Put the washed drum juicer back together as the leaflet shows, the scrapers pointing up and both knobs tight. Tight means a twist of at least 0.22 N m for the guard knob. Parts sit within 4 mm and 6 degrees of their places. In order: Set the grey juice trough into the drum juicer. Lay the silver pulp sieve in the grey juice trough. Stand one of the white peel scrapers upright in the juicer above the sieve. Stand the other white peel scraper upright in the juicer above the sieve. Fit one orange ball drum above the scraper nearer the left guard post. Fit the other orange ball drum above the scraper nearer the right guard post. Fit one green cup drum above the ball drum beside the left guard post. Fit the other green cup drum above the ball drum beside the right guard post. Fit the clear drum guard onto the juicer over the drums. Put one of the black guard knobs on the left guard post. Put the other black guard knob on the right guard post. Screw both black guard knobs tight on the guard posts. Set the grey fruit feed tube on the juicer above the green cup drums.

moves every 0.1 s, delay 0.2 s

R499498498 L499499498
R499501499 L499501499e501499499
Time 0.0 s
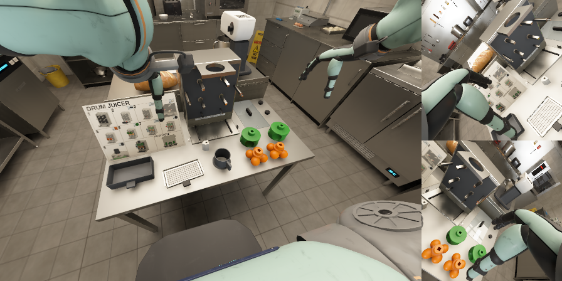C550 R575548343500600500475500597080t513490603i518589604m503590605e617501256 L471548319500600500525500403081t513510603i518411604m503410605e405502273

R499508499e501510503 L499508500e502498496
R499516499e502520503 L499516500e503502496
R499522500e503527504 L499522499e502508497
R499525500e505532506 L499524500e502511499
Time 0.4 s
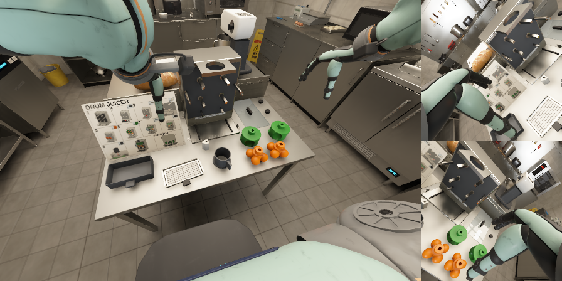C551 R575548342500600500475500597080t513490603i518589604m503590605e618502256 L471549319500600500525500403081t513510603i518411604m503410605e406499271

R499521499e506533505 L499521500e502512500
R499518499e507534506 L499518498499500500500e501513500
R499517498e506534507 L499517497e501513500
R499518498499500499500e505533507 L499518498e501513501
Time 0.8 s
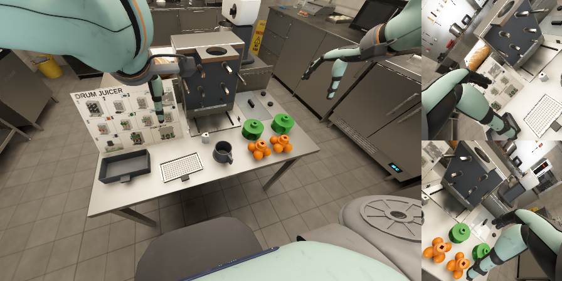C553 R576549338500600500475500597080t513490603i518589604m503590605e621506253 L472549315500600499525499403081t513510603i518411604m503410605e408494266

R498521500e503530509 L499517498e501513501
R497523503498500499500e500525511 L499515498501500500500e501512500
R498520504e498521510 L500511498e502510498
R499511502499500500500e498515506 L500505497e503505495
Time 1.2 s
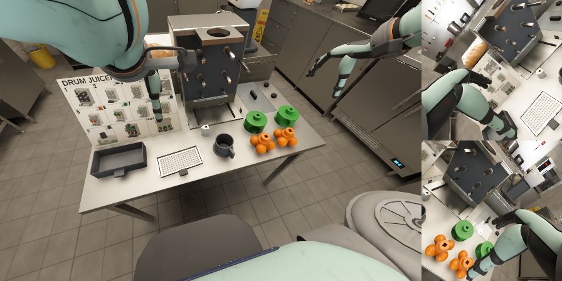C555 R577549334501600498475502597080t513490603i518589604m503590605e624509251 L473547310500600500525500403081t513510603i518411604m503410605e409489262

Le502500496
L500497497
hold
hold
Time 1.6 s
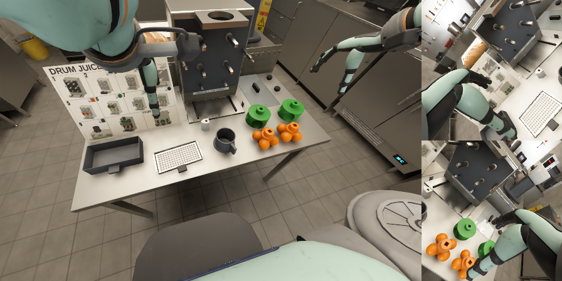C556 R577547332501600497475503597080t513490603i518589604m503590605e624508249 L474544307500600500525500403081t513510603i518411604m503410605e411485257

hold
B499502505
B495507519
B491513536
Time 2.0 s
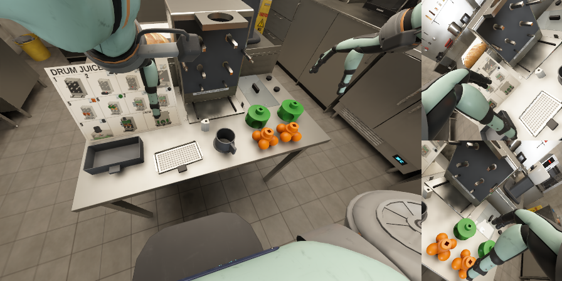C556 R577547333501600497475503597080t513490603i518589604m503590605e623508249 L474544307500600500525500403081t513510603i518411604m503410605e410485258

R495496495 L495498495 B487518549
B484521558
B484522562
B485521559
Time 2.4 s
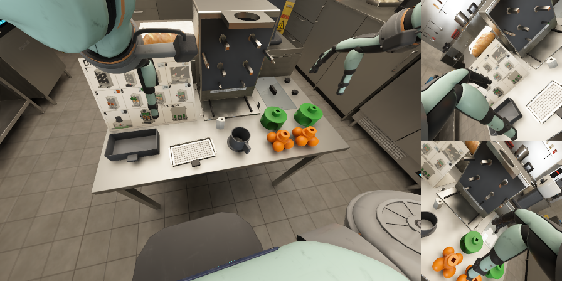C556 R577547332501600497475503597080t513490603i518589604m503590605e624508249 L473544307500600500525500403081t513510603i518411604m503410605e410485257

B487518550
B491513535
B495507518
hold
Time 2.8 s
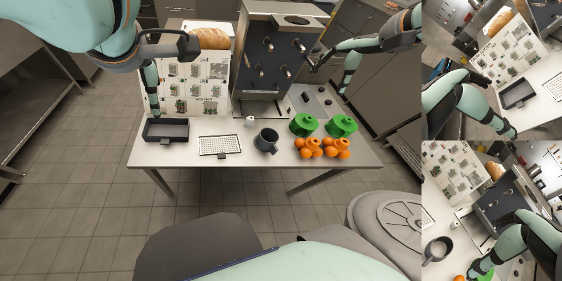C556 R577547333501600497475503597080t513490603i518589604m503590605e625508250 L474544307500600500525500403081t513510603i518411604m503410605e412485259

hold
hold
hold
hold
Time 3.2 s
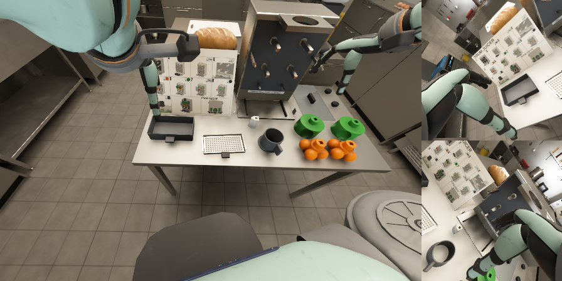C556 R577547333501600497475503597080t513490603i518589604m503590605e623508250 L474544307500600500525500403081t513510603i518411604m503410605e410485258

hold
hold
hold
hold
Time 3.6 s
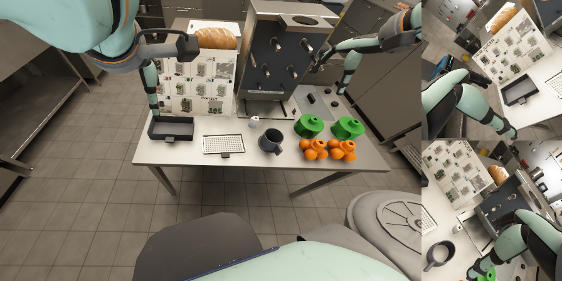C556 R577547333501600497475503597080t513490603i518589604m503590605e624508250 L474544307500600500525500403081t513510603i518411604m503410605e411485258

hold
Re497495499
Rt500501500i500499500m500499500
R493498501500502505500t500506501i500494501m500493500e499498504
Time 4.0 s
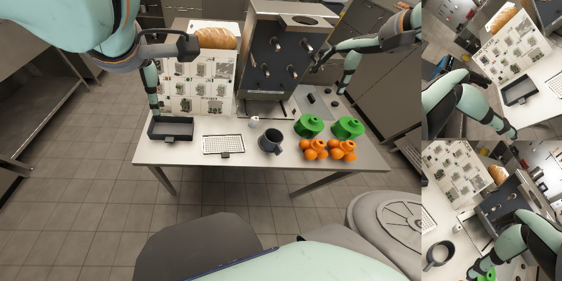C556 R577547332501600497475503597080t513490603i518589604m503590605e623507249 L474544307500600500525500403081t513510603i518411604m503410605e410485258

R484499505499505512500t500511501i500489501m500488500e501502509
R474501509497507519500t500515501i500486501m500488500
R466503512495509526500t500513500i500488500m500488500
R461505514493510529500t500502500i500499500m500499500
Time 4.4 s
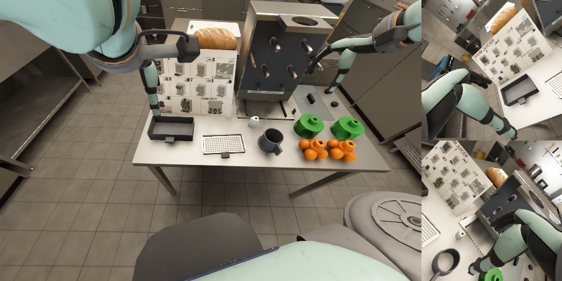C556 R570548335484599495481502598066t513500605i518578606m503579605e623508253 L474544307500600500525500403081t513510603i518411604m503410605e411485258

R460507513490511530500t501515500i500491500m500494500
R461507511488511531500t500504500i500498500m500497500
R463507510487512530500i500497500m500495500
R466508510485512529500i500500499m500497500
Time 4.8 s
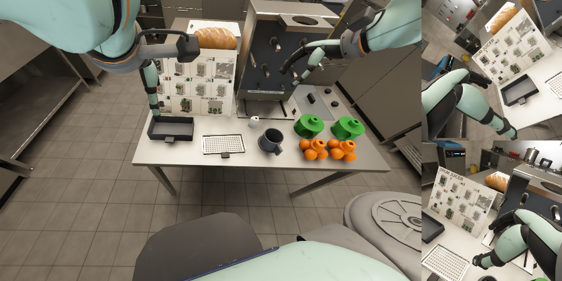C556 R552550341441580487494512599046t513512605i518569606m503572605e624515264 L474544307500600500525500403081t513510603i518411604m503410605e411485258

R468508509483512529500i500499500
R470508509482513528500
R473507509482513527500
R475506509481512527500
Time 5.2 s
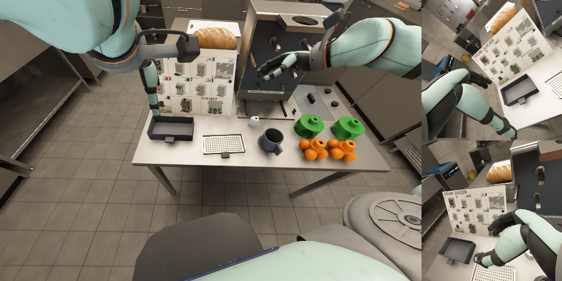C556 R537553345411544485502537593047t513510605i518569605m503570605e624522274 L474544307500600500525500403081t513510603i518411604m503410605e411485258

R477506510480512527500
R480507510480513526500
R482507510479513525500
R483506511479512524500
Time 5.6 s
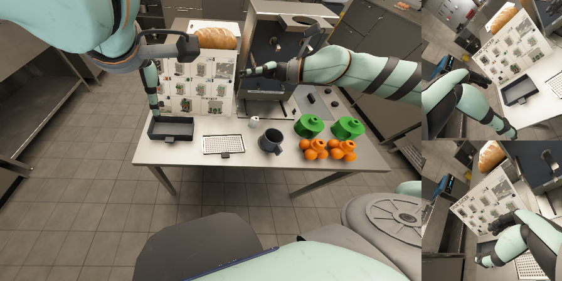C556 R526555351400501496498564577047t513510605i518569606m503570605e622531282 L474544307500600500525500403081t513510603i518411604m503410605e411485258

R485506511479512524500
R487506511479512525500
R488507512479512524500
R489508512479512524500
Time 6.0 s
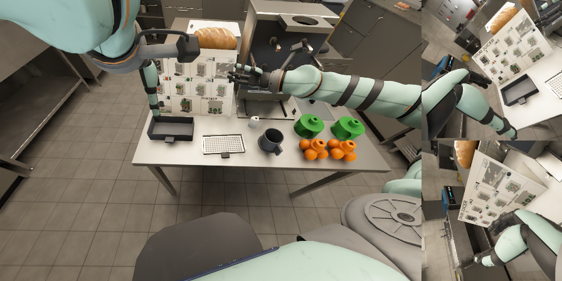C556 R520558357408467519482582554047t513510605i518569606m503570605e619540288 L474544307500600500525500403081t513510603i518411604m503410605e411485258

R491508512478512524500
R492509512478512524500
R493510511479512524500e488531509
R493510510479512524500
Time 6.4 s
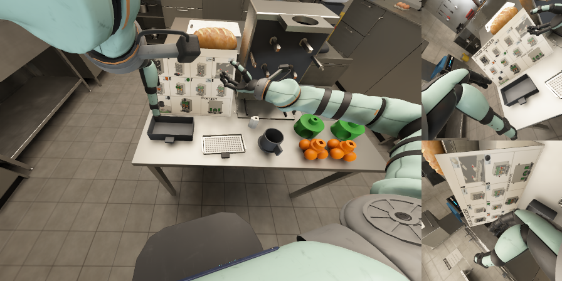C556 R517561364430448549457585530047t513510605i518569606m503570605e615550293 L474544307500600500525500403081t513510603i518411604m503410605e411485258

R494512510478512525500
R494512510479512525500
R494513509479512524500
R493514507479512524500
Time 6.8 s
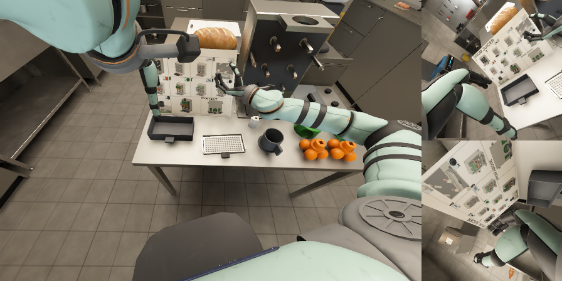C556 R515567370462448577431571514047t513510605i518569606m503570605e609565295 L474544307500600500525500403081t513510603i518411604m503410605e411485258

R492515506479512525500
R492516505480513525500
R492516504480513525500
R490516502480513525500
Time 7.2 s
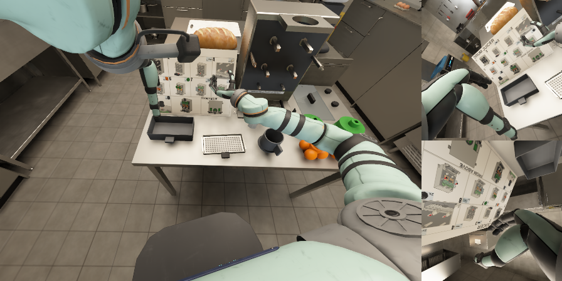C556 R513575375495469595411544510047t513510605i518569606m503570605e599580296 L474544307500600500525500403081t513510603i518411604m503410605e411485258

R489516500480513525500
R487516498481514525500
R486516496481514525500
R484515494481515525500
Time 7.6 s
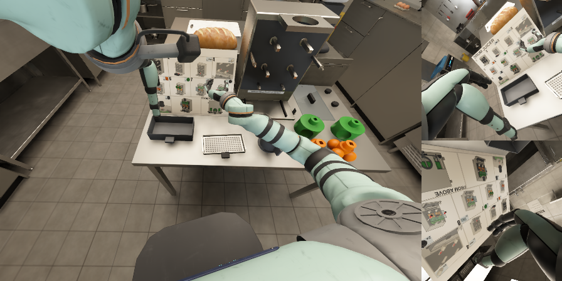C556 R510584376521503598403512520047t513510605i518569606m503570605e584595293 L474544307500600500525500403081t513510603i518411604m503410605e411485258

R482514492481515525500
R479513490482516524500
R477512488482516524500e448512487
R475511485481517524500e456503494
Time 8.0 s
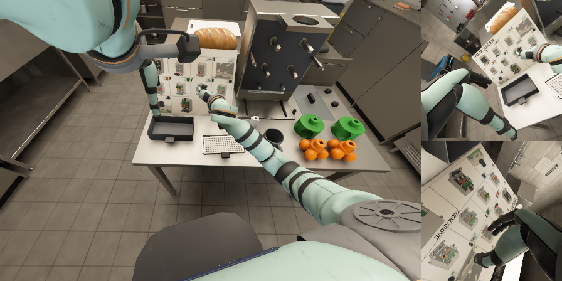C556 R502593373534541585411485543047t513510605i518569606m503570605e562606287 L474544307500600500525500403081t513510603i518411604m503410605e411485258

R472510482482518523500e461497499
R470508480482518523500e462495500
R468506478482519523500e462492499
R466505474482520522500e461490497
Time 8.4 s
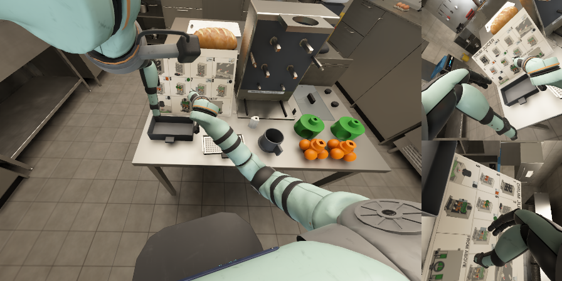C556 R490599364532575559435472570047t513510605i518569606m503570605e545606284 L474544307500600500525500403081t513510603i518411604m503410605e411485258

R464504471482520521500e461488495
R463505469482521520500e462488493
R464506468482521518500e464487491
R468510469484520515500e471488492
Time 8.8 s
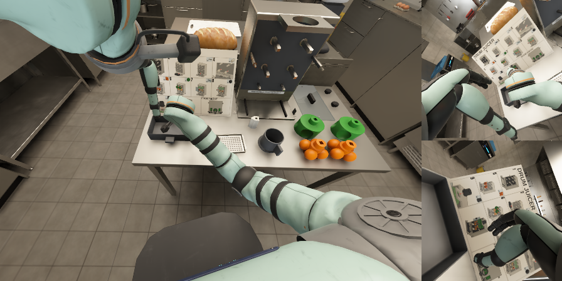C556 R474603351517595526469480593047t513510605i518569606m503570605e528602282 L474544307500600500525500403081t513510603i518411604m503410605e411485258

R479508479489514510500e484492495
R493503491
hold
hold
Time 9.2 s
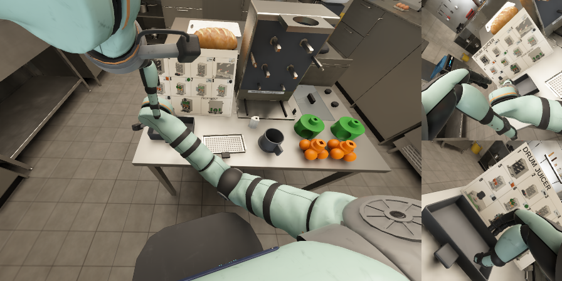C556 R464607342506599508491493599047t513510605i518569606m503570605e520599279 L474544307500600500525500403081t513510603i518411604m503410605e412485258

R501498500
hold
Re508498512
Re518494526
Re523489533
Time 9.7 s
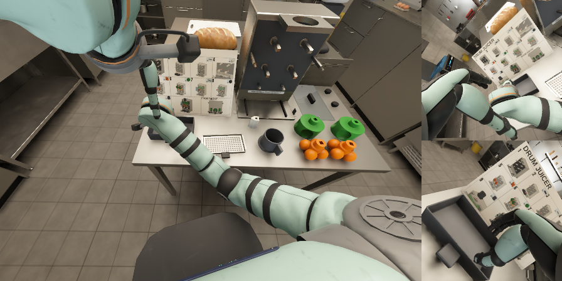C556 R464607342506600508491493599047t513510605i518569606m503570605e521599281 L474544307500600500525500403081t513510603i518411604m503410605e411485258

R501498500e524484536
Re523478537
R501498499e522473536
Re520466535
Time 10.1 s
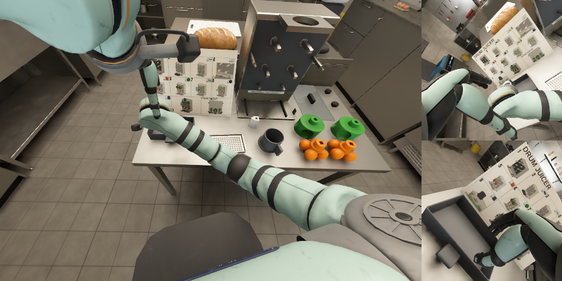C556 R464607342506599509491492599047t513510605i518569606m503570605e531592295 L474544307500600500525500403081t513510603i518411604m503410605e411485258

Re514472526
R502498500
hold
hold
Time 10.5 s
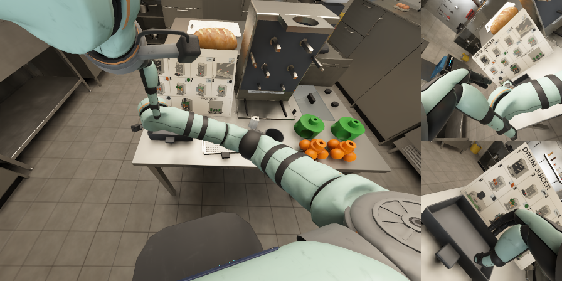C556 R464607342506599509491492599047t513510605i518569606m503570605e536582305 L474544307500600500525500403081t513510603i518411604m503410605e411485258

R500500498
R497507495498502502500
R493516491496505503500
R491522489496506504500
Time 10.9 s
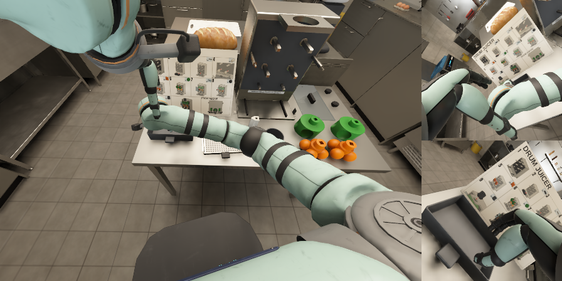C556 R464608342506600508491493599047t513510605i518569606m503570605e536583305 L474544307500600500525500403081t513510603i518411604m503410605e411485258

R491525490496507504500e493506493
R495524493497505503500
R499521497
R500519499
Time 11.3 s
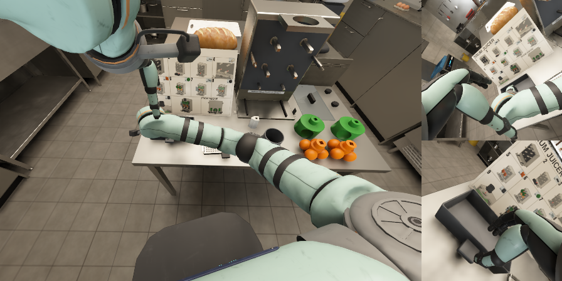C556 R460619337501600501501499600047t513510605i518569606m503570605e533586301 L474544307500600500525500403081t513510603i518411604m503410605e411485258

R501516499
R501508499
hold
hold
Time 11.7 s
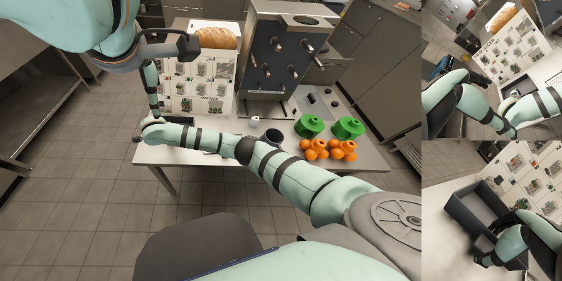C556 R460627337500600500501500600047t513510605i518569606m503570605e533588300 L474544307500600500525500403081t513510603i518411604m503410605e411485258

R501499499
hold
Rt500505500i500495500m500495500 Lt500495501i500505501m500506500
Lt500489501i500511501m500511500
Ri500495500m500495500 Lt500489501i500512501m500512500
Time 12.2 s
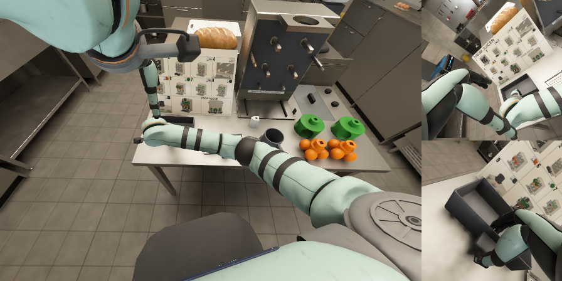C556 R460627337500600500501500600046t513510605i518569606m503569605e534588300 L474544307500600500525500403081t513510603i518411604m503411605e411485258

Rt500504500i500494500m500495500 Lt500488500i500512500m500512500
Rt500499500i500494500m500495500 Lt500489500i500511500m500512500
Ri500494500m500495500 Lt500498500i500501500m500501500
Ri500493500m500495500 Lt500490500i500506500m500504500
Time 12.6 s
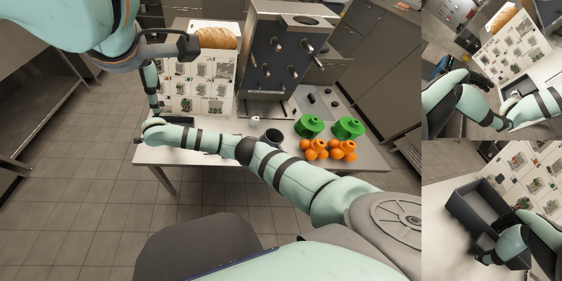C556 R460627337500600500501500600035t513514605i518562606m504563605e534588300 L474544307500600500525500403059t513497605i518426606m503425605e411485258

Ri500493500m500495500 Lt500496500i500503500m500504500
Ri500493500m500495500 Lt500493500m500504500
Ri500499500m500495500 Lt500500499
Rm500494500 Lt500495499i500504499m500502499
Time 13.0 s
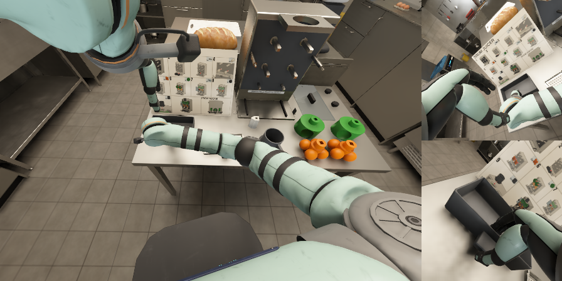C556 R460627337500600500501500600030t513512605i518554606m504557605e534588300 L474544307500600500525500403045t513489605i518432606m504431605e411485258

Ri500501499m500494500 Lt500501500i500500499m500501500
Rt500506499i500494498m500499499 Li500499500
Rt501515498i500489497m500497498
Rt502523495i499485495m500495496
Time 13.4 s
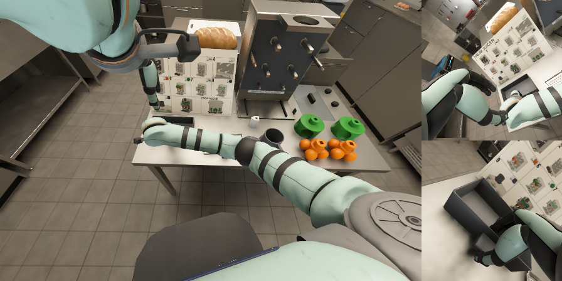C556 R460627337500600500501500600029t513511605i518554606m503552606e534588300 L474544307500600500525500403041t513487604i518434605m504432605e411485258

Rt502525495i499485495m500493497
R501493499t502525494
R501484499
R507478501500498501500i499484494m501492497
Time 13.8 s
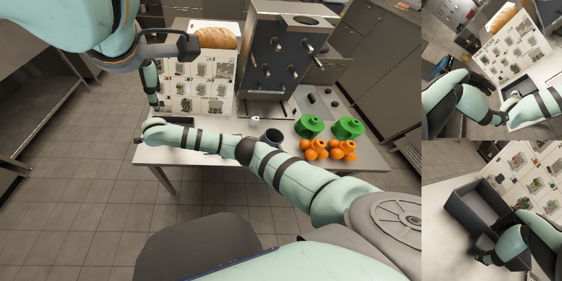C556 R460627337500600500501500600025t513514604i518551605m503552605e534588300 L474544307500600500525500403044t513488605i518432605m504432605e411485258

R516476503500497501500t502523495e518496509
R527477505500495502500 L500504499500501500500
R538478507500493502500 L497515499499503499500
R544479508500492503500 L492527502499506498500
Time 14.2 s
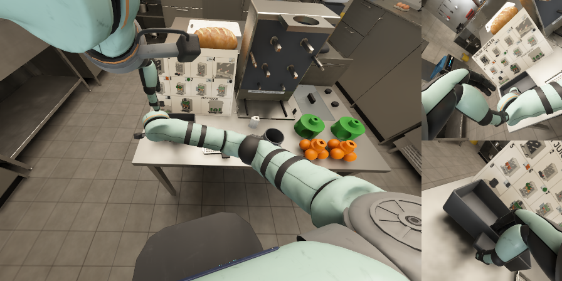C556 R464618338498600500498500600025t513514604i518552606m504553606e541587303 L474544307500600500525500403044t513488605i518432605m504432605e411485258

R546481508500492503500 L488537507498511496500
R547482507500493502500e551493505 L486543511498514495500
R546481506500494501500 L486546513500514495500
R545479505499495501500 L487548513502513495500
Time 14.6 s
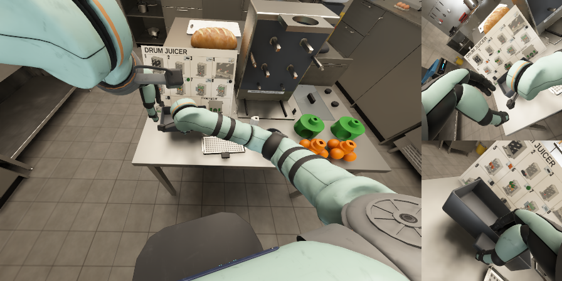C556 R483610342494600500486499599025t513514605i518552606m504553606e563587306 L470558309504600497512496401044t513489605i518432605m504432605e400499262

R546478505499496500500 L489549512503510495500
R544479506499497500500 L491550510504507496500
R540481508500498500500 L492551508505503498500
R533485507500498500500 L493551505506499499500
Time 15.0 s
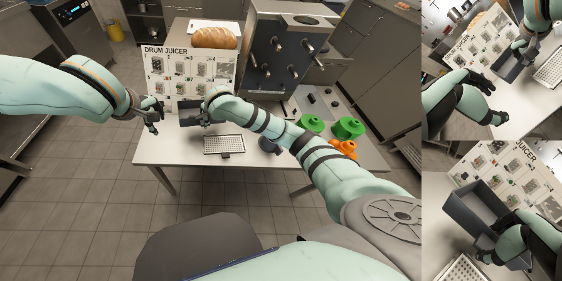C556 R503602344492600499479500598025t513514605i518552606m504553606e582582304 L465580315511599498494498400044t513489605i518432605m504432605e391519265

R525488505500498500500 L494551500506495500500
R516491503500498500500 L496547494505491502500
L498539487503488503500
L499528480501485503500
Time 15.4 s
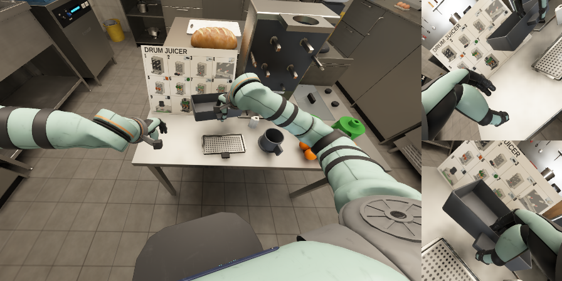C556 R516596347492600498475500597025t513514605i518552606m504553606e592578302 L462603317511599505498506400044t513489605i518432605m504432605e390537269

L499518474499483504500e515517513
L499512472496484505500e517510513
L499508473495486505500e515507511
L499508476495490503500e511506508
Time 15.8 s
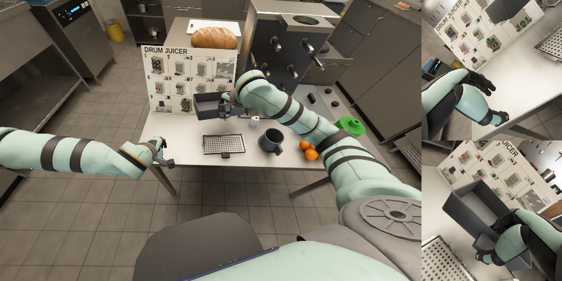C556 R517596348492600498475500597025t513514605i518552606m504553606e593577302 L461615308505600507520506402044t513489605i518432605m504432605e395546274

L498512483496493502500
L497511491497496501500
L498504496
hold
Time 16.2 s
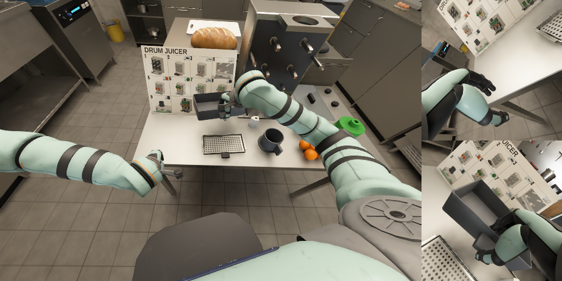C556 R517596348492600498475500597025t513514605i518552606m504553606e592577302 L460620299500600501533501406044t513489605i518432605m504432605e398549276

hold
hold
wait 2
R500497498 L500497498
hold
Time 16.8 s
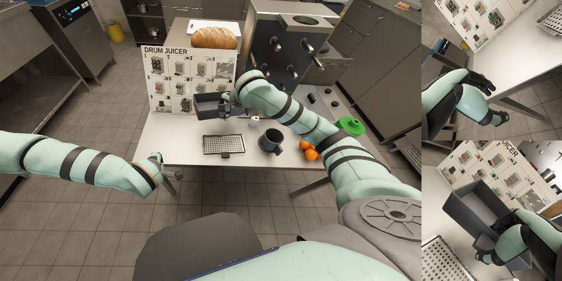C556 R517596348492600498475500597025t513514605i518552606m504553606e592577302 L460621299500600500534500406044t513489605i518432605m504432605e398549276

Rt503523494i499483493
hold
hold
B501496495
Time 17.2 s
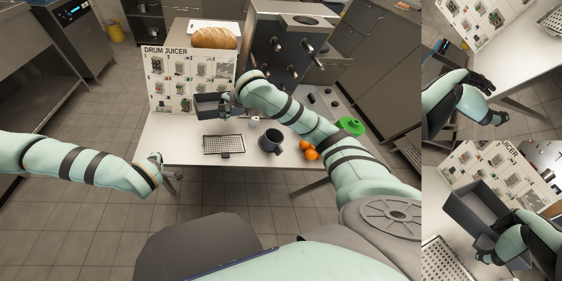C556 R517596347492600498475500597025t513514605i519552606m504553606e592577302 L460620299500600500534500406044t513489605i518432605m504432605e398549276

B504485482
B508472465
B511460451
B512453443
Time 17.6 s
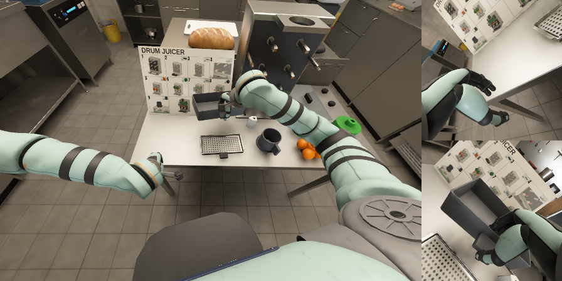C556 R518595348493600498475500597025t513514604i520551606m504553606e599577303 L461621299501600500534500406044t513489605i518432605m504432605e404549280

R504499500 B512452443
Rt504523495 B511458450
R496495495501500500500 B508470463
R494495495 B504485481
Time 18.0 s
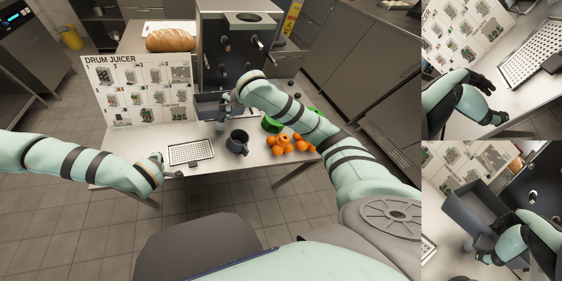C557 R516596347491600497475501597025t513514604i520551606m504553606e594577300 L459620298500600499534500406044t513489605i518432605m504432605e400549277

hold
hold
hold
hold
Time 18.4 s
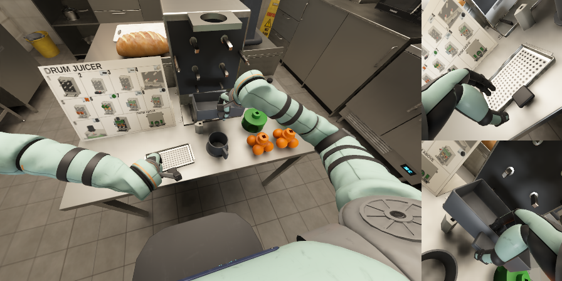C556 R516595347492600498475500597025t515514605i520551606m504552605e591577302 L459620298500600500534500406044t513489605i518432605m504432605e397549275

hold
hold
hold
hold
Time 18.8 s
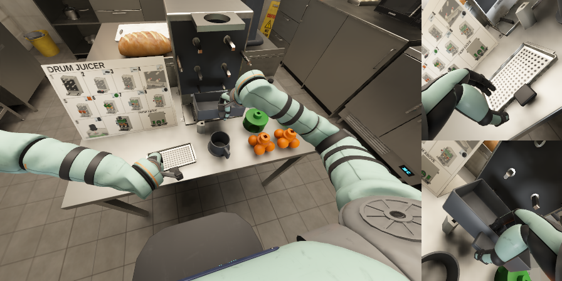C556 R516596347492600498475500597025t515514605i520551606m504552605e592577302 L459620299500600500534500406044t513489605i518432605m504432605e398549276

hold
R501502503498500499500
R503507507494501498500
R504509509491501497500
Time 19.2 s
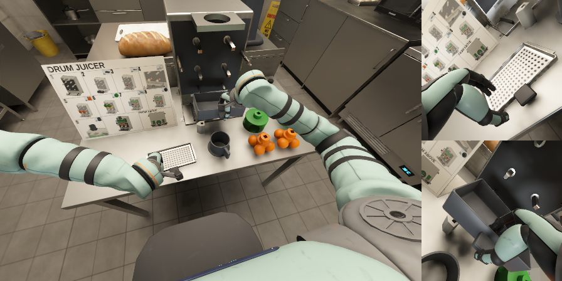C556 R517596348492600497475501597025t515514605i520551606m504552605e592577302 L460620299500600500534500406044t513489605i518432605m504432605e398549276

R503508511489501497500t502524494i497482492m500493497
R500508515489501497500
R496509520491502497500
R490512525497502499500
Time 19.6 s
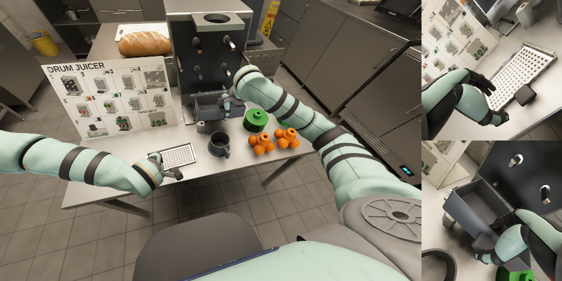C556 R518601352496598482477517596025t515514605i521551606m504552605e588575305 L460620299500600500534500406044t513489605i518432605m504432605e398549276

R487515527503502501500
R489516522509501503500
R492515515514500505500
R496514507515500505500
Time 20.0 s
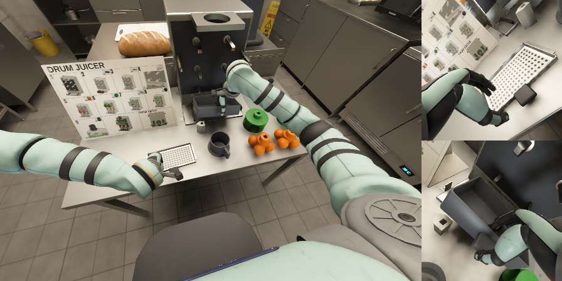C556 R514607363496598479479520596025t514513605i522551605m504552606e580578307 L460620299500600500534500406044t513489605i518432605m504432605e398549276

R499512501515499505500
R501509499512499504500
R501506499508499503500
hold
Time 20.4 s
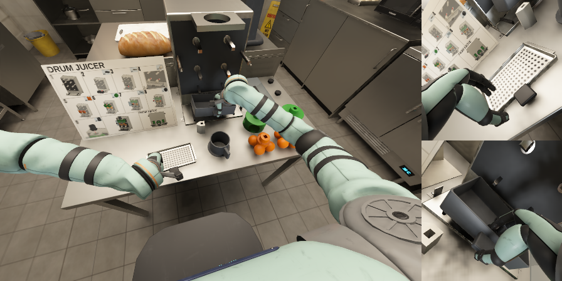C556 R512614367490599498478499597025t514513605i522551605m504552606e583585302 L460620299500600500534500406044t513489605i518432605m504432605e398549276

R500499498
hold
hold
Rt504524494i495482492
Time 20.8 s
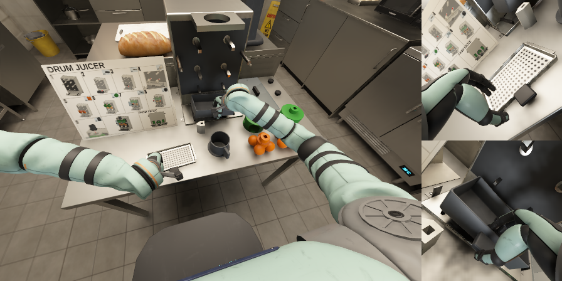C556 R512616367488599503477494597025t514513605i522551605m504552606e584586301 L460620299500600500534500406044t513489605i518432605m504432605e398549276

hold
hold
R501497499
hold
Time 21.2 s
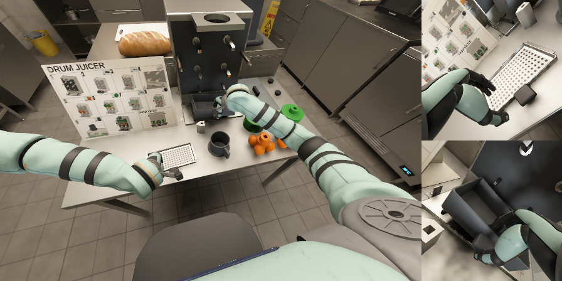C556 R512616367488599503477494597025t515513605i521551605m504552605e584586301 L460620299500600500534500406044t513489605i518432605m504432605e398549276

hold
hold
R499504501501500498500 L508501501
R499509504500500497500 L516504503
R500509505500499497500t501524494m500494497 L520506504
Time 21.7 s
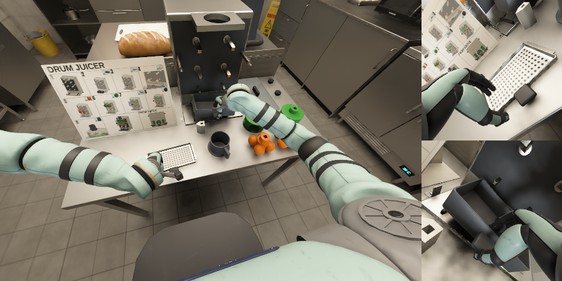C556 R512616367488599503477494597025t516513605i521551605m504552605e583586301 L460620299500600500534500406044t513489605i518432605m504432605e400550277

R501507505501499497500 L520507505
R502504504501500497500 L515509503
R502501503 L507511500
R501500502501500498500 L502513499
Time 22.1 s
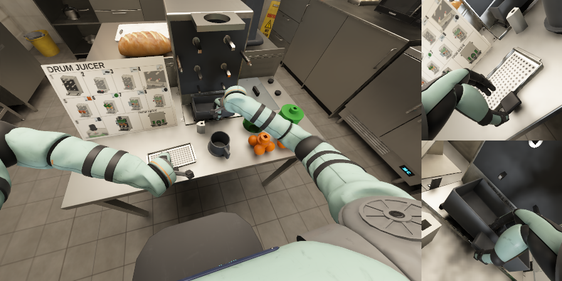C556 R513621370493600503476496597025t515513604i521551605m505552605e581586301 L468624301500600500534500406044t513489605i518432605m504432605e407554281

R500501501501500497500 L501512499
R499502501501500496500 L501507499
R499502502501500496500 L501501499500501500500
R498501504502500497500 L500499499
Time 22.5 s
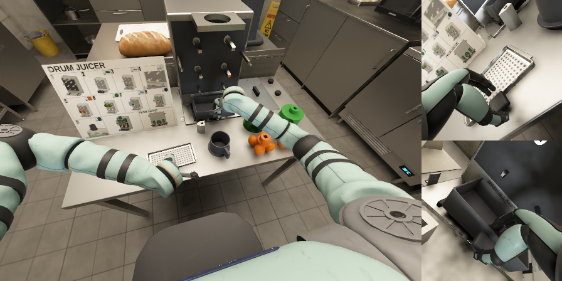C556 R513622371497600503476496597025t516513605i521551605m505552605e579586303 L470630302500600500534500406044t513489605i518432605m504432605e409558281

R498501505502500497500
R497500507
R496499509
hold
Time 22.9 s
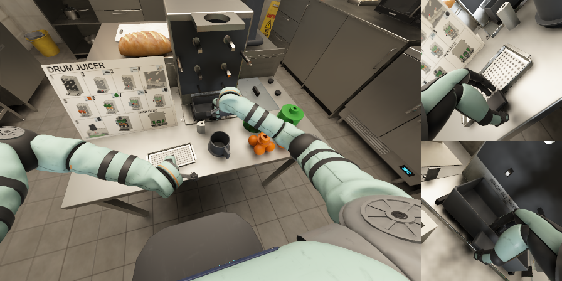C556 R511623373502600505475496597025t516513605i521551605m505552605e576586304 L470630301500600500533500406044t513489605i518432605m504432605e408558280

hold
R500497499
hold
R500498499500500500500t501519496i496485494m500496498 Lt500497500i500503500m500503500
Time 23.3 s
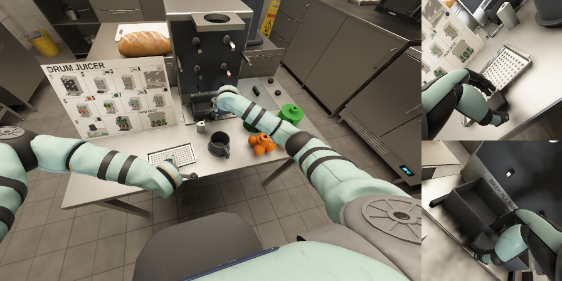C556 R511623376502600505475495597025t515513604i521551605m505552605e575585304 L470630301500600500533500406044t513489605i518432605m504432605e408558280

Rt500506500i498495499m500499500 Lt500495500i500505500m500505500
Rt500499500i501500500m500501500 Li500505500m500505500
Rt500499500i501501500m500501500 Lt500496500i500505500m500505500
Rt500499500i501502500m500502500 Lt500496500i500505500m500505500
Rt500498500m500502500 Lt500496500i500505500m500505500
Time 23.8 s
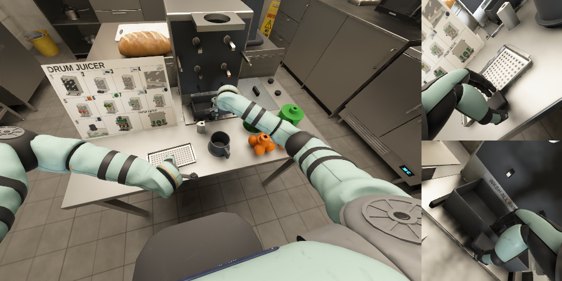C556 R511623376502600505475496597028t515511605i520552606m505553606e575585304 L470630301500600500533500406035t513484605i518437605m504437605e408558280

Rt500495499i501507499m500507499 Lt500496500i500505500m500505500
Rt499492499i500515499m500514499 Lt499500500i500506500m500501500
Ri498516500m499515500 Lt500496499i500503499m500501499
Rt498498500 Lt501489497i500506498m500503498
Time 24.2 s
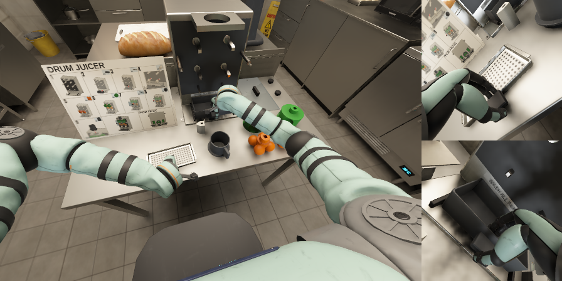C556 R511623376502600505475496597036t515508604i521557605m505558605e575585305 L470630301500600500533500406028t513482605i518441606m504442606e408558280

Rt499502500i498505500 Lt502481495i500509497m500505498
Rt499504501 Lt501481495i500510497m500506498
R500497499i499500500 L500497499i499511497
R500489499i499500500 L500490500
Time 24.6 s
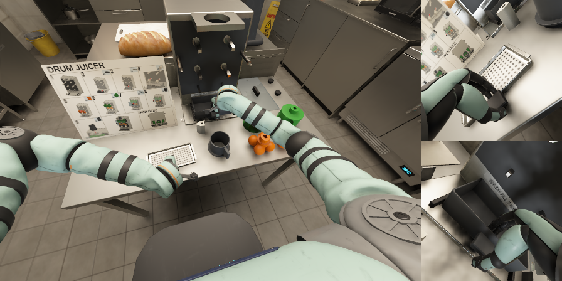C556 R511623376502600505475496597052t513505604i519570606m504570605e575585305 L470630301500600500533500406026t513480604i518442605m504442605e408558280

R500480499t500501500 L499482501
R501475498 L494477507498500500500
R503473496 L489475516495499500500
R509474491 L483472523495497501500
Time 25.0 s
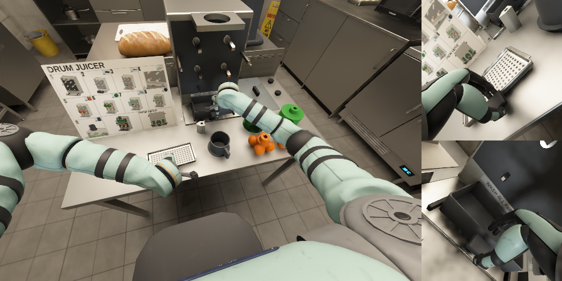C556 R511618375502600505475495597050t513508605i518571606m504571605e575583306 L469625302500600499533499406024t513479604i517443605m503442605e406553280

R518476486 L479470527496494502500
R527478481 L477467526500491503500
R532479477 L477465523503489504500
R531481477 L478468521502491503500
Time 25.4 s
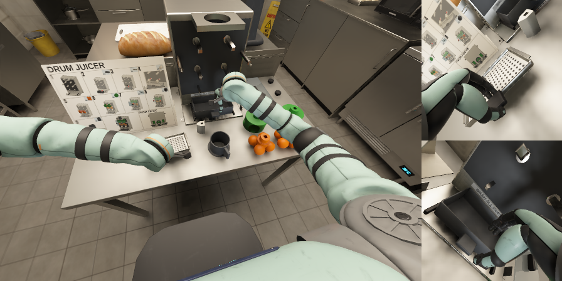C556 R517608371502600506475495597050t513508605i518570606m504571605e584581304 L461613313499600492539493408024t512479604i517443605m503442605e402541278

R528484480 L479473520501495501500
R521487484 L483480517
R515489489 L488485512500499500500
R508493494 L494491506
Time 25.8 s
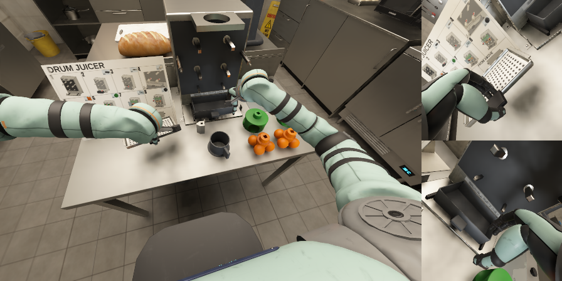C556 R529600363502600506475495597050t513508605i518570606m504571605e596578299 L451601323497600494549497413024t512479604i517443605m503442605e398534276

hold
hold
hold
B500499499
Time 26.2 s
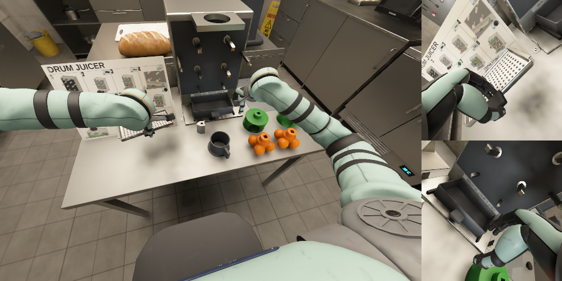C556 R532598361502600505475495597050t513508605i518570606m504571605e599577298 L449598325497600494550496413024t512479604i517443605m503442605e397533275

B501492490
B503478473
R504500500 B504465457
L508498502 B504456446
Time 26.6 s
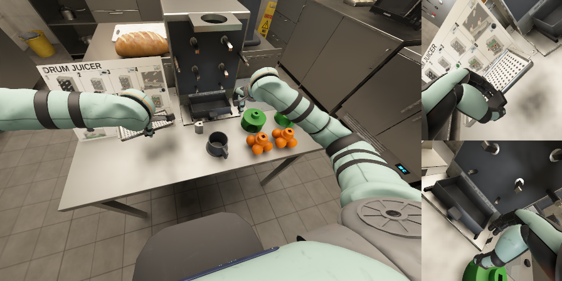C556 R533598361503600505475495597050t513508605i518570606m504571605e602577299 L450599326498600494550496413024t512479604i517443605m503442605e400533276

B504453442
B505455445
B504463454
B502476470
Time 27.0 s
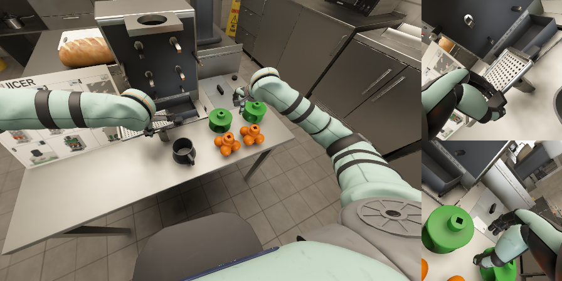C557 R532599360501600505475496597050t513508605i518570606m504571605e597576297 L449598325496600494550496413024t512479604i517443605m503442605e395533274

B501490487
hold
hold
hold
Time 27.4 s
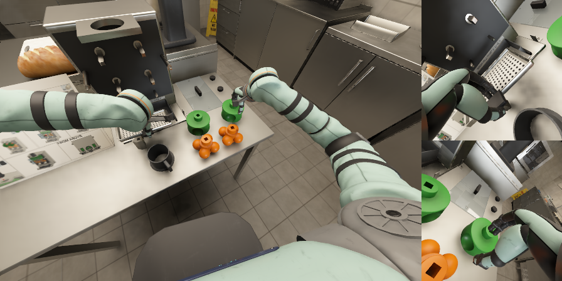C556 R531598360502600505475495597050t513508605i518570606m504571605e597577298 L448598325497600494550496413024t512479604i517443605m503442605e395533274

Lt503484496i500511497m500506498
hold
hold
hold
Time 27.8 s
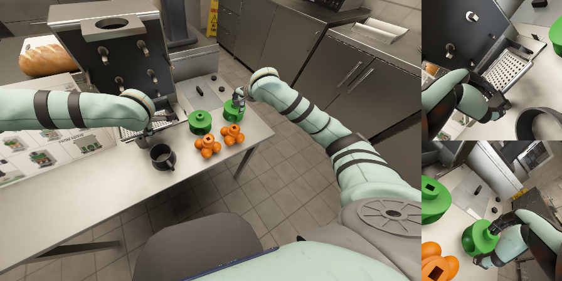C556 R532599360502600505475496597050t513508605i518570606m504571605e598577298 L449598325497600494550496413024t513479604i517443605m503442605e397533275

L498499500
L498500508500501499500
L499502518
L504507524501502499500
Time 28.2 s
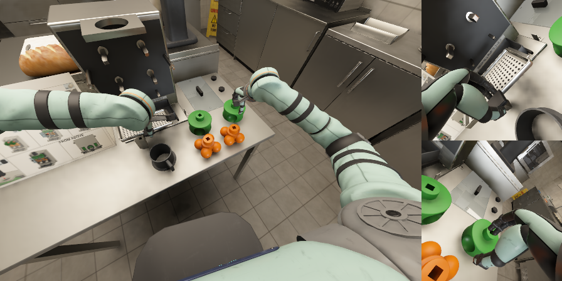C556 R532598361502600505475496597050t513508605i518570606m504571605e599577298 L449599327497600494549496413024t514479604i517443605m503442605e397534275

L508510528503504499500
L504512529503503501500t500484496
L497511529502500503500
L488509529501498503500
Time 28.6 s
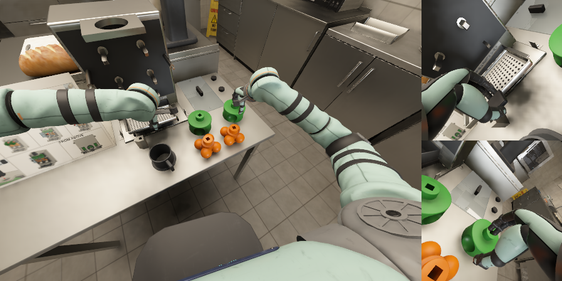C556 R532598360502600505475496597050t513508605i518570606m504571605e599577298 L450604339497600495546497411024t514479604i517443605m503442605e402540279

L482506528501497502500
L483503522501497502500
L487501515501498501500
L493499508
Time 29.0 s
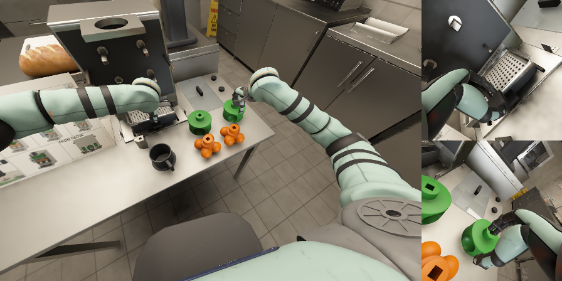C556 R532598360502600505475496597050t513508605i518570606m504571605e599577298 L444607351494600494550498413024t513479604i517443605m503442605e407544281

hold
hold
hold
hold
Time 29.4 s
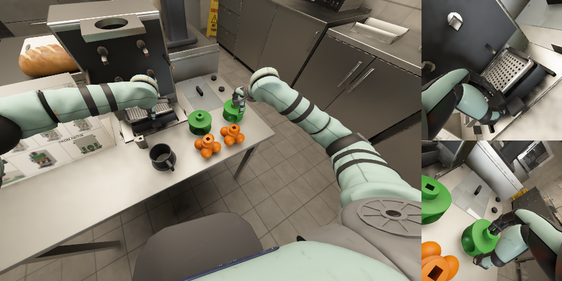C556 R532598360502600505475496597050t513508605i518570606m504571605e599577298 L443608354494600495550499414024t513479604i517443605m503442605e407545282

hold
L500502498
L502505497500500501500
L503505498
L503504500500500500500
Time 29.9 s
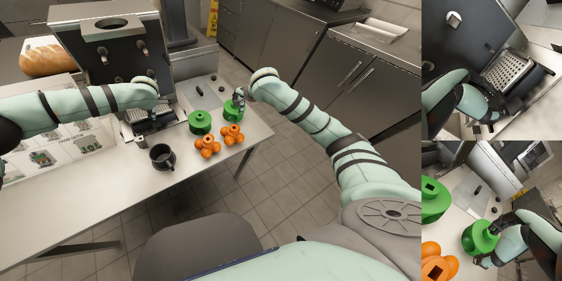C556 R532598360502600505475496597050t513508605i518570606m504571605e599577298 L443609353493600495550499414024t513479604i517443605m503442605e407546282

L502503501500500499500
L501501500501500498500
L500501499502500497500
L498501498502500497500
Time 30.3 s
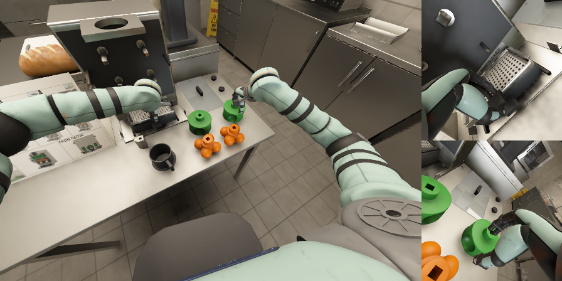C556 R532598360502600505475496597050t513508605i518570606m504571605e599577298 L444611354495600495550498414024t513479604i517443605m503442605e408547282

L497501499502500497500
L496501501502500498500
L496501502
L496500502502500500500
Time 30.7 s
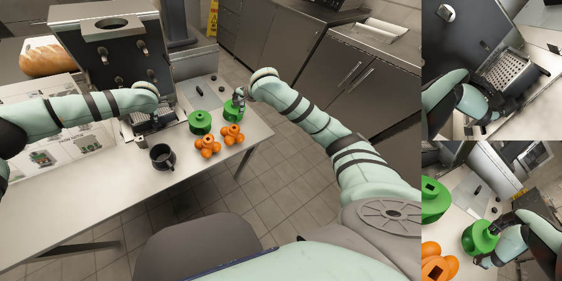C556 R532598360502600505475496597050t513508605i518570606m504571605e599577298 L443613354499600497550498413024t513479604i517443605m503442605e406548281

L498501501503500501500
L500503498503500502500
L501503497504500502500
L501503497504501502500
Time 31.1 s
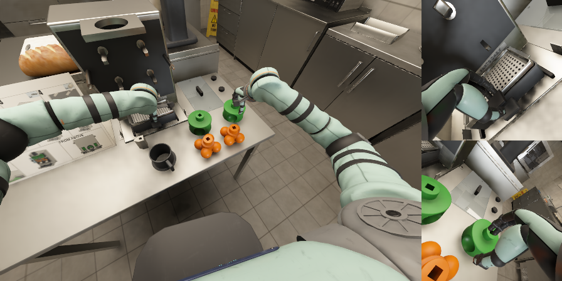C556 R532598360502600505475496597050t513508605i518570606m504571605e599577298 L442614355497600501550502414024t513479604i517443605m503442605e406550281

L501506496504500502500
L501507496503500502500
L501509496502500502500
L501510495501500501500
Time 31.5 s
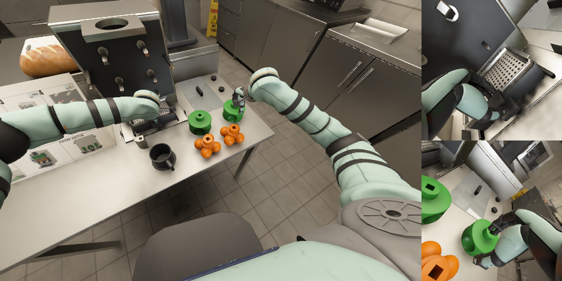C556 R532598361502600505475495597050t513508605i518570606m504571605e598577299 L442615355494600507550509414024t513479604i517443605m503443604e406551281

hold
hold
hold
hold
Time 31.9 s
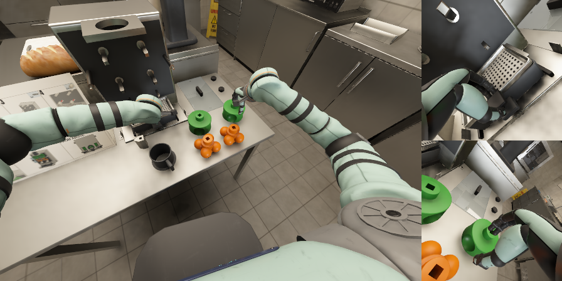C556 R532599361502600505475496597050t513508605i518570606m504571605e598577299 L443616354493599509550511414025t513480605i517443605m503442604e406552281

L499501499498500499500
L498500499496500498500
L498500500495500498500
L498499500495500498500
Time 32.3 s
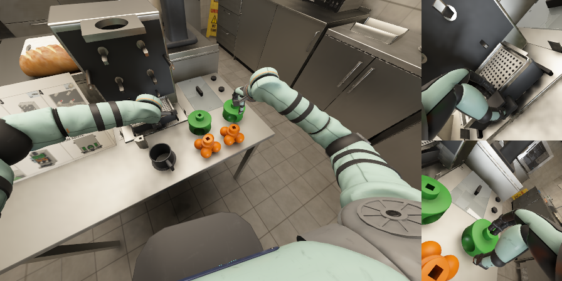C556 R532598361502600505475495597050t513508605i518570606m504571605e598577299 L443616354494600506550509414025t513481605i517443605m503443604e406551281

L498498500496500498500
L498497500496500498500
L498496500495500498500
L499496500495500498500e504495503
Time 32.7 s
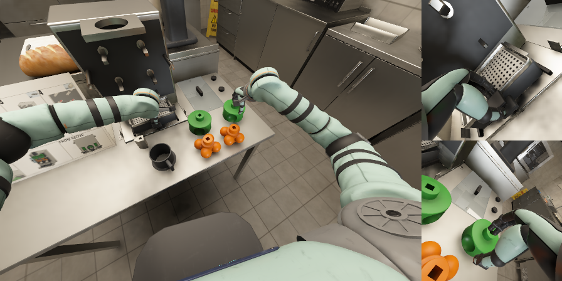C556 R532598361502600505475496597050t513508605i518570606m504571605e598577298 L443615354497600500550501413026t513481605i517443605m503442605e406550281

L499495500496500499500
L499494500496500499500
L499494500496500498500
L499494500497500498500
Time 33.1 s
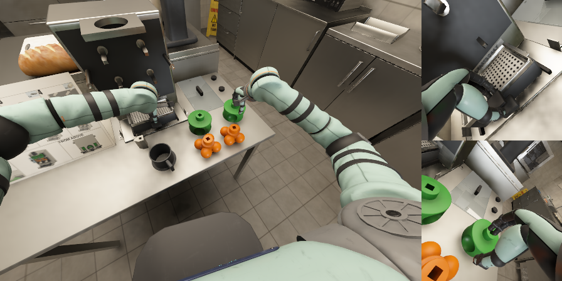C556 R532598360502600505475496597050t513508605i518570606m504571605e599576298 L442614354499600492550494414026t513480605i518443605m503442605e407548281

L499494500497499498500
L499495500496499498500
L499495500496500499500
L499495499496500499500
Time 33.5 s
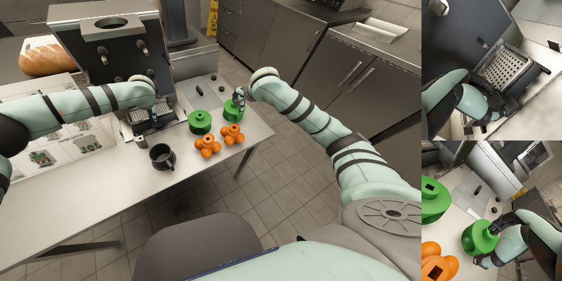C556 R532598360502600505475496597050t513508605i518570606m504571605e599576298 L442612355503599486550487415026t513480605i518443605m503442605e408547282

L499496499
hold
hold
L501499501
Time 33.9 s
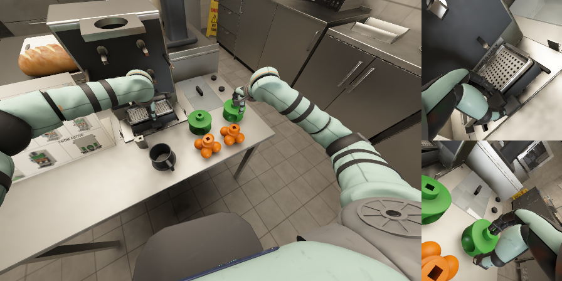C556 R532598360502600505475496597050t513508605i518570606m504571605e599576298 L442611355504598483550483415026t513480605i518443605m503442605e409547282

L501500502501500500500
L500501501502500499500
L499502500502500498500
L497501500502500498500
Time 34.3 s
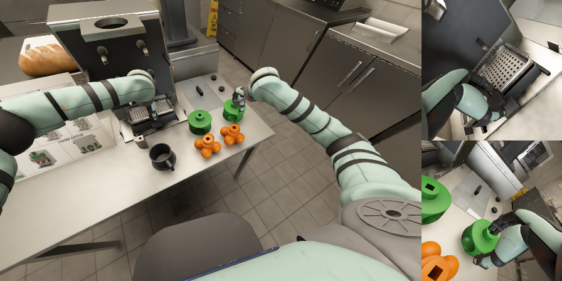C556 R532598360502600505475496597050t513508605i518570606m504571605e599576298 L442612356504599484550484415026t513480605i518443605m503442605e409548283

L496500501
L496501502t502482495m501507497
L497501502502500500500
L499501500503500501500
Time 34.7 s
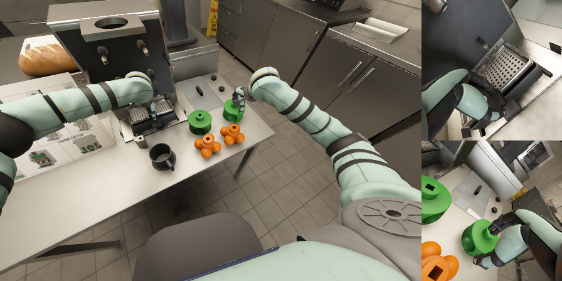C556 R532598360502600505475496597050t513508605i518570606m504571605e599576298 L441613357506599485550484415026t512481605i518443605m503442605e409549282

L499503499504500502500
L499504498504500502500t503481495i500509497m500506498
L500503498504500502500
L500503498504500502500
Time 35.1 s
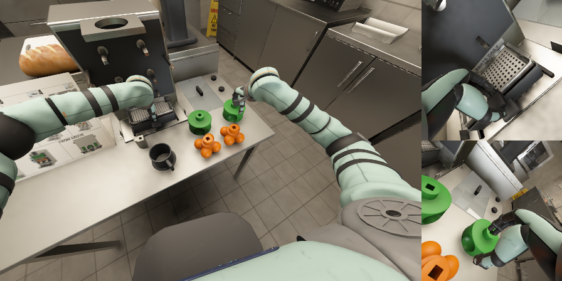C556 R532598361502600505475496597050t513508605i518570606m504571605e599577298 L441615357504599490550489414026t513482605i518444605m504443604e408550282

L500503498504500502500
L500502497503500502500
L501502496502500501500
hold
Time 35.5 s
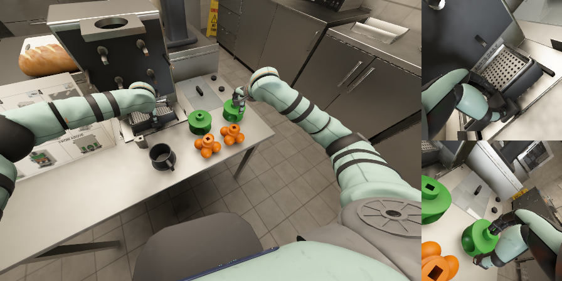C556 R532598360502600505475496597050t513508605i518570606m504571605e599576298 L441617357501600495550495413026t513481605i518443605m504443604e407551281

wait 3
Lt502486497i499507499m500505499
Lt500495499i500502499m500502499
Lt500501500i500499500m500499500
Lm500499500
Lt500502500i500499500m500498500
Lt500502500i500498500m500498500
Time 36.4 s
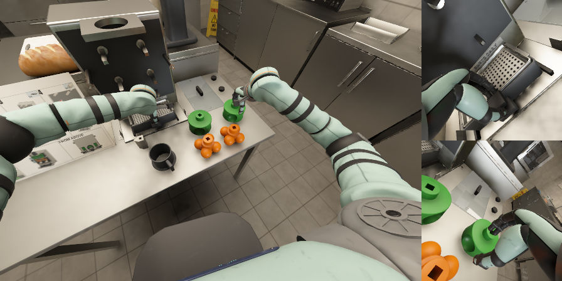C556 R532598360502600505475496597050t513508605i518570606m504571605e599576298 L442618356501600496550496413029t513483605i518441605m504441605e407551281

Lt500506500i500494500m500494500
Lt500506500i500492500m500493500
hold
Lt500502500m500496500
hold
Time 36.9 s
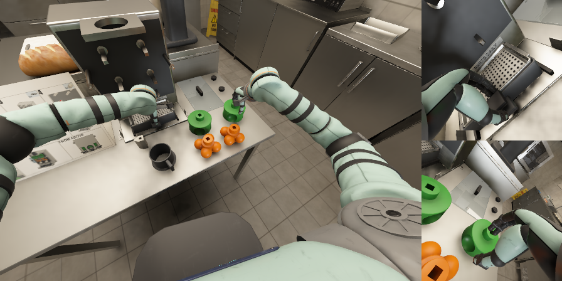C556 R532598360502600505475496597050t513508605i518570606m504571605e599576298 L442618356501600496550496413042t513489605i518434605m504434605e407551281

hold
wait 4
L499497498
L499490498
L499483498
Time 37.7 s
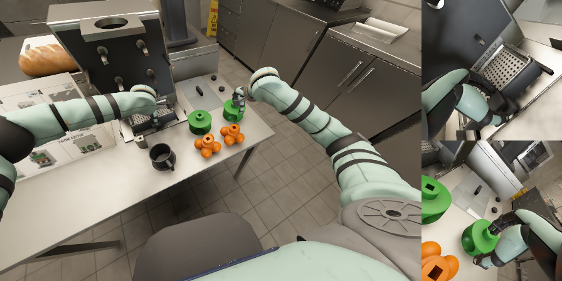C556 R532598360502600505475496597050t513508605i518570606m504571605e599576298 L442617356501600496550496413044t513489605i518433605m504432605e407551281

L497481493502500498500
L495482486503501496500
L490485478505502493500
L487488470506503490500
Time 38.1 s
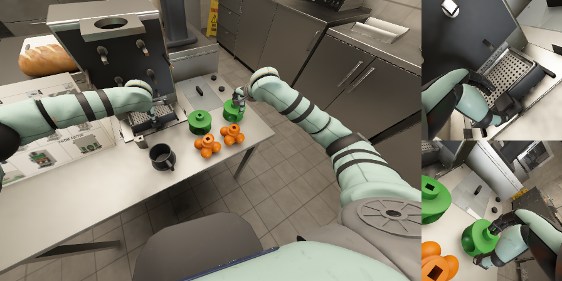C556 R532598360502600505475496597050t513508605i518570606m504571605e599576298 L440610353504600499549497413044t513489605i518433605m504432605e401547278

L485491465507503488500e461496465
L485494464507503487500
L487498468506503488500
L489503474505503491500
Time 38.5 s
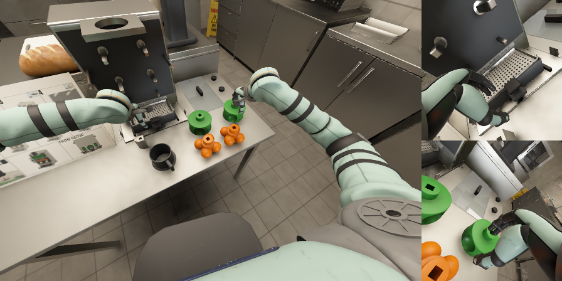C556 R532599361502600505475496597050t513508605i518570606m504571605e599577298 L435607340520597509545499411044t513489605i518433605m504432605e385546263

L493507482504502494500
L496509489502501496500
L498505494
L500501497500500499500
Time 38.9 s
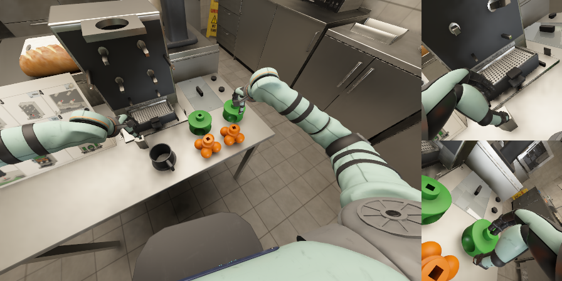C556 R532599361502600505475496597050t513508605i518570606m504571605e599577298 L432610332530594514542500409044t513489605i518433605m504432605e378548253

L500499499
hold
L500500499
L501507499
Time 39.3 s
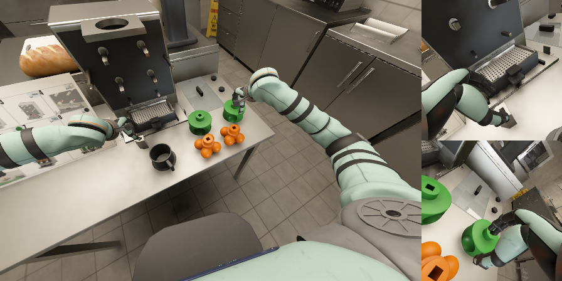C556 R532599361502600505475496597050t513508605i518570606m504571605e599577298 L432610332531594514542500409044t513489605i518433605m504432605e377549252

L501514498
L501517498
L500517499
L500516499
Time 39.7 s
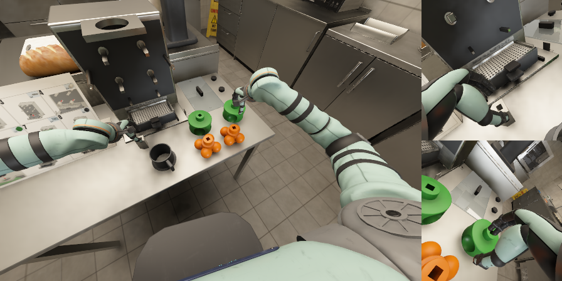C556 R532599361502600505475496597050t513508605i518570606m504571605e599577298 L432616331531594514542500409044t513489605i518433605m504432605e378552253

L500513499
L500507499e502503503
hold
hold
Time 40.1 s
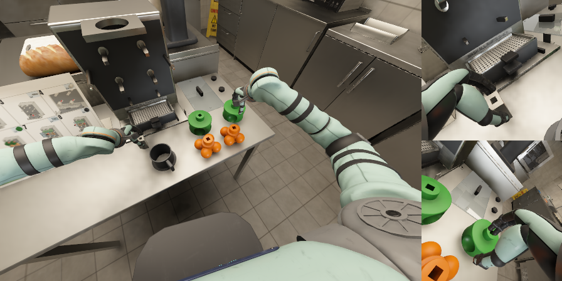C556 R532598361502600505475496597050t513508605i518570606m504571605e599577298 L432622332531594514542500409044t513489605i518433605m504432605e379556253

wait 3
L501498499
hold
L501498500
hold
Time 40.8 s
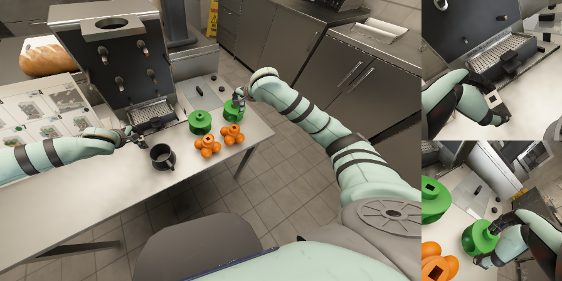C556 R532598361502600505475496597050t513508605i518570606m504571605e599577298 L432622331531594514542500409044t513489605i518433605m504432605e379556253

hold
Lt500496500i500503500m500502500
Lt500494500i500505500m500504500
hold
Lt500495500i500504500m500504500
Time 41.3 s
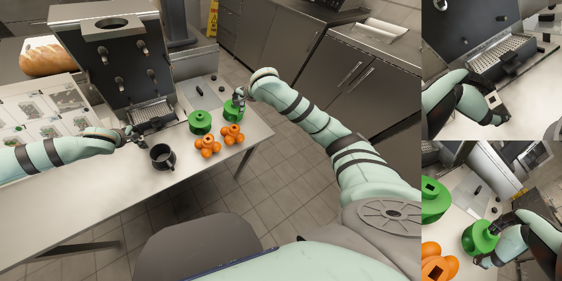C556 R532598361502600505475496597050t513508605i518570606m504571605e599577298 L432622332531594514542500409040t513487605i518435605m504434605e379556253

Lt500496500i500504500m500504500
Lt500496500i500504500m500504500
Lt500496500i500504501m500504501
Lt500495500i500504501m500504501
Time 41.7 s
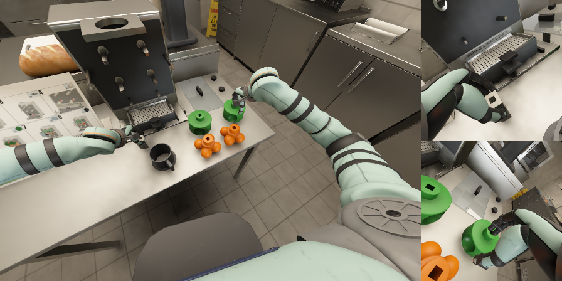C556 R532598361502600505475496597050t513508605i518570606m504571605e599577298 L432622332531594514542500409030t513482605i518440605m504439605e379556253

Lt500498500i500505500m500504500
Lt500501500i500501500m500506500
Lt500495499i500505499m500502499
Lt501487497i499508498m500502499
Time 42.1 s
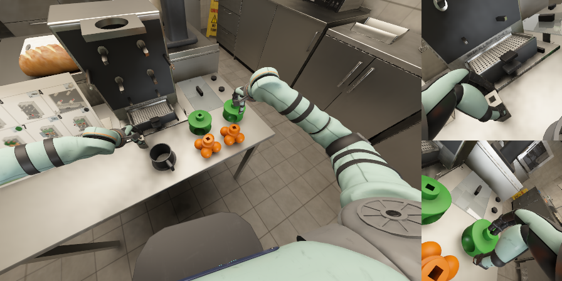C556 R532598361502600505475496597050t513508605i518570606m504571605e599577298 L432622332531594514542500409026t513481605i518443606m504443606e379556253

Lt501481495i499512497m500503498
Lt501481494i499512496m500504498
L500497499i500513496m500505498
L500490499500500501500t502482495
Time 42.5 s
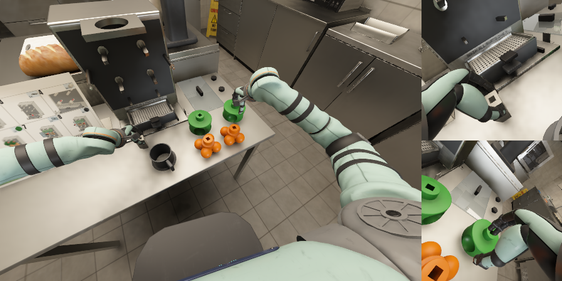C556 R532598361502600505475496597050t513508605i518570606m504571605e599577298 L432622332531594514542500409023t513479604i517444606m504443605e379556253

L501482499501501502500t502483495
L502482499502504504500
L501486500503507507500
L501487501504509509500
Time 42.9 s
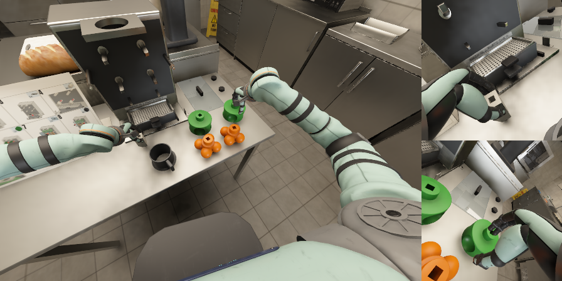C556 R532598361502600505475496597050t513508605i518570606m504571605e599577298 L433616332528595515540503408023t512479604i518444606m504443605e379553253

L502488502504511511500
L503489502504512512500
L503490503505512512500
L503491503505512513500
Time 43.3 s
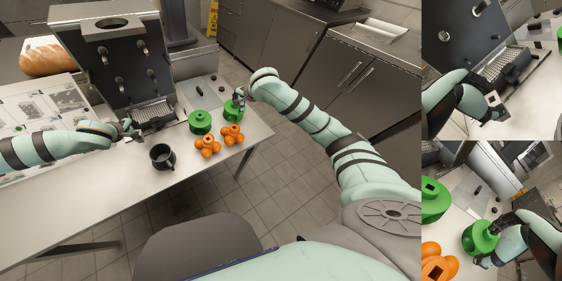C556 R532598361502600505475496597050t513508605i518570606m504571605e599577298 L433612333515597517523513404023t512479604i518444606m504443605e379550254

L503491503505511513500
L503491503505511513500
L503492503505511513500e503492506
L503492504505511513500e504493507
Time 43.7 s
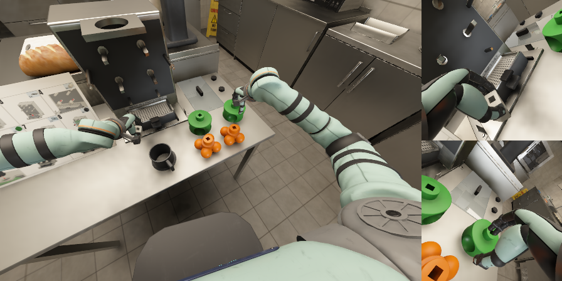C556 R532598361502600505475496597050t513508605i518570606m504571605e599577298 L434608335499597523502523403023t512479604i518444606m504443605e380548256

L504492505505511513500
L504493505504511513500t503482495
L504493505504511513500
L505494505505511513500
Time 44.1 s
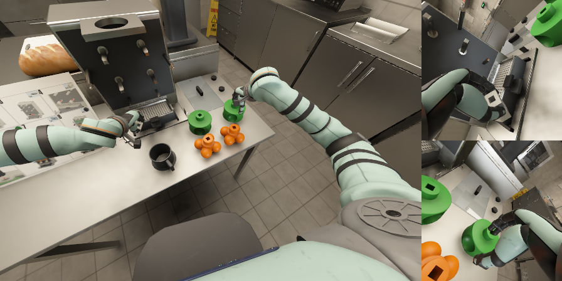C556 R532598360502600505475496597050t513508605i518570606m504571605e599576298 L435606338484594531480528406023t512479604i518444606m504443605e381545258

L506494506506511513500
L506494506506510514500
L507495507505510514500
L508496508505510514500
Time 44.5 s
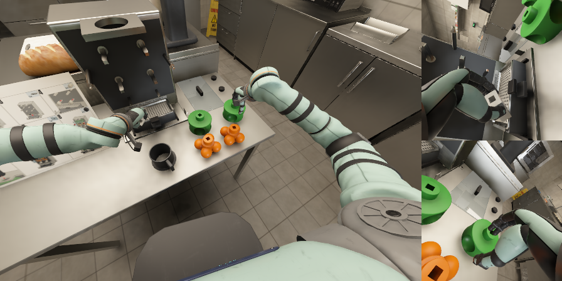C556 R532598360502600505475496597050t513508605i518570606m504571605e599576298 L437603341471586542459529413023t513479604i518444606m504443605e383545261

L508496508506510514500
L510497508506510513500e510499511
L511497508506509513500e511499512
L512498509506509514500e511500512
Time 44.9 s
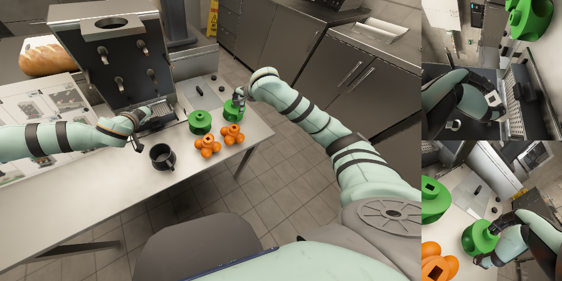C556 R532598360502600505475496597050t513508605i518570606m504571605e599577298 L440602346462575554441525423023t513479604i518444606m504443605e387544265

L513499510507509514500e513503513
L513500511507509514500
L514501511506509514500
L516502512507509514500
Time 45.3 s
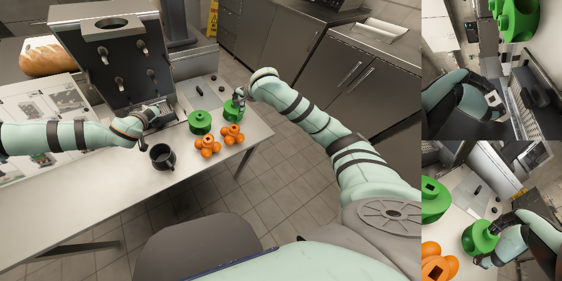C556 R532598360502600505475496597050t513508605i518570606m504571605e599577298 L445602351455560567426517435023t513479604i518444606m504443605e392545271

L516503512507509514500
L515504513506508513500
L513503514506507512500
L508502514505505509500
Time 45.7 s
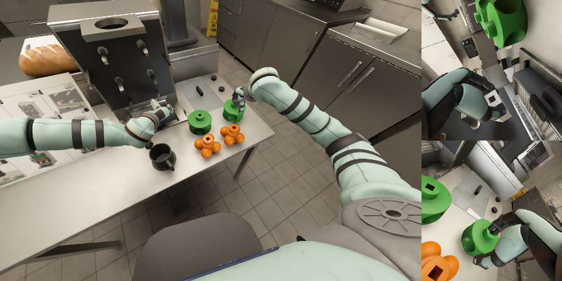C556 R532598360502600505475496597050t513508605i518570606m504571605e599577298 L452603358454543578416506446023t513479604i518444606m504443605e399547276

L504501512503503506500
L501500507e508499505
hold
hold
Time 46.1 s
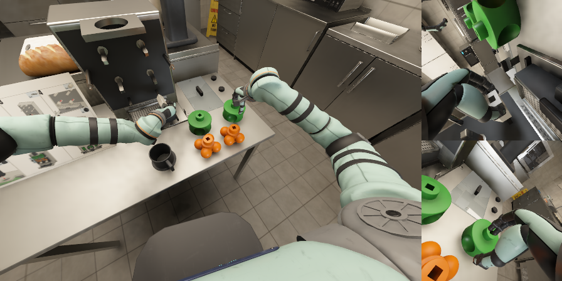C556 R532598360502600505475496597050t513508605i518570606m504571605e599577298 L455605363454534582413500451023t513479604i518444606m504443605e403548279

hold
hold
L498498502500501500500
L496498506501501499500
L495498506
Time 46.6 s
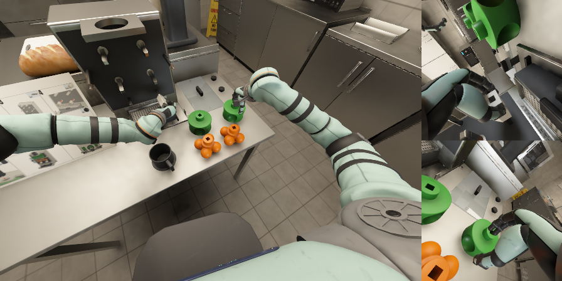C556 R532598360502600505475496597050t513508605i518570606m504571605e599577298 L455605363454534582413500451023t513479604i518444606m504443605e404548280

L495498505
L496498505
L497498505
hold
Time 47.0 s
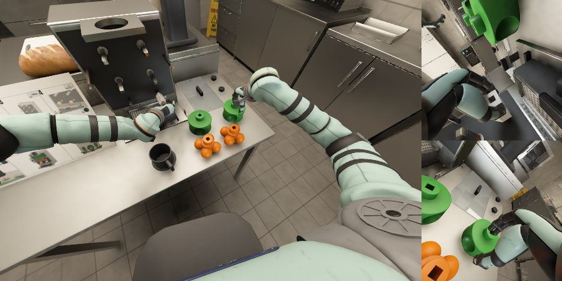C556 R532598360502600505475496597050t513508605i518570606m504571605e599577298 L453604367455534582412501452023t513479604i518444606m504443605e404548279

hold
hold
L495498508
L490498516
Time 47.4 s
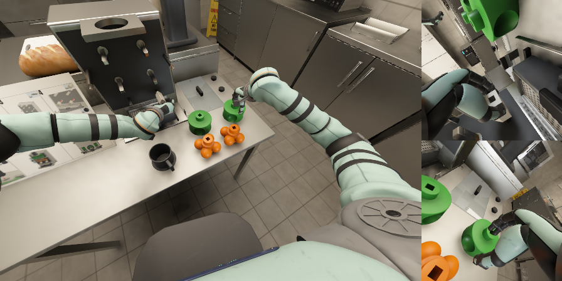C556 R532598360502600505475496597050t513508605i518570606m504571605e599577298 L452604368455534583412501452023t513479604i518444606m504443605e404549280

L490498516e507500504
L491498514e507500504
L493498511e505502503
L495498507e504503502
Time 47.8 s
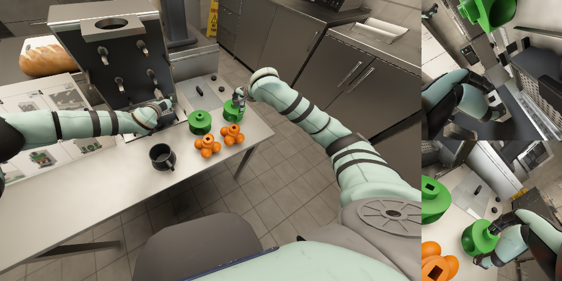C556 R532599360502600505475496597050t513508605i518570606m504571605e599577298 L448604374455534583412501452023t513479604i518444606m504443605e406549281

L497498504e503502501
Le502501500
hold
hold
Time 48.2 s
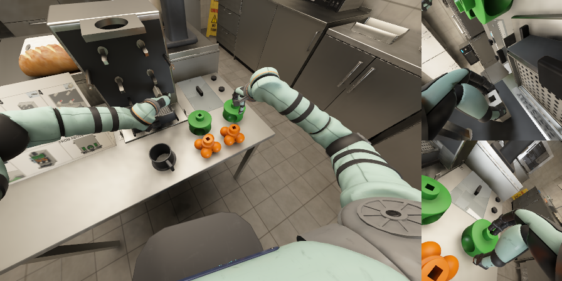C556 R532598360502600505475495597050t513508605i518570606m504571605e599577298 L447604378455534583412501452023t514479604i519444606m504443605e407549281

R506497497503498501500 Lt502486497i499510497m500503499
R513496495506497503500 Lt501495499i499503499m500501500
R520495493508496504500 Lt500501500i500499500m500499500
R525494492509494505500 Lt500501500i500499500m500498500
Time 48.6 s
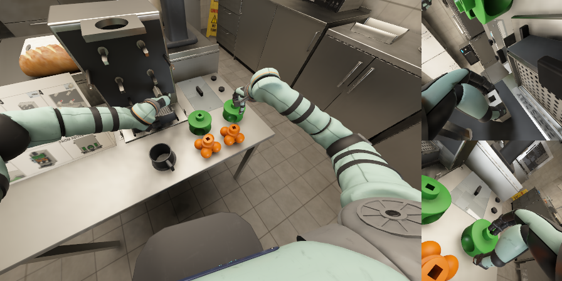C556 R534598360501600508474492596050t513508605i518570606m504571605e603577295 L447604378455534583412501452023t514479605i518444606m504443605e407549281

R527494491511493505500 Lt500501500i500498500m500498500
R528494491512492505500 L500499497t500502500i500497500m500497500
R528493491513492506500 L505498488t500505500i500493500m500494500
R528493491513493506500 L510497480t499509500i500490500m500491500
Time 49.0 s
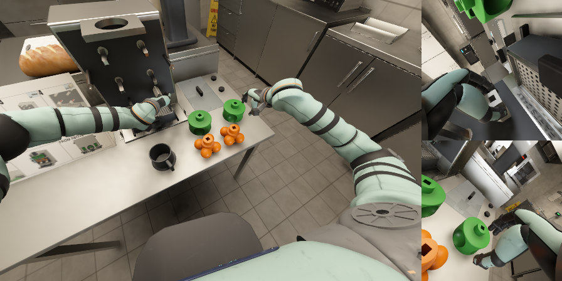C556 R545596357492597523466476591050t513508605i518570606m504571605e616576280 L447604378455534583412501452028t514482605i518442606m504441605e407549281

R527494491511493505500 L514491474499499497500t499506500i500493500m500493500
R524494492510494505500 L516484472498497494500e494489498
R519495493508496504500 L518476472497493490500e497486499
R513497495506497503500 L519471473496490487500e498488499
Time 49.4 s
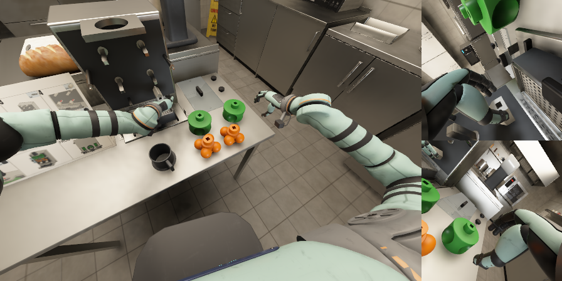C556 R557593354480590538459457580050t513508605i518570606m504571605e626573263 L452602369455536582413503451043t513489605i518433606m504433605e403546280

R507498498 L519471473496489486500i499500500e500492500
R502498499 L518476473496488486500e502498502
L517480474496487486500e505502503
L516483474496487487500e508506504
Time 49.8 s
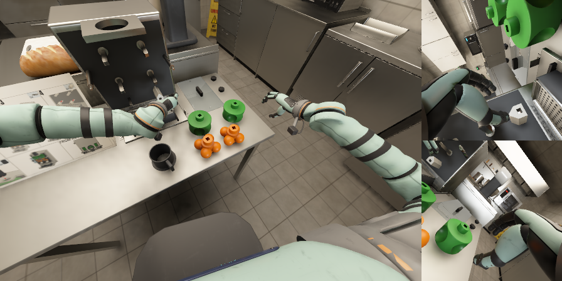C556 R561592353475587544458450575050t513508605i518570606m504571605e627572259 L460591357452550572423516438044t513489605i518433606m504432605e402543280

L516486472496486487500e510509505
L516490470495486488500e511511506
L514491469494487488500e511511506
L512493468493487488500e510510505
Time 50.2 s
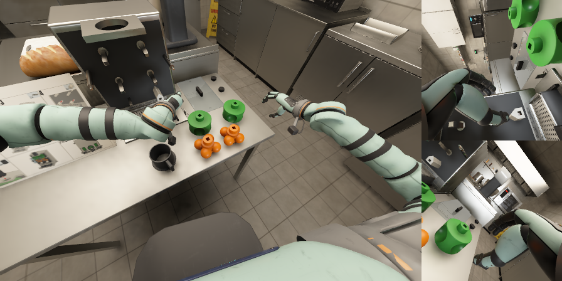C556 R561593353475587543458450576050t513508605i518570606m504571605e627572259 L467586345451564559441525423044t513489605i517433606m504432605e406546282

L509493468491489488500
L506491469490490487500
L504490470489492487500
L502488473488494487500
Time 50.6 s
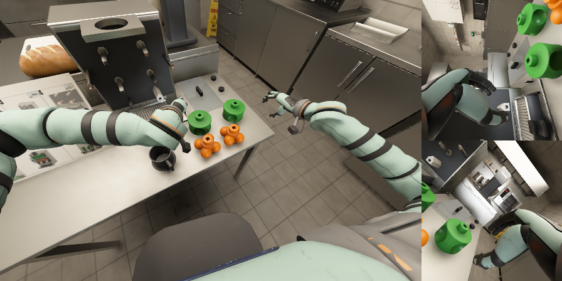C556 R561592353475587543458450576050t513508605i518570606m504571605e627572259 L472583331455579542460524412044t513489605i517433606m504432605e408549282

L499485475487495486500
L497482477487496485500
L496480478488497485500
L496479478488497485500
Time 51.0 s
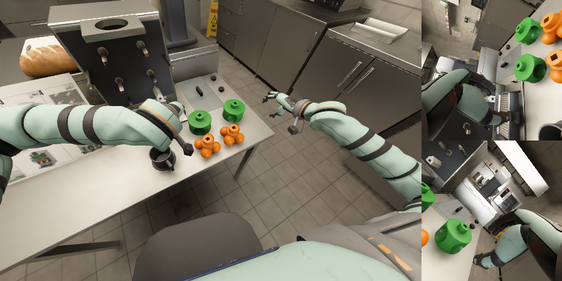C556 R561592353475587543458450576050t513508605i518570606m504571605e627572259 L473579319471593523472515405044t513489605i517433606m504432605e404545280

L497479479489497486500
L498480481490497487500
L500484484492497490500
L501489488495497493500
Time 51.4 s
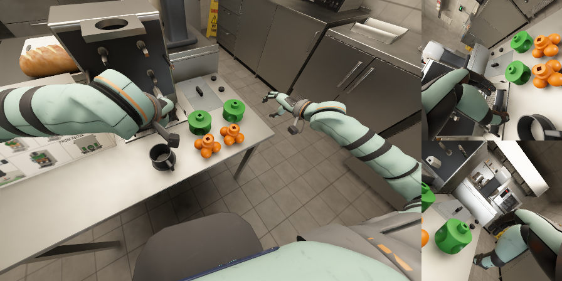C556 R561592353475587543458450576050t513508605i518570606m504571605e628572259 L473571310491599507478505403044t513489605i517433606m504432605e397539276

L500493493497497496500
hold
hold
hold
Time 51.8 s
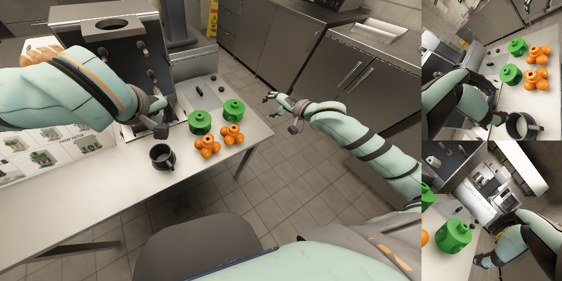C556 R561592353475587543458450576050t513508605i518570606m504571605e627572259 L473567306500600500482500402044t513489605i517433606m504432605e396537275

hold
hold
L499499498
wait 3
B500502500
B499507501
B497513502
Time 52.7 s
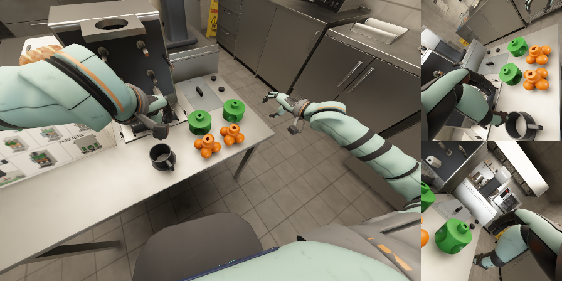C556 R561592353475587543458450576050t513508605i518570606m504571605e627572259 L473567306500600500482500402044t513489605i517433606m504432605e395537275

B496519503
B495524505
B495529506
B494534506
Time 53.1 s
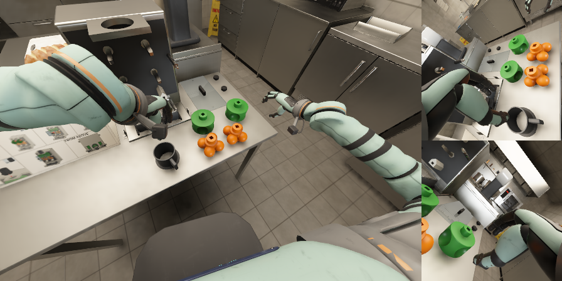C556 R561592353475587543458450576050t513508605i518570606m504571605e625572258 L473567305500600500482500402044t513489605i517433606m504432605e393537273

B492539506
B491543507
B491547509
B490551510
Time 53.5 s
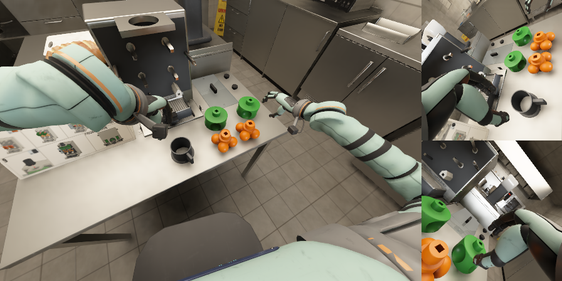C556 R561593353475587543458450576050t513508605i518570606m504571605e624572258 L473567305500600500482500402044t513489605i517433606m504432605e392537272

B489555510
B489559510
B488561511
B487564511
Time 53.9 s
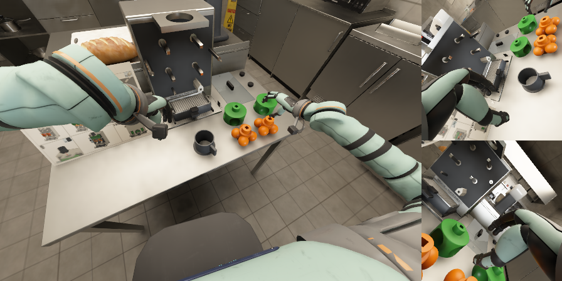C556 R561593353475587543458450576050t513508605i518570606m504571605e624572258 L473567305500600500482500402044t513489605i517433606m504432605e392537272

B487567512
R499498498 B487568512
B486569512
B486571513
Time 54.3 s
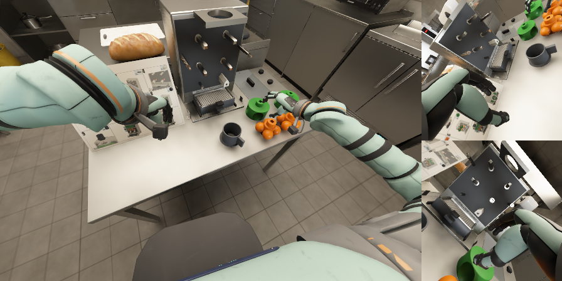C556 R561592353475587543458450576050t513508605i518570606m504571605e623572258 L473567305500600500482500402044t513489605i517433606m504432605e392537272

B486571513
B486571513
B486571513
B486571513
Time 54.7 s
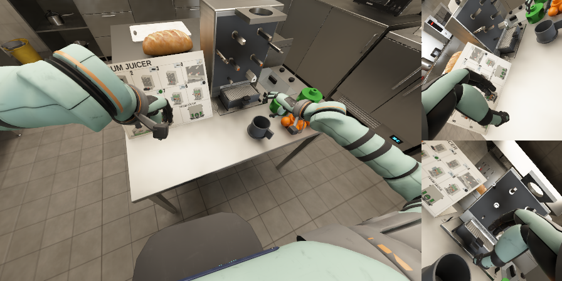C556 R561592353475587543458450576050t513508605i518570606m504571605e624572258 L473567305500600500482500402044t513489605i517433606m504432605e392537272

B486570512
B486569512
B487566512
B488564511
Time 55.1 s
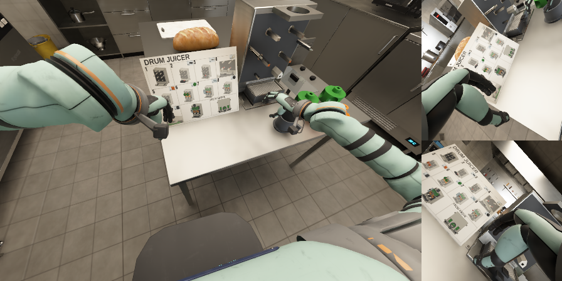C556 R562592353475587543458450576050t513508605i518570606m504571605e624572258 L474567305500600500482500402044t513489605i517433606m504432605e392537272

B488561511
B488558511
B489555510
B490552509
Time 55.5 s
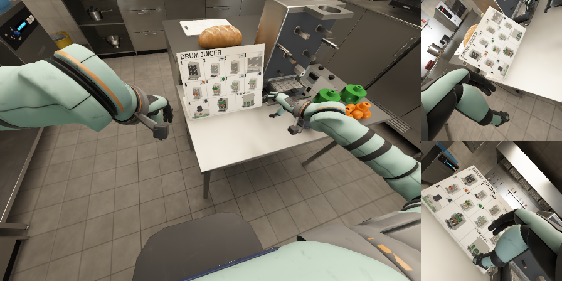C556 R562592353476587543458450576050t513508605i518570606m504571605e625572258 L474567306500600500482500402044t513489605i517433606m504432605e393537273

B491548508
B491544508
B492539507
B494534506
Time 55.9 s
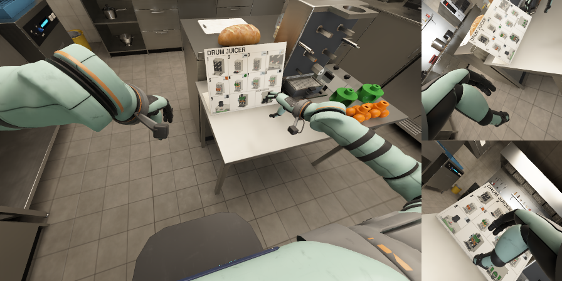C556 R562592354476587543458450576050t513508605i518570606m504571605e626572259 L474567306500600500482500402044t513489605i517433606m504432605e394537274

B495529505
B495524504
B496519503
B498513503
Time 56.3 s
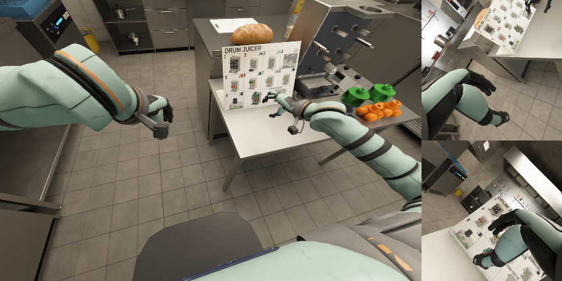C556 R562592354476587543458450576050t513508605i518570606m504571605e627572259 L474567306500600500482500402044t513489605i517433606m504432605e395537274

B499508502
hold
B502502497
B507504492
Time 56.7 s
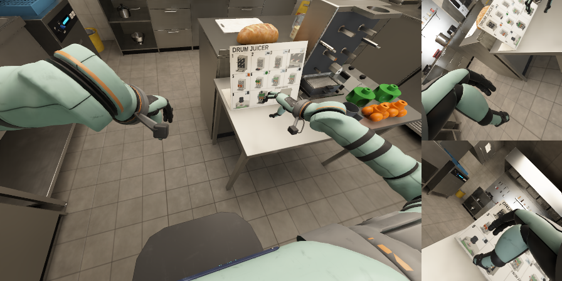C556 R562592354476587543458450576050t513508605i518570606m504571605e628572259 L474567306500600500482500402044t513489605i517433606m504432605e396537275

B512508488
B517511484
B522514479
B527517474
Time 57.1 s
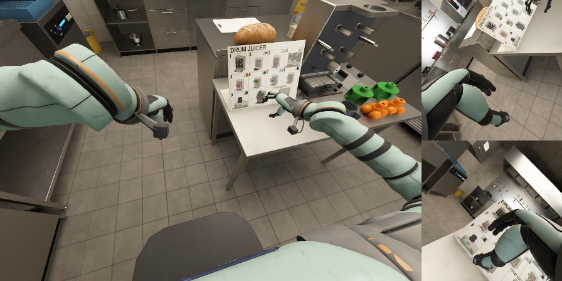C556 R561593354475587543458450576050t513508605i518570606m504571605e626572260 L473567306500600500482500402044t513489605i517433606m504432605e394537277

B531519469
B535521465
B539524462
B544527459
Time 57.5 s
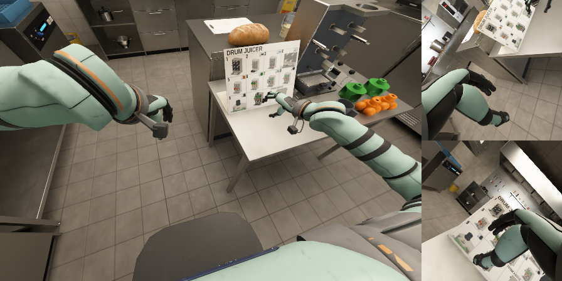C556 R561593354475587543458450576050t513508605i518570606m504571605e626572260 L473567306500600500482500402044t513489605i517433606m504432605e395537278

B547528455
B550530452
B553532449
B555533447
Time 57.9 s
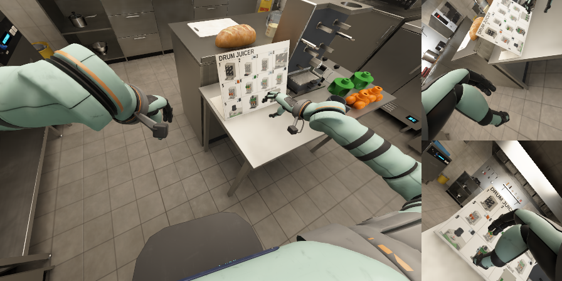C556 R561592354475587543458450576050t513508605i518570606m504571605e626572260 L473567306500600500482500402044t513489605i517433606m504432605e394537280

B557534445
B559535443
B561536442
B562536441
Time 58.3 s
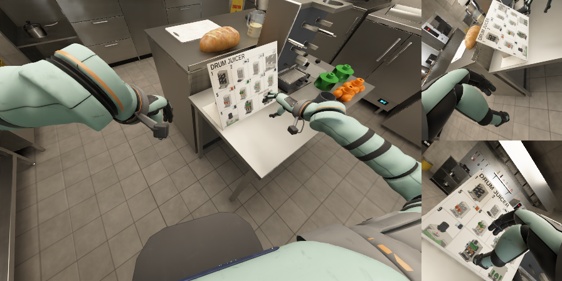C556 R561592354475587543458450576050t513508605i518570606m504571605e626572260 L473567306500600500482500402044t513489605i517433606m504432605e394537280

B562537440
B562537440
B562537441
B562536441
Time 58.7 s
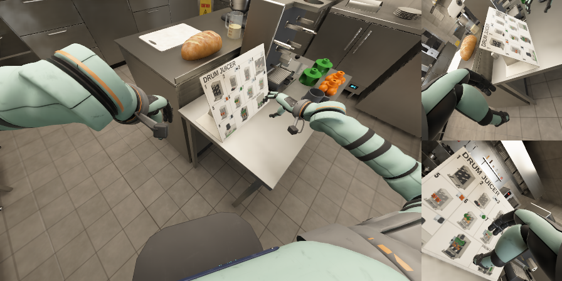C556 R561593354475587543458450576050t513508605i518570606m504571605e626572259 L473567306500600500482500402044t513489605i517433606m504432605e395537280

B561535442
B559535444
B556534446
B554532448
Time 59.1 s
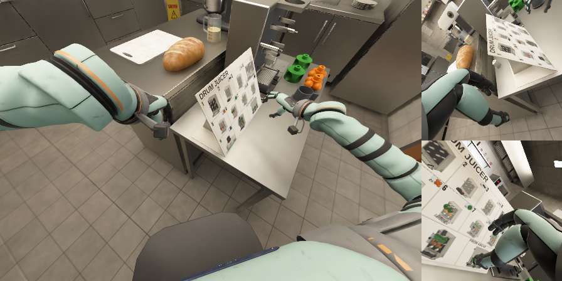C556 R562592354475587543458450576050t513508605i518570606m504571605e626572259 L474567306500600500482500402044t513489605i517433606m504432605e395537280

B552531450
B549529452
B546527456
B542526460
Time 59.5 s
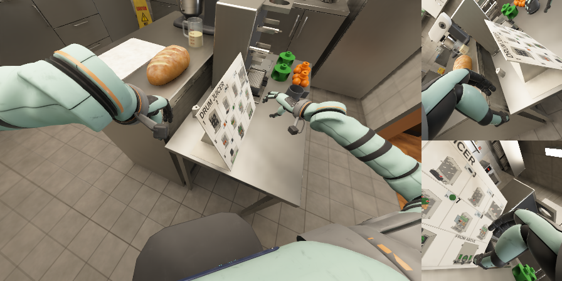C556 R562592353475587543458450576050t513508605i518570606m504571605e627572259 L474567305500600500482500402044t513489605i517433606m504432605e395537279

B538524463
B534521467
B529518471
B525516476
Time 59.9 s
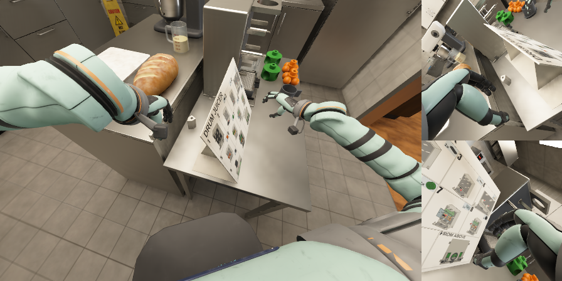C556 R562592353476587543458450576050t513508605i518570606m504571605e627572258 L474567305500600500482500402044t513489605i517433606m504432605e396536277

B521513480
B516510485
B510507490
B505504494
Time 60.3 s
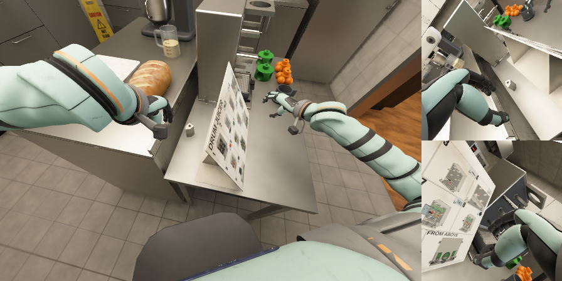C556 R562592353476587543458450576050t513508605i518570606m504571605e628572258 L474567305500600500482500402044t513489605i517433606m504432605e396536275

hold
hold
hold
hold
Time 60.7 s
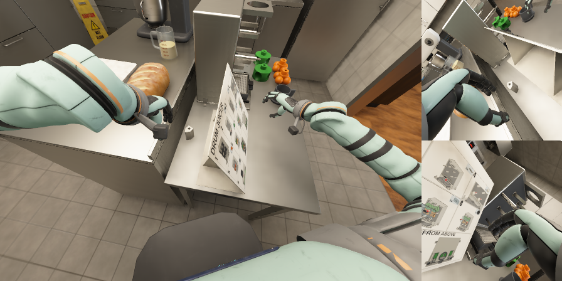C556 R562592353475587544458450576050t513508605i518570606m504571605e628572259 L474567305500600500482500402044t513489605i517433606m504432605e396536275

hold
hold
hold
hold
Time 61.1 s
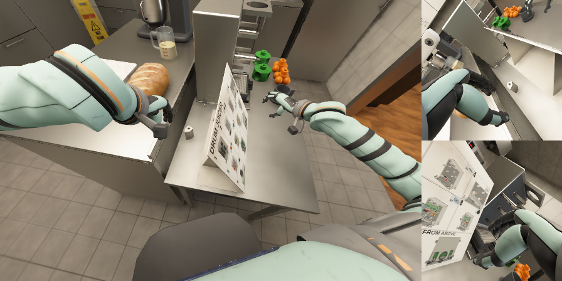C556 R561593353475587543458450576050t513508605i518570606m504571605e627572259 L473567306500600500482500402044t513489605i517433606m504432605e396537275

L488497496499501500500t500502500i500497500m500498500
L476493494497502500500
L468482493494504498500t500502500
L463473494490506496500
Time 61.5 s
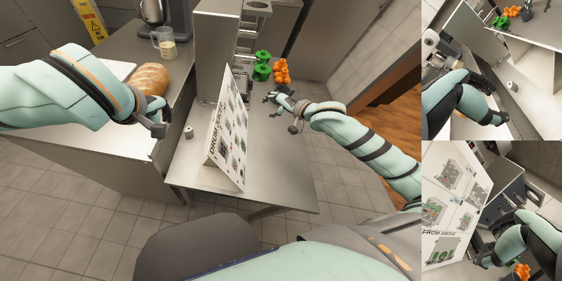C556 R561593353475587543458450576050t513508605i518570606m504571605e627572259 L470566305500600498481498402046t513490605i517431606m504431605e391537271

L458474494490506493500e472502465
L454481494493505492500e471510460
L449492492497504495500e472512454
L446502489500503497500e475511448
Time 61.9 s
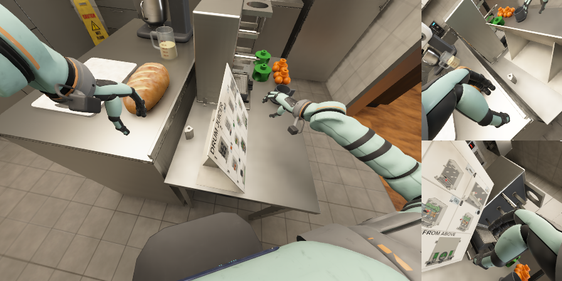C556 R561592353475587543458450576050t513508605i518570606m504571605e628572259 L454557302507599486472488405048t513491605i517430606m504430605e378537255

L447509487502502500500e478511445
L448513486504501502500e484511446
L449516485504500504500
L450518485504500506500
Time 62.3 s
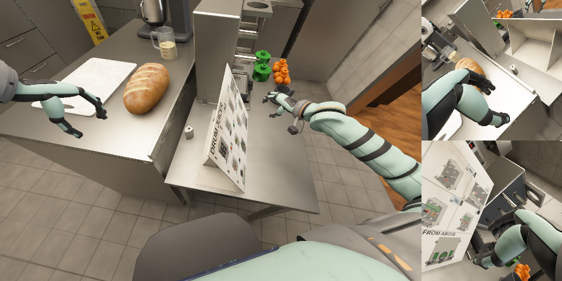C556 R562593354475587543458450576050t513508605i518570606m504571605e628572259 L431559298510599487468491406048t513491605i517430606m504430605e369542230

L451519484505500508500e498506452
L452520484505500510500e500517458
L452520483504499512500e502526465
L452519482504498513500e505532470
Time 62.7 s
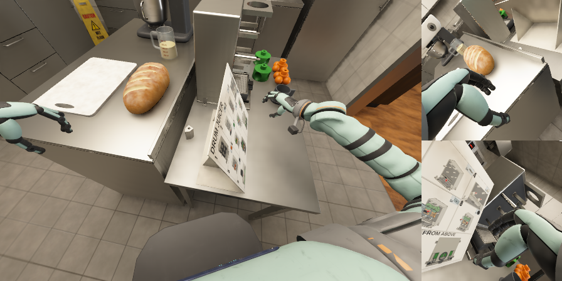C556 R561592354475587543458450576050t513508605i518570606m504571605e628572259 L409567292501600495468495405048t513491605i517430606m504430605e367546209

L452518481503498514500e507533472
L452516480502498516500e509529474
L454513481501498515500e510526481
L458510483501498514500
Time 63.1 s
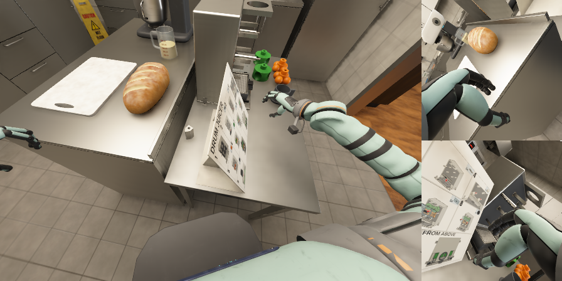C556 R562592354475587543458450576050t513508605i518570606m504571605e628571259 L387575284483599501471496404048t513491605i517430606m504430605e371561196

L466507487500499510500
L475504491499499506500
L487502496
L496500498500500502500
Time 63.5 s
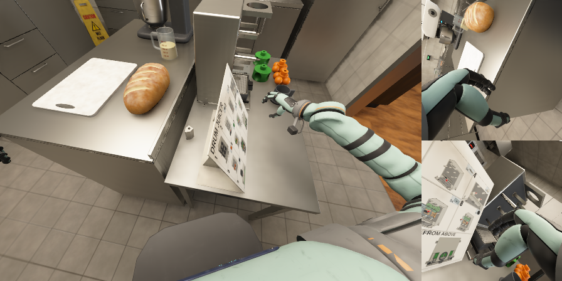C556 R561593354475587543458450576050t513508605i518570606m504571605e628572260 L370580278467594502474492404048t513491605i517430606m504430605e374568191

hold
hold
B499500499
B492499489
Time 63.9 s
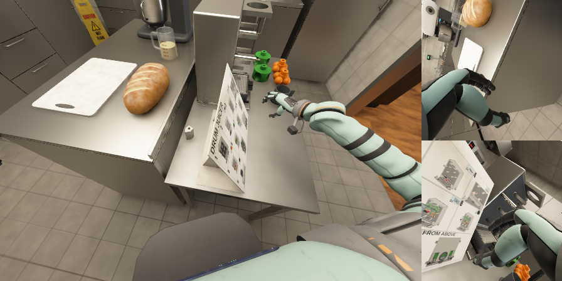C556 R561593354475587543458450576050t513508605i518570606m504571605e628572260 L368580277465594501474491404048t513491605i517430606m504430605e374569190

B479499472
B467499456
B462498450
B464498453
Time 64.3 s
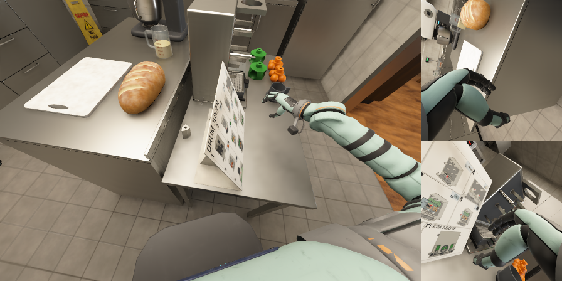C557 R562593353476587543458451576050t513508605i518570606m504571605e631571252 L368581276465594501474491404048t513491605i517430606m504430605e376568188

B473498465
B487499482
B497494492
B501483491
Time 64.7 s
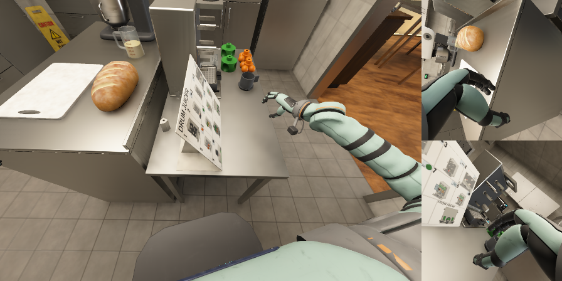C556 R561592355475586544458449575050t513508605i518570606m504571605e626572262 L367580278464593502474492404048t513491605i517430606m504430605e373569193

B501471484
B500459477
B499449472
B498443469
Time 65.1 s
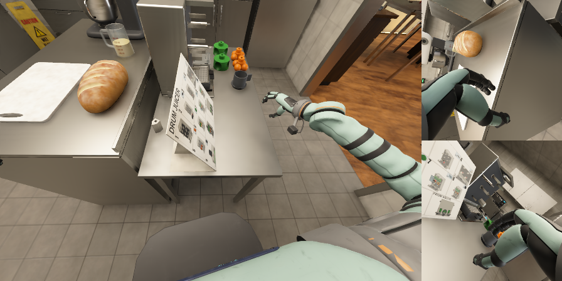C556 R563592354476587543457451576050t513508605i518570606m504571605e634571258 L369581278465594501474491404048t513491605i517430606m504430605e379568192

B498439466
B499439465
B499442467
B499447470
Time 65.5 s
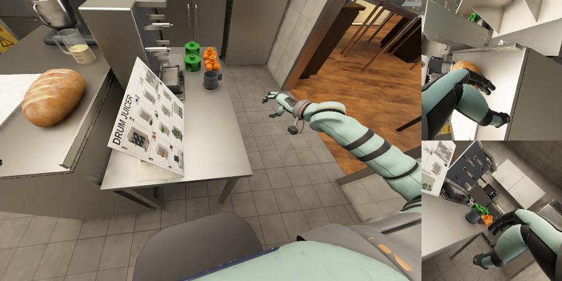C556 R561593354475587543458450576050t513508605i518570606m504571605e631572259 L368580277465594501474491404048t513491605i517430606m504430605e377569193

B499454474
B500465480
B500477487
B500490494
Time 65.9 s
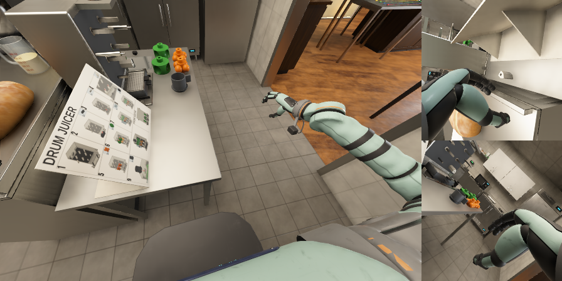C556 R561593354475587543458450576050t513508605i518570606m504571605e628572259 L367580277464593501474491404048t513491605i517430606m504430605e374569191

hold
hold
hold
hold
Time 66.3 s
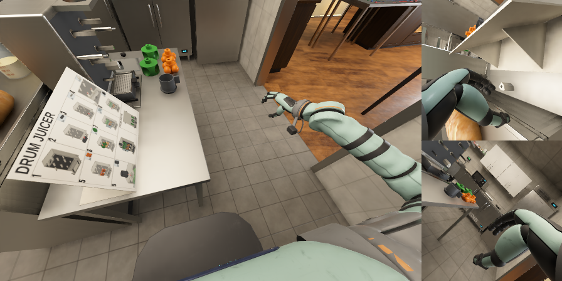C556 R561592354476587543458450576050t513508605i518570606m504571605e627572260 L367580277465594501474491404048t513491605i517430606m504430605e374569190

hold
hold
hold
hold
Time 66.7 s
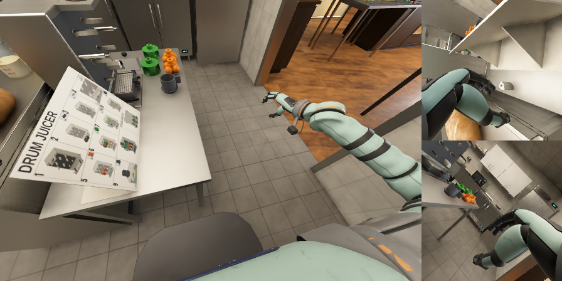C556 R561593354475587543458450576050t513508605i518570606m504571605e627572260 L368580277465594501474491404048t513491605i517430606m504430605e374569190

L498505507
L496511517
L494516526
L492521532e499512528
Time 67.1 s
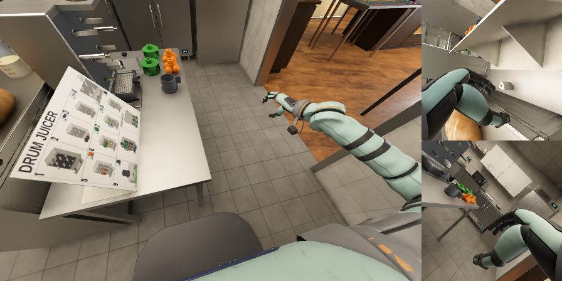C556 R561593354476587543458450576050t513508605i518570606m504571605e628572260 L367582280465594501474491404048t513491605i517430606m504430605e374569193

L491524536e501517533
L491526538e504519535
L490526539e506519537
L491524540e508518538
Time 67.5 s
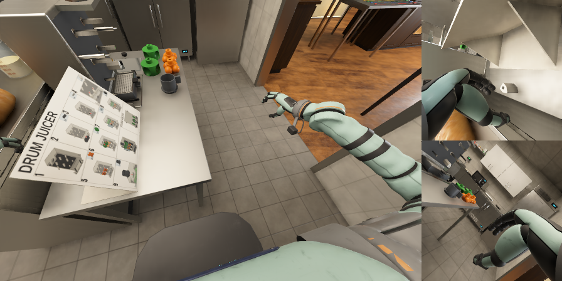C556 R561593354476587543458450576050t513508605i518570606m504571605e628572260 L363593295465594500474491404048t513491605i517430606m504430605e374575207

L492523537e510516536
L493522531
L495520520
L498516510
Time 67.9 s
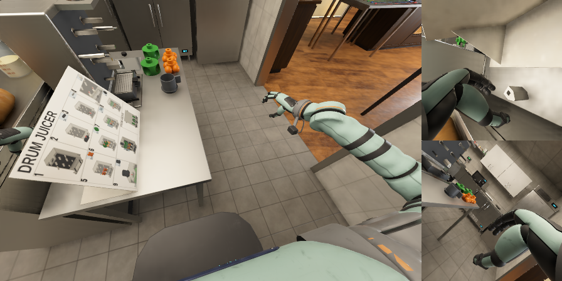C556 R561593354476587543458450576050t513508605i518570606m504571605e628572259 L359604311465594500474491404048t513491605i517430606m504430605e377581222

L499508504
L500502500
hold
hold
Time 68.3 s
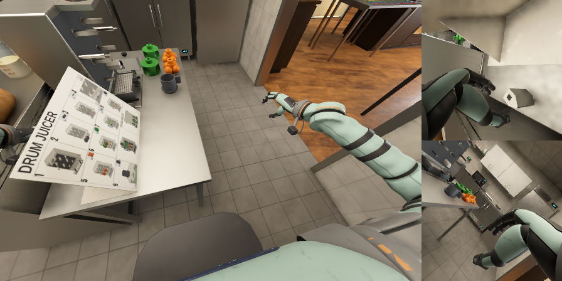C556 R561593354475587543458450576050t513508605i518570606m504571605e628572259 L358610316465594501474491404048t513491605i517430606m504430605e379584225

L501508499
L501517498
L501520498
L500520499
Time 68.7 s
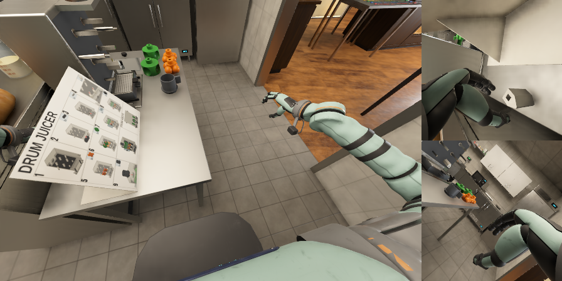C556 R561593354475587543458450576050t513508605i518570606m504571605e628572259 L358613316465594501474491404048t513491605i517430606m504430605e380586224

L500518499
L500515499
L500508499
hold
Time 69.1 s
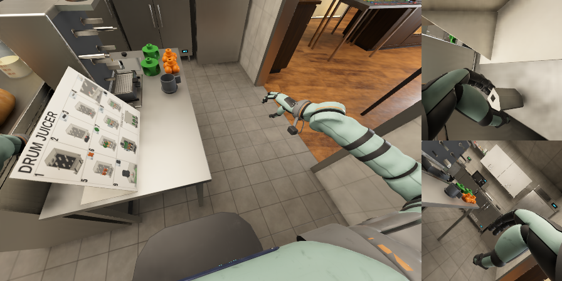C556 R561593354475587543458450576050t513508605i518570606m504571605e628572259 L358622316465594501474491404048t513491605i517430606m504430605e382589223

L501499499
hold
hold
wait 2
L501498499
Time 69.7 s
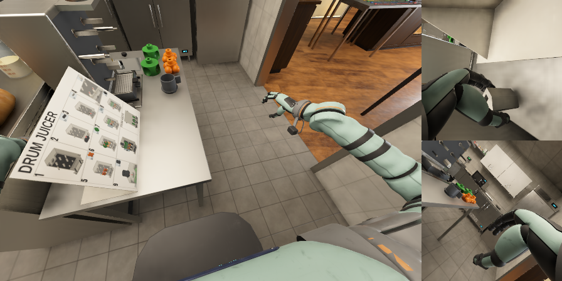C556 R561593354475587543458450576050t513508605i518570606m504571605e628572259 L358624316465594501474491404048t513491605i517430606m504430605e382589223

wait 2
Lt500497500i500502500m500503501
Lt500495500i500504500m500505501
Lm500505500
Lt500496500i500505500m500506500
Lt500496500i500505500m500506500
Lt500496500i500506500m500505500
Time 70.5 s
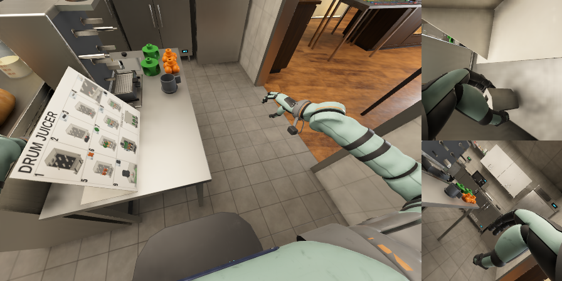C556 R561593354475587543458450576050t513508605i518570606m504571605e628572259 L358624316465594501474491404040t513487605i517433606m504435606e382589223

Lt500496500i500506500
Lt500500499i500502499m500502499
Lt500493499i500505499m500503499
Lt500486497i500508498m500505498
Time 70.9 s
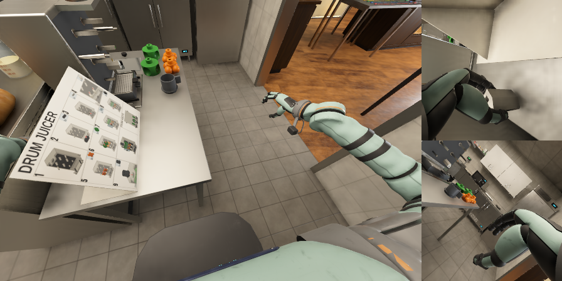C556 R561593354475587543458450576050t513508605i518570606m504571605e628572259 L358624316465594501474491404034t513486605i517438606m504439606e382589223

L500496499t501481496i500510498m500506498
L500487499
L500476499500501502500i500511497m500507498
L498464498499504506500e491487502
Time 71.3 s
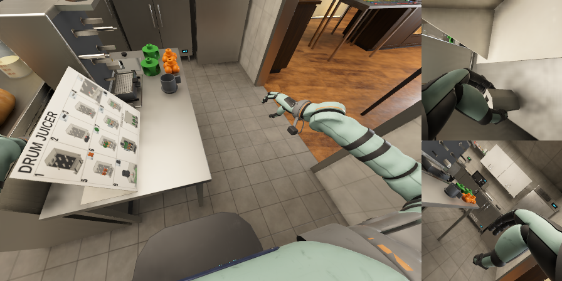C556 R561593354475587543458450576050t513508605i518570606m504571605e628572259 L358623315465594501474491404032t513484604i518439605m504439605e382589223

L498456496498508509500e489483502
L500454496498510511500
L502454497498511513500
L504457497497512514500
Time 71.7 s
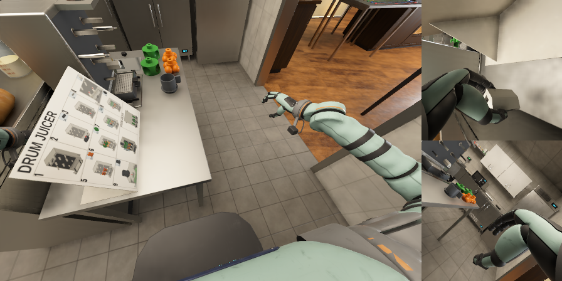C556 R562592354475587543458450576050t513508605i518570606m504571605e628572259 L358607315455589503467487407032t513484604i518440605m504440605e377581223

L506460498497512513500
L509461499498512513500
L511463500498512513500e495483507
L512465501497512513500e496485509
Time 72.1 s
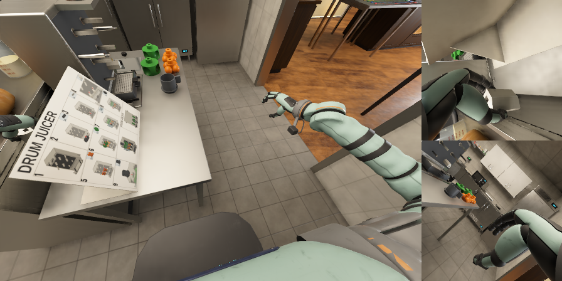C556 R562593354475587543458450576050t513508605i518570606m504571605e628572259 L359588314439579509455475414032t513484604i518440605m504440605e373571224

L514467502497511514500
L516469502498511514500
L518470502498512513500
L519472503498512513500
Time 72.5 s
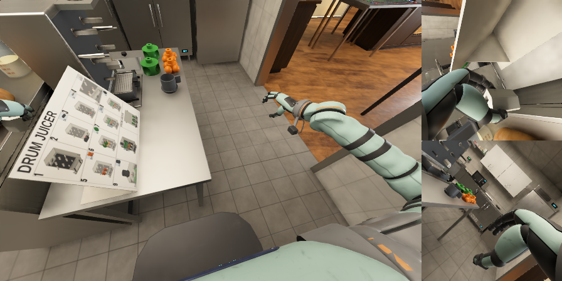C556 R562592353475587543458450576050t513508605i518570606m504571605e628572259 L365573315426565519447461425032t513484604i518440605m504440605e371563227

L521474504497512513500
L522476505497512513500
L522478505498512513500
L523482505497512513500e505495518
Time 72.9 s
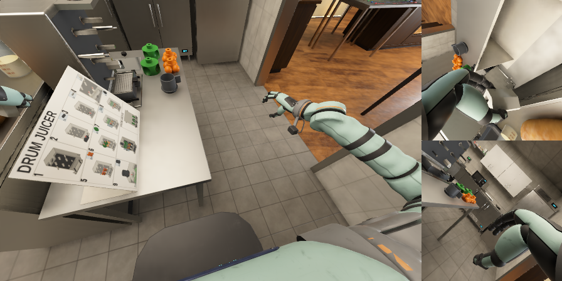C556 R562592353476587543458450576050t513508605i518570606m504571605e628572259 L373561318419549531444447437032t513484604i518440605m504440605e371556233

L524485506497512513500
L525487507497512513500
L524491506497512513500
L523494506497512513500
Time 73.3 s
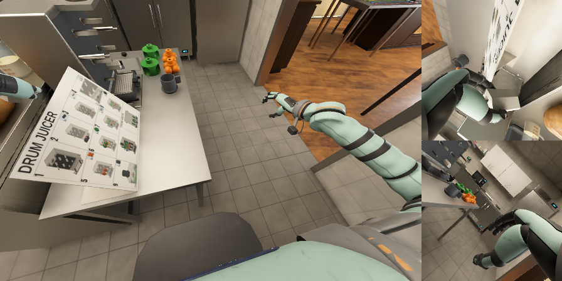C556 R561593354476587543458450576050t513508605i518570606m504571605e628572259 L383554322417534544446433450032t513484604i518440605m504440605e372554241

L522498506497512513500
L520501505497511513500
L518505505496511514500
L516508504496511514500
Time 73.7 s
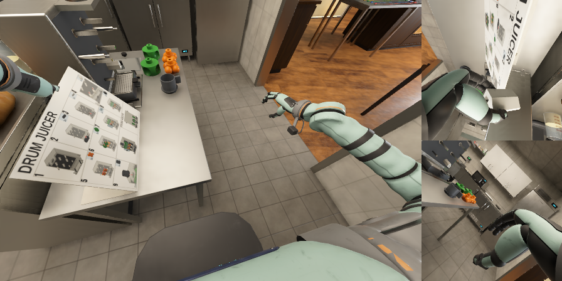C556 R561593354475587543458450576050t513508605i518570606m504571605e628572259 L394552325421520557453420463032t513484604i518440605m504440605e375554247

L513511503496511513500
L509513502496512513500t503483496i499510498e504515502
L507515502496512514500e503515499
L504515501496511515500e501511496
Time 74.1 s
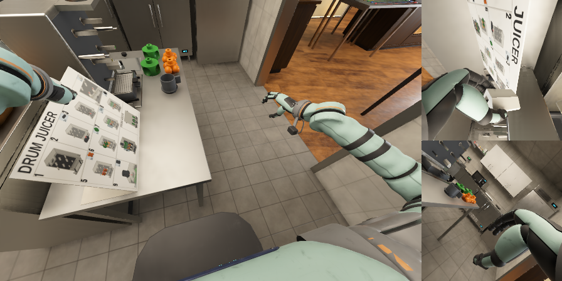C556 R561593354475587543458450576050t513508605i518570606m504571605e628572259 L400556328428508569466409476032t513484604i518440605m504440605e377558249

L502513499496510514500
L501512498496511514500
L500508499496511514500t500484497i500511498
L500504499496510513500
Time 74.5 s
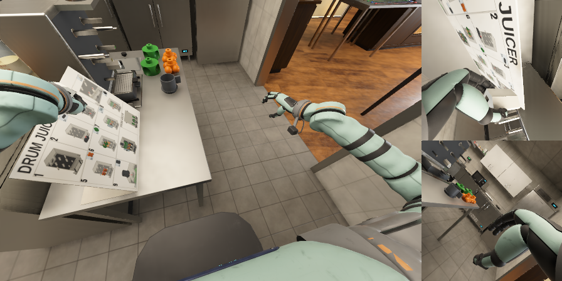C556 R561593354475587543458450576050t513508605i518570606m504571605e628572259 L403562329441498580484402486032t515484604i517439605m504440605e376562246

L502499499497510512500
L503496499498508509500
L503495500498506506500t499483496
L501496500499503504500
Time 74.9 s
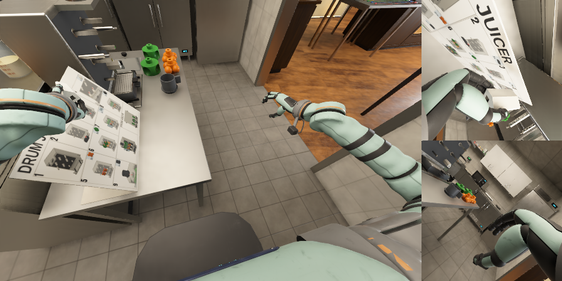C556 R561593354475587543458450576050t513508605i518570606m504571605e628572259 L404564329455493589502400493032t515484604i517439605m504440605e375561243

hold
hold
hold
hold
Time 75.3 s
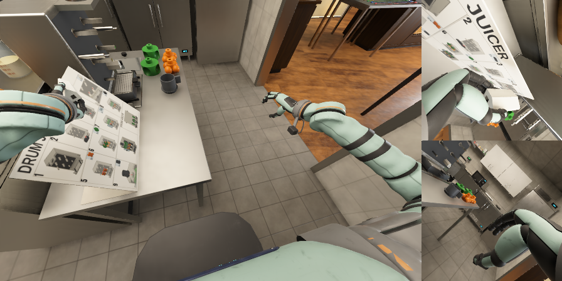C556 R561593354475587543458450576050t513508605i518570606m504571605e628572259 L404563330459492591506400494032t513484604i517439605m504440605e375560243

L500498498
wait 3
B500498501
B500493505
B501485510
B502476516
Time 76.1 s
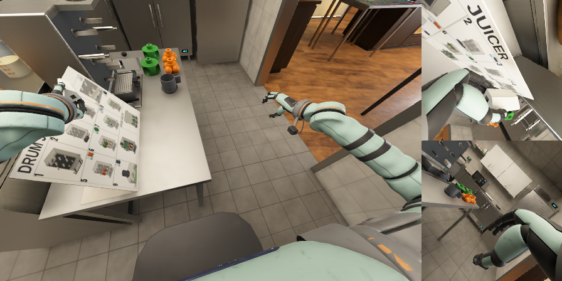C556 R562593354476587543458450576050t513508605i518570606m504571605e629572260 L405563330459492591506400494032t513484604i517439605m504440605e376560243

B502469521
B503462526
B503455530
B504449535
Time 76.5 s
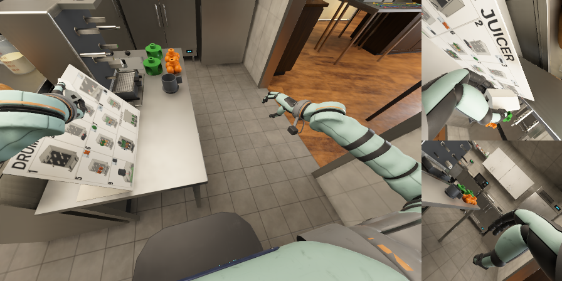C556 R562593354476587543458450576050t513508605i518570606m504571605e630572262 L405563330459492591506400494032t513484604i517439605m504440605e377560243

B505444538
B505440541
B505437544
B506433546
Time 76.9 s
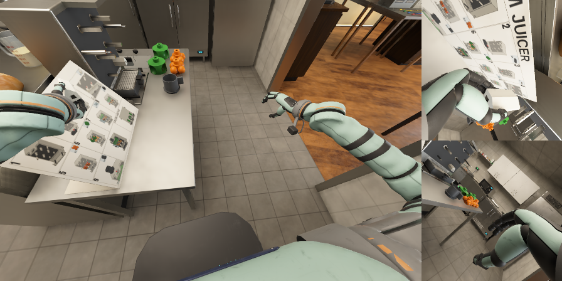C556 R562593354476587544458450576050t513508605i518570606m504571605e631572263 L404563330459492591506400494032t513484604i517439605m504440605e378560242

B507431547
B507431547
B506431547
B506432546
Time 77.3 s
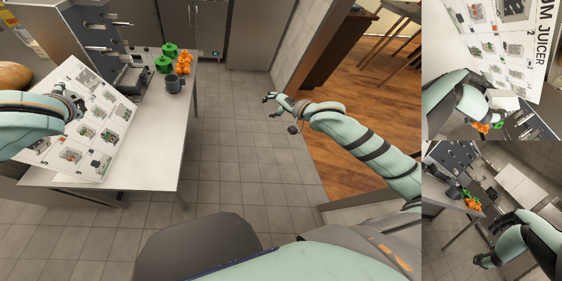C556 R561593354475587543458450576050t513508605i518570606m504571605e630572263 L404563330459492591506400494032t513484604i517439605m504440605e378560243

B506434545
B506437543
L498499499 B505440541
B504445538
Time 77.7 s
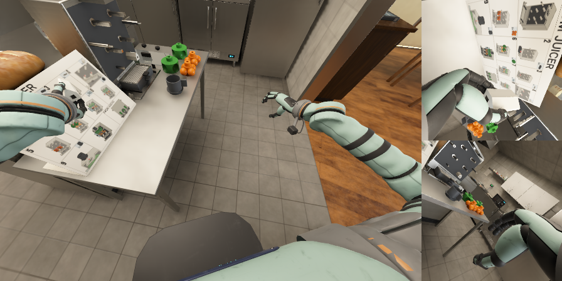C556 R561593354475587543458450576050t513508605i518570606m504571605e629572263 L404563330459492591506400494032t513484604i517439605m504440605e377560242

B504451533
B504457529
B503463525
B502471520
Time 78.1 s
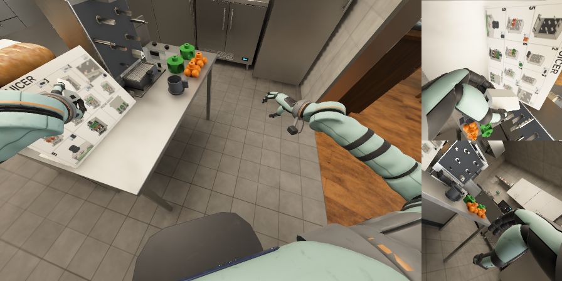C556 R561593354475587543458450576050t513508605i518570606m504571605e628572261 L404563330459492591506400494032t513484604i517439605m504440605e375560242

B501479515
B501486509
B500494504
B502497502
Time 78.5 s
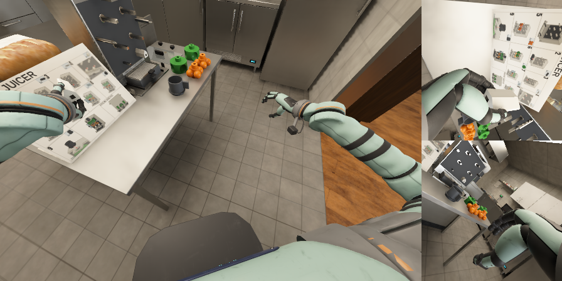C556 R561593353475587543458450576050t513508605i518570606m504571605e627572259 L404563329459492591506400494032t513484604i517439605m504440605e374560242

B506494503
B510490505
B514485507
B518480509
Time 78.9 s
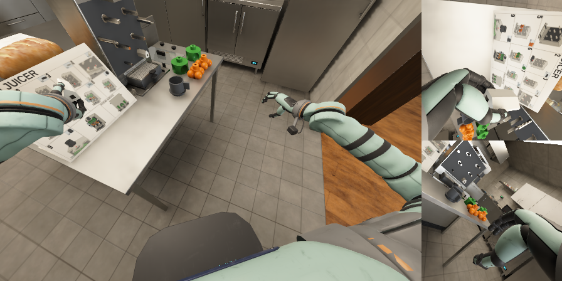C556 R562592354476587544458450575050t513508605i518570606m504571605e629572262 L404563330459492591506400494032t513484604i517439605m504440605e376560245

B522476511
B526472513
B530468515
B533464516
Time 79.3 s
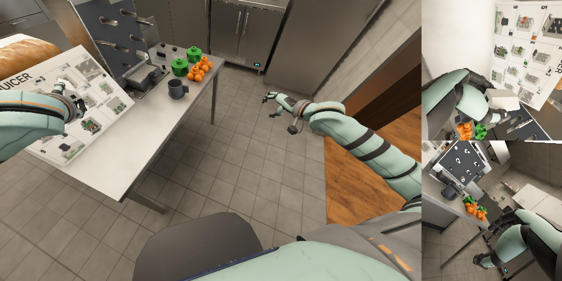C556 R561593354475587543458450576050t513508605i518570606m504571605e629572263 L404563330459492591506400494032t513484604i517439605m504440605e376560245

B536461518
B539458520
B541455521
B543453521
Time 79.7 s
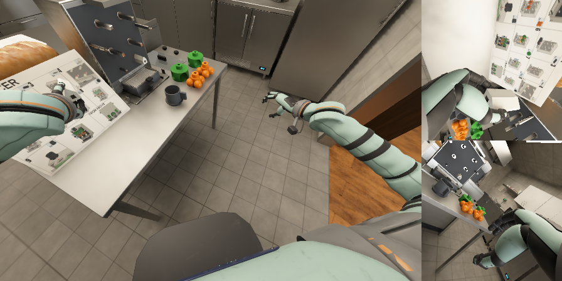C556 R561593354476587543458450576050t513508605i518570606m504571605e629572264 L404563330459492591506400494032t513484604i517439605m504440605e376560245

B546451522
B548449524
B548448524
B548448524
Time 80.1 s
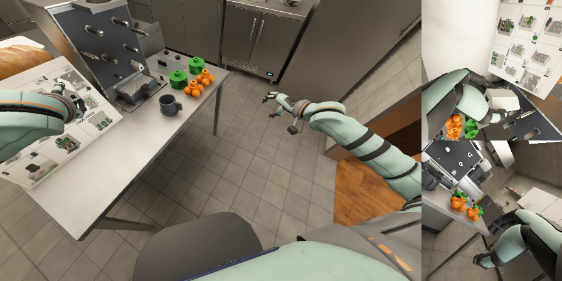C556 R561593354475587544458450576050t513508605i518570606m504571605e629572265 L404563330459492591506400494032t513484604i517439605m504440605e376560246

B549448524
B549448524
B548448524
B548449524
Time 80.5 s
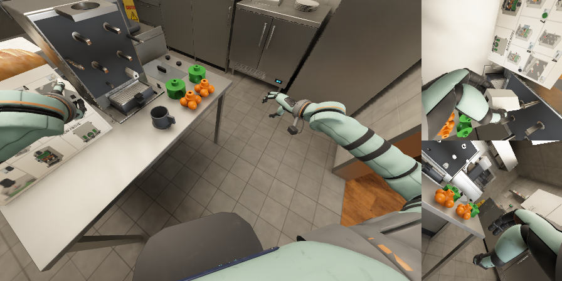C556 R561593354475587543458450576050t513508605i518570606m504571605e629572264 L404563330459492591506400494032t513484604i517439605m504440605e376560245

B547451523
B545452522
B542454522
B540457520
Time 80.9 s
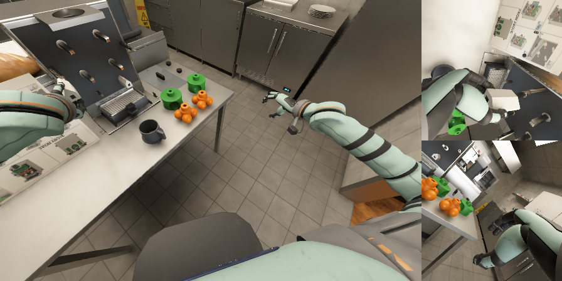C556 R561593354475587543458450576050t513508605i518570606m504571605e629572263 L404563330459492591506400494032t513484604i517439605m504440605e376560245

B537460518
B534463517
B531467516
B527470514
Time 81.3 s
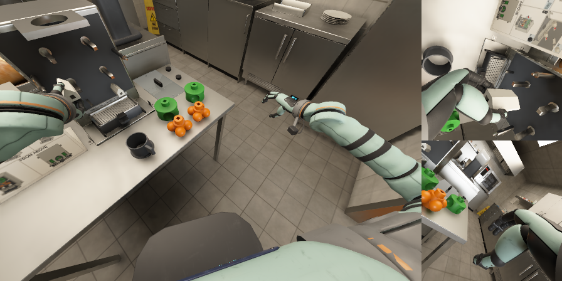C556 R561593353475587543458450576050t513508605i518570606m504571605e628572262 L404563329459492591506400494032t513484604i517439605m504440605e375560244

B524474512
B520479510
B515483508
B511487506
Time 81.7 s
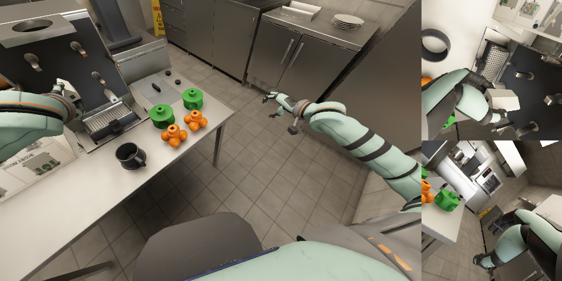C556 R561593353475587543458450576050t513508605i518570606m504571605e628572260 L404563329459492591506400494032t513484604i517439605m504440605e374560243

B507492504
B503497501
hold
hold
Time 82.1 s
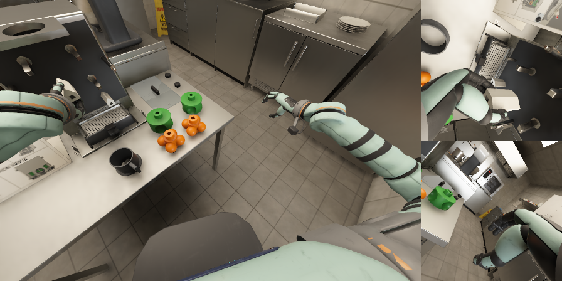C556 R561593353475587543458450576050t513508605i518570606m504571605e627572258 L404563329459492591506400494032t513484604i517439605m504440605e374560242

Lm500506498
hold
hold
hold
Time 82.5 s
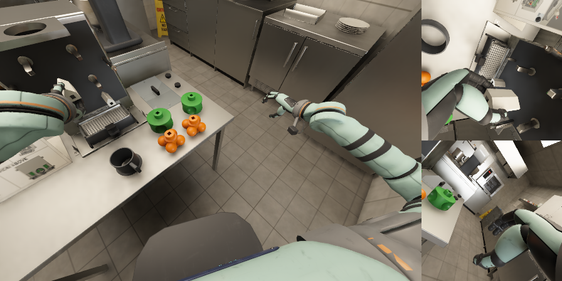C556 R562593354475587543458450576050t513508605i518570606m504571605e628572259 L404563330459492591506400494032t513484604i517439605m504440605e375560243

hold
L496507499
L492518500499500500500
L490528500
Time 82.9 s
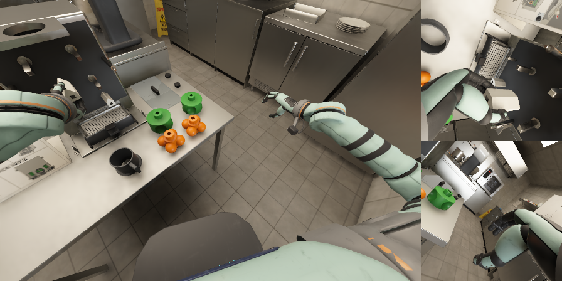C556 R561593354475587543458450576050t513508605i518570606m504571605e628572259 L404563330459492591506400494032t513484604i517439605m504440605e374561242

L489534500499499500500
L487539501
L485542502499500500500
L482542501
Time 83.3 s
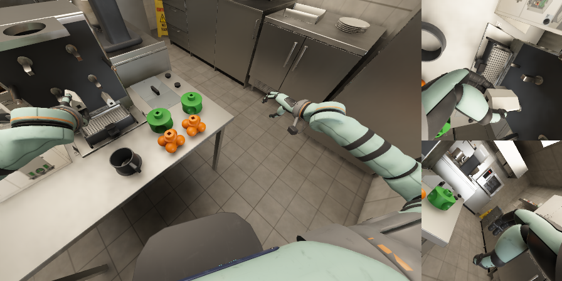C556 R561593354475587543458450576050t513508605i518570606m504571605e628572259 L399577331458493590506400495032t513484604i517439605m504439605e374566237

L480541501499501500500
L479535502
L479528504499500501500
L482518507
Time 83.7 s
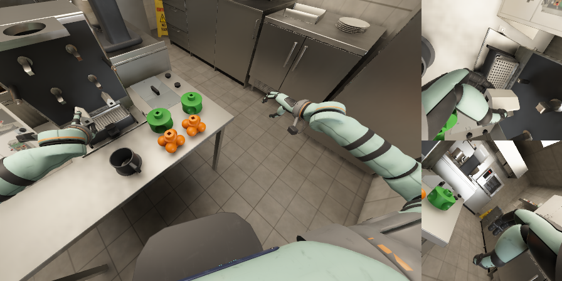C556 R561593354475587543458450576050t513508605i518570606m504571605e628572259 L391596332458494591507400497032t513484604i517439605m504439605e374571232

L486509507
L492502504
hold
L500498499
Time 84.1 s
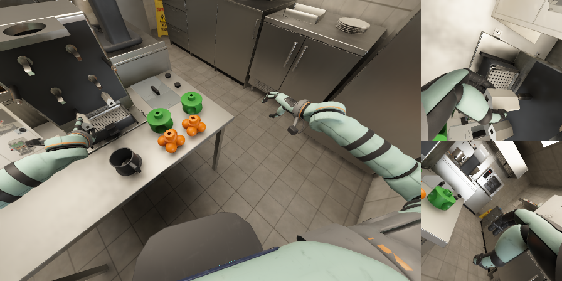C556 R561593354475587543458450576050t513508605i518570606m504571605e628572259 L384603335458494591507400497032t513484604i517439605m504439605e375572232

hold
L500498500
L496497501500500499500
L493497503
L493497504500500499500
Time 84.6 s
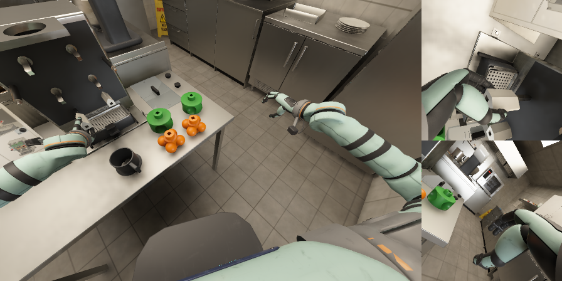C556 R561593354475587543458450576050t513508605i518570606m504571605e628572259 L384603335458495591507400498032t513484604i517439605m504439605e374571232

L494497504
L494498504
L495499504
L497499502
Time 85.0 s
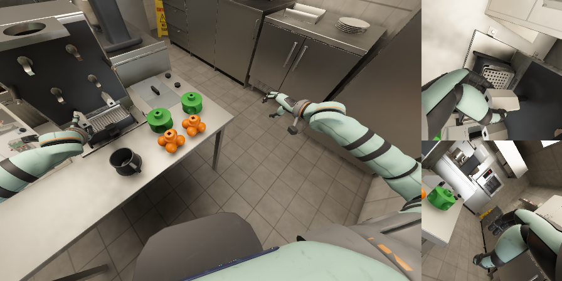C556 R561593354475587543458450576050t513508605i518570606m504571605e628572259 L381603338458495591506400498032t513484604i517439605m504439605e374570233

hold
hold
L494498506
L487498512
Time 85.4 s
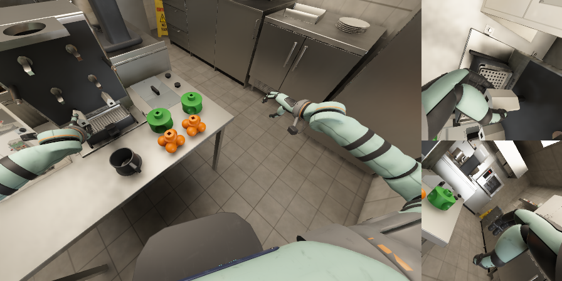C556 R561593354475587543458450576050t513508605i518570606m504571605e628572259 L379603339458496591506400498032t513484604i517439605m504439605e374570234

L486498513
L488498512
L491498509
L493498506
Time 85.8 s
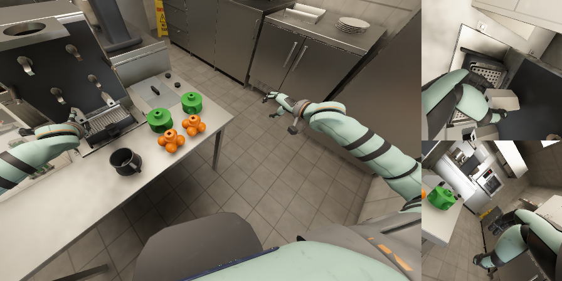C556 R561593354475587543458450576050t513508605i518570606m504571605e628572259 L375603344458496591506400498032t513484604i517439605m504439605e375569237

hold
hold
hold
L499498500t502488498i499509498m500505499
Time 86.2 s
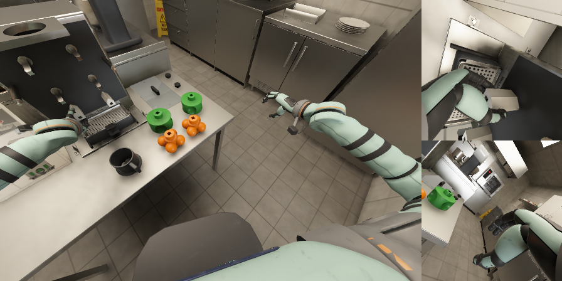C556 R561593354475587543458450576050t513508605i518570606m504571605e628572259 L372603346458496591506400498032t512483604i517439605m504439605e375569238

Lt500496500i500503500m500502500
Lt500501500i500499500m500499500
Lt500501500i500499500m500499500
Lt500502500i500498500m500498500
Lt500502500i500498500m500498500
Lt500506500i500494500m500494500
Lt500509500i500490500m500490500
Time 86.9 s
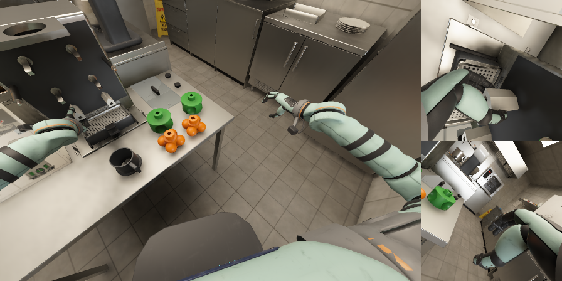C556 R561593354475587543458450576050t513508605i518570606m504571605e628572259 L372603347458496591506400498037t512486604i517436606m503437606e376569238

hold
Li501495500
hold
hold
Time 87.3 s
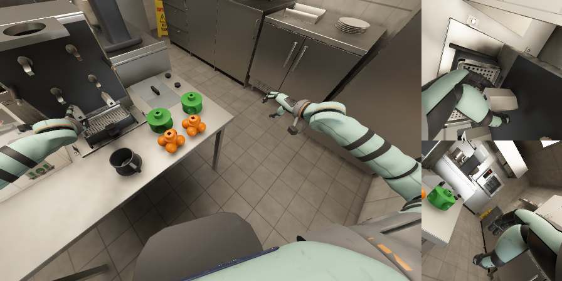C556 R561593354475587543458450576050t513508605i518570606m504571605e628572259 L372603346458495591506400498054t512494604i517427606m503428606e375569238

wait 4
L501499498
L508499491
L514498484
L515497482500499498500
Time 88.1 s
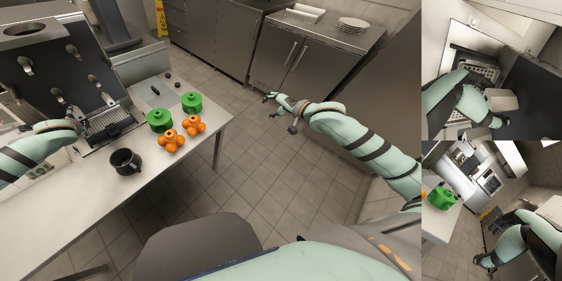C556 R561593354475587543458450576050t513508605i518570606m504571605e628572259 L374603345458496591506400498056t512495604i518427606m503427606e375569237

L513498484501497497500
L508498490501494494500
L503498495502492492500
L500498498503490490500
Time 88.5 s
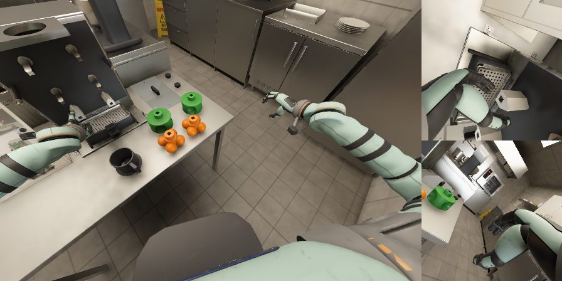C556 R561593354475587543458450576050t513508605i518570606m504571605e628572259 L379603339453497588501400497056t512495604i518427606m503427606e375570234

L499498500503488487500
L498497501503487486500
L499498502503487487500
L500498502503487487500
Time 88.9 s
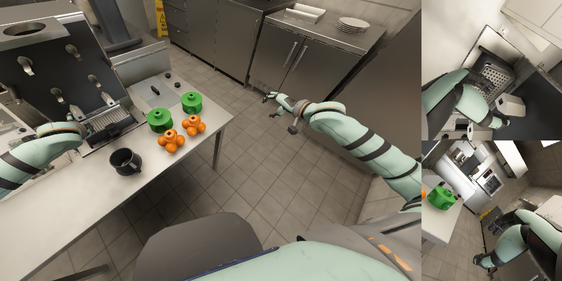C556 R561593354475587543458450576050t513508605i518570606m504571605e628572259 L378602338439503579483402491056t512495604i518427606m503427606e376573236

L501498502503487486500
L502498502503488487500
L503497502503488487500
L505497502503487487500e510509511
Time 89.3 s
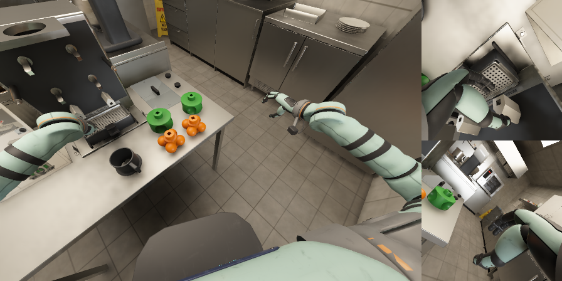C556 R561593354475587543458450576050t513508605i518570606m504571605e628572259 L378603339426514566466408482056t512495604i518427606m503427606e379575240

L507497502503487487500
L508498501503487487500
L510497501503487487500
L511497501503487487500
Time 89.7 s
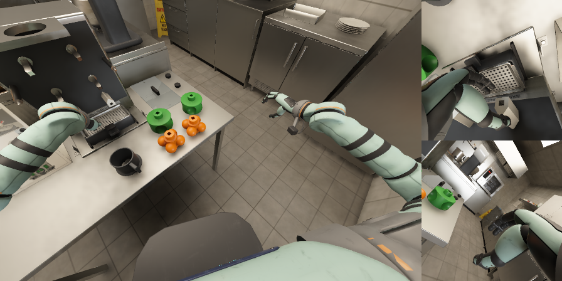C556 R561593354475587543458450576050t513508605i518570606m504571605e628572259 L380603340419527552453417470056t512495604i518427606m503427606e383579245

L512497501503488487500
L513497500503489488500
L513497499503489489500
L512497499503490490500
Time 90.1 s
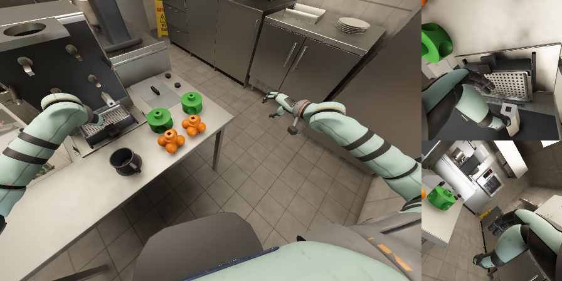C556 R561593354475587543458450576050t513508605i518570606m504571605e628572259 L386603340417541538445429457056t512495604i518427606m503427606e386581249

L513498500502491490500
L513497500502490490500
L514496499502490490500
L515497499502491491500
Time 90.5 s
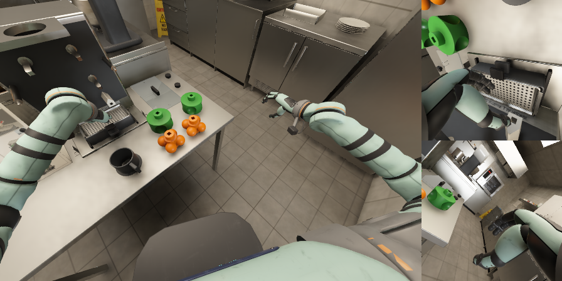C556 R561593354475587543458450576050t513508605i518570606m504571605e628572259 L392602340420553527442440445056t512495604i518427606m503427606e390583252

L516497499503491491500
L516497498503491490500
L517497498502491490500
L517497498502491491500
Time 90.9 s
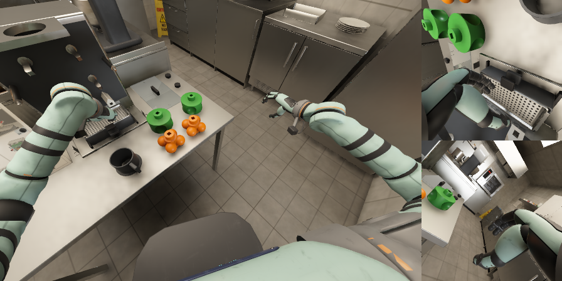C556 R561593354475587543458450576050t513508605i518570606m504571605e627572259 L399602340425564518442450435056t512495604i518427606m503427606e393585255

L518496498502491491500
L519496498503491490500
L519496498503491490500
L519497498502491491500
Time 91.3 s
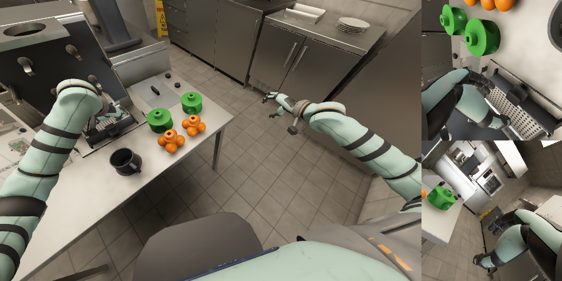C556 R561593354475587543458450576050t513508605i518570606m504571605e627572259 L407601339433574510446461425056t512495604i518427606m503427606e397587257

L519497498502490491500
L521497498502490490500
L521496497502491490500e515508506
L521496497503491491500
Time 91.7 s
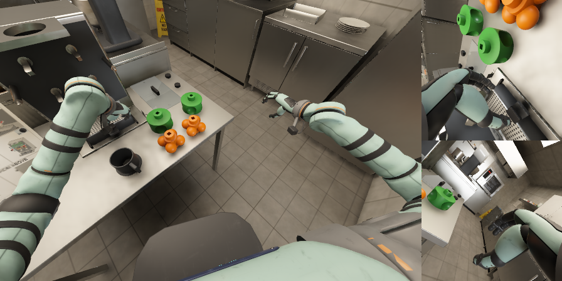C556 R561593354475587543458450576050t513508605i518570606m504571605e627572259 L417601339444583503453471417056t512495604i518427606m503427606e402589260

L522497497503491491500
L522497497502491491500
L522497497502491490500
L522497497502490490500
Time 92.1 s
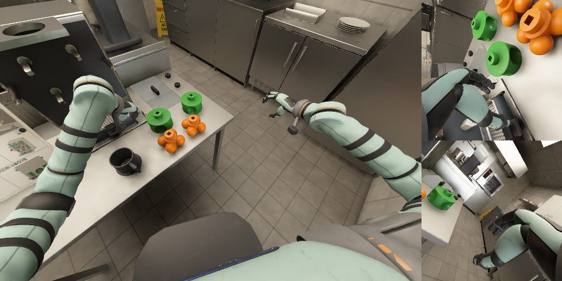C556 R561593353475587543458450576050t513508605i518570606m504571605e627572259 L427600338455590500462480410056t512495604i518427606m503427606e408592262

L523497497502490491500
L523497497503491491500
L523497497503491490500
L523498497502491490500
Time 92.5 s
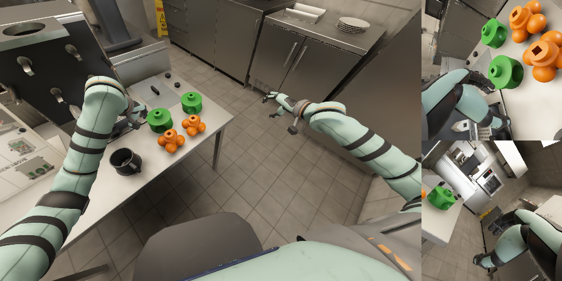C556 R561593353475587543458450576050t513508605i518570606m504571605e627572259 L438600337469595497473489404056t512495604i518427606m503427606e415595263

L524499497502491491500
L524499497502490491500
L524500497503490490500
L525503497503490490500e507503499
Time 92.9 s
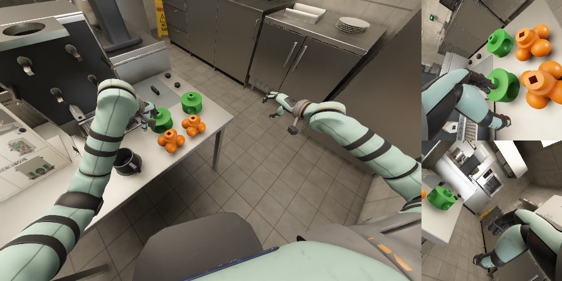C556 R561593353475587543458450576050t513508605i518570606m504571605e627572259 L449600336484599497487495401056t512495604i518427606m503427606e423598263

L525505497502491490500e503502499
L519509498502493492500e504504497
L512511498501495495500e499503496
L505507498e496500498
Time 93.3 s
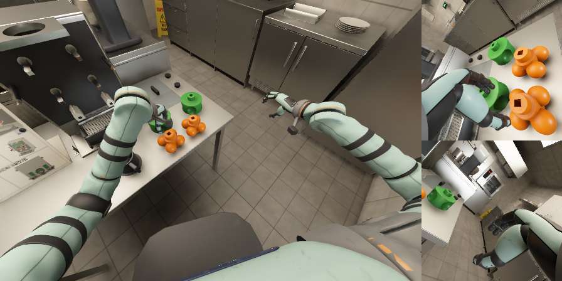C556 R561593353475587543458450576050t513508605i518570606m504571605e627572259 L460603336498600499500499400056t512495604i518427606m503427606e426600262

hold
L499499499501500499500
hold
L500499499500500500500
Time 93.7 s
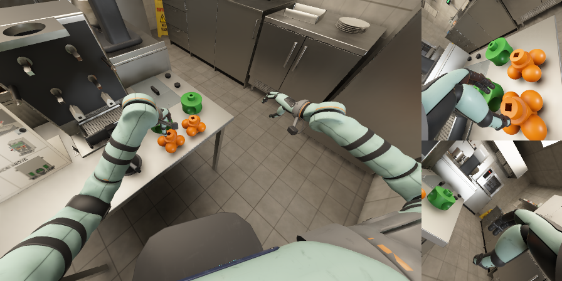C556 R561593354475587543458450576050t513508605i518570606m504571605e627572259 L461605336500600500502500400056t512495604i518427606m503427606e425600262

L500500498
L500506498
L500512497
L499515497
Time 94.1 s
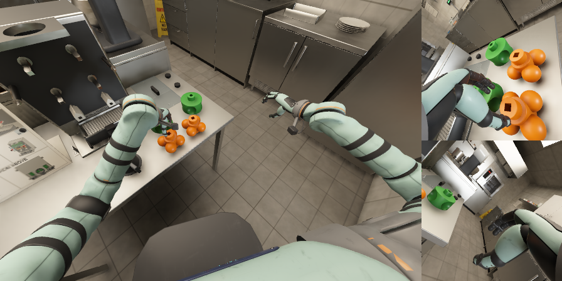C556 R561593354475587543458450576050t513508605i518570606m504571605e627572259 L462607336500600500502500400056t512495604i518427606m503427606e424601261

L499517498
L499516499
L500512499
L500506498
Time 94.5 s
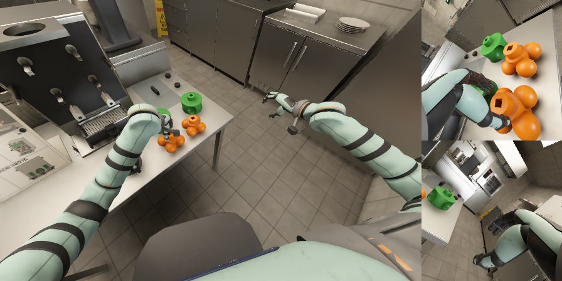C556 R561593354475587543458450576050t513508605i518570606m504571605e627572259 L462614335500600500502500400056t512495604i518427606m503427606e423603258

hold
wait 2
Rt500498500i500503500m500503500 Lt501494500i500503500m500505500
hold
Ri500502500m500502500 Lm500505500
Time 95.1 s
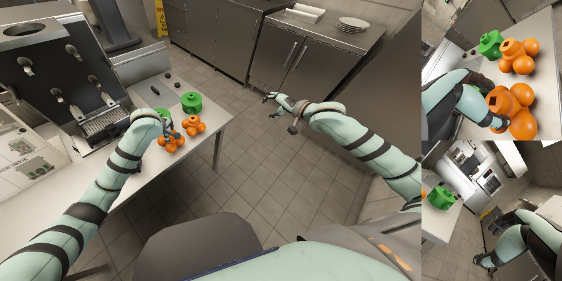C556 R561593354475587543458450576051t513508605i518571606m504571605e627572259 L462616335500600500502500400054t512494604i518427606m503427606e423603257

Lt500495500i500504500m500506500
Lt500496500m500506500
L499499499t500496500i500504500m500506500
Lt500496500i500505500m500506500
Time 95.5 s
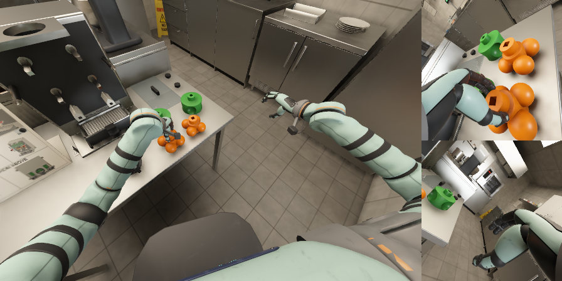C556 R561593354475587543458450576054t513506605i518573606m504573605e627572259 L462616335500600500502500400042t513488604i518431606m503435606e423603257

Lt500501500i500506500m500506500
Li500506500m500501500
Li500507499
Li500507499m500500499
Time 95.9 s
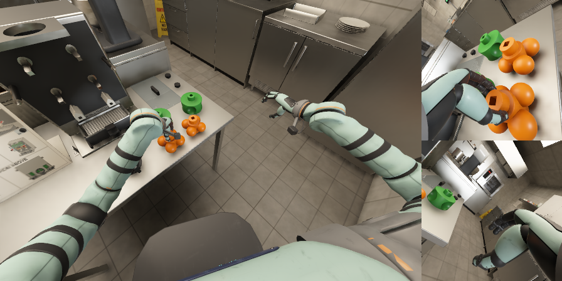C556 R561593354475587543458450576054t513506605i518573606m504573605e627572259 L462616335500600500502500400037t513488605i518437606m503439606e423603257

Lt500493500i500505499m500504499
Lt501480496i499511497m500508497
Lt502469491i499517494m500511496
R494499499499500499500 L499492499t503468490i499519494m500511496
R484500500498500499500 L499482498501500501500t503468490i499520493m501512496
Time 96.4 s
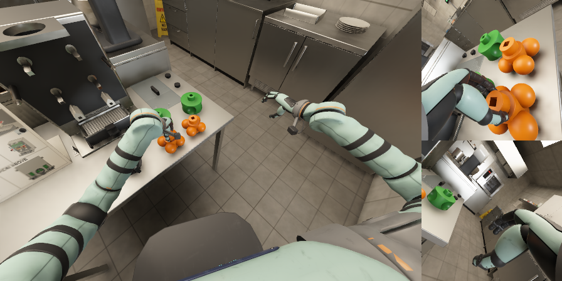C556 R561593354475587543458450576054t513506605i518573606m504573605e627572259 L462616335500600500502500400034t513487605i518441605m503441605e423603257

R472500501497499498500 L498476497503500503500i499521493
R463501501496498498500 L495475495506501506500
R456502501495498498500 L491478493509501509500
R452502502495498497500 L487482492511501512500
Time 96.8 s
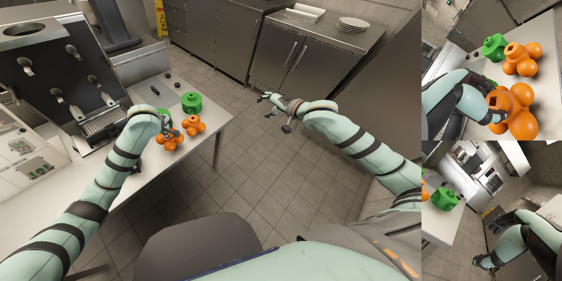C556 R553594354477589540456454577054t513506605i518573606m504573605e622576268 L461609335497600503502503400032t513486604i518441605m503441605e423602258

R450502502495498496500 L483485492512501514500
R450503502494499496500 L480487492512501514500e475495493
R450503502492499496500 L477487493512501514500
R450502502491499495500 L474487494513501514500
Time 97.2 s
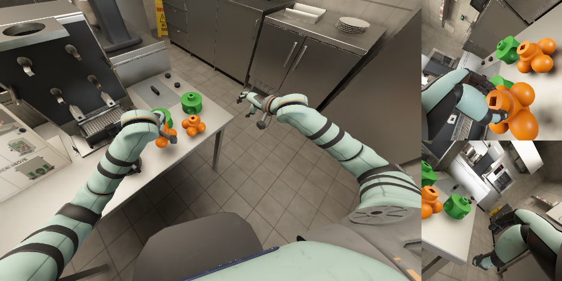C556 R532596355481593532452463579054t513506605i518573606m504573605e609583284 L454602332478595520498520402032t513486605i519441605m504441605e415601255

R450501502491499494500 L472487495513501514500
R450499502491499494500 L470487495513501514500
R450499502490499494500 L468487495513501514500
R451499502490499493500 L467487494513500513500e465481482
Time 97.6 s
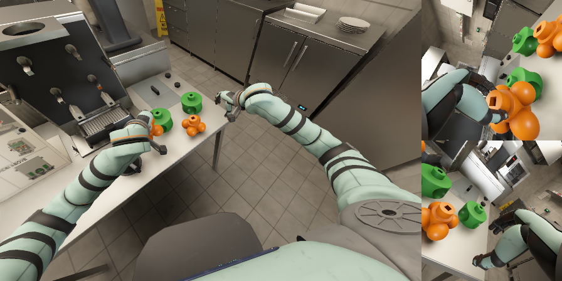C556 R510598356489598518449478583054t513506605i518573606m504573605e588583301 L442596331459583538490538408032t513486605i519441605m504441605e402597249

R456501502491500494500 L466487494513500513500
R464505501493500496500 L466487493513501514500
R475510500495499498500 L468488492513501514500
R487513500 L469488492513500514500
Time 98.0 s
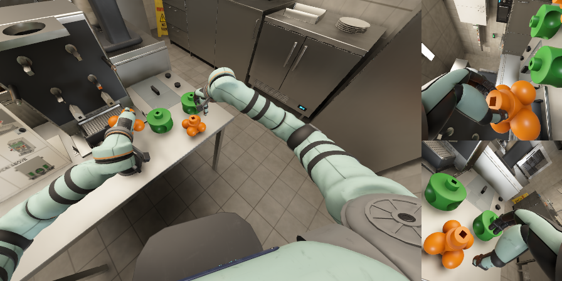C556 R490600357498600504447496585054t513506605i518573606m504573605e568579310 L427591329444563553480552417032t513486605i519441605m504441605e388589240

R495511500499500500500 L471489491513500514500e478479478
L473491490513501515500
R501500499 L474492490513501515500
L475493491512501514500
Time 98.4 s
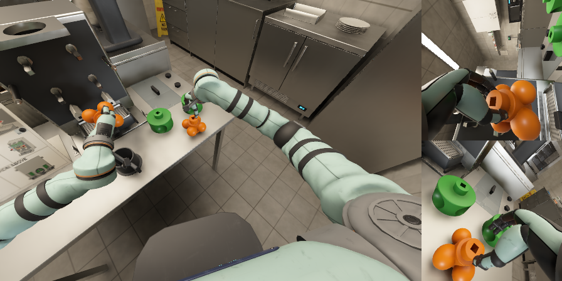C556 R484605358500600499446501584054t513506605i518573606m504573605e563580310 L413586326434539564467562429032t513486605i519441605m504441605e378580229

L476494492512501514500
L478495495511501513500
L481496499508501510500e495490496
L483497505506501507500
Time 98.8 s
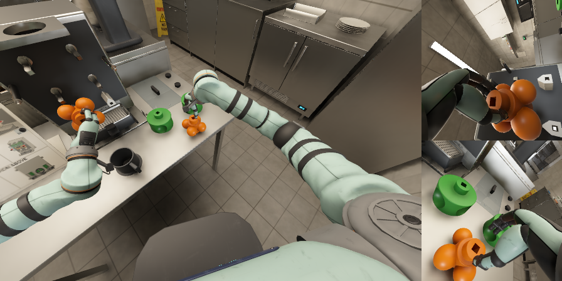C556 R484605358500600500446500584054t513506605i518573606m504573605e563580310 L401583323430512570452565441032t513486605i519441605m504441605e374574221

L488498506504500504500
L495498502
hold
hold
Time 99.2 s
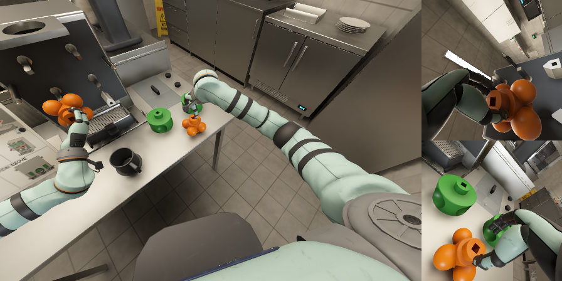C556 R485605358500600500446500584054t513506605i518573606m504573605e564580310 L395583324430500572445564446032t514486605i519441605m504441605e373572221

L501497499500500501500
hold
hold
R502498499
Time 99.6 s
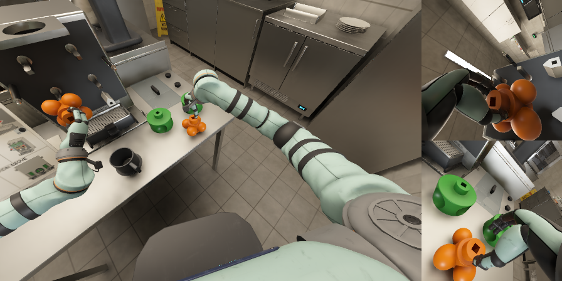C556 R485605358500600500446500584054t513506605i518573606m504573605e563580310 L395582324430500572445564446032t514486605i519441605m504441605e373572221

hold
R502499499
hold
hold
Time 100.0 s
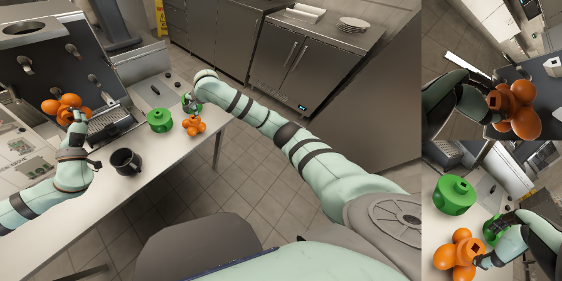C556 R485605358500600500446500584054t513506605i518573606m504573605e564580310 L395582324430500572445564446032t514486605i519441605m504441605e373572221

L501498500502499501500
L501498500503498502500
L501497500502497503500
L501497501502497503500
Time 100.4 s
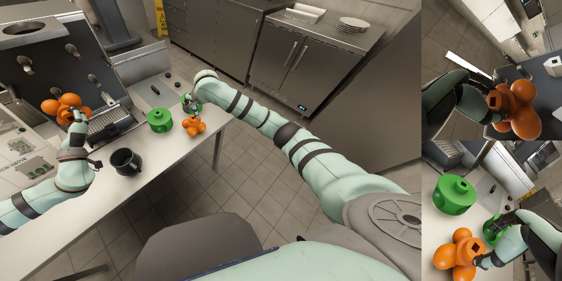C556 R485605358500600500446500584054t513506605i518573606m504573605e564580310 L394582325429498571445564447032t514486605i519441605m504441605e374573222

L501498501503498503500
L501498501503498503500
L501497501502497503500
L500497501502497503500
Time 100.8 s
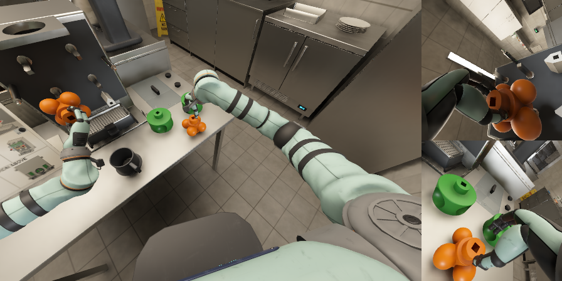C556 R485605358500600500446500584054t513506605i518573606m504573605e564580310 L394582325427493568445564447032t514486605i519441605m504441605e375576223

L500498501503498502500
L500498501503498502500
L499497502
L497497504
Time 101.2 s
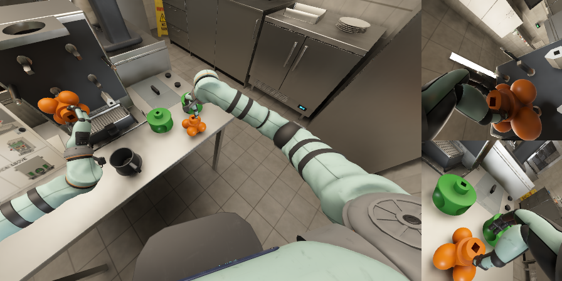C556 R485605358500600500446500584054t513506605i518573606m504573605e564580310 L394582326424489564445564446032t514486605i519441605m504441605e376578224

L496497505
L496498504
L498498502
Li498520494
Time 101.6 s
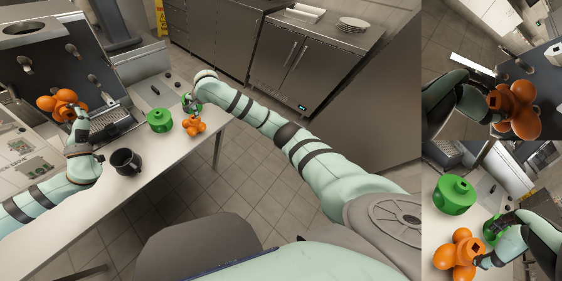C556 R485605358500600500446500584054t513506605i518573606m504573605e564580310 L392582328424488564445564447032t514486605i519441605m504441605e376578226

hold
hold
hold
hold
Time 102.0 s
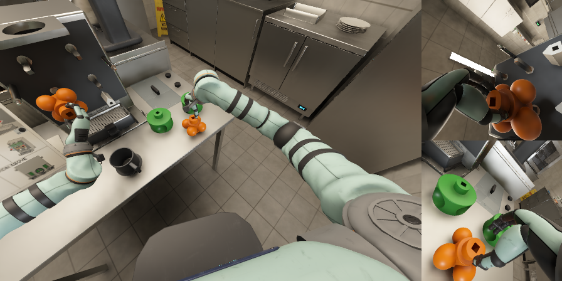C556 R485605358500600500446500584054t513506605i518573606m504573605e564580310 L391582329424488564445564446032t514486605i517440605m504441605e376578226

L502497499
hold
L502497499
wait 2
R502505499 L494498506500500501500
R502513498 L487498514
R502516498 L484498518500500502500e500493513
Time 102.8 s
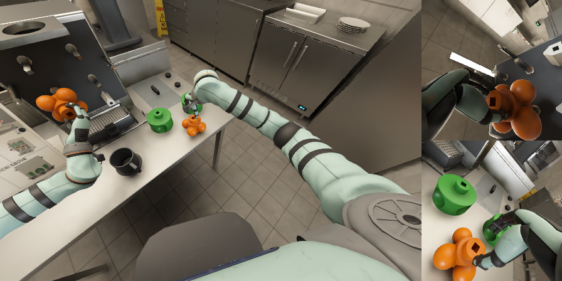C556 R485605358500600500446500584054t513506605i518573606m504573605e564581309 L391582329424488564445564446032t514486605i517440605m504441605e376577226

R501517498 L483498518499500502500
R501515499 L485497515
R502512499 L488497512
R502506498 L491497509
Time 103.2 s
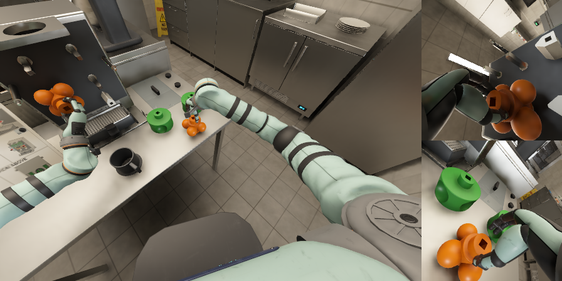C556 R485613357500600500446501584054t513506605i518573606m504573605e564584307 L383582337424487564443562446032t514486605i517441605m504441605e376575231

L494497507
L498498503
L500498500t501468489m500512495
R501499500
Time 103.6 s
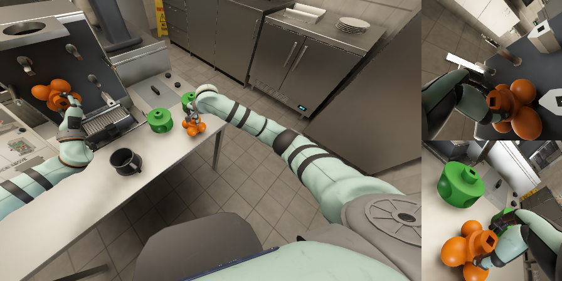C556 R485616357500600500446500584054t513506605i518573606m504573605e564585307 L380582341424487564443562446032t514486605i517441605m504441605e377575233

hold
hold
hold
Rt500505500i500496500m500495500 Lt500483497i500510498m500506498
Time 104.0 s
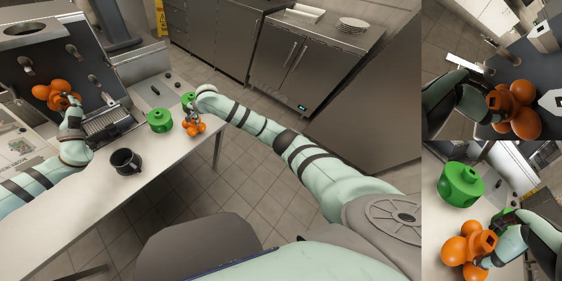C556 R485616357500600500446500584054t513506605i518573606m504573605e564585307 L379582341424488564443562446032t513486604i517441605m503441605e377575233

Lt500500501i500501500m500501500
Ri500496500m500495500 Lt500501500i500499500m500499500
Rt500504500i500496500m500495500 L499498500499500500500t500501500i500498500m500498500
Rt500504500i500496500m500495500 Lt500501499i500498500m500497500
Rt500504500i500495500m500495500 L501498499t500502500i500497500m500497500
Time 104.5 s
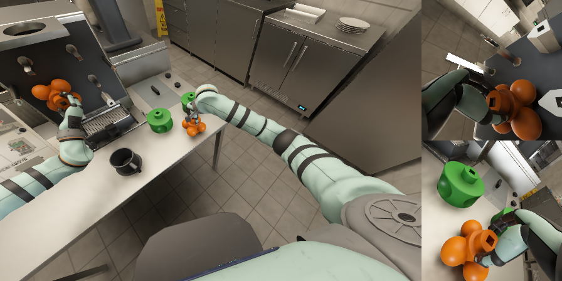C556 R485616357500600500446500584044t513511605i518568606m504567605e564585307 L379582341425488564443562445037t513489605i517439605m503440605e377575233

Rt500504500i500495500m500495500 Lt500506500i500491500m500491500
Rt500499500i500494500m500495500 Lt500507500i500489500m501489500
Ri500494500m500495500 L501498499t500505500
Rt500502500i500499500m500499500 Lt500502500
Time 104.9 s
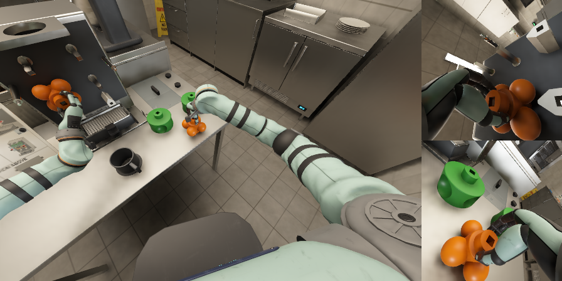C556 R485616357500600500446500584036t513513605i518563606m504562606e564585307 L379582341425488565443562445049t513493604i517431606m503432606e377575233

Rt501515498i500493499m500497499
Rt502527493i500487496m500494497 Lt500499500
Rt503533489i499481493m500490496
Rt502528492i499483495m500491497
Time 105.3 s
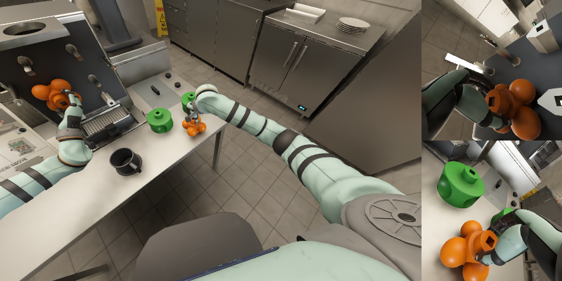C556 R485616357500600500446500584033t513515605i518561606m504561605e564585307 L379582341425488565443562445056t513495604i517427606m504427606e377575233

Rt501522494i499485496 L505498495
L512498488
L515497484
Rt501523494 L512496484499499499500
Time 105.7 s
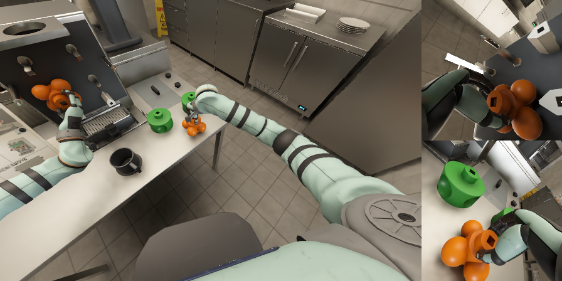C556 R485616357500600500446500584033t513515604i518561605m503561605e564585307 L381582339424488564444562445055t513495604i517427605m504427606e376575231

L508496489497498498500
L504494497496497496500
R501493499501501500500 L509494504494496493500
R501484499 L520494508492497491500e504501514
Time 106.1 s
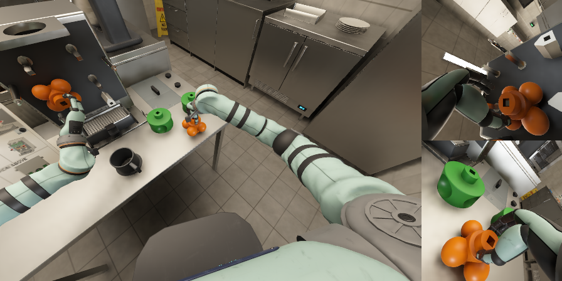C556 R485616357500600500446500584033t513515604i518561605m503561605e564585307 L385581335422494563447561441055t513494604i517427605m504427606e376575229

R501480497504501502500 L531493508491500490500
R501482494508501503500t502524494i500484496 L538493506490502490500
R501485491511502504500t502527492i499482495m501489497 L541493504491502491500
R500486488514503506500t503530490i499480494m501488496 L541492503491503492500e511506521
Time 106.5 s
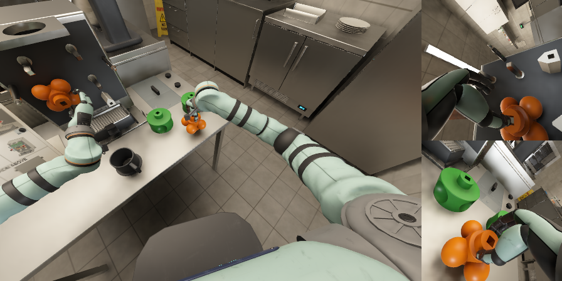C556 R485610356498600506448494585033t513515604i518561605m503561605e566585307 L396580338422514561457560432055t513494604i517427605m504427606e378576235

R500487487516504506500t503532489i499479493 L541491502490504492500e511503522
R500488487517504506500m500488496 L540491502490504492500e513505522
R500489487518503507500 L540490501490505493500e515505523
R500489487518503507500 L540489500490505493500e516504524
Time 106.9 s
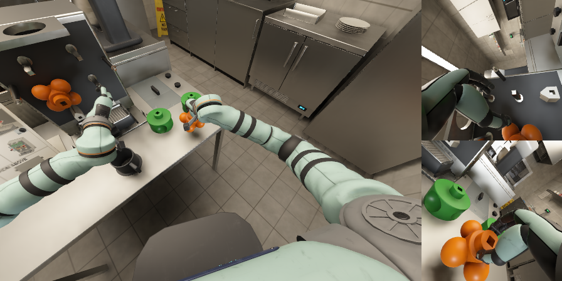C556 R484605352490595530454469583032t513516604i518560605m504561605e570591302 L414578340428532561461554426055t513494604i517427605m504427606e383579244

R501488487517503507500 L539488500490505493500e518503525
R501488487517503507500 L537488500489506493500e519502525
R500488488517503507500 L536488500489506493500e520501525
R500487488518503507500 L534487499489506493500e522499525
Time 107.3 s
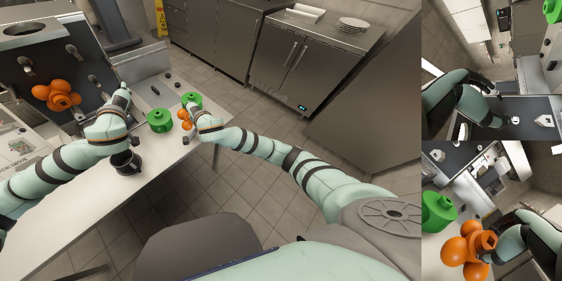C556 R484600348482582554463443574032t513516604i518560605m503561605e572597296 L432574341437549560460546421055t513494604i517427605m504427606e391581255

R500487487518503507500 L533486499489506493500e522497524
R500487487518502507500 L532486499489506493500
R501487488518502507500 L530486499489506494500
R501487489518502508500 L529486499489506494500
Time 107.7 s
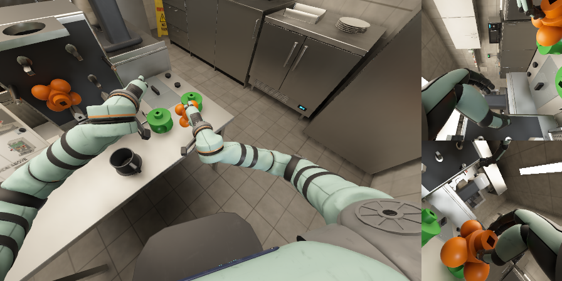C556 R484594343477563574473422557032t513515604i518560605m503561605e574601291 L447570341449565556457536417055t513494604i517427605m504427606e401580265

R501488488518502508500 L528486498489506494500
R500489488518502507500 L527485498490506494500
R500489489518502507500e497503497 L525485499490506494500
R500489489517502507500e496502499 L524485499489507493500
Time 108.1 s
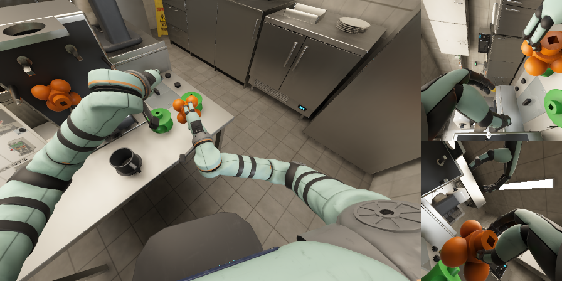C556 R484589339473538589484408535032t513515604i518560605m503561605e574604287 L459564340460578548452526416055t513494604i517427605m504427606e411577274

R500491489517503507500e494503498 L524485499489507493500
R500492490516503507500 L523484499489507494500
R500492492514502506500 L522484499490507494500
R500493493511501504500 L522485499490506494500
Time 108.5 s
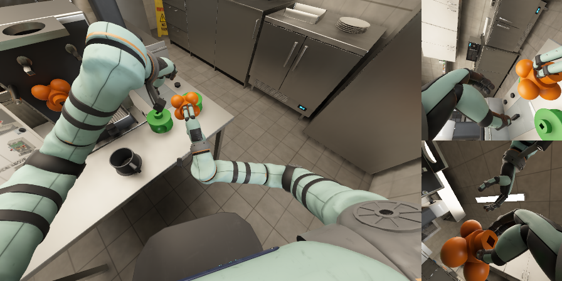C556 R484584335474512596496401511032t513515604i518560605m503560605e571606285 L470559340472589537445517418055t513494604i517427605m504427606e419570281

R500494495507501502500 L521485499489506494500
L520484499489507494500
L521485499490507493500
L520485499490507493500
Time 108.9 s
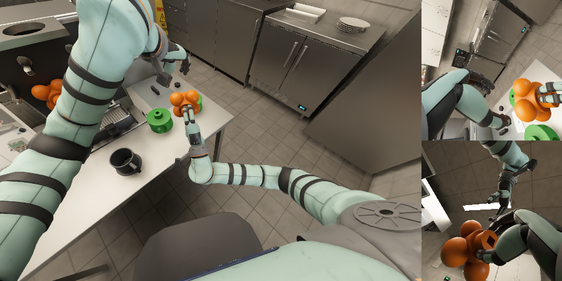C556 R484582333475500597500400500032t513515604i518560605m503560605e570606285 L480553340484596523438508422055t513494604i517427605m504427606e426562286

L520485499490507494500
L522485499489506494500
L520487499490505494500
L517490499493504495500
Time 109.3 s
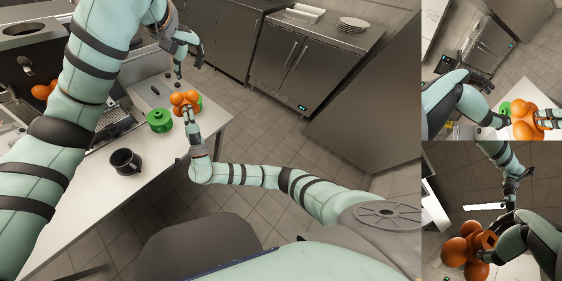C556 R484582333476500597499400500032t513515604i518560605m503560605e570606285 L490547340495600507431502427055t513494604i517427605m504427606e432553289

L511494499496502497500
hold
L500498498500500499500e498498500
hold
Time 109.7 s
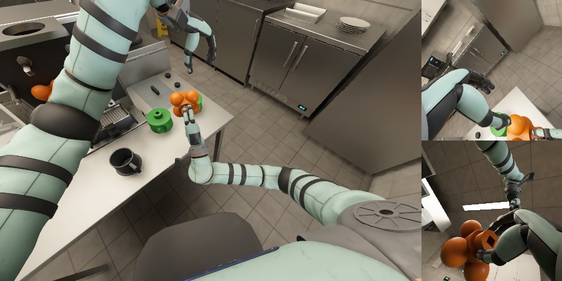C556 R484582333476501597500400500032t513515604i518560605m503560605e570606285 L495545340500600500429500430055t513494604i517427605m504427606e436549290

R499498499501500501500
hold
hold
hold
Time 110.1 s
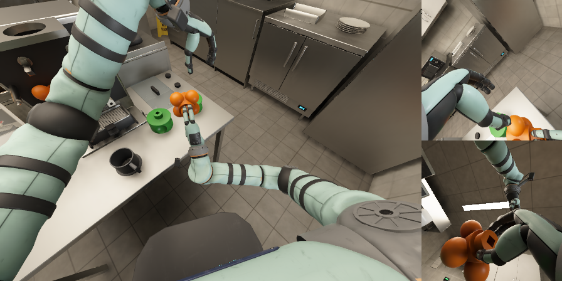C556 R484582333475500597500400500032t513515604i518560605m503560605e569606285 L496545340500600500429500430055t513494604i517427605m504427606e435549290

hold
R499497498 L498498498
hold
R499498498
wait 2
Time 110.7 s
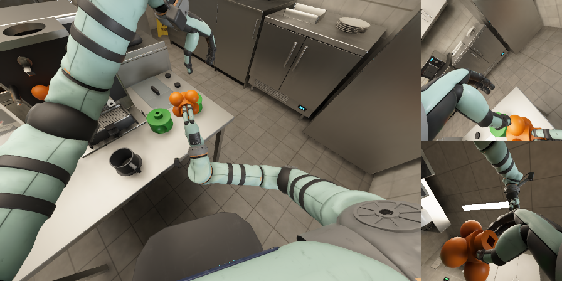C556 R484582333475500597500400500032t513515604i518560605m503560605e569607285 L495545340500600500429500430055t513494604i517427605m504427606e435549290

B500500501
B503498508
B509493520
B516489534
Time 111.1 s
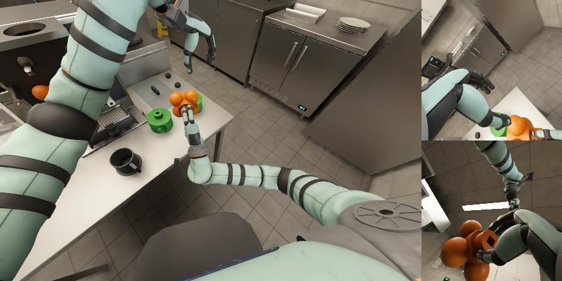C556 R484582333475500597500400500032t513515604i518560605m503560605e569607285 L495545340500600500429500430055t513494604i517427605m504427606e435549291

L501501503 B521486547
B526483558
B529481566
B531480570
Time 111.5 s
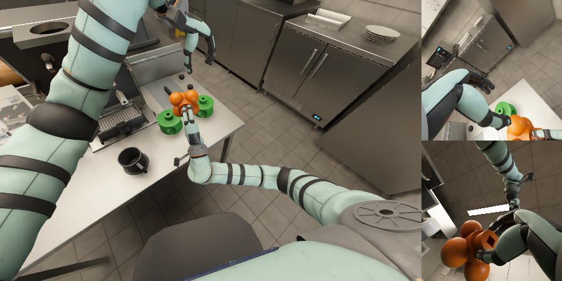C556 R483582333476500597500400500032t513515604i518560605m503560605e569607285 L495545341500600500429500430055t513494604i517427605m504427606e435549291

B532479571
B531480570
B529481565
B526483557
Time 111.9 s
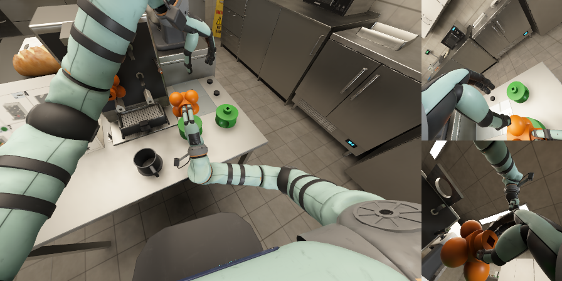C556 R483582333476500597500400500032t513515604i518560605m503560605e569607285 L495545340500600500429500430055t513494604i517427605m504427606e435549290

B521486547
B515490534
B508494519
hold
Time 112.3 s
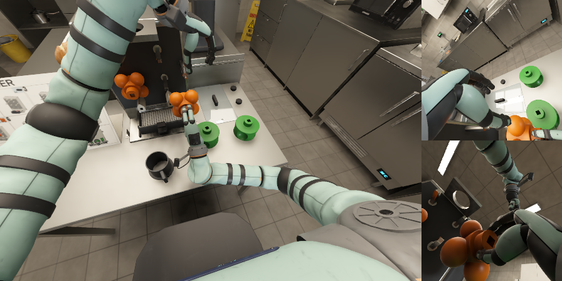C556 R484582332476500597500400500032t513515604i518560605m503560605e569606284 L495545340500600500429500430055t513494604i517427605m504427606e435549289

hold
hold
hold
hold
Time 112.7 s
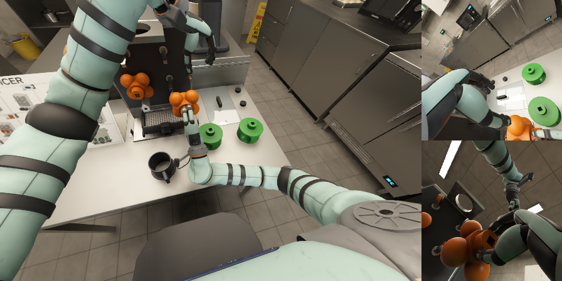C556 R484582333475500597500400500032t513515604i518560605m503560605e569607285 L495545340500600500429500430055t513494604i517427605m504427606e435549291

hold
hold
hold
R492496502500500501500
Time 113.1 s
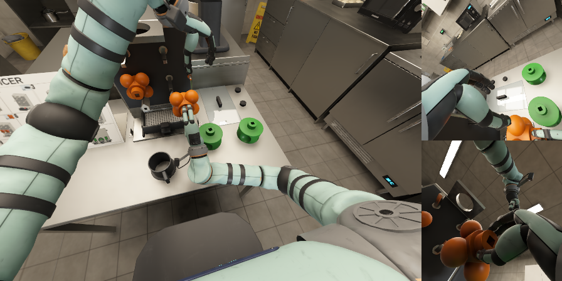C556 R484582333475500597500400500032t513515604i518560605m503560605e569607285 L495545340500600500429500430055t513494604i517427605m504427606e435549290

R483496508500500502500
R478498511
R476500512
R480499511501500500500
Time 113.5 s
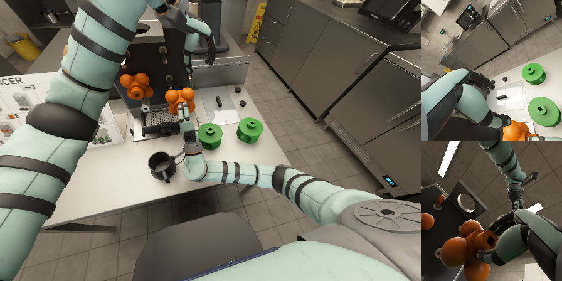C556 R477582336476500597502400500032t513515604i518560605m503560605e562606286 L495545340500600500429500430055t513494604i517427605m504427606e435549290

R487498509
R494498504t504532489
R499498500
hold
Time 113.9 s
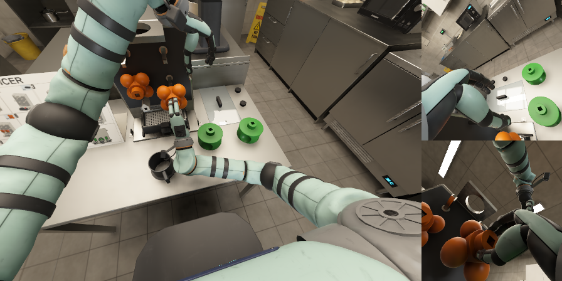C556 R471582340476499597502400500032t513515604i518560605m503560605e556605288 L495545340500600500429500430055t513494604i517427605m504427606e435549290

R500498499
hold
R499497503
R498497506
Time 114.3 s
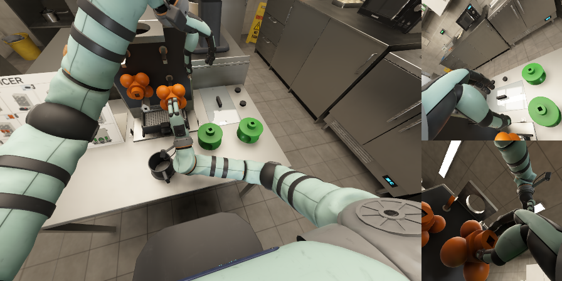C556 R471582341476499597502400500032t513515604i518560605m503560605e556605288 L495545340500600500429500430055t513494604i517427605m504427606e435549290

R498498507
R498498506
R499498505
R499498505
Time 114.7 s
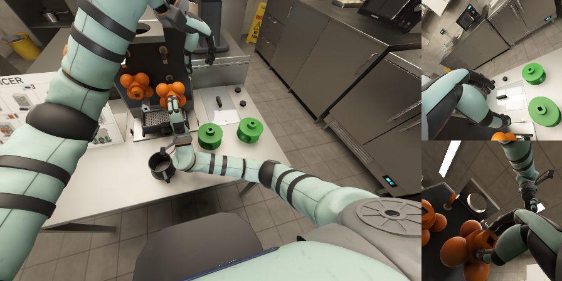C556 R470582344476499597502400500032t513515604i518560605m503560605e554604289 L495545340500600500429500430055t513494604i517427605m504427606e435549290

hold
hold
R500498499
hold
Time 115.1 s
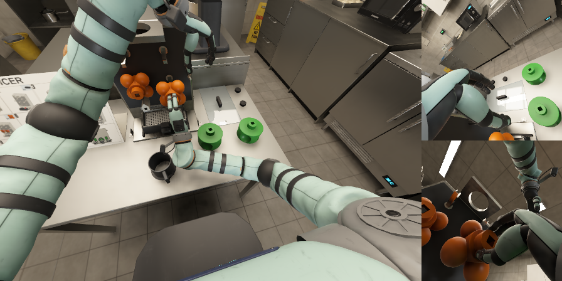C556 R470582346476499597502400500032t513515604i518560605m503560605e554604290 L495545340500600500429500430055t513494604i517427605m504427606e435549290

R500497501
R498498509
R495498518e493490511
R494498523500500499500
R494498524
R495498521500499499500
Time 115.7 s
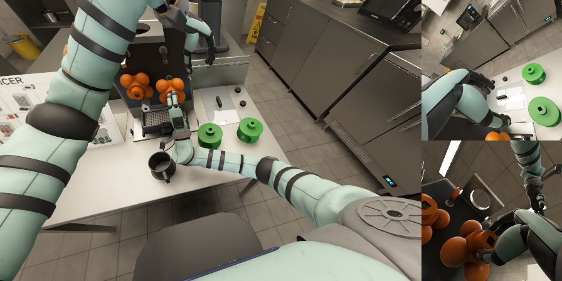C556 R468582352476499597502400500032t513515604i518560605m503560605e551600293 L495545340500600500429500430055t513494604i517427605m504427606e435549290

R495498517
R497498513
R498497509
R499498504
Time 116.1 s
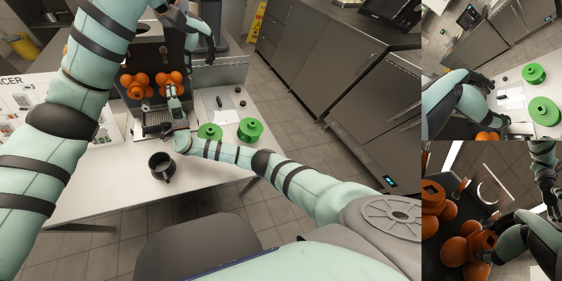C556 R466582361475499597501400500032t513515604i518560605m503560605e547597296 L495545340500600500429500430055t513494604i517427605m504427606e435549290

R500498501
hold
hold
Rt501517497i499490498m501494499
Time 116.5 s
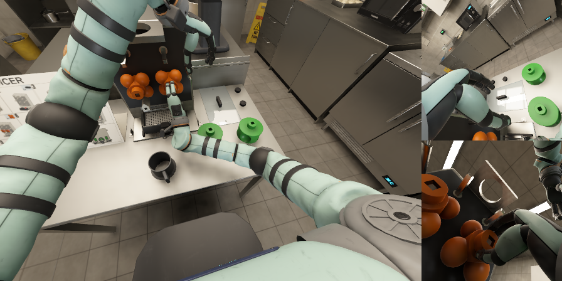C556 R466582363475500597501400500032t513515604i518560605m503560605e547597297 L495545340500600500429500430055t513494604i517427605m504427606e435549291

Rt500499500i500499500m500499500
Ri500501500m500501500
Rt500499500i500502500m500502500
Rt500499500i500502500m500503500
Rt500498500i500503500m500503500
Rt500493500i500509500m500508500
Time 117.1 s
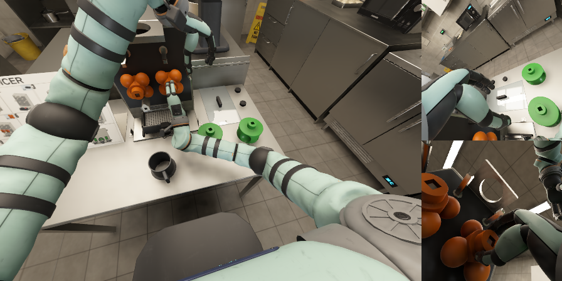C556 R466582363475500597501400500037t513512605i518562605m504562605e547597297 L495545340500600500429500430055t513494604i517427605m504427606e435549290

Rt500492500i500511500m500512500
Rt500495500i500508500m500509500
Rm500504500
hold
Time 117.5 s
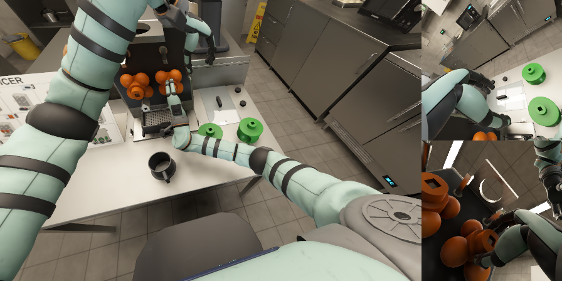C556 R466582363475500597501400500054t513505605i518572605m503573605e547597297 L495545340500600500429500430055t513494604i517427605m504427606e435549290

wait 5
R501498493
R504498483
R504500477498500500500
R501502476495499499500t499500500
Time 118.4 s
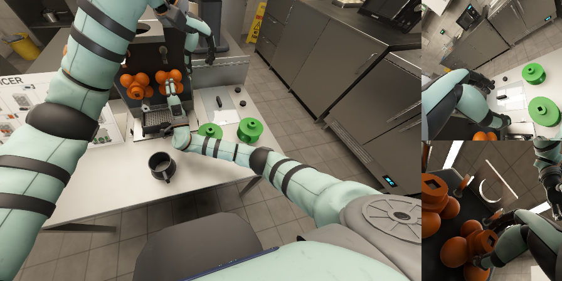C556 R466582361475500597501400500055t513505605i518573605m503573605e549598295 L495545340500600500429500430055t513494604i517427605m504427606e435549290

R498505477492498497500
R494509478488497496500e505507493
R493513478485497496500e503507492
R494517478484497495500
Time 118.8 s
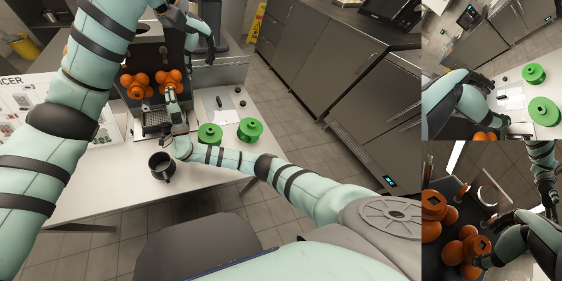C556 R466585351473510596498401510055t513505605i518573605m503573605e552602292 L495545340500600500429500430055t513494604i517427605m504427606e435549290

R497519477483497495500
R500521475482497496500
R504522474482497496500 L501504498
R509523473482498496500e511512482 L504514498500498501500
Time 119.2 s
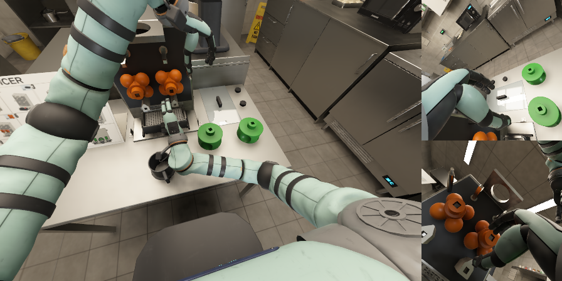C556 R464594341471536588490407535055t512505605i518573605m503573605e554607285 L495545340500600500429500430055t513494604i517427605m504427606e435549290

R516524473483498496500e515511481 L507525498501495503500e495511498
R522523473483499496500e520511478 L511534497503491504500e495514497
R529522475482500496500e523510477 L514540495506489504500e501524495
R536520478482500496500e529508477 L515543495508489504500e500526494
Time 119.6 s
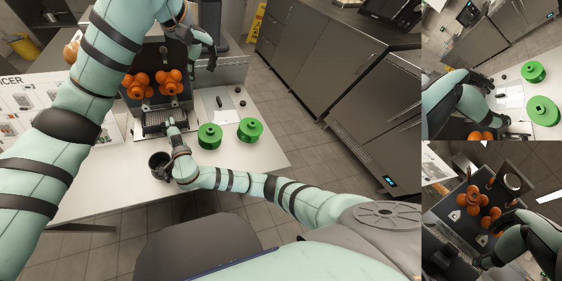C556 R469606329471560574482420558055t512505605i518573605m503573605e561613276 L497554340497600501433499426055t513494604i517427605m504427606e434554289

R542516483482500495500e533504479 L513546497508493502500e496524493
R548511489483501495500e536500483 L510547500506498500500e496529491
R551506497485502495500e537495488 L507547503502504498500e497532489
R552501504486502494500e536491493 L504547505498509496500e496528488
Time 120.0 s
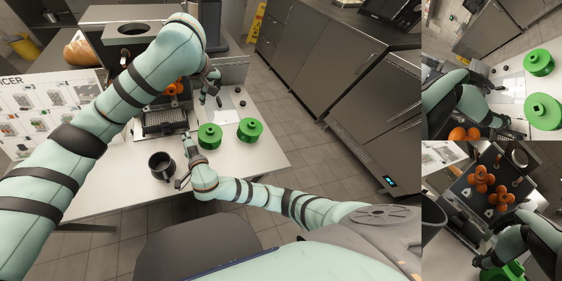C556 R486615320475580554477441577055t512505605i518573605m503573605e576615267 L503574339492599511443505418055t513494604i517427605m504427606e433566287

R551495510486502494500e534487499 L501545506494511496500e492514492
R550492515487502494500e532483505 L499540505492510496500e495507496
R549489520488502494500e531480511 L498532504492508497500
R547486524489501494500e529476516 L499524501495505499500
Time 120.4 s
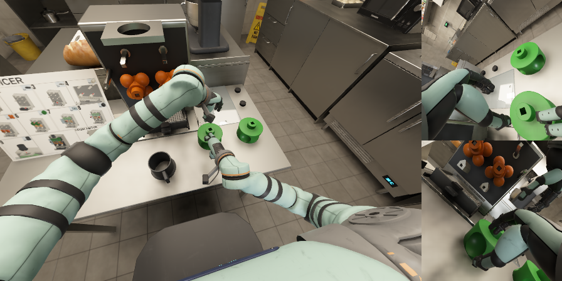C556 R509616322482592536475461588055t512505605i518573605m503573605e592609265 L505595342498600507433503426055t513494604i517427605m504427606e431574283

R544484526489501495500e527473519 L499515500498502499500
R542483528490501495500e525469520 L499505499
R539483531490501495500
R537483533490501495500
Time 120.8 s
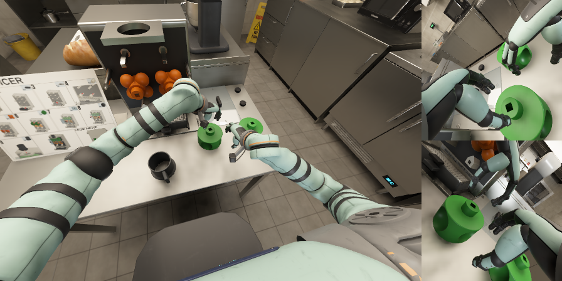C556 R530610332490598519473479594055t512505605i518573605m503573605e605597272 L505605343500600500429500430055t513494604i517427605m504427606e431577282

R534484533491500495500
R529487531493500496500
R521493525494500497500
R513501517496500498500
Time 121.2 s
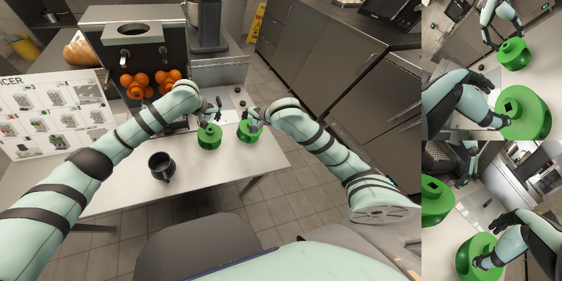C556 R546604347497600505473494596055t512505605i518573605m503573605e611584281 L505605342500600500429500430055t513494604i517427605m504427606e431577282

R507504508
R502501502
hold
hold
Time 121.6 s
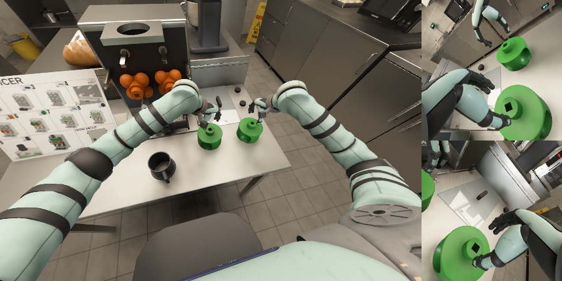C556 R551605353499600500472500596055t512505605i518573605m503573605e611582282 L505605342500600500429500430055t513494604i517427605m504427606e431577281

L499499499
hold
L499499499
R499498499
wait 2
L499506498
L498513497
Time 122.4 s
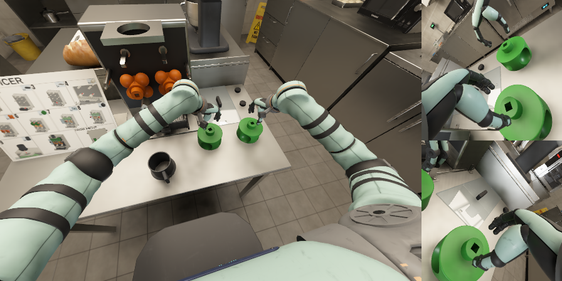C556 R551605353500600500472500596055t512505605i518573605m503573605e610582282 L504605342500600500429500430055t513494604i517427605m504427606e431577281

L498516497
L499516498500500500500
L499515498
L500512498
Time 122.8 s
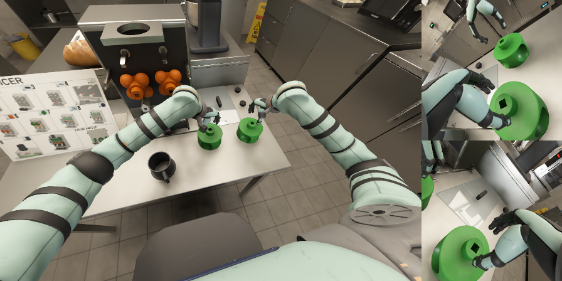C556 R551605353500600500472500596055t512505605i518573605m503573605e610582282 L504611342500600500429500430055t513494604i517427605m504427606e431581279

L500506499
L499501499
hold
hold
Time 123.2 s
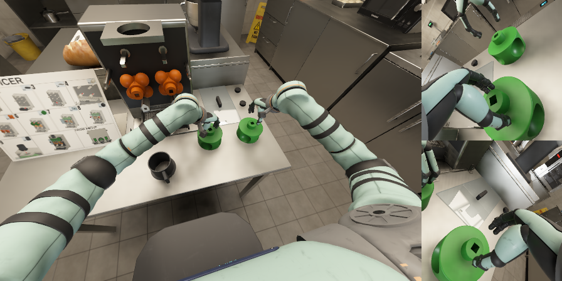C556 R551605353500600500472500596055t512505605i518573605m503573605e610582282 L504616342500600500429500430055t513494604i517427605m504427606e432582279

hold
hold
L500497499
hold
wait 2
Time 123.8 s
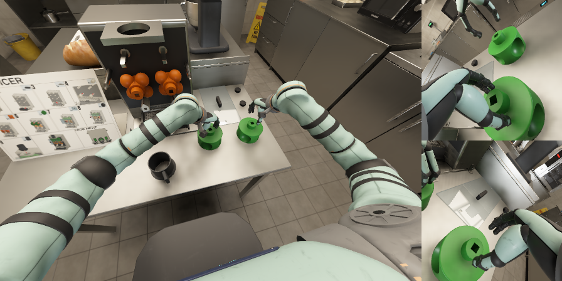C556 R551605353500600500472500596055t512505605i518573605m503573605e610582282 L504616342500600500429500430055t513494604i517427605m504427606e432582279

Lt500495500i500504500m500505500
hold
Lt500495500i500504500m500505500
Lt500495500i500505500m500505500
Lm500505500
Lt500496500i500505500m500506500
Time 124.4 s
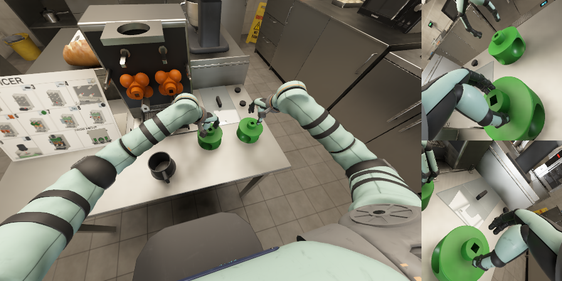C556 R551605353500600500472500596055t512505605i518573605m503573605e610582282 L504616342500600500429500430046t513490604i517431605m504432606e432582279

Lt500496500i500505500m500506500
Lt500496500i500505500m500506500
Lt500501500i500506500m500501500
Lt500494499i500504499m500503499
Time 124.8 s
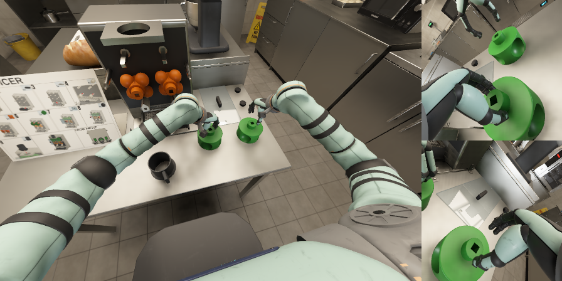C556 R551605353500600500472500596055t512505605i518573605m503573605e610582282 L504616342500600500429500430036t513486605i517437606m504438606e432582279

Lt501481496i500511497m500507497
Lt502469491i500518495m500510496
L499493498t503467489i500519494m500511496
L500483498t503467489i499521494m500512496
L501480499502499499500
L501484498505496498500
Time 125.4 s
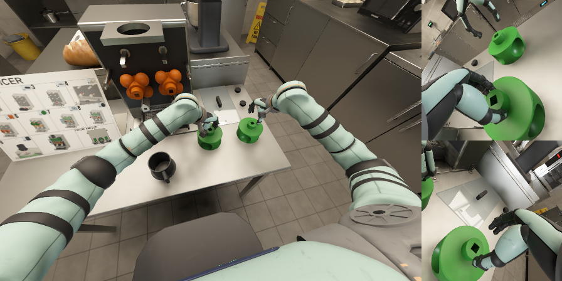C556 R551605353500600500472500596055t512505605i518573605m503573605e610582282 L504614342500600500429500430032t513484604i518439605m503440605e431581279

L500490497509494496500
L499496497512492495500
L497499496513491494500
L495499495514491494500
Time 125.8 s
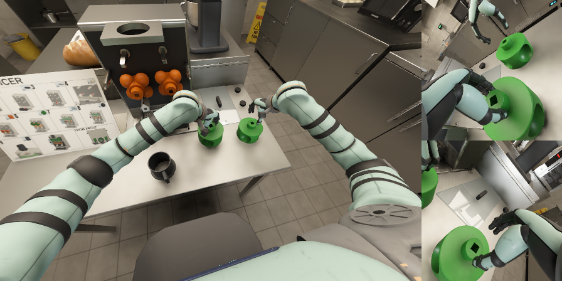C556 R551605353500600500472500596055t512505605i518573605m503573605e610582282 L505610342504599510434510426032t513484604i517439605m503440605e429584276

L492497494515491494500
L489495493515490494500
L487492493514490493500
L484489492515490493500
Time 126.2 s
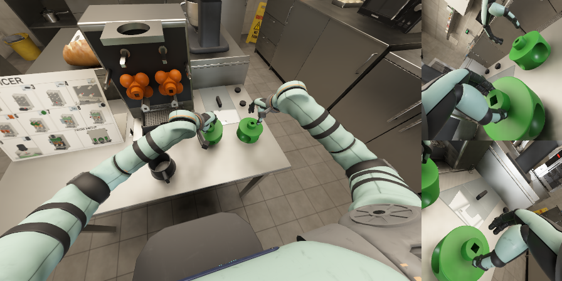C556 R551605353500600500472500596055t512505605i518573605m503573605e610582282 L502609341510594532447532422032t513484604i517439605m503440605e425595267

L482486492515490494500
L480484492515490494500
L478481491515491494500
L476479490515491494500
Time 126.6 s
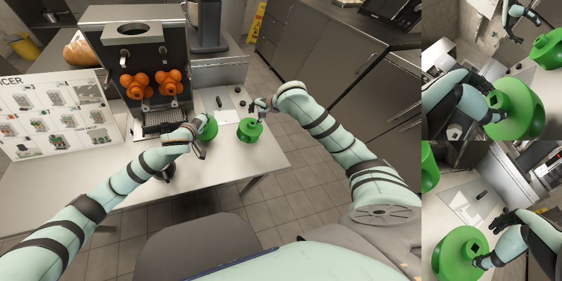C556 R551605353500600500472500596055t512505605i518573605m503573605e610582282 L495604339512583554463554424032t513484604i517439605m503440605e423604256

L474477490515490494500
L474475490515490494500
L473474491515490494500e497509478
L472473491516490494500e498508480
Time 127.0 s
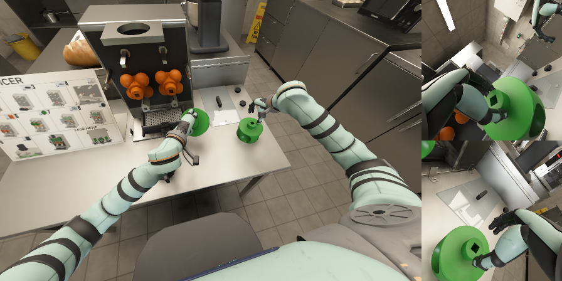C556 R551605353500600500472500596055t512505605i518573605m503573605e610582283 L485595335510568572479573434032t513485604i517439605m503440605e421610244

L472472490516490494500e500508480
L472472490515490494500e503508482
R499498499 L472471491515490494500e505507484
L472471492516490494500e506506486
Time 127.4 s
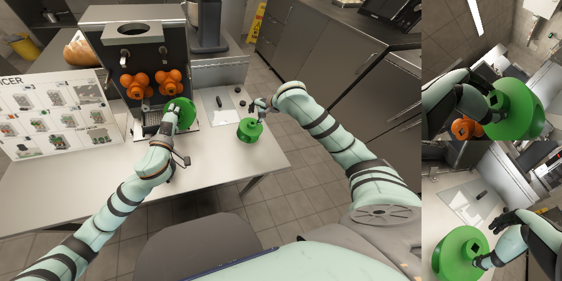C556 R551605353500600500472500596055t512505605i518573605m503573605e610582283 L472583332504549587495587451032t513485605i517439605m503440605e420614235

L472472493516489494500e507505489
L472473493516489493500e509504492
L473473495516490493500t502467489
L473474497515490494500
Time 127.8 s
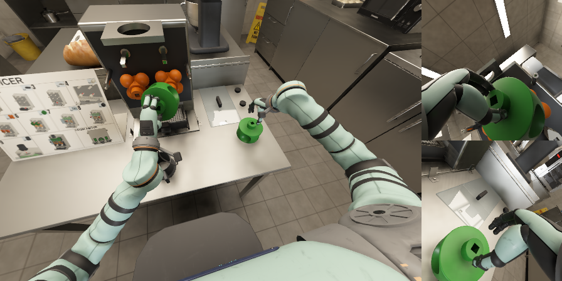C556 R551605354500600500472500596055t512505605i518573605m503573605e610582283 L460570329494529596510595472032t513485605i517439605m503440605e423616230

L474477500514490494500
L477480503514491494500
L481484507511493496500
L485488511507495497500e497495517
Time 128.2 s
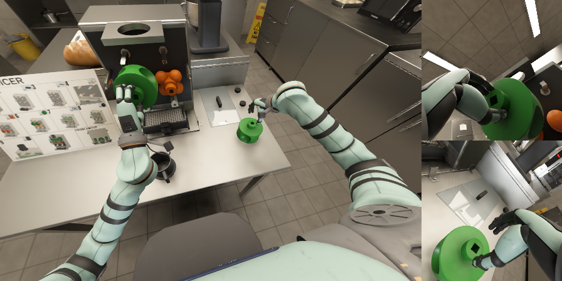C556 R551605354500600500472500596055t512505605i518573605m503573605e610582283 L448560329481509598522598495032t512485605i517439605m503440605e428617231

L491493509505497498500e492494515
L496496504
hold
hold
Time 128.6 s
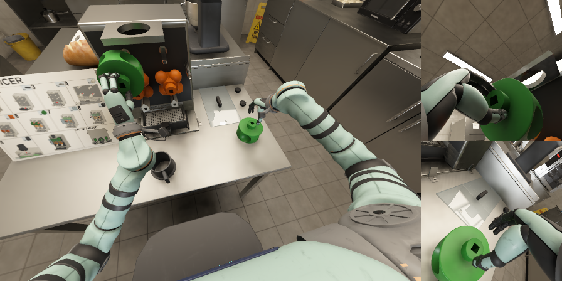C556 R551605353500600500472500596055t512505605i518573605m503573605e610582283 L442556333476500597525597506032t512485605i517439605m503440605e426615236

hold
hold
L498498499501501501500
L498498500502502501500
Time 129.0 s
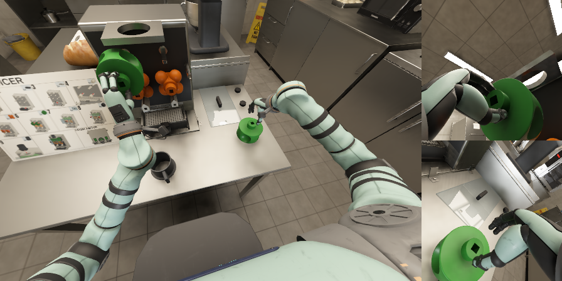C556 R551605354500600500472500596055t512505605i518573605m503573605e610582283 L442556333475500597525597506032t512485605i517439605m503440605e426615236

L498498501502503501500
L498498501502504501500
L497498501502503501500
L497498502502503501500
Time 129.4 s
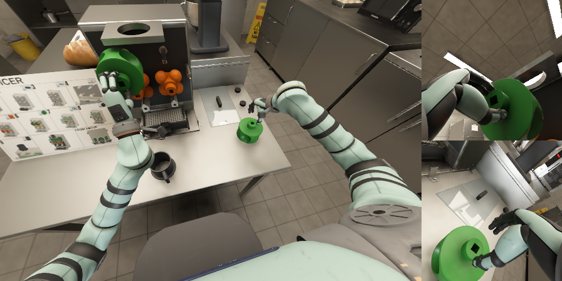C556 R551605353500600500472500596055t512505605i518573605m503573605e610582283 L442556334479498598524597507032t512485605i517439605m503440605e423614236

L498498503502502501500
L498498505
L498498505
L498498505
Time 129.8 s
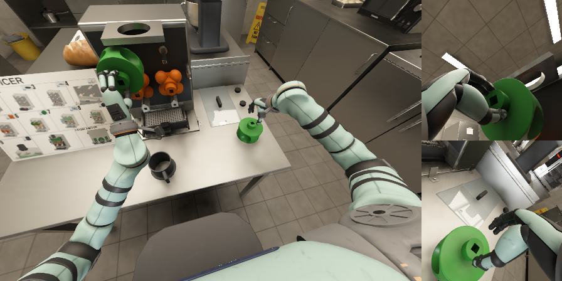C556 R551605353500600500472500596055t512505605i518573605m503573605e610582283 L441556336482496598523597508032t512485605i517439605m503440605e421613237

hold
L499497499
hold
hold
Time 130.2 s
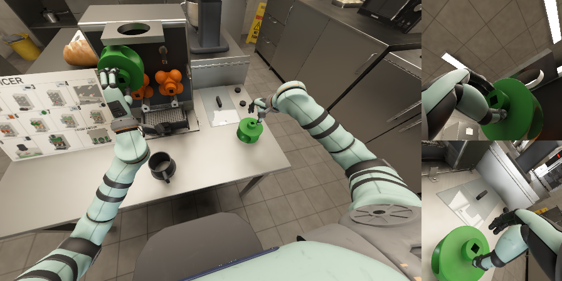C556 R551605353500600500472500596055t512505605i518573605m503573605e610582283 L441556338482496598523597508032t512485605i517439605m503440605e421613238

R500505497 L497498508
R500513496 L495498519t502467488m501511497
R499517497 L493497524
R500517498 L493497524
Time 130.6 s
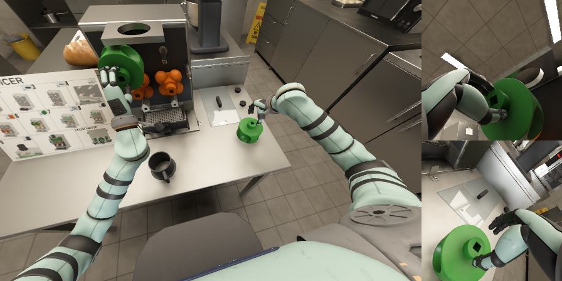C556 R551608353500600500472500596055t512505605i518573605m503573605e610584281 L439556342482496598523597508032t512485604i517439605m503440605e421612241

R499514498 L494498521501501500500
R499512497 L495497516
R500506498 L495497512
L497497508
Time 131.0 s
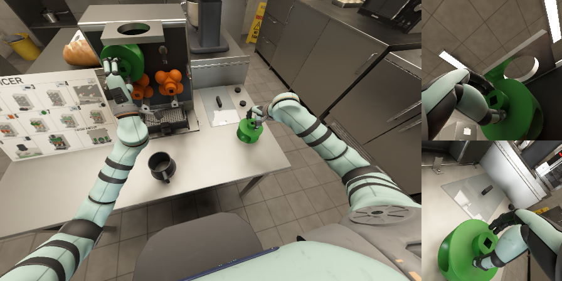C556 R551616352500600500472500596055t512505605i518573605m503573605e609587278 L437556352483495598524597509032t511485604i517440605m503440606e421608248

L498498504
hold
hold
hold
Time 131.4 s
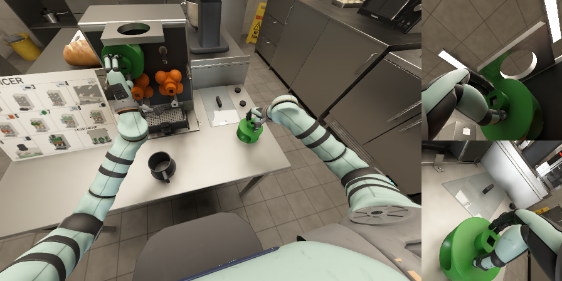C556 R551616353500600500472500596055t512505605i518573605m503573605e609588279 L436556355483495598524597509032t511485604i517440605m503441605e420607250

Lt505467489
Rt500502500i500497500m500497500 L499498500500500499500t504474493i500515496m501508498
Rt500504500i500495500m500495500 Lt501491499i500505499m500503499
Rt500504500m500495500 L499498500500500500500t499500500i500499500m500499500
Rt500504500i500495500m500495500 Lt499501500
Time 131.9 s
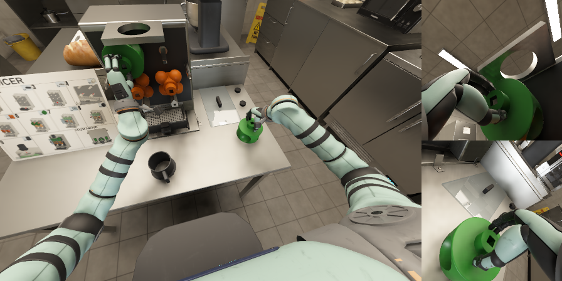C556 R551616353500600500472500596052t512506605i518571605m503571605e609588279 L436556355483496598524597508033t512486604i517440605m503440606e421607250

Rt500504500i500495500m500495500 Lt499501500i500498500m500498500
Rt500504500i500495500m500495500 Lt500501500i500497500m500497500
Rt500504500i500495500m500495500 Lt500504500i500494500m500493500
Rt500504500i500495500m500495500 Lt501508500i500490500m500489500
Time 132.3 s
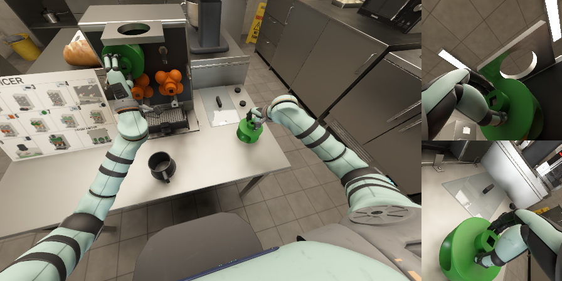C556 R551616353500600500472500596041t513511605i518565605m503565605e609588278 L436556355483496598524597508038t511489605i517437605m503438605e421607250

Rt500504500i500495500m500495500 Lt501506500
Rt500500499i500499500m500499500 Lt501503500
Rt501512498i499493498m500496498 Lt501500500i501499500
Rt502524494i499485496m500492497 Lt501499500
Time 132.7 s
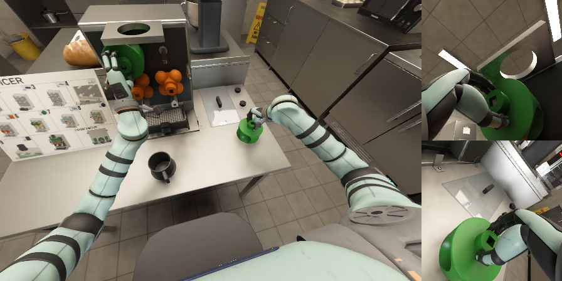C556 R551616353500600500472500596036t513513604i518562606m503562606e609588278 L436556355483496598524597508054t512495605i517428605m503428605e421607250

Rt503533490i499480494m500489496 L500498497
Rt502528492i499482495m500491497 L502498488
Rt501523494i499485496 L504499480e497506488
L502499480499500502500
L498498484497501505500
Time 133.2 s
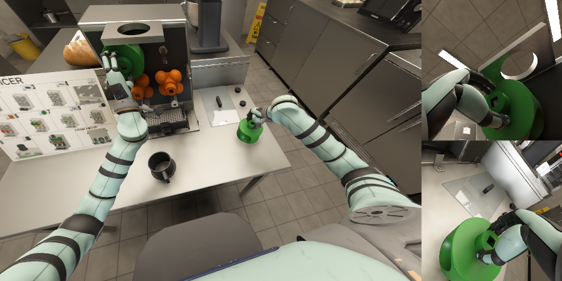C556 R551616352500600500472500596032t513515604i518560605m503561605e609588278 L437556352483496598524597508054t513494605i518428606m503428605e420608247

Rm501491498 L495499490494501508500
L493498495491502510500
L493498498489503512500
L495498498488504513500
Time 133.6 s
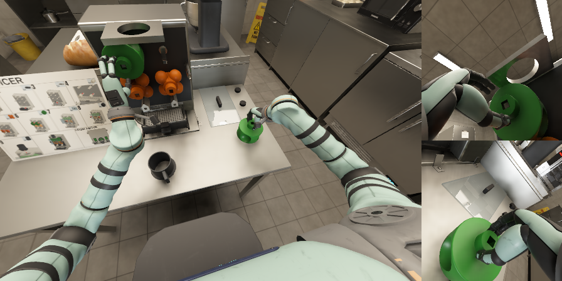C556 R551616353500600500472500596032t513515604i517560605m503561605e609588279 L436556347484502599515599500053t513494605i518428606m503428605e414608243

L498498498488505513500
R499496499 L500499497488505513500e461472501
R499488499 L502501496487505512500
R497479499501500500500t501524494i500484496 L504503495487506512500
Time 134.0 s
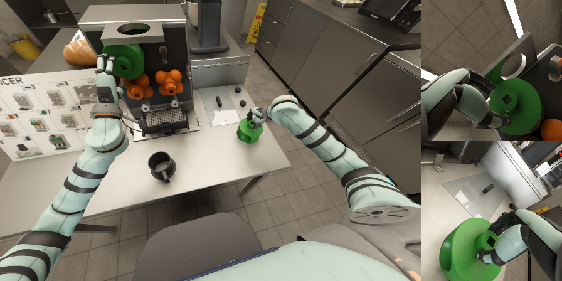C556 R551616353500600500473500596032t513515604i517560605m503561605e609588279 L435556346489517598495598482053t513494605i518428606m503428605e399599242

R488476499505501499500t501527492i500482495m500489496e494499509 L506505494487506512500
R477476499509501499500t502530491i499480494m500488496e487506510 L507507493487506511500
R466478497513501500500t503532489i499479493 L507510492486507511500
R457482495515501501500 L508512491486507511500
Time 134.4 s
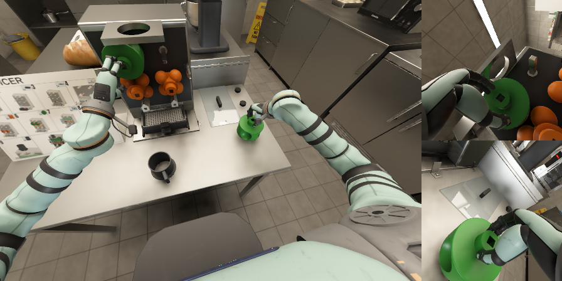C556 R547609353500600505473495596032t512515604i518560605m503561606e607587282 L437559344492534594475590465053t513494605i518428606m503427605e386585242

R452483492517501501500 L508514491486507511500
R451483489518501502500 L508515491486507510500
R451482486517501503500 L508517490485507510500
R453481484517501503500 L507518489485507510500
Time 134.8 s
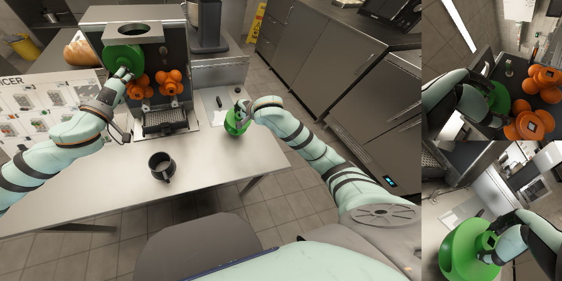C556 R529601351500596529475472593032t512515604i519560605m503561606e594596286 L441567341493552585457576451053t513494605i518428606m503427605e379571243

R455480483517500504500 L506518488486507510500
R456479482517500504500e468510505 L506519488486508509500
R459477482518500505500e470505507 L505520489485508509500
R462476482518499505500e473503506 L504520489485508509500
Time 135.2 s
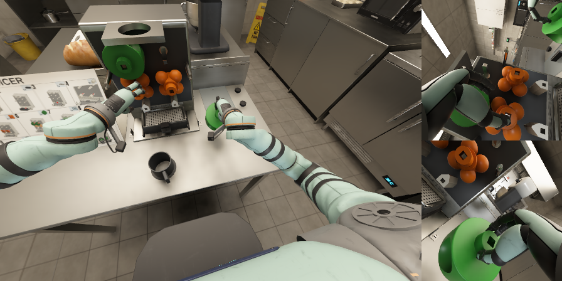C556 R508593346495585552478448583032t512515604i519559605m503561606e578603288 L444576336492568573441556442053t513494605i518428606m503427605e375559245

R467475483517499505500e476501506 L503519488485509509500
R470475484517499506500e479498507 L502519487486509509500
R473475485518498506500e482496509 L502518486486509508500
R476475486518498505500e485494510 L502518486485509507500
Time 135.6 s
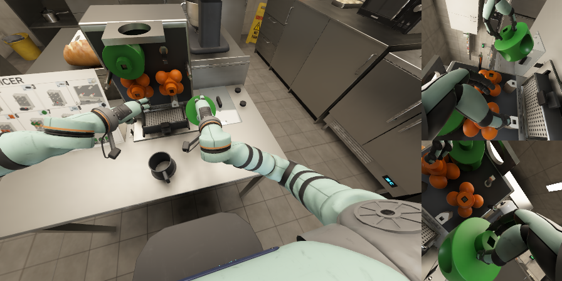C556 R491583339489568572483427566032t512515604i519559605m503561606e566603290 L446586331490581558427534441053t513494605i518428606m503427605e375548247

R480476488517498505500e488492510 L500517486486510507500
R483476491517498506500e490491511 L499515486486511507500
R485477493517498506500e493490512 L498513485486511507500
R487478496517498505500t505532489m501488495e495488513 L498512485486512506500
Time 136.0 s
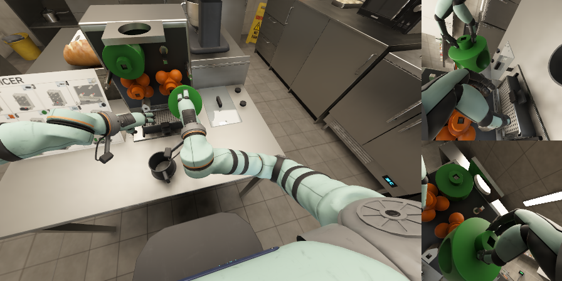C556 R481572334483546587488411544032t512515604i519559605m503561606e559601294 L445595325488590542416513447053t513494605i518428606m503427605e376539250

R490478499518498505500e497487514 L497511485486512505500
R492480502518498505500e499487514 L496510484487513504500
R493483507516498504500e499486513 L495507484488514503500
R494485510513498504500e500486512 L495505484488514502500
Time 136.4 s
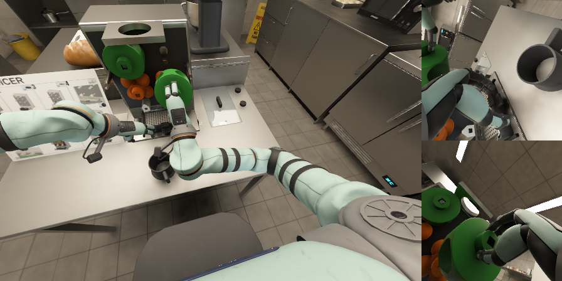C556 R475562333478520595495402519032t513515604i519559605m504560605e557595299 L444601318486596525407496463053t513494605i518428606m503427605e378534252

R496489514510499503500 L496502483488515501500
R498493515506500502500 L496499483489516500500
R499495509503500501500 L495497483491516498500
L496494484492516496500
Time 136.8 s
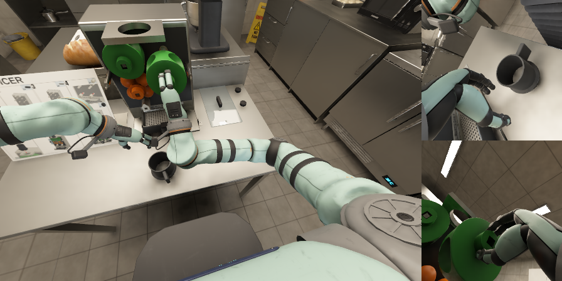C556 R472557339476502597500400502032t513515604i519559605m504560605e556590303 L441604310488599511402489486053t513494605i518428606m503427605e378535253

L498492484493515495500
L499491485495514495500
R502498499 L500492488497511496500
L501493492498508497500
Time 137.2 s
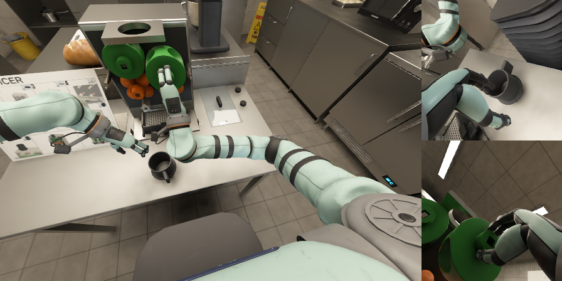C556 R471556340475500597500400500032t513515604i519559605m504560605e556590304 L440602303496600502401496510053t513494605i518428606m503427605e377536251

L502495495499504498500
hold
hold
hold
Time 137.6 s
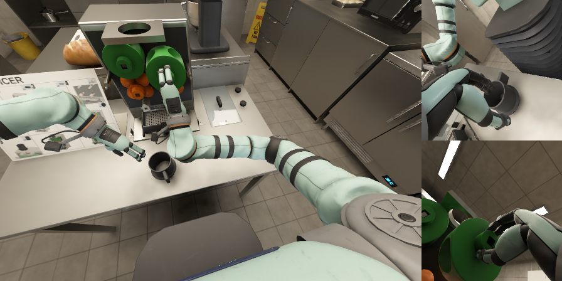C556 R471556340475500597500400500032t513515604i519559605m504560605e556590304 L440600300500600500402500520053t513494605i518428606m503427605e377537251

hold
hold
R503498499 L502499499
hold
L502499499
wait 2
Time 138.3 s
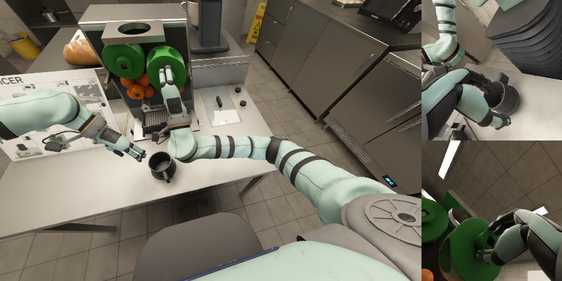C556 R472556340475501597500400501032t513515604i519559605m504560605e557590303 L440600300500600500402500520053t513494605i518428606m503427605e377537251

R500497502502500502500
R499496506502500503500
R499496507
R499497507501500501500
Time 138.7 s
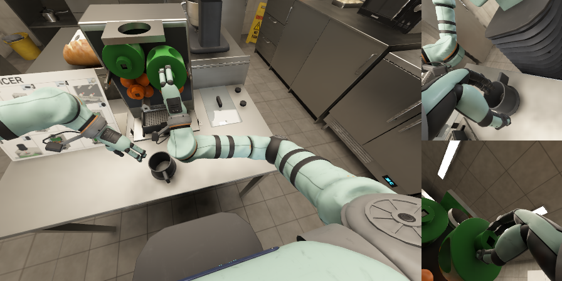C556 R471556341475499597502400499032t513515604i519559605m504560605e556590304 L440600301500600500402500520053t513494605i518428606m503427605e377537251

R499498507
R500498506 L501498499
R501498503
hold
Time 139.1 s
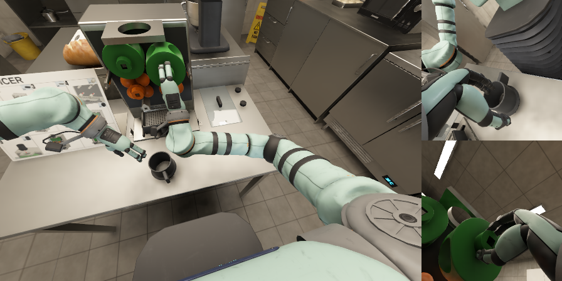C556 R470556345475498597503400499032t513515604i519559605m504560605e555589304 L440600301500600500402500520053t513494605i518428606m503427605e377537251

hold
R499497508
R496497519e496490507
R495497524500499500500e494488508
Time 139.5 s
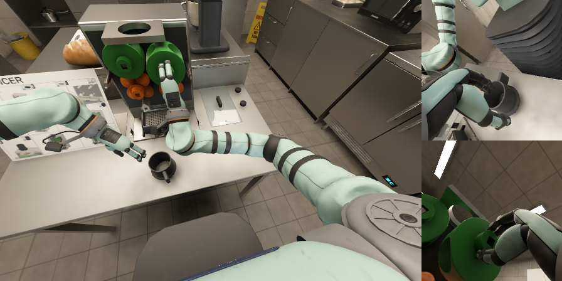C556 R470556346475498597503400499032t513515604i519559605m504560605e555588305 L440600301500600500402500520053t513494605i518428606m503427605e377537251

R495498525e494489507
R496498522e493490505
R497497517e493492504
R498497513e494494503
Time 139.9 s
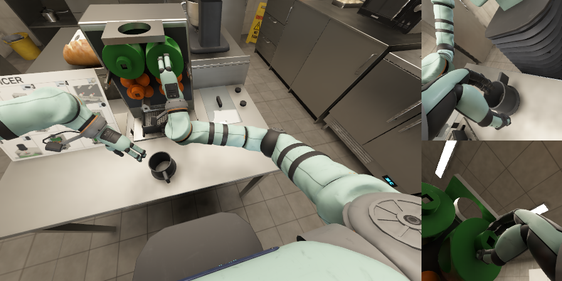C556 R467556357475498597503400499032t513515604i519559605m504560605e552584307 L440600301500600500402500520053t513494605i518428606m503427605e377537251

R499498509e495496503
R500497504
hold
R501498502
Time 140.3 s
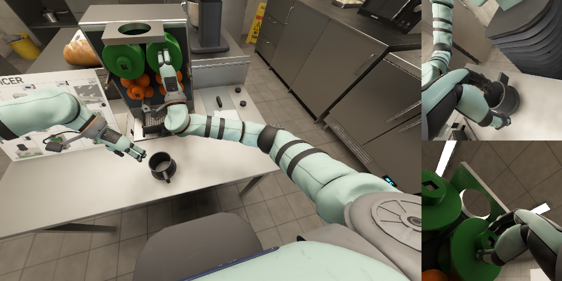C556 R466555363475498597503400499032t513515604i519559605m504560605e551582309 L440600301500600500402500520053t513494605i518428606m503427605e377537251

Rm500490497
R501499502500500500500t503526493i498485496m500492498
Rt501509499i499495499m500497499
Rt500499500i500501500m500501500
Rt500499500i501501500
Rt500499500i501502500m500502500
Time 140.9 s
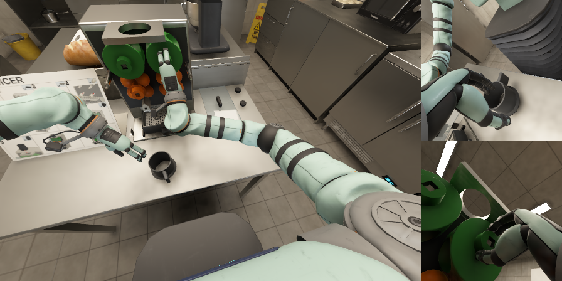C556 R466555363474499597503400499034t513513604i518559605m503560605e551582309 L440600301500600500402500520053t513494605i518428606m503427605e377537252

Rt500499500i500502500m500503500
Rt500496500i500506500m500506500
R501498499t500492500i499511500m500510500
Rt500492500
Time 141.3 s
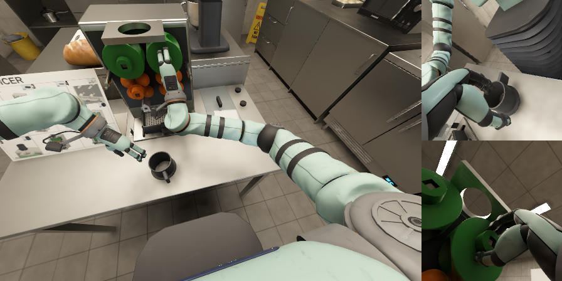C556 R466555363475499597503400499039t513511604i519562605m503563605e551582309 L440600301500600500402500520053t513494605i518428606m503427605e377537251

Ri499506500
Rt500499500
hold
Rt500503500
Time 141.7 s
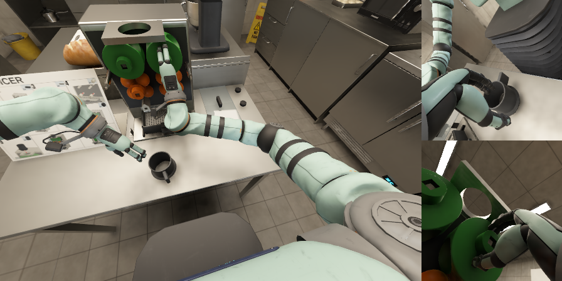C556 R466555363475499597503400499053t513506604i518572605m503572605e551582309 L440600301500600500402500520053t513494605i518428606m503427605e377537251

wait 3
R502499497
R504498489
R507498480
R512500477498500499500
R517504479496499498500
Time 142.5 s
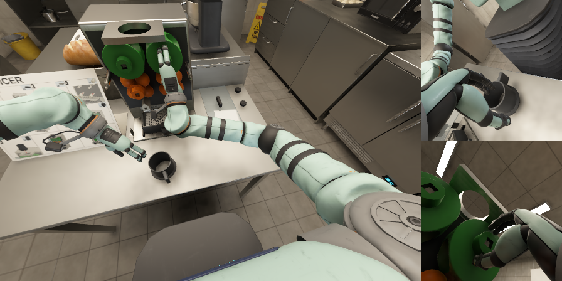C556 R467555359474499597503400499053t513506604i518572605m503572605e552584308 L440600301500600500402500520053t513494605i518428606m503427605e377537251

R523508486493498496500e528503498
R531513495490497494500e538498499
R538516503488496492500e547494497
R542518507487495491500e554488496
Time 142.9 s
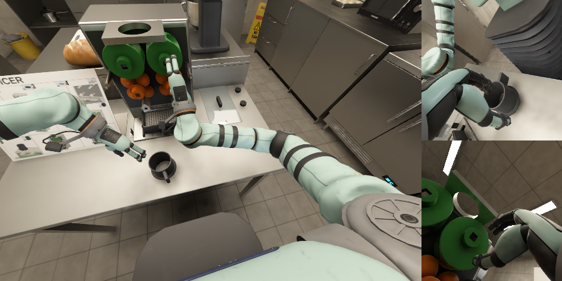C556 R477560353472511595496401510053t513506604i518572605m503572605e565586306 L440600301500600500402500520053t513494605i518428606m503427605e377537251

R545520507487494490500e557481494
R546520505488493490500e558474490
R547519500488492490500e557469486
R547518495487492490500e554464482
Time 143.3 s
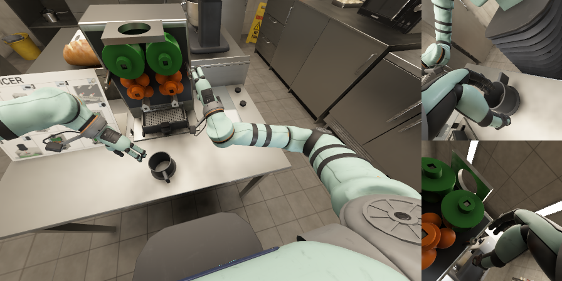C556 R496570356466534588479406528053t513506604i518572605m503572605e590578303 L440600301500600500402500520053t513494605i518428606m503427605e377537251

R545518490487493490500e549460479
R543518485487493490500e544457475
R540517484488494491500e535459475
R536514485489494491500
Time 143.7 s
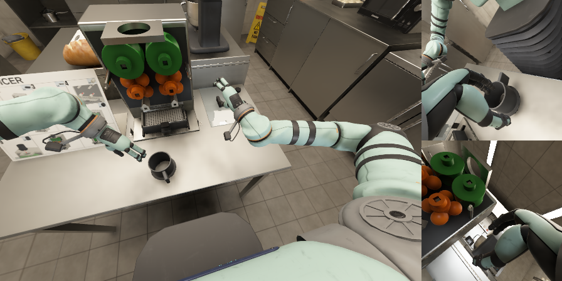C556 R515580351464555575461418542053t513506604i518572605m503572605e612561293 L440600301500600500402500520053t513494605i518428606m503427605e377537251

R528511489491495493500
R519508493494497495500
R510504497497499497500
hold
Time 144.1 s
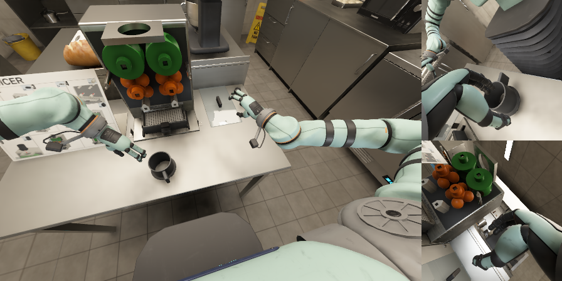C556 R528586346465568564450428549053t513506604i518572605m503572605e621547285 L440600301500600500402500520053t513494605i518428606m503427605e377537252

hold
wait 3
R499499499
hold
hold
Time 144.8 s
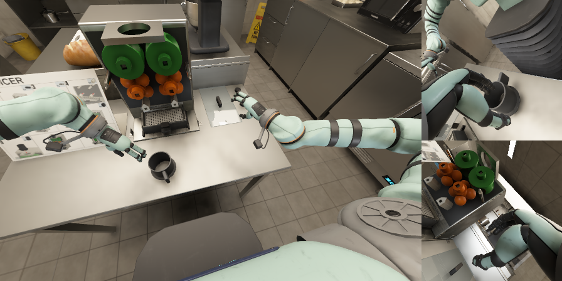C556 R529586346466569564449429549053t513506604i518572605m503572605e622546284 L440600301500600500402500520053t513494605i518428606m503427605e377537251

hold
B500499503
B499496511
R500498499 B499491521
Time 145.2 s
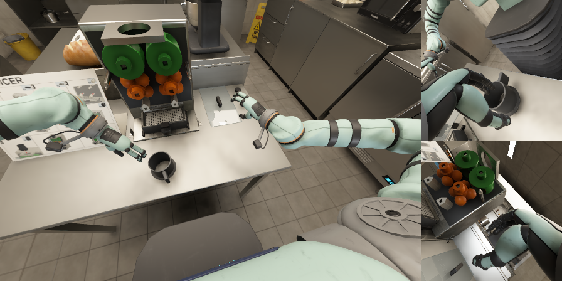C556 R529586346466569564449429549053t513506604i518572605m503572605e622547284 L440600301500600500402500520053t513494605i518428606m503427605e377537251

B498486532
B497482543
B497478552
B497475560
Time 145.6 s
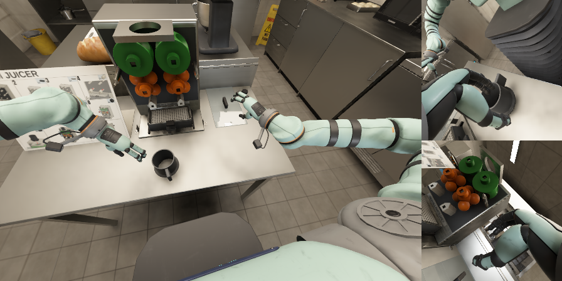C556 R529586346466569564449429549053t513506604i518572605m503572605e622547284 L440600301500600500402500520053t513494605i518428606m503427605e377537251

B497472567
B497470572
B497469576
B497468577
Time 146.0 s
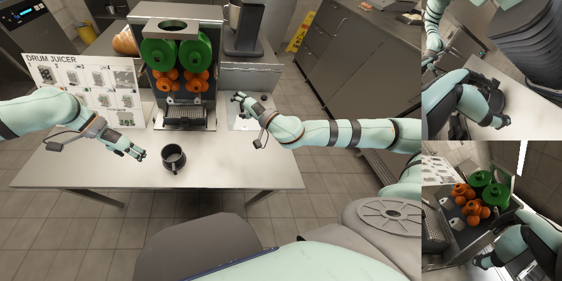C556 R529586346466569564449429549053t513506604i518572605m503572605e622547285 L440600301500600500402500520053t513494605i518428606m503427605e377537252

B496468576
B496469575
B497471572
B497473566
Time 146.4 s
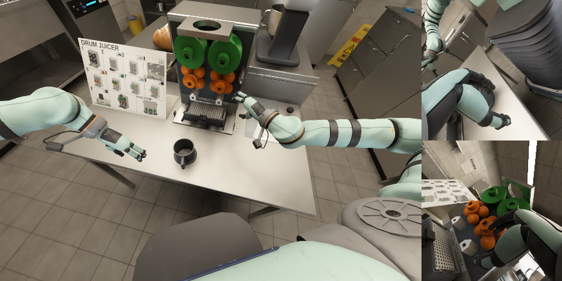C556 R528586346466569564449429549053t513506604i518572605m503572605e621547285 L440600301500600500402500520053t513494605i518428606m503427605e376537252

B497475559
B498479550
B498483541
B498487531
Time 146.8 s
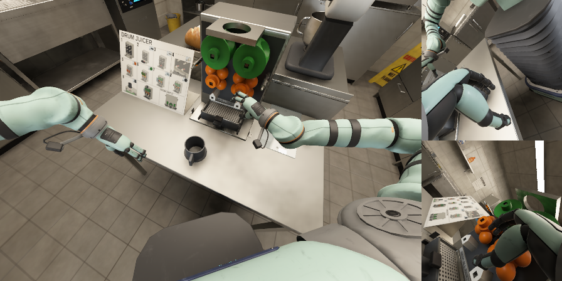C556 R528586346466569564449429549053t513506604i518572605m503572605e621547285 L440600301500600500402500520053t513494605i518428606m503427605e376537252

B499492520
hold
hold
hold
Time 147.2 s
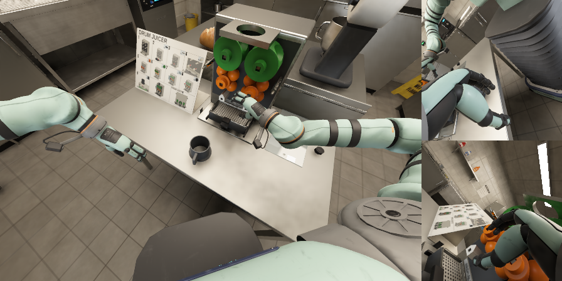C556 R528586346466569564449429549053t513506604i518572605m503572605e621547285 L440600301500600500402500520053t513494605i518428606m503427605e376537251

hold
hold
R506500506501503497500t500502500i500498500m500498500
R510502513501506494500t500508500i500492500m500492500
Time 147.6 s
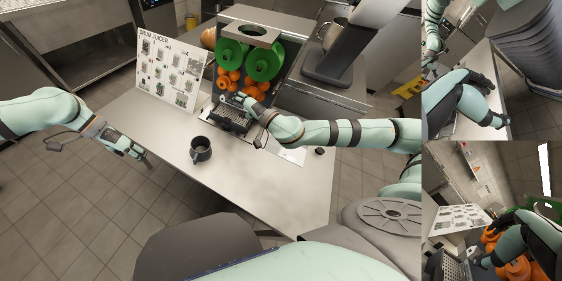C556 R529586346466569564449429549053t513506604i518572605m503572605e622547284 L440600301500600500402500520053t513494605i518428606m503427605e377537251

R508504512498506492500t500504500i500495500m500495500
R505507506496505491500t500509500i500495500
R500510495493502490500t500501500m500499500
R496513486489499489500t499504500i500495500m500496500
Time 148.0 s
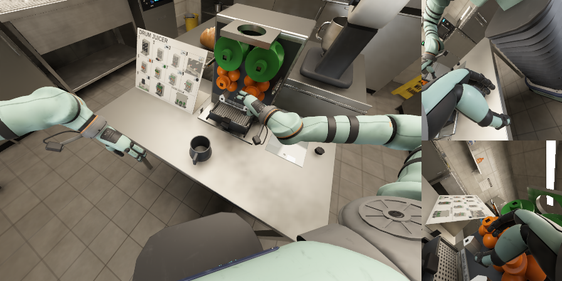C556 R532589351479574564446436555041t513512605i518566605m503566605e620546287 L440600301500600500402500520053t513494605i518428606m503427605e377537251

R498516482488496488500t499504500
R502518482487495487500m500496500
R509519486487496486500t501511498i499493498m500497499
R516519490487496486500t500501500i500499500m500499500
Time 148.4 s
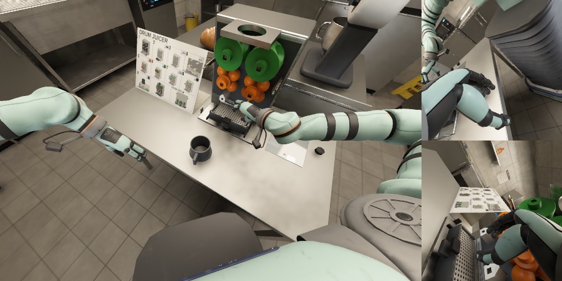C556 R532597344491586550433458561033t512517605i518561605m503562605e619542289 L440600301500600500402500520053t513494605i518428606m503427605e377537251

R523518495487497486500t501508498i500495499m500498499
R530518501488498486500t500496501i500503501m500500501
R536517505488498486500
R542515507487499486500
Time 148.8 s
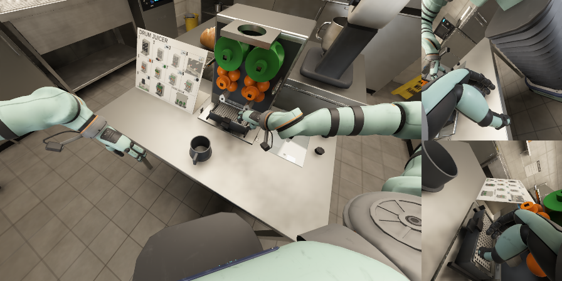C556 R543607342509594533424485564024t513523604i518557605m503560604e619537288 L440600301500600500402500520053t513494605i518428606m503427605e377537251

R546512509486499488500
R549510511486499490500
R552506511486498493500
R553502511487498496500
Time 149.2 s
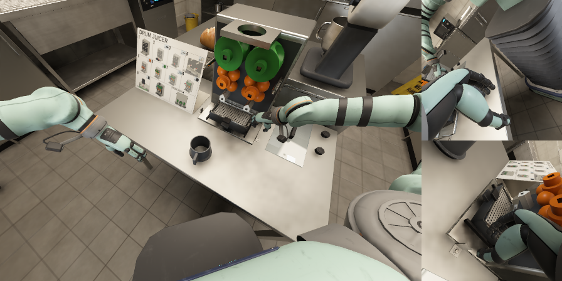C556 R563613346526596514423512562030t513518605i517561605m503561605e620531285 L440600301500600500402500520053t513494605i518428606m503427605e377537251

R553498510489498500500
R553495509490497505500
R553493508493496510500
R550494507497496513500
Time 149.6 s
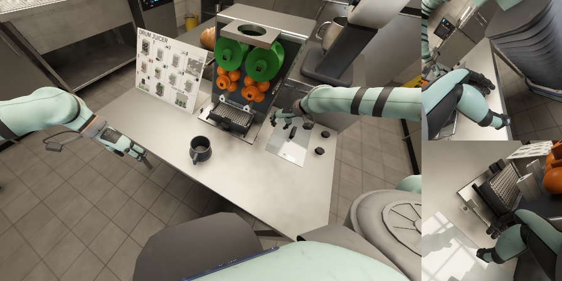C556 R587614350525597497420522556030t513518605i517561605m503561605e622529282 L440600301500600500402500520053t513494605i518428606m503427605e377537251

R539498505501496514500
R527502504503497513500e503518500
R517508502503498509500e504525499 Le500502500
R509513500503499506500e504525498
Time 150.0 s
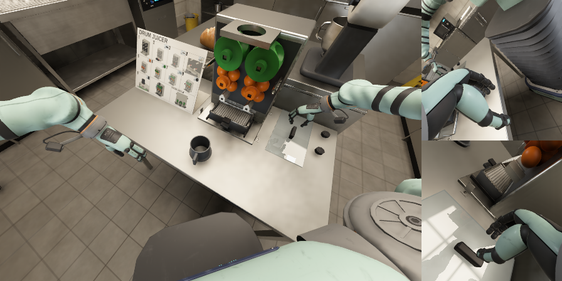C556 R605613353505600498414506551030t513518605i517561605m503561605e623534280 L440600301500600500402500520053t513494605i518428606m503427605e376537251

R504509498e502517499
hold
hold
hold
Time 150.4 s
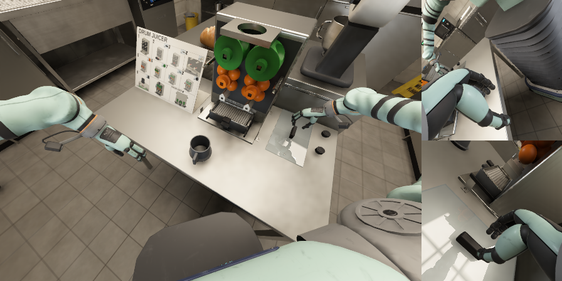C556 R607618354500600500414500551030t513518605i517561605m503561605e624541279 L440600301500600500402500520053t513494605i518428606m503427605e376537251

hold
hold
R499506497
R498514496e500513500
R497517497e500518500
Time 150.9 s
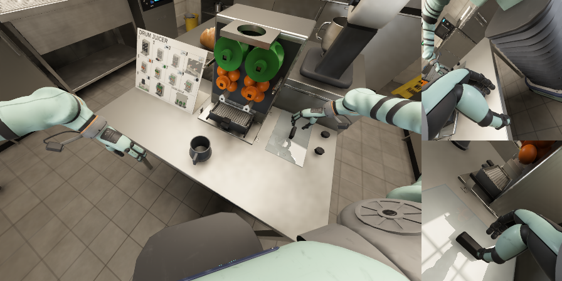C556 R607618354500600500414500551030t513518605i517561605m503561605e624542279 L440600301500600500402500520053t513494605i518428606m503427605e376538251

R498517497e500520500
R499516498e499519499
R500513499e498516501
R499506499e498508502
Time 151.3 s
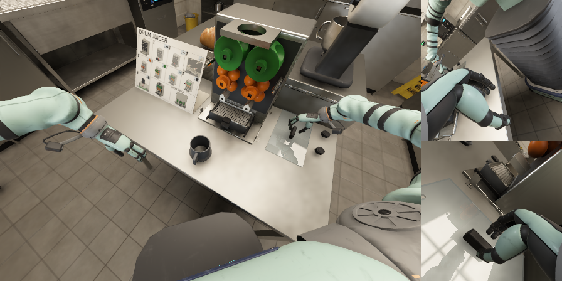C556 R606626352500600500414500551030t513518605i517561605m503561605e625549279 L440600301500600500402500520053t513494605i518428606m503427605e376537251

Re499504501
hold
hold
Rt500504500i500497500m500497500
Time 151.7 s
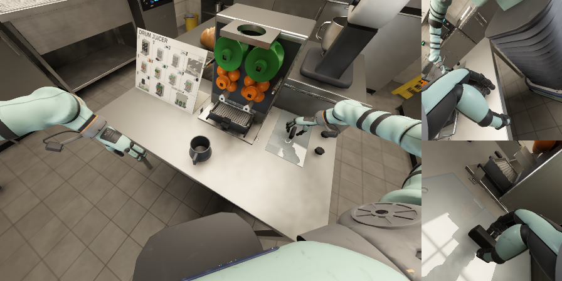C556 R606629353500600500414500551030t513518605i517561605m503561605e624552279 L440600301500600500402500520053t513494605i518428606m503427605e376538251

Rt500506500i500495500m500495500
Rt500506500i500495500m500495500
Rt500505500i500495500m500495500
Rt500505500i500495500m500495500
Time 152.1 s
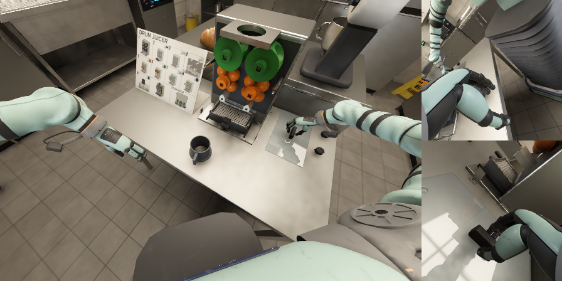C556 R606629353500600500414500551021t513522605i517557605m503557605e624552279 L440600301500600500402500520053t513494605i518428606m503427605e376538251

Rt500505500i500495500m500495500
Rt500505500i500495500m500495500
Rt500501500i500499500m500499500
Rt500510497i500494498m500497498
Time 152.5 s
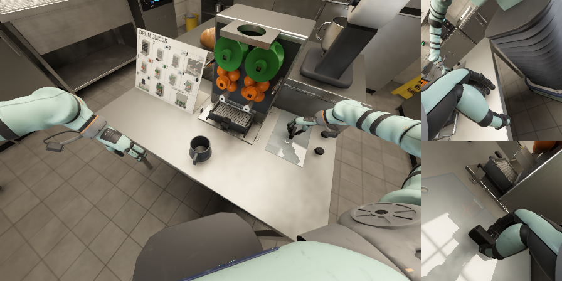C556 R606629353500600500414500551013t513526605i518552606m503552606e624552279 L440600301500600500402500520053t513494605i518428606m503427605e376538251

Rt501519493i500488496m500494497
R500497498500501500500t502525489i499484493m500492496
R499488498
R496478498500502500500t503524490i499483493m501490496e504492494
R488473497499506501500e505488491
R481473494499510501500e505482492
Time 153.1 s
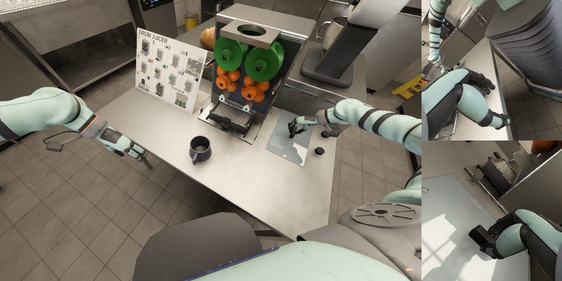C556 R606625352500600500415500552010t513529604i517551605m503552605e625549277 L440600301500600500402500520053t513494605i518428606m503427605e376537251

R478477493501512502500e504476491
R478484491503513503500
R479488490504514504500
R481491489504513504500
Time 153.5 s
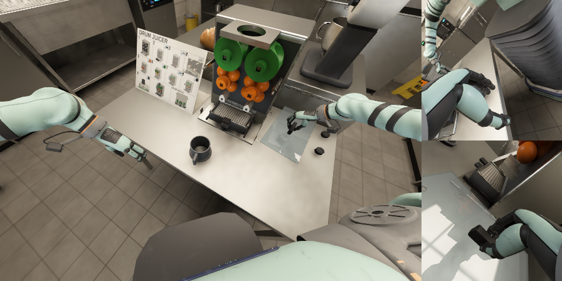C556 R597617350497600501425497566010t513528605i518551605m504551605e627539273 L440600301500600500402500520053t513494605i518428606m503427605e376538251

R483492490505511504500
R484492490506511504500
R486493489506511504500
R486494489507510504500
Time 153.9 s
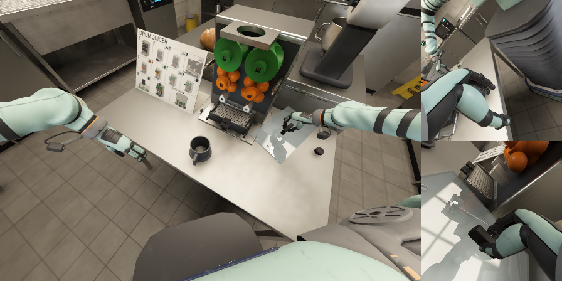C556 R589615346493599510440488579010t513528605i518551605m504551605e628531269 L440600301500600500402500520053t513494605i518428606m503427605e376538251

R487495490507510504500
R488495490508510504500
R489495490508509504500
R489496490508509504500
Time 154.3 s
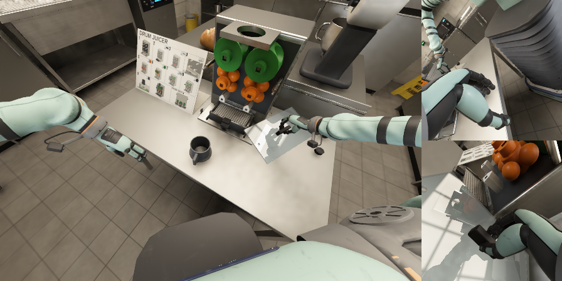C556 R583614343489597522454475585010t513528605i518551605m504551605e627527268 L440600301500600500402500520053t513494605i518428606m503427605e376538251

R489496490509509504500
R489496490510509503500
R489496490510509503500
R489496490510508503500
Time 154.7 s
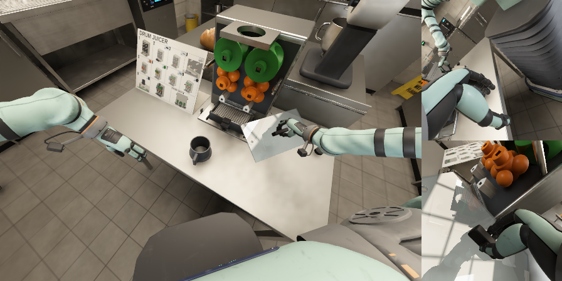C556 R578613340488592537468461586010t513528605i518551605m504551605e628528268 L440600301500600500402500520053t513494605i518428606m503427605e376538251

R489496490511508503500
R489496491511508503500
R490496492511508503500
R490496492510508503500
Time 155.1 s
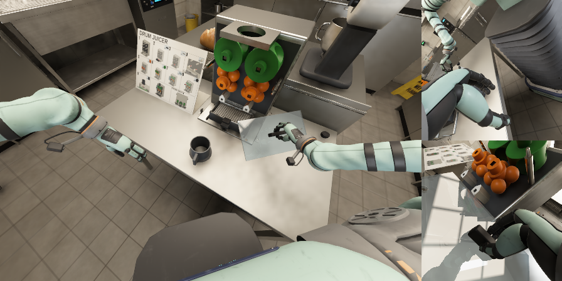C556 R574612336489584552481447582010t513528605i518551605m504551605e629535268 L440600301500600500402500520053t513494605i518428606m503427605e376538251

R490495492510508502500
R490495492511507502500
R489495493512507501500
R489495494511508501500e498542494
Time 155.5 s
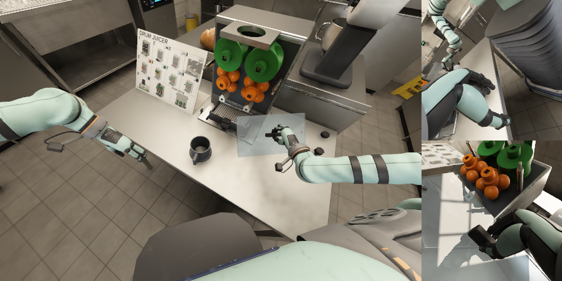C556 R570610334493575566492434574010t513528605i518550605m504551605e630547268 L440600301500600500402500520053t513494605i518428606m503427605e376538251

R489495494511507501500e497541492
R489494494511507501500
R489493495511507501500
R488494496512507500500
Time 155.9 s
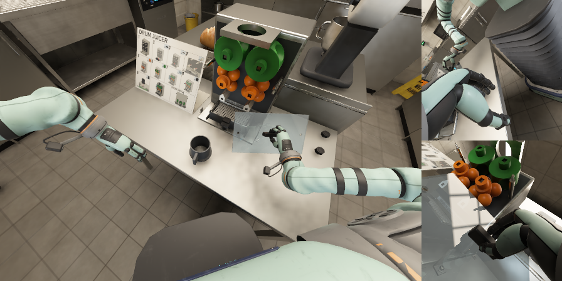C556 R565608332500563578502422563010t514528605i518550605m504551605e629564264 L440600301500600500402500520053t513494605i518428606m503427605e376537251

R487493497512508500500
R487492497511508500500
R486490498512508499500
R484489498512508499500
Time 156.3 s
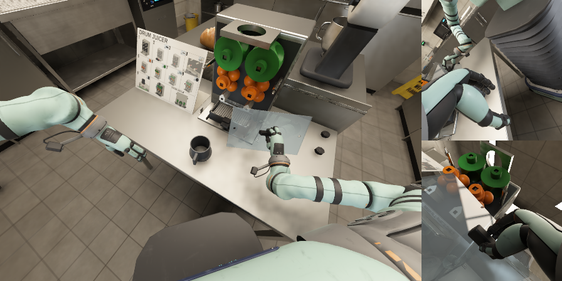C556 R561605331510549587509413548010t514528605i518550605m504551605e622582261 L440600301500600500402500520053t513494605i518428606m503427605e376538251

R483488500512508499500
R482487502512508498500
R481486503512508498500
R480484504511508498500
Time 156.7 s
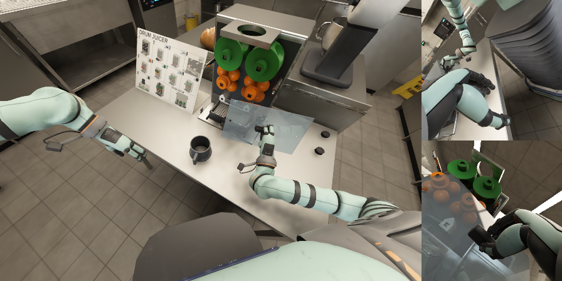C556 R554600332523532592512405530010t514528605i518550605m504551605e611598258 L440600301500600500402500520053t513494605i518428606m503427605e376538251

R478482506510508497500
R477480509510508497500
R476478511509508497500e463515518
R474477512508507496500
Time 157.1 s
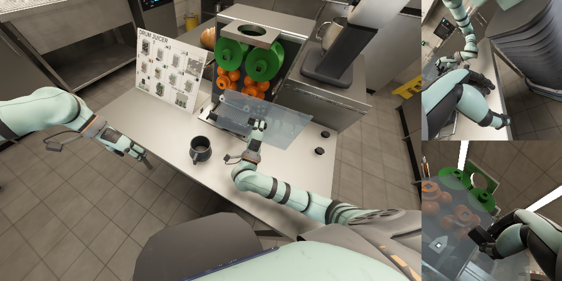C556 R545593335536517592511402513010t514528605i518550605m504551605e595609260 L440600301500600500402500520053t513494605i518428606m503427605e377537251

R474476514507506496500
R475476515505505496500
R476475515504504497500
R476475516503503497500
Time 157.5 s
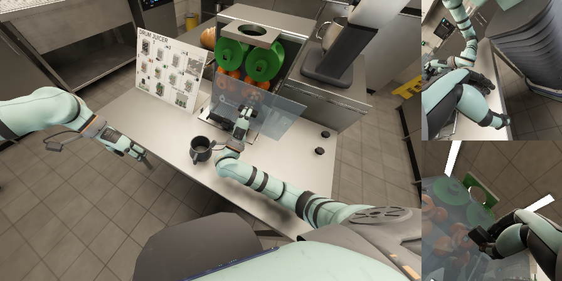C556 R534583342546505589506400503010t514528605i518550605m504551605e579613268 L440600301500600500402500520053t513494605i518428606m503427605e377537251

R476476517502503497500
R478476517501502497500e477491525
R483480516500500497500e485489523
R489485513499500498500e490491517
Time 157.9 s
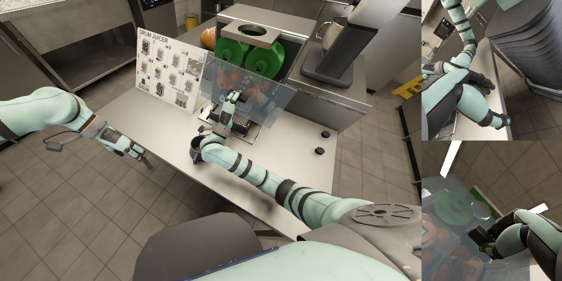C556 R523573350551500586502400499010t514528605i518550605m504551605e566611278 L440600301500600500402500520053t513494605i518428606m503427605e377537251

R495490507
hold
hold
hold
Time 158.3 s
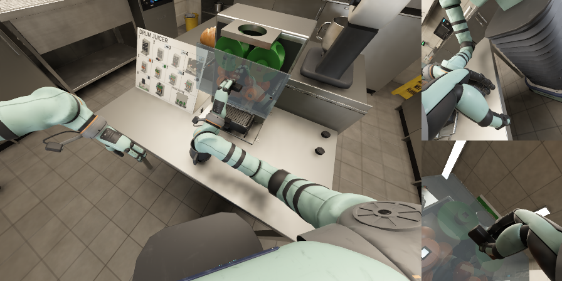C556 R520569354552500586500400500010t514528605i518550605m504551605e563609282 L440600301500600500402500520053t513494605i518428606m503427605e377537251

hold
hold
hold
R502498499
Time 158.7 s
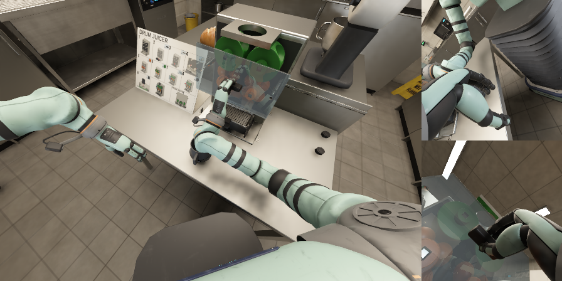C556 R520569354551500586500400500010t514528605i518550605m504551605e563609283 L440600301500600500402500520053t513494605i518428606m503427605e377537251

hold
hold
hold
R501498500501500499500
R502498501502500497500
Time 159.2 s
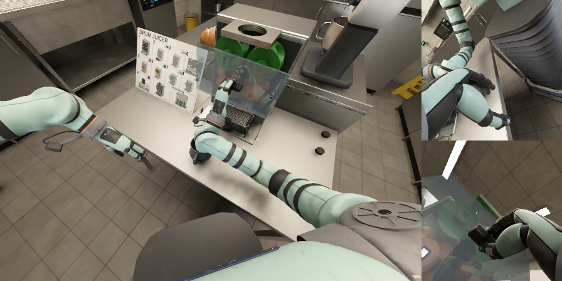C556 R520569354551500586500400500010t514528605i518550605m504551605e564609282 L440600301500600500402500520053t513494605i518428606m503427605e377537251

R503498501503500497500
R503498501503500498500
R502498501t503525489i499485494m500492496
R501498500500500499500
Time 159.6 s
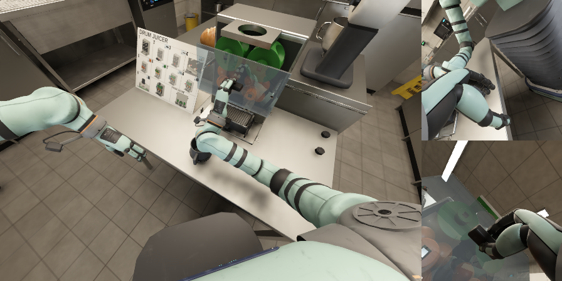C556 R521569354551496586497400497010t514528605i518550605m504551605e565608283 L440600301500600500402500520053t513494605i518428606m503427605e377537251

hold
hold
R502497501
R503497503
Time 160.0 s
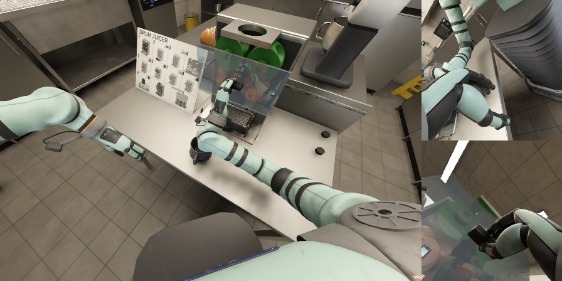C556 R521569355551495586495400497010t514528605i519550605m504551605e566608283 L440600301500600500402500520053t513494605i518428606m503427605e377537251

R503498503
R503498501
R502497500
hold
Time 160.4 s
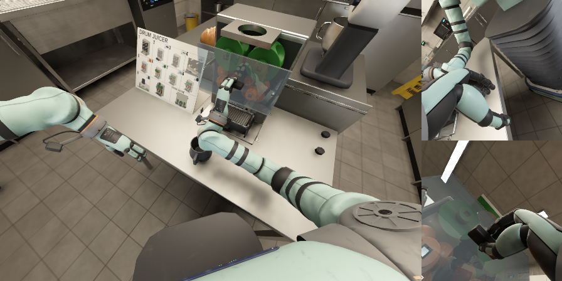C556 R522569356551495586496400497010t514528605i519550605m504551605e566607284 L440600301500600500402500520053t513494605i518428606m503427605e377537251

R500497500
hold
R500499500
hold
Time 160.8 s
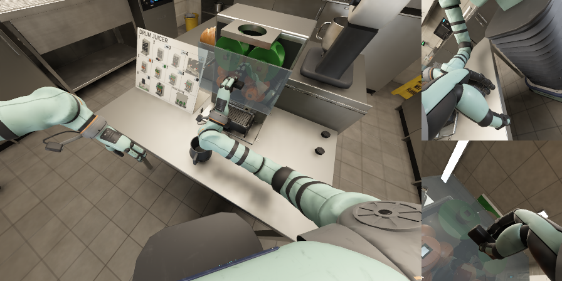C556 R522569357551495586496400497010t514528605i519550605m504551605e566607285 L440600301500600500402500520053t513494605i518428606m503427605e377537251

R501499499
R502499499
R503497501
R503496502
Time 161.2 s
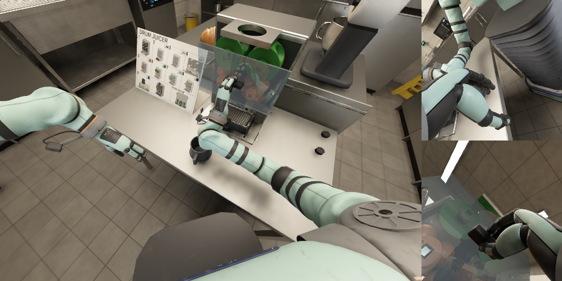C556 R522569357551495586496400497010t514528605i519550605m504551605e566607285 L440600301500600500402500520053t513494605i518428606m503427605e377537251

R502497501
hold
hold
hold
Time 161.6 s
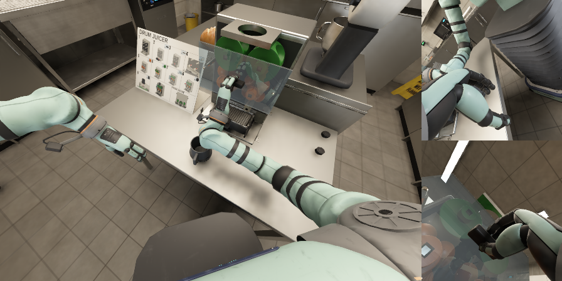C556 R523569358551495586496400497010t514528605i519550605m504551605e566607285 L440600301500600500402500520053t513494605i518428606m503427605e377537251

hold
R503498502501500500500
R505498504
R505498505
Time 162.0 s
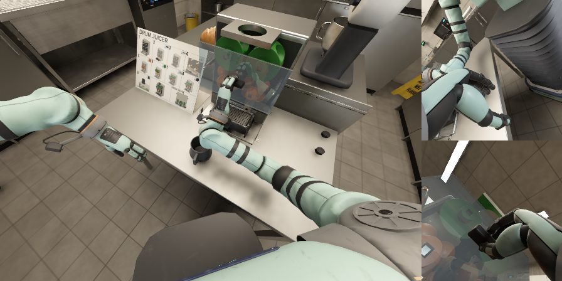C556 R523569359551495586496400497010t514528605i519550605m504551605e567607285 L440600301500600500402500520053t513494605i518428606m503427605e377537251

R505498505
hold
hold
hold
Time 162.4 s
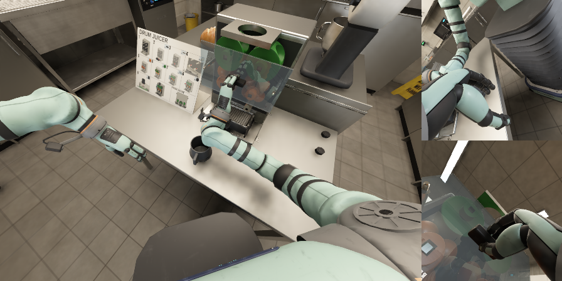C556 R524569360551495586496400497010t514527605i519550605m504550605e568606286 L440600301500600500402500520053t513494605i518428606m503427605e377537251

Rt502519493i498488496m500494498
R502499501t501507498i499496498m500498499
Rt500499500i500501500m500501500
Rt500499500i501501500m500501500
Rt500499500i501502500m500502500
Rt500498500i500502500m500503500
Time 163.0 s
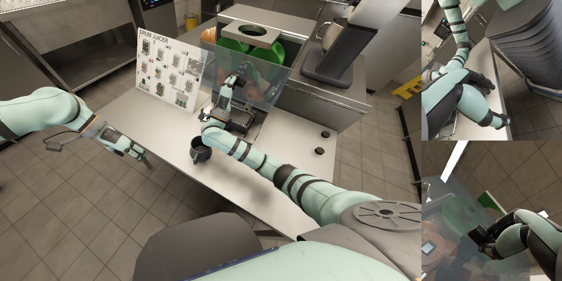C556 R524569361551495586495400497013t514525605i519551605m504551605e568606287 L440600301500600500402500520053t513494605i518428606m503427605e377537251

Rt500495500i500506500m500506500
Rt499489499i499511500m500511500
R501498498t499486500i499515500m500515500
Rt499487500i499513500m500513500
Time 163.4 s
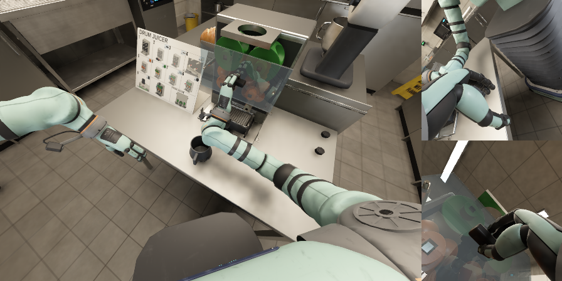C556 R524569361551495586495400497021t514522605i519555605m504556605e568606286 L440600301500600500402500520053t513494605i518428606m503427605e377537251

hold
Rt500496500
hold
hold
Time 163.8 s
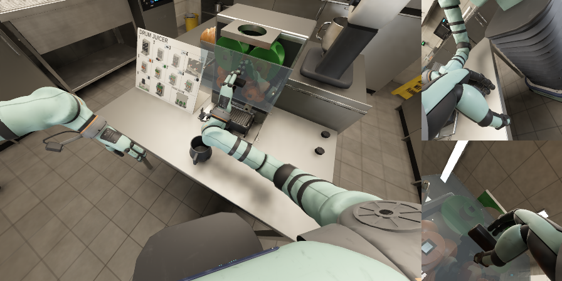C556 R524569361551495586495400497048t513509605i518570605m504570605e568606286 L440600301500600500402500520053t513494605i518428606m503427605e377537251

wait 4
R500498498
R495498490
R491499481
R494502476500498499500
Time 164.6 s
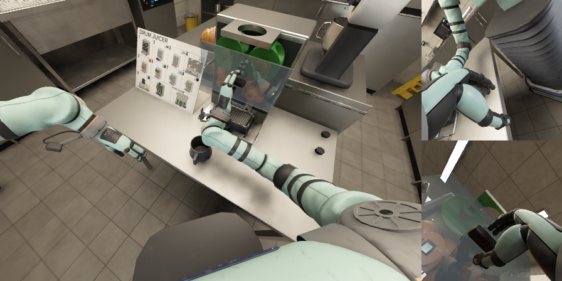C556 R523569359551495586496400497050t513508605i518570605m504570605e567607285 L440600301500600500402500520053t513494605i518428606m503427605e377537251

R502505475500495498500e515505488
R516511475499491498500e536501486
R530517475498488497500e555496481
R539520476497485496500e568486479
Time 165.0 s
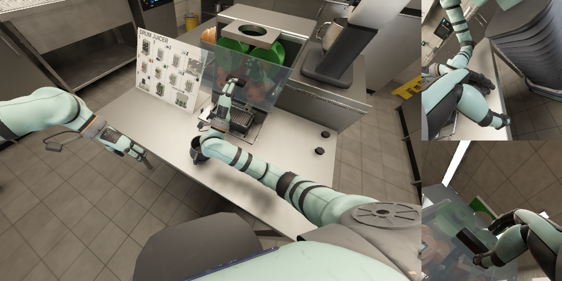C556 R524572349544495590493400497050t513508605i518570605m504570605e575609279 L440600301500600500402500520053t513494605i518428606m503427605e377537251

R543520478496483496500e573473479
R544519480495483497500e570461482
R544518483493484498500
R542516487491484499500
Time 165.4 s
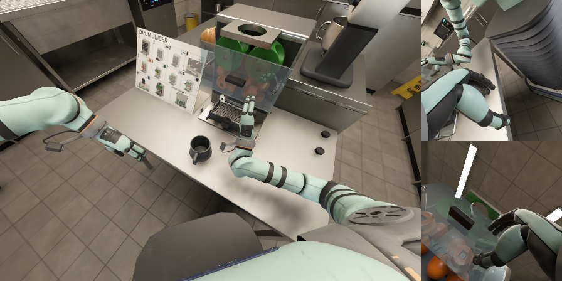C556 R541582339520499598488401501050t513508605i518570605m504570605e605598270 L440600301500600500402500520053t513494605i518428606m503427605e376537251

R540514490490485499500
R538511493489486499500
R536509496487487499500
R532506501486489499500
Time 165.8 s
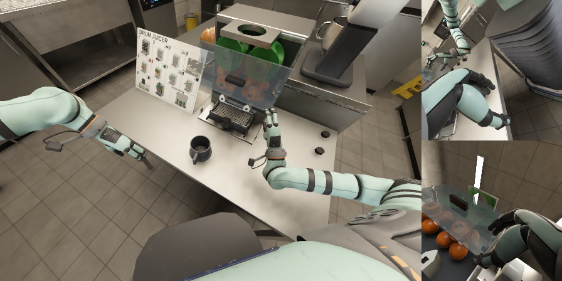C556 R557589335496514599484402513050t513508605i518570605m504570605e626572266 L440600301500600500402500520053t513494605i518428606m503427605e376538251

R529503506485491499500
R526501510484492499500
R523499513483493498500
R520497517483494497500
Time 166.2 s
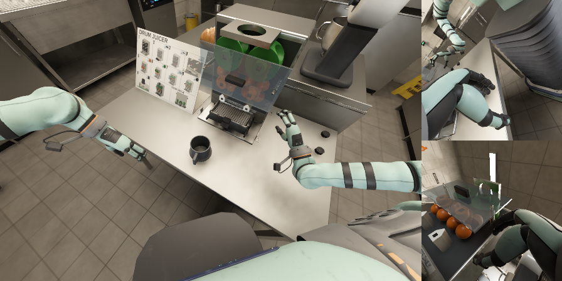C556 R570592337481536591479408532050t513508605i518570605m504571605e630546267 L440600301500600500402500520053t513494605i518428606m503427605e376538251

R519496520482495497500
R517495523482496497500
R516494525482497496500
R516494527482497495500
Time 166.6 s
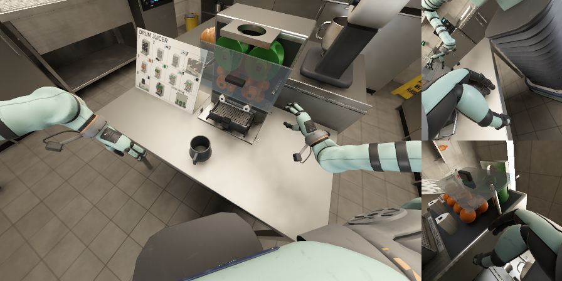C556 R578592346476560576471421554050t513508605i518570605m504571605e628528267 L440600301500600500402500520053t513494605i518428606m503427605e376537251

R516494527482496496500
R516496523483495496500
R517498519485495497500
R516499513489496498500
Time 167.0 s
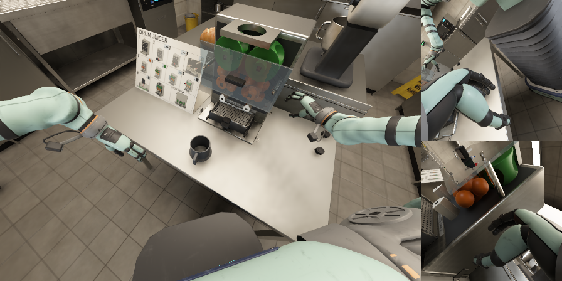C556 R585592357476580556462440570050t513508605i518570605m504571605e626522267 L440600301500600500402500520053t513494605i518428606m503427605e376537251

R514500506492497499500
R508499502495499499500
R502499499
R499499498500500500500
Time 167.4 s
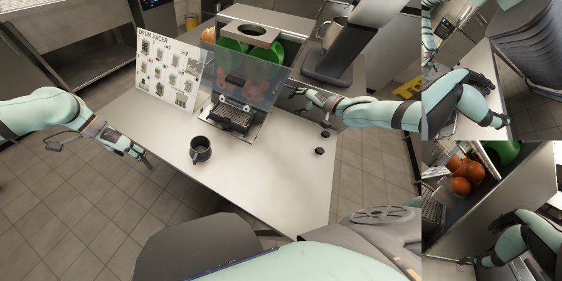C556 R591592361476587543458450576050t513508605i518570605m504571605e626523268 L440600301500600500402500520053t513494605i518428606m503427605e376537251

hold
hold
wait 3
R498497498
hold
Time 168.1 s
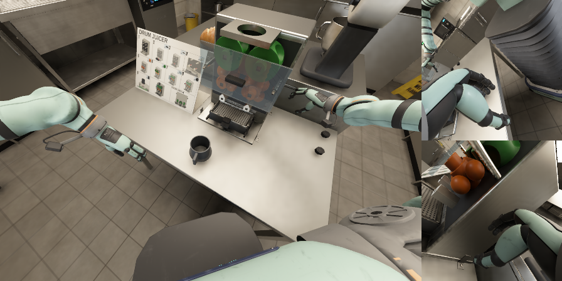C556 R591593361476587543458450576050t513508605i518570605m504571605e626524268 L440600301500600500402500520053t513494605i518428606m503427605e376537251

R499498499
hold
hold
B497500500
B487500500
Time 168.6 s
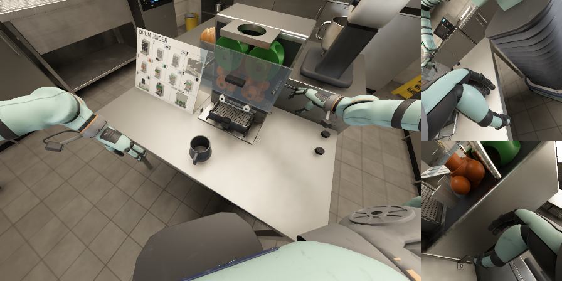C556 R591592361476587543458450576050t513508605i518570605m504571605e626524268 L440600301500600500402500520053t513494605i518428606m503427605e376537251

B473500500
B460500500
B450500500
B443500500
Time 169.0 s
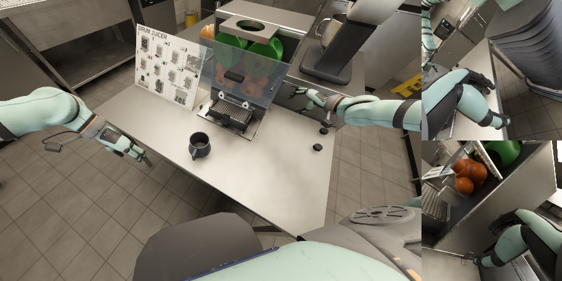C557 R591593360476587543457451576050t513508605i518570605m504571605e627522265 L440600299500600500402500520053t513494605i518428606m503427605e377537248

B441500500
B443500500
B449500500
B458500500
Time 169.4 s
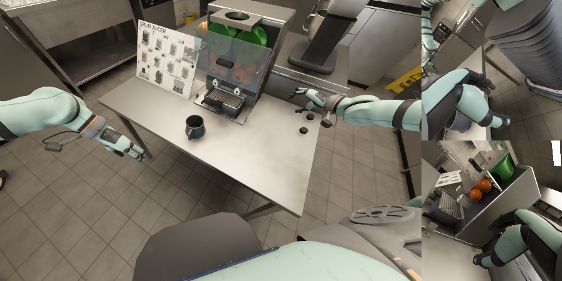C556 R591592361475587544458450576050t513508605i518570605m504571605e626524269 L440600301500600500402500520053t513494605i518428606m503427605e376538252

B469500500
B483500500
B493499500
B491493500
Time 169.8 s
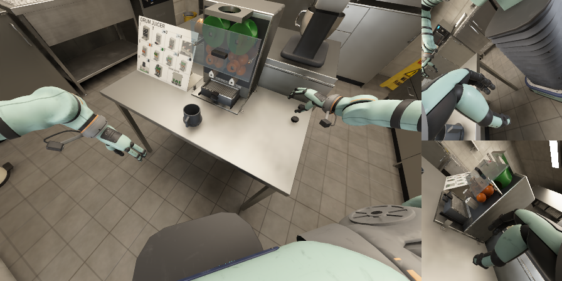C556 R590592362475586544458450575050t513508605i518570605m504571605e626524270 L440600302500600501402500520053t513494605i518428606m503427605e376538254

B481486500
B470479500
B462473500
B455468500
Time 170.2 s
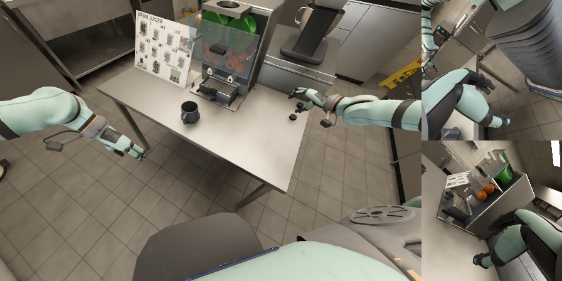C557 R591592360476587543457451576050t513508605i518570605m504571605e628522265 L441600299501600499402501520053t513494605i518428606m503427605e378537248

B451465500
B450465500
B451465499
B454467499
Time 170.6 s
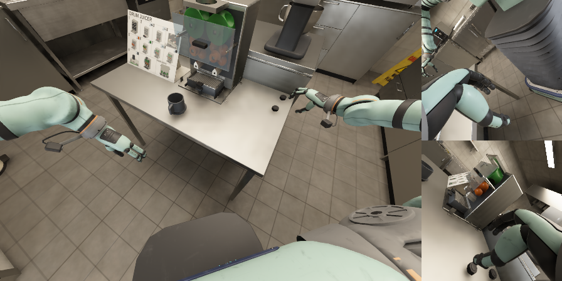C556 R591593361475587543458450576050t513508605i518570605m504571605e626524268 L440600301500600500402500520053t513494605i518428606m503427605e376537251

B459471500
B466476500
B475482500
B486490500
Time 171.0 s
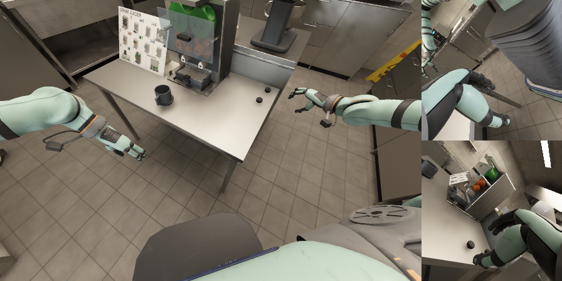C556 R590593362475587544458450575050t513508605i518570605m504571605e625524269 L439600301500600500402500520053t513494605i518428606m503427605e375538252

B495496500
B499493500
B500485500
B500476500
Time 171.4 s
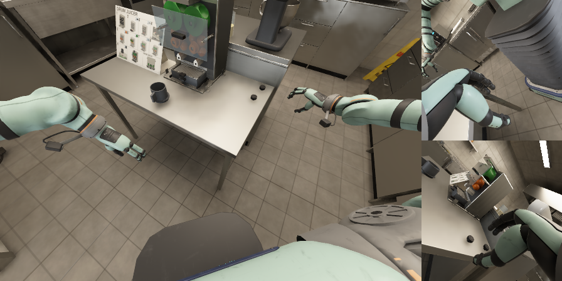C556 R590592362476587543457450576050t513508605i518570605m504571605e627524268 L440600301500600500402500520053t513494605i518428606m503427605e377538252

B499467500
B499458500
B499451500
B499445501
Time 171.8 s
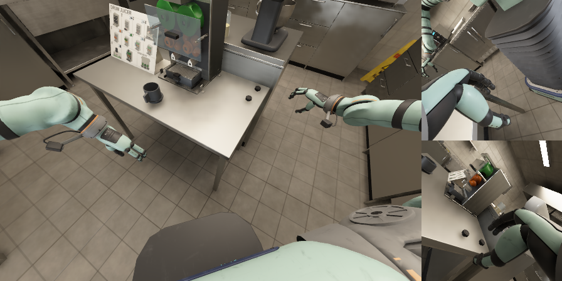C556 R591592361476587544458450576050t513508605i518570605m504571605e627524268 L440600301500600500402500520053t513494605i518428606m503427605e377537252

B498440501
B498437500
B498434500
B498432500
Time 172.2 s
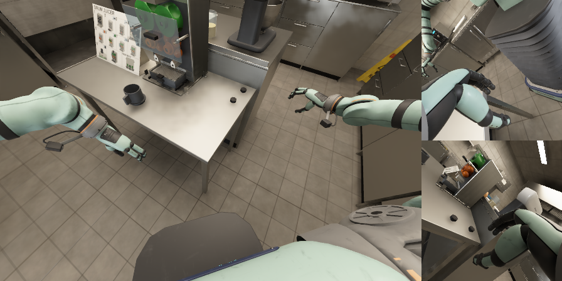C556 R591592361476587543458450576050t513508605i518570605m504571605e627524268 L440600301500600500402500520053t513494605i518428606m503427605e377537251

B498431500
B498432500
B498436500
B498440501
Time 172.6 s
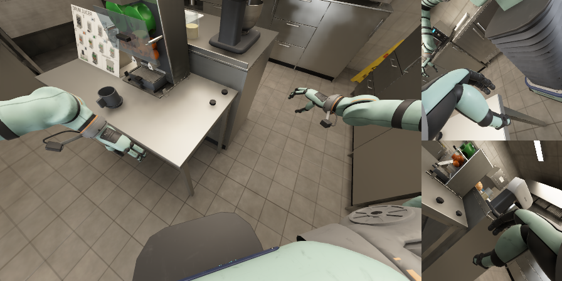C556 R591593361475587543458450576050t513508605i518570605m504571605e626524268 L440600301500600500402500520053t513494605i518428606m503427605e376537251

B498444501
B499450500
B499457500
B499465500
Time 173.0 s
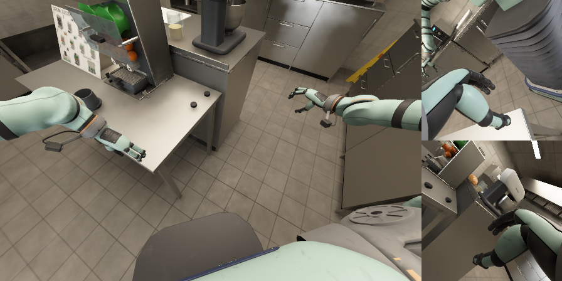C556 R590593361475587543458450576050t513508605i518570605m504571605e626523268 L439600301500600500402500520053t513494605i518428606m503427605e375537251

B499473500
B499482500
B500492500
B503497500
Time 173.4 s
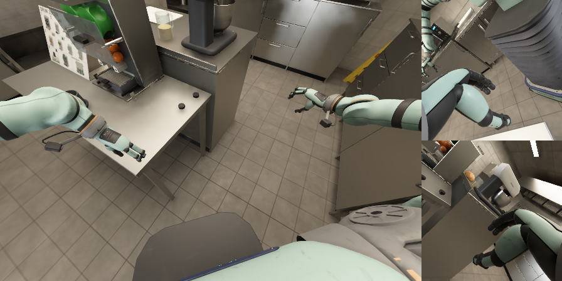C556 R590593361475587543458450576050t513508605i518570605m504571605e625523267 L439600301500600500402500520053t513494605i518428606m503427605e375537250

B510495500
B519491500
B527486500
B535481500
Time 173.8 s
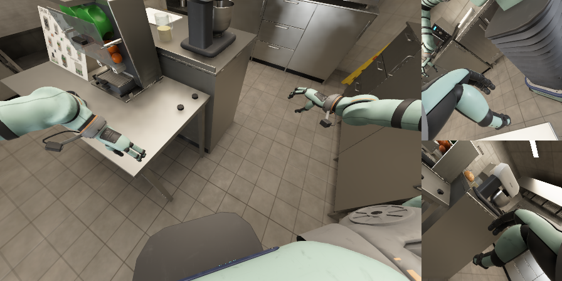C556 R591592362476587544457450575050t513508605i518570605m504571605e628524270 L440600302500600501402500520053t513494605i518428606m503427605e378538254

B542477500
B548474500
B553472501
B556470501
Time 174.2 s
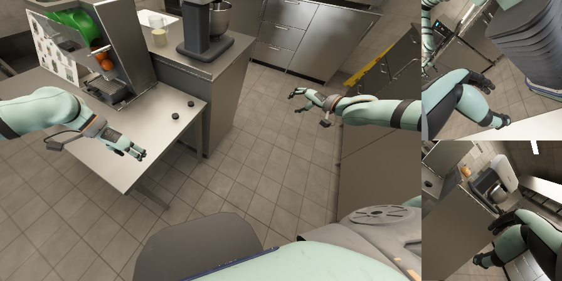C556 R590593362476587543458450576050t513508605i518570605m504571605e626524269 L440600301500600500402500520053t513494605i518428606m503427605e376538252

B558469500
B559468500
B559468500
B556470500
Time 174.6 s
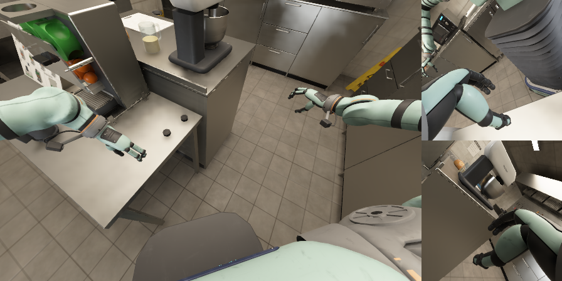C556 R591592361476587543458450576050t513508605i518570605m504571605e627524268 L440600301500600500402500520053t513494605i518428606m503427605e377537251

B552472500
B548474500
B542478500
B534482500
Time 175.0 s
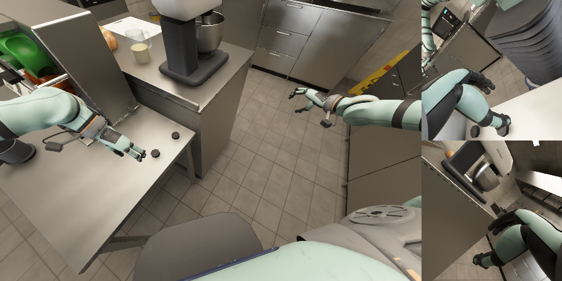C556 R591593361475587543458450576050t513508605i518570605m504571605e626523267 L440600300500600500402500520053t513494605i518428606m503427605e376537250

B526486500
B518490500
B509495500
hold
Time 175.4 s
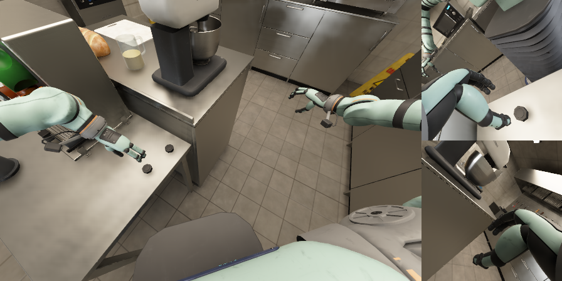C556 R591593360476587543458450576050t513508605i518570605m504571605e626523266 L440600300500600500402500520053t513494605i518428606m503427605e376537249

hold
hold
hold
hold
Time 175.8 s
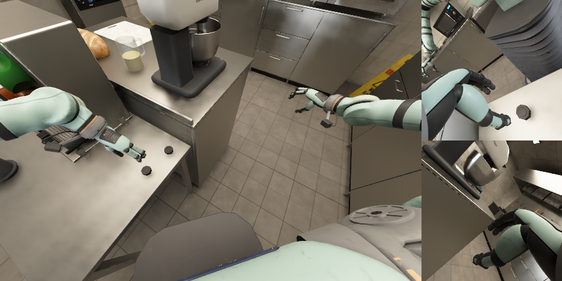C556 R591592361476587544458450576050t513508605i518570605m504571605e627523268 L440600301500600500402500520053t513494605i518428606m503427605e376537252

hold
hold
hold
L500509498t500499500
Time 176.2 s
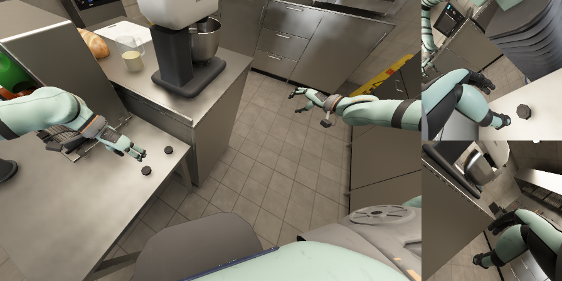C556 R591593361475587543458450576050t513508605i518570605m504571605e626524268 L440600301500600500402500520053t513494605i518428606m503427605e376537251

L501521499t500494500i500503500m500502500
L502528500500501500500t500499500i500501500m500501500
L502530500t500494500i500504500m500503500
L502531499t500502500i500499500m501500500
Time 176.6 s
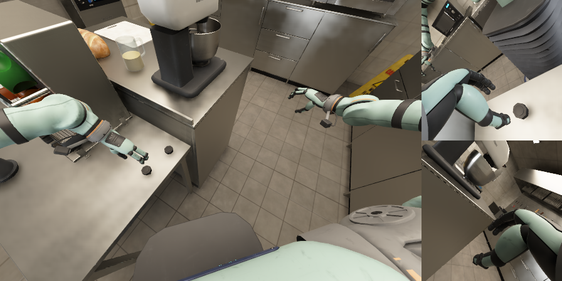C556 R591593361476587543458450576050t513508605i518570605m504571605e626524268 L440608301500600500402500521049t513491605i518430606m503429605e377542253

L502531499501501500500
L502529499m500499500
L501526499e506514506
L500522499
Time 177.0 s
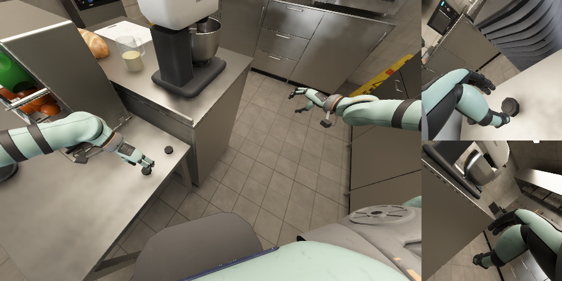C556 R591592361476587543458450576050t513508605i518570605m504571605e626524268 L442622301500600500402500522050t513492605i518429606m504429605e379551255

L500517499
L500509499
hold
hold
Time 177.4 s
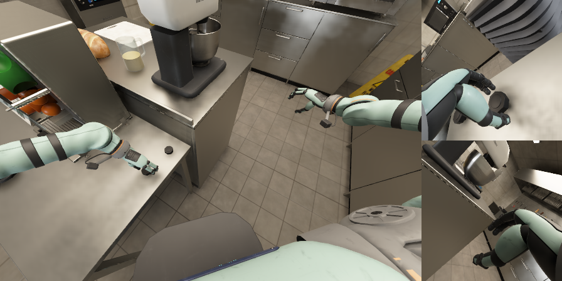C556 R591593361476587543458450576050t513508605i518570605m504571605e626524268 L442631301500600500402500522051t513492605i518429606m503429605e380556256

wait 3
L498498499
hold
hold
L500499499
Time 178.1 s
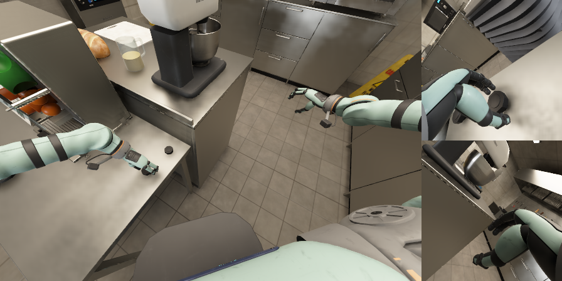C556 R591593361476587543458450576050t513508605i518570605m504571605e626524268 L441630301500600500402500522051t513492605i518429606m503429605e380555256

hold
R495502499499500500500i500501500
R488510498497499500500
R479517496496497500500
R469521493495496501500
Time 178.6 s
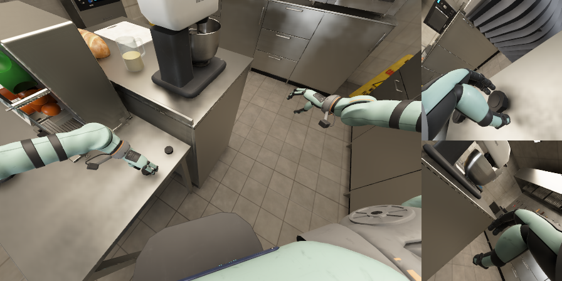C556 R588595361475588541457452576050t513508605i518571605m504571605e627526269 L441631301500600500402500522051t513492605i518429606m503429605e380556256

R462521489494494500500
R457519486494492499500
R455516483494492499500
R455514480494491499500
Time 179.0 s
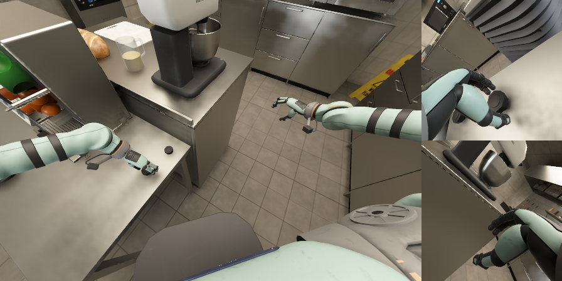C556 R573605357472591531450459576050t513508605i518571605m504571605e627536272 L441630301500600500402500522051t513492605i518429606m503429605e380555256

R455512478495490499500
R455510477496490499500
R455509475496490499500
R455507473497489499500
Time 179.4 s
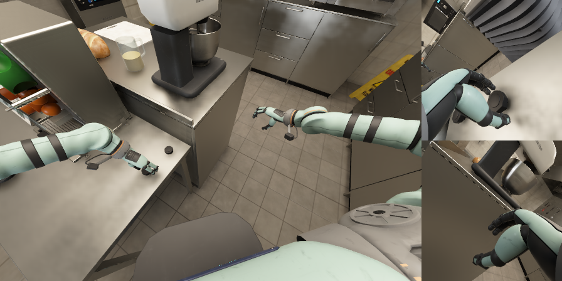C556 R553612348470593520439465571050t513508605i518571605m504571605e626547276 L441631301500600500402500522051t513492605i518429606m503429605e380555256

R456505473497489498500
R457504472497489498500
R457504471498489498500
R457502471499489498500
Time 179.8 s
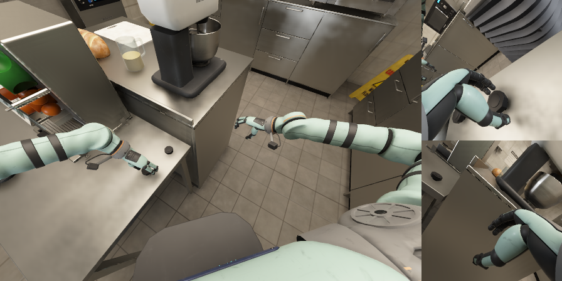C556 R534615337471595511427471562050t513508605i518571605m504571605e623557281 L441631301500600500402500522051t513492605i518429606m503429605e380555256

R457501472499489498500
R457501473499490497500
R455501475499491497500
R453500479499493497500
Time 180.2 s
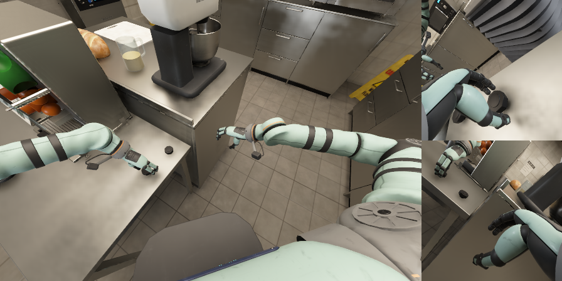C556 R515617324474596505417475550050t513508605i518571605m504571605e615569287 L441631301500600500402500522051t513492605i518429606m503429605e380555256

R452501484499495496500
R451501491499497495500
R449500498498500494500
R449499504498502493500
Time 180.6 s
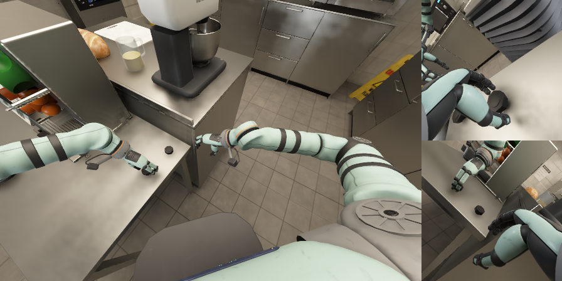C556 R494618318479598501412481543050t513508605i518571605m504571605e597580298 L441631301500600500402500522051t513492605i518429606m503429605e381555256

R450497508498503492500
R452494512499505491500
R458494513500505492500
R466495512501504494500
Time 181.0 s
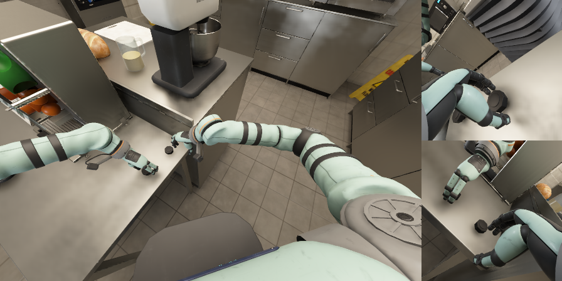C556 R472618321492600498412494547050t513508605i518571605m504571605e570582308 L442631301500600500402500522051t513492605i518429606m503429605e381555256

R476500509501503496500
R487507506501502498500
R496508503501502499500
R500503501
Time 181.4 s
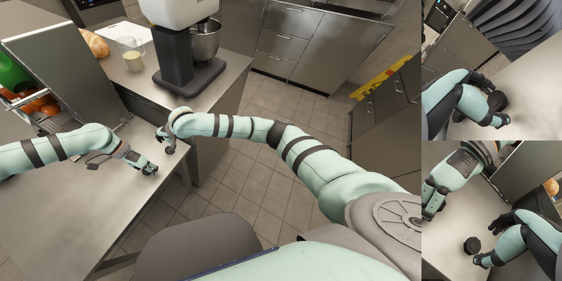C556 R461619325500600499414500551050t513508605i518571605m504571605e555579311 L442631301500600500402500522051t513492605i518429606m503429605e381555256

R501500500
hold
hold
hold
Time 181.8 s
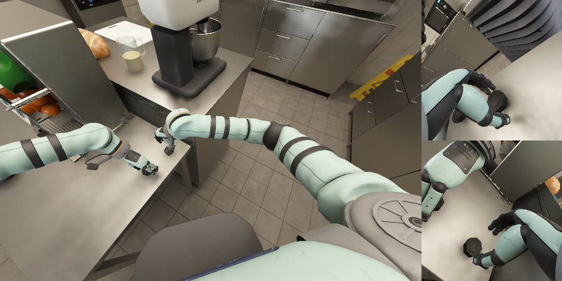C556 R460620326500600500415500552050t513508605i518571605m504571605e554580310 L442631301500600500402500522051t513492605i518429606m503429605e381555256

hold
R503498500
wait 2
R501506498
R500513496500501500500
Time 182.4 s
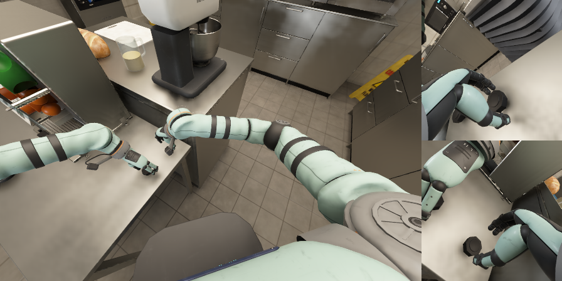C556 R461620326500600500415500552050t513508605i518571605m504571605e555580310 L442631301500600500402500522051t513492605i518429606m503429605e381555256

R500515496500502500500
R500515497
R500514498
R501512499
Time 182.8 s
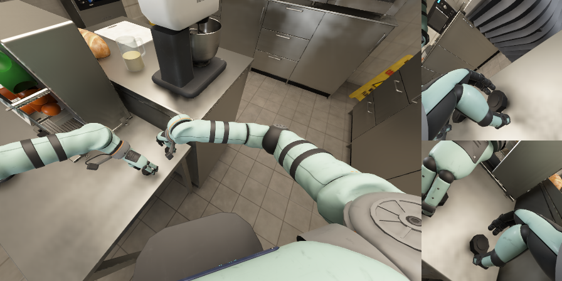C556 R460627325500600500416500554050t513508605i518571605m504571605e554584308 L442631301500600500402500522051t513492605i518429606m503429605e381555256

R501506499
R501501499
hold
hold
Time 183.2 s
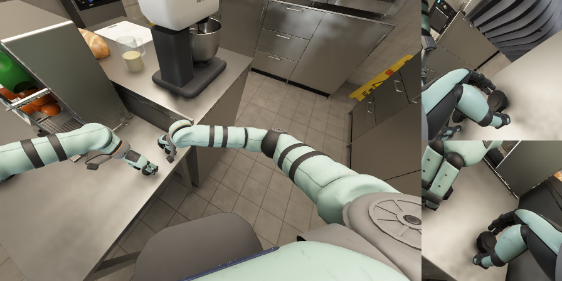C556 R460631325500600500416500553050t513508605i518571605m504571605e554586307 L442631301500600500402500522051t513492605i518429606m503429605e381555256

Rt500502500i500497500m500497500 Lt500497500i500502500m500503500
Rt500504500i500495500m500495500 Lt500495500i500505500m500505500
Rt500504500 Lm500505500
Rt500504500i500495500m500495500 Lt500495500i500505500m500505500
Rt500504500i500495500m500495500 Lt500496500i500505500m500505500
Rt500504500i500495500m500495500 Lt500496500i500505500m500506500
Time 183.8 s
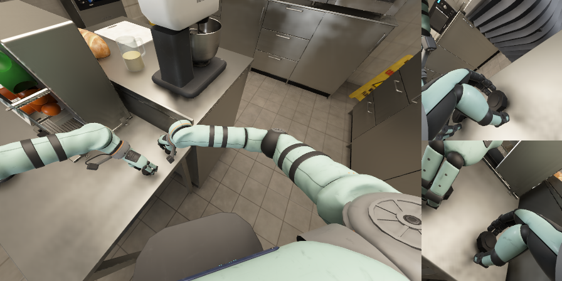C556 R460631325500600500416500553043t513511605i518567605m504566605e554586307 L442631301500600500402500522043t513488605i518433606m503433606e381555256

Rt500504500i500495500m499495500 Lt500496500i500506500m500505500
Rt500505500i500494500m499495500 Lt500496500i500506500m500506500
Ri500494500m500495500 Lt500501500i500506500m500503500
Ri500498499m500499499 Lt500494499i500504499m500502499
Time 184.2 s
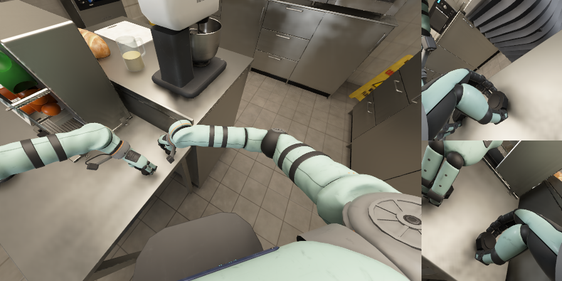C556 R460631325500600500416500553033t513515605i518561606m503561605e554586307 L442631301500600500402500522033t513485605i518439606m503439606e381555256

Rt500510498i499495498m500498499 Lt501487497i499506498m500503498
Rt501517496i499492497m500497498 Lt501481496i499508497m500504498
R501497499t501518496i499490498m500495499 L501497499i499509497
R502489498t501517496i500488498m500493498 L501488499t501483496i500511497m500506498
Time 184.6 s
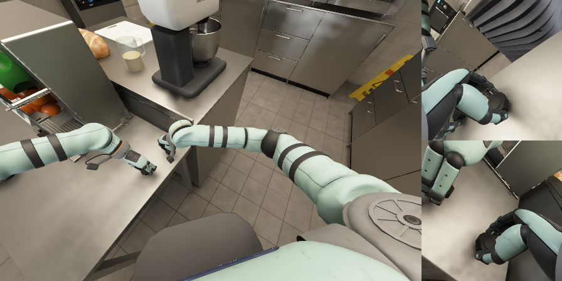C556 R460631325500600500416500553031t513516605i518559605m503559605e554586307 L442631301500600500402500522031t513484604i518441605m503440605e381555256

R504481497501500500500 L501478500502500500500
R511481494503497500500 L501474502507499501500
R519484490506493499500 L501475504511499502500
R527489487508490499500 L500478506514499502500
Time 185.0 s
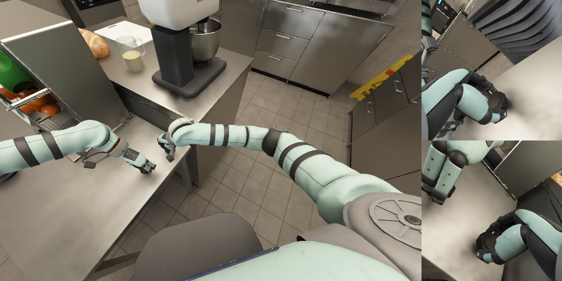C556 R461626324500600501415500553030t513517605i518559606m503559605e557584308 L442625301500600503402499522030t512483604i518441605m503441605e379551254

R533493487510489499500 L500480508517498502500
R536496489512488499500 L500481509518498503500
R537498492513488498500 L500481510518498503500
R537499496513488498500 L500481511518498502500e496490492
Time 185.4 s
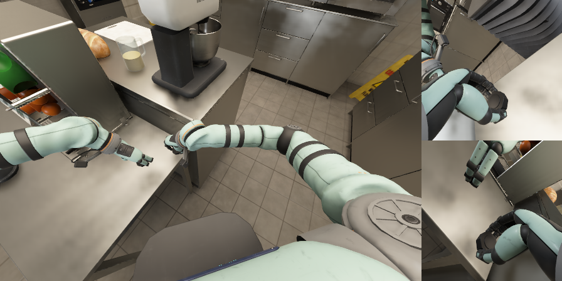C556 R473622319500599515408494539030t513517605i518559606m503559605e571583307 L441615306496596526402491518030t512483604i518441605m503441605e376545249

R536498500513488498500 L500481512518499502500
R535497503513489498500 L499480513519499502500
R533496506514489498500 L499479514519498502500
R531494510515490498500 L499478515518498503500
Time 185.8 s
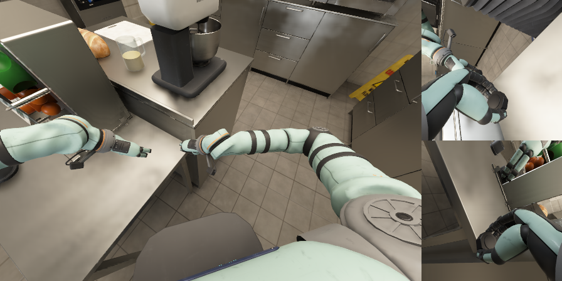C556 R489621319498594535403490520030t513517605i518559606m503559605e589579304 L440607312492585551402483512030t512483604i518441605m503441605e373541244

R530493513515491498500t501512498i499492498m501496499 L499476516518498503500
R529490516515491498500 L498475517519498502500
R527488518515491499500 L498475518519498502500
R524485520515491499500 L498475518519498503500
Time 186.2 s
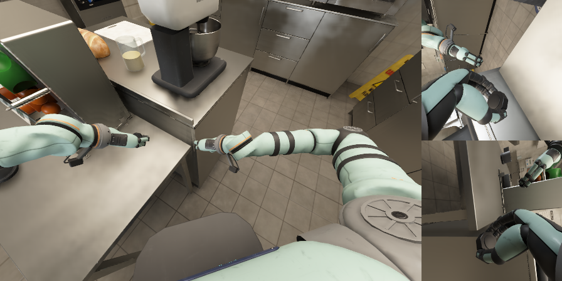C556 R502618325493584555401490503030t513516605i518559606m503559605e603570299 L439597320487568572403477504030t512483604i518441605m503441605e372541242

R522483521516492498500 L499475518519498503500
R519479523516494498500 L499475518519498503500
R516476523516494498500 L499476517519498503500
R513473522517494498500t501514497m500495498 L499477516519498503500
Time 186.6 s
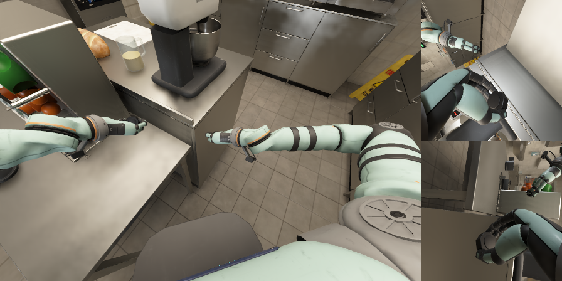C556 R513611335487569571401494488030t513516605i518559606m504559605e611561295 L438585329482544588404474494030t512483604i518441605m503441605e372546241

R511471521517495498500i500491498 L499479516519497502500
R508468518518497497500 L500481515518497502500
R506467515518497497500t501515497m500495499 L500483513516498502500
R505466513517497497500t501516497i499490498e504486498 L500486510513499502500
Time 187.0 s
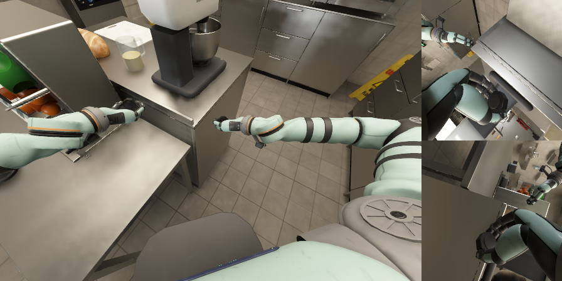C556 R518599345482549585402501479030t513516605i518559606m504559605e615554292 L438575337478518596405473483030t512483604i518441605m503441605e373555242

R505466510517498496500t501517496i499489497e504486498 L500490506509499501500
R506466506518499496500m500494498e504489496 L500494502505499501500t502486497i499510498m501505499
R507467504518498496500 Lt502489498i499508498m501504499
R508471503516497496500
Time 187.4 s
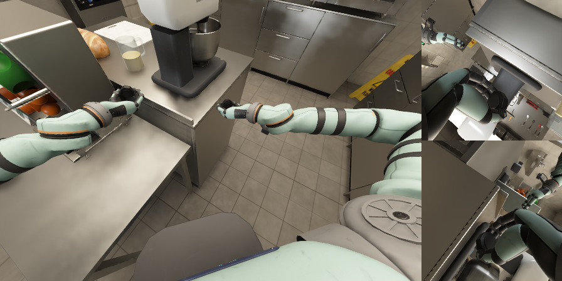C556 R520584351481526595404513477030t513516605i518559606m503559605e617547290 L438570341476502597406474477030t512483604i518441605m503441605e375561243

R509476502514497497500 L500498499501500500500
R510482502511497498500 Lt501488498
R509489502508497498500 L500499499
R505494501
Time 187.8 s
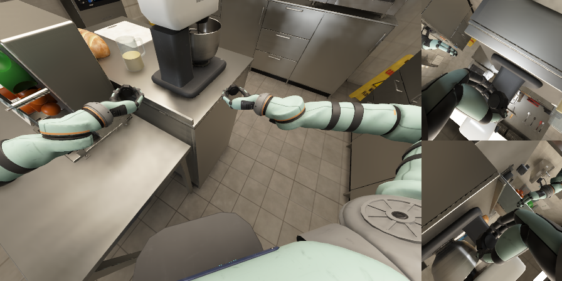C556 R524572353477505597406523477030t513516605i518559605m503559605e620544286 L438569342476500597406474476030t513483604i518441605m503440605e375562243

hold
R500498499501500500500
hold
hold
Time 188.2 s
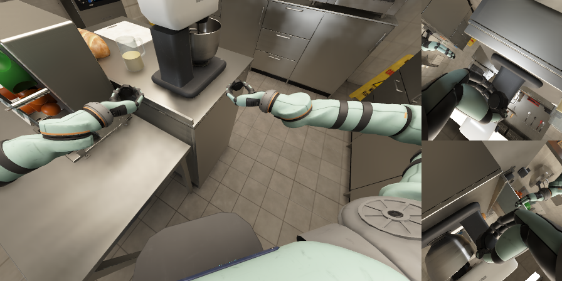C556 R525570354475500597406526476030t513516605i518559605m503559605e621544285 L438569342475500597406474476030t513484604i518441605m503441605e375562243

hold
hold
R499499499
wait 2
R500498498
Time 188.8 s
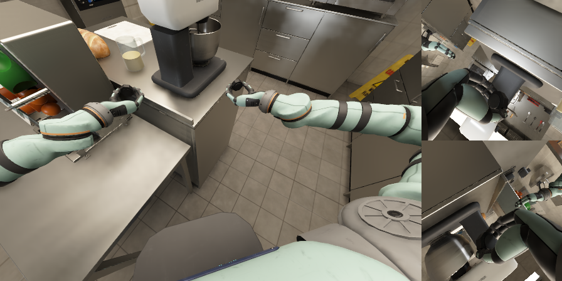C556 R525570354475500597406526476030t513516605i518559605m503559605e621544285 L438569342475500597406474476030t513484604i518441605m503441605e375562243

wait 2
B498501499
B493502494
B486504488
B479508481
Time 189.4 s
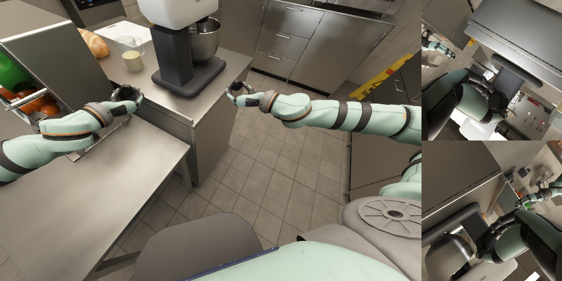C556 R525570353475500597406526476030t513516605i518559605m503559605e621544284 L438570341476500597406474476030t513484604i518441605m503441605e375562242

B472511475
B465513469
B459515464
B454517459
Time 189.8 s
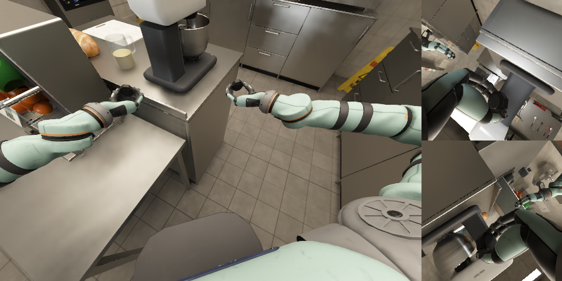C556 R525570353475500597406526476030t513516605i518559605m503559605e621543284 L438569341475500597406474476030t513484604i518441605m503441605e375562242

B449519455
B444521451
B440523447
B438524445
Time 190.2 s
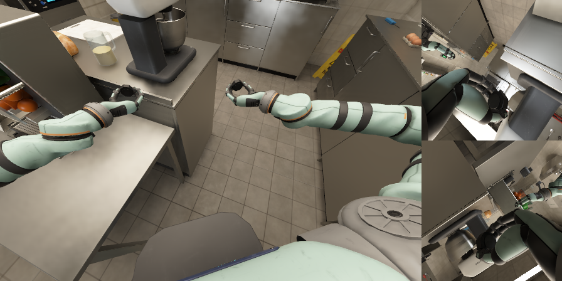C556 R525570353475500597406526476030t513516605i518559605m503559605e621544284 L438569341475500597406474476030t513484604i518441605m503441605e375562242

B436525443
B435526442
B435526442
B435525443
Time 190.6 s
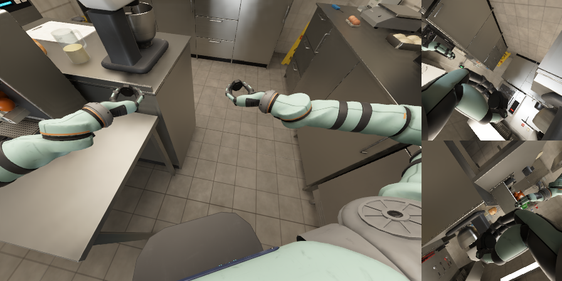C556 R525570353475500597406526476030t513516605i518559605m503559605e621544285 L437569342475500597406474476030t513484604i518441605m503441605e374562243

Lt500488498i499508499 B437525444
B439524446
B442522449
B445521452
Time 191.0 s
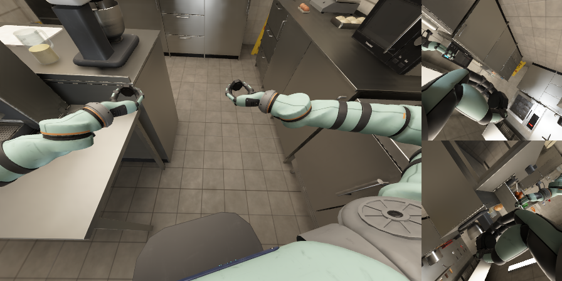C556 R525570354475500597406526476030t513516605i518559605m503559605e621544286 L437569342475500597406474476030t513484604i517441605m503441605e375562243

R499499500 B450519456
B455517460
B461515465
B467512471
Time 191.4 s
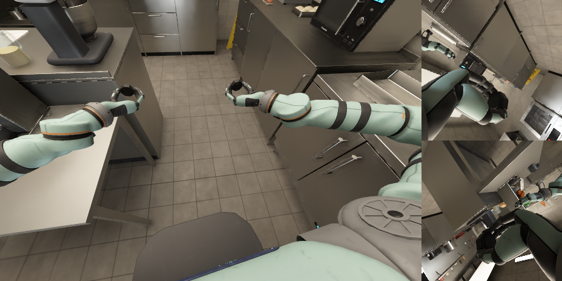C556 R525570354475500597406526476030t513516605i518559605m503559605e621544286 L437569342475500597406474476030t513484604i517441606m503441605e375562244

B474509477
B481507483
B488504490
hold
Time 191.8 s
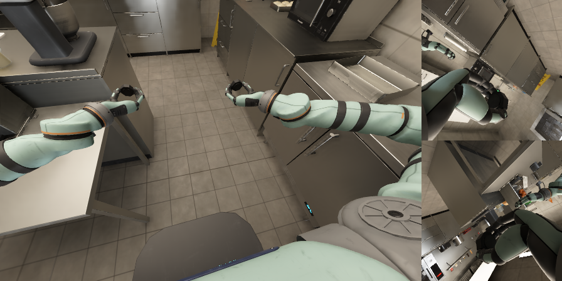C556 R525570354475500597406526476030t513516605i518559605m503559605e621544287 L437569342475500597406474476030t513484604i517441606m503441605e375562244

B499503499
B500508500
B499513500
B499518501
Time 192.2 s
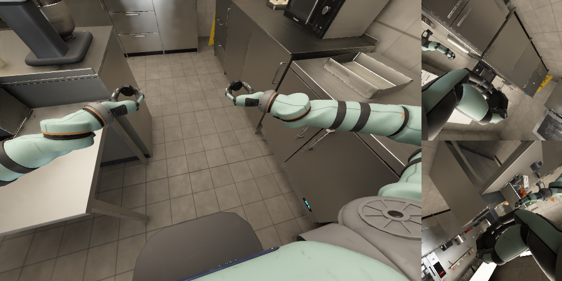C556 R525570354475500597406526476030t513516605i518559605m503559605e620544285 L437570342475500597406474476030t513484604i517441606m503441605e374562242

B498523501
B497528500
B497534500
B497538500
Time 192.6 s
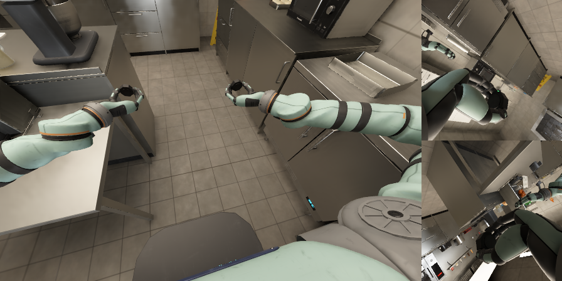C556 R525570353475500597406526476030t513516605i518559605m503559605e621544285 L437569342475500597406474476030t513484604i517441606m503441605e374562243

B496542500
B496547501
B495551501
B495554500
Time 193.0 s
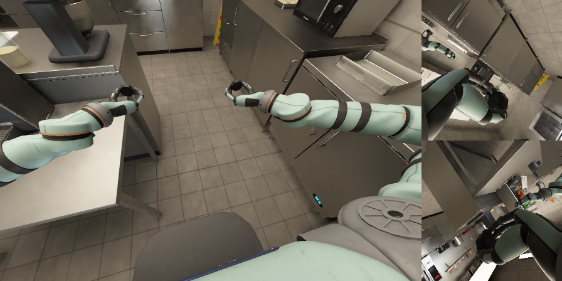C556 R525570353475500597406526476030t513516605i518559605m503559605e620544285 L437569342475500597406474476030t513484604i517441606m503441605e374562242

B495558500
B494561501
B494564501
B494567500
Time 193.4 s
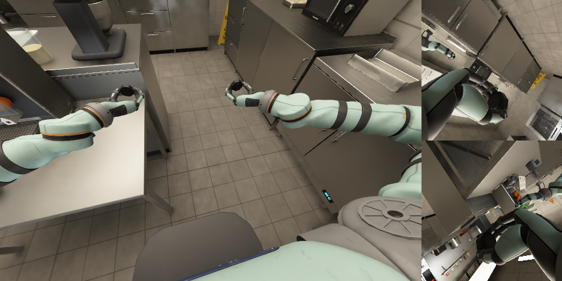C556 R525570353475500597406526476030t513516605i518559605m503559605e621544285 L437569342475500597406474476030t513484604i517441606m503441605e375562242

B493568500
B493569501
B493571501
B493572500
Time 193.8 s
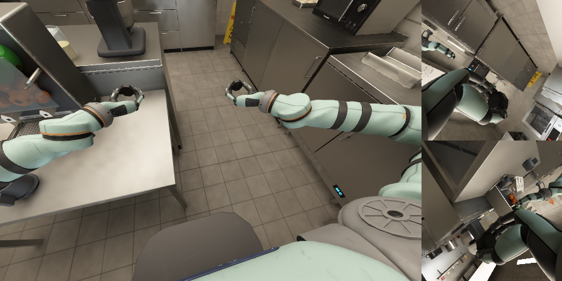C556 R525570354475500597406526476030t513516605i518559605m503559605e621544285 L438569342475500597406474476030t513484604i517441606m503441605e375562243

B494573500
B494573501
Lt500488498i500508498m500503500 B493572501
B493572500
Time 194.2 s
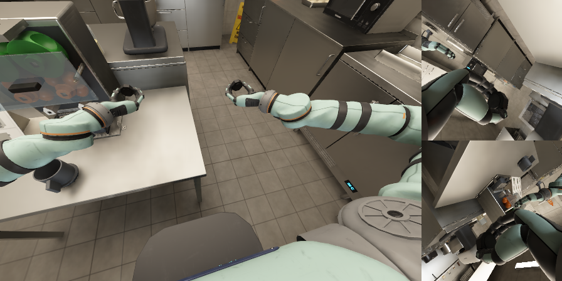C556 R525570354475500597406526476030t513516605i518559605m503559605e621544285 L438569342475500597406474476030t513484604i517441606m503441605e375562243

B493571500
B493569501
B494567501
B494565500
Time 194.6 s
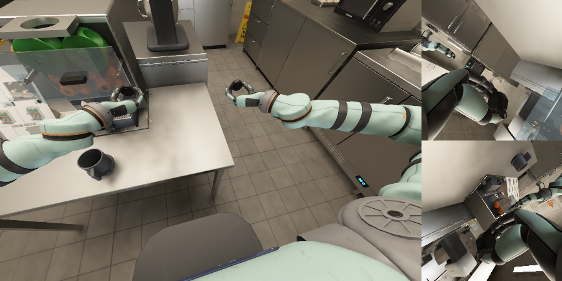C556 R525570354475500597406526476030t513516605i518559605m503559605e621544285 L438569342475500597406474476030t512483604i518441605m503440606e375562243

B494562500
B494559501
B495556501
Rt500517496 B495553500
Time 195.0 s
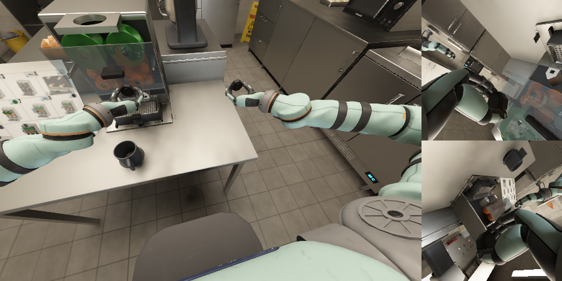C556 R525570354475500597407526476030t513516605i518559605m503559605e622544285 L438570342476500597406474476030t512483604i518441605m503440606e376562243

B495549500
B496545500
B497540500
Lt502488498m500504499 B497535501
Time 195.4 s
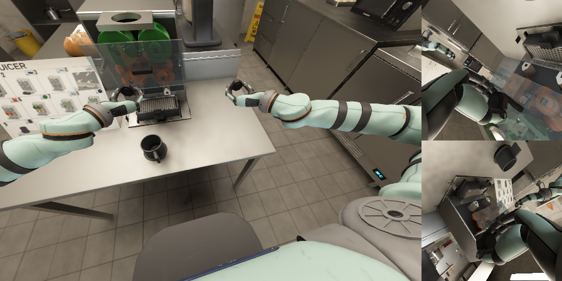C556 R525569354475500597407526476030t512516605i518559605m503559605e622544286 L438570342476500597406474476030t512483604i518441605m503440606e376562243

B497530501
B497526500
B498521500
B499515500
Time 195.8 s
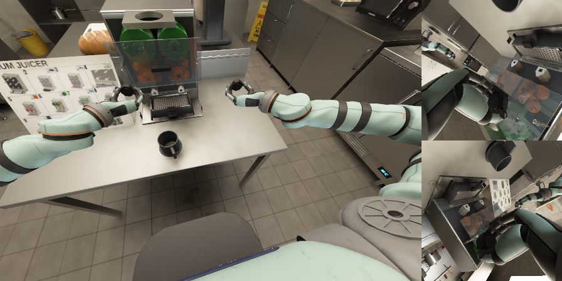C556 R525570354475500597407526476030t512516605i518559605m503559605e622544285 L438570342476500597406474476030t512484604i518441605m503440606e376562243

B499510500
hold
hold
hold
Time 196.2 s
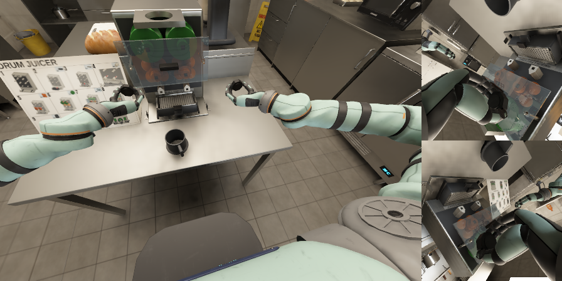C556 R525570354475500597407526476030t512516605i518559605m503559605e622544285 L438570342476500597406474476030t512484604i518441605m503441606e376562243

hold
hold
hold
R492498506 L497498507
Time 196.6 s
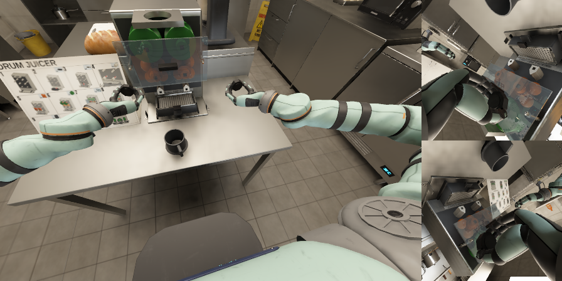C556 R525570354475500597406526476030t512516605i518559605m503559605e621544285 L438569342475500597406474476030t512484604i518441605m503441606e375562243

R485499514 L496498516
R478500521 L495499525
R472500526 L493499530500499500500
R466498528500501499500 L492498530t502487498
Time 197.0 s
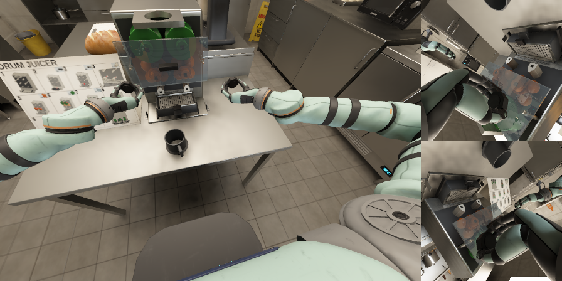C556 R519570360475500597406526476030t512516605i518559605m503559605e616547292 L436569349476500597406474476030t512484604i518441605m503441606e376561247

R464496528500501498500 L493497528t502485497i500509498m500505499
R466496526499501498500t502517496 L494497522t502483496i500510497m500505498
R471497523499501498500 L496498515i499511497
R480497519 L498497507i499511497
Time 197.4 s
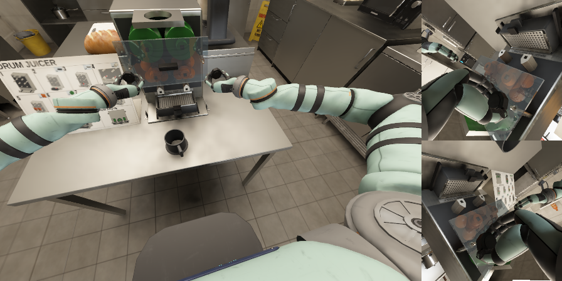C556 R504570372476501597407528477030t512516605i518559605m503559605e602548305 L433569361475500597407474475030t513483604i518441605m503441606e380559254

R488497514
R495498507 L501498498
R499498502
hold
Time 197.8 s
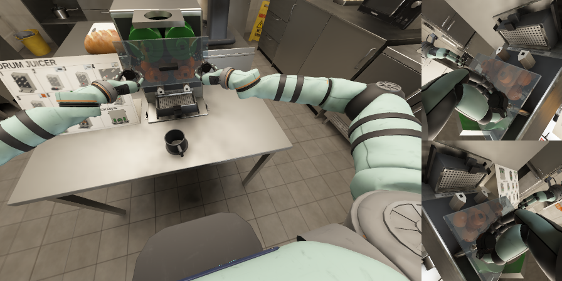C556 R498569379477501597407529478030t513516605i518559605m503559605e594547310 L432569363475500597407474475030t513483604i518441605m503441605e381558255

hold
R498499504 L499498505499500500500
R496499508 L498498509499500499500
R497499507500500499500 L499499507
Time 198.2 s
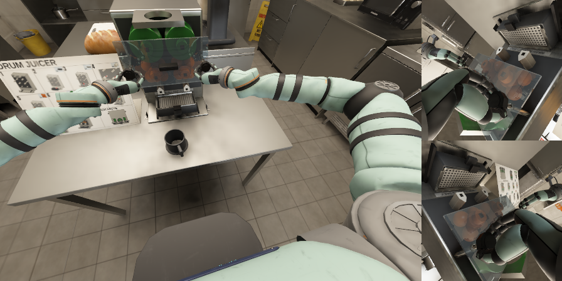C556 R497569381477501597407529478030t513516605i518559605m503559605e593547311 L432569364475500597407474476030t513483604i518441605m503441605e381558256

L500499503
R500497500
L501497499
R500498499 L500497499
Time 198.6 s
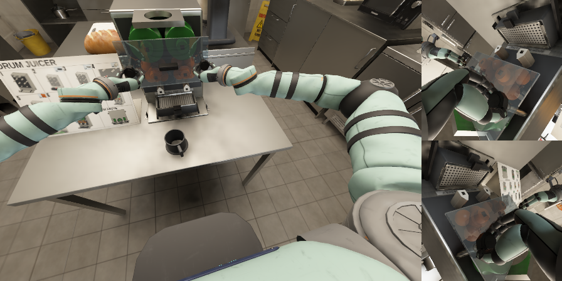C556 R497569383477502597407529477030t513516605i518559605m503559605e592546312 L432569367475501597406475476030t513483604i518441605m503441605e382557257

R499499499 L499498499
R499499500
R499499500 L499499500
R500500500 L499500500t500483496m501505499
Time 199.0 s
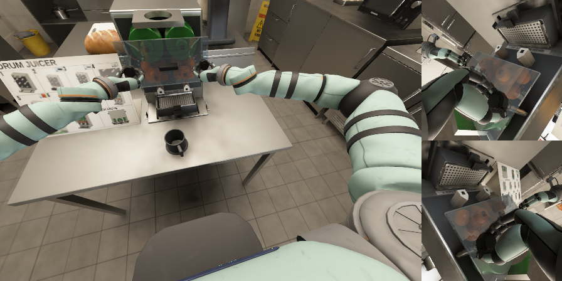C556 R496569383477502597407529477030t513516605i518559605m503559605e591547312 L432569367475501597406475476030t513483604i518441605m503441605e382557257

R501500501 L500500500
R501499501 L501499500t500486497i499510498m501504499
R501498502 L501499501t501489498i499508498
R501498503 L500498502
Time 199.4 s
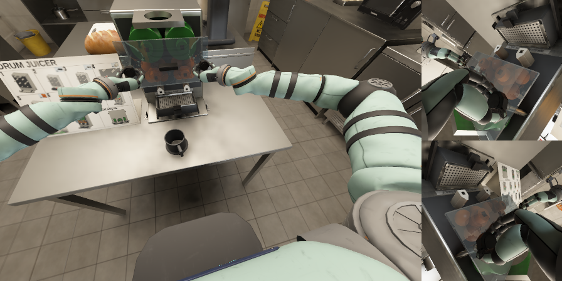C556 R496570383477501597407529477030t513516604i518559605m503559605e591547312 L432569367475501597406475476030t512483604i518441605m503440606e382557258

R500498504 L500498502
R499498505 L500498503
R499499506 L499499503
L499499502
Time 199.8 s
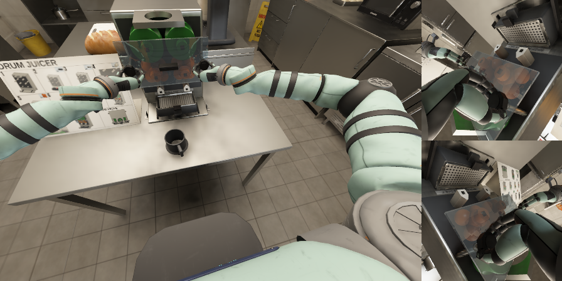C556 R496569384477502597407529477030t513516604i518559605m503559605e590547313 L431569369475501597406475476030t512483604i518441605m503440606e383557259

R500499506
Lt500487497i500509498
Lt500486497i500510498
R500499505 Lt501483496i499512497m500505498
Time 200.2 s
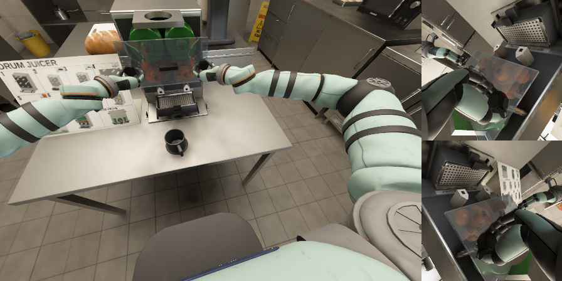C556 R496569384477502597407529477030t512516604i518559605m503559605e590547313 L431569369475501597406475476030t513483604i518440605m503441605e383557260

R501499502
R502499499
R502498496 L500499500
R502498494
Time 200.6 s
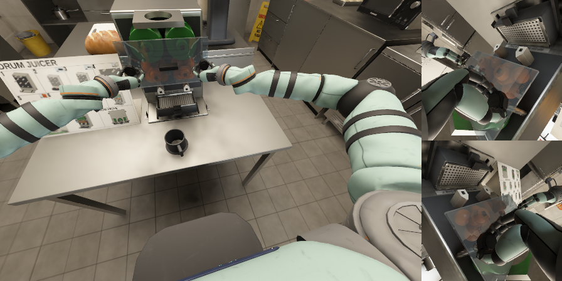C556 R496570384477502597407529478030t513516604i518559605m503559605e591547312 L431569369475501597406475476030t513483604i518440605m503441605e383556259

hold
R501498497
hold
hold
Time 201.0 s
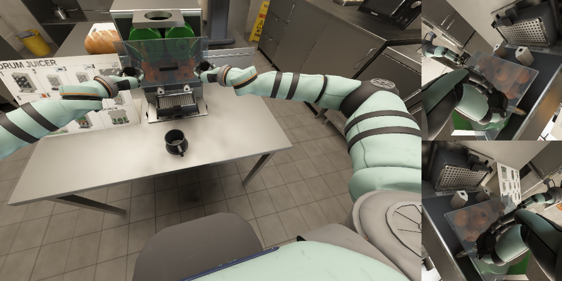C556 R497569382477502597407529477030t513516604i518559605m503559605e592547312 L431569369475501597406475476030t513483604i518441605m503441605e383557259

R501499500500499501500
R501500501500498501500
R501500502
hold
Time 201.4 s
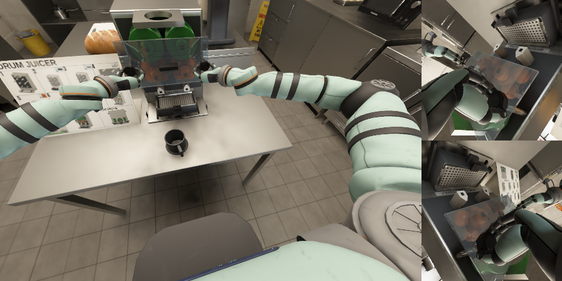C556 R497570382475502597407529476030t513516604i518559605m503559605e592547311 L431569369475501597406475476030t513483604i518441605m503441605e383557259

R500497500
R500496500
R499497500
R499499499
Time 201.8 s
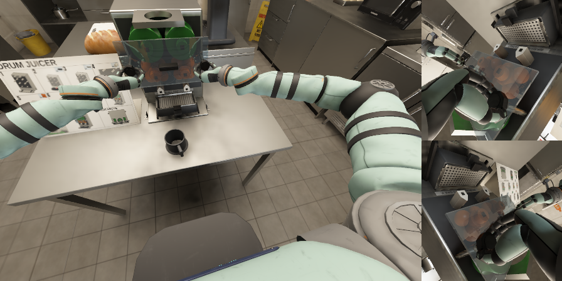C556 R497569383475501597407529476030t513516604i518559605m503559605e592547312 L431569369475501597406475476030t513483604i518441605m503441605e383557259

R499500499
R499500500t503517496i500489497
R501500500
hold
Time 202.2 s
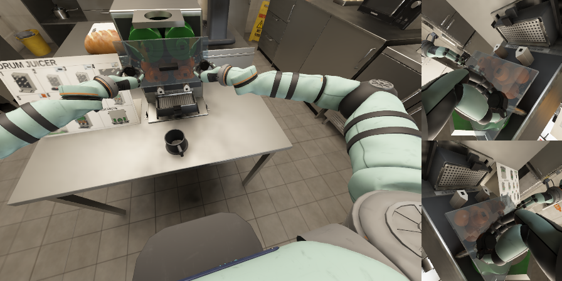C556 R496570383475501597407529476030t513516604i518559605m503559605e592547312 L431569369475501597406475476030t513483604i518441605m503441605e383557259

R502498500
R501498501
R500498502
R499498503
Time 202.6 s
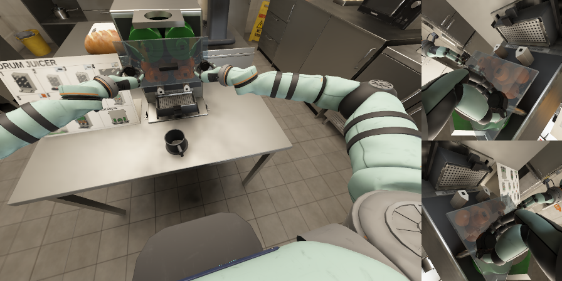C556 R497570384475501597407529476030t514516604i518559605m503559605e592547312 L431569369475501597406475476030t513483604i518441605m503441605e383557259

R499498503t501514498i499490498m500495499 Lt500484496m501505499
R499499502t500512498i499492498m500496499
hold
Rt500513498i500491498
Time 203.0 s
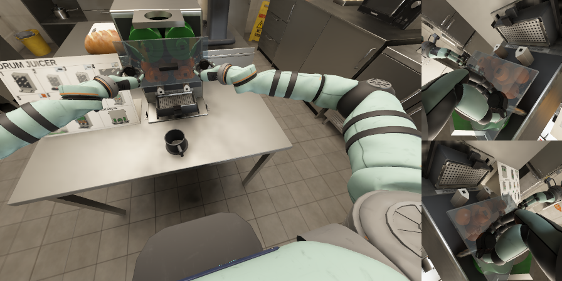C556 R496570385475501597407529476030t514516604i518559605m503559605e591547312 L431569369475501597406475476030t513483604i518441605m503441605e383557259

Rt501514498
Rt501515497i500490498
R501498500t501518496i499489497m500495498 Lt500487497i500509498m500504499
L500499501501501499500t500496500i500503500m500501500
L499500501502502498500t500501500i500499500m500499500
L499500500502501496500t500501500m500498500
L500499501502500491500t500502500i500498500m500498500
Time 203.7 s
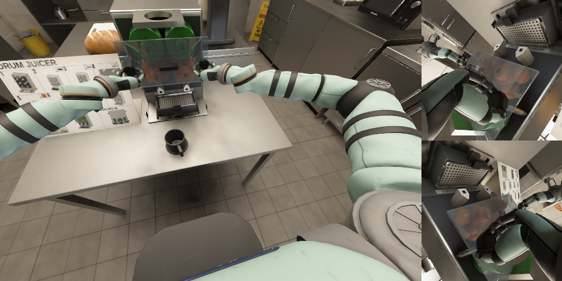C556 R496570385475501597407529476030t514517604i518559605m503559605e591547312 L431569369476500597406476477031t512484604i518440605m503440605e383558259

L503498501506500476500t500502500i500498500m500498500
L504498500510500460500t501505500i500494500m500494500
L500498498512500452500t501504500i500494500m500494500
L499499498513499451500t503502500
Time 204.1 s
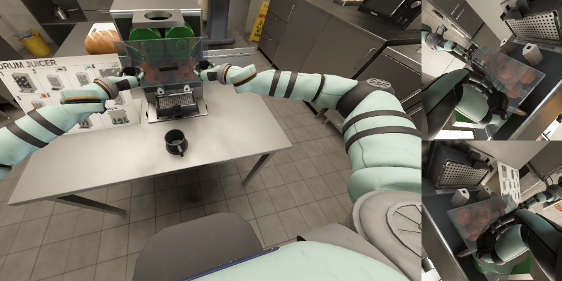C556 R496570385475501597407529476030t513517604i518559605m503559605e591547312 L432569370477500597403504477038t511488604i518438605m503438605e389576256

L499499499513499451500
L499499499513499450500t501499500
Rt500516497i499488497m501494499 L499499498513498450500t500499500
L500499498512498451500
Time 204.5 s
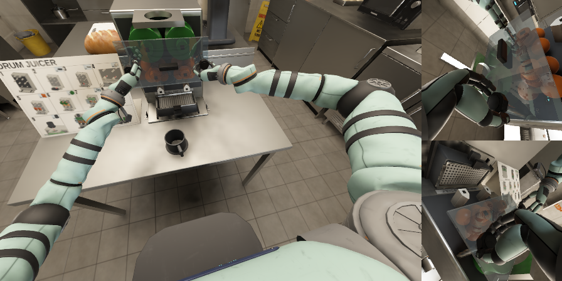C556 R496570385475502597407529476030t513517604i518559605m503559605e591547312 L432569370478501597432572484046t513491604i518432605m503432605e416603253

L500499498512499451500t499499500e565505508
L500498498513499450500e551497509
L499497498513498450500e540493511
L499498499512498450500e530490512
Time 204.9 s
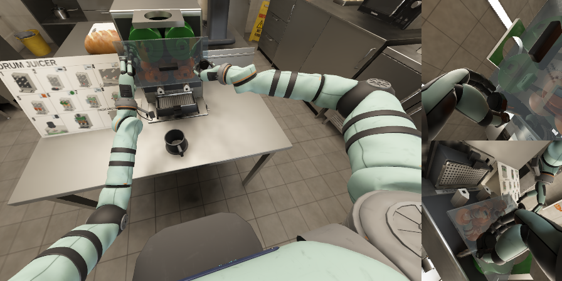C556 R496570385475501597407529476030t513517605i518559605m503559605e590547312 L431569369478500598500600500045t513490604i518432605m503432605e443607255

L499499499511499450500e522488513
L499498499511499450500e514487513
L499498498511499451500e506487515
L500499499511500451500e500486516
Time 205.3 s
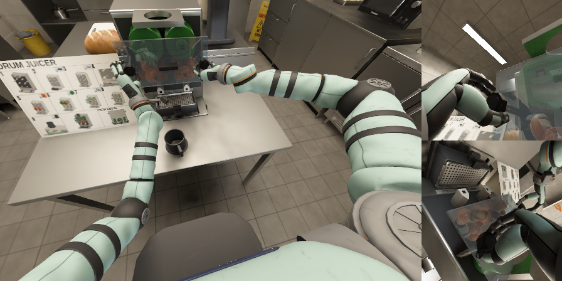C556 R496570385475501597407529476030t513517605i518559605m503559605e590547312 L431568369477499597568571517045t512490604i518432605m503432605e453603260

L500499499511500450500e493485518
L499499499511500451500e487485519
L499499499511500451500e481484519
L499499499511500451500e476483518
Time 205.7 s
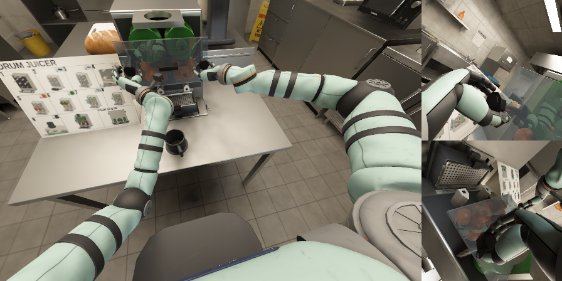C556 R496570385475501597407529476030t513517605i518559605m503559605e590547312 L430569369477499597597501523045t512490604i518432605m503432605e450598267

L499499499510500451500e471483516
L499499499510500451500e467484513
L499499499511500451500e465485509
L499499499510501455500e468489504
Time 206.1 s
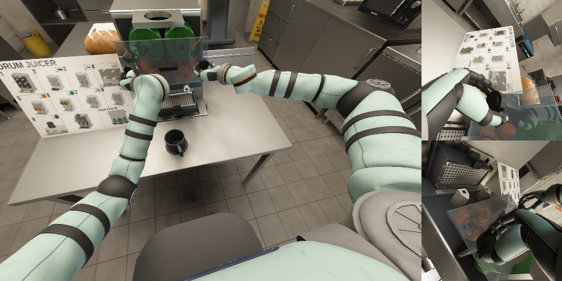C556 R496570385475501597407529476030t513517605i518559605m503559605e591547312 L430569369476499597571431517045t512490604i518432605m503432605e438591273

L499499499506501472500e481494501
L499498499
hold
hold
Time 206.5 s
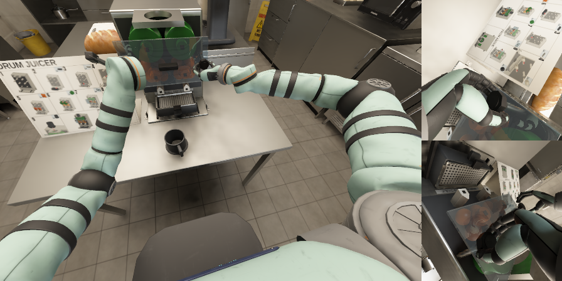C556 R496570385475501597407529476030t513517605i518559605m503559605e591547312 L431569369476500597526404506045t512490604i518432605m503432605e429588274

Lt500497500i500503500m500503500
Lt500495500i500505500m500505500
Rt499515497i500489497 Lt500495500i500505500m500505500
Rt499514497 Lt500495500i500505500m500505500
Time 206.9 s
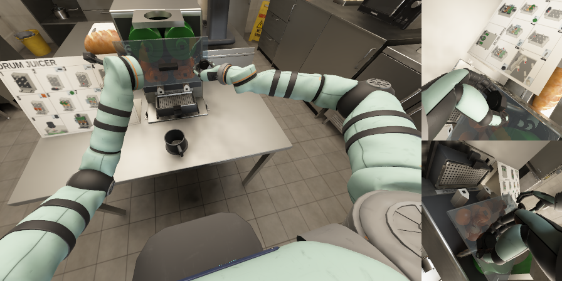C556 R496570385475501597407529476030t513517605i518559605m503559605e591547312 L430569369476500597526404506041t512488604i518435605m503434605e429588274

Lt500496500i500505500m500505500
Lt500496500i500503500m500505500
Rm500495498 Lt500499500i500502500m500501500
Lt501493499i500504499m500501499
Lt501488497i500508498m500503498
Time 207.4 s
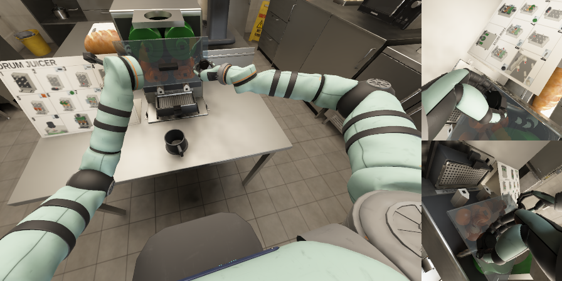C556 R496570385475501597407529476030t513517605i518559605m503559605e591547312 L430569369476500597526404506031t513483604i518439605m503439605e429588274

Lt501486497i499509498m500504498
Li499510498m500506499
Re498509500
Re498519499
R500498500e498524498 Lt501487497
Re497527497
Re495529496
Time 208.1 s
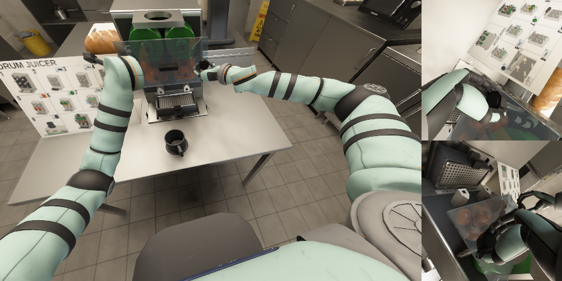C556 R496570385475502597407529476030t513517605i518559605m503559605e591554311 L430569369476500597526404506030t513483604i517440605m503440605e429589274

Re493532495
Re489535494
R499498500e485539492
Re479543490
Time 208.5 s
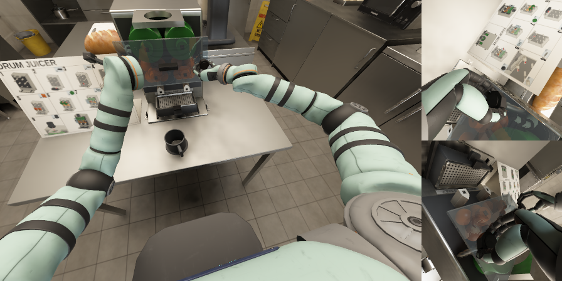C556 R496570385475502597407529476030t513517605i518559605m503559605e589567309 L430569369476500597526404506030t513483604i517439605m503440605e429588274

Re474543488
R500498500501501501500 L500498499500500501500
R500499500501502504500 L500498499499500504500
R499498500496501521500 L500498499495500521500e489490504
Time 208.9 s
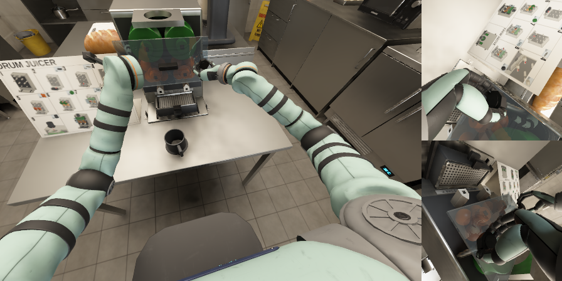C556 R496570385475502597407528476030t513517605i518559605m503559605e581583304 L430569369476500597526404506030t513482604i517439605m503440605e429588274

R499498500491500541500 L500498499490500541500
R499497500489500550500t502514497i499491498 L500497500488500551500
R499497500488501551500 L500497500487500553500e491487506
R499497500488501551500 L500497499487500552500
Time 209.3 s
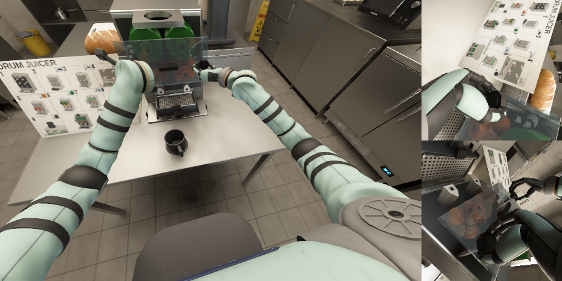C556 R496570385476501597404486476030t511516604i518559605m503559605e578593298 L430569369476500597564425516030t513482604i517439605m503440605e424584276

R499498500488501552500 L500497499488500552500t499487498i500510498
R500498500488501552500e478509497 L500498500488501552500e489496498
R500497500488501552500 L500498500487501552500
R500498500488501551500 L500498499488500552500e482496495
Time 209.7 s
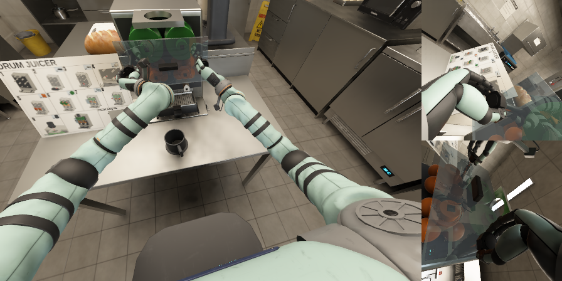C556 R496569385476501597443419486030t512516604i518559605m503559605e570599294 L430569369476500597597498524030t512483604i517440605m503440605e419581276

R500498500488501551500 L500499499488500552500
R500498500488501552500e459502497 L500499500487500552500
R500498500488501552500e465495502 L500499500487500552500
R501498501488501552500e472489508 L500499500487501552500
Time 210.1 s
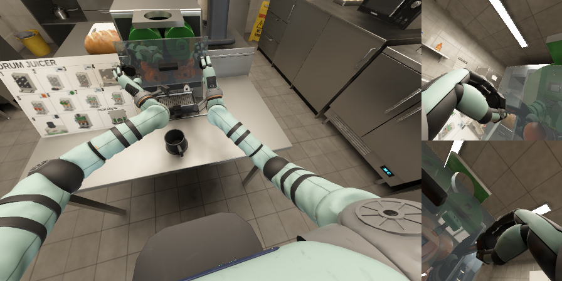C556 R496569385476500597516401504030t512516604i518559605m503559605e554603291 L431568370476500597567572517030t512483605i518441605m503441605e410579273

R501498500488501552500e479483515 L499499500487501552500
R500498500487500551500e485478520 L499499500487501552500
R500499501487500551500e490475523 L499499500487501552500
R501499501487500551500t504515498e493474522 L499499500487501552500
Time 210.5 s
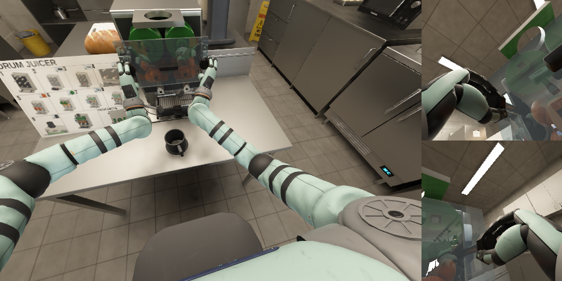C556 R497568385476499597580444519030t512516604i518559605m503559605e545597296 L432569370476500597493600498029t513483605i518441605m503441605e397569269

R500499500486500551500e494477518 L499499500487501552500
R500499500486500551500e496480515 L499498500487501552500
R500499500487500552500e495487509 L499498500486500552500
R500499501487500552500e497493505 L499498500486500551500
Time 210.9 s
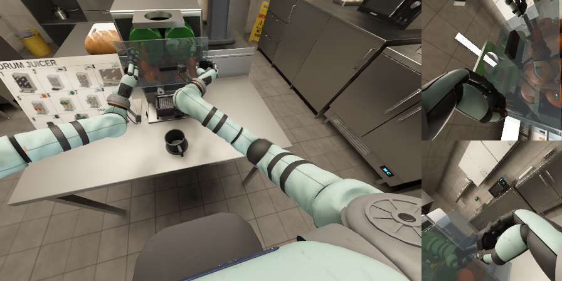C556 R497569386476499597595520524030t513516605i518559605m503559605e544589303 L432570370476499597424562482029t513483605i518441605m503441605e387552265

R500499501487500551500e499496503 L500498499486500552500t498487496i500508498m501505498e506441505
R500499500487500551500e503499502 L501498500486501552500e523426513
R499499500487500551500e500505496 L501498500486500549500
R499499500487500552500 L500496499491499532500
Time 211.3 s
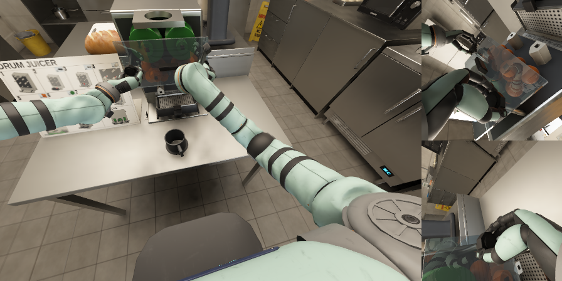C556 R497569386476500597552584513030t513517605i518559605m503559605e545587304 L431570370476498597404484476029t512482604i518441605m503440605e389526266

R500498500488500549500t500514497i499489498
R499498500493500532500 L501497499498499501500
R499498500498500512500
hold
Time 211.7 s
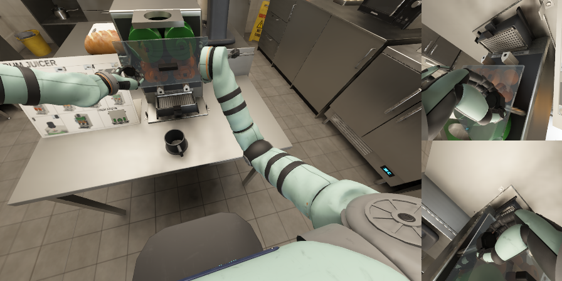C556 R497570385477500597483598496030t513517605i518559605m503559605e539593298 L430570370477499597418447480029t512482604i519441605m503440605e397512269

hold
Rt501508499i500494499m500497500 L501497499500500499500t500493499i499504499m500503499
R500498499500500498500t500501500i500499500m500499500 L501497498501500498500t500499500i500501500m500501500
R500498499501500496500t500499500i500501500m500501500 L501498498501500496500t500501500i500499500m500499500
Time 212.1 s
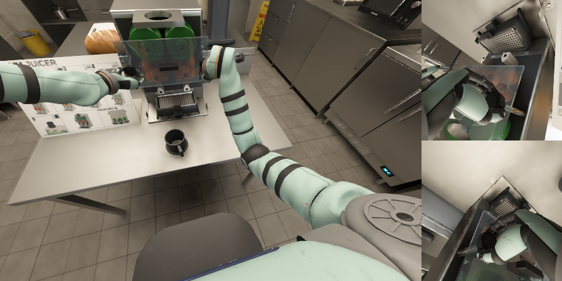C556 R497570385477500597478598495030t513516605i518559606m503559605e540593298 L431570370476500597417447480029t513482604i519441605m503440605e398512269

R500498500503500491500t500499500i500502500m500502500 L502498499502500491500t500502500i500499500m500499500
R500497500506499474500t500498500i500502500m500503500e511489513 L504498499506500474500t500502500i500498500m500498500
R500497499510499456500t500497500i500502500m500503500 L503498499511500458500t500502500i500498500m500497500
R501498499512500449500t500494500i500507500m500506500 L499499499513500451500t500504500i500494500m500494500
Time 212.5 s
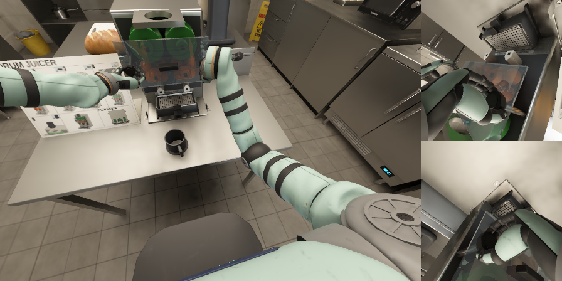C556 R497570385476500597499600500034t513514605i518562606m503561605e542591301 L432570370476501597408466478035t513486604i519439605m503438605e391521267

R501498499513500448500t500496500 L498499498513500449500t501504500i499494500e490565494
R501497499513500448500t500498500m500504500 L501498498514500449500
R502496499512500449500i500501500e505485510 L504498498514500449500t500501500
R502497499512500449500e506489508 L503499498514500449500
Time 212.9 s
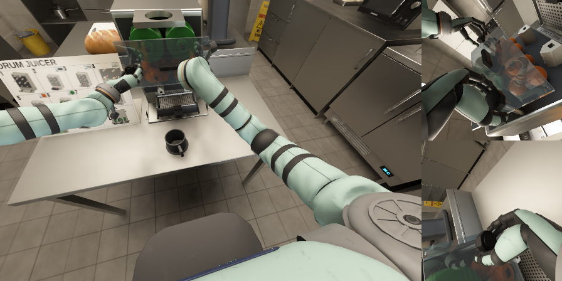C556 R497569385476500597571568518045t513510605i518568606m503567605e547584307 L431569370475501597412543477045t513490604i518433605m503432605e386548264

R501498499513500448500 L502498498514500449500
R500498499513500448500 L501498498514500449500e527540512
R500498499512500449500 L501499498514500449500
R500498498512500449500e517495504 L502498499513499449500
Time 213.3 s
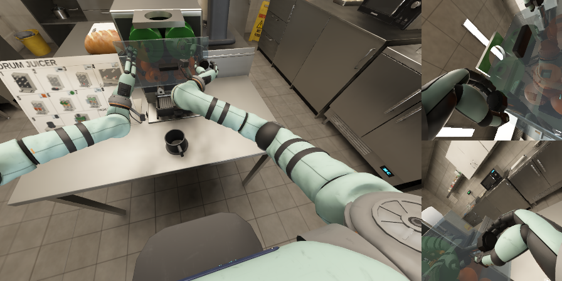C556 R497569385476500597597492524045t513510605i518568606m503568605e551580310 L431569370477501597469595492045t513490604i518432605m503432605e393566267

R500498498513499448500 L502499499513499449500
R501499499513499448500 L502499498513499449500e535520513
R500499499512499449500 L501499498512499449500
R500499499512499449500e530481506 L501499498512499449500
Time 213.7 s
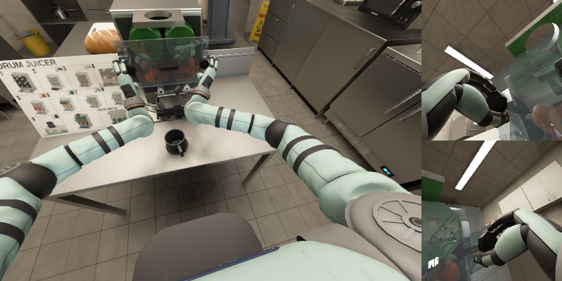C556 R496569385477500597560421514045t513510605i518568606m503568605e560578311 L431568369477500597544589510045t513490604i518432605m503432605e407578271

R500499498513499448500 L501499498513499448500
R500498498513499448500e531470506 L501499498513499449500e524502509
R500499499512499448500 L501499498512500449500
R500499499511499448500 L500498499512500449500
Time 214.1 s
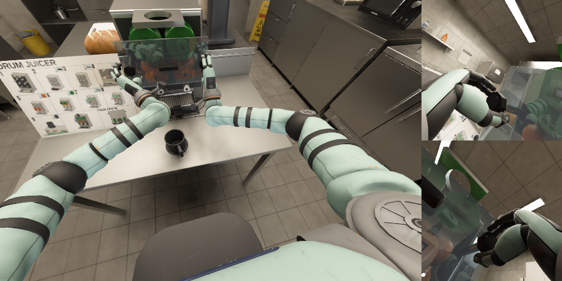C556 R496569385477499597485401495045t513510605i518568606m503568605e574568313 L430569369477500597593529523045t513490604i518432605m503432605e417581275

R499498499511499448500e523458502 L500499499512499449500e513501504
R499498499511499448500 L500499498511500449500
R500498499511499448500e512453500 L500499498512500450500
R500498498511500448500 L499499498512500450500
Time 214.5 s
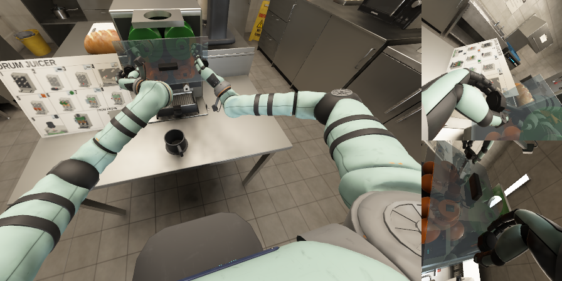C556 R496570385477499597419445480045t513510605i518568606m503568605e584551314 L430569369477500597584451520045t513490604i518432605m503432605e423582276

R499497498512500448500 L499499498511500453500
R498498498511499447500e477434501 L499499498506500472500
R499498498510499451500 L499498499502500491500
R501496500506501470500
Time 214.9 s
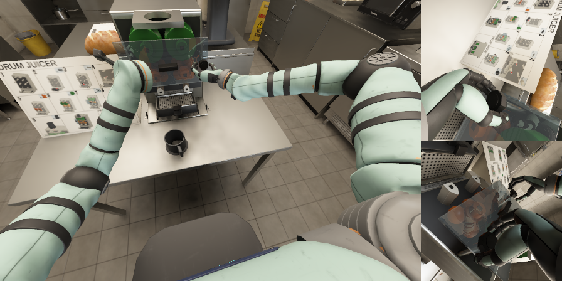C556 R496570385476499597406524477045t513510605i518568606m503568605e582527314 L430569369476500597538408509045t513490604i518432605m503432605e427587274

R501495500501501489500
R500497499499501498500
hold
hold
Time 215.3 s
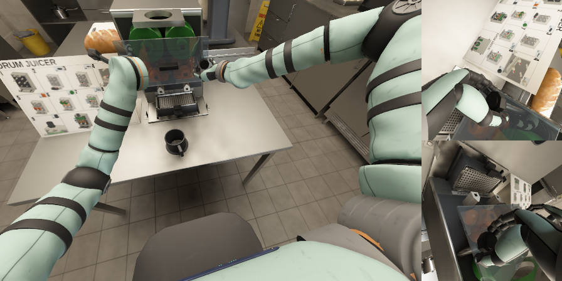C556 R497570385476500597416550479045t513510605i518568606m503568605e575513313 L430569369476500597537407509045t513490604i518432605m503432605e427587274

hold
hold
R499498498 L499499498
R498498497 L499499497
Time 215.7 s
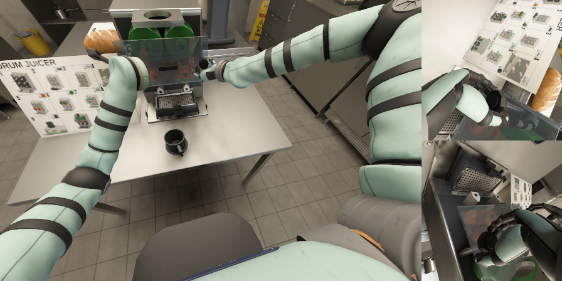C556 R496570385476500597416549479045t513510605i518568606m503568605e575513313 L430569369476500597537408509045t513490604i518432605m503432605e427587274

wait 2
R500498499 L500498499
hold
Rt500505500i500495500m500495500 Lt500494500i500505500m500505500
hold
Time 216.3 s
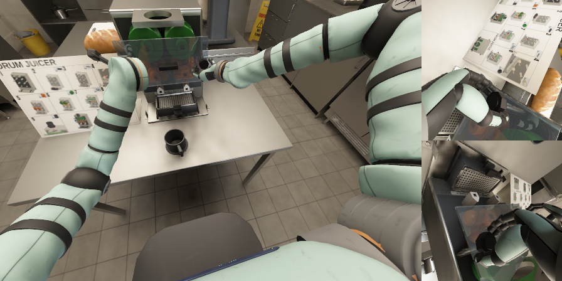C556 R496569385476500597416549479045t513510605i518568606m503568605e574513313 L430569369476500597537408509045t513490604i518432605m503432605e427587274

Ri500494500m500495500 Li500505500m500505500
Rt499505500i500493500m500495500 Lt500496500i500505500m500505500
Rt499505500i500493500m500495500 Lt500496500i500505500m500505500
Rt500500499i500493500m500495500 Li500502500m500505500
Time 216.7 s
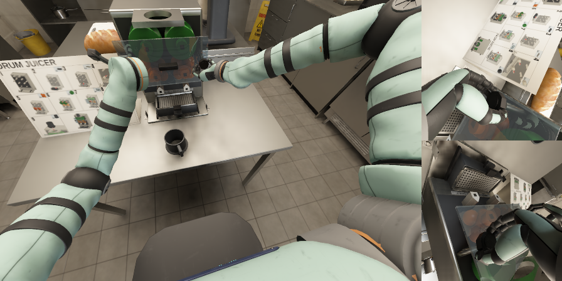C556 R496569385476500597416549479034t513514605i518561606m503562605e574513313 L430569369476500597537408509034t513484604i518438605m503438605e427587274

Rt500502499i500497499m500499500 Lt500498500m500501500
Rt500508498i499494498m500499499 Lt501493499i500505499m500502499
Rt501514498i499492498m500498499 Lt501487497i499508498m500503498
Rt501517497i499489497m501496498 Lt501487497m500504498
R499499498498500511500 L500498498497500512500t501486497i499509498m500506498
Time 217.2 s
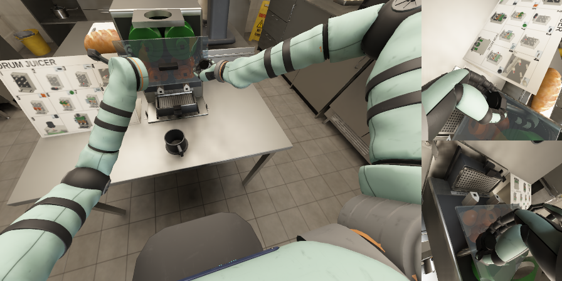C556 R496570385476500597416549479031t513515604i518559606m503559605e574513313 L430569369476500597537408509031t513483604i518440605m503439605e427587274

R497499498493500531500 L500498498492500533500i500510498e490488505
R499498498489500545500m500497499 L500498499489500546500m501505499
R500498498489500550500i500492498 L500498499488500551500t499487497
R500498498489500551500 L499497498488500551500
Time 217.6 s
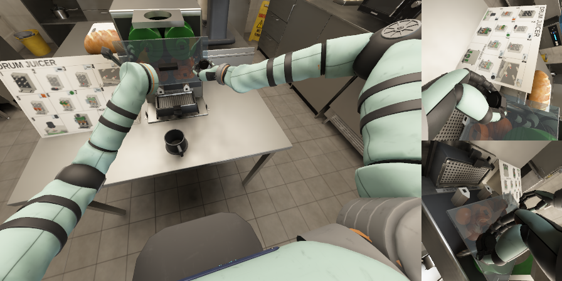C556 R495570385477501597403510477030t511515605i518557605m504558604e584531314 L430569369476500597572433518030t514482604i518440605m503440605e423583276

R499497498489499551500e495552500 L499497498488500551500e491493501
R498497498490499550500 L500498499488500551500
R498498498490500550500t505515497i499490497m500496499 L499498499488500551500
R498498498489500551500e474543499 L499499498488501551500e482497495
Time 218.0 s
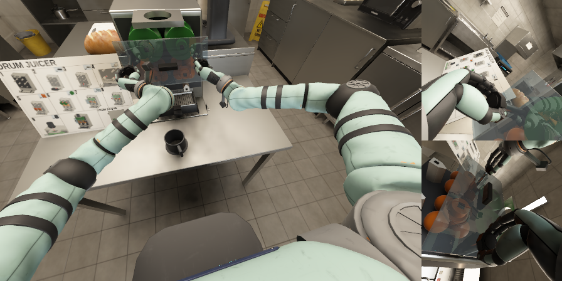C556 R495569385476501597424438482030t511516604i519558605m504559605e584554314 L430569369476500597597508524029t514482604i518441605m504440605e419581276

R498498498489500551500 L499499498488501550500
R498498498489501550500 L499499499488500550500e476491493
R499498498488501550500 L499499499488500551500
R499498498488501550500e464524495 L499499498487501551500
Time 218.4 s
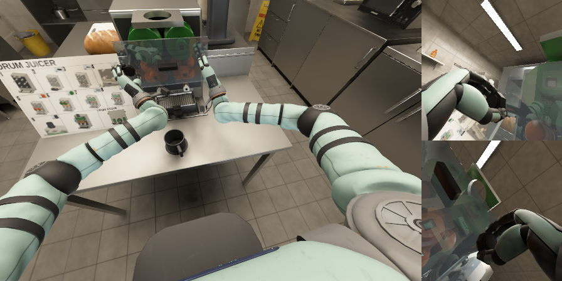C556 R495569385476500597489401498030t511516604i519558605m503559605e573571312 L431568369476500597561578515029t514483604i518441605m504440605e410579273

R499498498489501550500 L499499498487501551500
R498498498489501551500t506516497 L499499499488501551500e469472491
R499498498488500551500e467510496 L499499498488501551500
R499498498488500550500 L498498498487501551500
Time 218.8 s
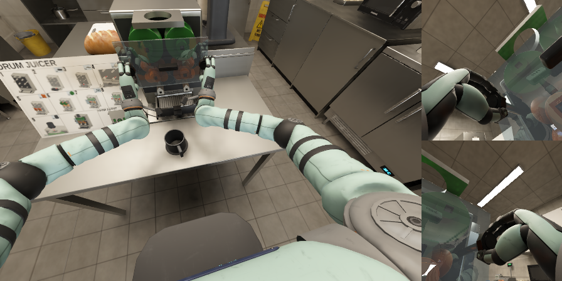C556 R496569385476500597560421515030t511516604i519558605m503559605e560580310 L431569369476499597487599497029t514483604i518441605m504440605e397570268

R499497498488501550500 L498498499487500550500t498487497i499507498
R499497498488501550500e478500498 L499498498487500550500e482457493
R499497498488500550500 L498498498486501551500
R499497498488500550500 L498497499486500551500
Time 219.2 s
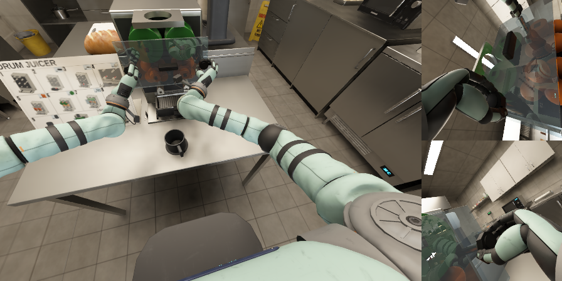C556 R497569385476500597596488524030t512517604i519559605m503559605e550582308 L431570369475499597421559481029t514482604i518441605m504440605e387553264

R499498498488501550500e489501498 L499497498487500551500e502447502
R499498498488501550500 L500497498486501550500
R500498498488500550500 L502498499486500550500
R500498498489500549500t503513497i498487497m500495499 L500497498489499539500
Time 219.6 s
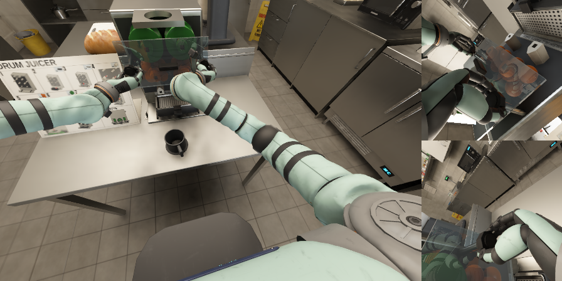C556 R497569385476500597577561518029t514518605i519560605m503560605e546583307 L431570369477499597405481477029t513481604i518440605m504439605e387530264

R500498498489500549500e491512489 L500496498494499519500
R500498498488500549500
R499498498488500548500
R500498498492500537500
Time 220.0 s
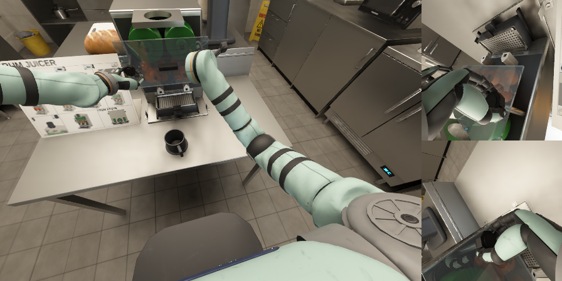C556 R496570385476501597512599502029t515517605i518560605m503559605e542589301 L430570369476500597418447480029t513481604i518441605m504439605e396513268

R501498498497500518500
hold
Rt499510498i500490498m501498499
hold
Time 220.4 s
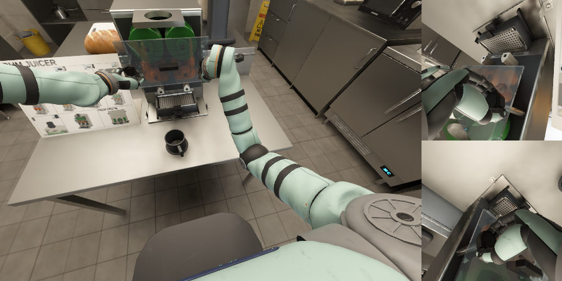C556 R496570385476500597478597495029t515517605i517559606m503559605e539593297 L431570369476500597417447480029t513481604i518441605m504439605e397513268

R501498498500500499500t500505499i500495499m500499500 Lt499494499i500504499m500503499
R500498499500500498500t501500500i499500500m500499500 L501497498501500499500t500499500i500501500m500501500
R501498499501500497500t500499500i499501500m500501500 L501497498501500497500t500501500i500499500m500499500e500504502
R501498498502500495500t500499500i500502500m500502500 L501497499501500495500t500502500i500499500m500498500e500504502
R501498499504500483500t500498500i500502500m500502500 L502498499504500484500t500502500i500498500m500498500
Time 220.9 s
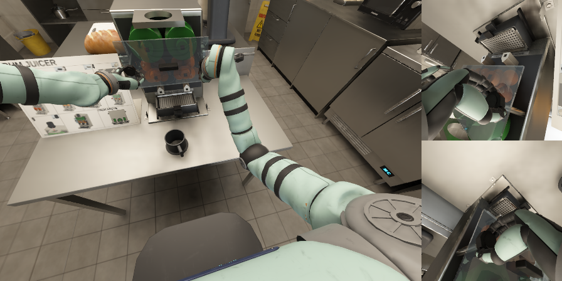C556 R496570385476500597480598495032t515516605i518561606m503559605e539593298 L431570369476500597417449480031t513482604i518440605m504438605e397513268

R501498499508500464500t500497500i500502500m500503500e513486515 L504498499508500465500t500503500i500497500m500497500
R500497499512500452500t499495500i500507499m500507500 L501498499512500453500t500506500i499494500m500495500
R500497499513500448500t498496500 L498499499513500450500t500505500
R501498499513500448500t498498500i500504500e509483514 L499499498514500449500
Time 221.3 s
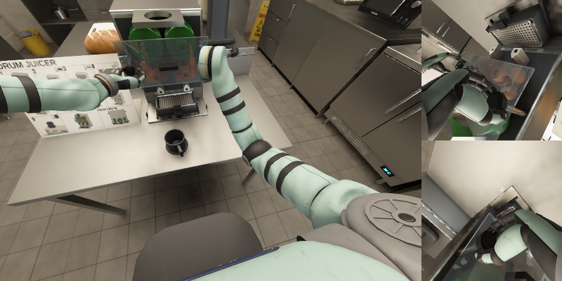C556 R496569386476500597518598505037t515513605i517563606m503563605e543588303 L431570370476501597404484476038t513486604i518437605m504435605e387532265

R502498500513500448500 L502498498514500449500t500501500
R503497499512501448500t499500500 L503497498514500449500
R502497499512501448500 L502498498514500449500
R500497499513500448500e508494505 L501499498514500449500e525542511
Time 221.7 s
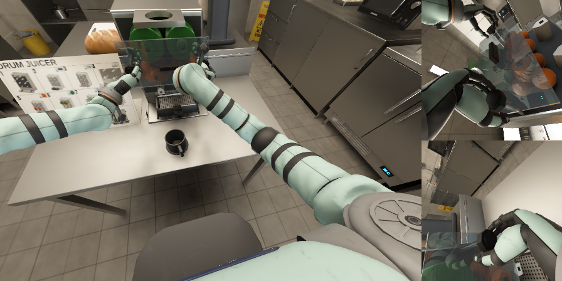C556 R496569386476500597583552521045t513510605i517569606m503568605e547582308 L431569370476501597422559480046t513490604i517432605m504432605e388555265

R500497499513499449500 L501499499514500449500
R500498498512499449500 L502498499513499449500
R500499498512500448500e520496504 L502498498513499449500e534529512
R500499498513500448500 L501498498513499449500
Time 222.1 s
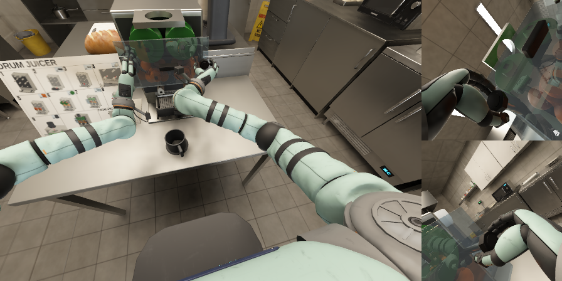C556 R496568386476500597593472523045t513510605i517568606m503568605e553581309 L431569370477501597487599496046t513490604i517432605m504432605e398571268

R500499499513499448500 L501499498513499449500
R500499499512499448500e531484507 L500499498512499448500e532513512
R500499499512499449500 L500499498512499448500
R500499499512499449500e532473506 L501499499512499449500e526504510
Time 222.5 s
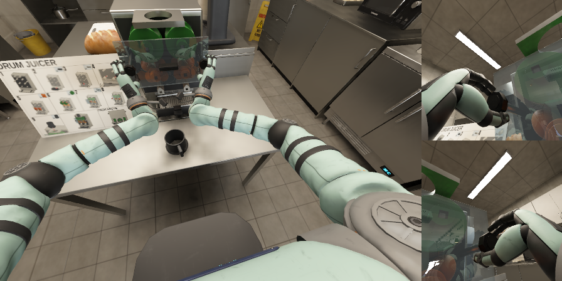C556 R495569385477500597542410510045t513510605i517568606m503568605e565576312 L431569369477500597561578514046t513490604i517432605m504432605e411579273

R500498499512499448500 L500499499512499449500
R500499499512499448500 L500499498512499449500
R500499498512499448500e526459504 L500500498512500449500e513501504
R500498498512499447500 L500499498512500449500
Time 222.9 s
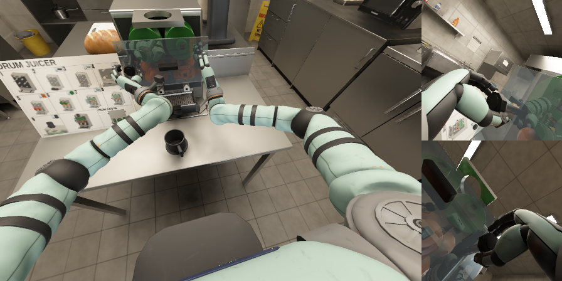C556 R495569385477500597464407491045t513510605i517568606m503568605e578564313 L430568369477500597597509523046t513490604i517432605m504432605e420582275

R500498499511499447500 L499498498512500450500
R500498499511499448500e509451501 L500499498512500450500e509507498
R500497499511500448500 L499500498511500450500
R498497498511500447500 L499499498509500462500
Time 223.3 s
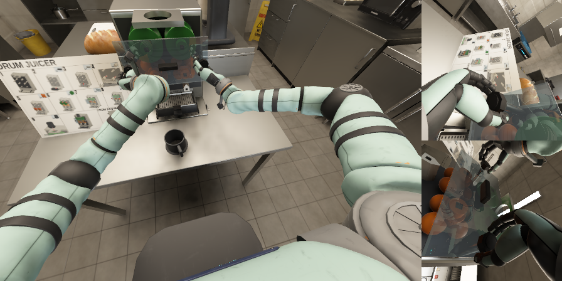C556 R495570385477499597409465478045t513510605i517568606m503568605e586544314 L430569369477499597574435517046t513490604i517432605m504432605e423584275

R497498497511499447500 L499499498504500482500
R500497498508500460500
R501496500503501481500
R500497499 L500498499
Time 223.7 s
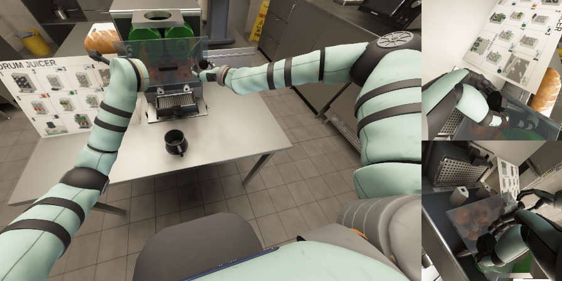C556 R495570385475499597412542478045t513510605i517568606m503568605e577517313 L430569369476500597537407509046t513490604i517432605m504432605e426587274

R500498499499501499500
hold
hold
Rt500505500i500495500m500495500 Lt500494500i500505500m500505500
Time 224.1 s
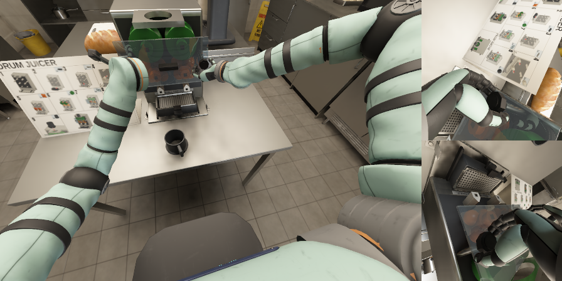C556 R496570385476500597417551479045t513510605i517568606m503568605e574513313 L430569369477500597537408509046t513490604i517432605m504432605e426587274

hold
Rt500505500i500495500m500495500 Lm500505500
Rt500504500i500494500m500495500 Lt500496500i500505500m500505500
Rt500499500i500494500m500495500 Lt500496500m500505500
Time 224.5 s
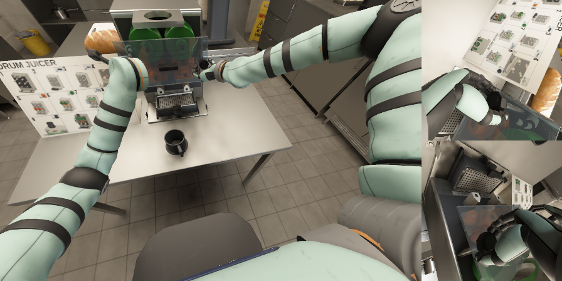C556 R496570385476500597417551479038t513514605i517564606m503564605e574513313 L430569369477500597537408509037t513486604i517436605m504436605e426587274

Rt500499500i500494500m500495500 Li500504500m500505500
Ri500498500m500498500 Lt500498500i500501500m500501499
Rt500506499i500496499 Lt500493499i500504499m500502499
Rt500512498i500493498m501498499 Lt501487497i500507498m500504498
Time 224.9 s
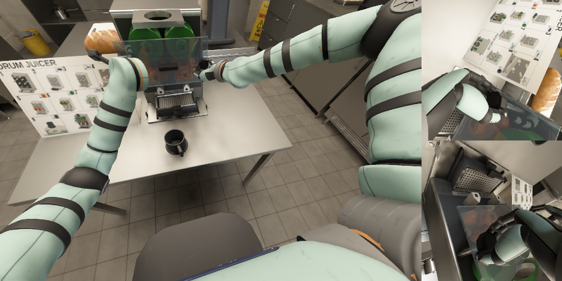C556 R496570385476500597417551479033t513513605i517559606m503559605e574513313 L430569369477500597537408509032t513484604i517439605m504439606e426587274

Rt501516497i500490497m501496498 Lt501487497
R499498498498500512500e511518504 L500498499498500512500t501486497i500509498m500506498
R497498497493500532500i500490497m500495498 L500498498493500533500m500506499
R498498498489500545500t501515497 L500498499489500547500e490485506
R500498499489500549500i499493498m500497499 L500497499488500550500
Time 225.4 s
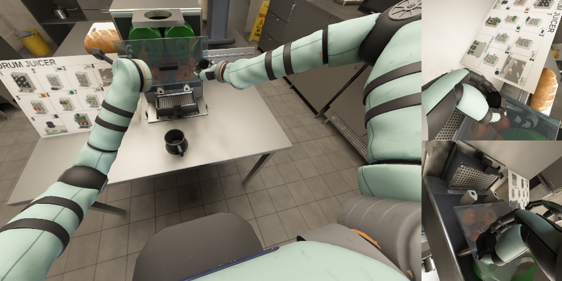C556 R495569385477500597407530478030t512514604i518557605m504558604e580522314 L430569369477500597558420514030t514483604i518440605m503440605e425585275

R500498498490500550500e508562500 L499497498488500551500
R499498498490499551500 L499498499488500552500
R499498498489499551500 L499498499488500551500e491495499
R499498498489500550500t504515497i500491498 L500498498488500551500
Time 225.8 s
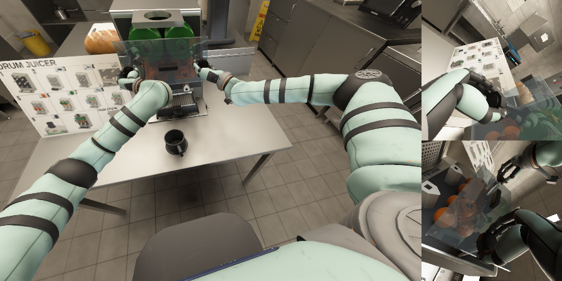C556 R495569385477501597413455480030t511515604i518558605m504559604e585548314 L430568369477500597597488523030t514482604i518440605m503440605e420581276

R499498498489500550500e475542499 L499498498488500551500
R499498498489500551500 L499499499488500551500t498487497i500506499e479495495
R498498498489501551500 L499499499488500551500
R498498498489501550500e464531496 L499499498488500551500e473487492
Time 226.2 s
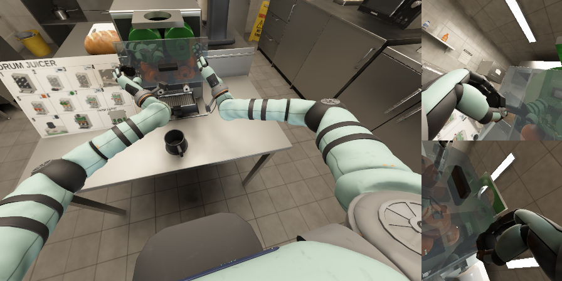C556 R495569385475501597470405493030t512516604i518558605m504559605e577566313 L431568369476500597575564519029t514482604i518441605m503441605e413579274

R498498498489501550500 L499499498487500551500
R498498498488501550500 L498499499487501551500
R499498498488500550500e466514495 L498499498488501551500e469472491
R499498498488500550500 L498499498488501551500
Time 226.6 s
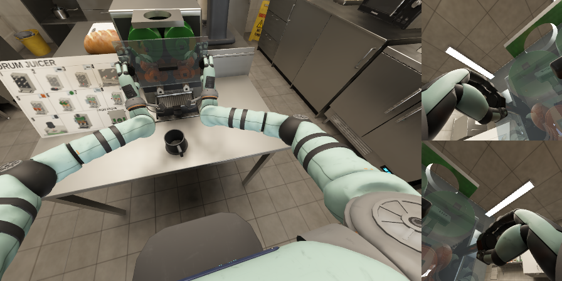C556 R496569386476500597543411511030t512516604i518558605m504559605e563578311 L431569370476500597506600502029t514482604i518442605m503441605e400573269

R499498498488501550500t505515497m500495499 L498498499487501551500
R499498497488501550500e473502497 L498498498487500550500e477459492
R499498498488501550500 L498498498487500550500
R499498498488500550500 L498498499486500551500
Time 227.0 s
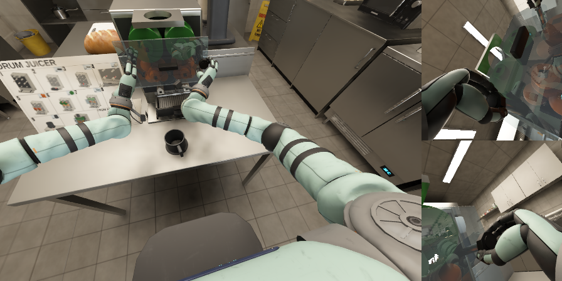C556 R497569386476500597592468523030t512516604i518558605m503559605e552581309 L431570370476499597434574484029t515482604i518441605m503440606e389557265

R499498498488500550500e487500498 L498497498486500551500t496488497e493453497
R499498498488500550500 L499497498486501551500
R499497498488500550500 L500497499486501551500
R499498498488500549500t504514498i499489498 L502497498486500551500
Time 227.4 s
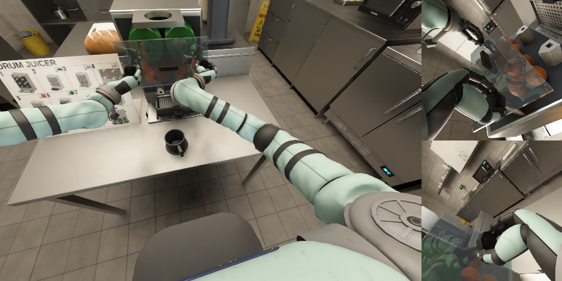C556 R497569386476500597587545521030t513517604i518559605m503559605e547582308 L431570370476499597403502476029t513481604i518440605m503439606e385537264

R500498498488500549500e493510492 L501496498489500539500
R500498498488500550500t503512498i498487497e496510492 L500496499494499519500
R500498498489500549500
R499498498489500549500e488516485 Lt500488498m501507498
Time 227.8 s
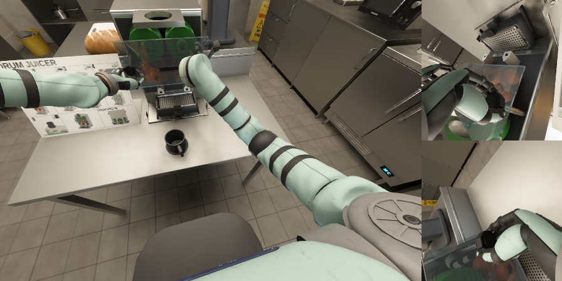C556 R496570386476501597531595507030t514517605i518559606m503559605e544587304 L430570370477499597418447480029t512481604i518441605m503439606e396513268

R499498498491500538500
R500498499496500517500
Rt500513497i500488497
hold
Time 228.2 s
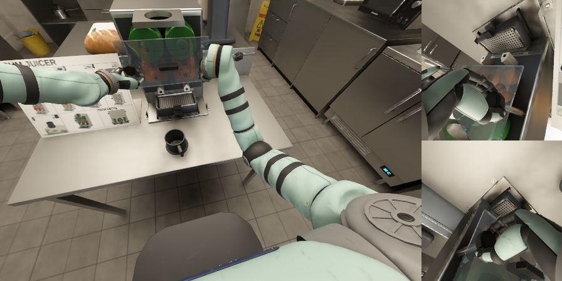C556 R496569386476501597478597494030t516517605i517559606m503559605e541592299 L431570369476500597418447480029t513481604i518441605m504439606e397513268

hold
R501498499501500499500t499507499i499494499m500498500 L501497499501500499500t500494499i499504499m500504499
R501498498501500498500t500500501i499500500m500501500 L501497499501500498500t501500500i500500501m500501500
R501498498501500496500t500499500i500501500 L501497499501500496500t500501500i500499500m500499500
R501498499503500491500t500499500i500502500m500502500 L502498499502500491500t500502500i500499500m500498500
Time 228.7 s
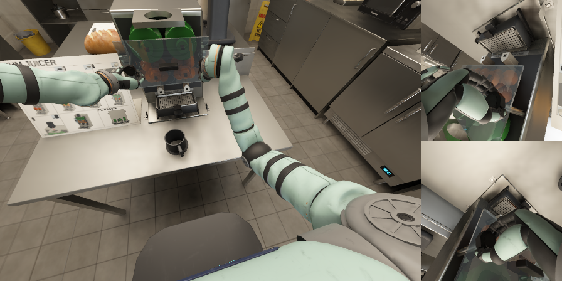C556 R496570386476500597479598495030t516516605i518560606m503559605e541592299 L431570370476500597417448480029t513482604i519441605m504439606e397513268

R501498499507500474500t500498500i500502500m500502500 L503498499506500475500t499502500i500498500m500498500
R501497499510500456500t500497500i500502500m500503500 L502498499511500458500t499502500i500497500m500497500
R500497499512500449500t499494500i500508499m500507500e513478519 L499498499513500451500t500505500i500494500m500494500e476576488
R500498500512500448500t498496500i500507499 L498499499513500449500t501505500i499494500
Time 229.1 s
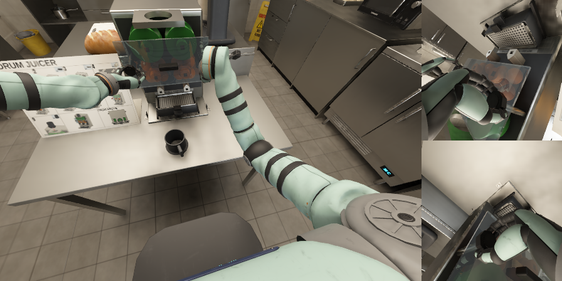C556 R496569386476500597508600502035t516514605i517563606m503561605e544588303 L431570370476501597406474477036t512486604i519438605m504437606e387530265

R502497500512500448500t497498500i500504500 L502498498514501449500t501504500m500497499e503556500
R502497499512500448500 L503498498514501449500t500501500
R502497498513500448500i500499500 L503498498514500449500
R501498498513500449500e506494505 L502498498514499450500e523543511
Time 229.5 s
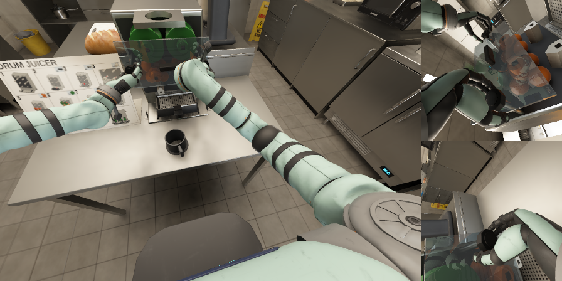C556 R496569386476500597577561519046t514510605i517569606m503568605e548581309 L431569370476501597417551479046t513490604i518432606m504432605e387554263

R500498499512500449500 L502498498514499450500
R500497499512500448500 L502499499513500449500
R500498499513500448500e517496503 L502499498513500449500e534531513
R500499498513499449500 L502498498513499449500
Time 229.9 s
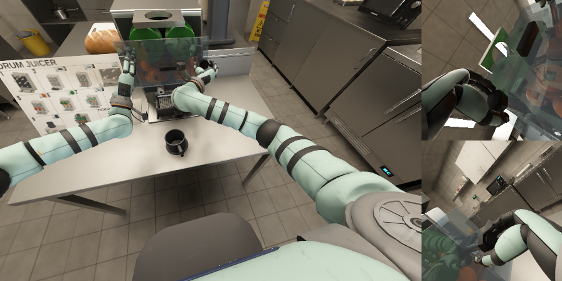C556 R496568386477500597596482523045t513510605i517568605m503568605e552579310 L431569370477501597477597494045t513490605i518432606m504432605e397571267

R501499498512499449500e525491505 L502498498513499449500
R500499498512499448500 L501499498513499449500
R500499499512499448500 L501499498512499449500e532509512
R500499499512499448500 L501499498512499449500
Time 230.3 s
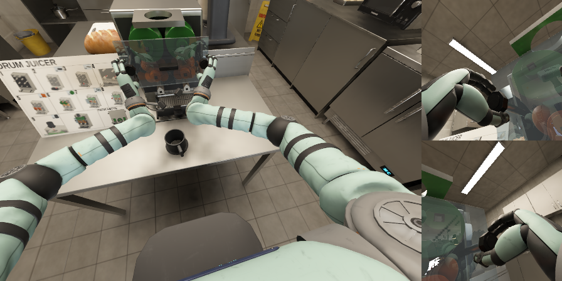C556 R495568385477500597552416513045t513510605i517568605m503568605e563575312 L431568370477500597552585512045t513490605i518432606m504432605e410581271

R500498499513499448500e530470506 L501499499512499449500
R500499499512499448500 L501499499512499449500
R500499499512499448500 L501499498512500449500e516499506
R500498498511499448500 L500499498512500449500
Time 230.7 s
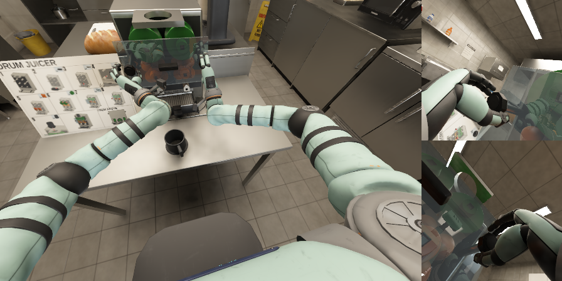C556 R495569385477499597474404493045t513510605i517568605m503568605e576563314 L430569370476500597595521523045t513490605i518432606m504432605e420583275

R500498498511499448500e518455501 L500499498512500450500
R499498499511499448500 L500499498511500450500
R499498499511500448500e503450500 L499499498511500450500
R499498498511500448500 L499499498511500454500
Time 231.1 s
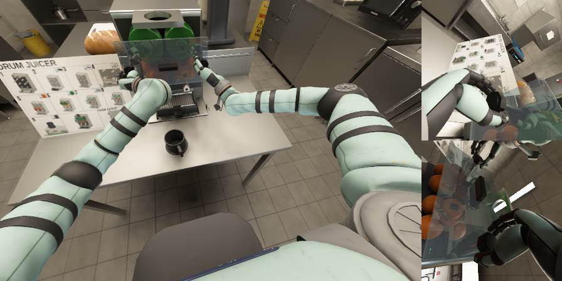C556 R495570386477499597414454479045t513510605i517568605m503568605e584545315 L430569370477500597581444519045t513490605i518432606m504432605e425584275

R499498498511499447500 L499499498507499472500
R499497498510499451500 L499498499502500491500
R500496499506500470500
R500496499501501489500 L499498498500500500500
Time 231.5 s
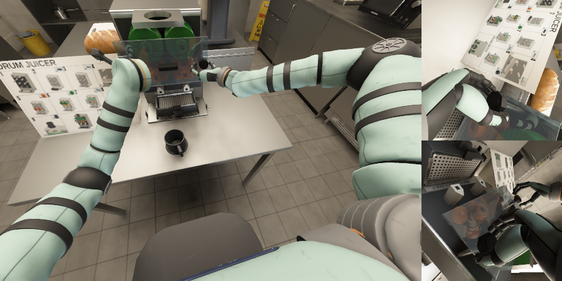C556 R495570385475499597409533477045t513510605i517568605m503568605e577518314 L430569369476500597540409510045t513490605i518432606m504432605e428587274

hold
hold
hold
hold
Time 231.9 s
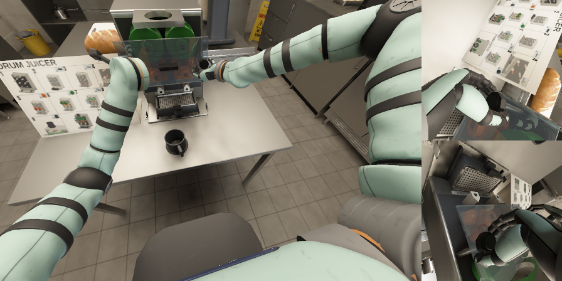C556 R496570386476500597416550479045t513510605i517568605m503568605e574513313 L430569369476500597539408510045t513490605i518432606m504432605e428587274

Rt500505500i500495500m500495500 Lt500495500i500505500m500505500
hold
Ri500495500m500495500 Lt500495500i500505500m500505500
Rt500505500i500495500m500495500 Lt500496500i500506500m500505500
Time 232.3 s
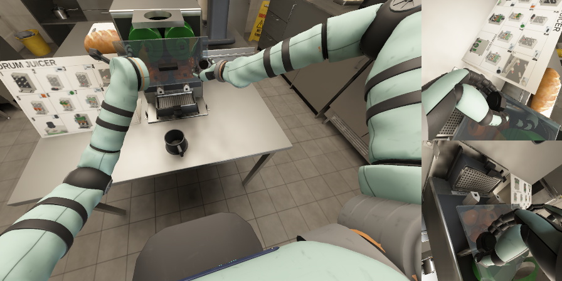C556 R496570386476500597416550479041t513512605i517566605m503566605e574513313 L430569369476500597539409510041t513488605i518434606m504434605e428587274

Rt500500499i500495500m500495500 Lt500496500i500506500m500505500
Ri500495500m500495500 Lt500496500i500506500
Ri500495500m500495500 Lt500498499i500503499m499500500
Rt500504500i500498500m500499500 Lt500493498i500505498m500501499
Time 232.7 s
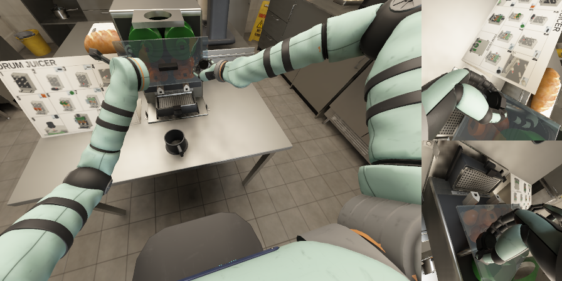C556 R496570386476500597416550479033t513514605i517560605m503560605e574513313 L430569369476500597539409510033t513484605i518439606m504439605e428587274

Rt500510499i500496499m500499499 Lt501487497i499508498m500503499
Rt501516498i500494498m501497499 Lt501486497i499509498
R499499498498500512500i500492498m501496498 L500498498498500512500m500504499
R498499498493500532500t501515497i500491498m500494498 L500498499493500533500t501487498i500510498e491490505
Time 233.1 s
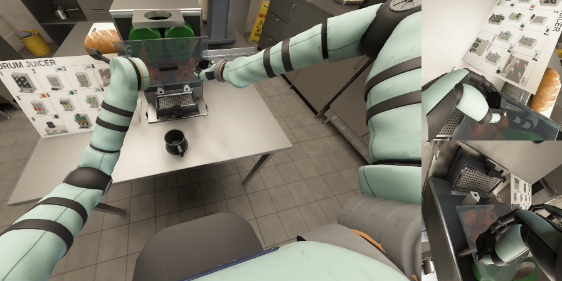C556 R496570386476500597416550479031t513515604i518559605m503559605e574513313 L430569369476500597539409510031t513483604i518440605m503439605e428587274

R499498499489500545500e533570504 L501498499489500547500
R500498499489500549500i499494498m500496499 L500498499488500551500
R499498498489500550500t504516497i499493498e506559501 L499498499488500551500
R499498498489500551500 L500498499487500551500
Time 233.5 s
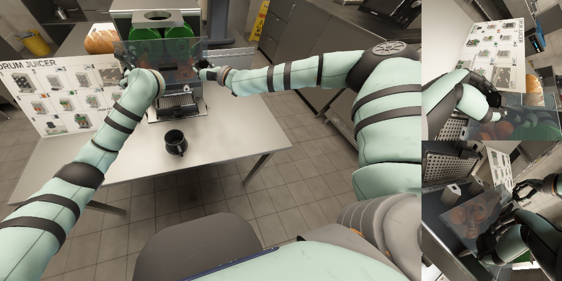C556 R495569386477501597403491477030t511515604i518558605m503558605e585537314 L430569370476500597585451520029t514482604i518441605m503440605e423583276

R498498498490500551500 L499498499487500550500
R498498498490500550500e480544500 L499498499488500550500e486496496
R498498498489500550500 L499499499488500551500t498487497m501504499
R498498498489500550500 L499499499488500551500
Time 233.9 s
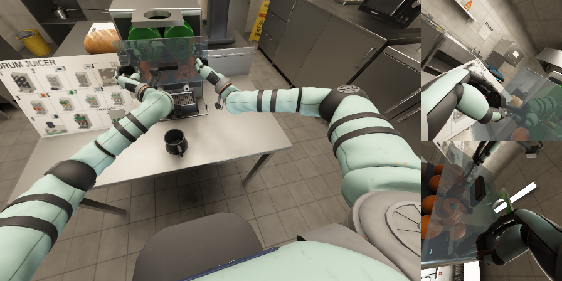C556 R495569386476501597437424485030t512516604i518558605m503558605e581557314 L430568370476500597593529523029t514482604i518441605m503440605e418582275

R498498498489500550500e468535497 L499499499488501551500e474491493
R498498498489501551500 L499499498488501551500
R498498498488501550500e464525495 L498499498488501551500
R499498498488500550500t505515497 L498499499488501551500
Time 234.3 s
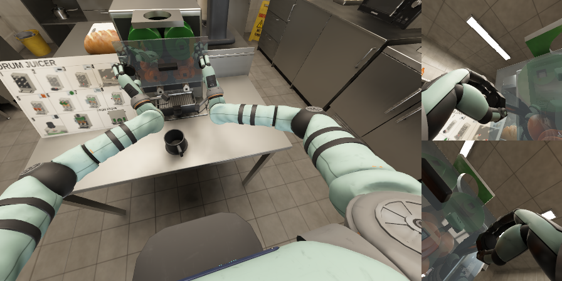C556 R495569386476500597508400502030t511516604i518558605m503558605e570572312 L431569370476500597544589511029t514482604i518442605m504440605e407579271

R499498498489501550500e465515495 L498499499488500551500e469472492
R498498498488501550500 L498499498487500551500
R498498498488500550500e471506497 L498498498487500551500
R498497498488500550500 L498498498487501551500
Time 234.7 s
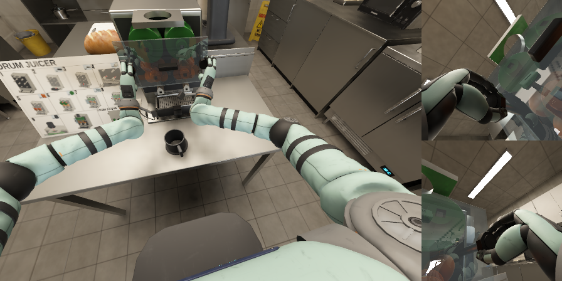C556 R496569386476500597573435519030t512516604i518558605m503559605e557579310 L431569370476500597467594492029t514482604i518442605m504440605e394567267

R499497498488501550500 L498498498487501551500e481456493
R499497498488501550500 L498498498487501551500
R499497498488500550500e487500498 L498497499487500551500
R499498498488500550500 L499497499487500551500
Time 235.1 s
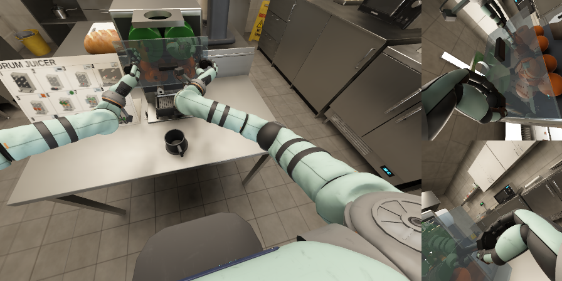C556 R497569386476500597597507524030t512517604i518559605m503559605e549581309 L431570370476499597411541478029t514482604i518441605m504440605e385550263

R499498498488500550500 L500497498486500551500e514434510
R499498498489500550500t505513497i499489497m500494498 L501498498486500550500t498489498
R500498498488500550500 L500496499489500539500
R500498498488500549500e491513489 L500495499494499519500
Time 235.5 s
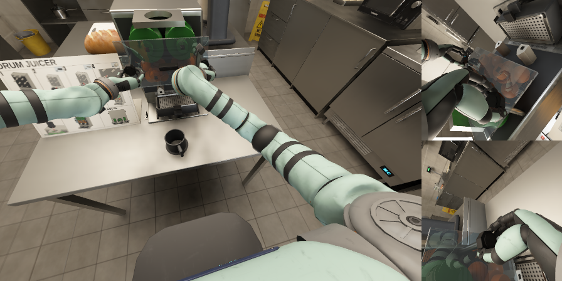C556 R497569386476500597564575516029t514518604i518560605m503559605e546584306 L431570370477499597410463478029t513482604i518442605m504440605e391522266

R500498498489500549500t501512497
R500498498489500549500
R500498498491501537500
R501498498496501517500t500513498i500489498 L501497498500500500500
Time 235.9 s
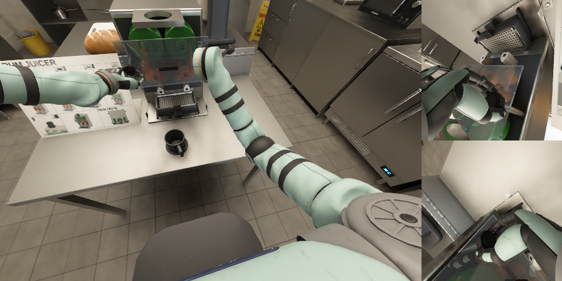C556 R496569386476500597493600498029t515517604i517560605m503558605e541591300 L430570370476500597418447480028t513481604i518442605m504439605e396513268

hold
L501497499
hold
Rt500507499i500495499m500497499 Lt499494499i499504499m500503499
R501498499501500499500t500500499i500500499m500499500 L501497499500500499500t499500500i500501500m500501500
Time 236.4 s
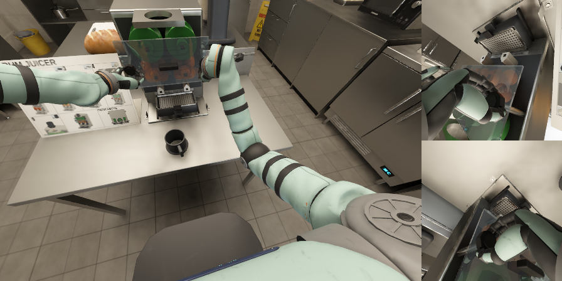C556 R496569386477500597478597495029t515517605i517559605m503558605e539592298 L431570370476500597418447480029t513481604i519441605m504439605e397513268

R501498499501500497500t500499500i500501500m500501500 L501497499501500497500t500501500i500499500m500499500e500504502
R501498499501500495500t500498500i500501500m500502500 L501497499502500495500t500502500i500499500m500498500e498506501
R501498499504500483500t500498500i500502500m500503500 L503498499504500483500t500502500i500498500m500498500
R501498499509499464500t500497500i500502500m500503500e514486516 L504499499508500465500t500503500i500498500m500497500
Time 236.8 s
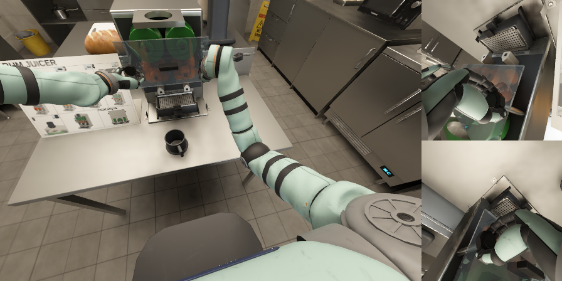C556 R496570386477500597483598496033t515515604i518561605m502560605e540592299 L430570370476500597415451479032t513483604i519439606m504437605e396514268

R501497499512499451500t499495500i500507500m500508500 L501498499512500453500t500506500i499492500m500495500
R501498499512500448500t499497500i500507500m501507500 L498498499513500449500t501505500i499493500m500496500
R501497499512501448500t498498500i500505500m501505500 L499498498514500449500i499496500
R502496499513500448500i500501500 L501498498514500449500t500501500e507552503
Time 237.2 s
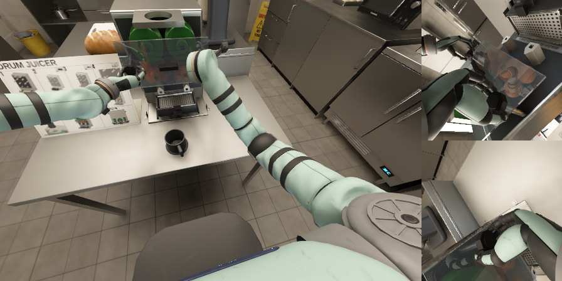C556 R496569386476500597547588512043t514511604i518567606m503567605e546585306 L431570370475502597404514475044t513489605i518433606m504433605e385541264

R502497499513500448500 L503498498514500449500
R501498499512500448500i500499500e505491506 L503498498514500449500
R500497499512500448500 L502499498514500449500t500499500
R500498499513500449500e511496504 L501499498514500449500e530538512
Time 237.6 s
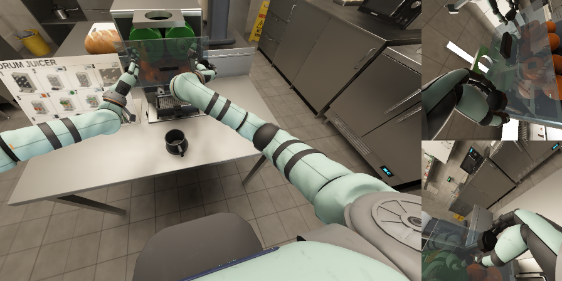C556 R496569386476500597595523523045t513510604i518569605m503568605e548580309 L431569370476501597443581485046t513490605i518432606m504432605e390561265

R500498499513499449500 L501498498514499449500
R501498499513500448500 L502498499513499449500
R501499498513500448500e523493504 L502499498513499449500e536522512
R500499498512499448500 L501499498513499448500
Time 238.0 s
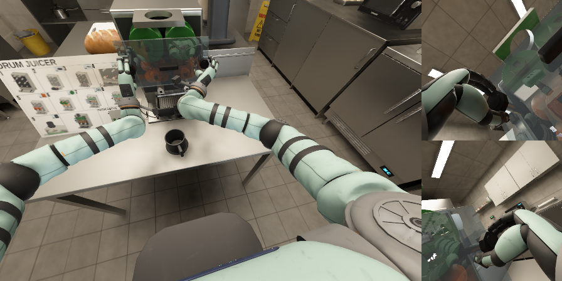C556 R496568386477500597580443519045t513510604i518568605m503568605e555579310 L431568370477500597517598504045t513490605i518432606m504432605e402575269

R500498498512499448500 L501499498512499448500
R500499498512499448500e531479507 L501499498512499448500e529508511
R500499499512499448500 L500499498512499449500
R500499500512499448500 L500499499512499449500
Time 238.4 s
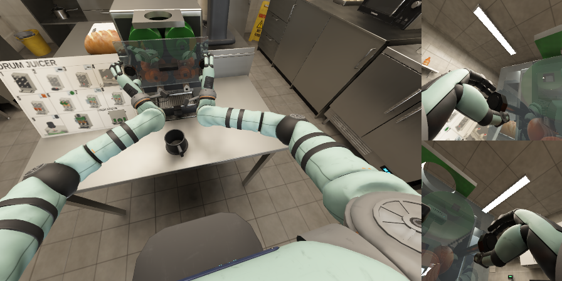C556 R495569386477500597513401503045t513510604i518568605m503568605e568573313 L430568370477500597581555519045t513490605i518432606m504432605e415581273

R500499499512499448500e528463504 L500499499512500448500e518500507
R500498498512499448500 L500499498512500449500
R499498498511499447500 L500499498512499449500
R499498499511499447500e515453501 L500499498512499449500e510503501
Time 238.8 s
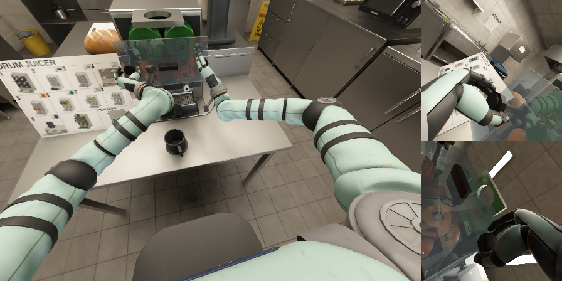C556 R495569386477499597438423485045t513510604i518568605m503568605e581558314 L430569370477500597595478523045t513490605i518432606m504432605e422582276

R500498499511499448500 L500499498512500450500
R500498499511500448500 L499499498512500450500e506508496
R498498498511500447500e483438501 L499499498509500461500
R497498497511499447500 L498498498504500482500
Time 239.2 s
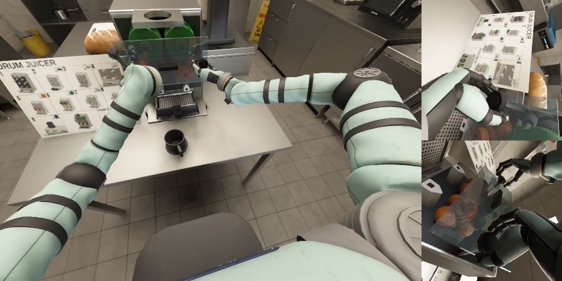C556 R496570386477499597403495477045t513510604i518568605m503568605e585537314 L430569370476500597550414512045t513490605i518432606m504432605e425585275

R500496498508500459500
R501495499503501481500
R500497499500501495500
hold
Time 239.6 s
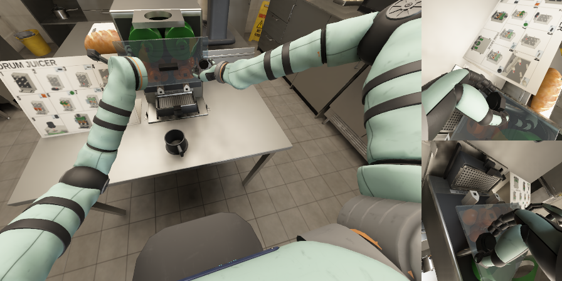C556 R496570386476499597417551480045t513510604i518568605m503568605e574513313 L430569370476500597535407509045t513490605i518432606m504432605e427586275

hold
hold
Rt500503500i500497500m500497500 Lt500497500i500503500m500503500
Rt500505500i500495500m500495500 Lt500495500i500505500m500505500
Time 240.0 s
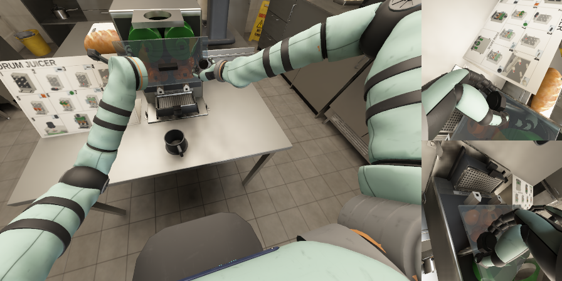C556 R496570386476500597417552480045t513510604i518568605m503568605e573513313 L430569370476500597536407509045t513490605i518432606m504432605e426586274

Rt500505500i500495500m500495500 Li500505500
R500498499t500505500i500495500m500495500 Lt500495500i500506500m500505500
Rt500504500i500495500m500495500 Lt500496500i500506500m500505500
Rt500499500i500494500m500495500 Lt500496500i500506500m500505500
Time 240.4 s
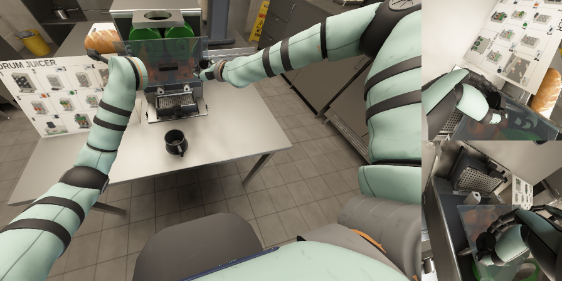C556 R496570386476500597417552480036t513514604i518563606m503563605e573512313 L430569370476500597536407509035t513485605i518438606m504437605e426586274

Ri500494500m500495500 Lt499500500i500502500m499500500
Rt500503500i500498500m500499500 Lt500494499i500504499m500501499
Rt501510499i500497499m500499499 Lt501489498i500507498m500502499
Rt501515498i500494498m500498499 Lt501485497i499510498m500504499
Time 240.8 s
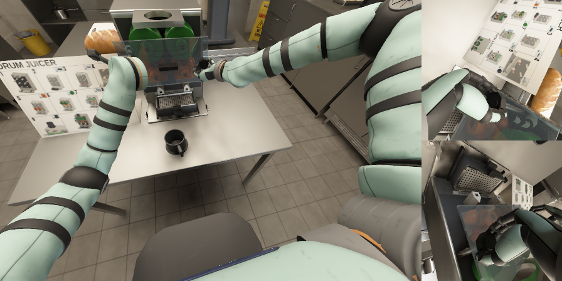C556 R496570386476500597417552480033t513513605i518559606m503559606e573512313 L430569370476500597536407509032t513484605i518440606m503439605e426586274

R500498498499500503500t501515497i500492498m500496499 L501498499499500503500i499509498
R498499498495500520500t501515497i500490498m500494499 L501498499495500522500t501486497i499510498m500506499
R497499498491500539500 L500498499490500542500e490487506
R500499499489500547500i499493498m500498499 L500498499488500550500i500511497
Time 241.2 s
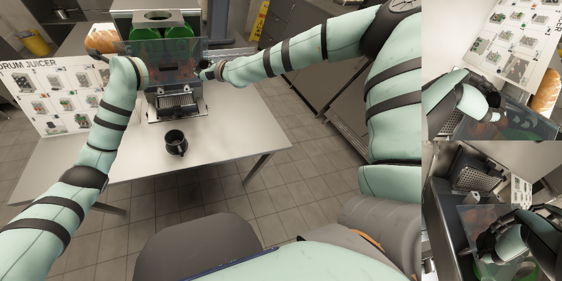C556 R495570386477500597411540478030t512515605i518557605m503557605e578518314 L430569370476500597549414512030t514482604i518440606m503439605e426585275

R500498499490500548500e517566500 L500498499488500551500t499487497
R499498498490500549500t505517497 L499498499488500552500
R498498498490499549500i499492498m500497499 L499498499487500552500e491494500
R498498498490499549500 L500498499487500552500
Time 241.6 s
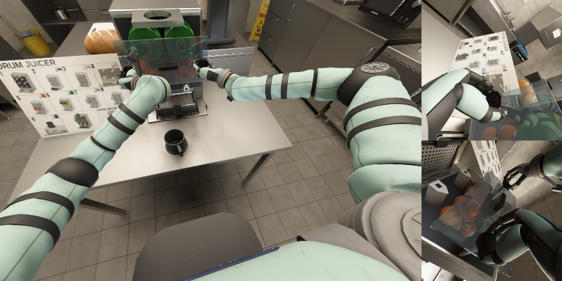C556 R495569386477501597408467479029t510516604i518558605m503558605e586545314 L430568370476500597594476523029t515482605i518441605m503440605e421580277

R498498498490500549500e479542499 L500498499488501552500t498486497i499509498
R498498498489500549500 L499499498488501551500
R498498498489500549500 L499499499488500551500e478493494
R498498498489501549500e467533497 L499499499488500552500
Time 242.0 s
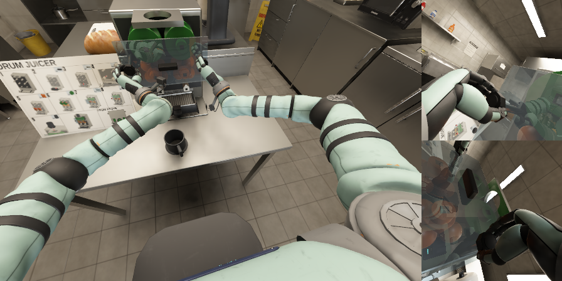C556 R495569386476501597455411490029t511516605i517558605m503558605e579564313 L430568370476500597582554520029t514482605i518442605m503440605e414579275

R498498498489501548500 L499499499488500552500
R498498498489501548500 L498499498487500552500
R498497498489501549500e464519495 L498499498487501551500e469474491
R498497498489501549500 L498499499488501551500
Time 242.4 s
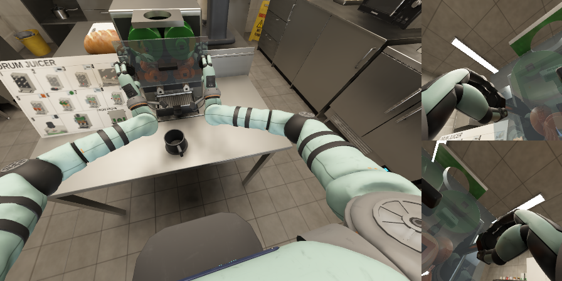C556 R496569386476501597526404507029t511516604i517558605m503558605e566576311 L431569370475500597517598504029t514483605i518442605m503441605e402574270

R499497498489500549500 L498499498488501551500
R499497498489500549500t506515497m501496499e471505497 L498498498487500552500e475460491
R499497498489501548500 L498498498487500552500t497485497
R499497498489501548500 L498498498487501551500
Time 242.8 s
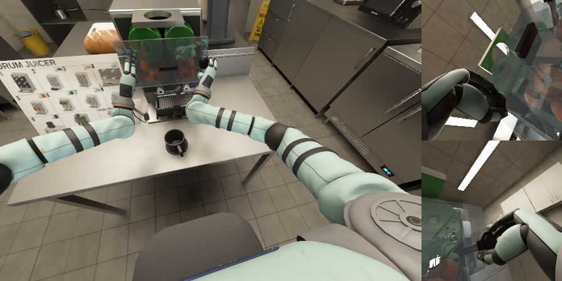C556 R496569386476500597583449521029t511517604i517559605m503559605e554581309 L432569370476499597442581486029t514483605i518442605m503441605e390559266

R499497498489500545500e482499499 L498498499486501551500e490454495
R499497498493500528500 L498497499487500552500
R499497498498500510500 L499497499487500552500e508443505
L500497499486500551500
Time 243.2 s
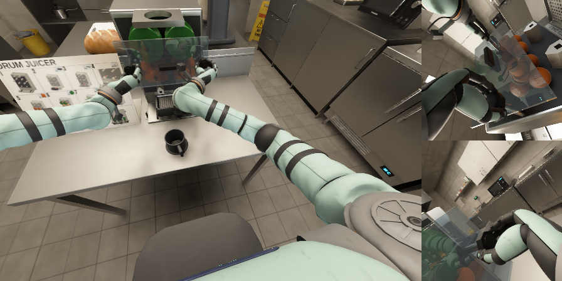C556 R497569386476500597597508524029t511517604i518559605m503559605e549582308 L431570370476499597404512476029t513482605i518441605m503440605e385540264

R499497498500500501500 L500497498487500548500
Rt506513497i499489497m500494498 L500496499492500530500
L500495499496499510500
R499496498
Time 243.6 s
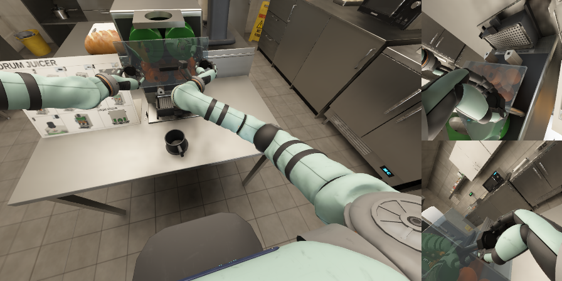C556 R496569386476500597597510524029t512518604i518560605m503560605e548582308 L430570370477499597417448480029t512482605i518442605m503440605e396514268

hold
Rt504510498i500492498m501496499
R499496498501500499500t501503500i500497500m500499500
R499496498501500498500t500499500i500501500m500501500
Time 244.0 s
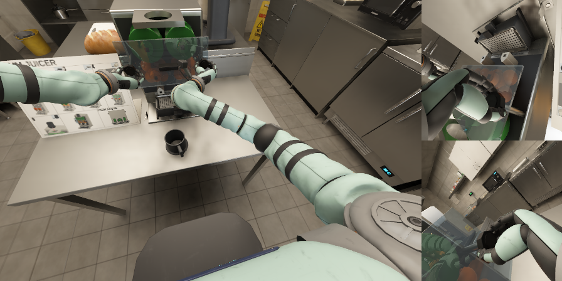C556 R496569386476500597597510524029t512518604i517560605m503559605e548582308 L430570370476500597417447480029t513482605i518441605m503439606e397512268

R499496498501500496500t500499500i500501500m500501500
R500497498502500491500t500498500i500501500m500501500
R500497498506499476500t500497500i500501500m500502500
R499497498510499461500t500494500i500505500m501506500e511497504 Lt499487497m501507498
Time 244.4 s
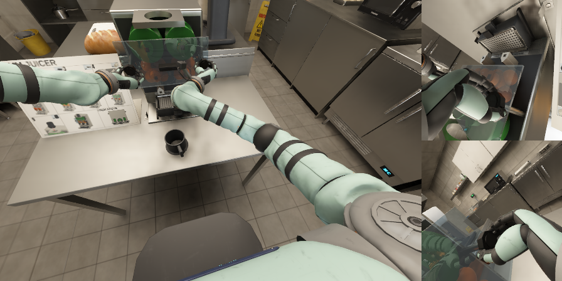C556 R496569386477501597597502523033t512516604i517563606m502562605e548582308 L431570370476501597417447480029t513481605i518441605m503439606e398512268

R500498498512500454500t501495500i500506499m501507499
R501498499512500453500m501505500
R501499498511500453500i500502500m500502500e523493505
R500499498511500453500
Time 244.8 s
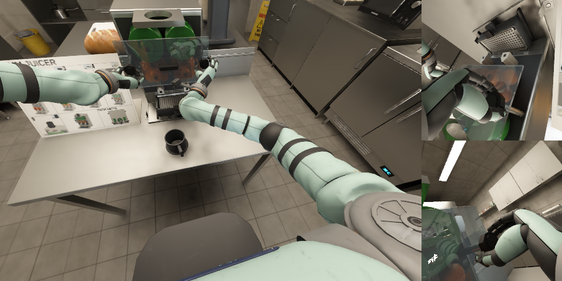C556 R496568386477500597577438518045t512511604i517568605m503569605e556581309 L431570370476501597417447480029t513481605i518441605m504439606e398512268

R500498499511499453500m500499500
R501499499511499456500e527482505
R502500498507499473500
R501498498502499491500
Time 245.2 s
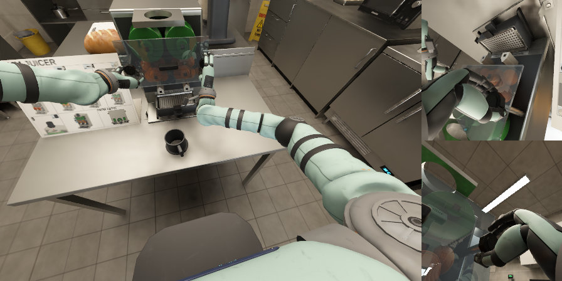C556 R495569386477500597517402504045t513511604i517569605m503568605e567575312 L431570370476501597417447480029t513481605i518441605m504439606e398512268

hold
hold
R501498499
hold
Lt499494499i499505499m500503499
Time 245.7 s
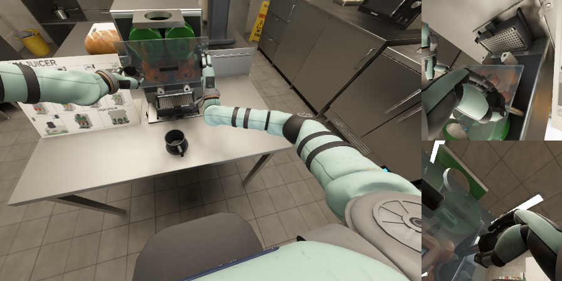C556 R495569386476500597509400502045t513510604i517569605m503568605e569574312 L430570370476501597417447480029t513481605i518441605m504439605e398512268

L500497499501500499500t500499500i500500501m500501500
L501497499501500497500t500501500i500499500m500499500
L501498499502500495500t500502500i500499500m500499500
L502499499504500484500t500502500i500498499m500498500
L503499499508500465500t499503500i500498500m500497500
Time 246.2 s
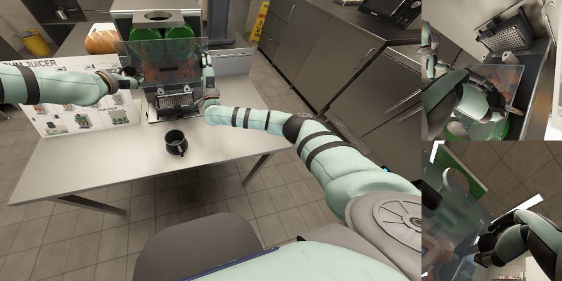C556 R495569386476500597509400502045t513510604i517569605m503568605e569574312 L430570370476500597415451479032t514483605i519439606m504437606e396514268

L501498499512500453500t500507500i499493500m500493500
L498498499513500450500i499494500m500495500e483572491
L499498498514500450500t500505499
L502498498514500449500t500501499
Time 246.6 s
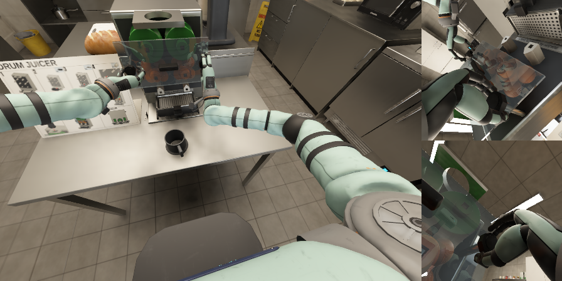C556 R495569386476500597509400503045t513510604i517569605m503568605e570574312 L431569371475501597404513475044t513490605i518433606m504432606e385540264

L503498498514501449500t500499500e515546507
L503498498514500449500
L503498498514500449500
L501499498514500450500e529538512
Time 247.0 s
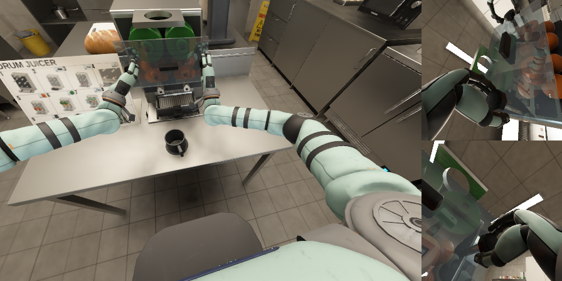C556 R495569386476500597509400502045t513510604i517569605m503568605e569574312 L431569371476501597442580485046t513490605i518432606m504431606e390561265

L501499498513499449500
L501499498513499449500e534528513
L501499498513499449500
L502498498513499449500
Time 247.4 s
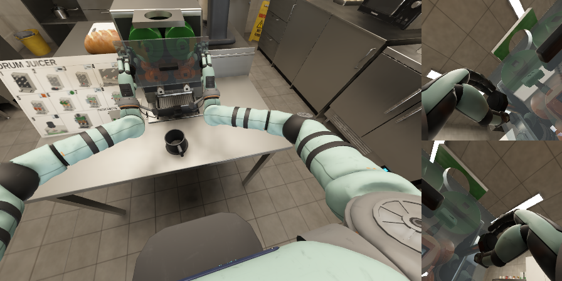C556 R495569386476500597509400502045t513510604i517569605m503568605e569574312 L430568370477500597515599503046t513490605i518432606m504431606e402575269

L501499498512499449500e533512511
L501499498512500449500
L501498498512500449500
L501499498512499449500e523502509
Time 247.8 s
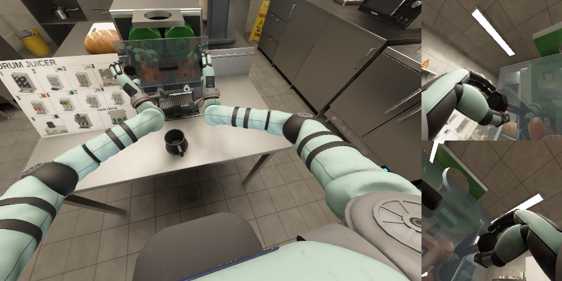C556 R495569386476500597510400502045t513510604i517569605m503568605e569574312 L430568370477500597579558519046t513490605i518432606m504431606e414581273

L501499499512499449500
L501499499512500449500
L501499498512500450500e512501503
L501499498512499450500
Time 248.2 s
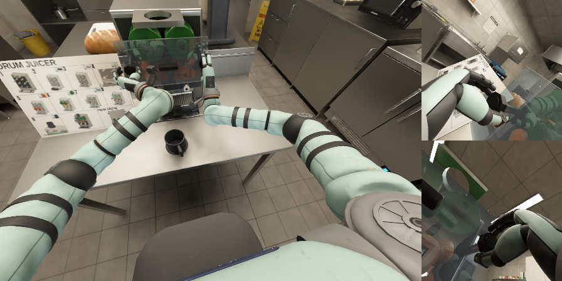C556 R495569386476500597510400502045t513510604i517569605m503568605e569574312 L430569370477500597596481523046t513490605i518432606m504431606e422582276

L500499498512499450500
L500499498512500450500e509509497
L500498499509500462500
L499499499504500483500
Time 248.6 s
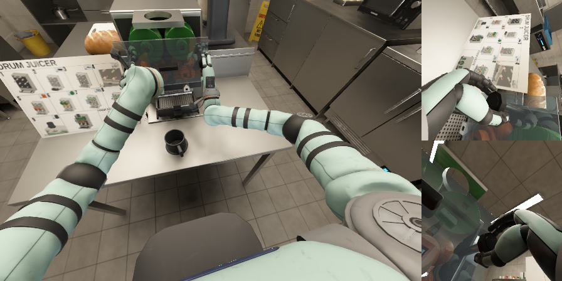C556 R495569386476500597509400502045t513510604i517569605m503568605e569574312 L430569370476500597553416513046t513490605i518432606m504431606e426585275

hold
hold
hold
hold
L500498498500500500500
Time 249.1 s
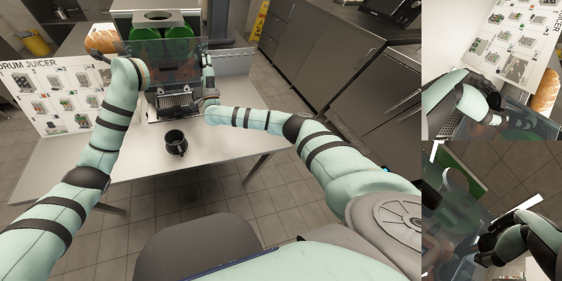C556 R495569386476500597509400502045t513510604i517569605m503568605e569574312 L430569370476500597540409510046t513490605i518432606m504431606e427586275

L501498499
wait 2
L500498498
hold
Lt500498500i500503500m500503500
Lt500495500i500505500m500506500
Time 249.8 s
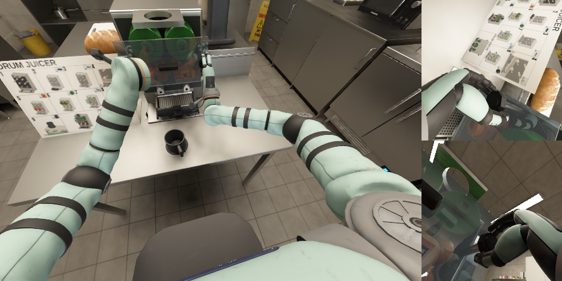C556 R495569386476500597509400502045t513510604i517569605m503568605e569574312 L430569370476500597540409510046t513490605i518432606m504431606e427586275

hold
Lt500495500i500506500m500506500
Lt500495500i500506500m500506500
Li500506500m500506500
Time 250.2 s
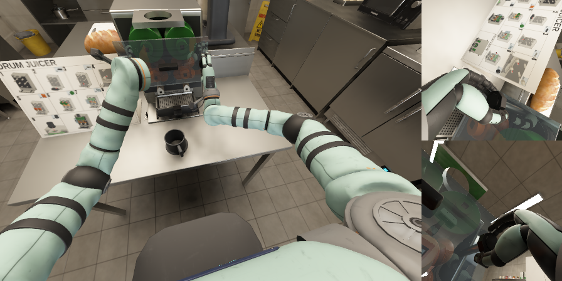C556 R495569386476500597509400502045t513510604i517569605m503568605e569574312 L430569370476500597540409510036t513485605i518437606m504437606e427586275

Lt500499499i500502499m500501499
Lt501483496i499511497m500506498
Lt503467488i499521493m500511495
Lt505457479i499529488m500516493
L500498498499500503500t505459480
L500498498495500519500t505458480i499529488m500517494
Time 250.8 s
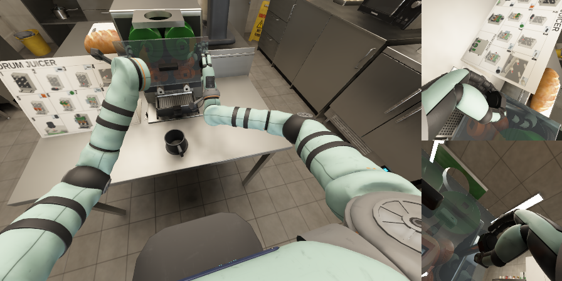C556 R495569386476500597509400502045t513510604i517569605m503568605e569574312 L430569370476500597540409510029t513482604i518440605m504440605e427586275

L500498498492500536500
L500498498490500543500e491490504
L500498499489500545500
L500498499489500545500
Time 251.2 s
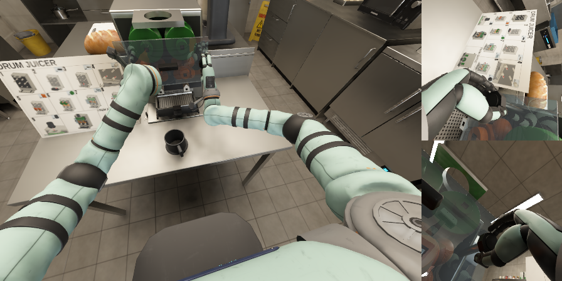C556 R495569386476500597510400502045t513510604i517569605m503568605e569574312 L430569370476500597576438519027t515481604i518442605m502441605e424583276

L500498499489500544500
L500498499489500544500t502459479e490496499
L500498499489501545500
L500498499489501545500
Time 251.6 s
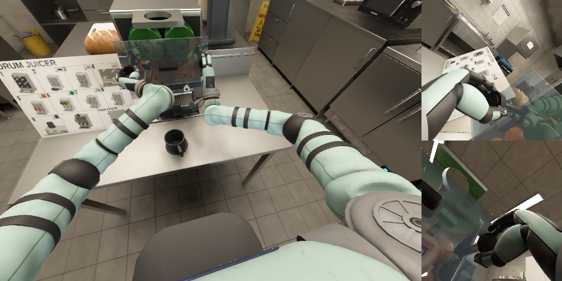C556 R495569386476500597510400502045t513510604i517569605m503568605e569574312 L430569370476500597597504524027t515481604i518442605m502442605e421581276

L500498498490500541500e485496496
L500498498495500525500
L499498498499500508500
Lt501459479
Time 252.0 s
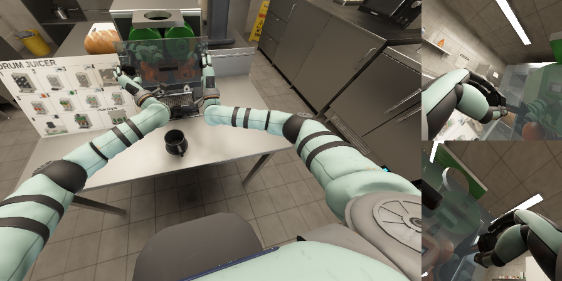C556 R495569386476500597509400502045t513510604i517569605m503568605e569574312 L431569370476500597579558520027t515481604i518442605m502442605e415580274

hold
R500498498500500499500t500503500i500497500m500497500
R499498498502500493500t500505500i500495500m500495500
R499498498503500488500t500505500m500495500 L499498498499500502500
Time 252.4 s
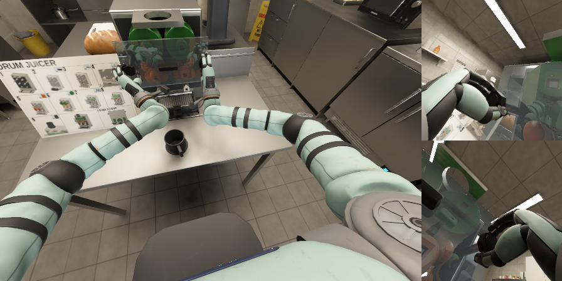C556 R495569386476500597509400503044t513511604i517568605m503568605e569574312 L431569370476500597578560519027t515481604i518442605m502442605e414580274

R500498498502500491500t500504500i501495500m500495500 L500498498496500516500
R499498498500500500500t500504500i501495500m500495500 L500498498493501531500t500459479m502516493
R499498499496500519500t500499500i500495500m500495500 L499498498491501539500e478490495
R500497498491500537500i500495500m500495500 L499498498490500540500
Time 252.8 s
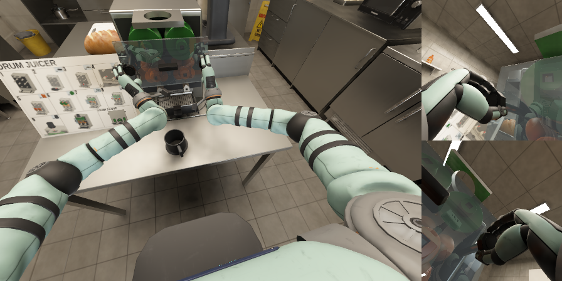C556 R495569386476500597499400500034t513515605i518562605m503561605e571573312 L431569370476500597560578515027t514481604i518442605m502441605e411580272

R500497498489500545500i500495500m500500499e469515496 L499498498490500540500
R500498498489500546500i500494500 L499498498491500537500
R500499498489501546500t501510499i499494499m500496499 L499498498495501523500
R501500499490501543500t502526493i499485494m500489497e473507497 L500498498498501508500
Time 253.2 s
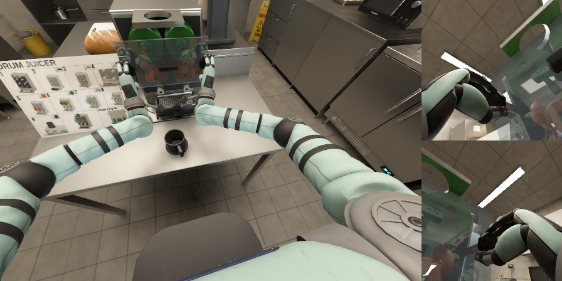C556 R495568386475500597557419515033t513514604i518557606m503561605e560579310 L431569370475500597505600501026t516481604i518442605m502442605e401574269

R502501499493501527500t504539484i498475489m501484495 Lt495459479
R502501499497501510500t504539481i498472486m501482493
Rt504540481i496472487m501480493
Rt504540480i493476488m500478492
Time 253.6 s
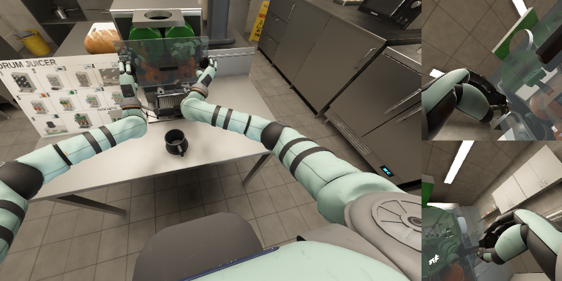C556 R496568386476500597584450521025t514519604i524553605m504561605e554581310 L431569370476500597498600500026t518481604i518442605m502443605e400573269

R502501499499500504500i495474488 L500498499499500504500t493459479
R502501499495500521500 L501498499495500521500e488485498
R502502499491500536500 L501498499491500536500
R501502499493500527500 L500498498493500527500
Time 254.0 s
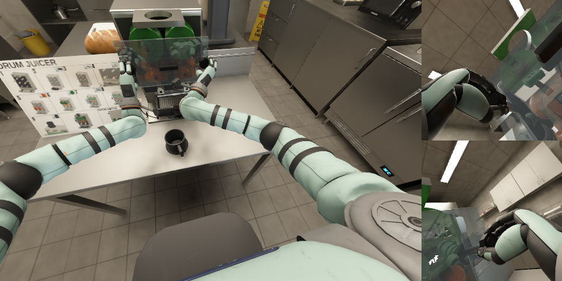C556 R496567386476499597590463522025t513520604i519554605m502560606e552581310 L431569371476500597485599497026t518481604i518442605m502442605e397570269

hold
R501503499498500502500 Lt491460479
hold
hold
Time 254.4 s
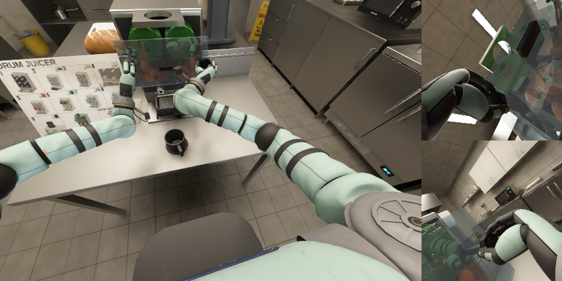C556 R496567386476499597596486523025t512520604i519554605m502560606e549581309 L431569371476500597463592491025t519480604i517442605m502443605e393566267

R501503499494500522500e495499499
R501503499490500539500
R500504499492500528500
R500504499496500511500t510540480m501477490
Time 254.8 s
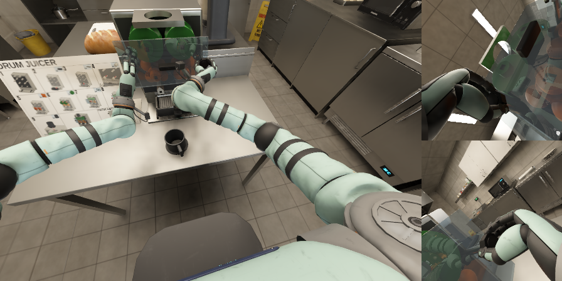C556 R496567386476499597596515523025t510520604i520553605m503561606e547581309 L431569371476500597463592491025t519480604i517442605m502443605e393566267

Rt509540480i497475487m501479492 Lt490460479m503516493
hold
Rt507532488i497481491m501484494 Lt493467486i500522492m502513495
R499505498t502512498i499493498m499494499 Lt495489497i500508498m500504498
Rt500499500i501500500m499500500 Lt499500500i500499500m499500500
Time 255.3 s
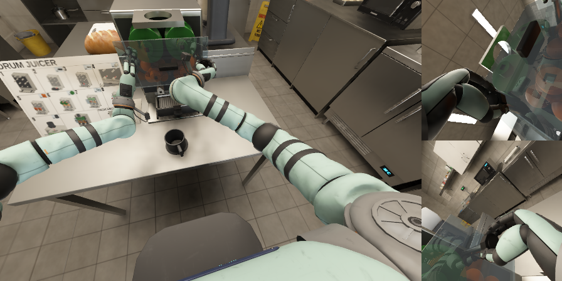C556 R496567387477499597594524523025t508519604i519553605m504561606e547581309 L431569371476500597463592491025t519480604i518442605m503442605e393566268

Rt500499500i500501500m499501500 Lt499501500m499499500
Rt500499500i499501500m499501500 Lt499501500i499498500m500498500
Rt500498499i499501499m500502499 Lt499502500i499498500m500498500
Rt501495499i499505499m500504499 Lt498506500i500495500m500494500
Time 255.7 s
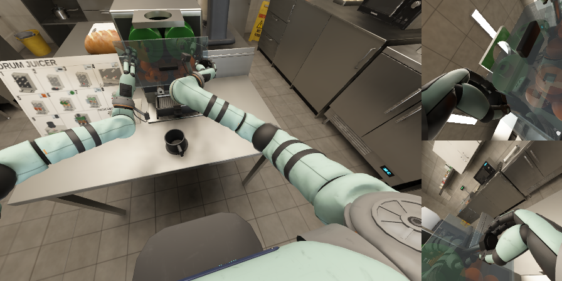C556 R496568386477500597594525523031t508517604i521557606m503564607e547582309 L431569371476500597462592491030t520482604i518439605m501441605e393566267

Rt502492500i497512499m500509498 Lt495511500i500489500m501490500
Rt503488501i496518499m500513499 Lt494510500m501491500
Rt503486501i495523499m501515500 Lt495505500i500495500
Rt502484500i498518500m501516500 Lm501497500
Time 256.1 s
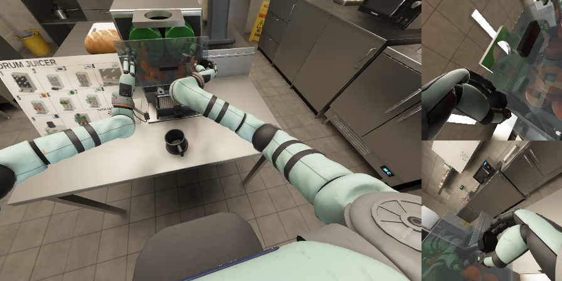C556 R496569386477501597594525523048t510509604i519568605m503572605e547582308 L431569370476500597462592490048t516491604i517430605m502432605e393566267

Rt501484499i500512500m501513500 Lm501499500
Ri501506499 Lt499499500
hold
hold
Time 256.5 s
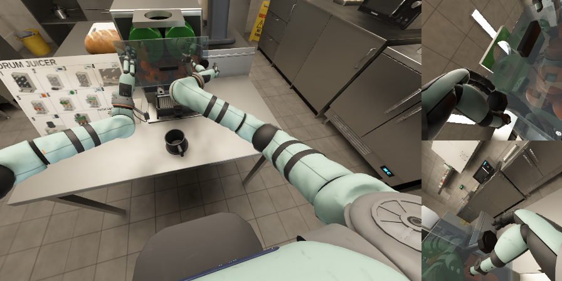C556 R496569386476500597594525523080t512491604i518588604m504589606e547582308 L431569370476500597462592491051t513492604i517429605m503429605e393565267

Rt501500500
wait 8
R501498497 L501498497
R503498488 L503498489
R505499480501499499500 L504497479
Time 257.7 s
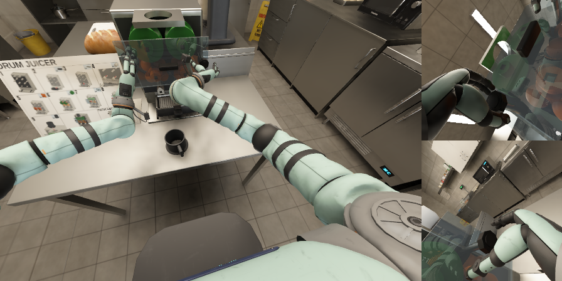C556 R496569386476500597594525523080t513490603i518586605m504590605e547582308 L431569370476500597462592491050t513492604i517429605m503429605e393566267

R505499479503496497500e515508497 L502494469
R505500484505493494500e520506498 L498490462
R507500493509490489500 L493486461
R509500500513486486500 L490484463e479486476
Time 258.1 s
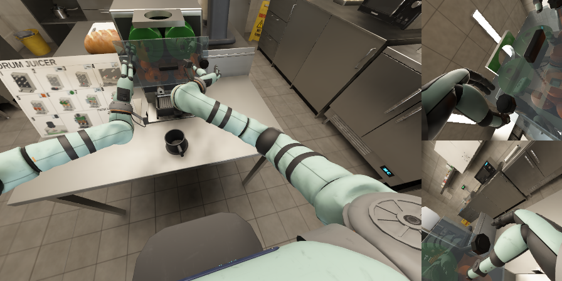C556 R498569379472499596594521528080t513490603i518586605m504590605e554586306 L432568360476500597462592490050t513492604i517429605m503429605e386565259

R511500503516482484500 L491487470
R511501502518479482500 L495490479
R508503497517477482500 L498494489
R503504491515475482500 L500497496
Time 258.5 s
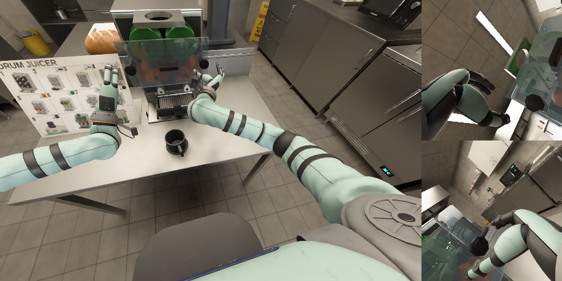C556 R500569379450488586586492550080t513490603i518586605m504590605e573585306 L428562346476500597462592490050t513492604i517429605m503429605e378560250

R498507485512475482500
R495508481509476483500e531479498
R492510477507477484500e525479499
R490512475505477484500
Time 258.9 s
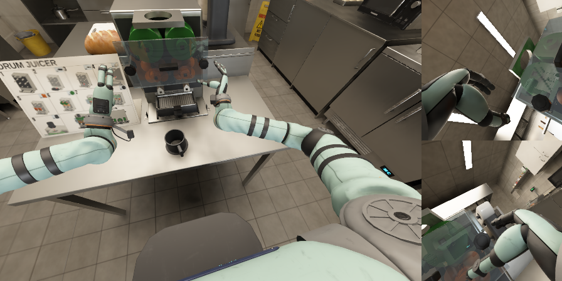C556 R499572373420491559557460571080t513490603i518586605m504590605e589577304 L427562344476500597462592491050t513492604i517429605m503429605e378560249

R488515472503477484500
R488517470502478484500
R488517469502479483500
R488518469501480483500
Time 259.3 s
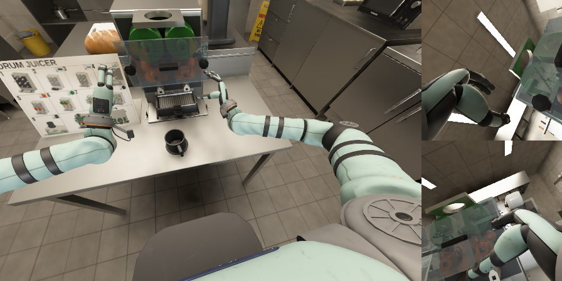C556 R494579361405509529520445581080t513490603i518587605m504590605e597570303 L427561344476500597462592491050t513492604i517429605m503429605e378560249

R488519468500481483500
R488518468499481483500
R488518468499482483500
R489518467500483482500
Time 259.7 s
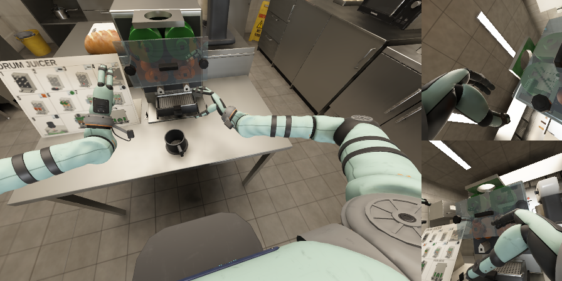C556 R489589347406533501482444581080t513490603i518587605m504590605e599564304 L427561344476500597462592491050t513492604i517429605m503429605e378560249

R489518466500484481500e492483510
R487517466500484480500e486477515
R485515465501484479500e475463521
R484514463502484478500
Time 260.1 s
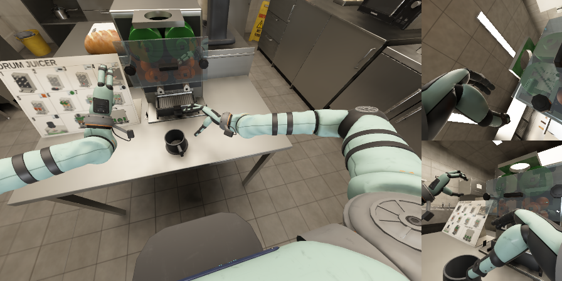C556 R484599332421557479449455573080t513490603i518587605m504590605e596557308 L427561344476500597462592491050t513492604i517429605m503429605e378560249

R482510462504485475500
R481507463508487472500
R484500469513491471500
R487495477516494472500
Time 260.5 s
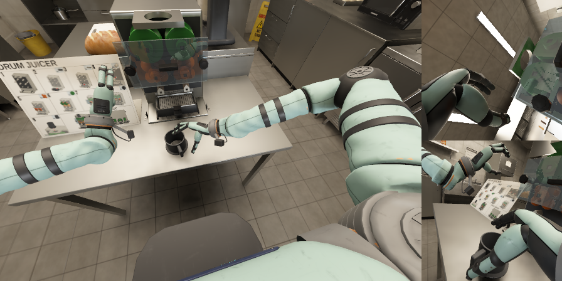C556 R478607315451581468421474556080t513490603i518587605m504590605e569527318 L427562344476500597462592491050t513492604i517429605m503429605e377560249

R495493487517499475500
R504493496517503480500
R510496503514505485500
R513499507510506489500
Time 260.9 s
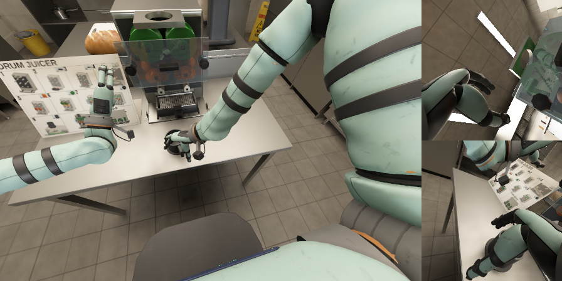C556 R476606309487598486413495548080t513490603i518588605m504590605e531497302 L428562344476500597462592491050t513492604i517429605m503429605e378560249

R509500505506504494500
hold
hold
hold
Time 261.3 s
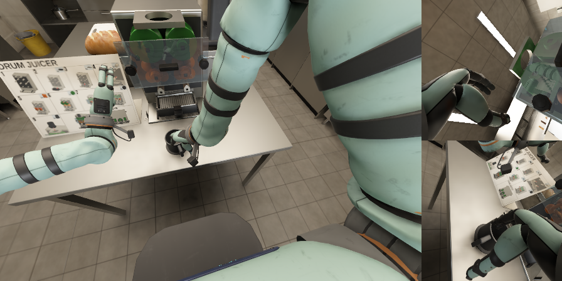C556 R480606312500600500416500554080t513490603i518588605m504590605e521493293 L428562344476500597462592491050t513492604i517429605m503429605e378560249

hold
hold
hold
R502499499 L502499500
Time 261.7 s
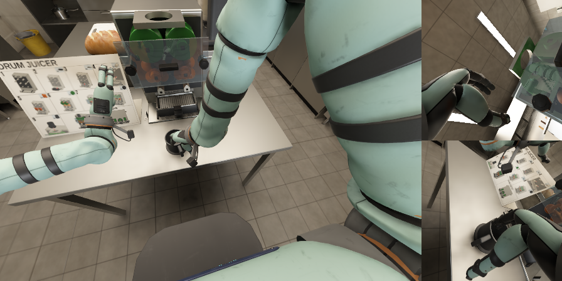C556 R480606311500600500416500554080t513490603i518588605m504590605e521493293 L427562344476500597462592491050t513492604i517429605m503429605e378560249

R503499499
L502498499
hold
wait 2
B502495507
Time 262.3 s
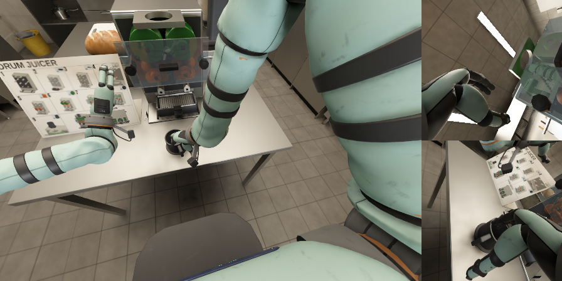C556 R481606311500600500416500554080t513490603i518588605m504590605e521493293 L428562344476500597462592491050t513492604i517429605m503429605e378560249

B507487519
B512477533
B516468546
B520460557
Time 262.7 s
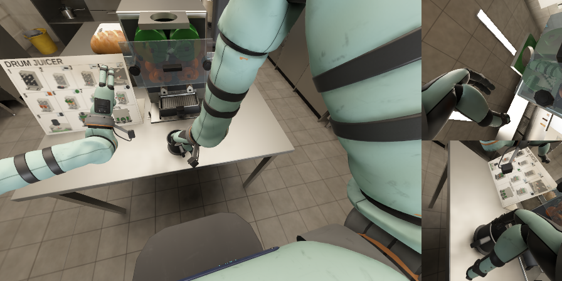C556 R481606312500600500416500554080t513490603i518588605m504590605e523493295 L428562345476500597462592491050t513492604i517429605m503429605e380561251

B524455565
B526452569
B526451571
B525453570
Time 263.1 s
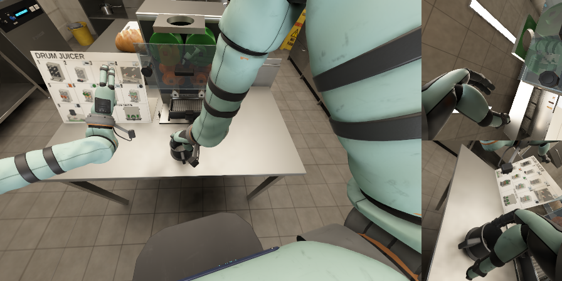C556 R481606312500600500416500554080t513490603i518588605m504590605e521493294 L428562344476500597462592491050t513492604i517429605m503429605e378561250

B524456565
B521460557
B516467546
B512476533
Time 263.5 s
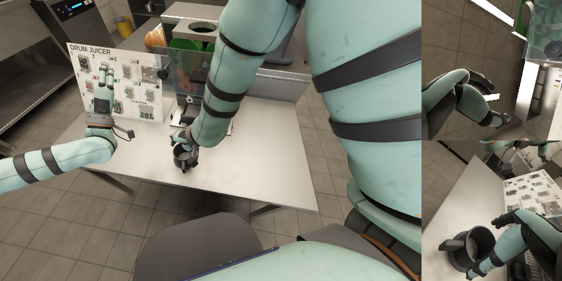C556 R480606311500600500416500554080t513490603i518588605m504590605e520493293 L428562344476500597462592490050t513492604i517429605m503429605e378560249

B507486520
hold
hold
hold
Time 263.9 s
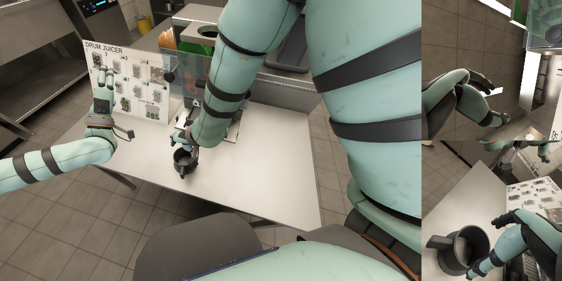C556 R480606311500600500416500554080t513490603i518588605m504590605e520492292 L428562344476500597462592490050t513492604i517429605m503429605e377560248

hold
hold
hold
hold
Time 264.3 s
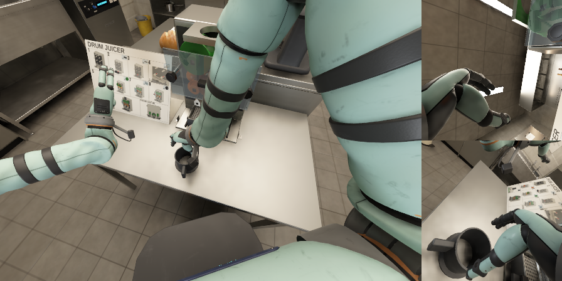C556 R481606311500600500416500554080t513490603i518588605m504590605e521493293 L428562344476500597462592491050t513492604i517429605m503429605e378560250

hold
hold
hold
hold
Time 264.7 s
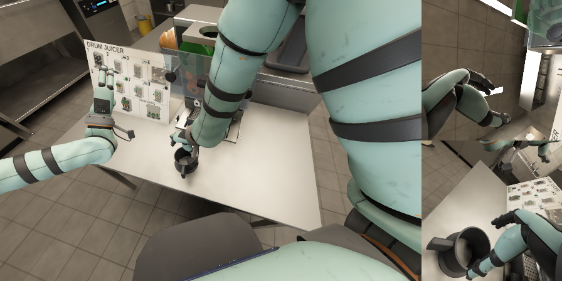C556 R481606311500600500416500554080t513490603i518588605m504590605e521493293 L428562344476500597462592491050t513492604i517429605m503429605e378560250

Rt500497499i500505498m500501499
Rt500490496i500512494m500507496
Rt499484491i500519488m500514491
Rt498483488i500518487m500517488
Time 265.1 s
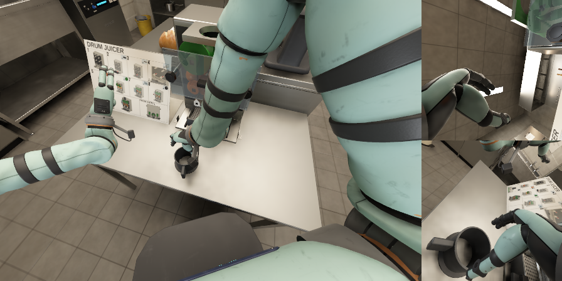C556 R481606311500600500416500554080t513487602i518591603m504592604e521493293 L428562344476500597462592491050t513492604i517429605m503429605e378560249

Rt498488490i500514489m500513490
Rt501493493i500508492m500508493
Ri500503496
Rt501499498
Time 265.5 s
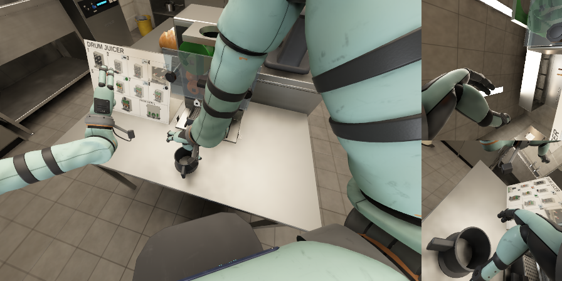C556 R481606311500600500416500554080t512470591i518609591m504609592e521493293 L428562344476500597462592491050t513492604i517429605m503429605e378560250

R501500499t500502502i500495504m500498503
R500509498t500504504m500496504
R500518497t500504504i500495504m500495504
R500522498t500502501i500498501m500498500e491523511
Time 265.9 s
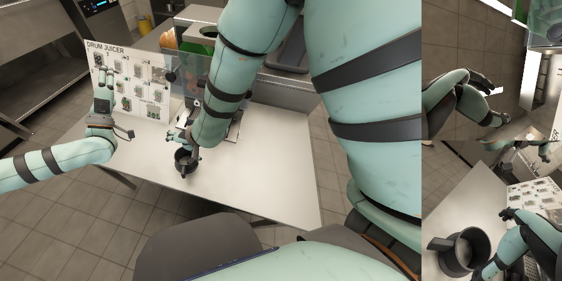C556 R480608311500600500416500554080t513471591i518607592m504608593e520494294 L428562344476500597462592491050t513492604i517429605m503429605e378560250

R501522498t500512506i500491504m500495501e495523513
R501520499t500501501i500500501m500499501e497523513
R501517499t500505503i500495503m500497502e497519510
R501510498t500495497i500504498m500502500e499513507
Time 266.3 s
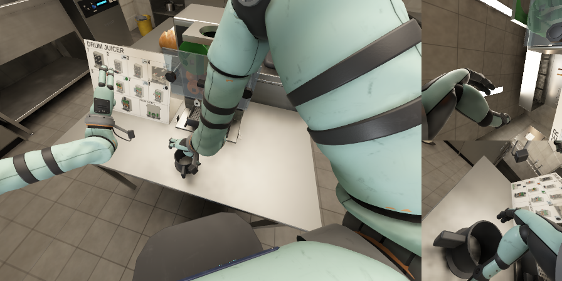C556 R480618311500600500416500554080t513478596i518601596m504604595e517504298 L428562344476500597462592491050t513492604i517429605m503429605e378560249

Rt500497498
Rt500497498
hold
Rt500499500
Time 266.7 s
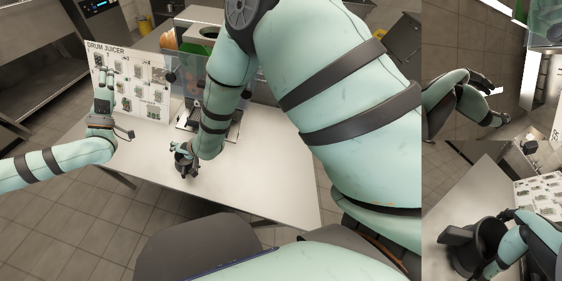C556 R480622311500600500416500554080t513474594i518605594m504605595e517507300 L428562344476500597462592491050t513492604i517429605m503429605e378561250

hold
R502498500
R502498501
hold
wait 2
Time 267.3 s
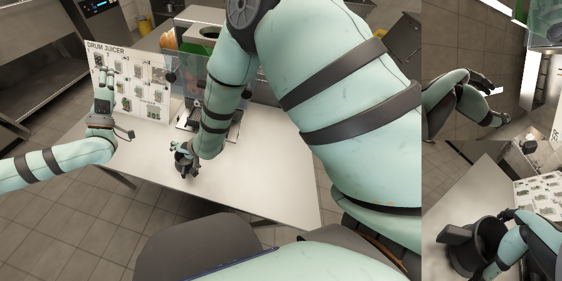C556 R480621311500600500416500554080t513474594i518605594m504605595e517507300 L428562344476500597462592491050t513492604i517429605m503429605e378561250

Rt500505504i500495504m500495504
hold
Rt500504503i500495504m500495504
Rt500502501i500494504m500495503
Ri500494504m500495504
Rt500502501i500493504m500495503
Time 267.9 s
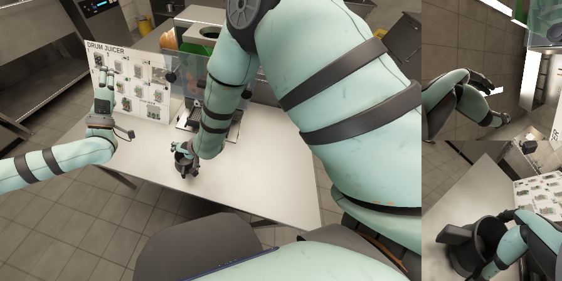C556 R480621311500600500416500554080t512478597i518600598m504600599e517507300 L428562344476500597462592491050t513492604i517429605m503429605e378561250

Rt500503501i500493504m500495503
Rt500504502i500493503m500494503
Rt500504502i500498501m500494503
Rm500494502
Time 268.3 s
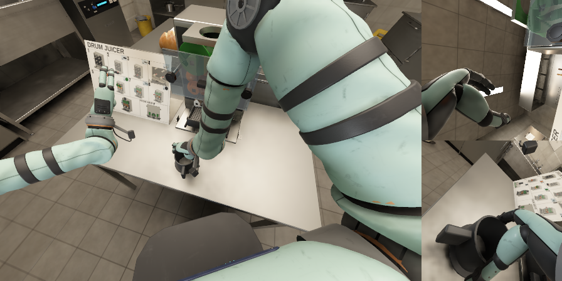C556 R480621311500600500416500554080t513481599i518593603m504594603e517507300 L428562344476500597462592491050t513492604i517429605m503429605e378561250

Rt500498499m500494501
Rm500495500
Rm500496500
Rm500496500
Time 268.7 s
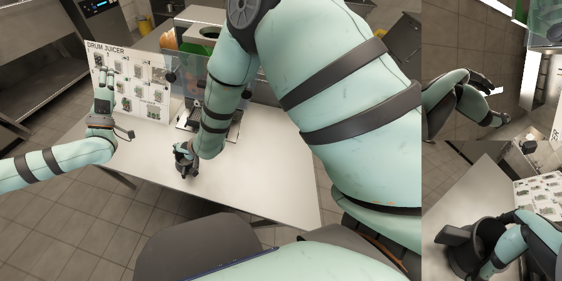C556 R480621311500600500416500554080t512482599i518592603m504587606e517507300 L428562344476500597462592491050t513492604i517429605m503429605e378561250

Rm500495500
hold
Rm500495500
Rm500495500
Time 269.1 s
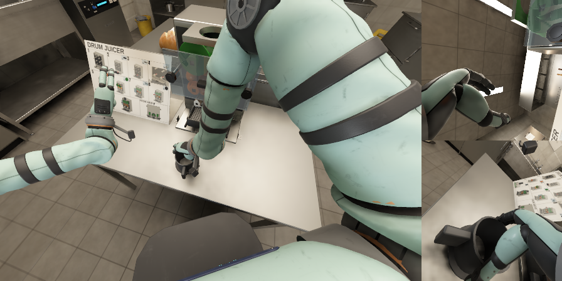C556 R480621311500600500416500554080t512480598i518592603m504581605e517507300 L428562344476500597462592491050t513492604i517429605m503429605e378561250

Rt500507503i500495502m500498500
Rt500514505i500490503m500497500
Rt500519506i500486504m500494500
Rm500493500
R501494500500499500500t500512503m500491500
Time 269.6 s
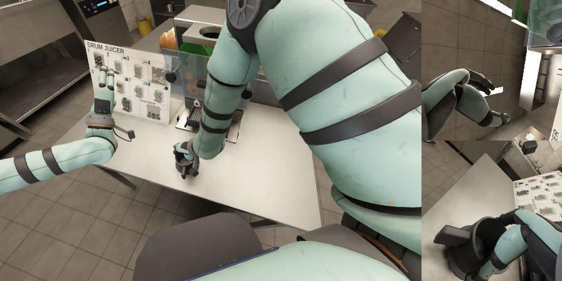C556 R480621311500600500416500554080t512487601i518588605m504580605e517506300 L428562344476500597462592491050t513492604i517429605m503429605e378561250

R501484500500499501500i499488503
R501472503498498504500
R501461507496495507500
R501455510494492511500
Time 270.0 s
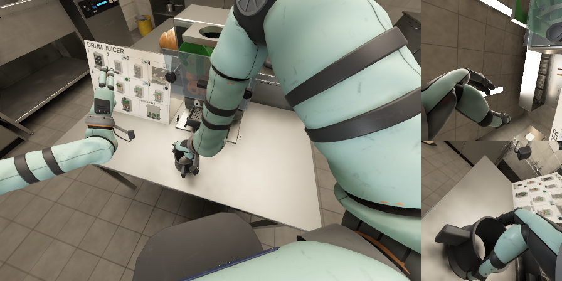C556 R480615312498600499415499552080t513489602i518589604m503581606e522501300 L428562344476500597462592491050t513492604i517429605m503429605e379561249

R501453512493490513500
R501451513493490514500t498509502
R500448512494490514500
R501447511496490512500
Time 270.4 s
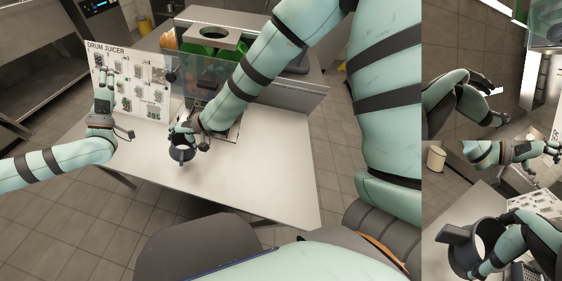C556 R479595316481597488409487541080t513489602i518588604m503581606e553497307 L428562344476500597462592491050t513492604i517429605m503429605e378561249

R501446510497491510500
R502445509499493509500
R503445508501494507500e535523499
R503445507502496504500e522510496
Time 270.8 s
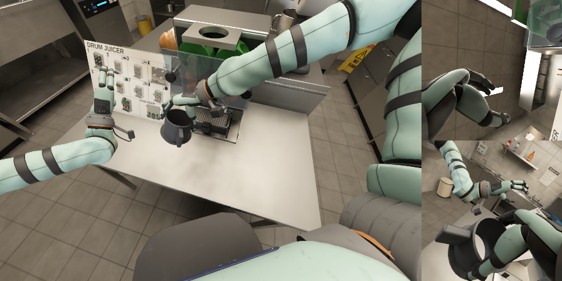C556 R479572320469593481408475529080t513488602i518588604m503581606e579505308 L428562344476500597462592491050t513492604i517429605m503429605e378561249

R504446508504499501500t498508502m501490500e511494492
R505446508506501498500e504482488
R507447510507504495500e500475485
R509449514508507493500e496472483
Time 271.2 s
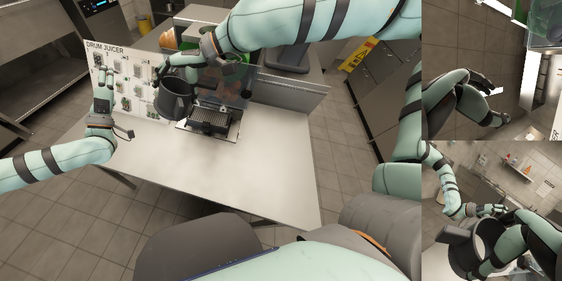C556 R481548324468594486407472525080t513488602i518588604m504581606e586503304 L428562344476500597462592491050t513492604i517429605m503429605e378560249

R512452518508510491500e493471482
R514458522508512489500e490474483
R515463525507513489500e487477486
R516468528506514489500t499508501i498487503
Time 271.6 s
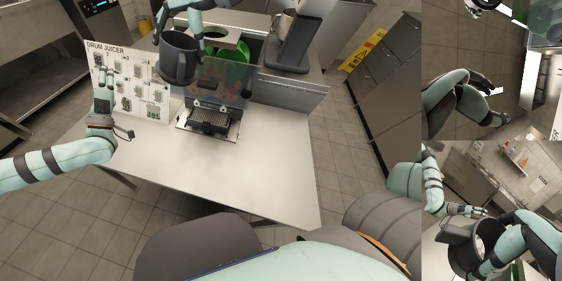C556 R486528333480598501408481535080t512487602i518589604m504581606e584491296 L428562344476500597462592491050t513492604i517429605m503429605e378560249

R517472532505514489500
R518477535504515490500e481494502
R519481539503517491500
R520488541502516492500
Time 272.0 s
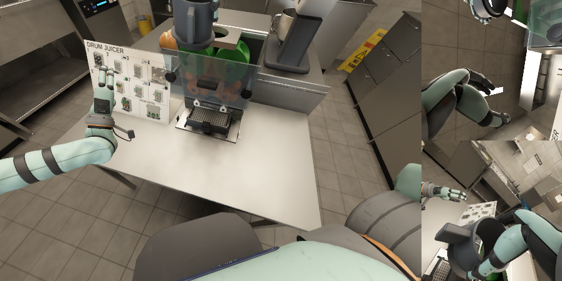C556 R494516348497599510415492553080t513490602i517587605m504581606e577485293 L428562344476500597462592491050t513492604i517429605m503429605e378560250

R518494539501514493500
R515502532500512495500
R510509520501508497500t497506501i500488503m500489500
R506510510
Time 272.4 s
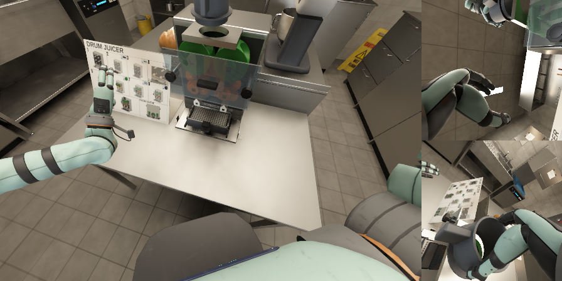C556 R502513364508599509428500569080t513490602i517587605m504581606e569485296 L428562344476500597462592491050t513492604i517429605m503429605e378560249

R503504503
R501500500
R500499499500501500500
hold
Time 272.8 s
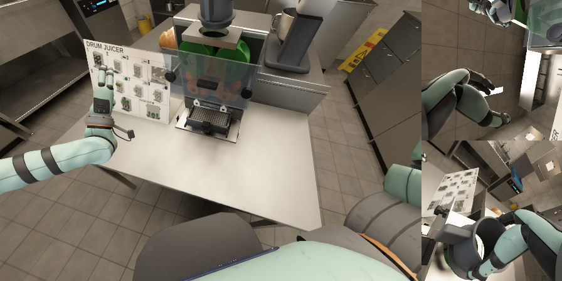C556 R503516367510599510430500571080t513490602i518588605m504581606e569486297 L428562344476500597462592491050t513492604i517429605m503429605e378560249

hold
R499504499501498499500
R498509499501497499500
R499509498
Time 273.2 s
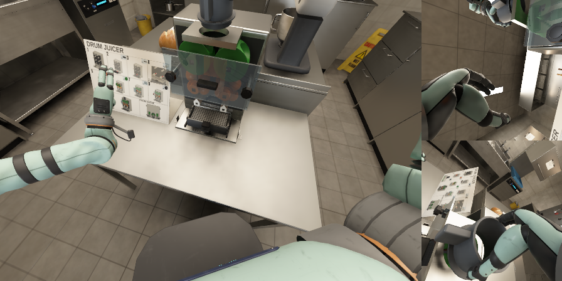C556 R503517367511599510430500571080t513490602i518588605m504581606e568486298 L428562344476500597462592491050t513492604i517429605m503429605e378560249

R500506498
R499503496
R498500495
R499498497499500501500
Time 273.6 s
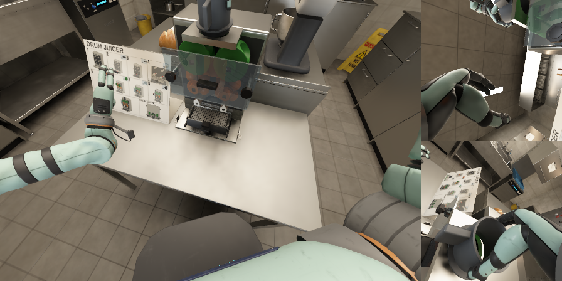C556 R502521367511599511429500570080t513490602i518588605m504581606e569487298 L428562344476500597462592491050t513492604i517429605m503429605e378560249

R501499499498500501500
R502500500498500502500
R502499500498500502500
R503499500498500502500
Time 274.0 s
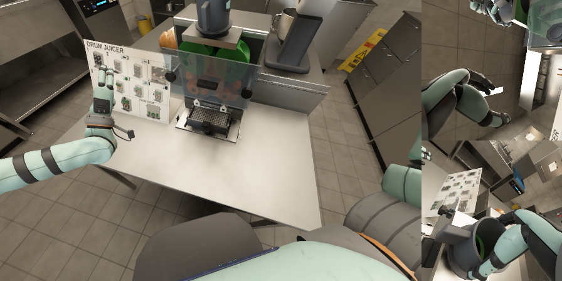C556 R502521367509599509429500570080t512490602i518588605m504581606e569487299 L428562344476500597462592491050t513492604i517429605m503429605e378560249

R503499500498500502500
R502499500498500503500
R502499500498500503500i499486503
R503499500498500502500
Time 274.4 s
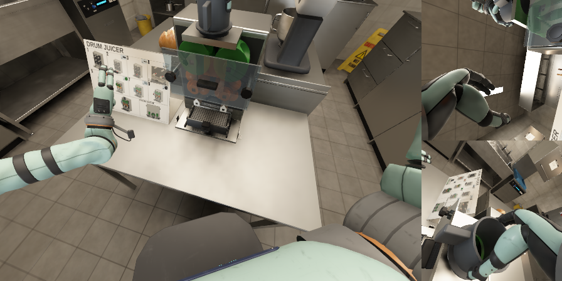C556 R502521367506600505429500570080t512490602i518588605m504581606e570489299 L428562344476500597462592491050t513492604i517429605m503429605e378560249

R503500500498500502500
R502500501498500502500
R502500501498500502500
hold
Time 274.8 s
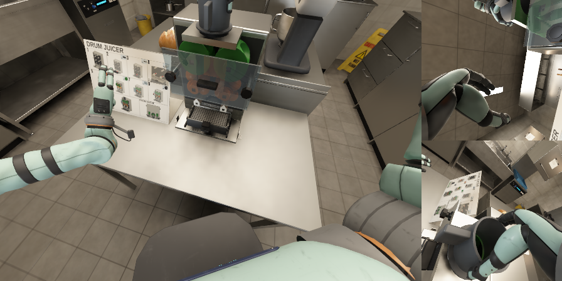C556 R503522368503600502429500570080t512490602i518586605m504581606e571490300 L428562344476500597462592491050t513492604i517429605m503429605e378560249

hold
hold
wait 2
R500498497
hold
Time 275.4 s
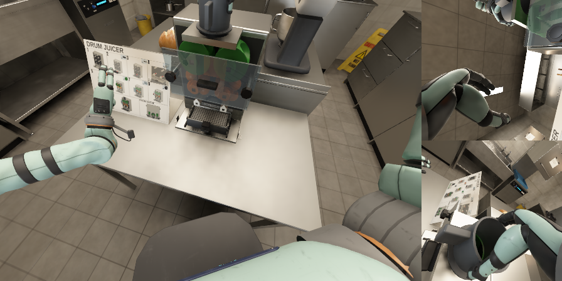C556 R503522368502600501429500570080t512490602i518586605m504581606e571490301 L428562344476500597462592491050t513492604i517429605m503429605e378560249

hold
hold
R501501499
R501504499
R501504499500501501500
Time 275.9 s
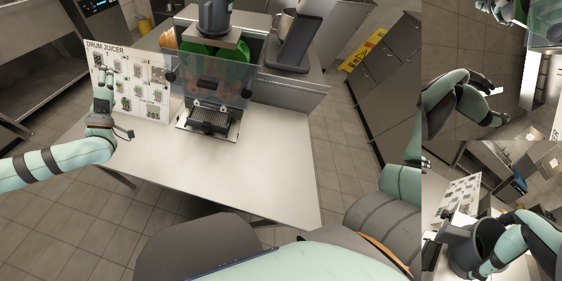C556 R503522368502600501429500570080t512490602i518586605m504581606e571490301 L428562344476500597462592491050t513492604i517429605m503429605e378560249

R501504499
R502502499
hold
hold
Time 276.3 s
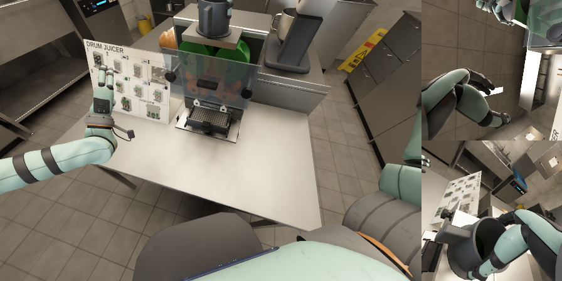C556 R503524368501600501429500571080t512490602i518586605m504581606e572491301 L428562344476500597462592491050t513492604i517429605m503429605e378560249

hold
Rt499503501i499494502m500495500
Rt499500500i500499500m500499500
Rt500499499i500499500m500501500
Rt500499499i500498501m500502500
R501500499t500499499m500503500
Rt499499499i499500500m500503500
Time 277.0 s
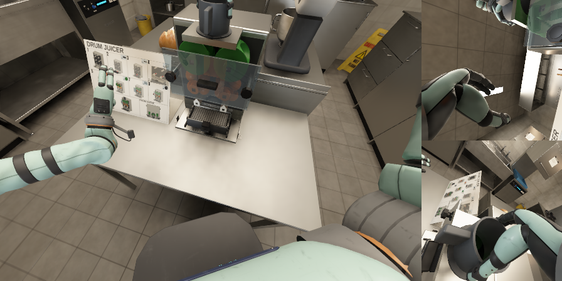C556 R503524368501600501429500571080t512487601i518591604m504581606e572491301 L428562344476500597462592491050t513492604i517429605m503429605e378560249

Rt500492496i500511493m500513496
Rt500485490i500514489m500520491
Rt502485487i500515487m500516492
Rt500490490i500507493m500510493
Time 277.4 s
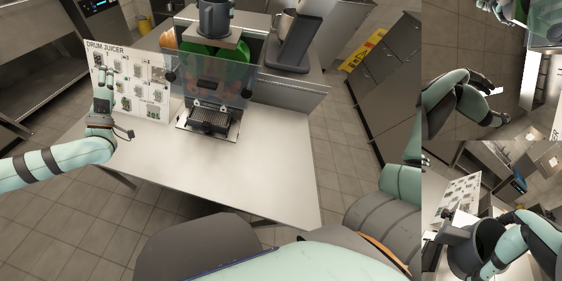C556 R503524368501600501429500571080t512479597i518598600m504594603e572491301 L428562344476500597462592491050t513492604i517429605m503429605e378560249

Rt500494495i500502499m500504497
Rt501499499
Ri500498502
hold
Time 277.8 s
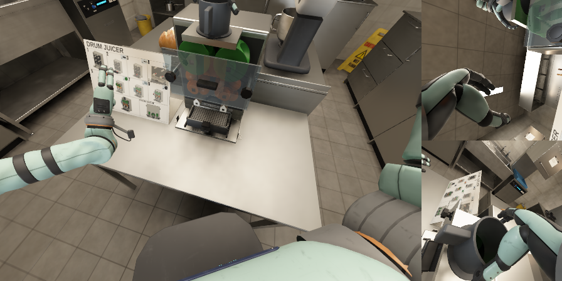C556 R503524368501600501429500571080t512470590i518605594m504604596e572491301 L428562344476500597462592491050t513492604i517429605m503429605e378560249

Rt500500501
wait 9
R501493499
R501484499
R500478498t500501501
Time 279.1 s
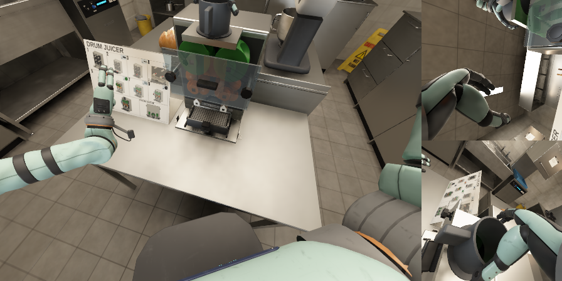C556 R503524368501600501429500571080t512470591i518604595m504604596e572491301 L428562344476500597462592491050t513492604i517429605m503429605e378560249

R500476497t500502502e492501503
R503477494501500500500t500503503
R507480487502500500500t500504503
R512482477502500501500
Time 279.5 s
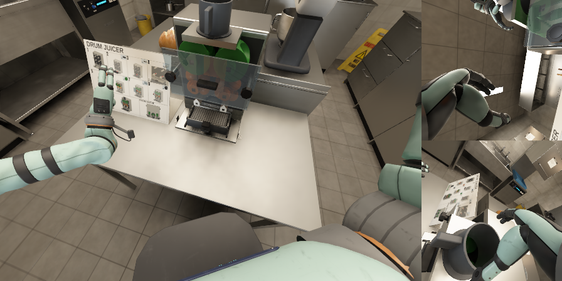C556 R503515367501600501429500571080t512471592i518604595m504604596e571490300 L428562344476500597462592491050t513492604i517429605m503429605e378560249

R516485466502499501500
R518491462500499500500
R517499464497499499500
R514503469496500499500e519497486
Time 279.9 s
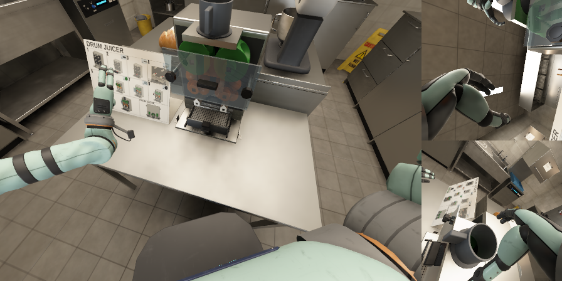C556 R508509357500600505429497570080t512474594i518604595m504604596e582487293 L428562344476500597462592491050t513492604i517429605m503429605e378560249

R511501476
R507499485
R503499493
hold
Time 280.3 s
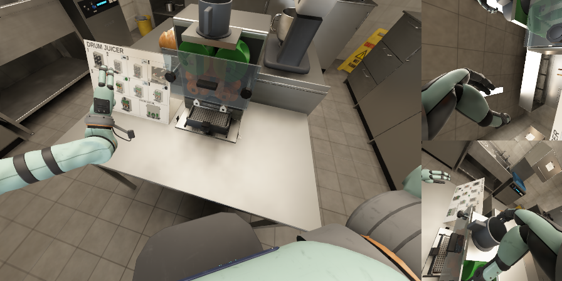C556 R514510345500600502429499570080t512475594i518604595m504604596e589486288 L428562344476500597462592491050t513492604i517429605m503429605e378560249

R501499499500501500500
hold
hold
hold
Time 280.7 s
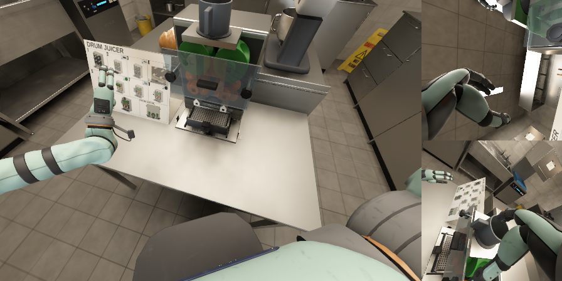C556 R514510344501600501429500571080t512475594i518604595m504604596e590486288 L428562344476500597462592491050t513492604i517429605m503429605e378560249

hold
hold
hold
hold
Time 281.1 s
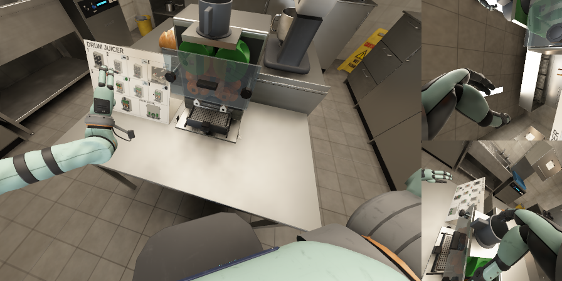C556 R514510344501600501429500571080t512475594i518604595m504604596e590486288 L428562344476500597462592491050t513492604i517429605m503429605e378560249

hold
hold
hold
hold
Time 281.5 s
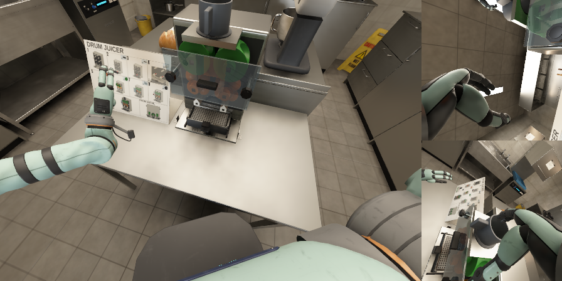C556 R514510344501600501430500571080t512475594i518604595m504604596e590486288 L428562344476500597462592491050t513492604i517429605m503429605e378560249

done
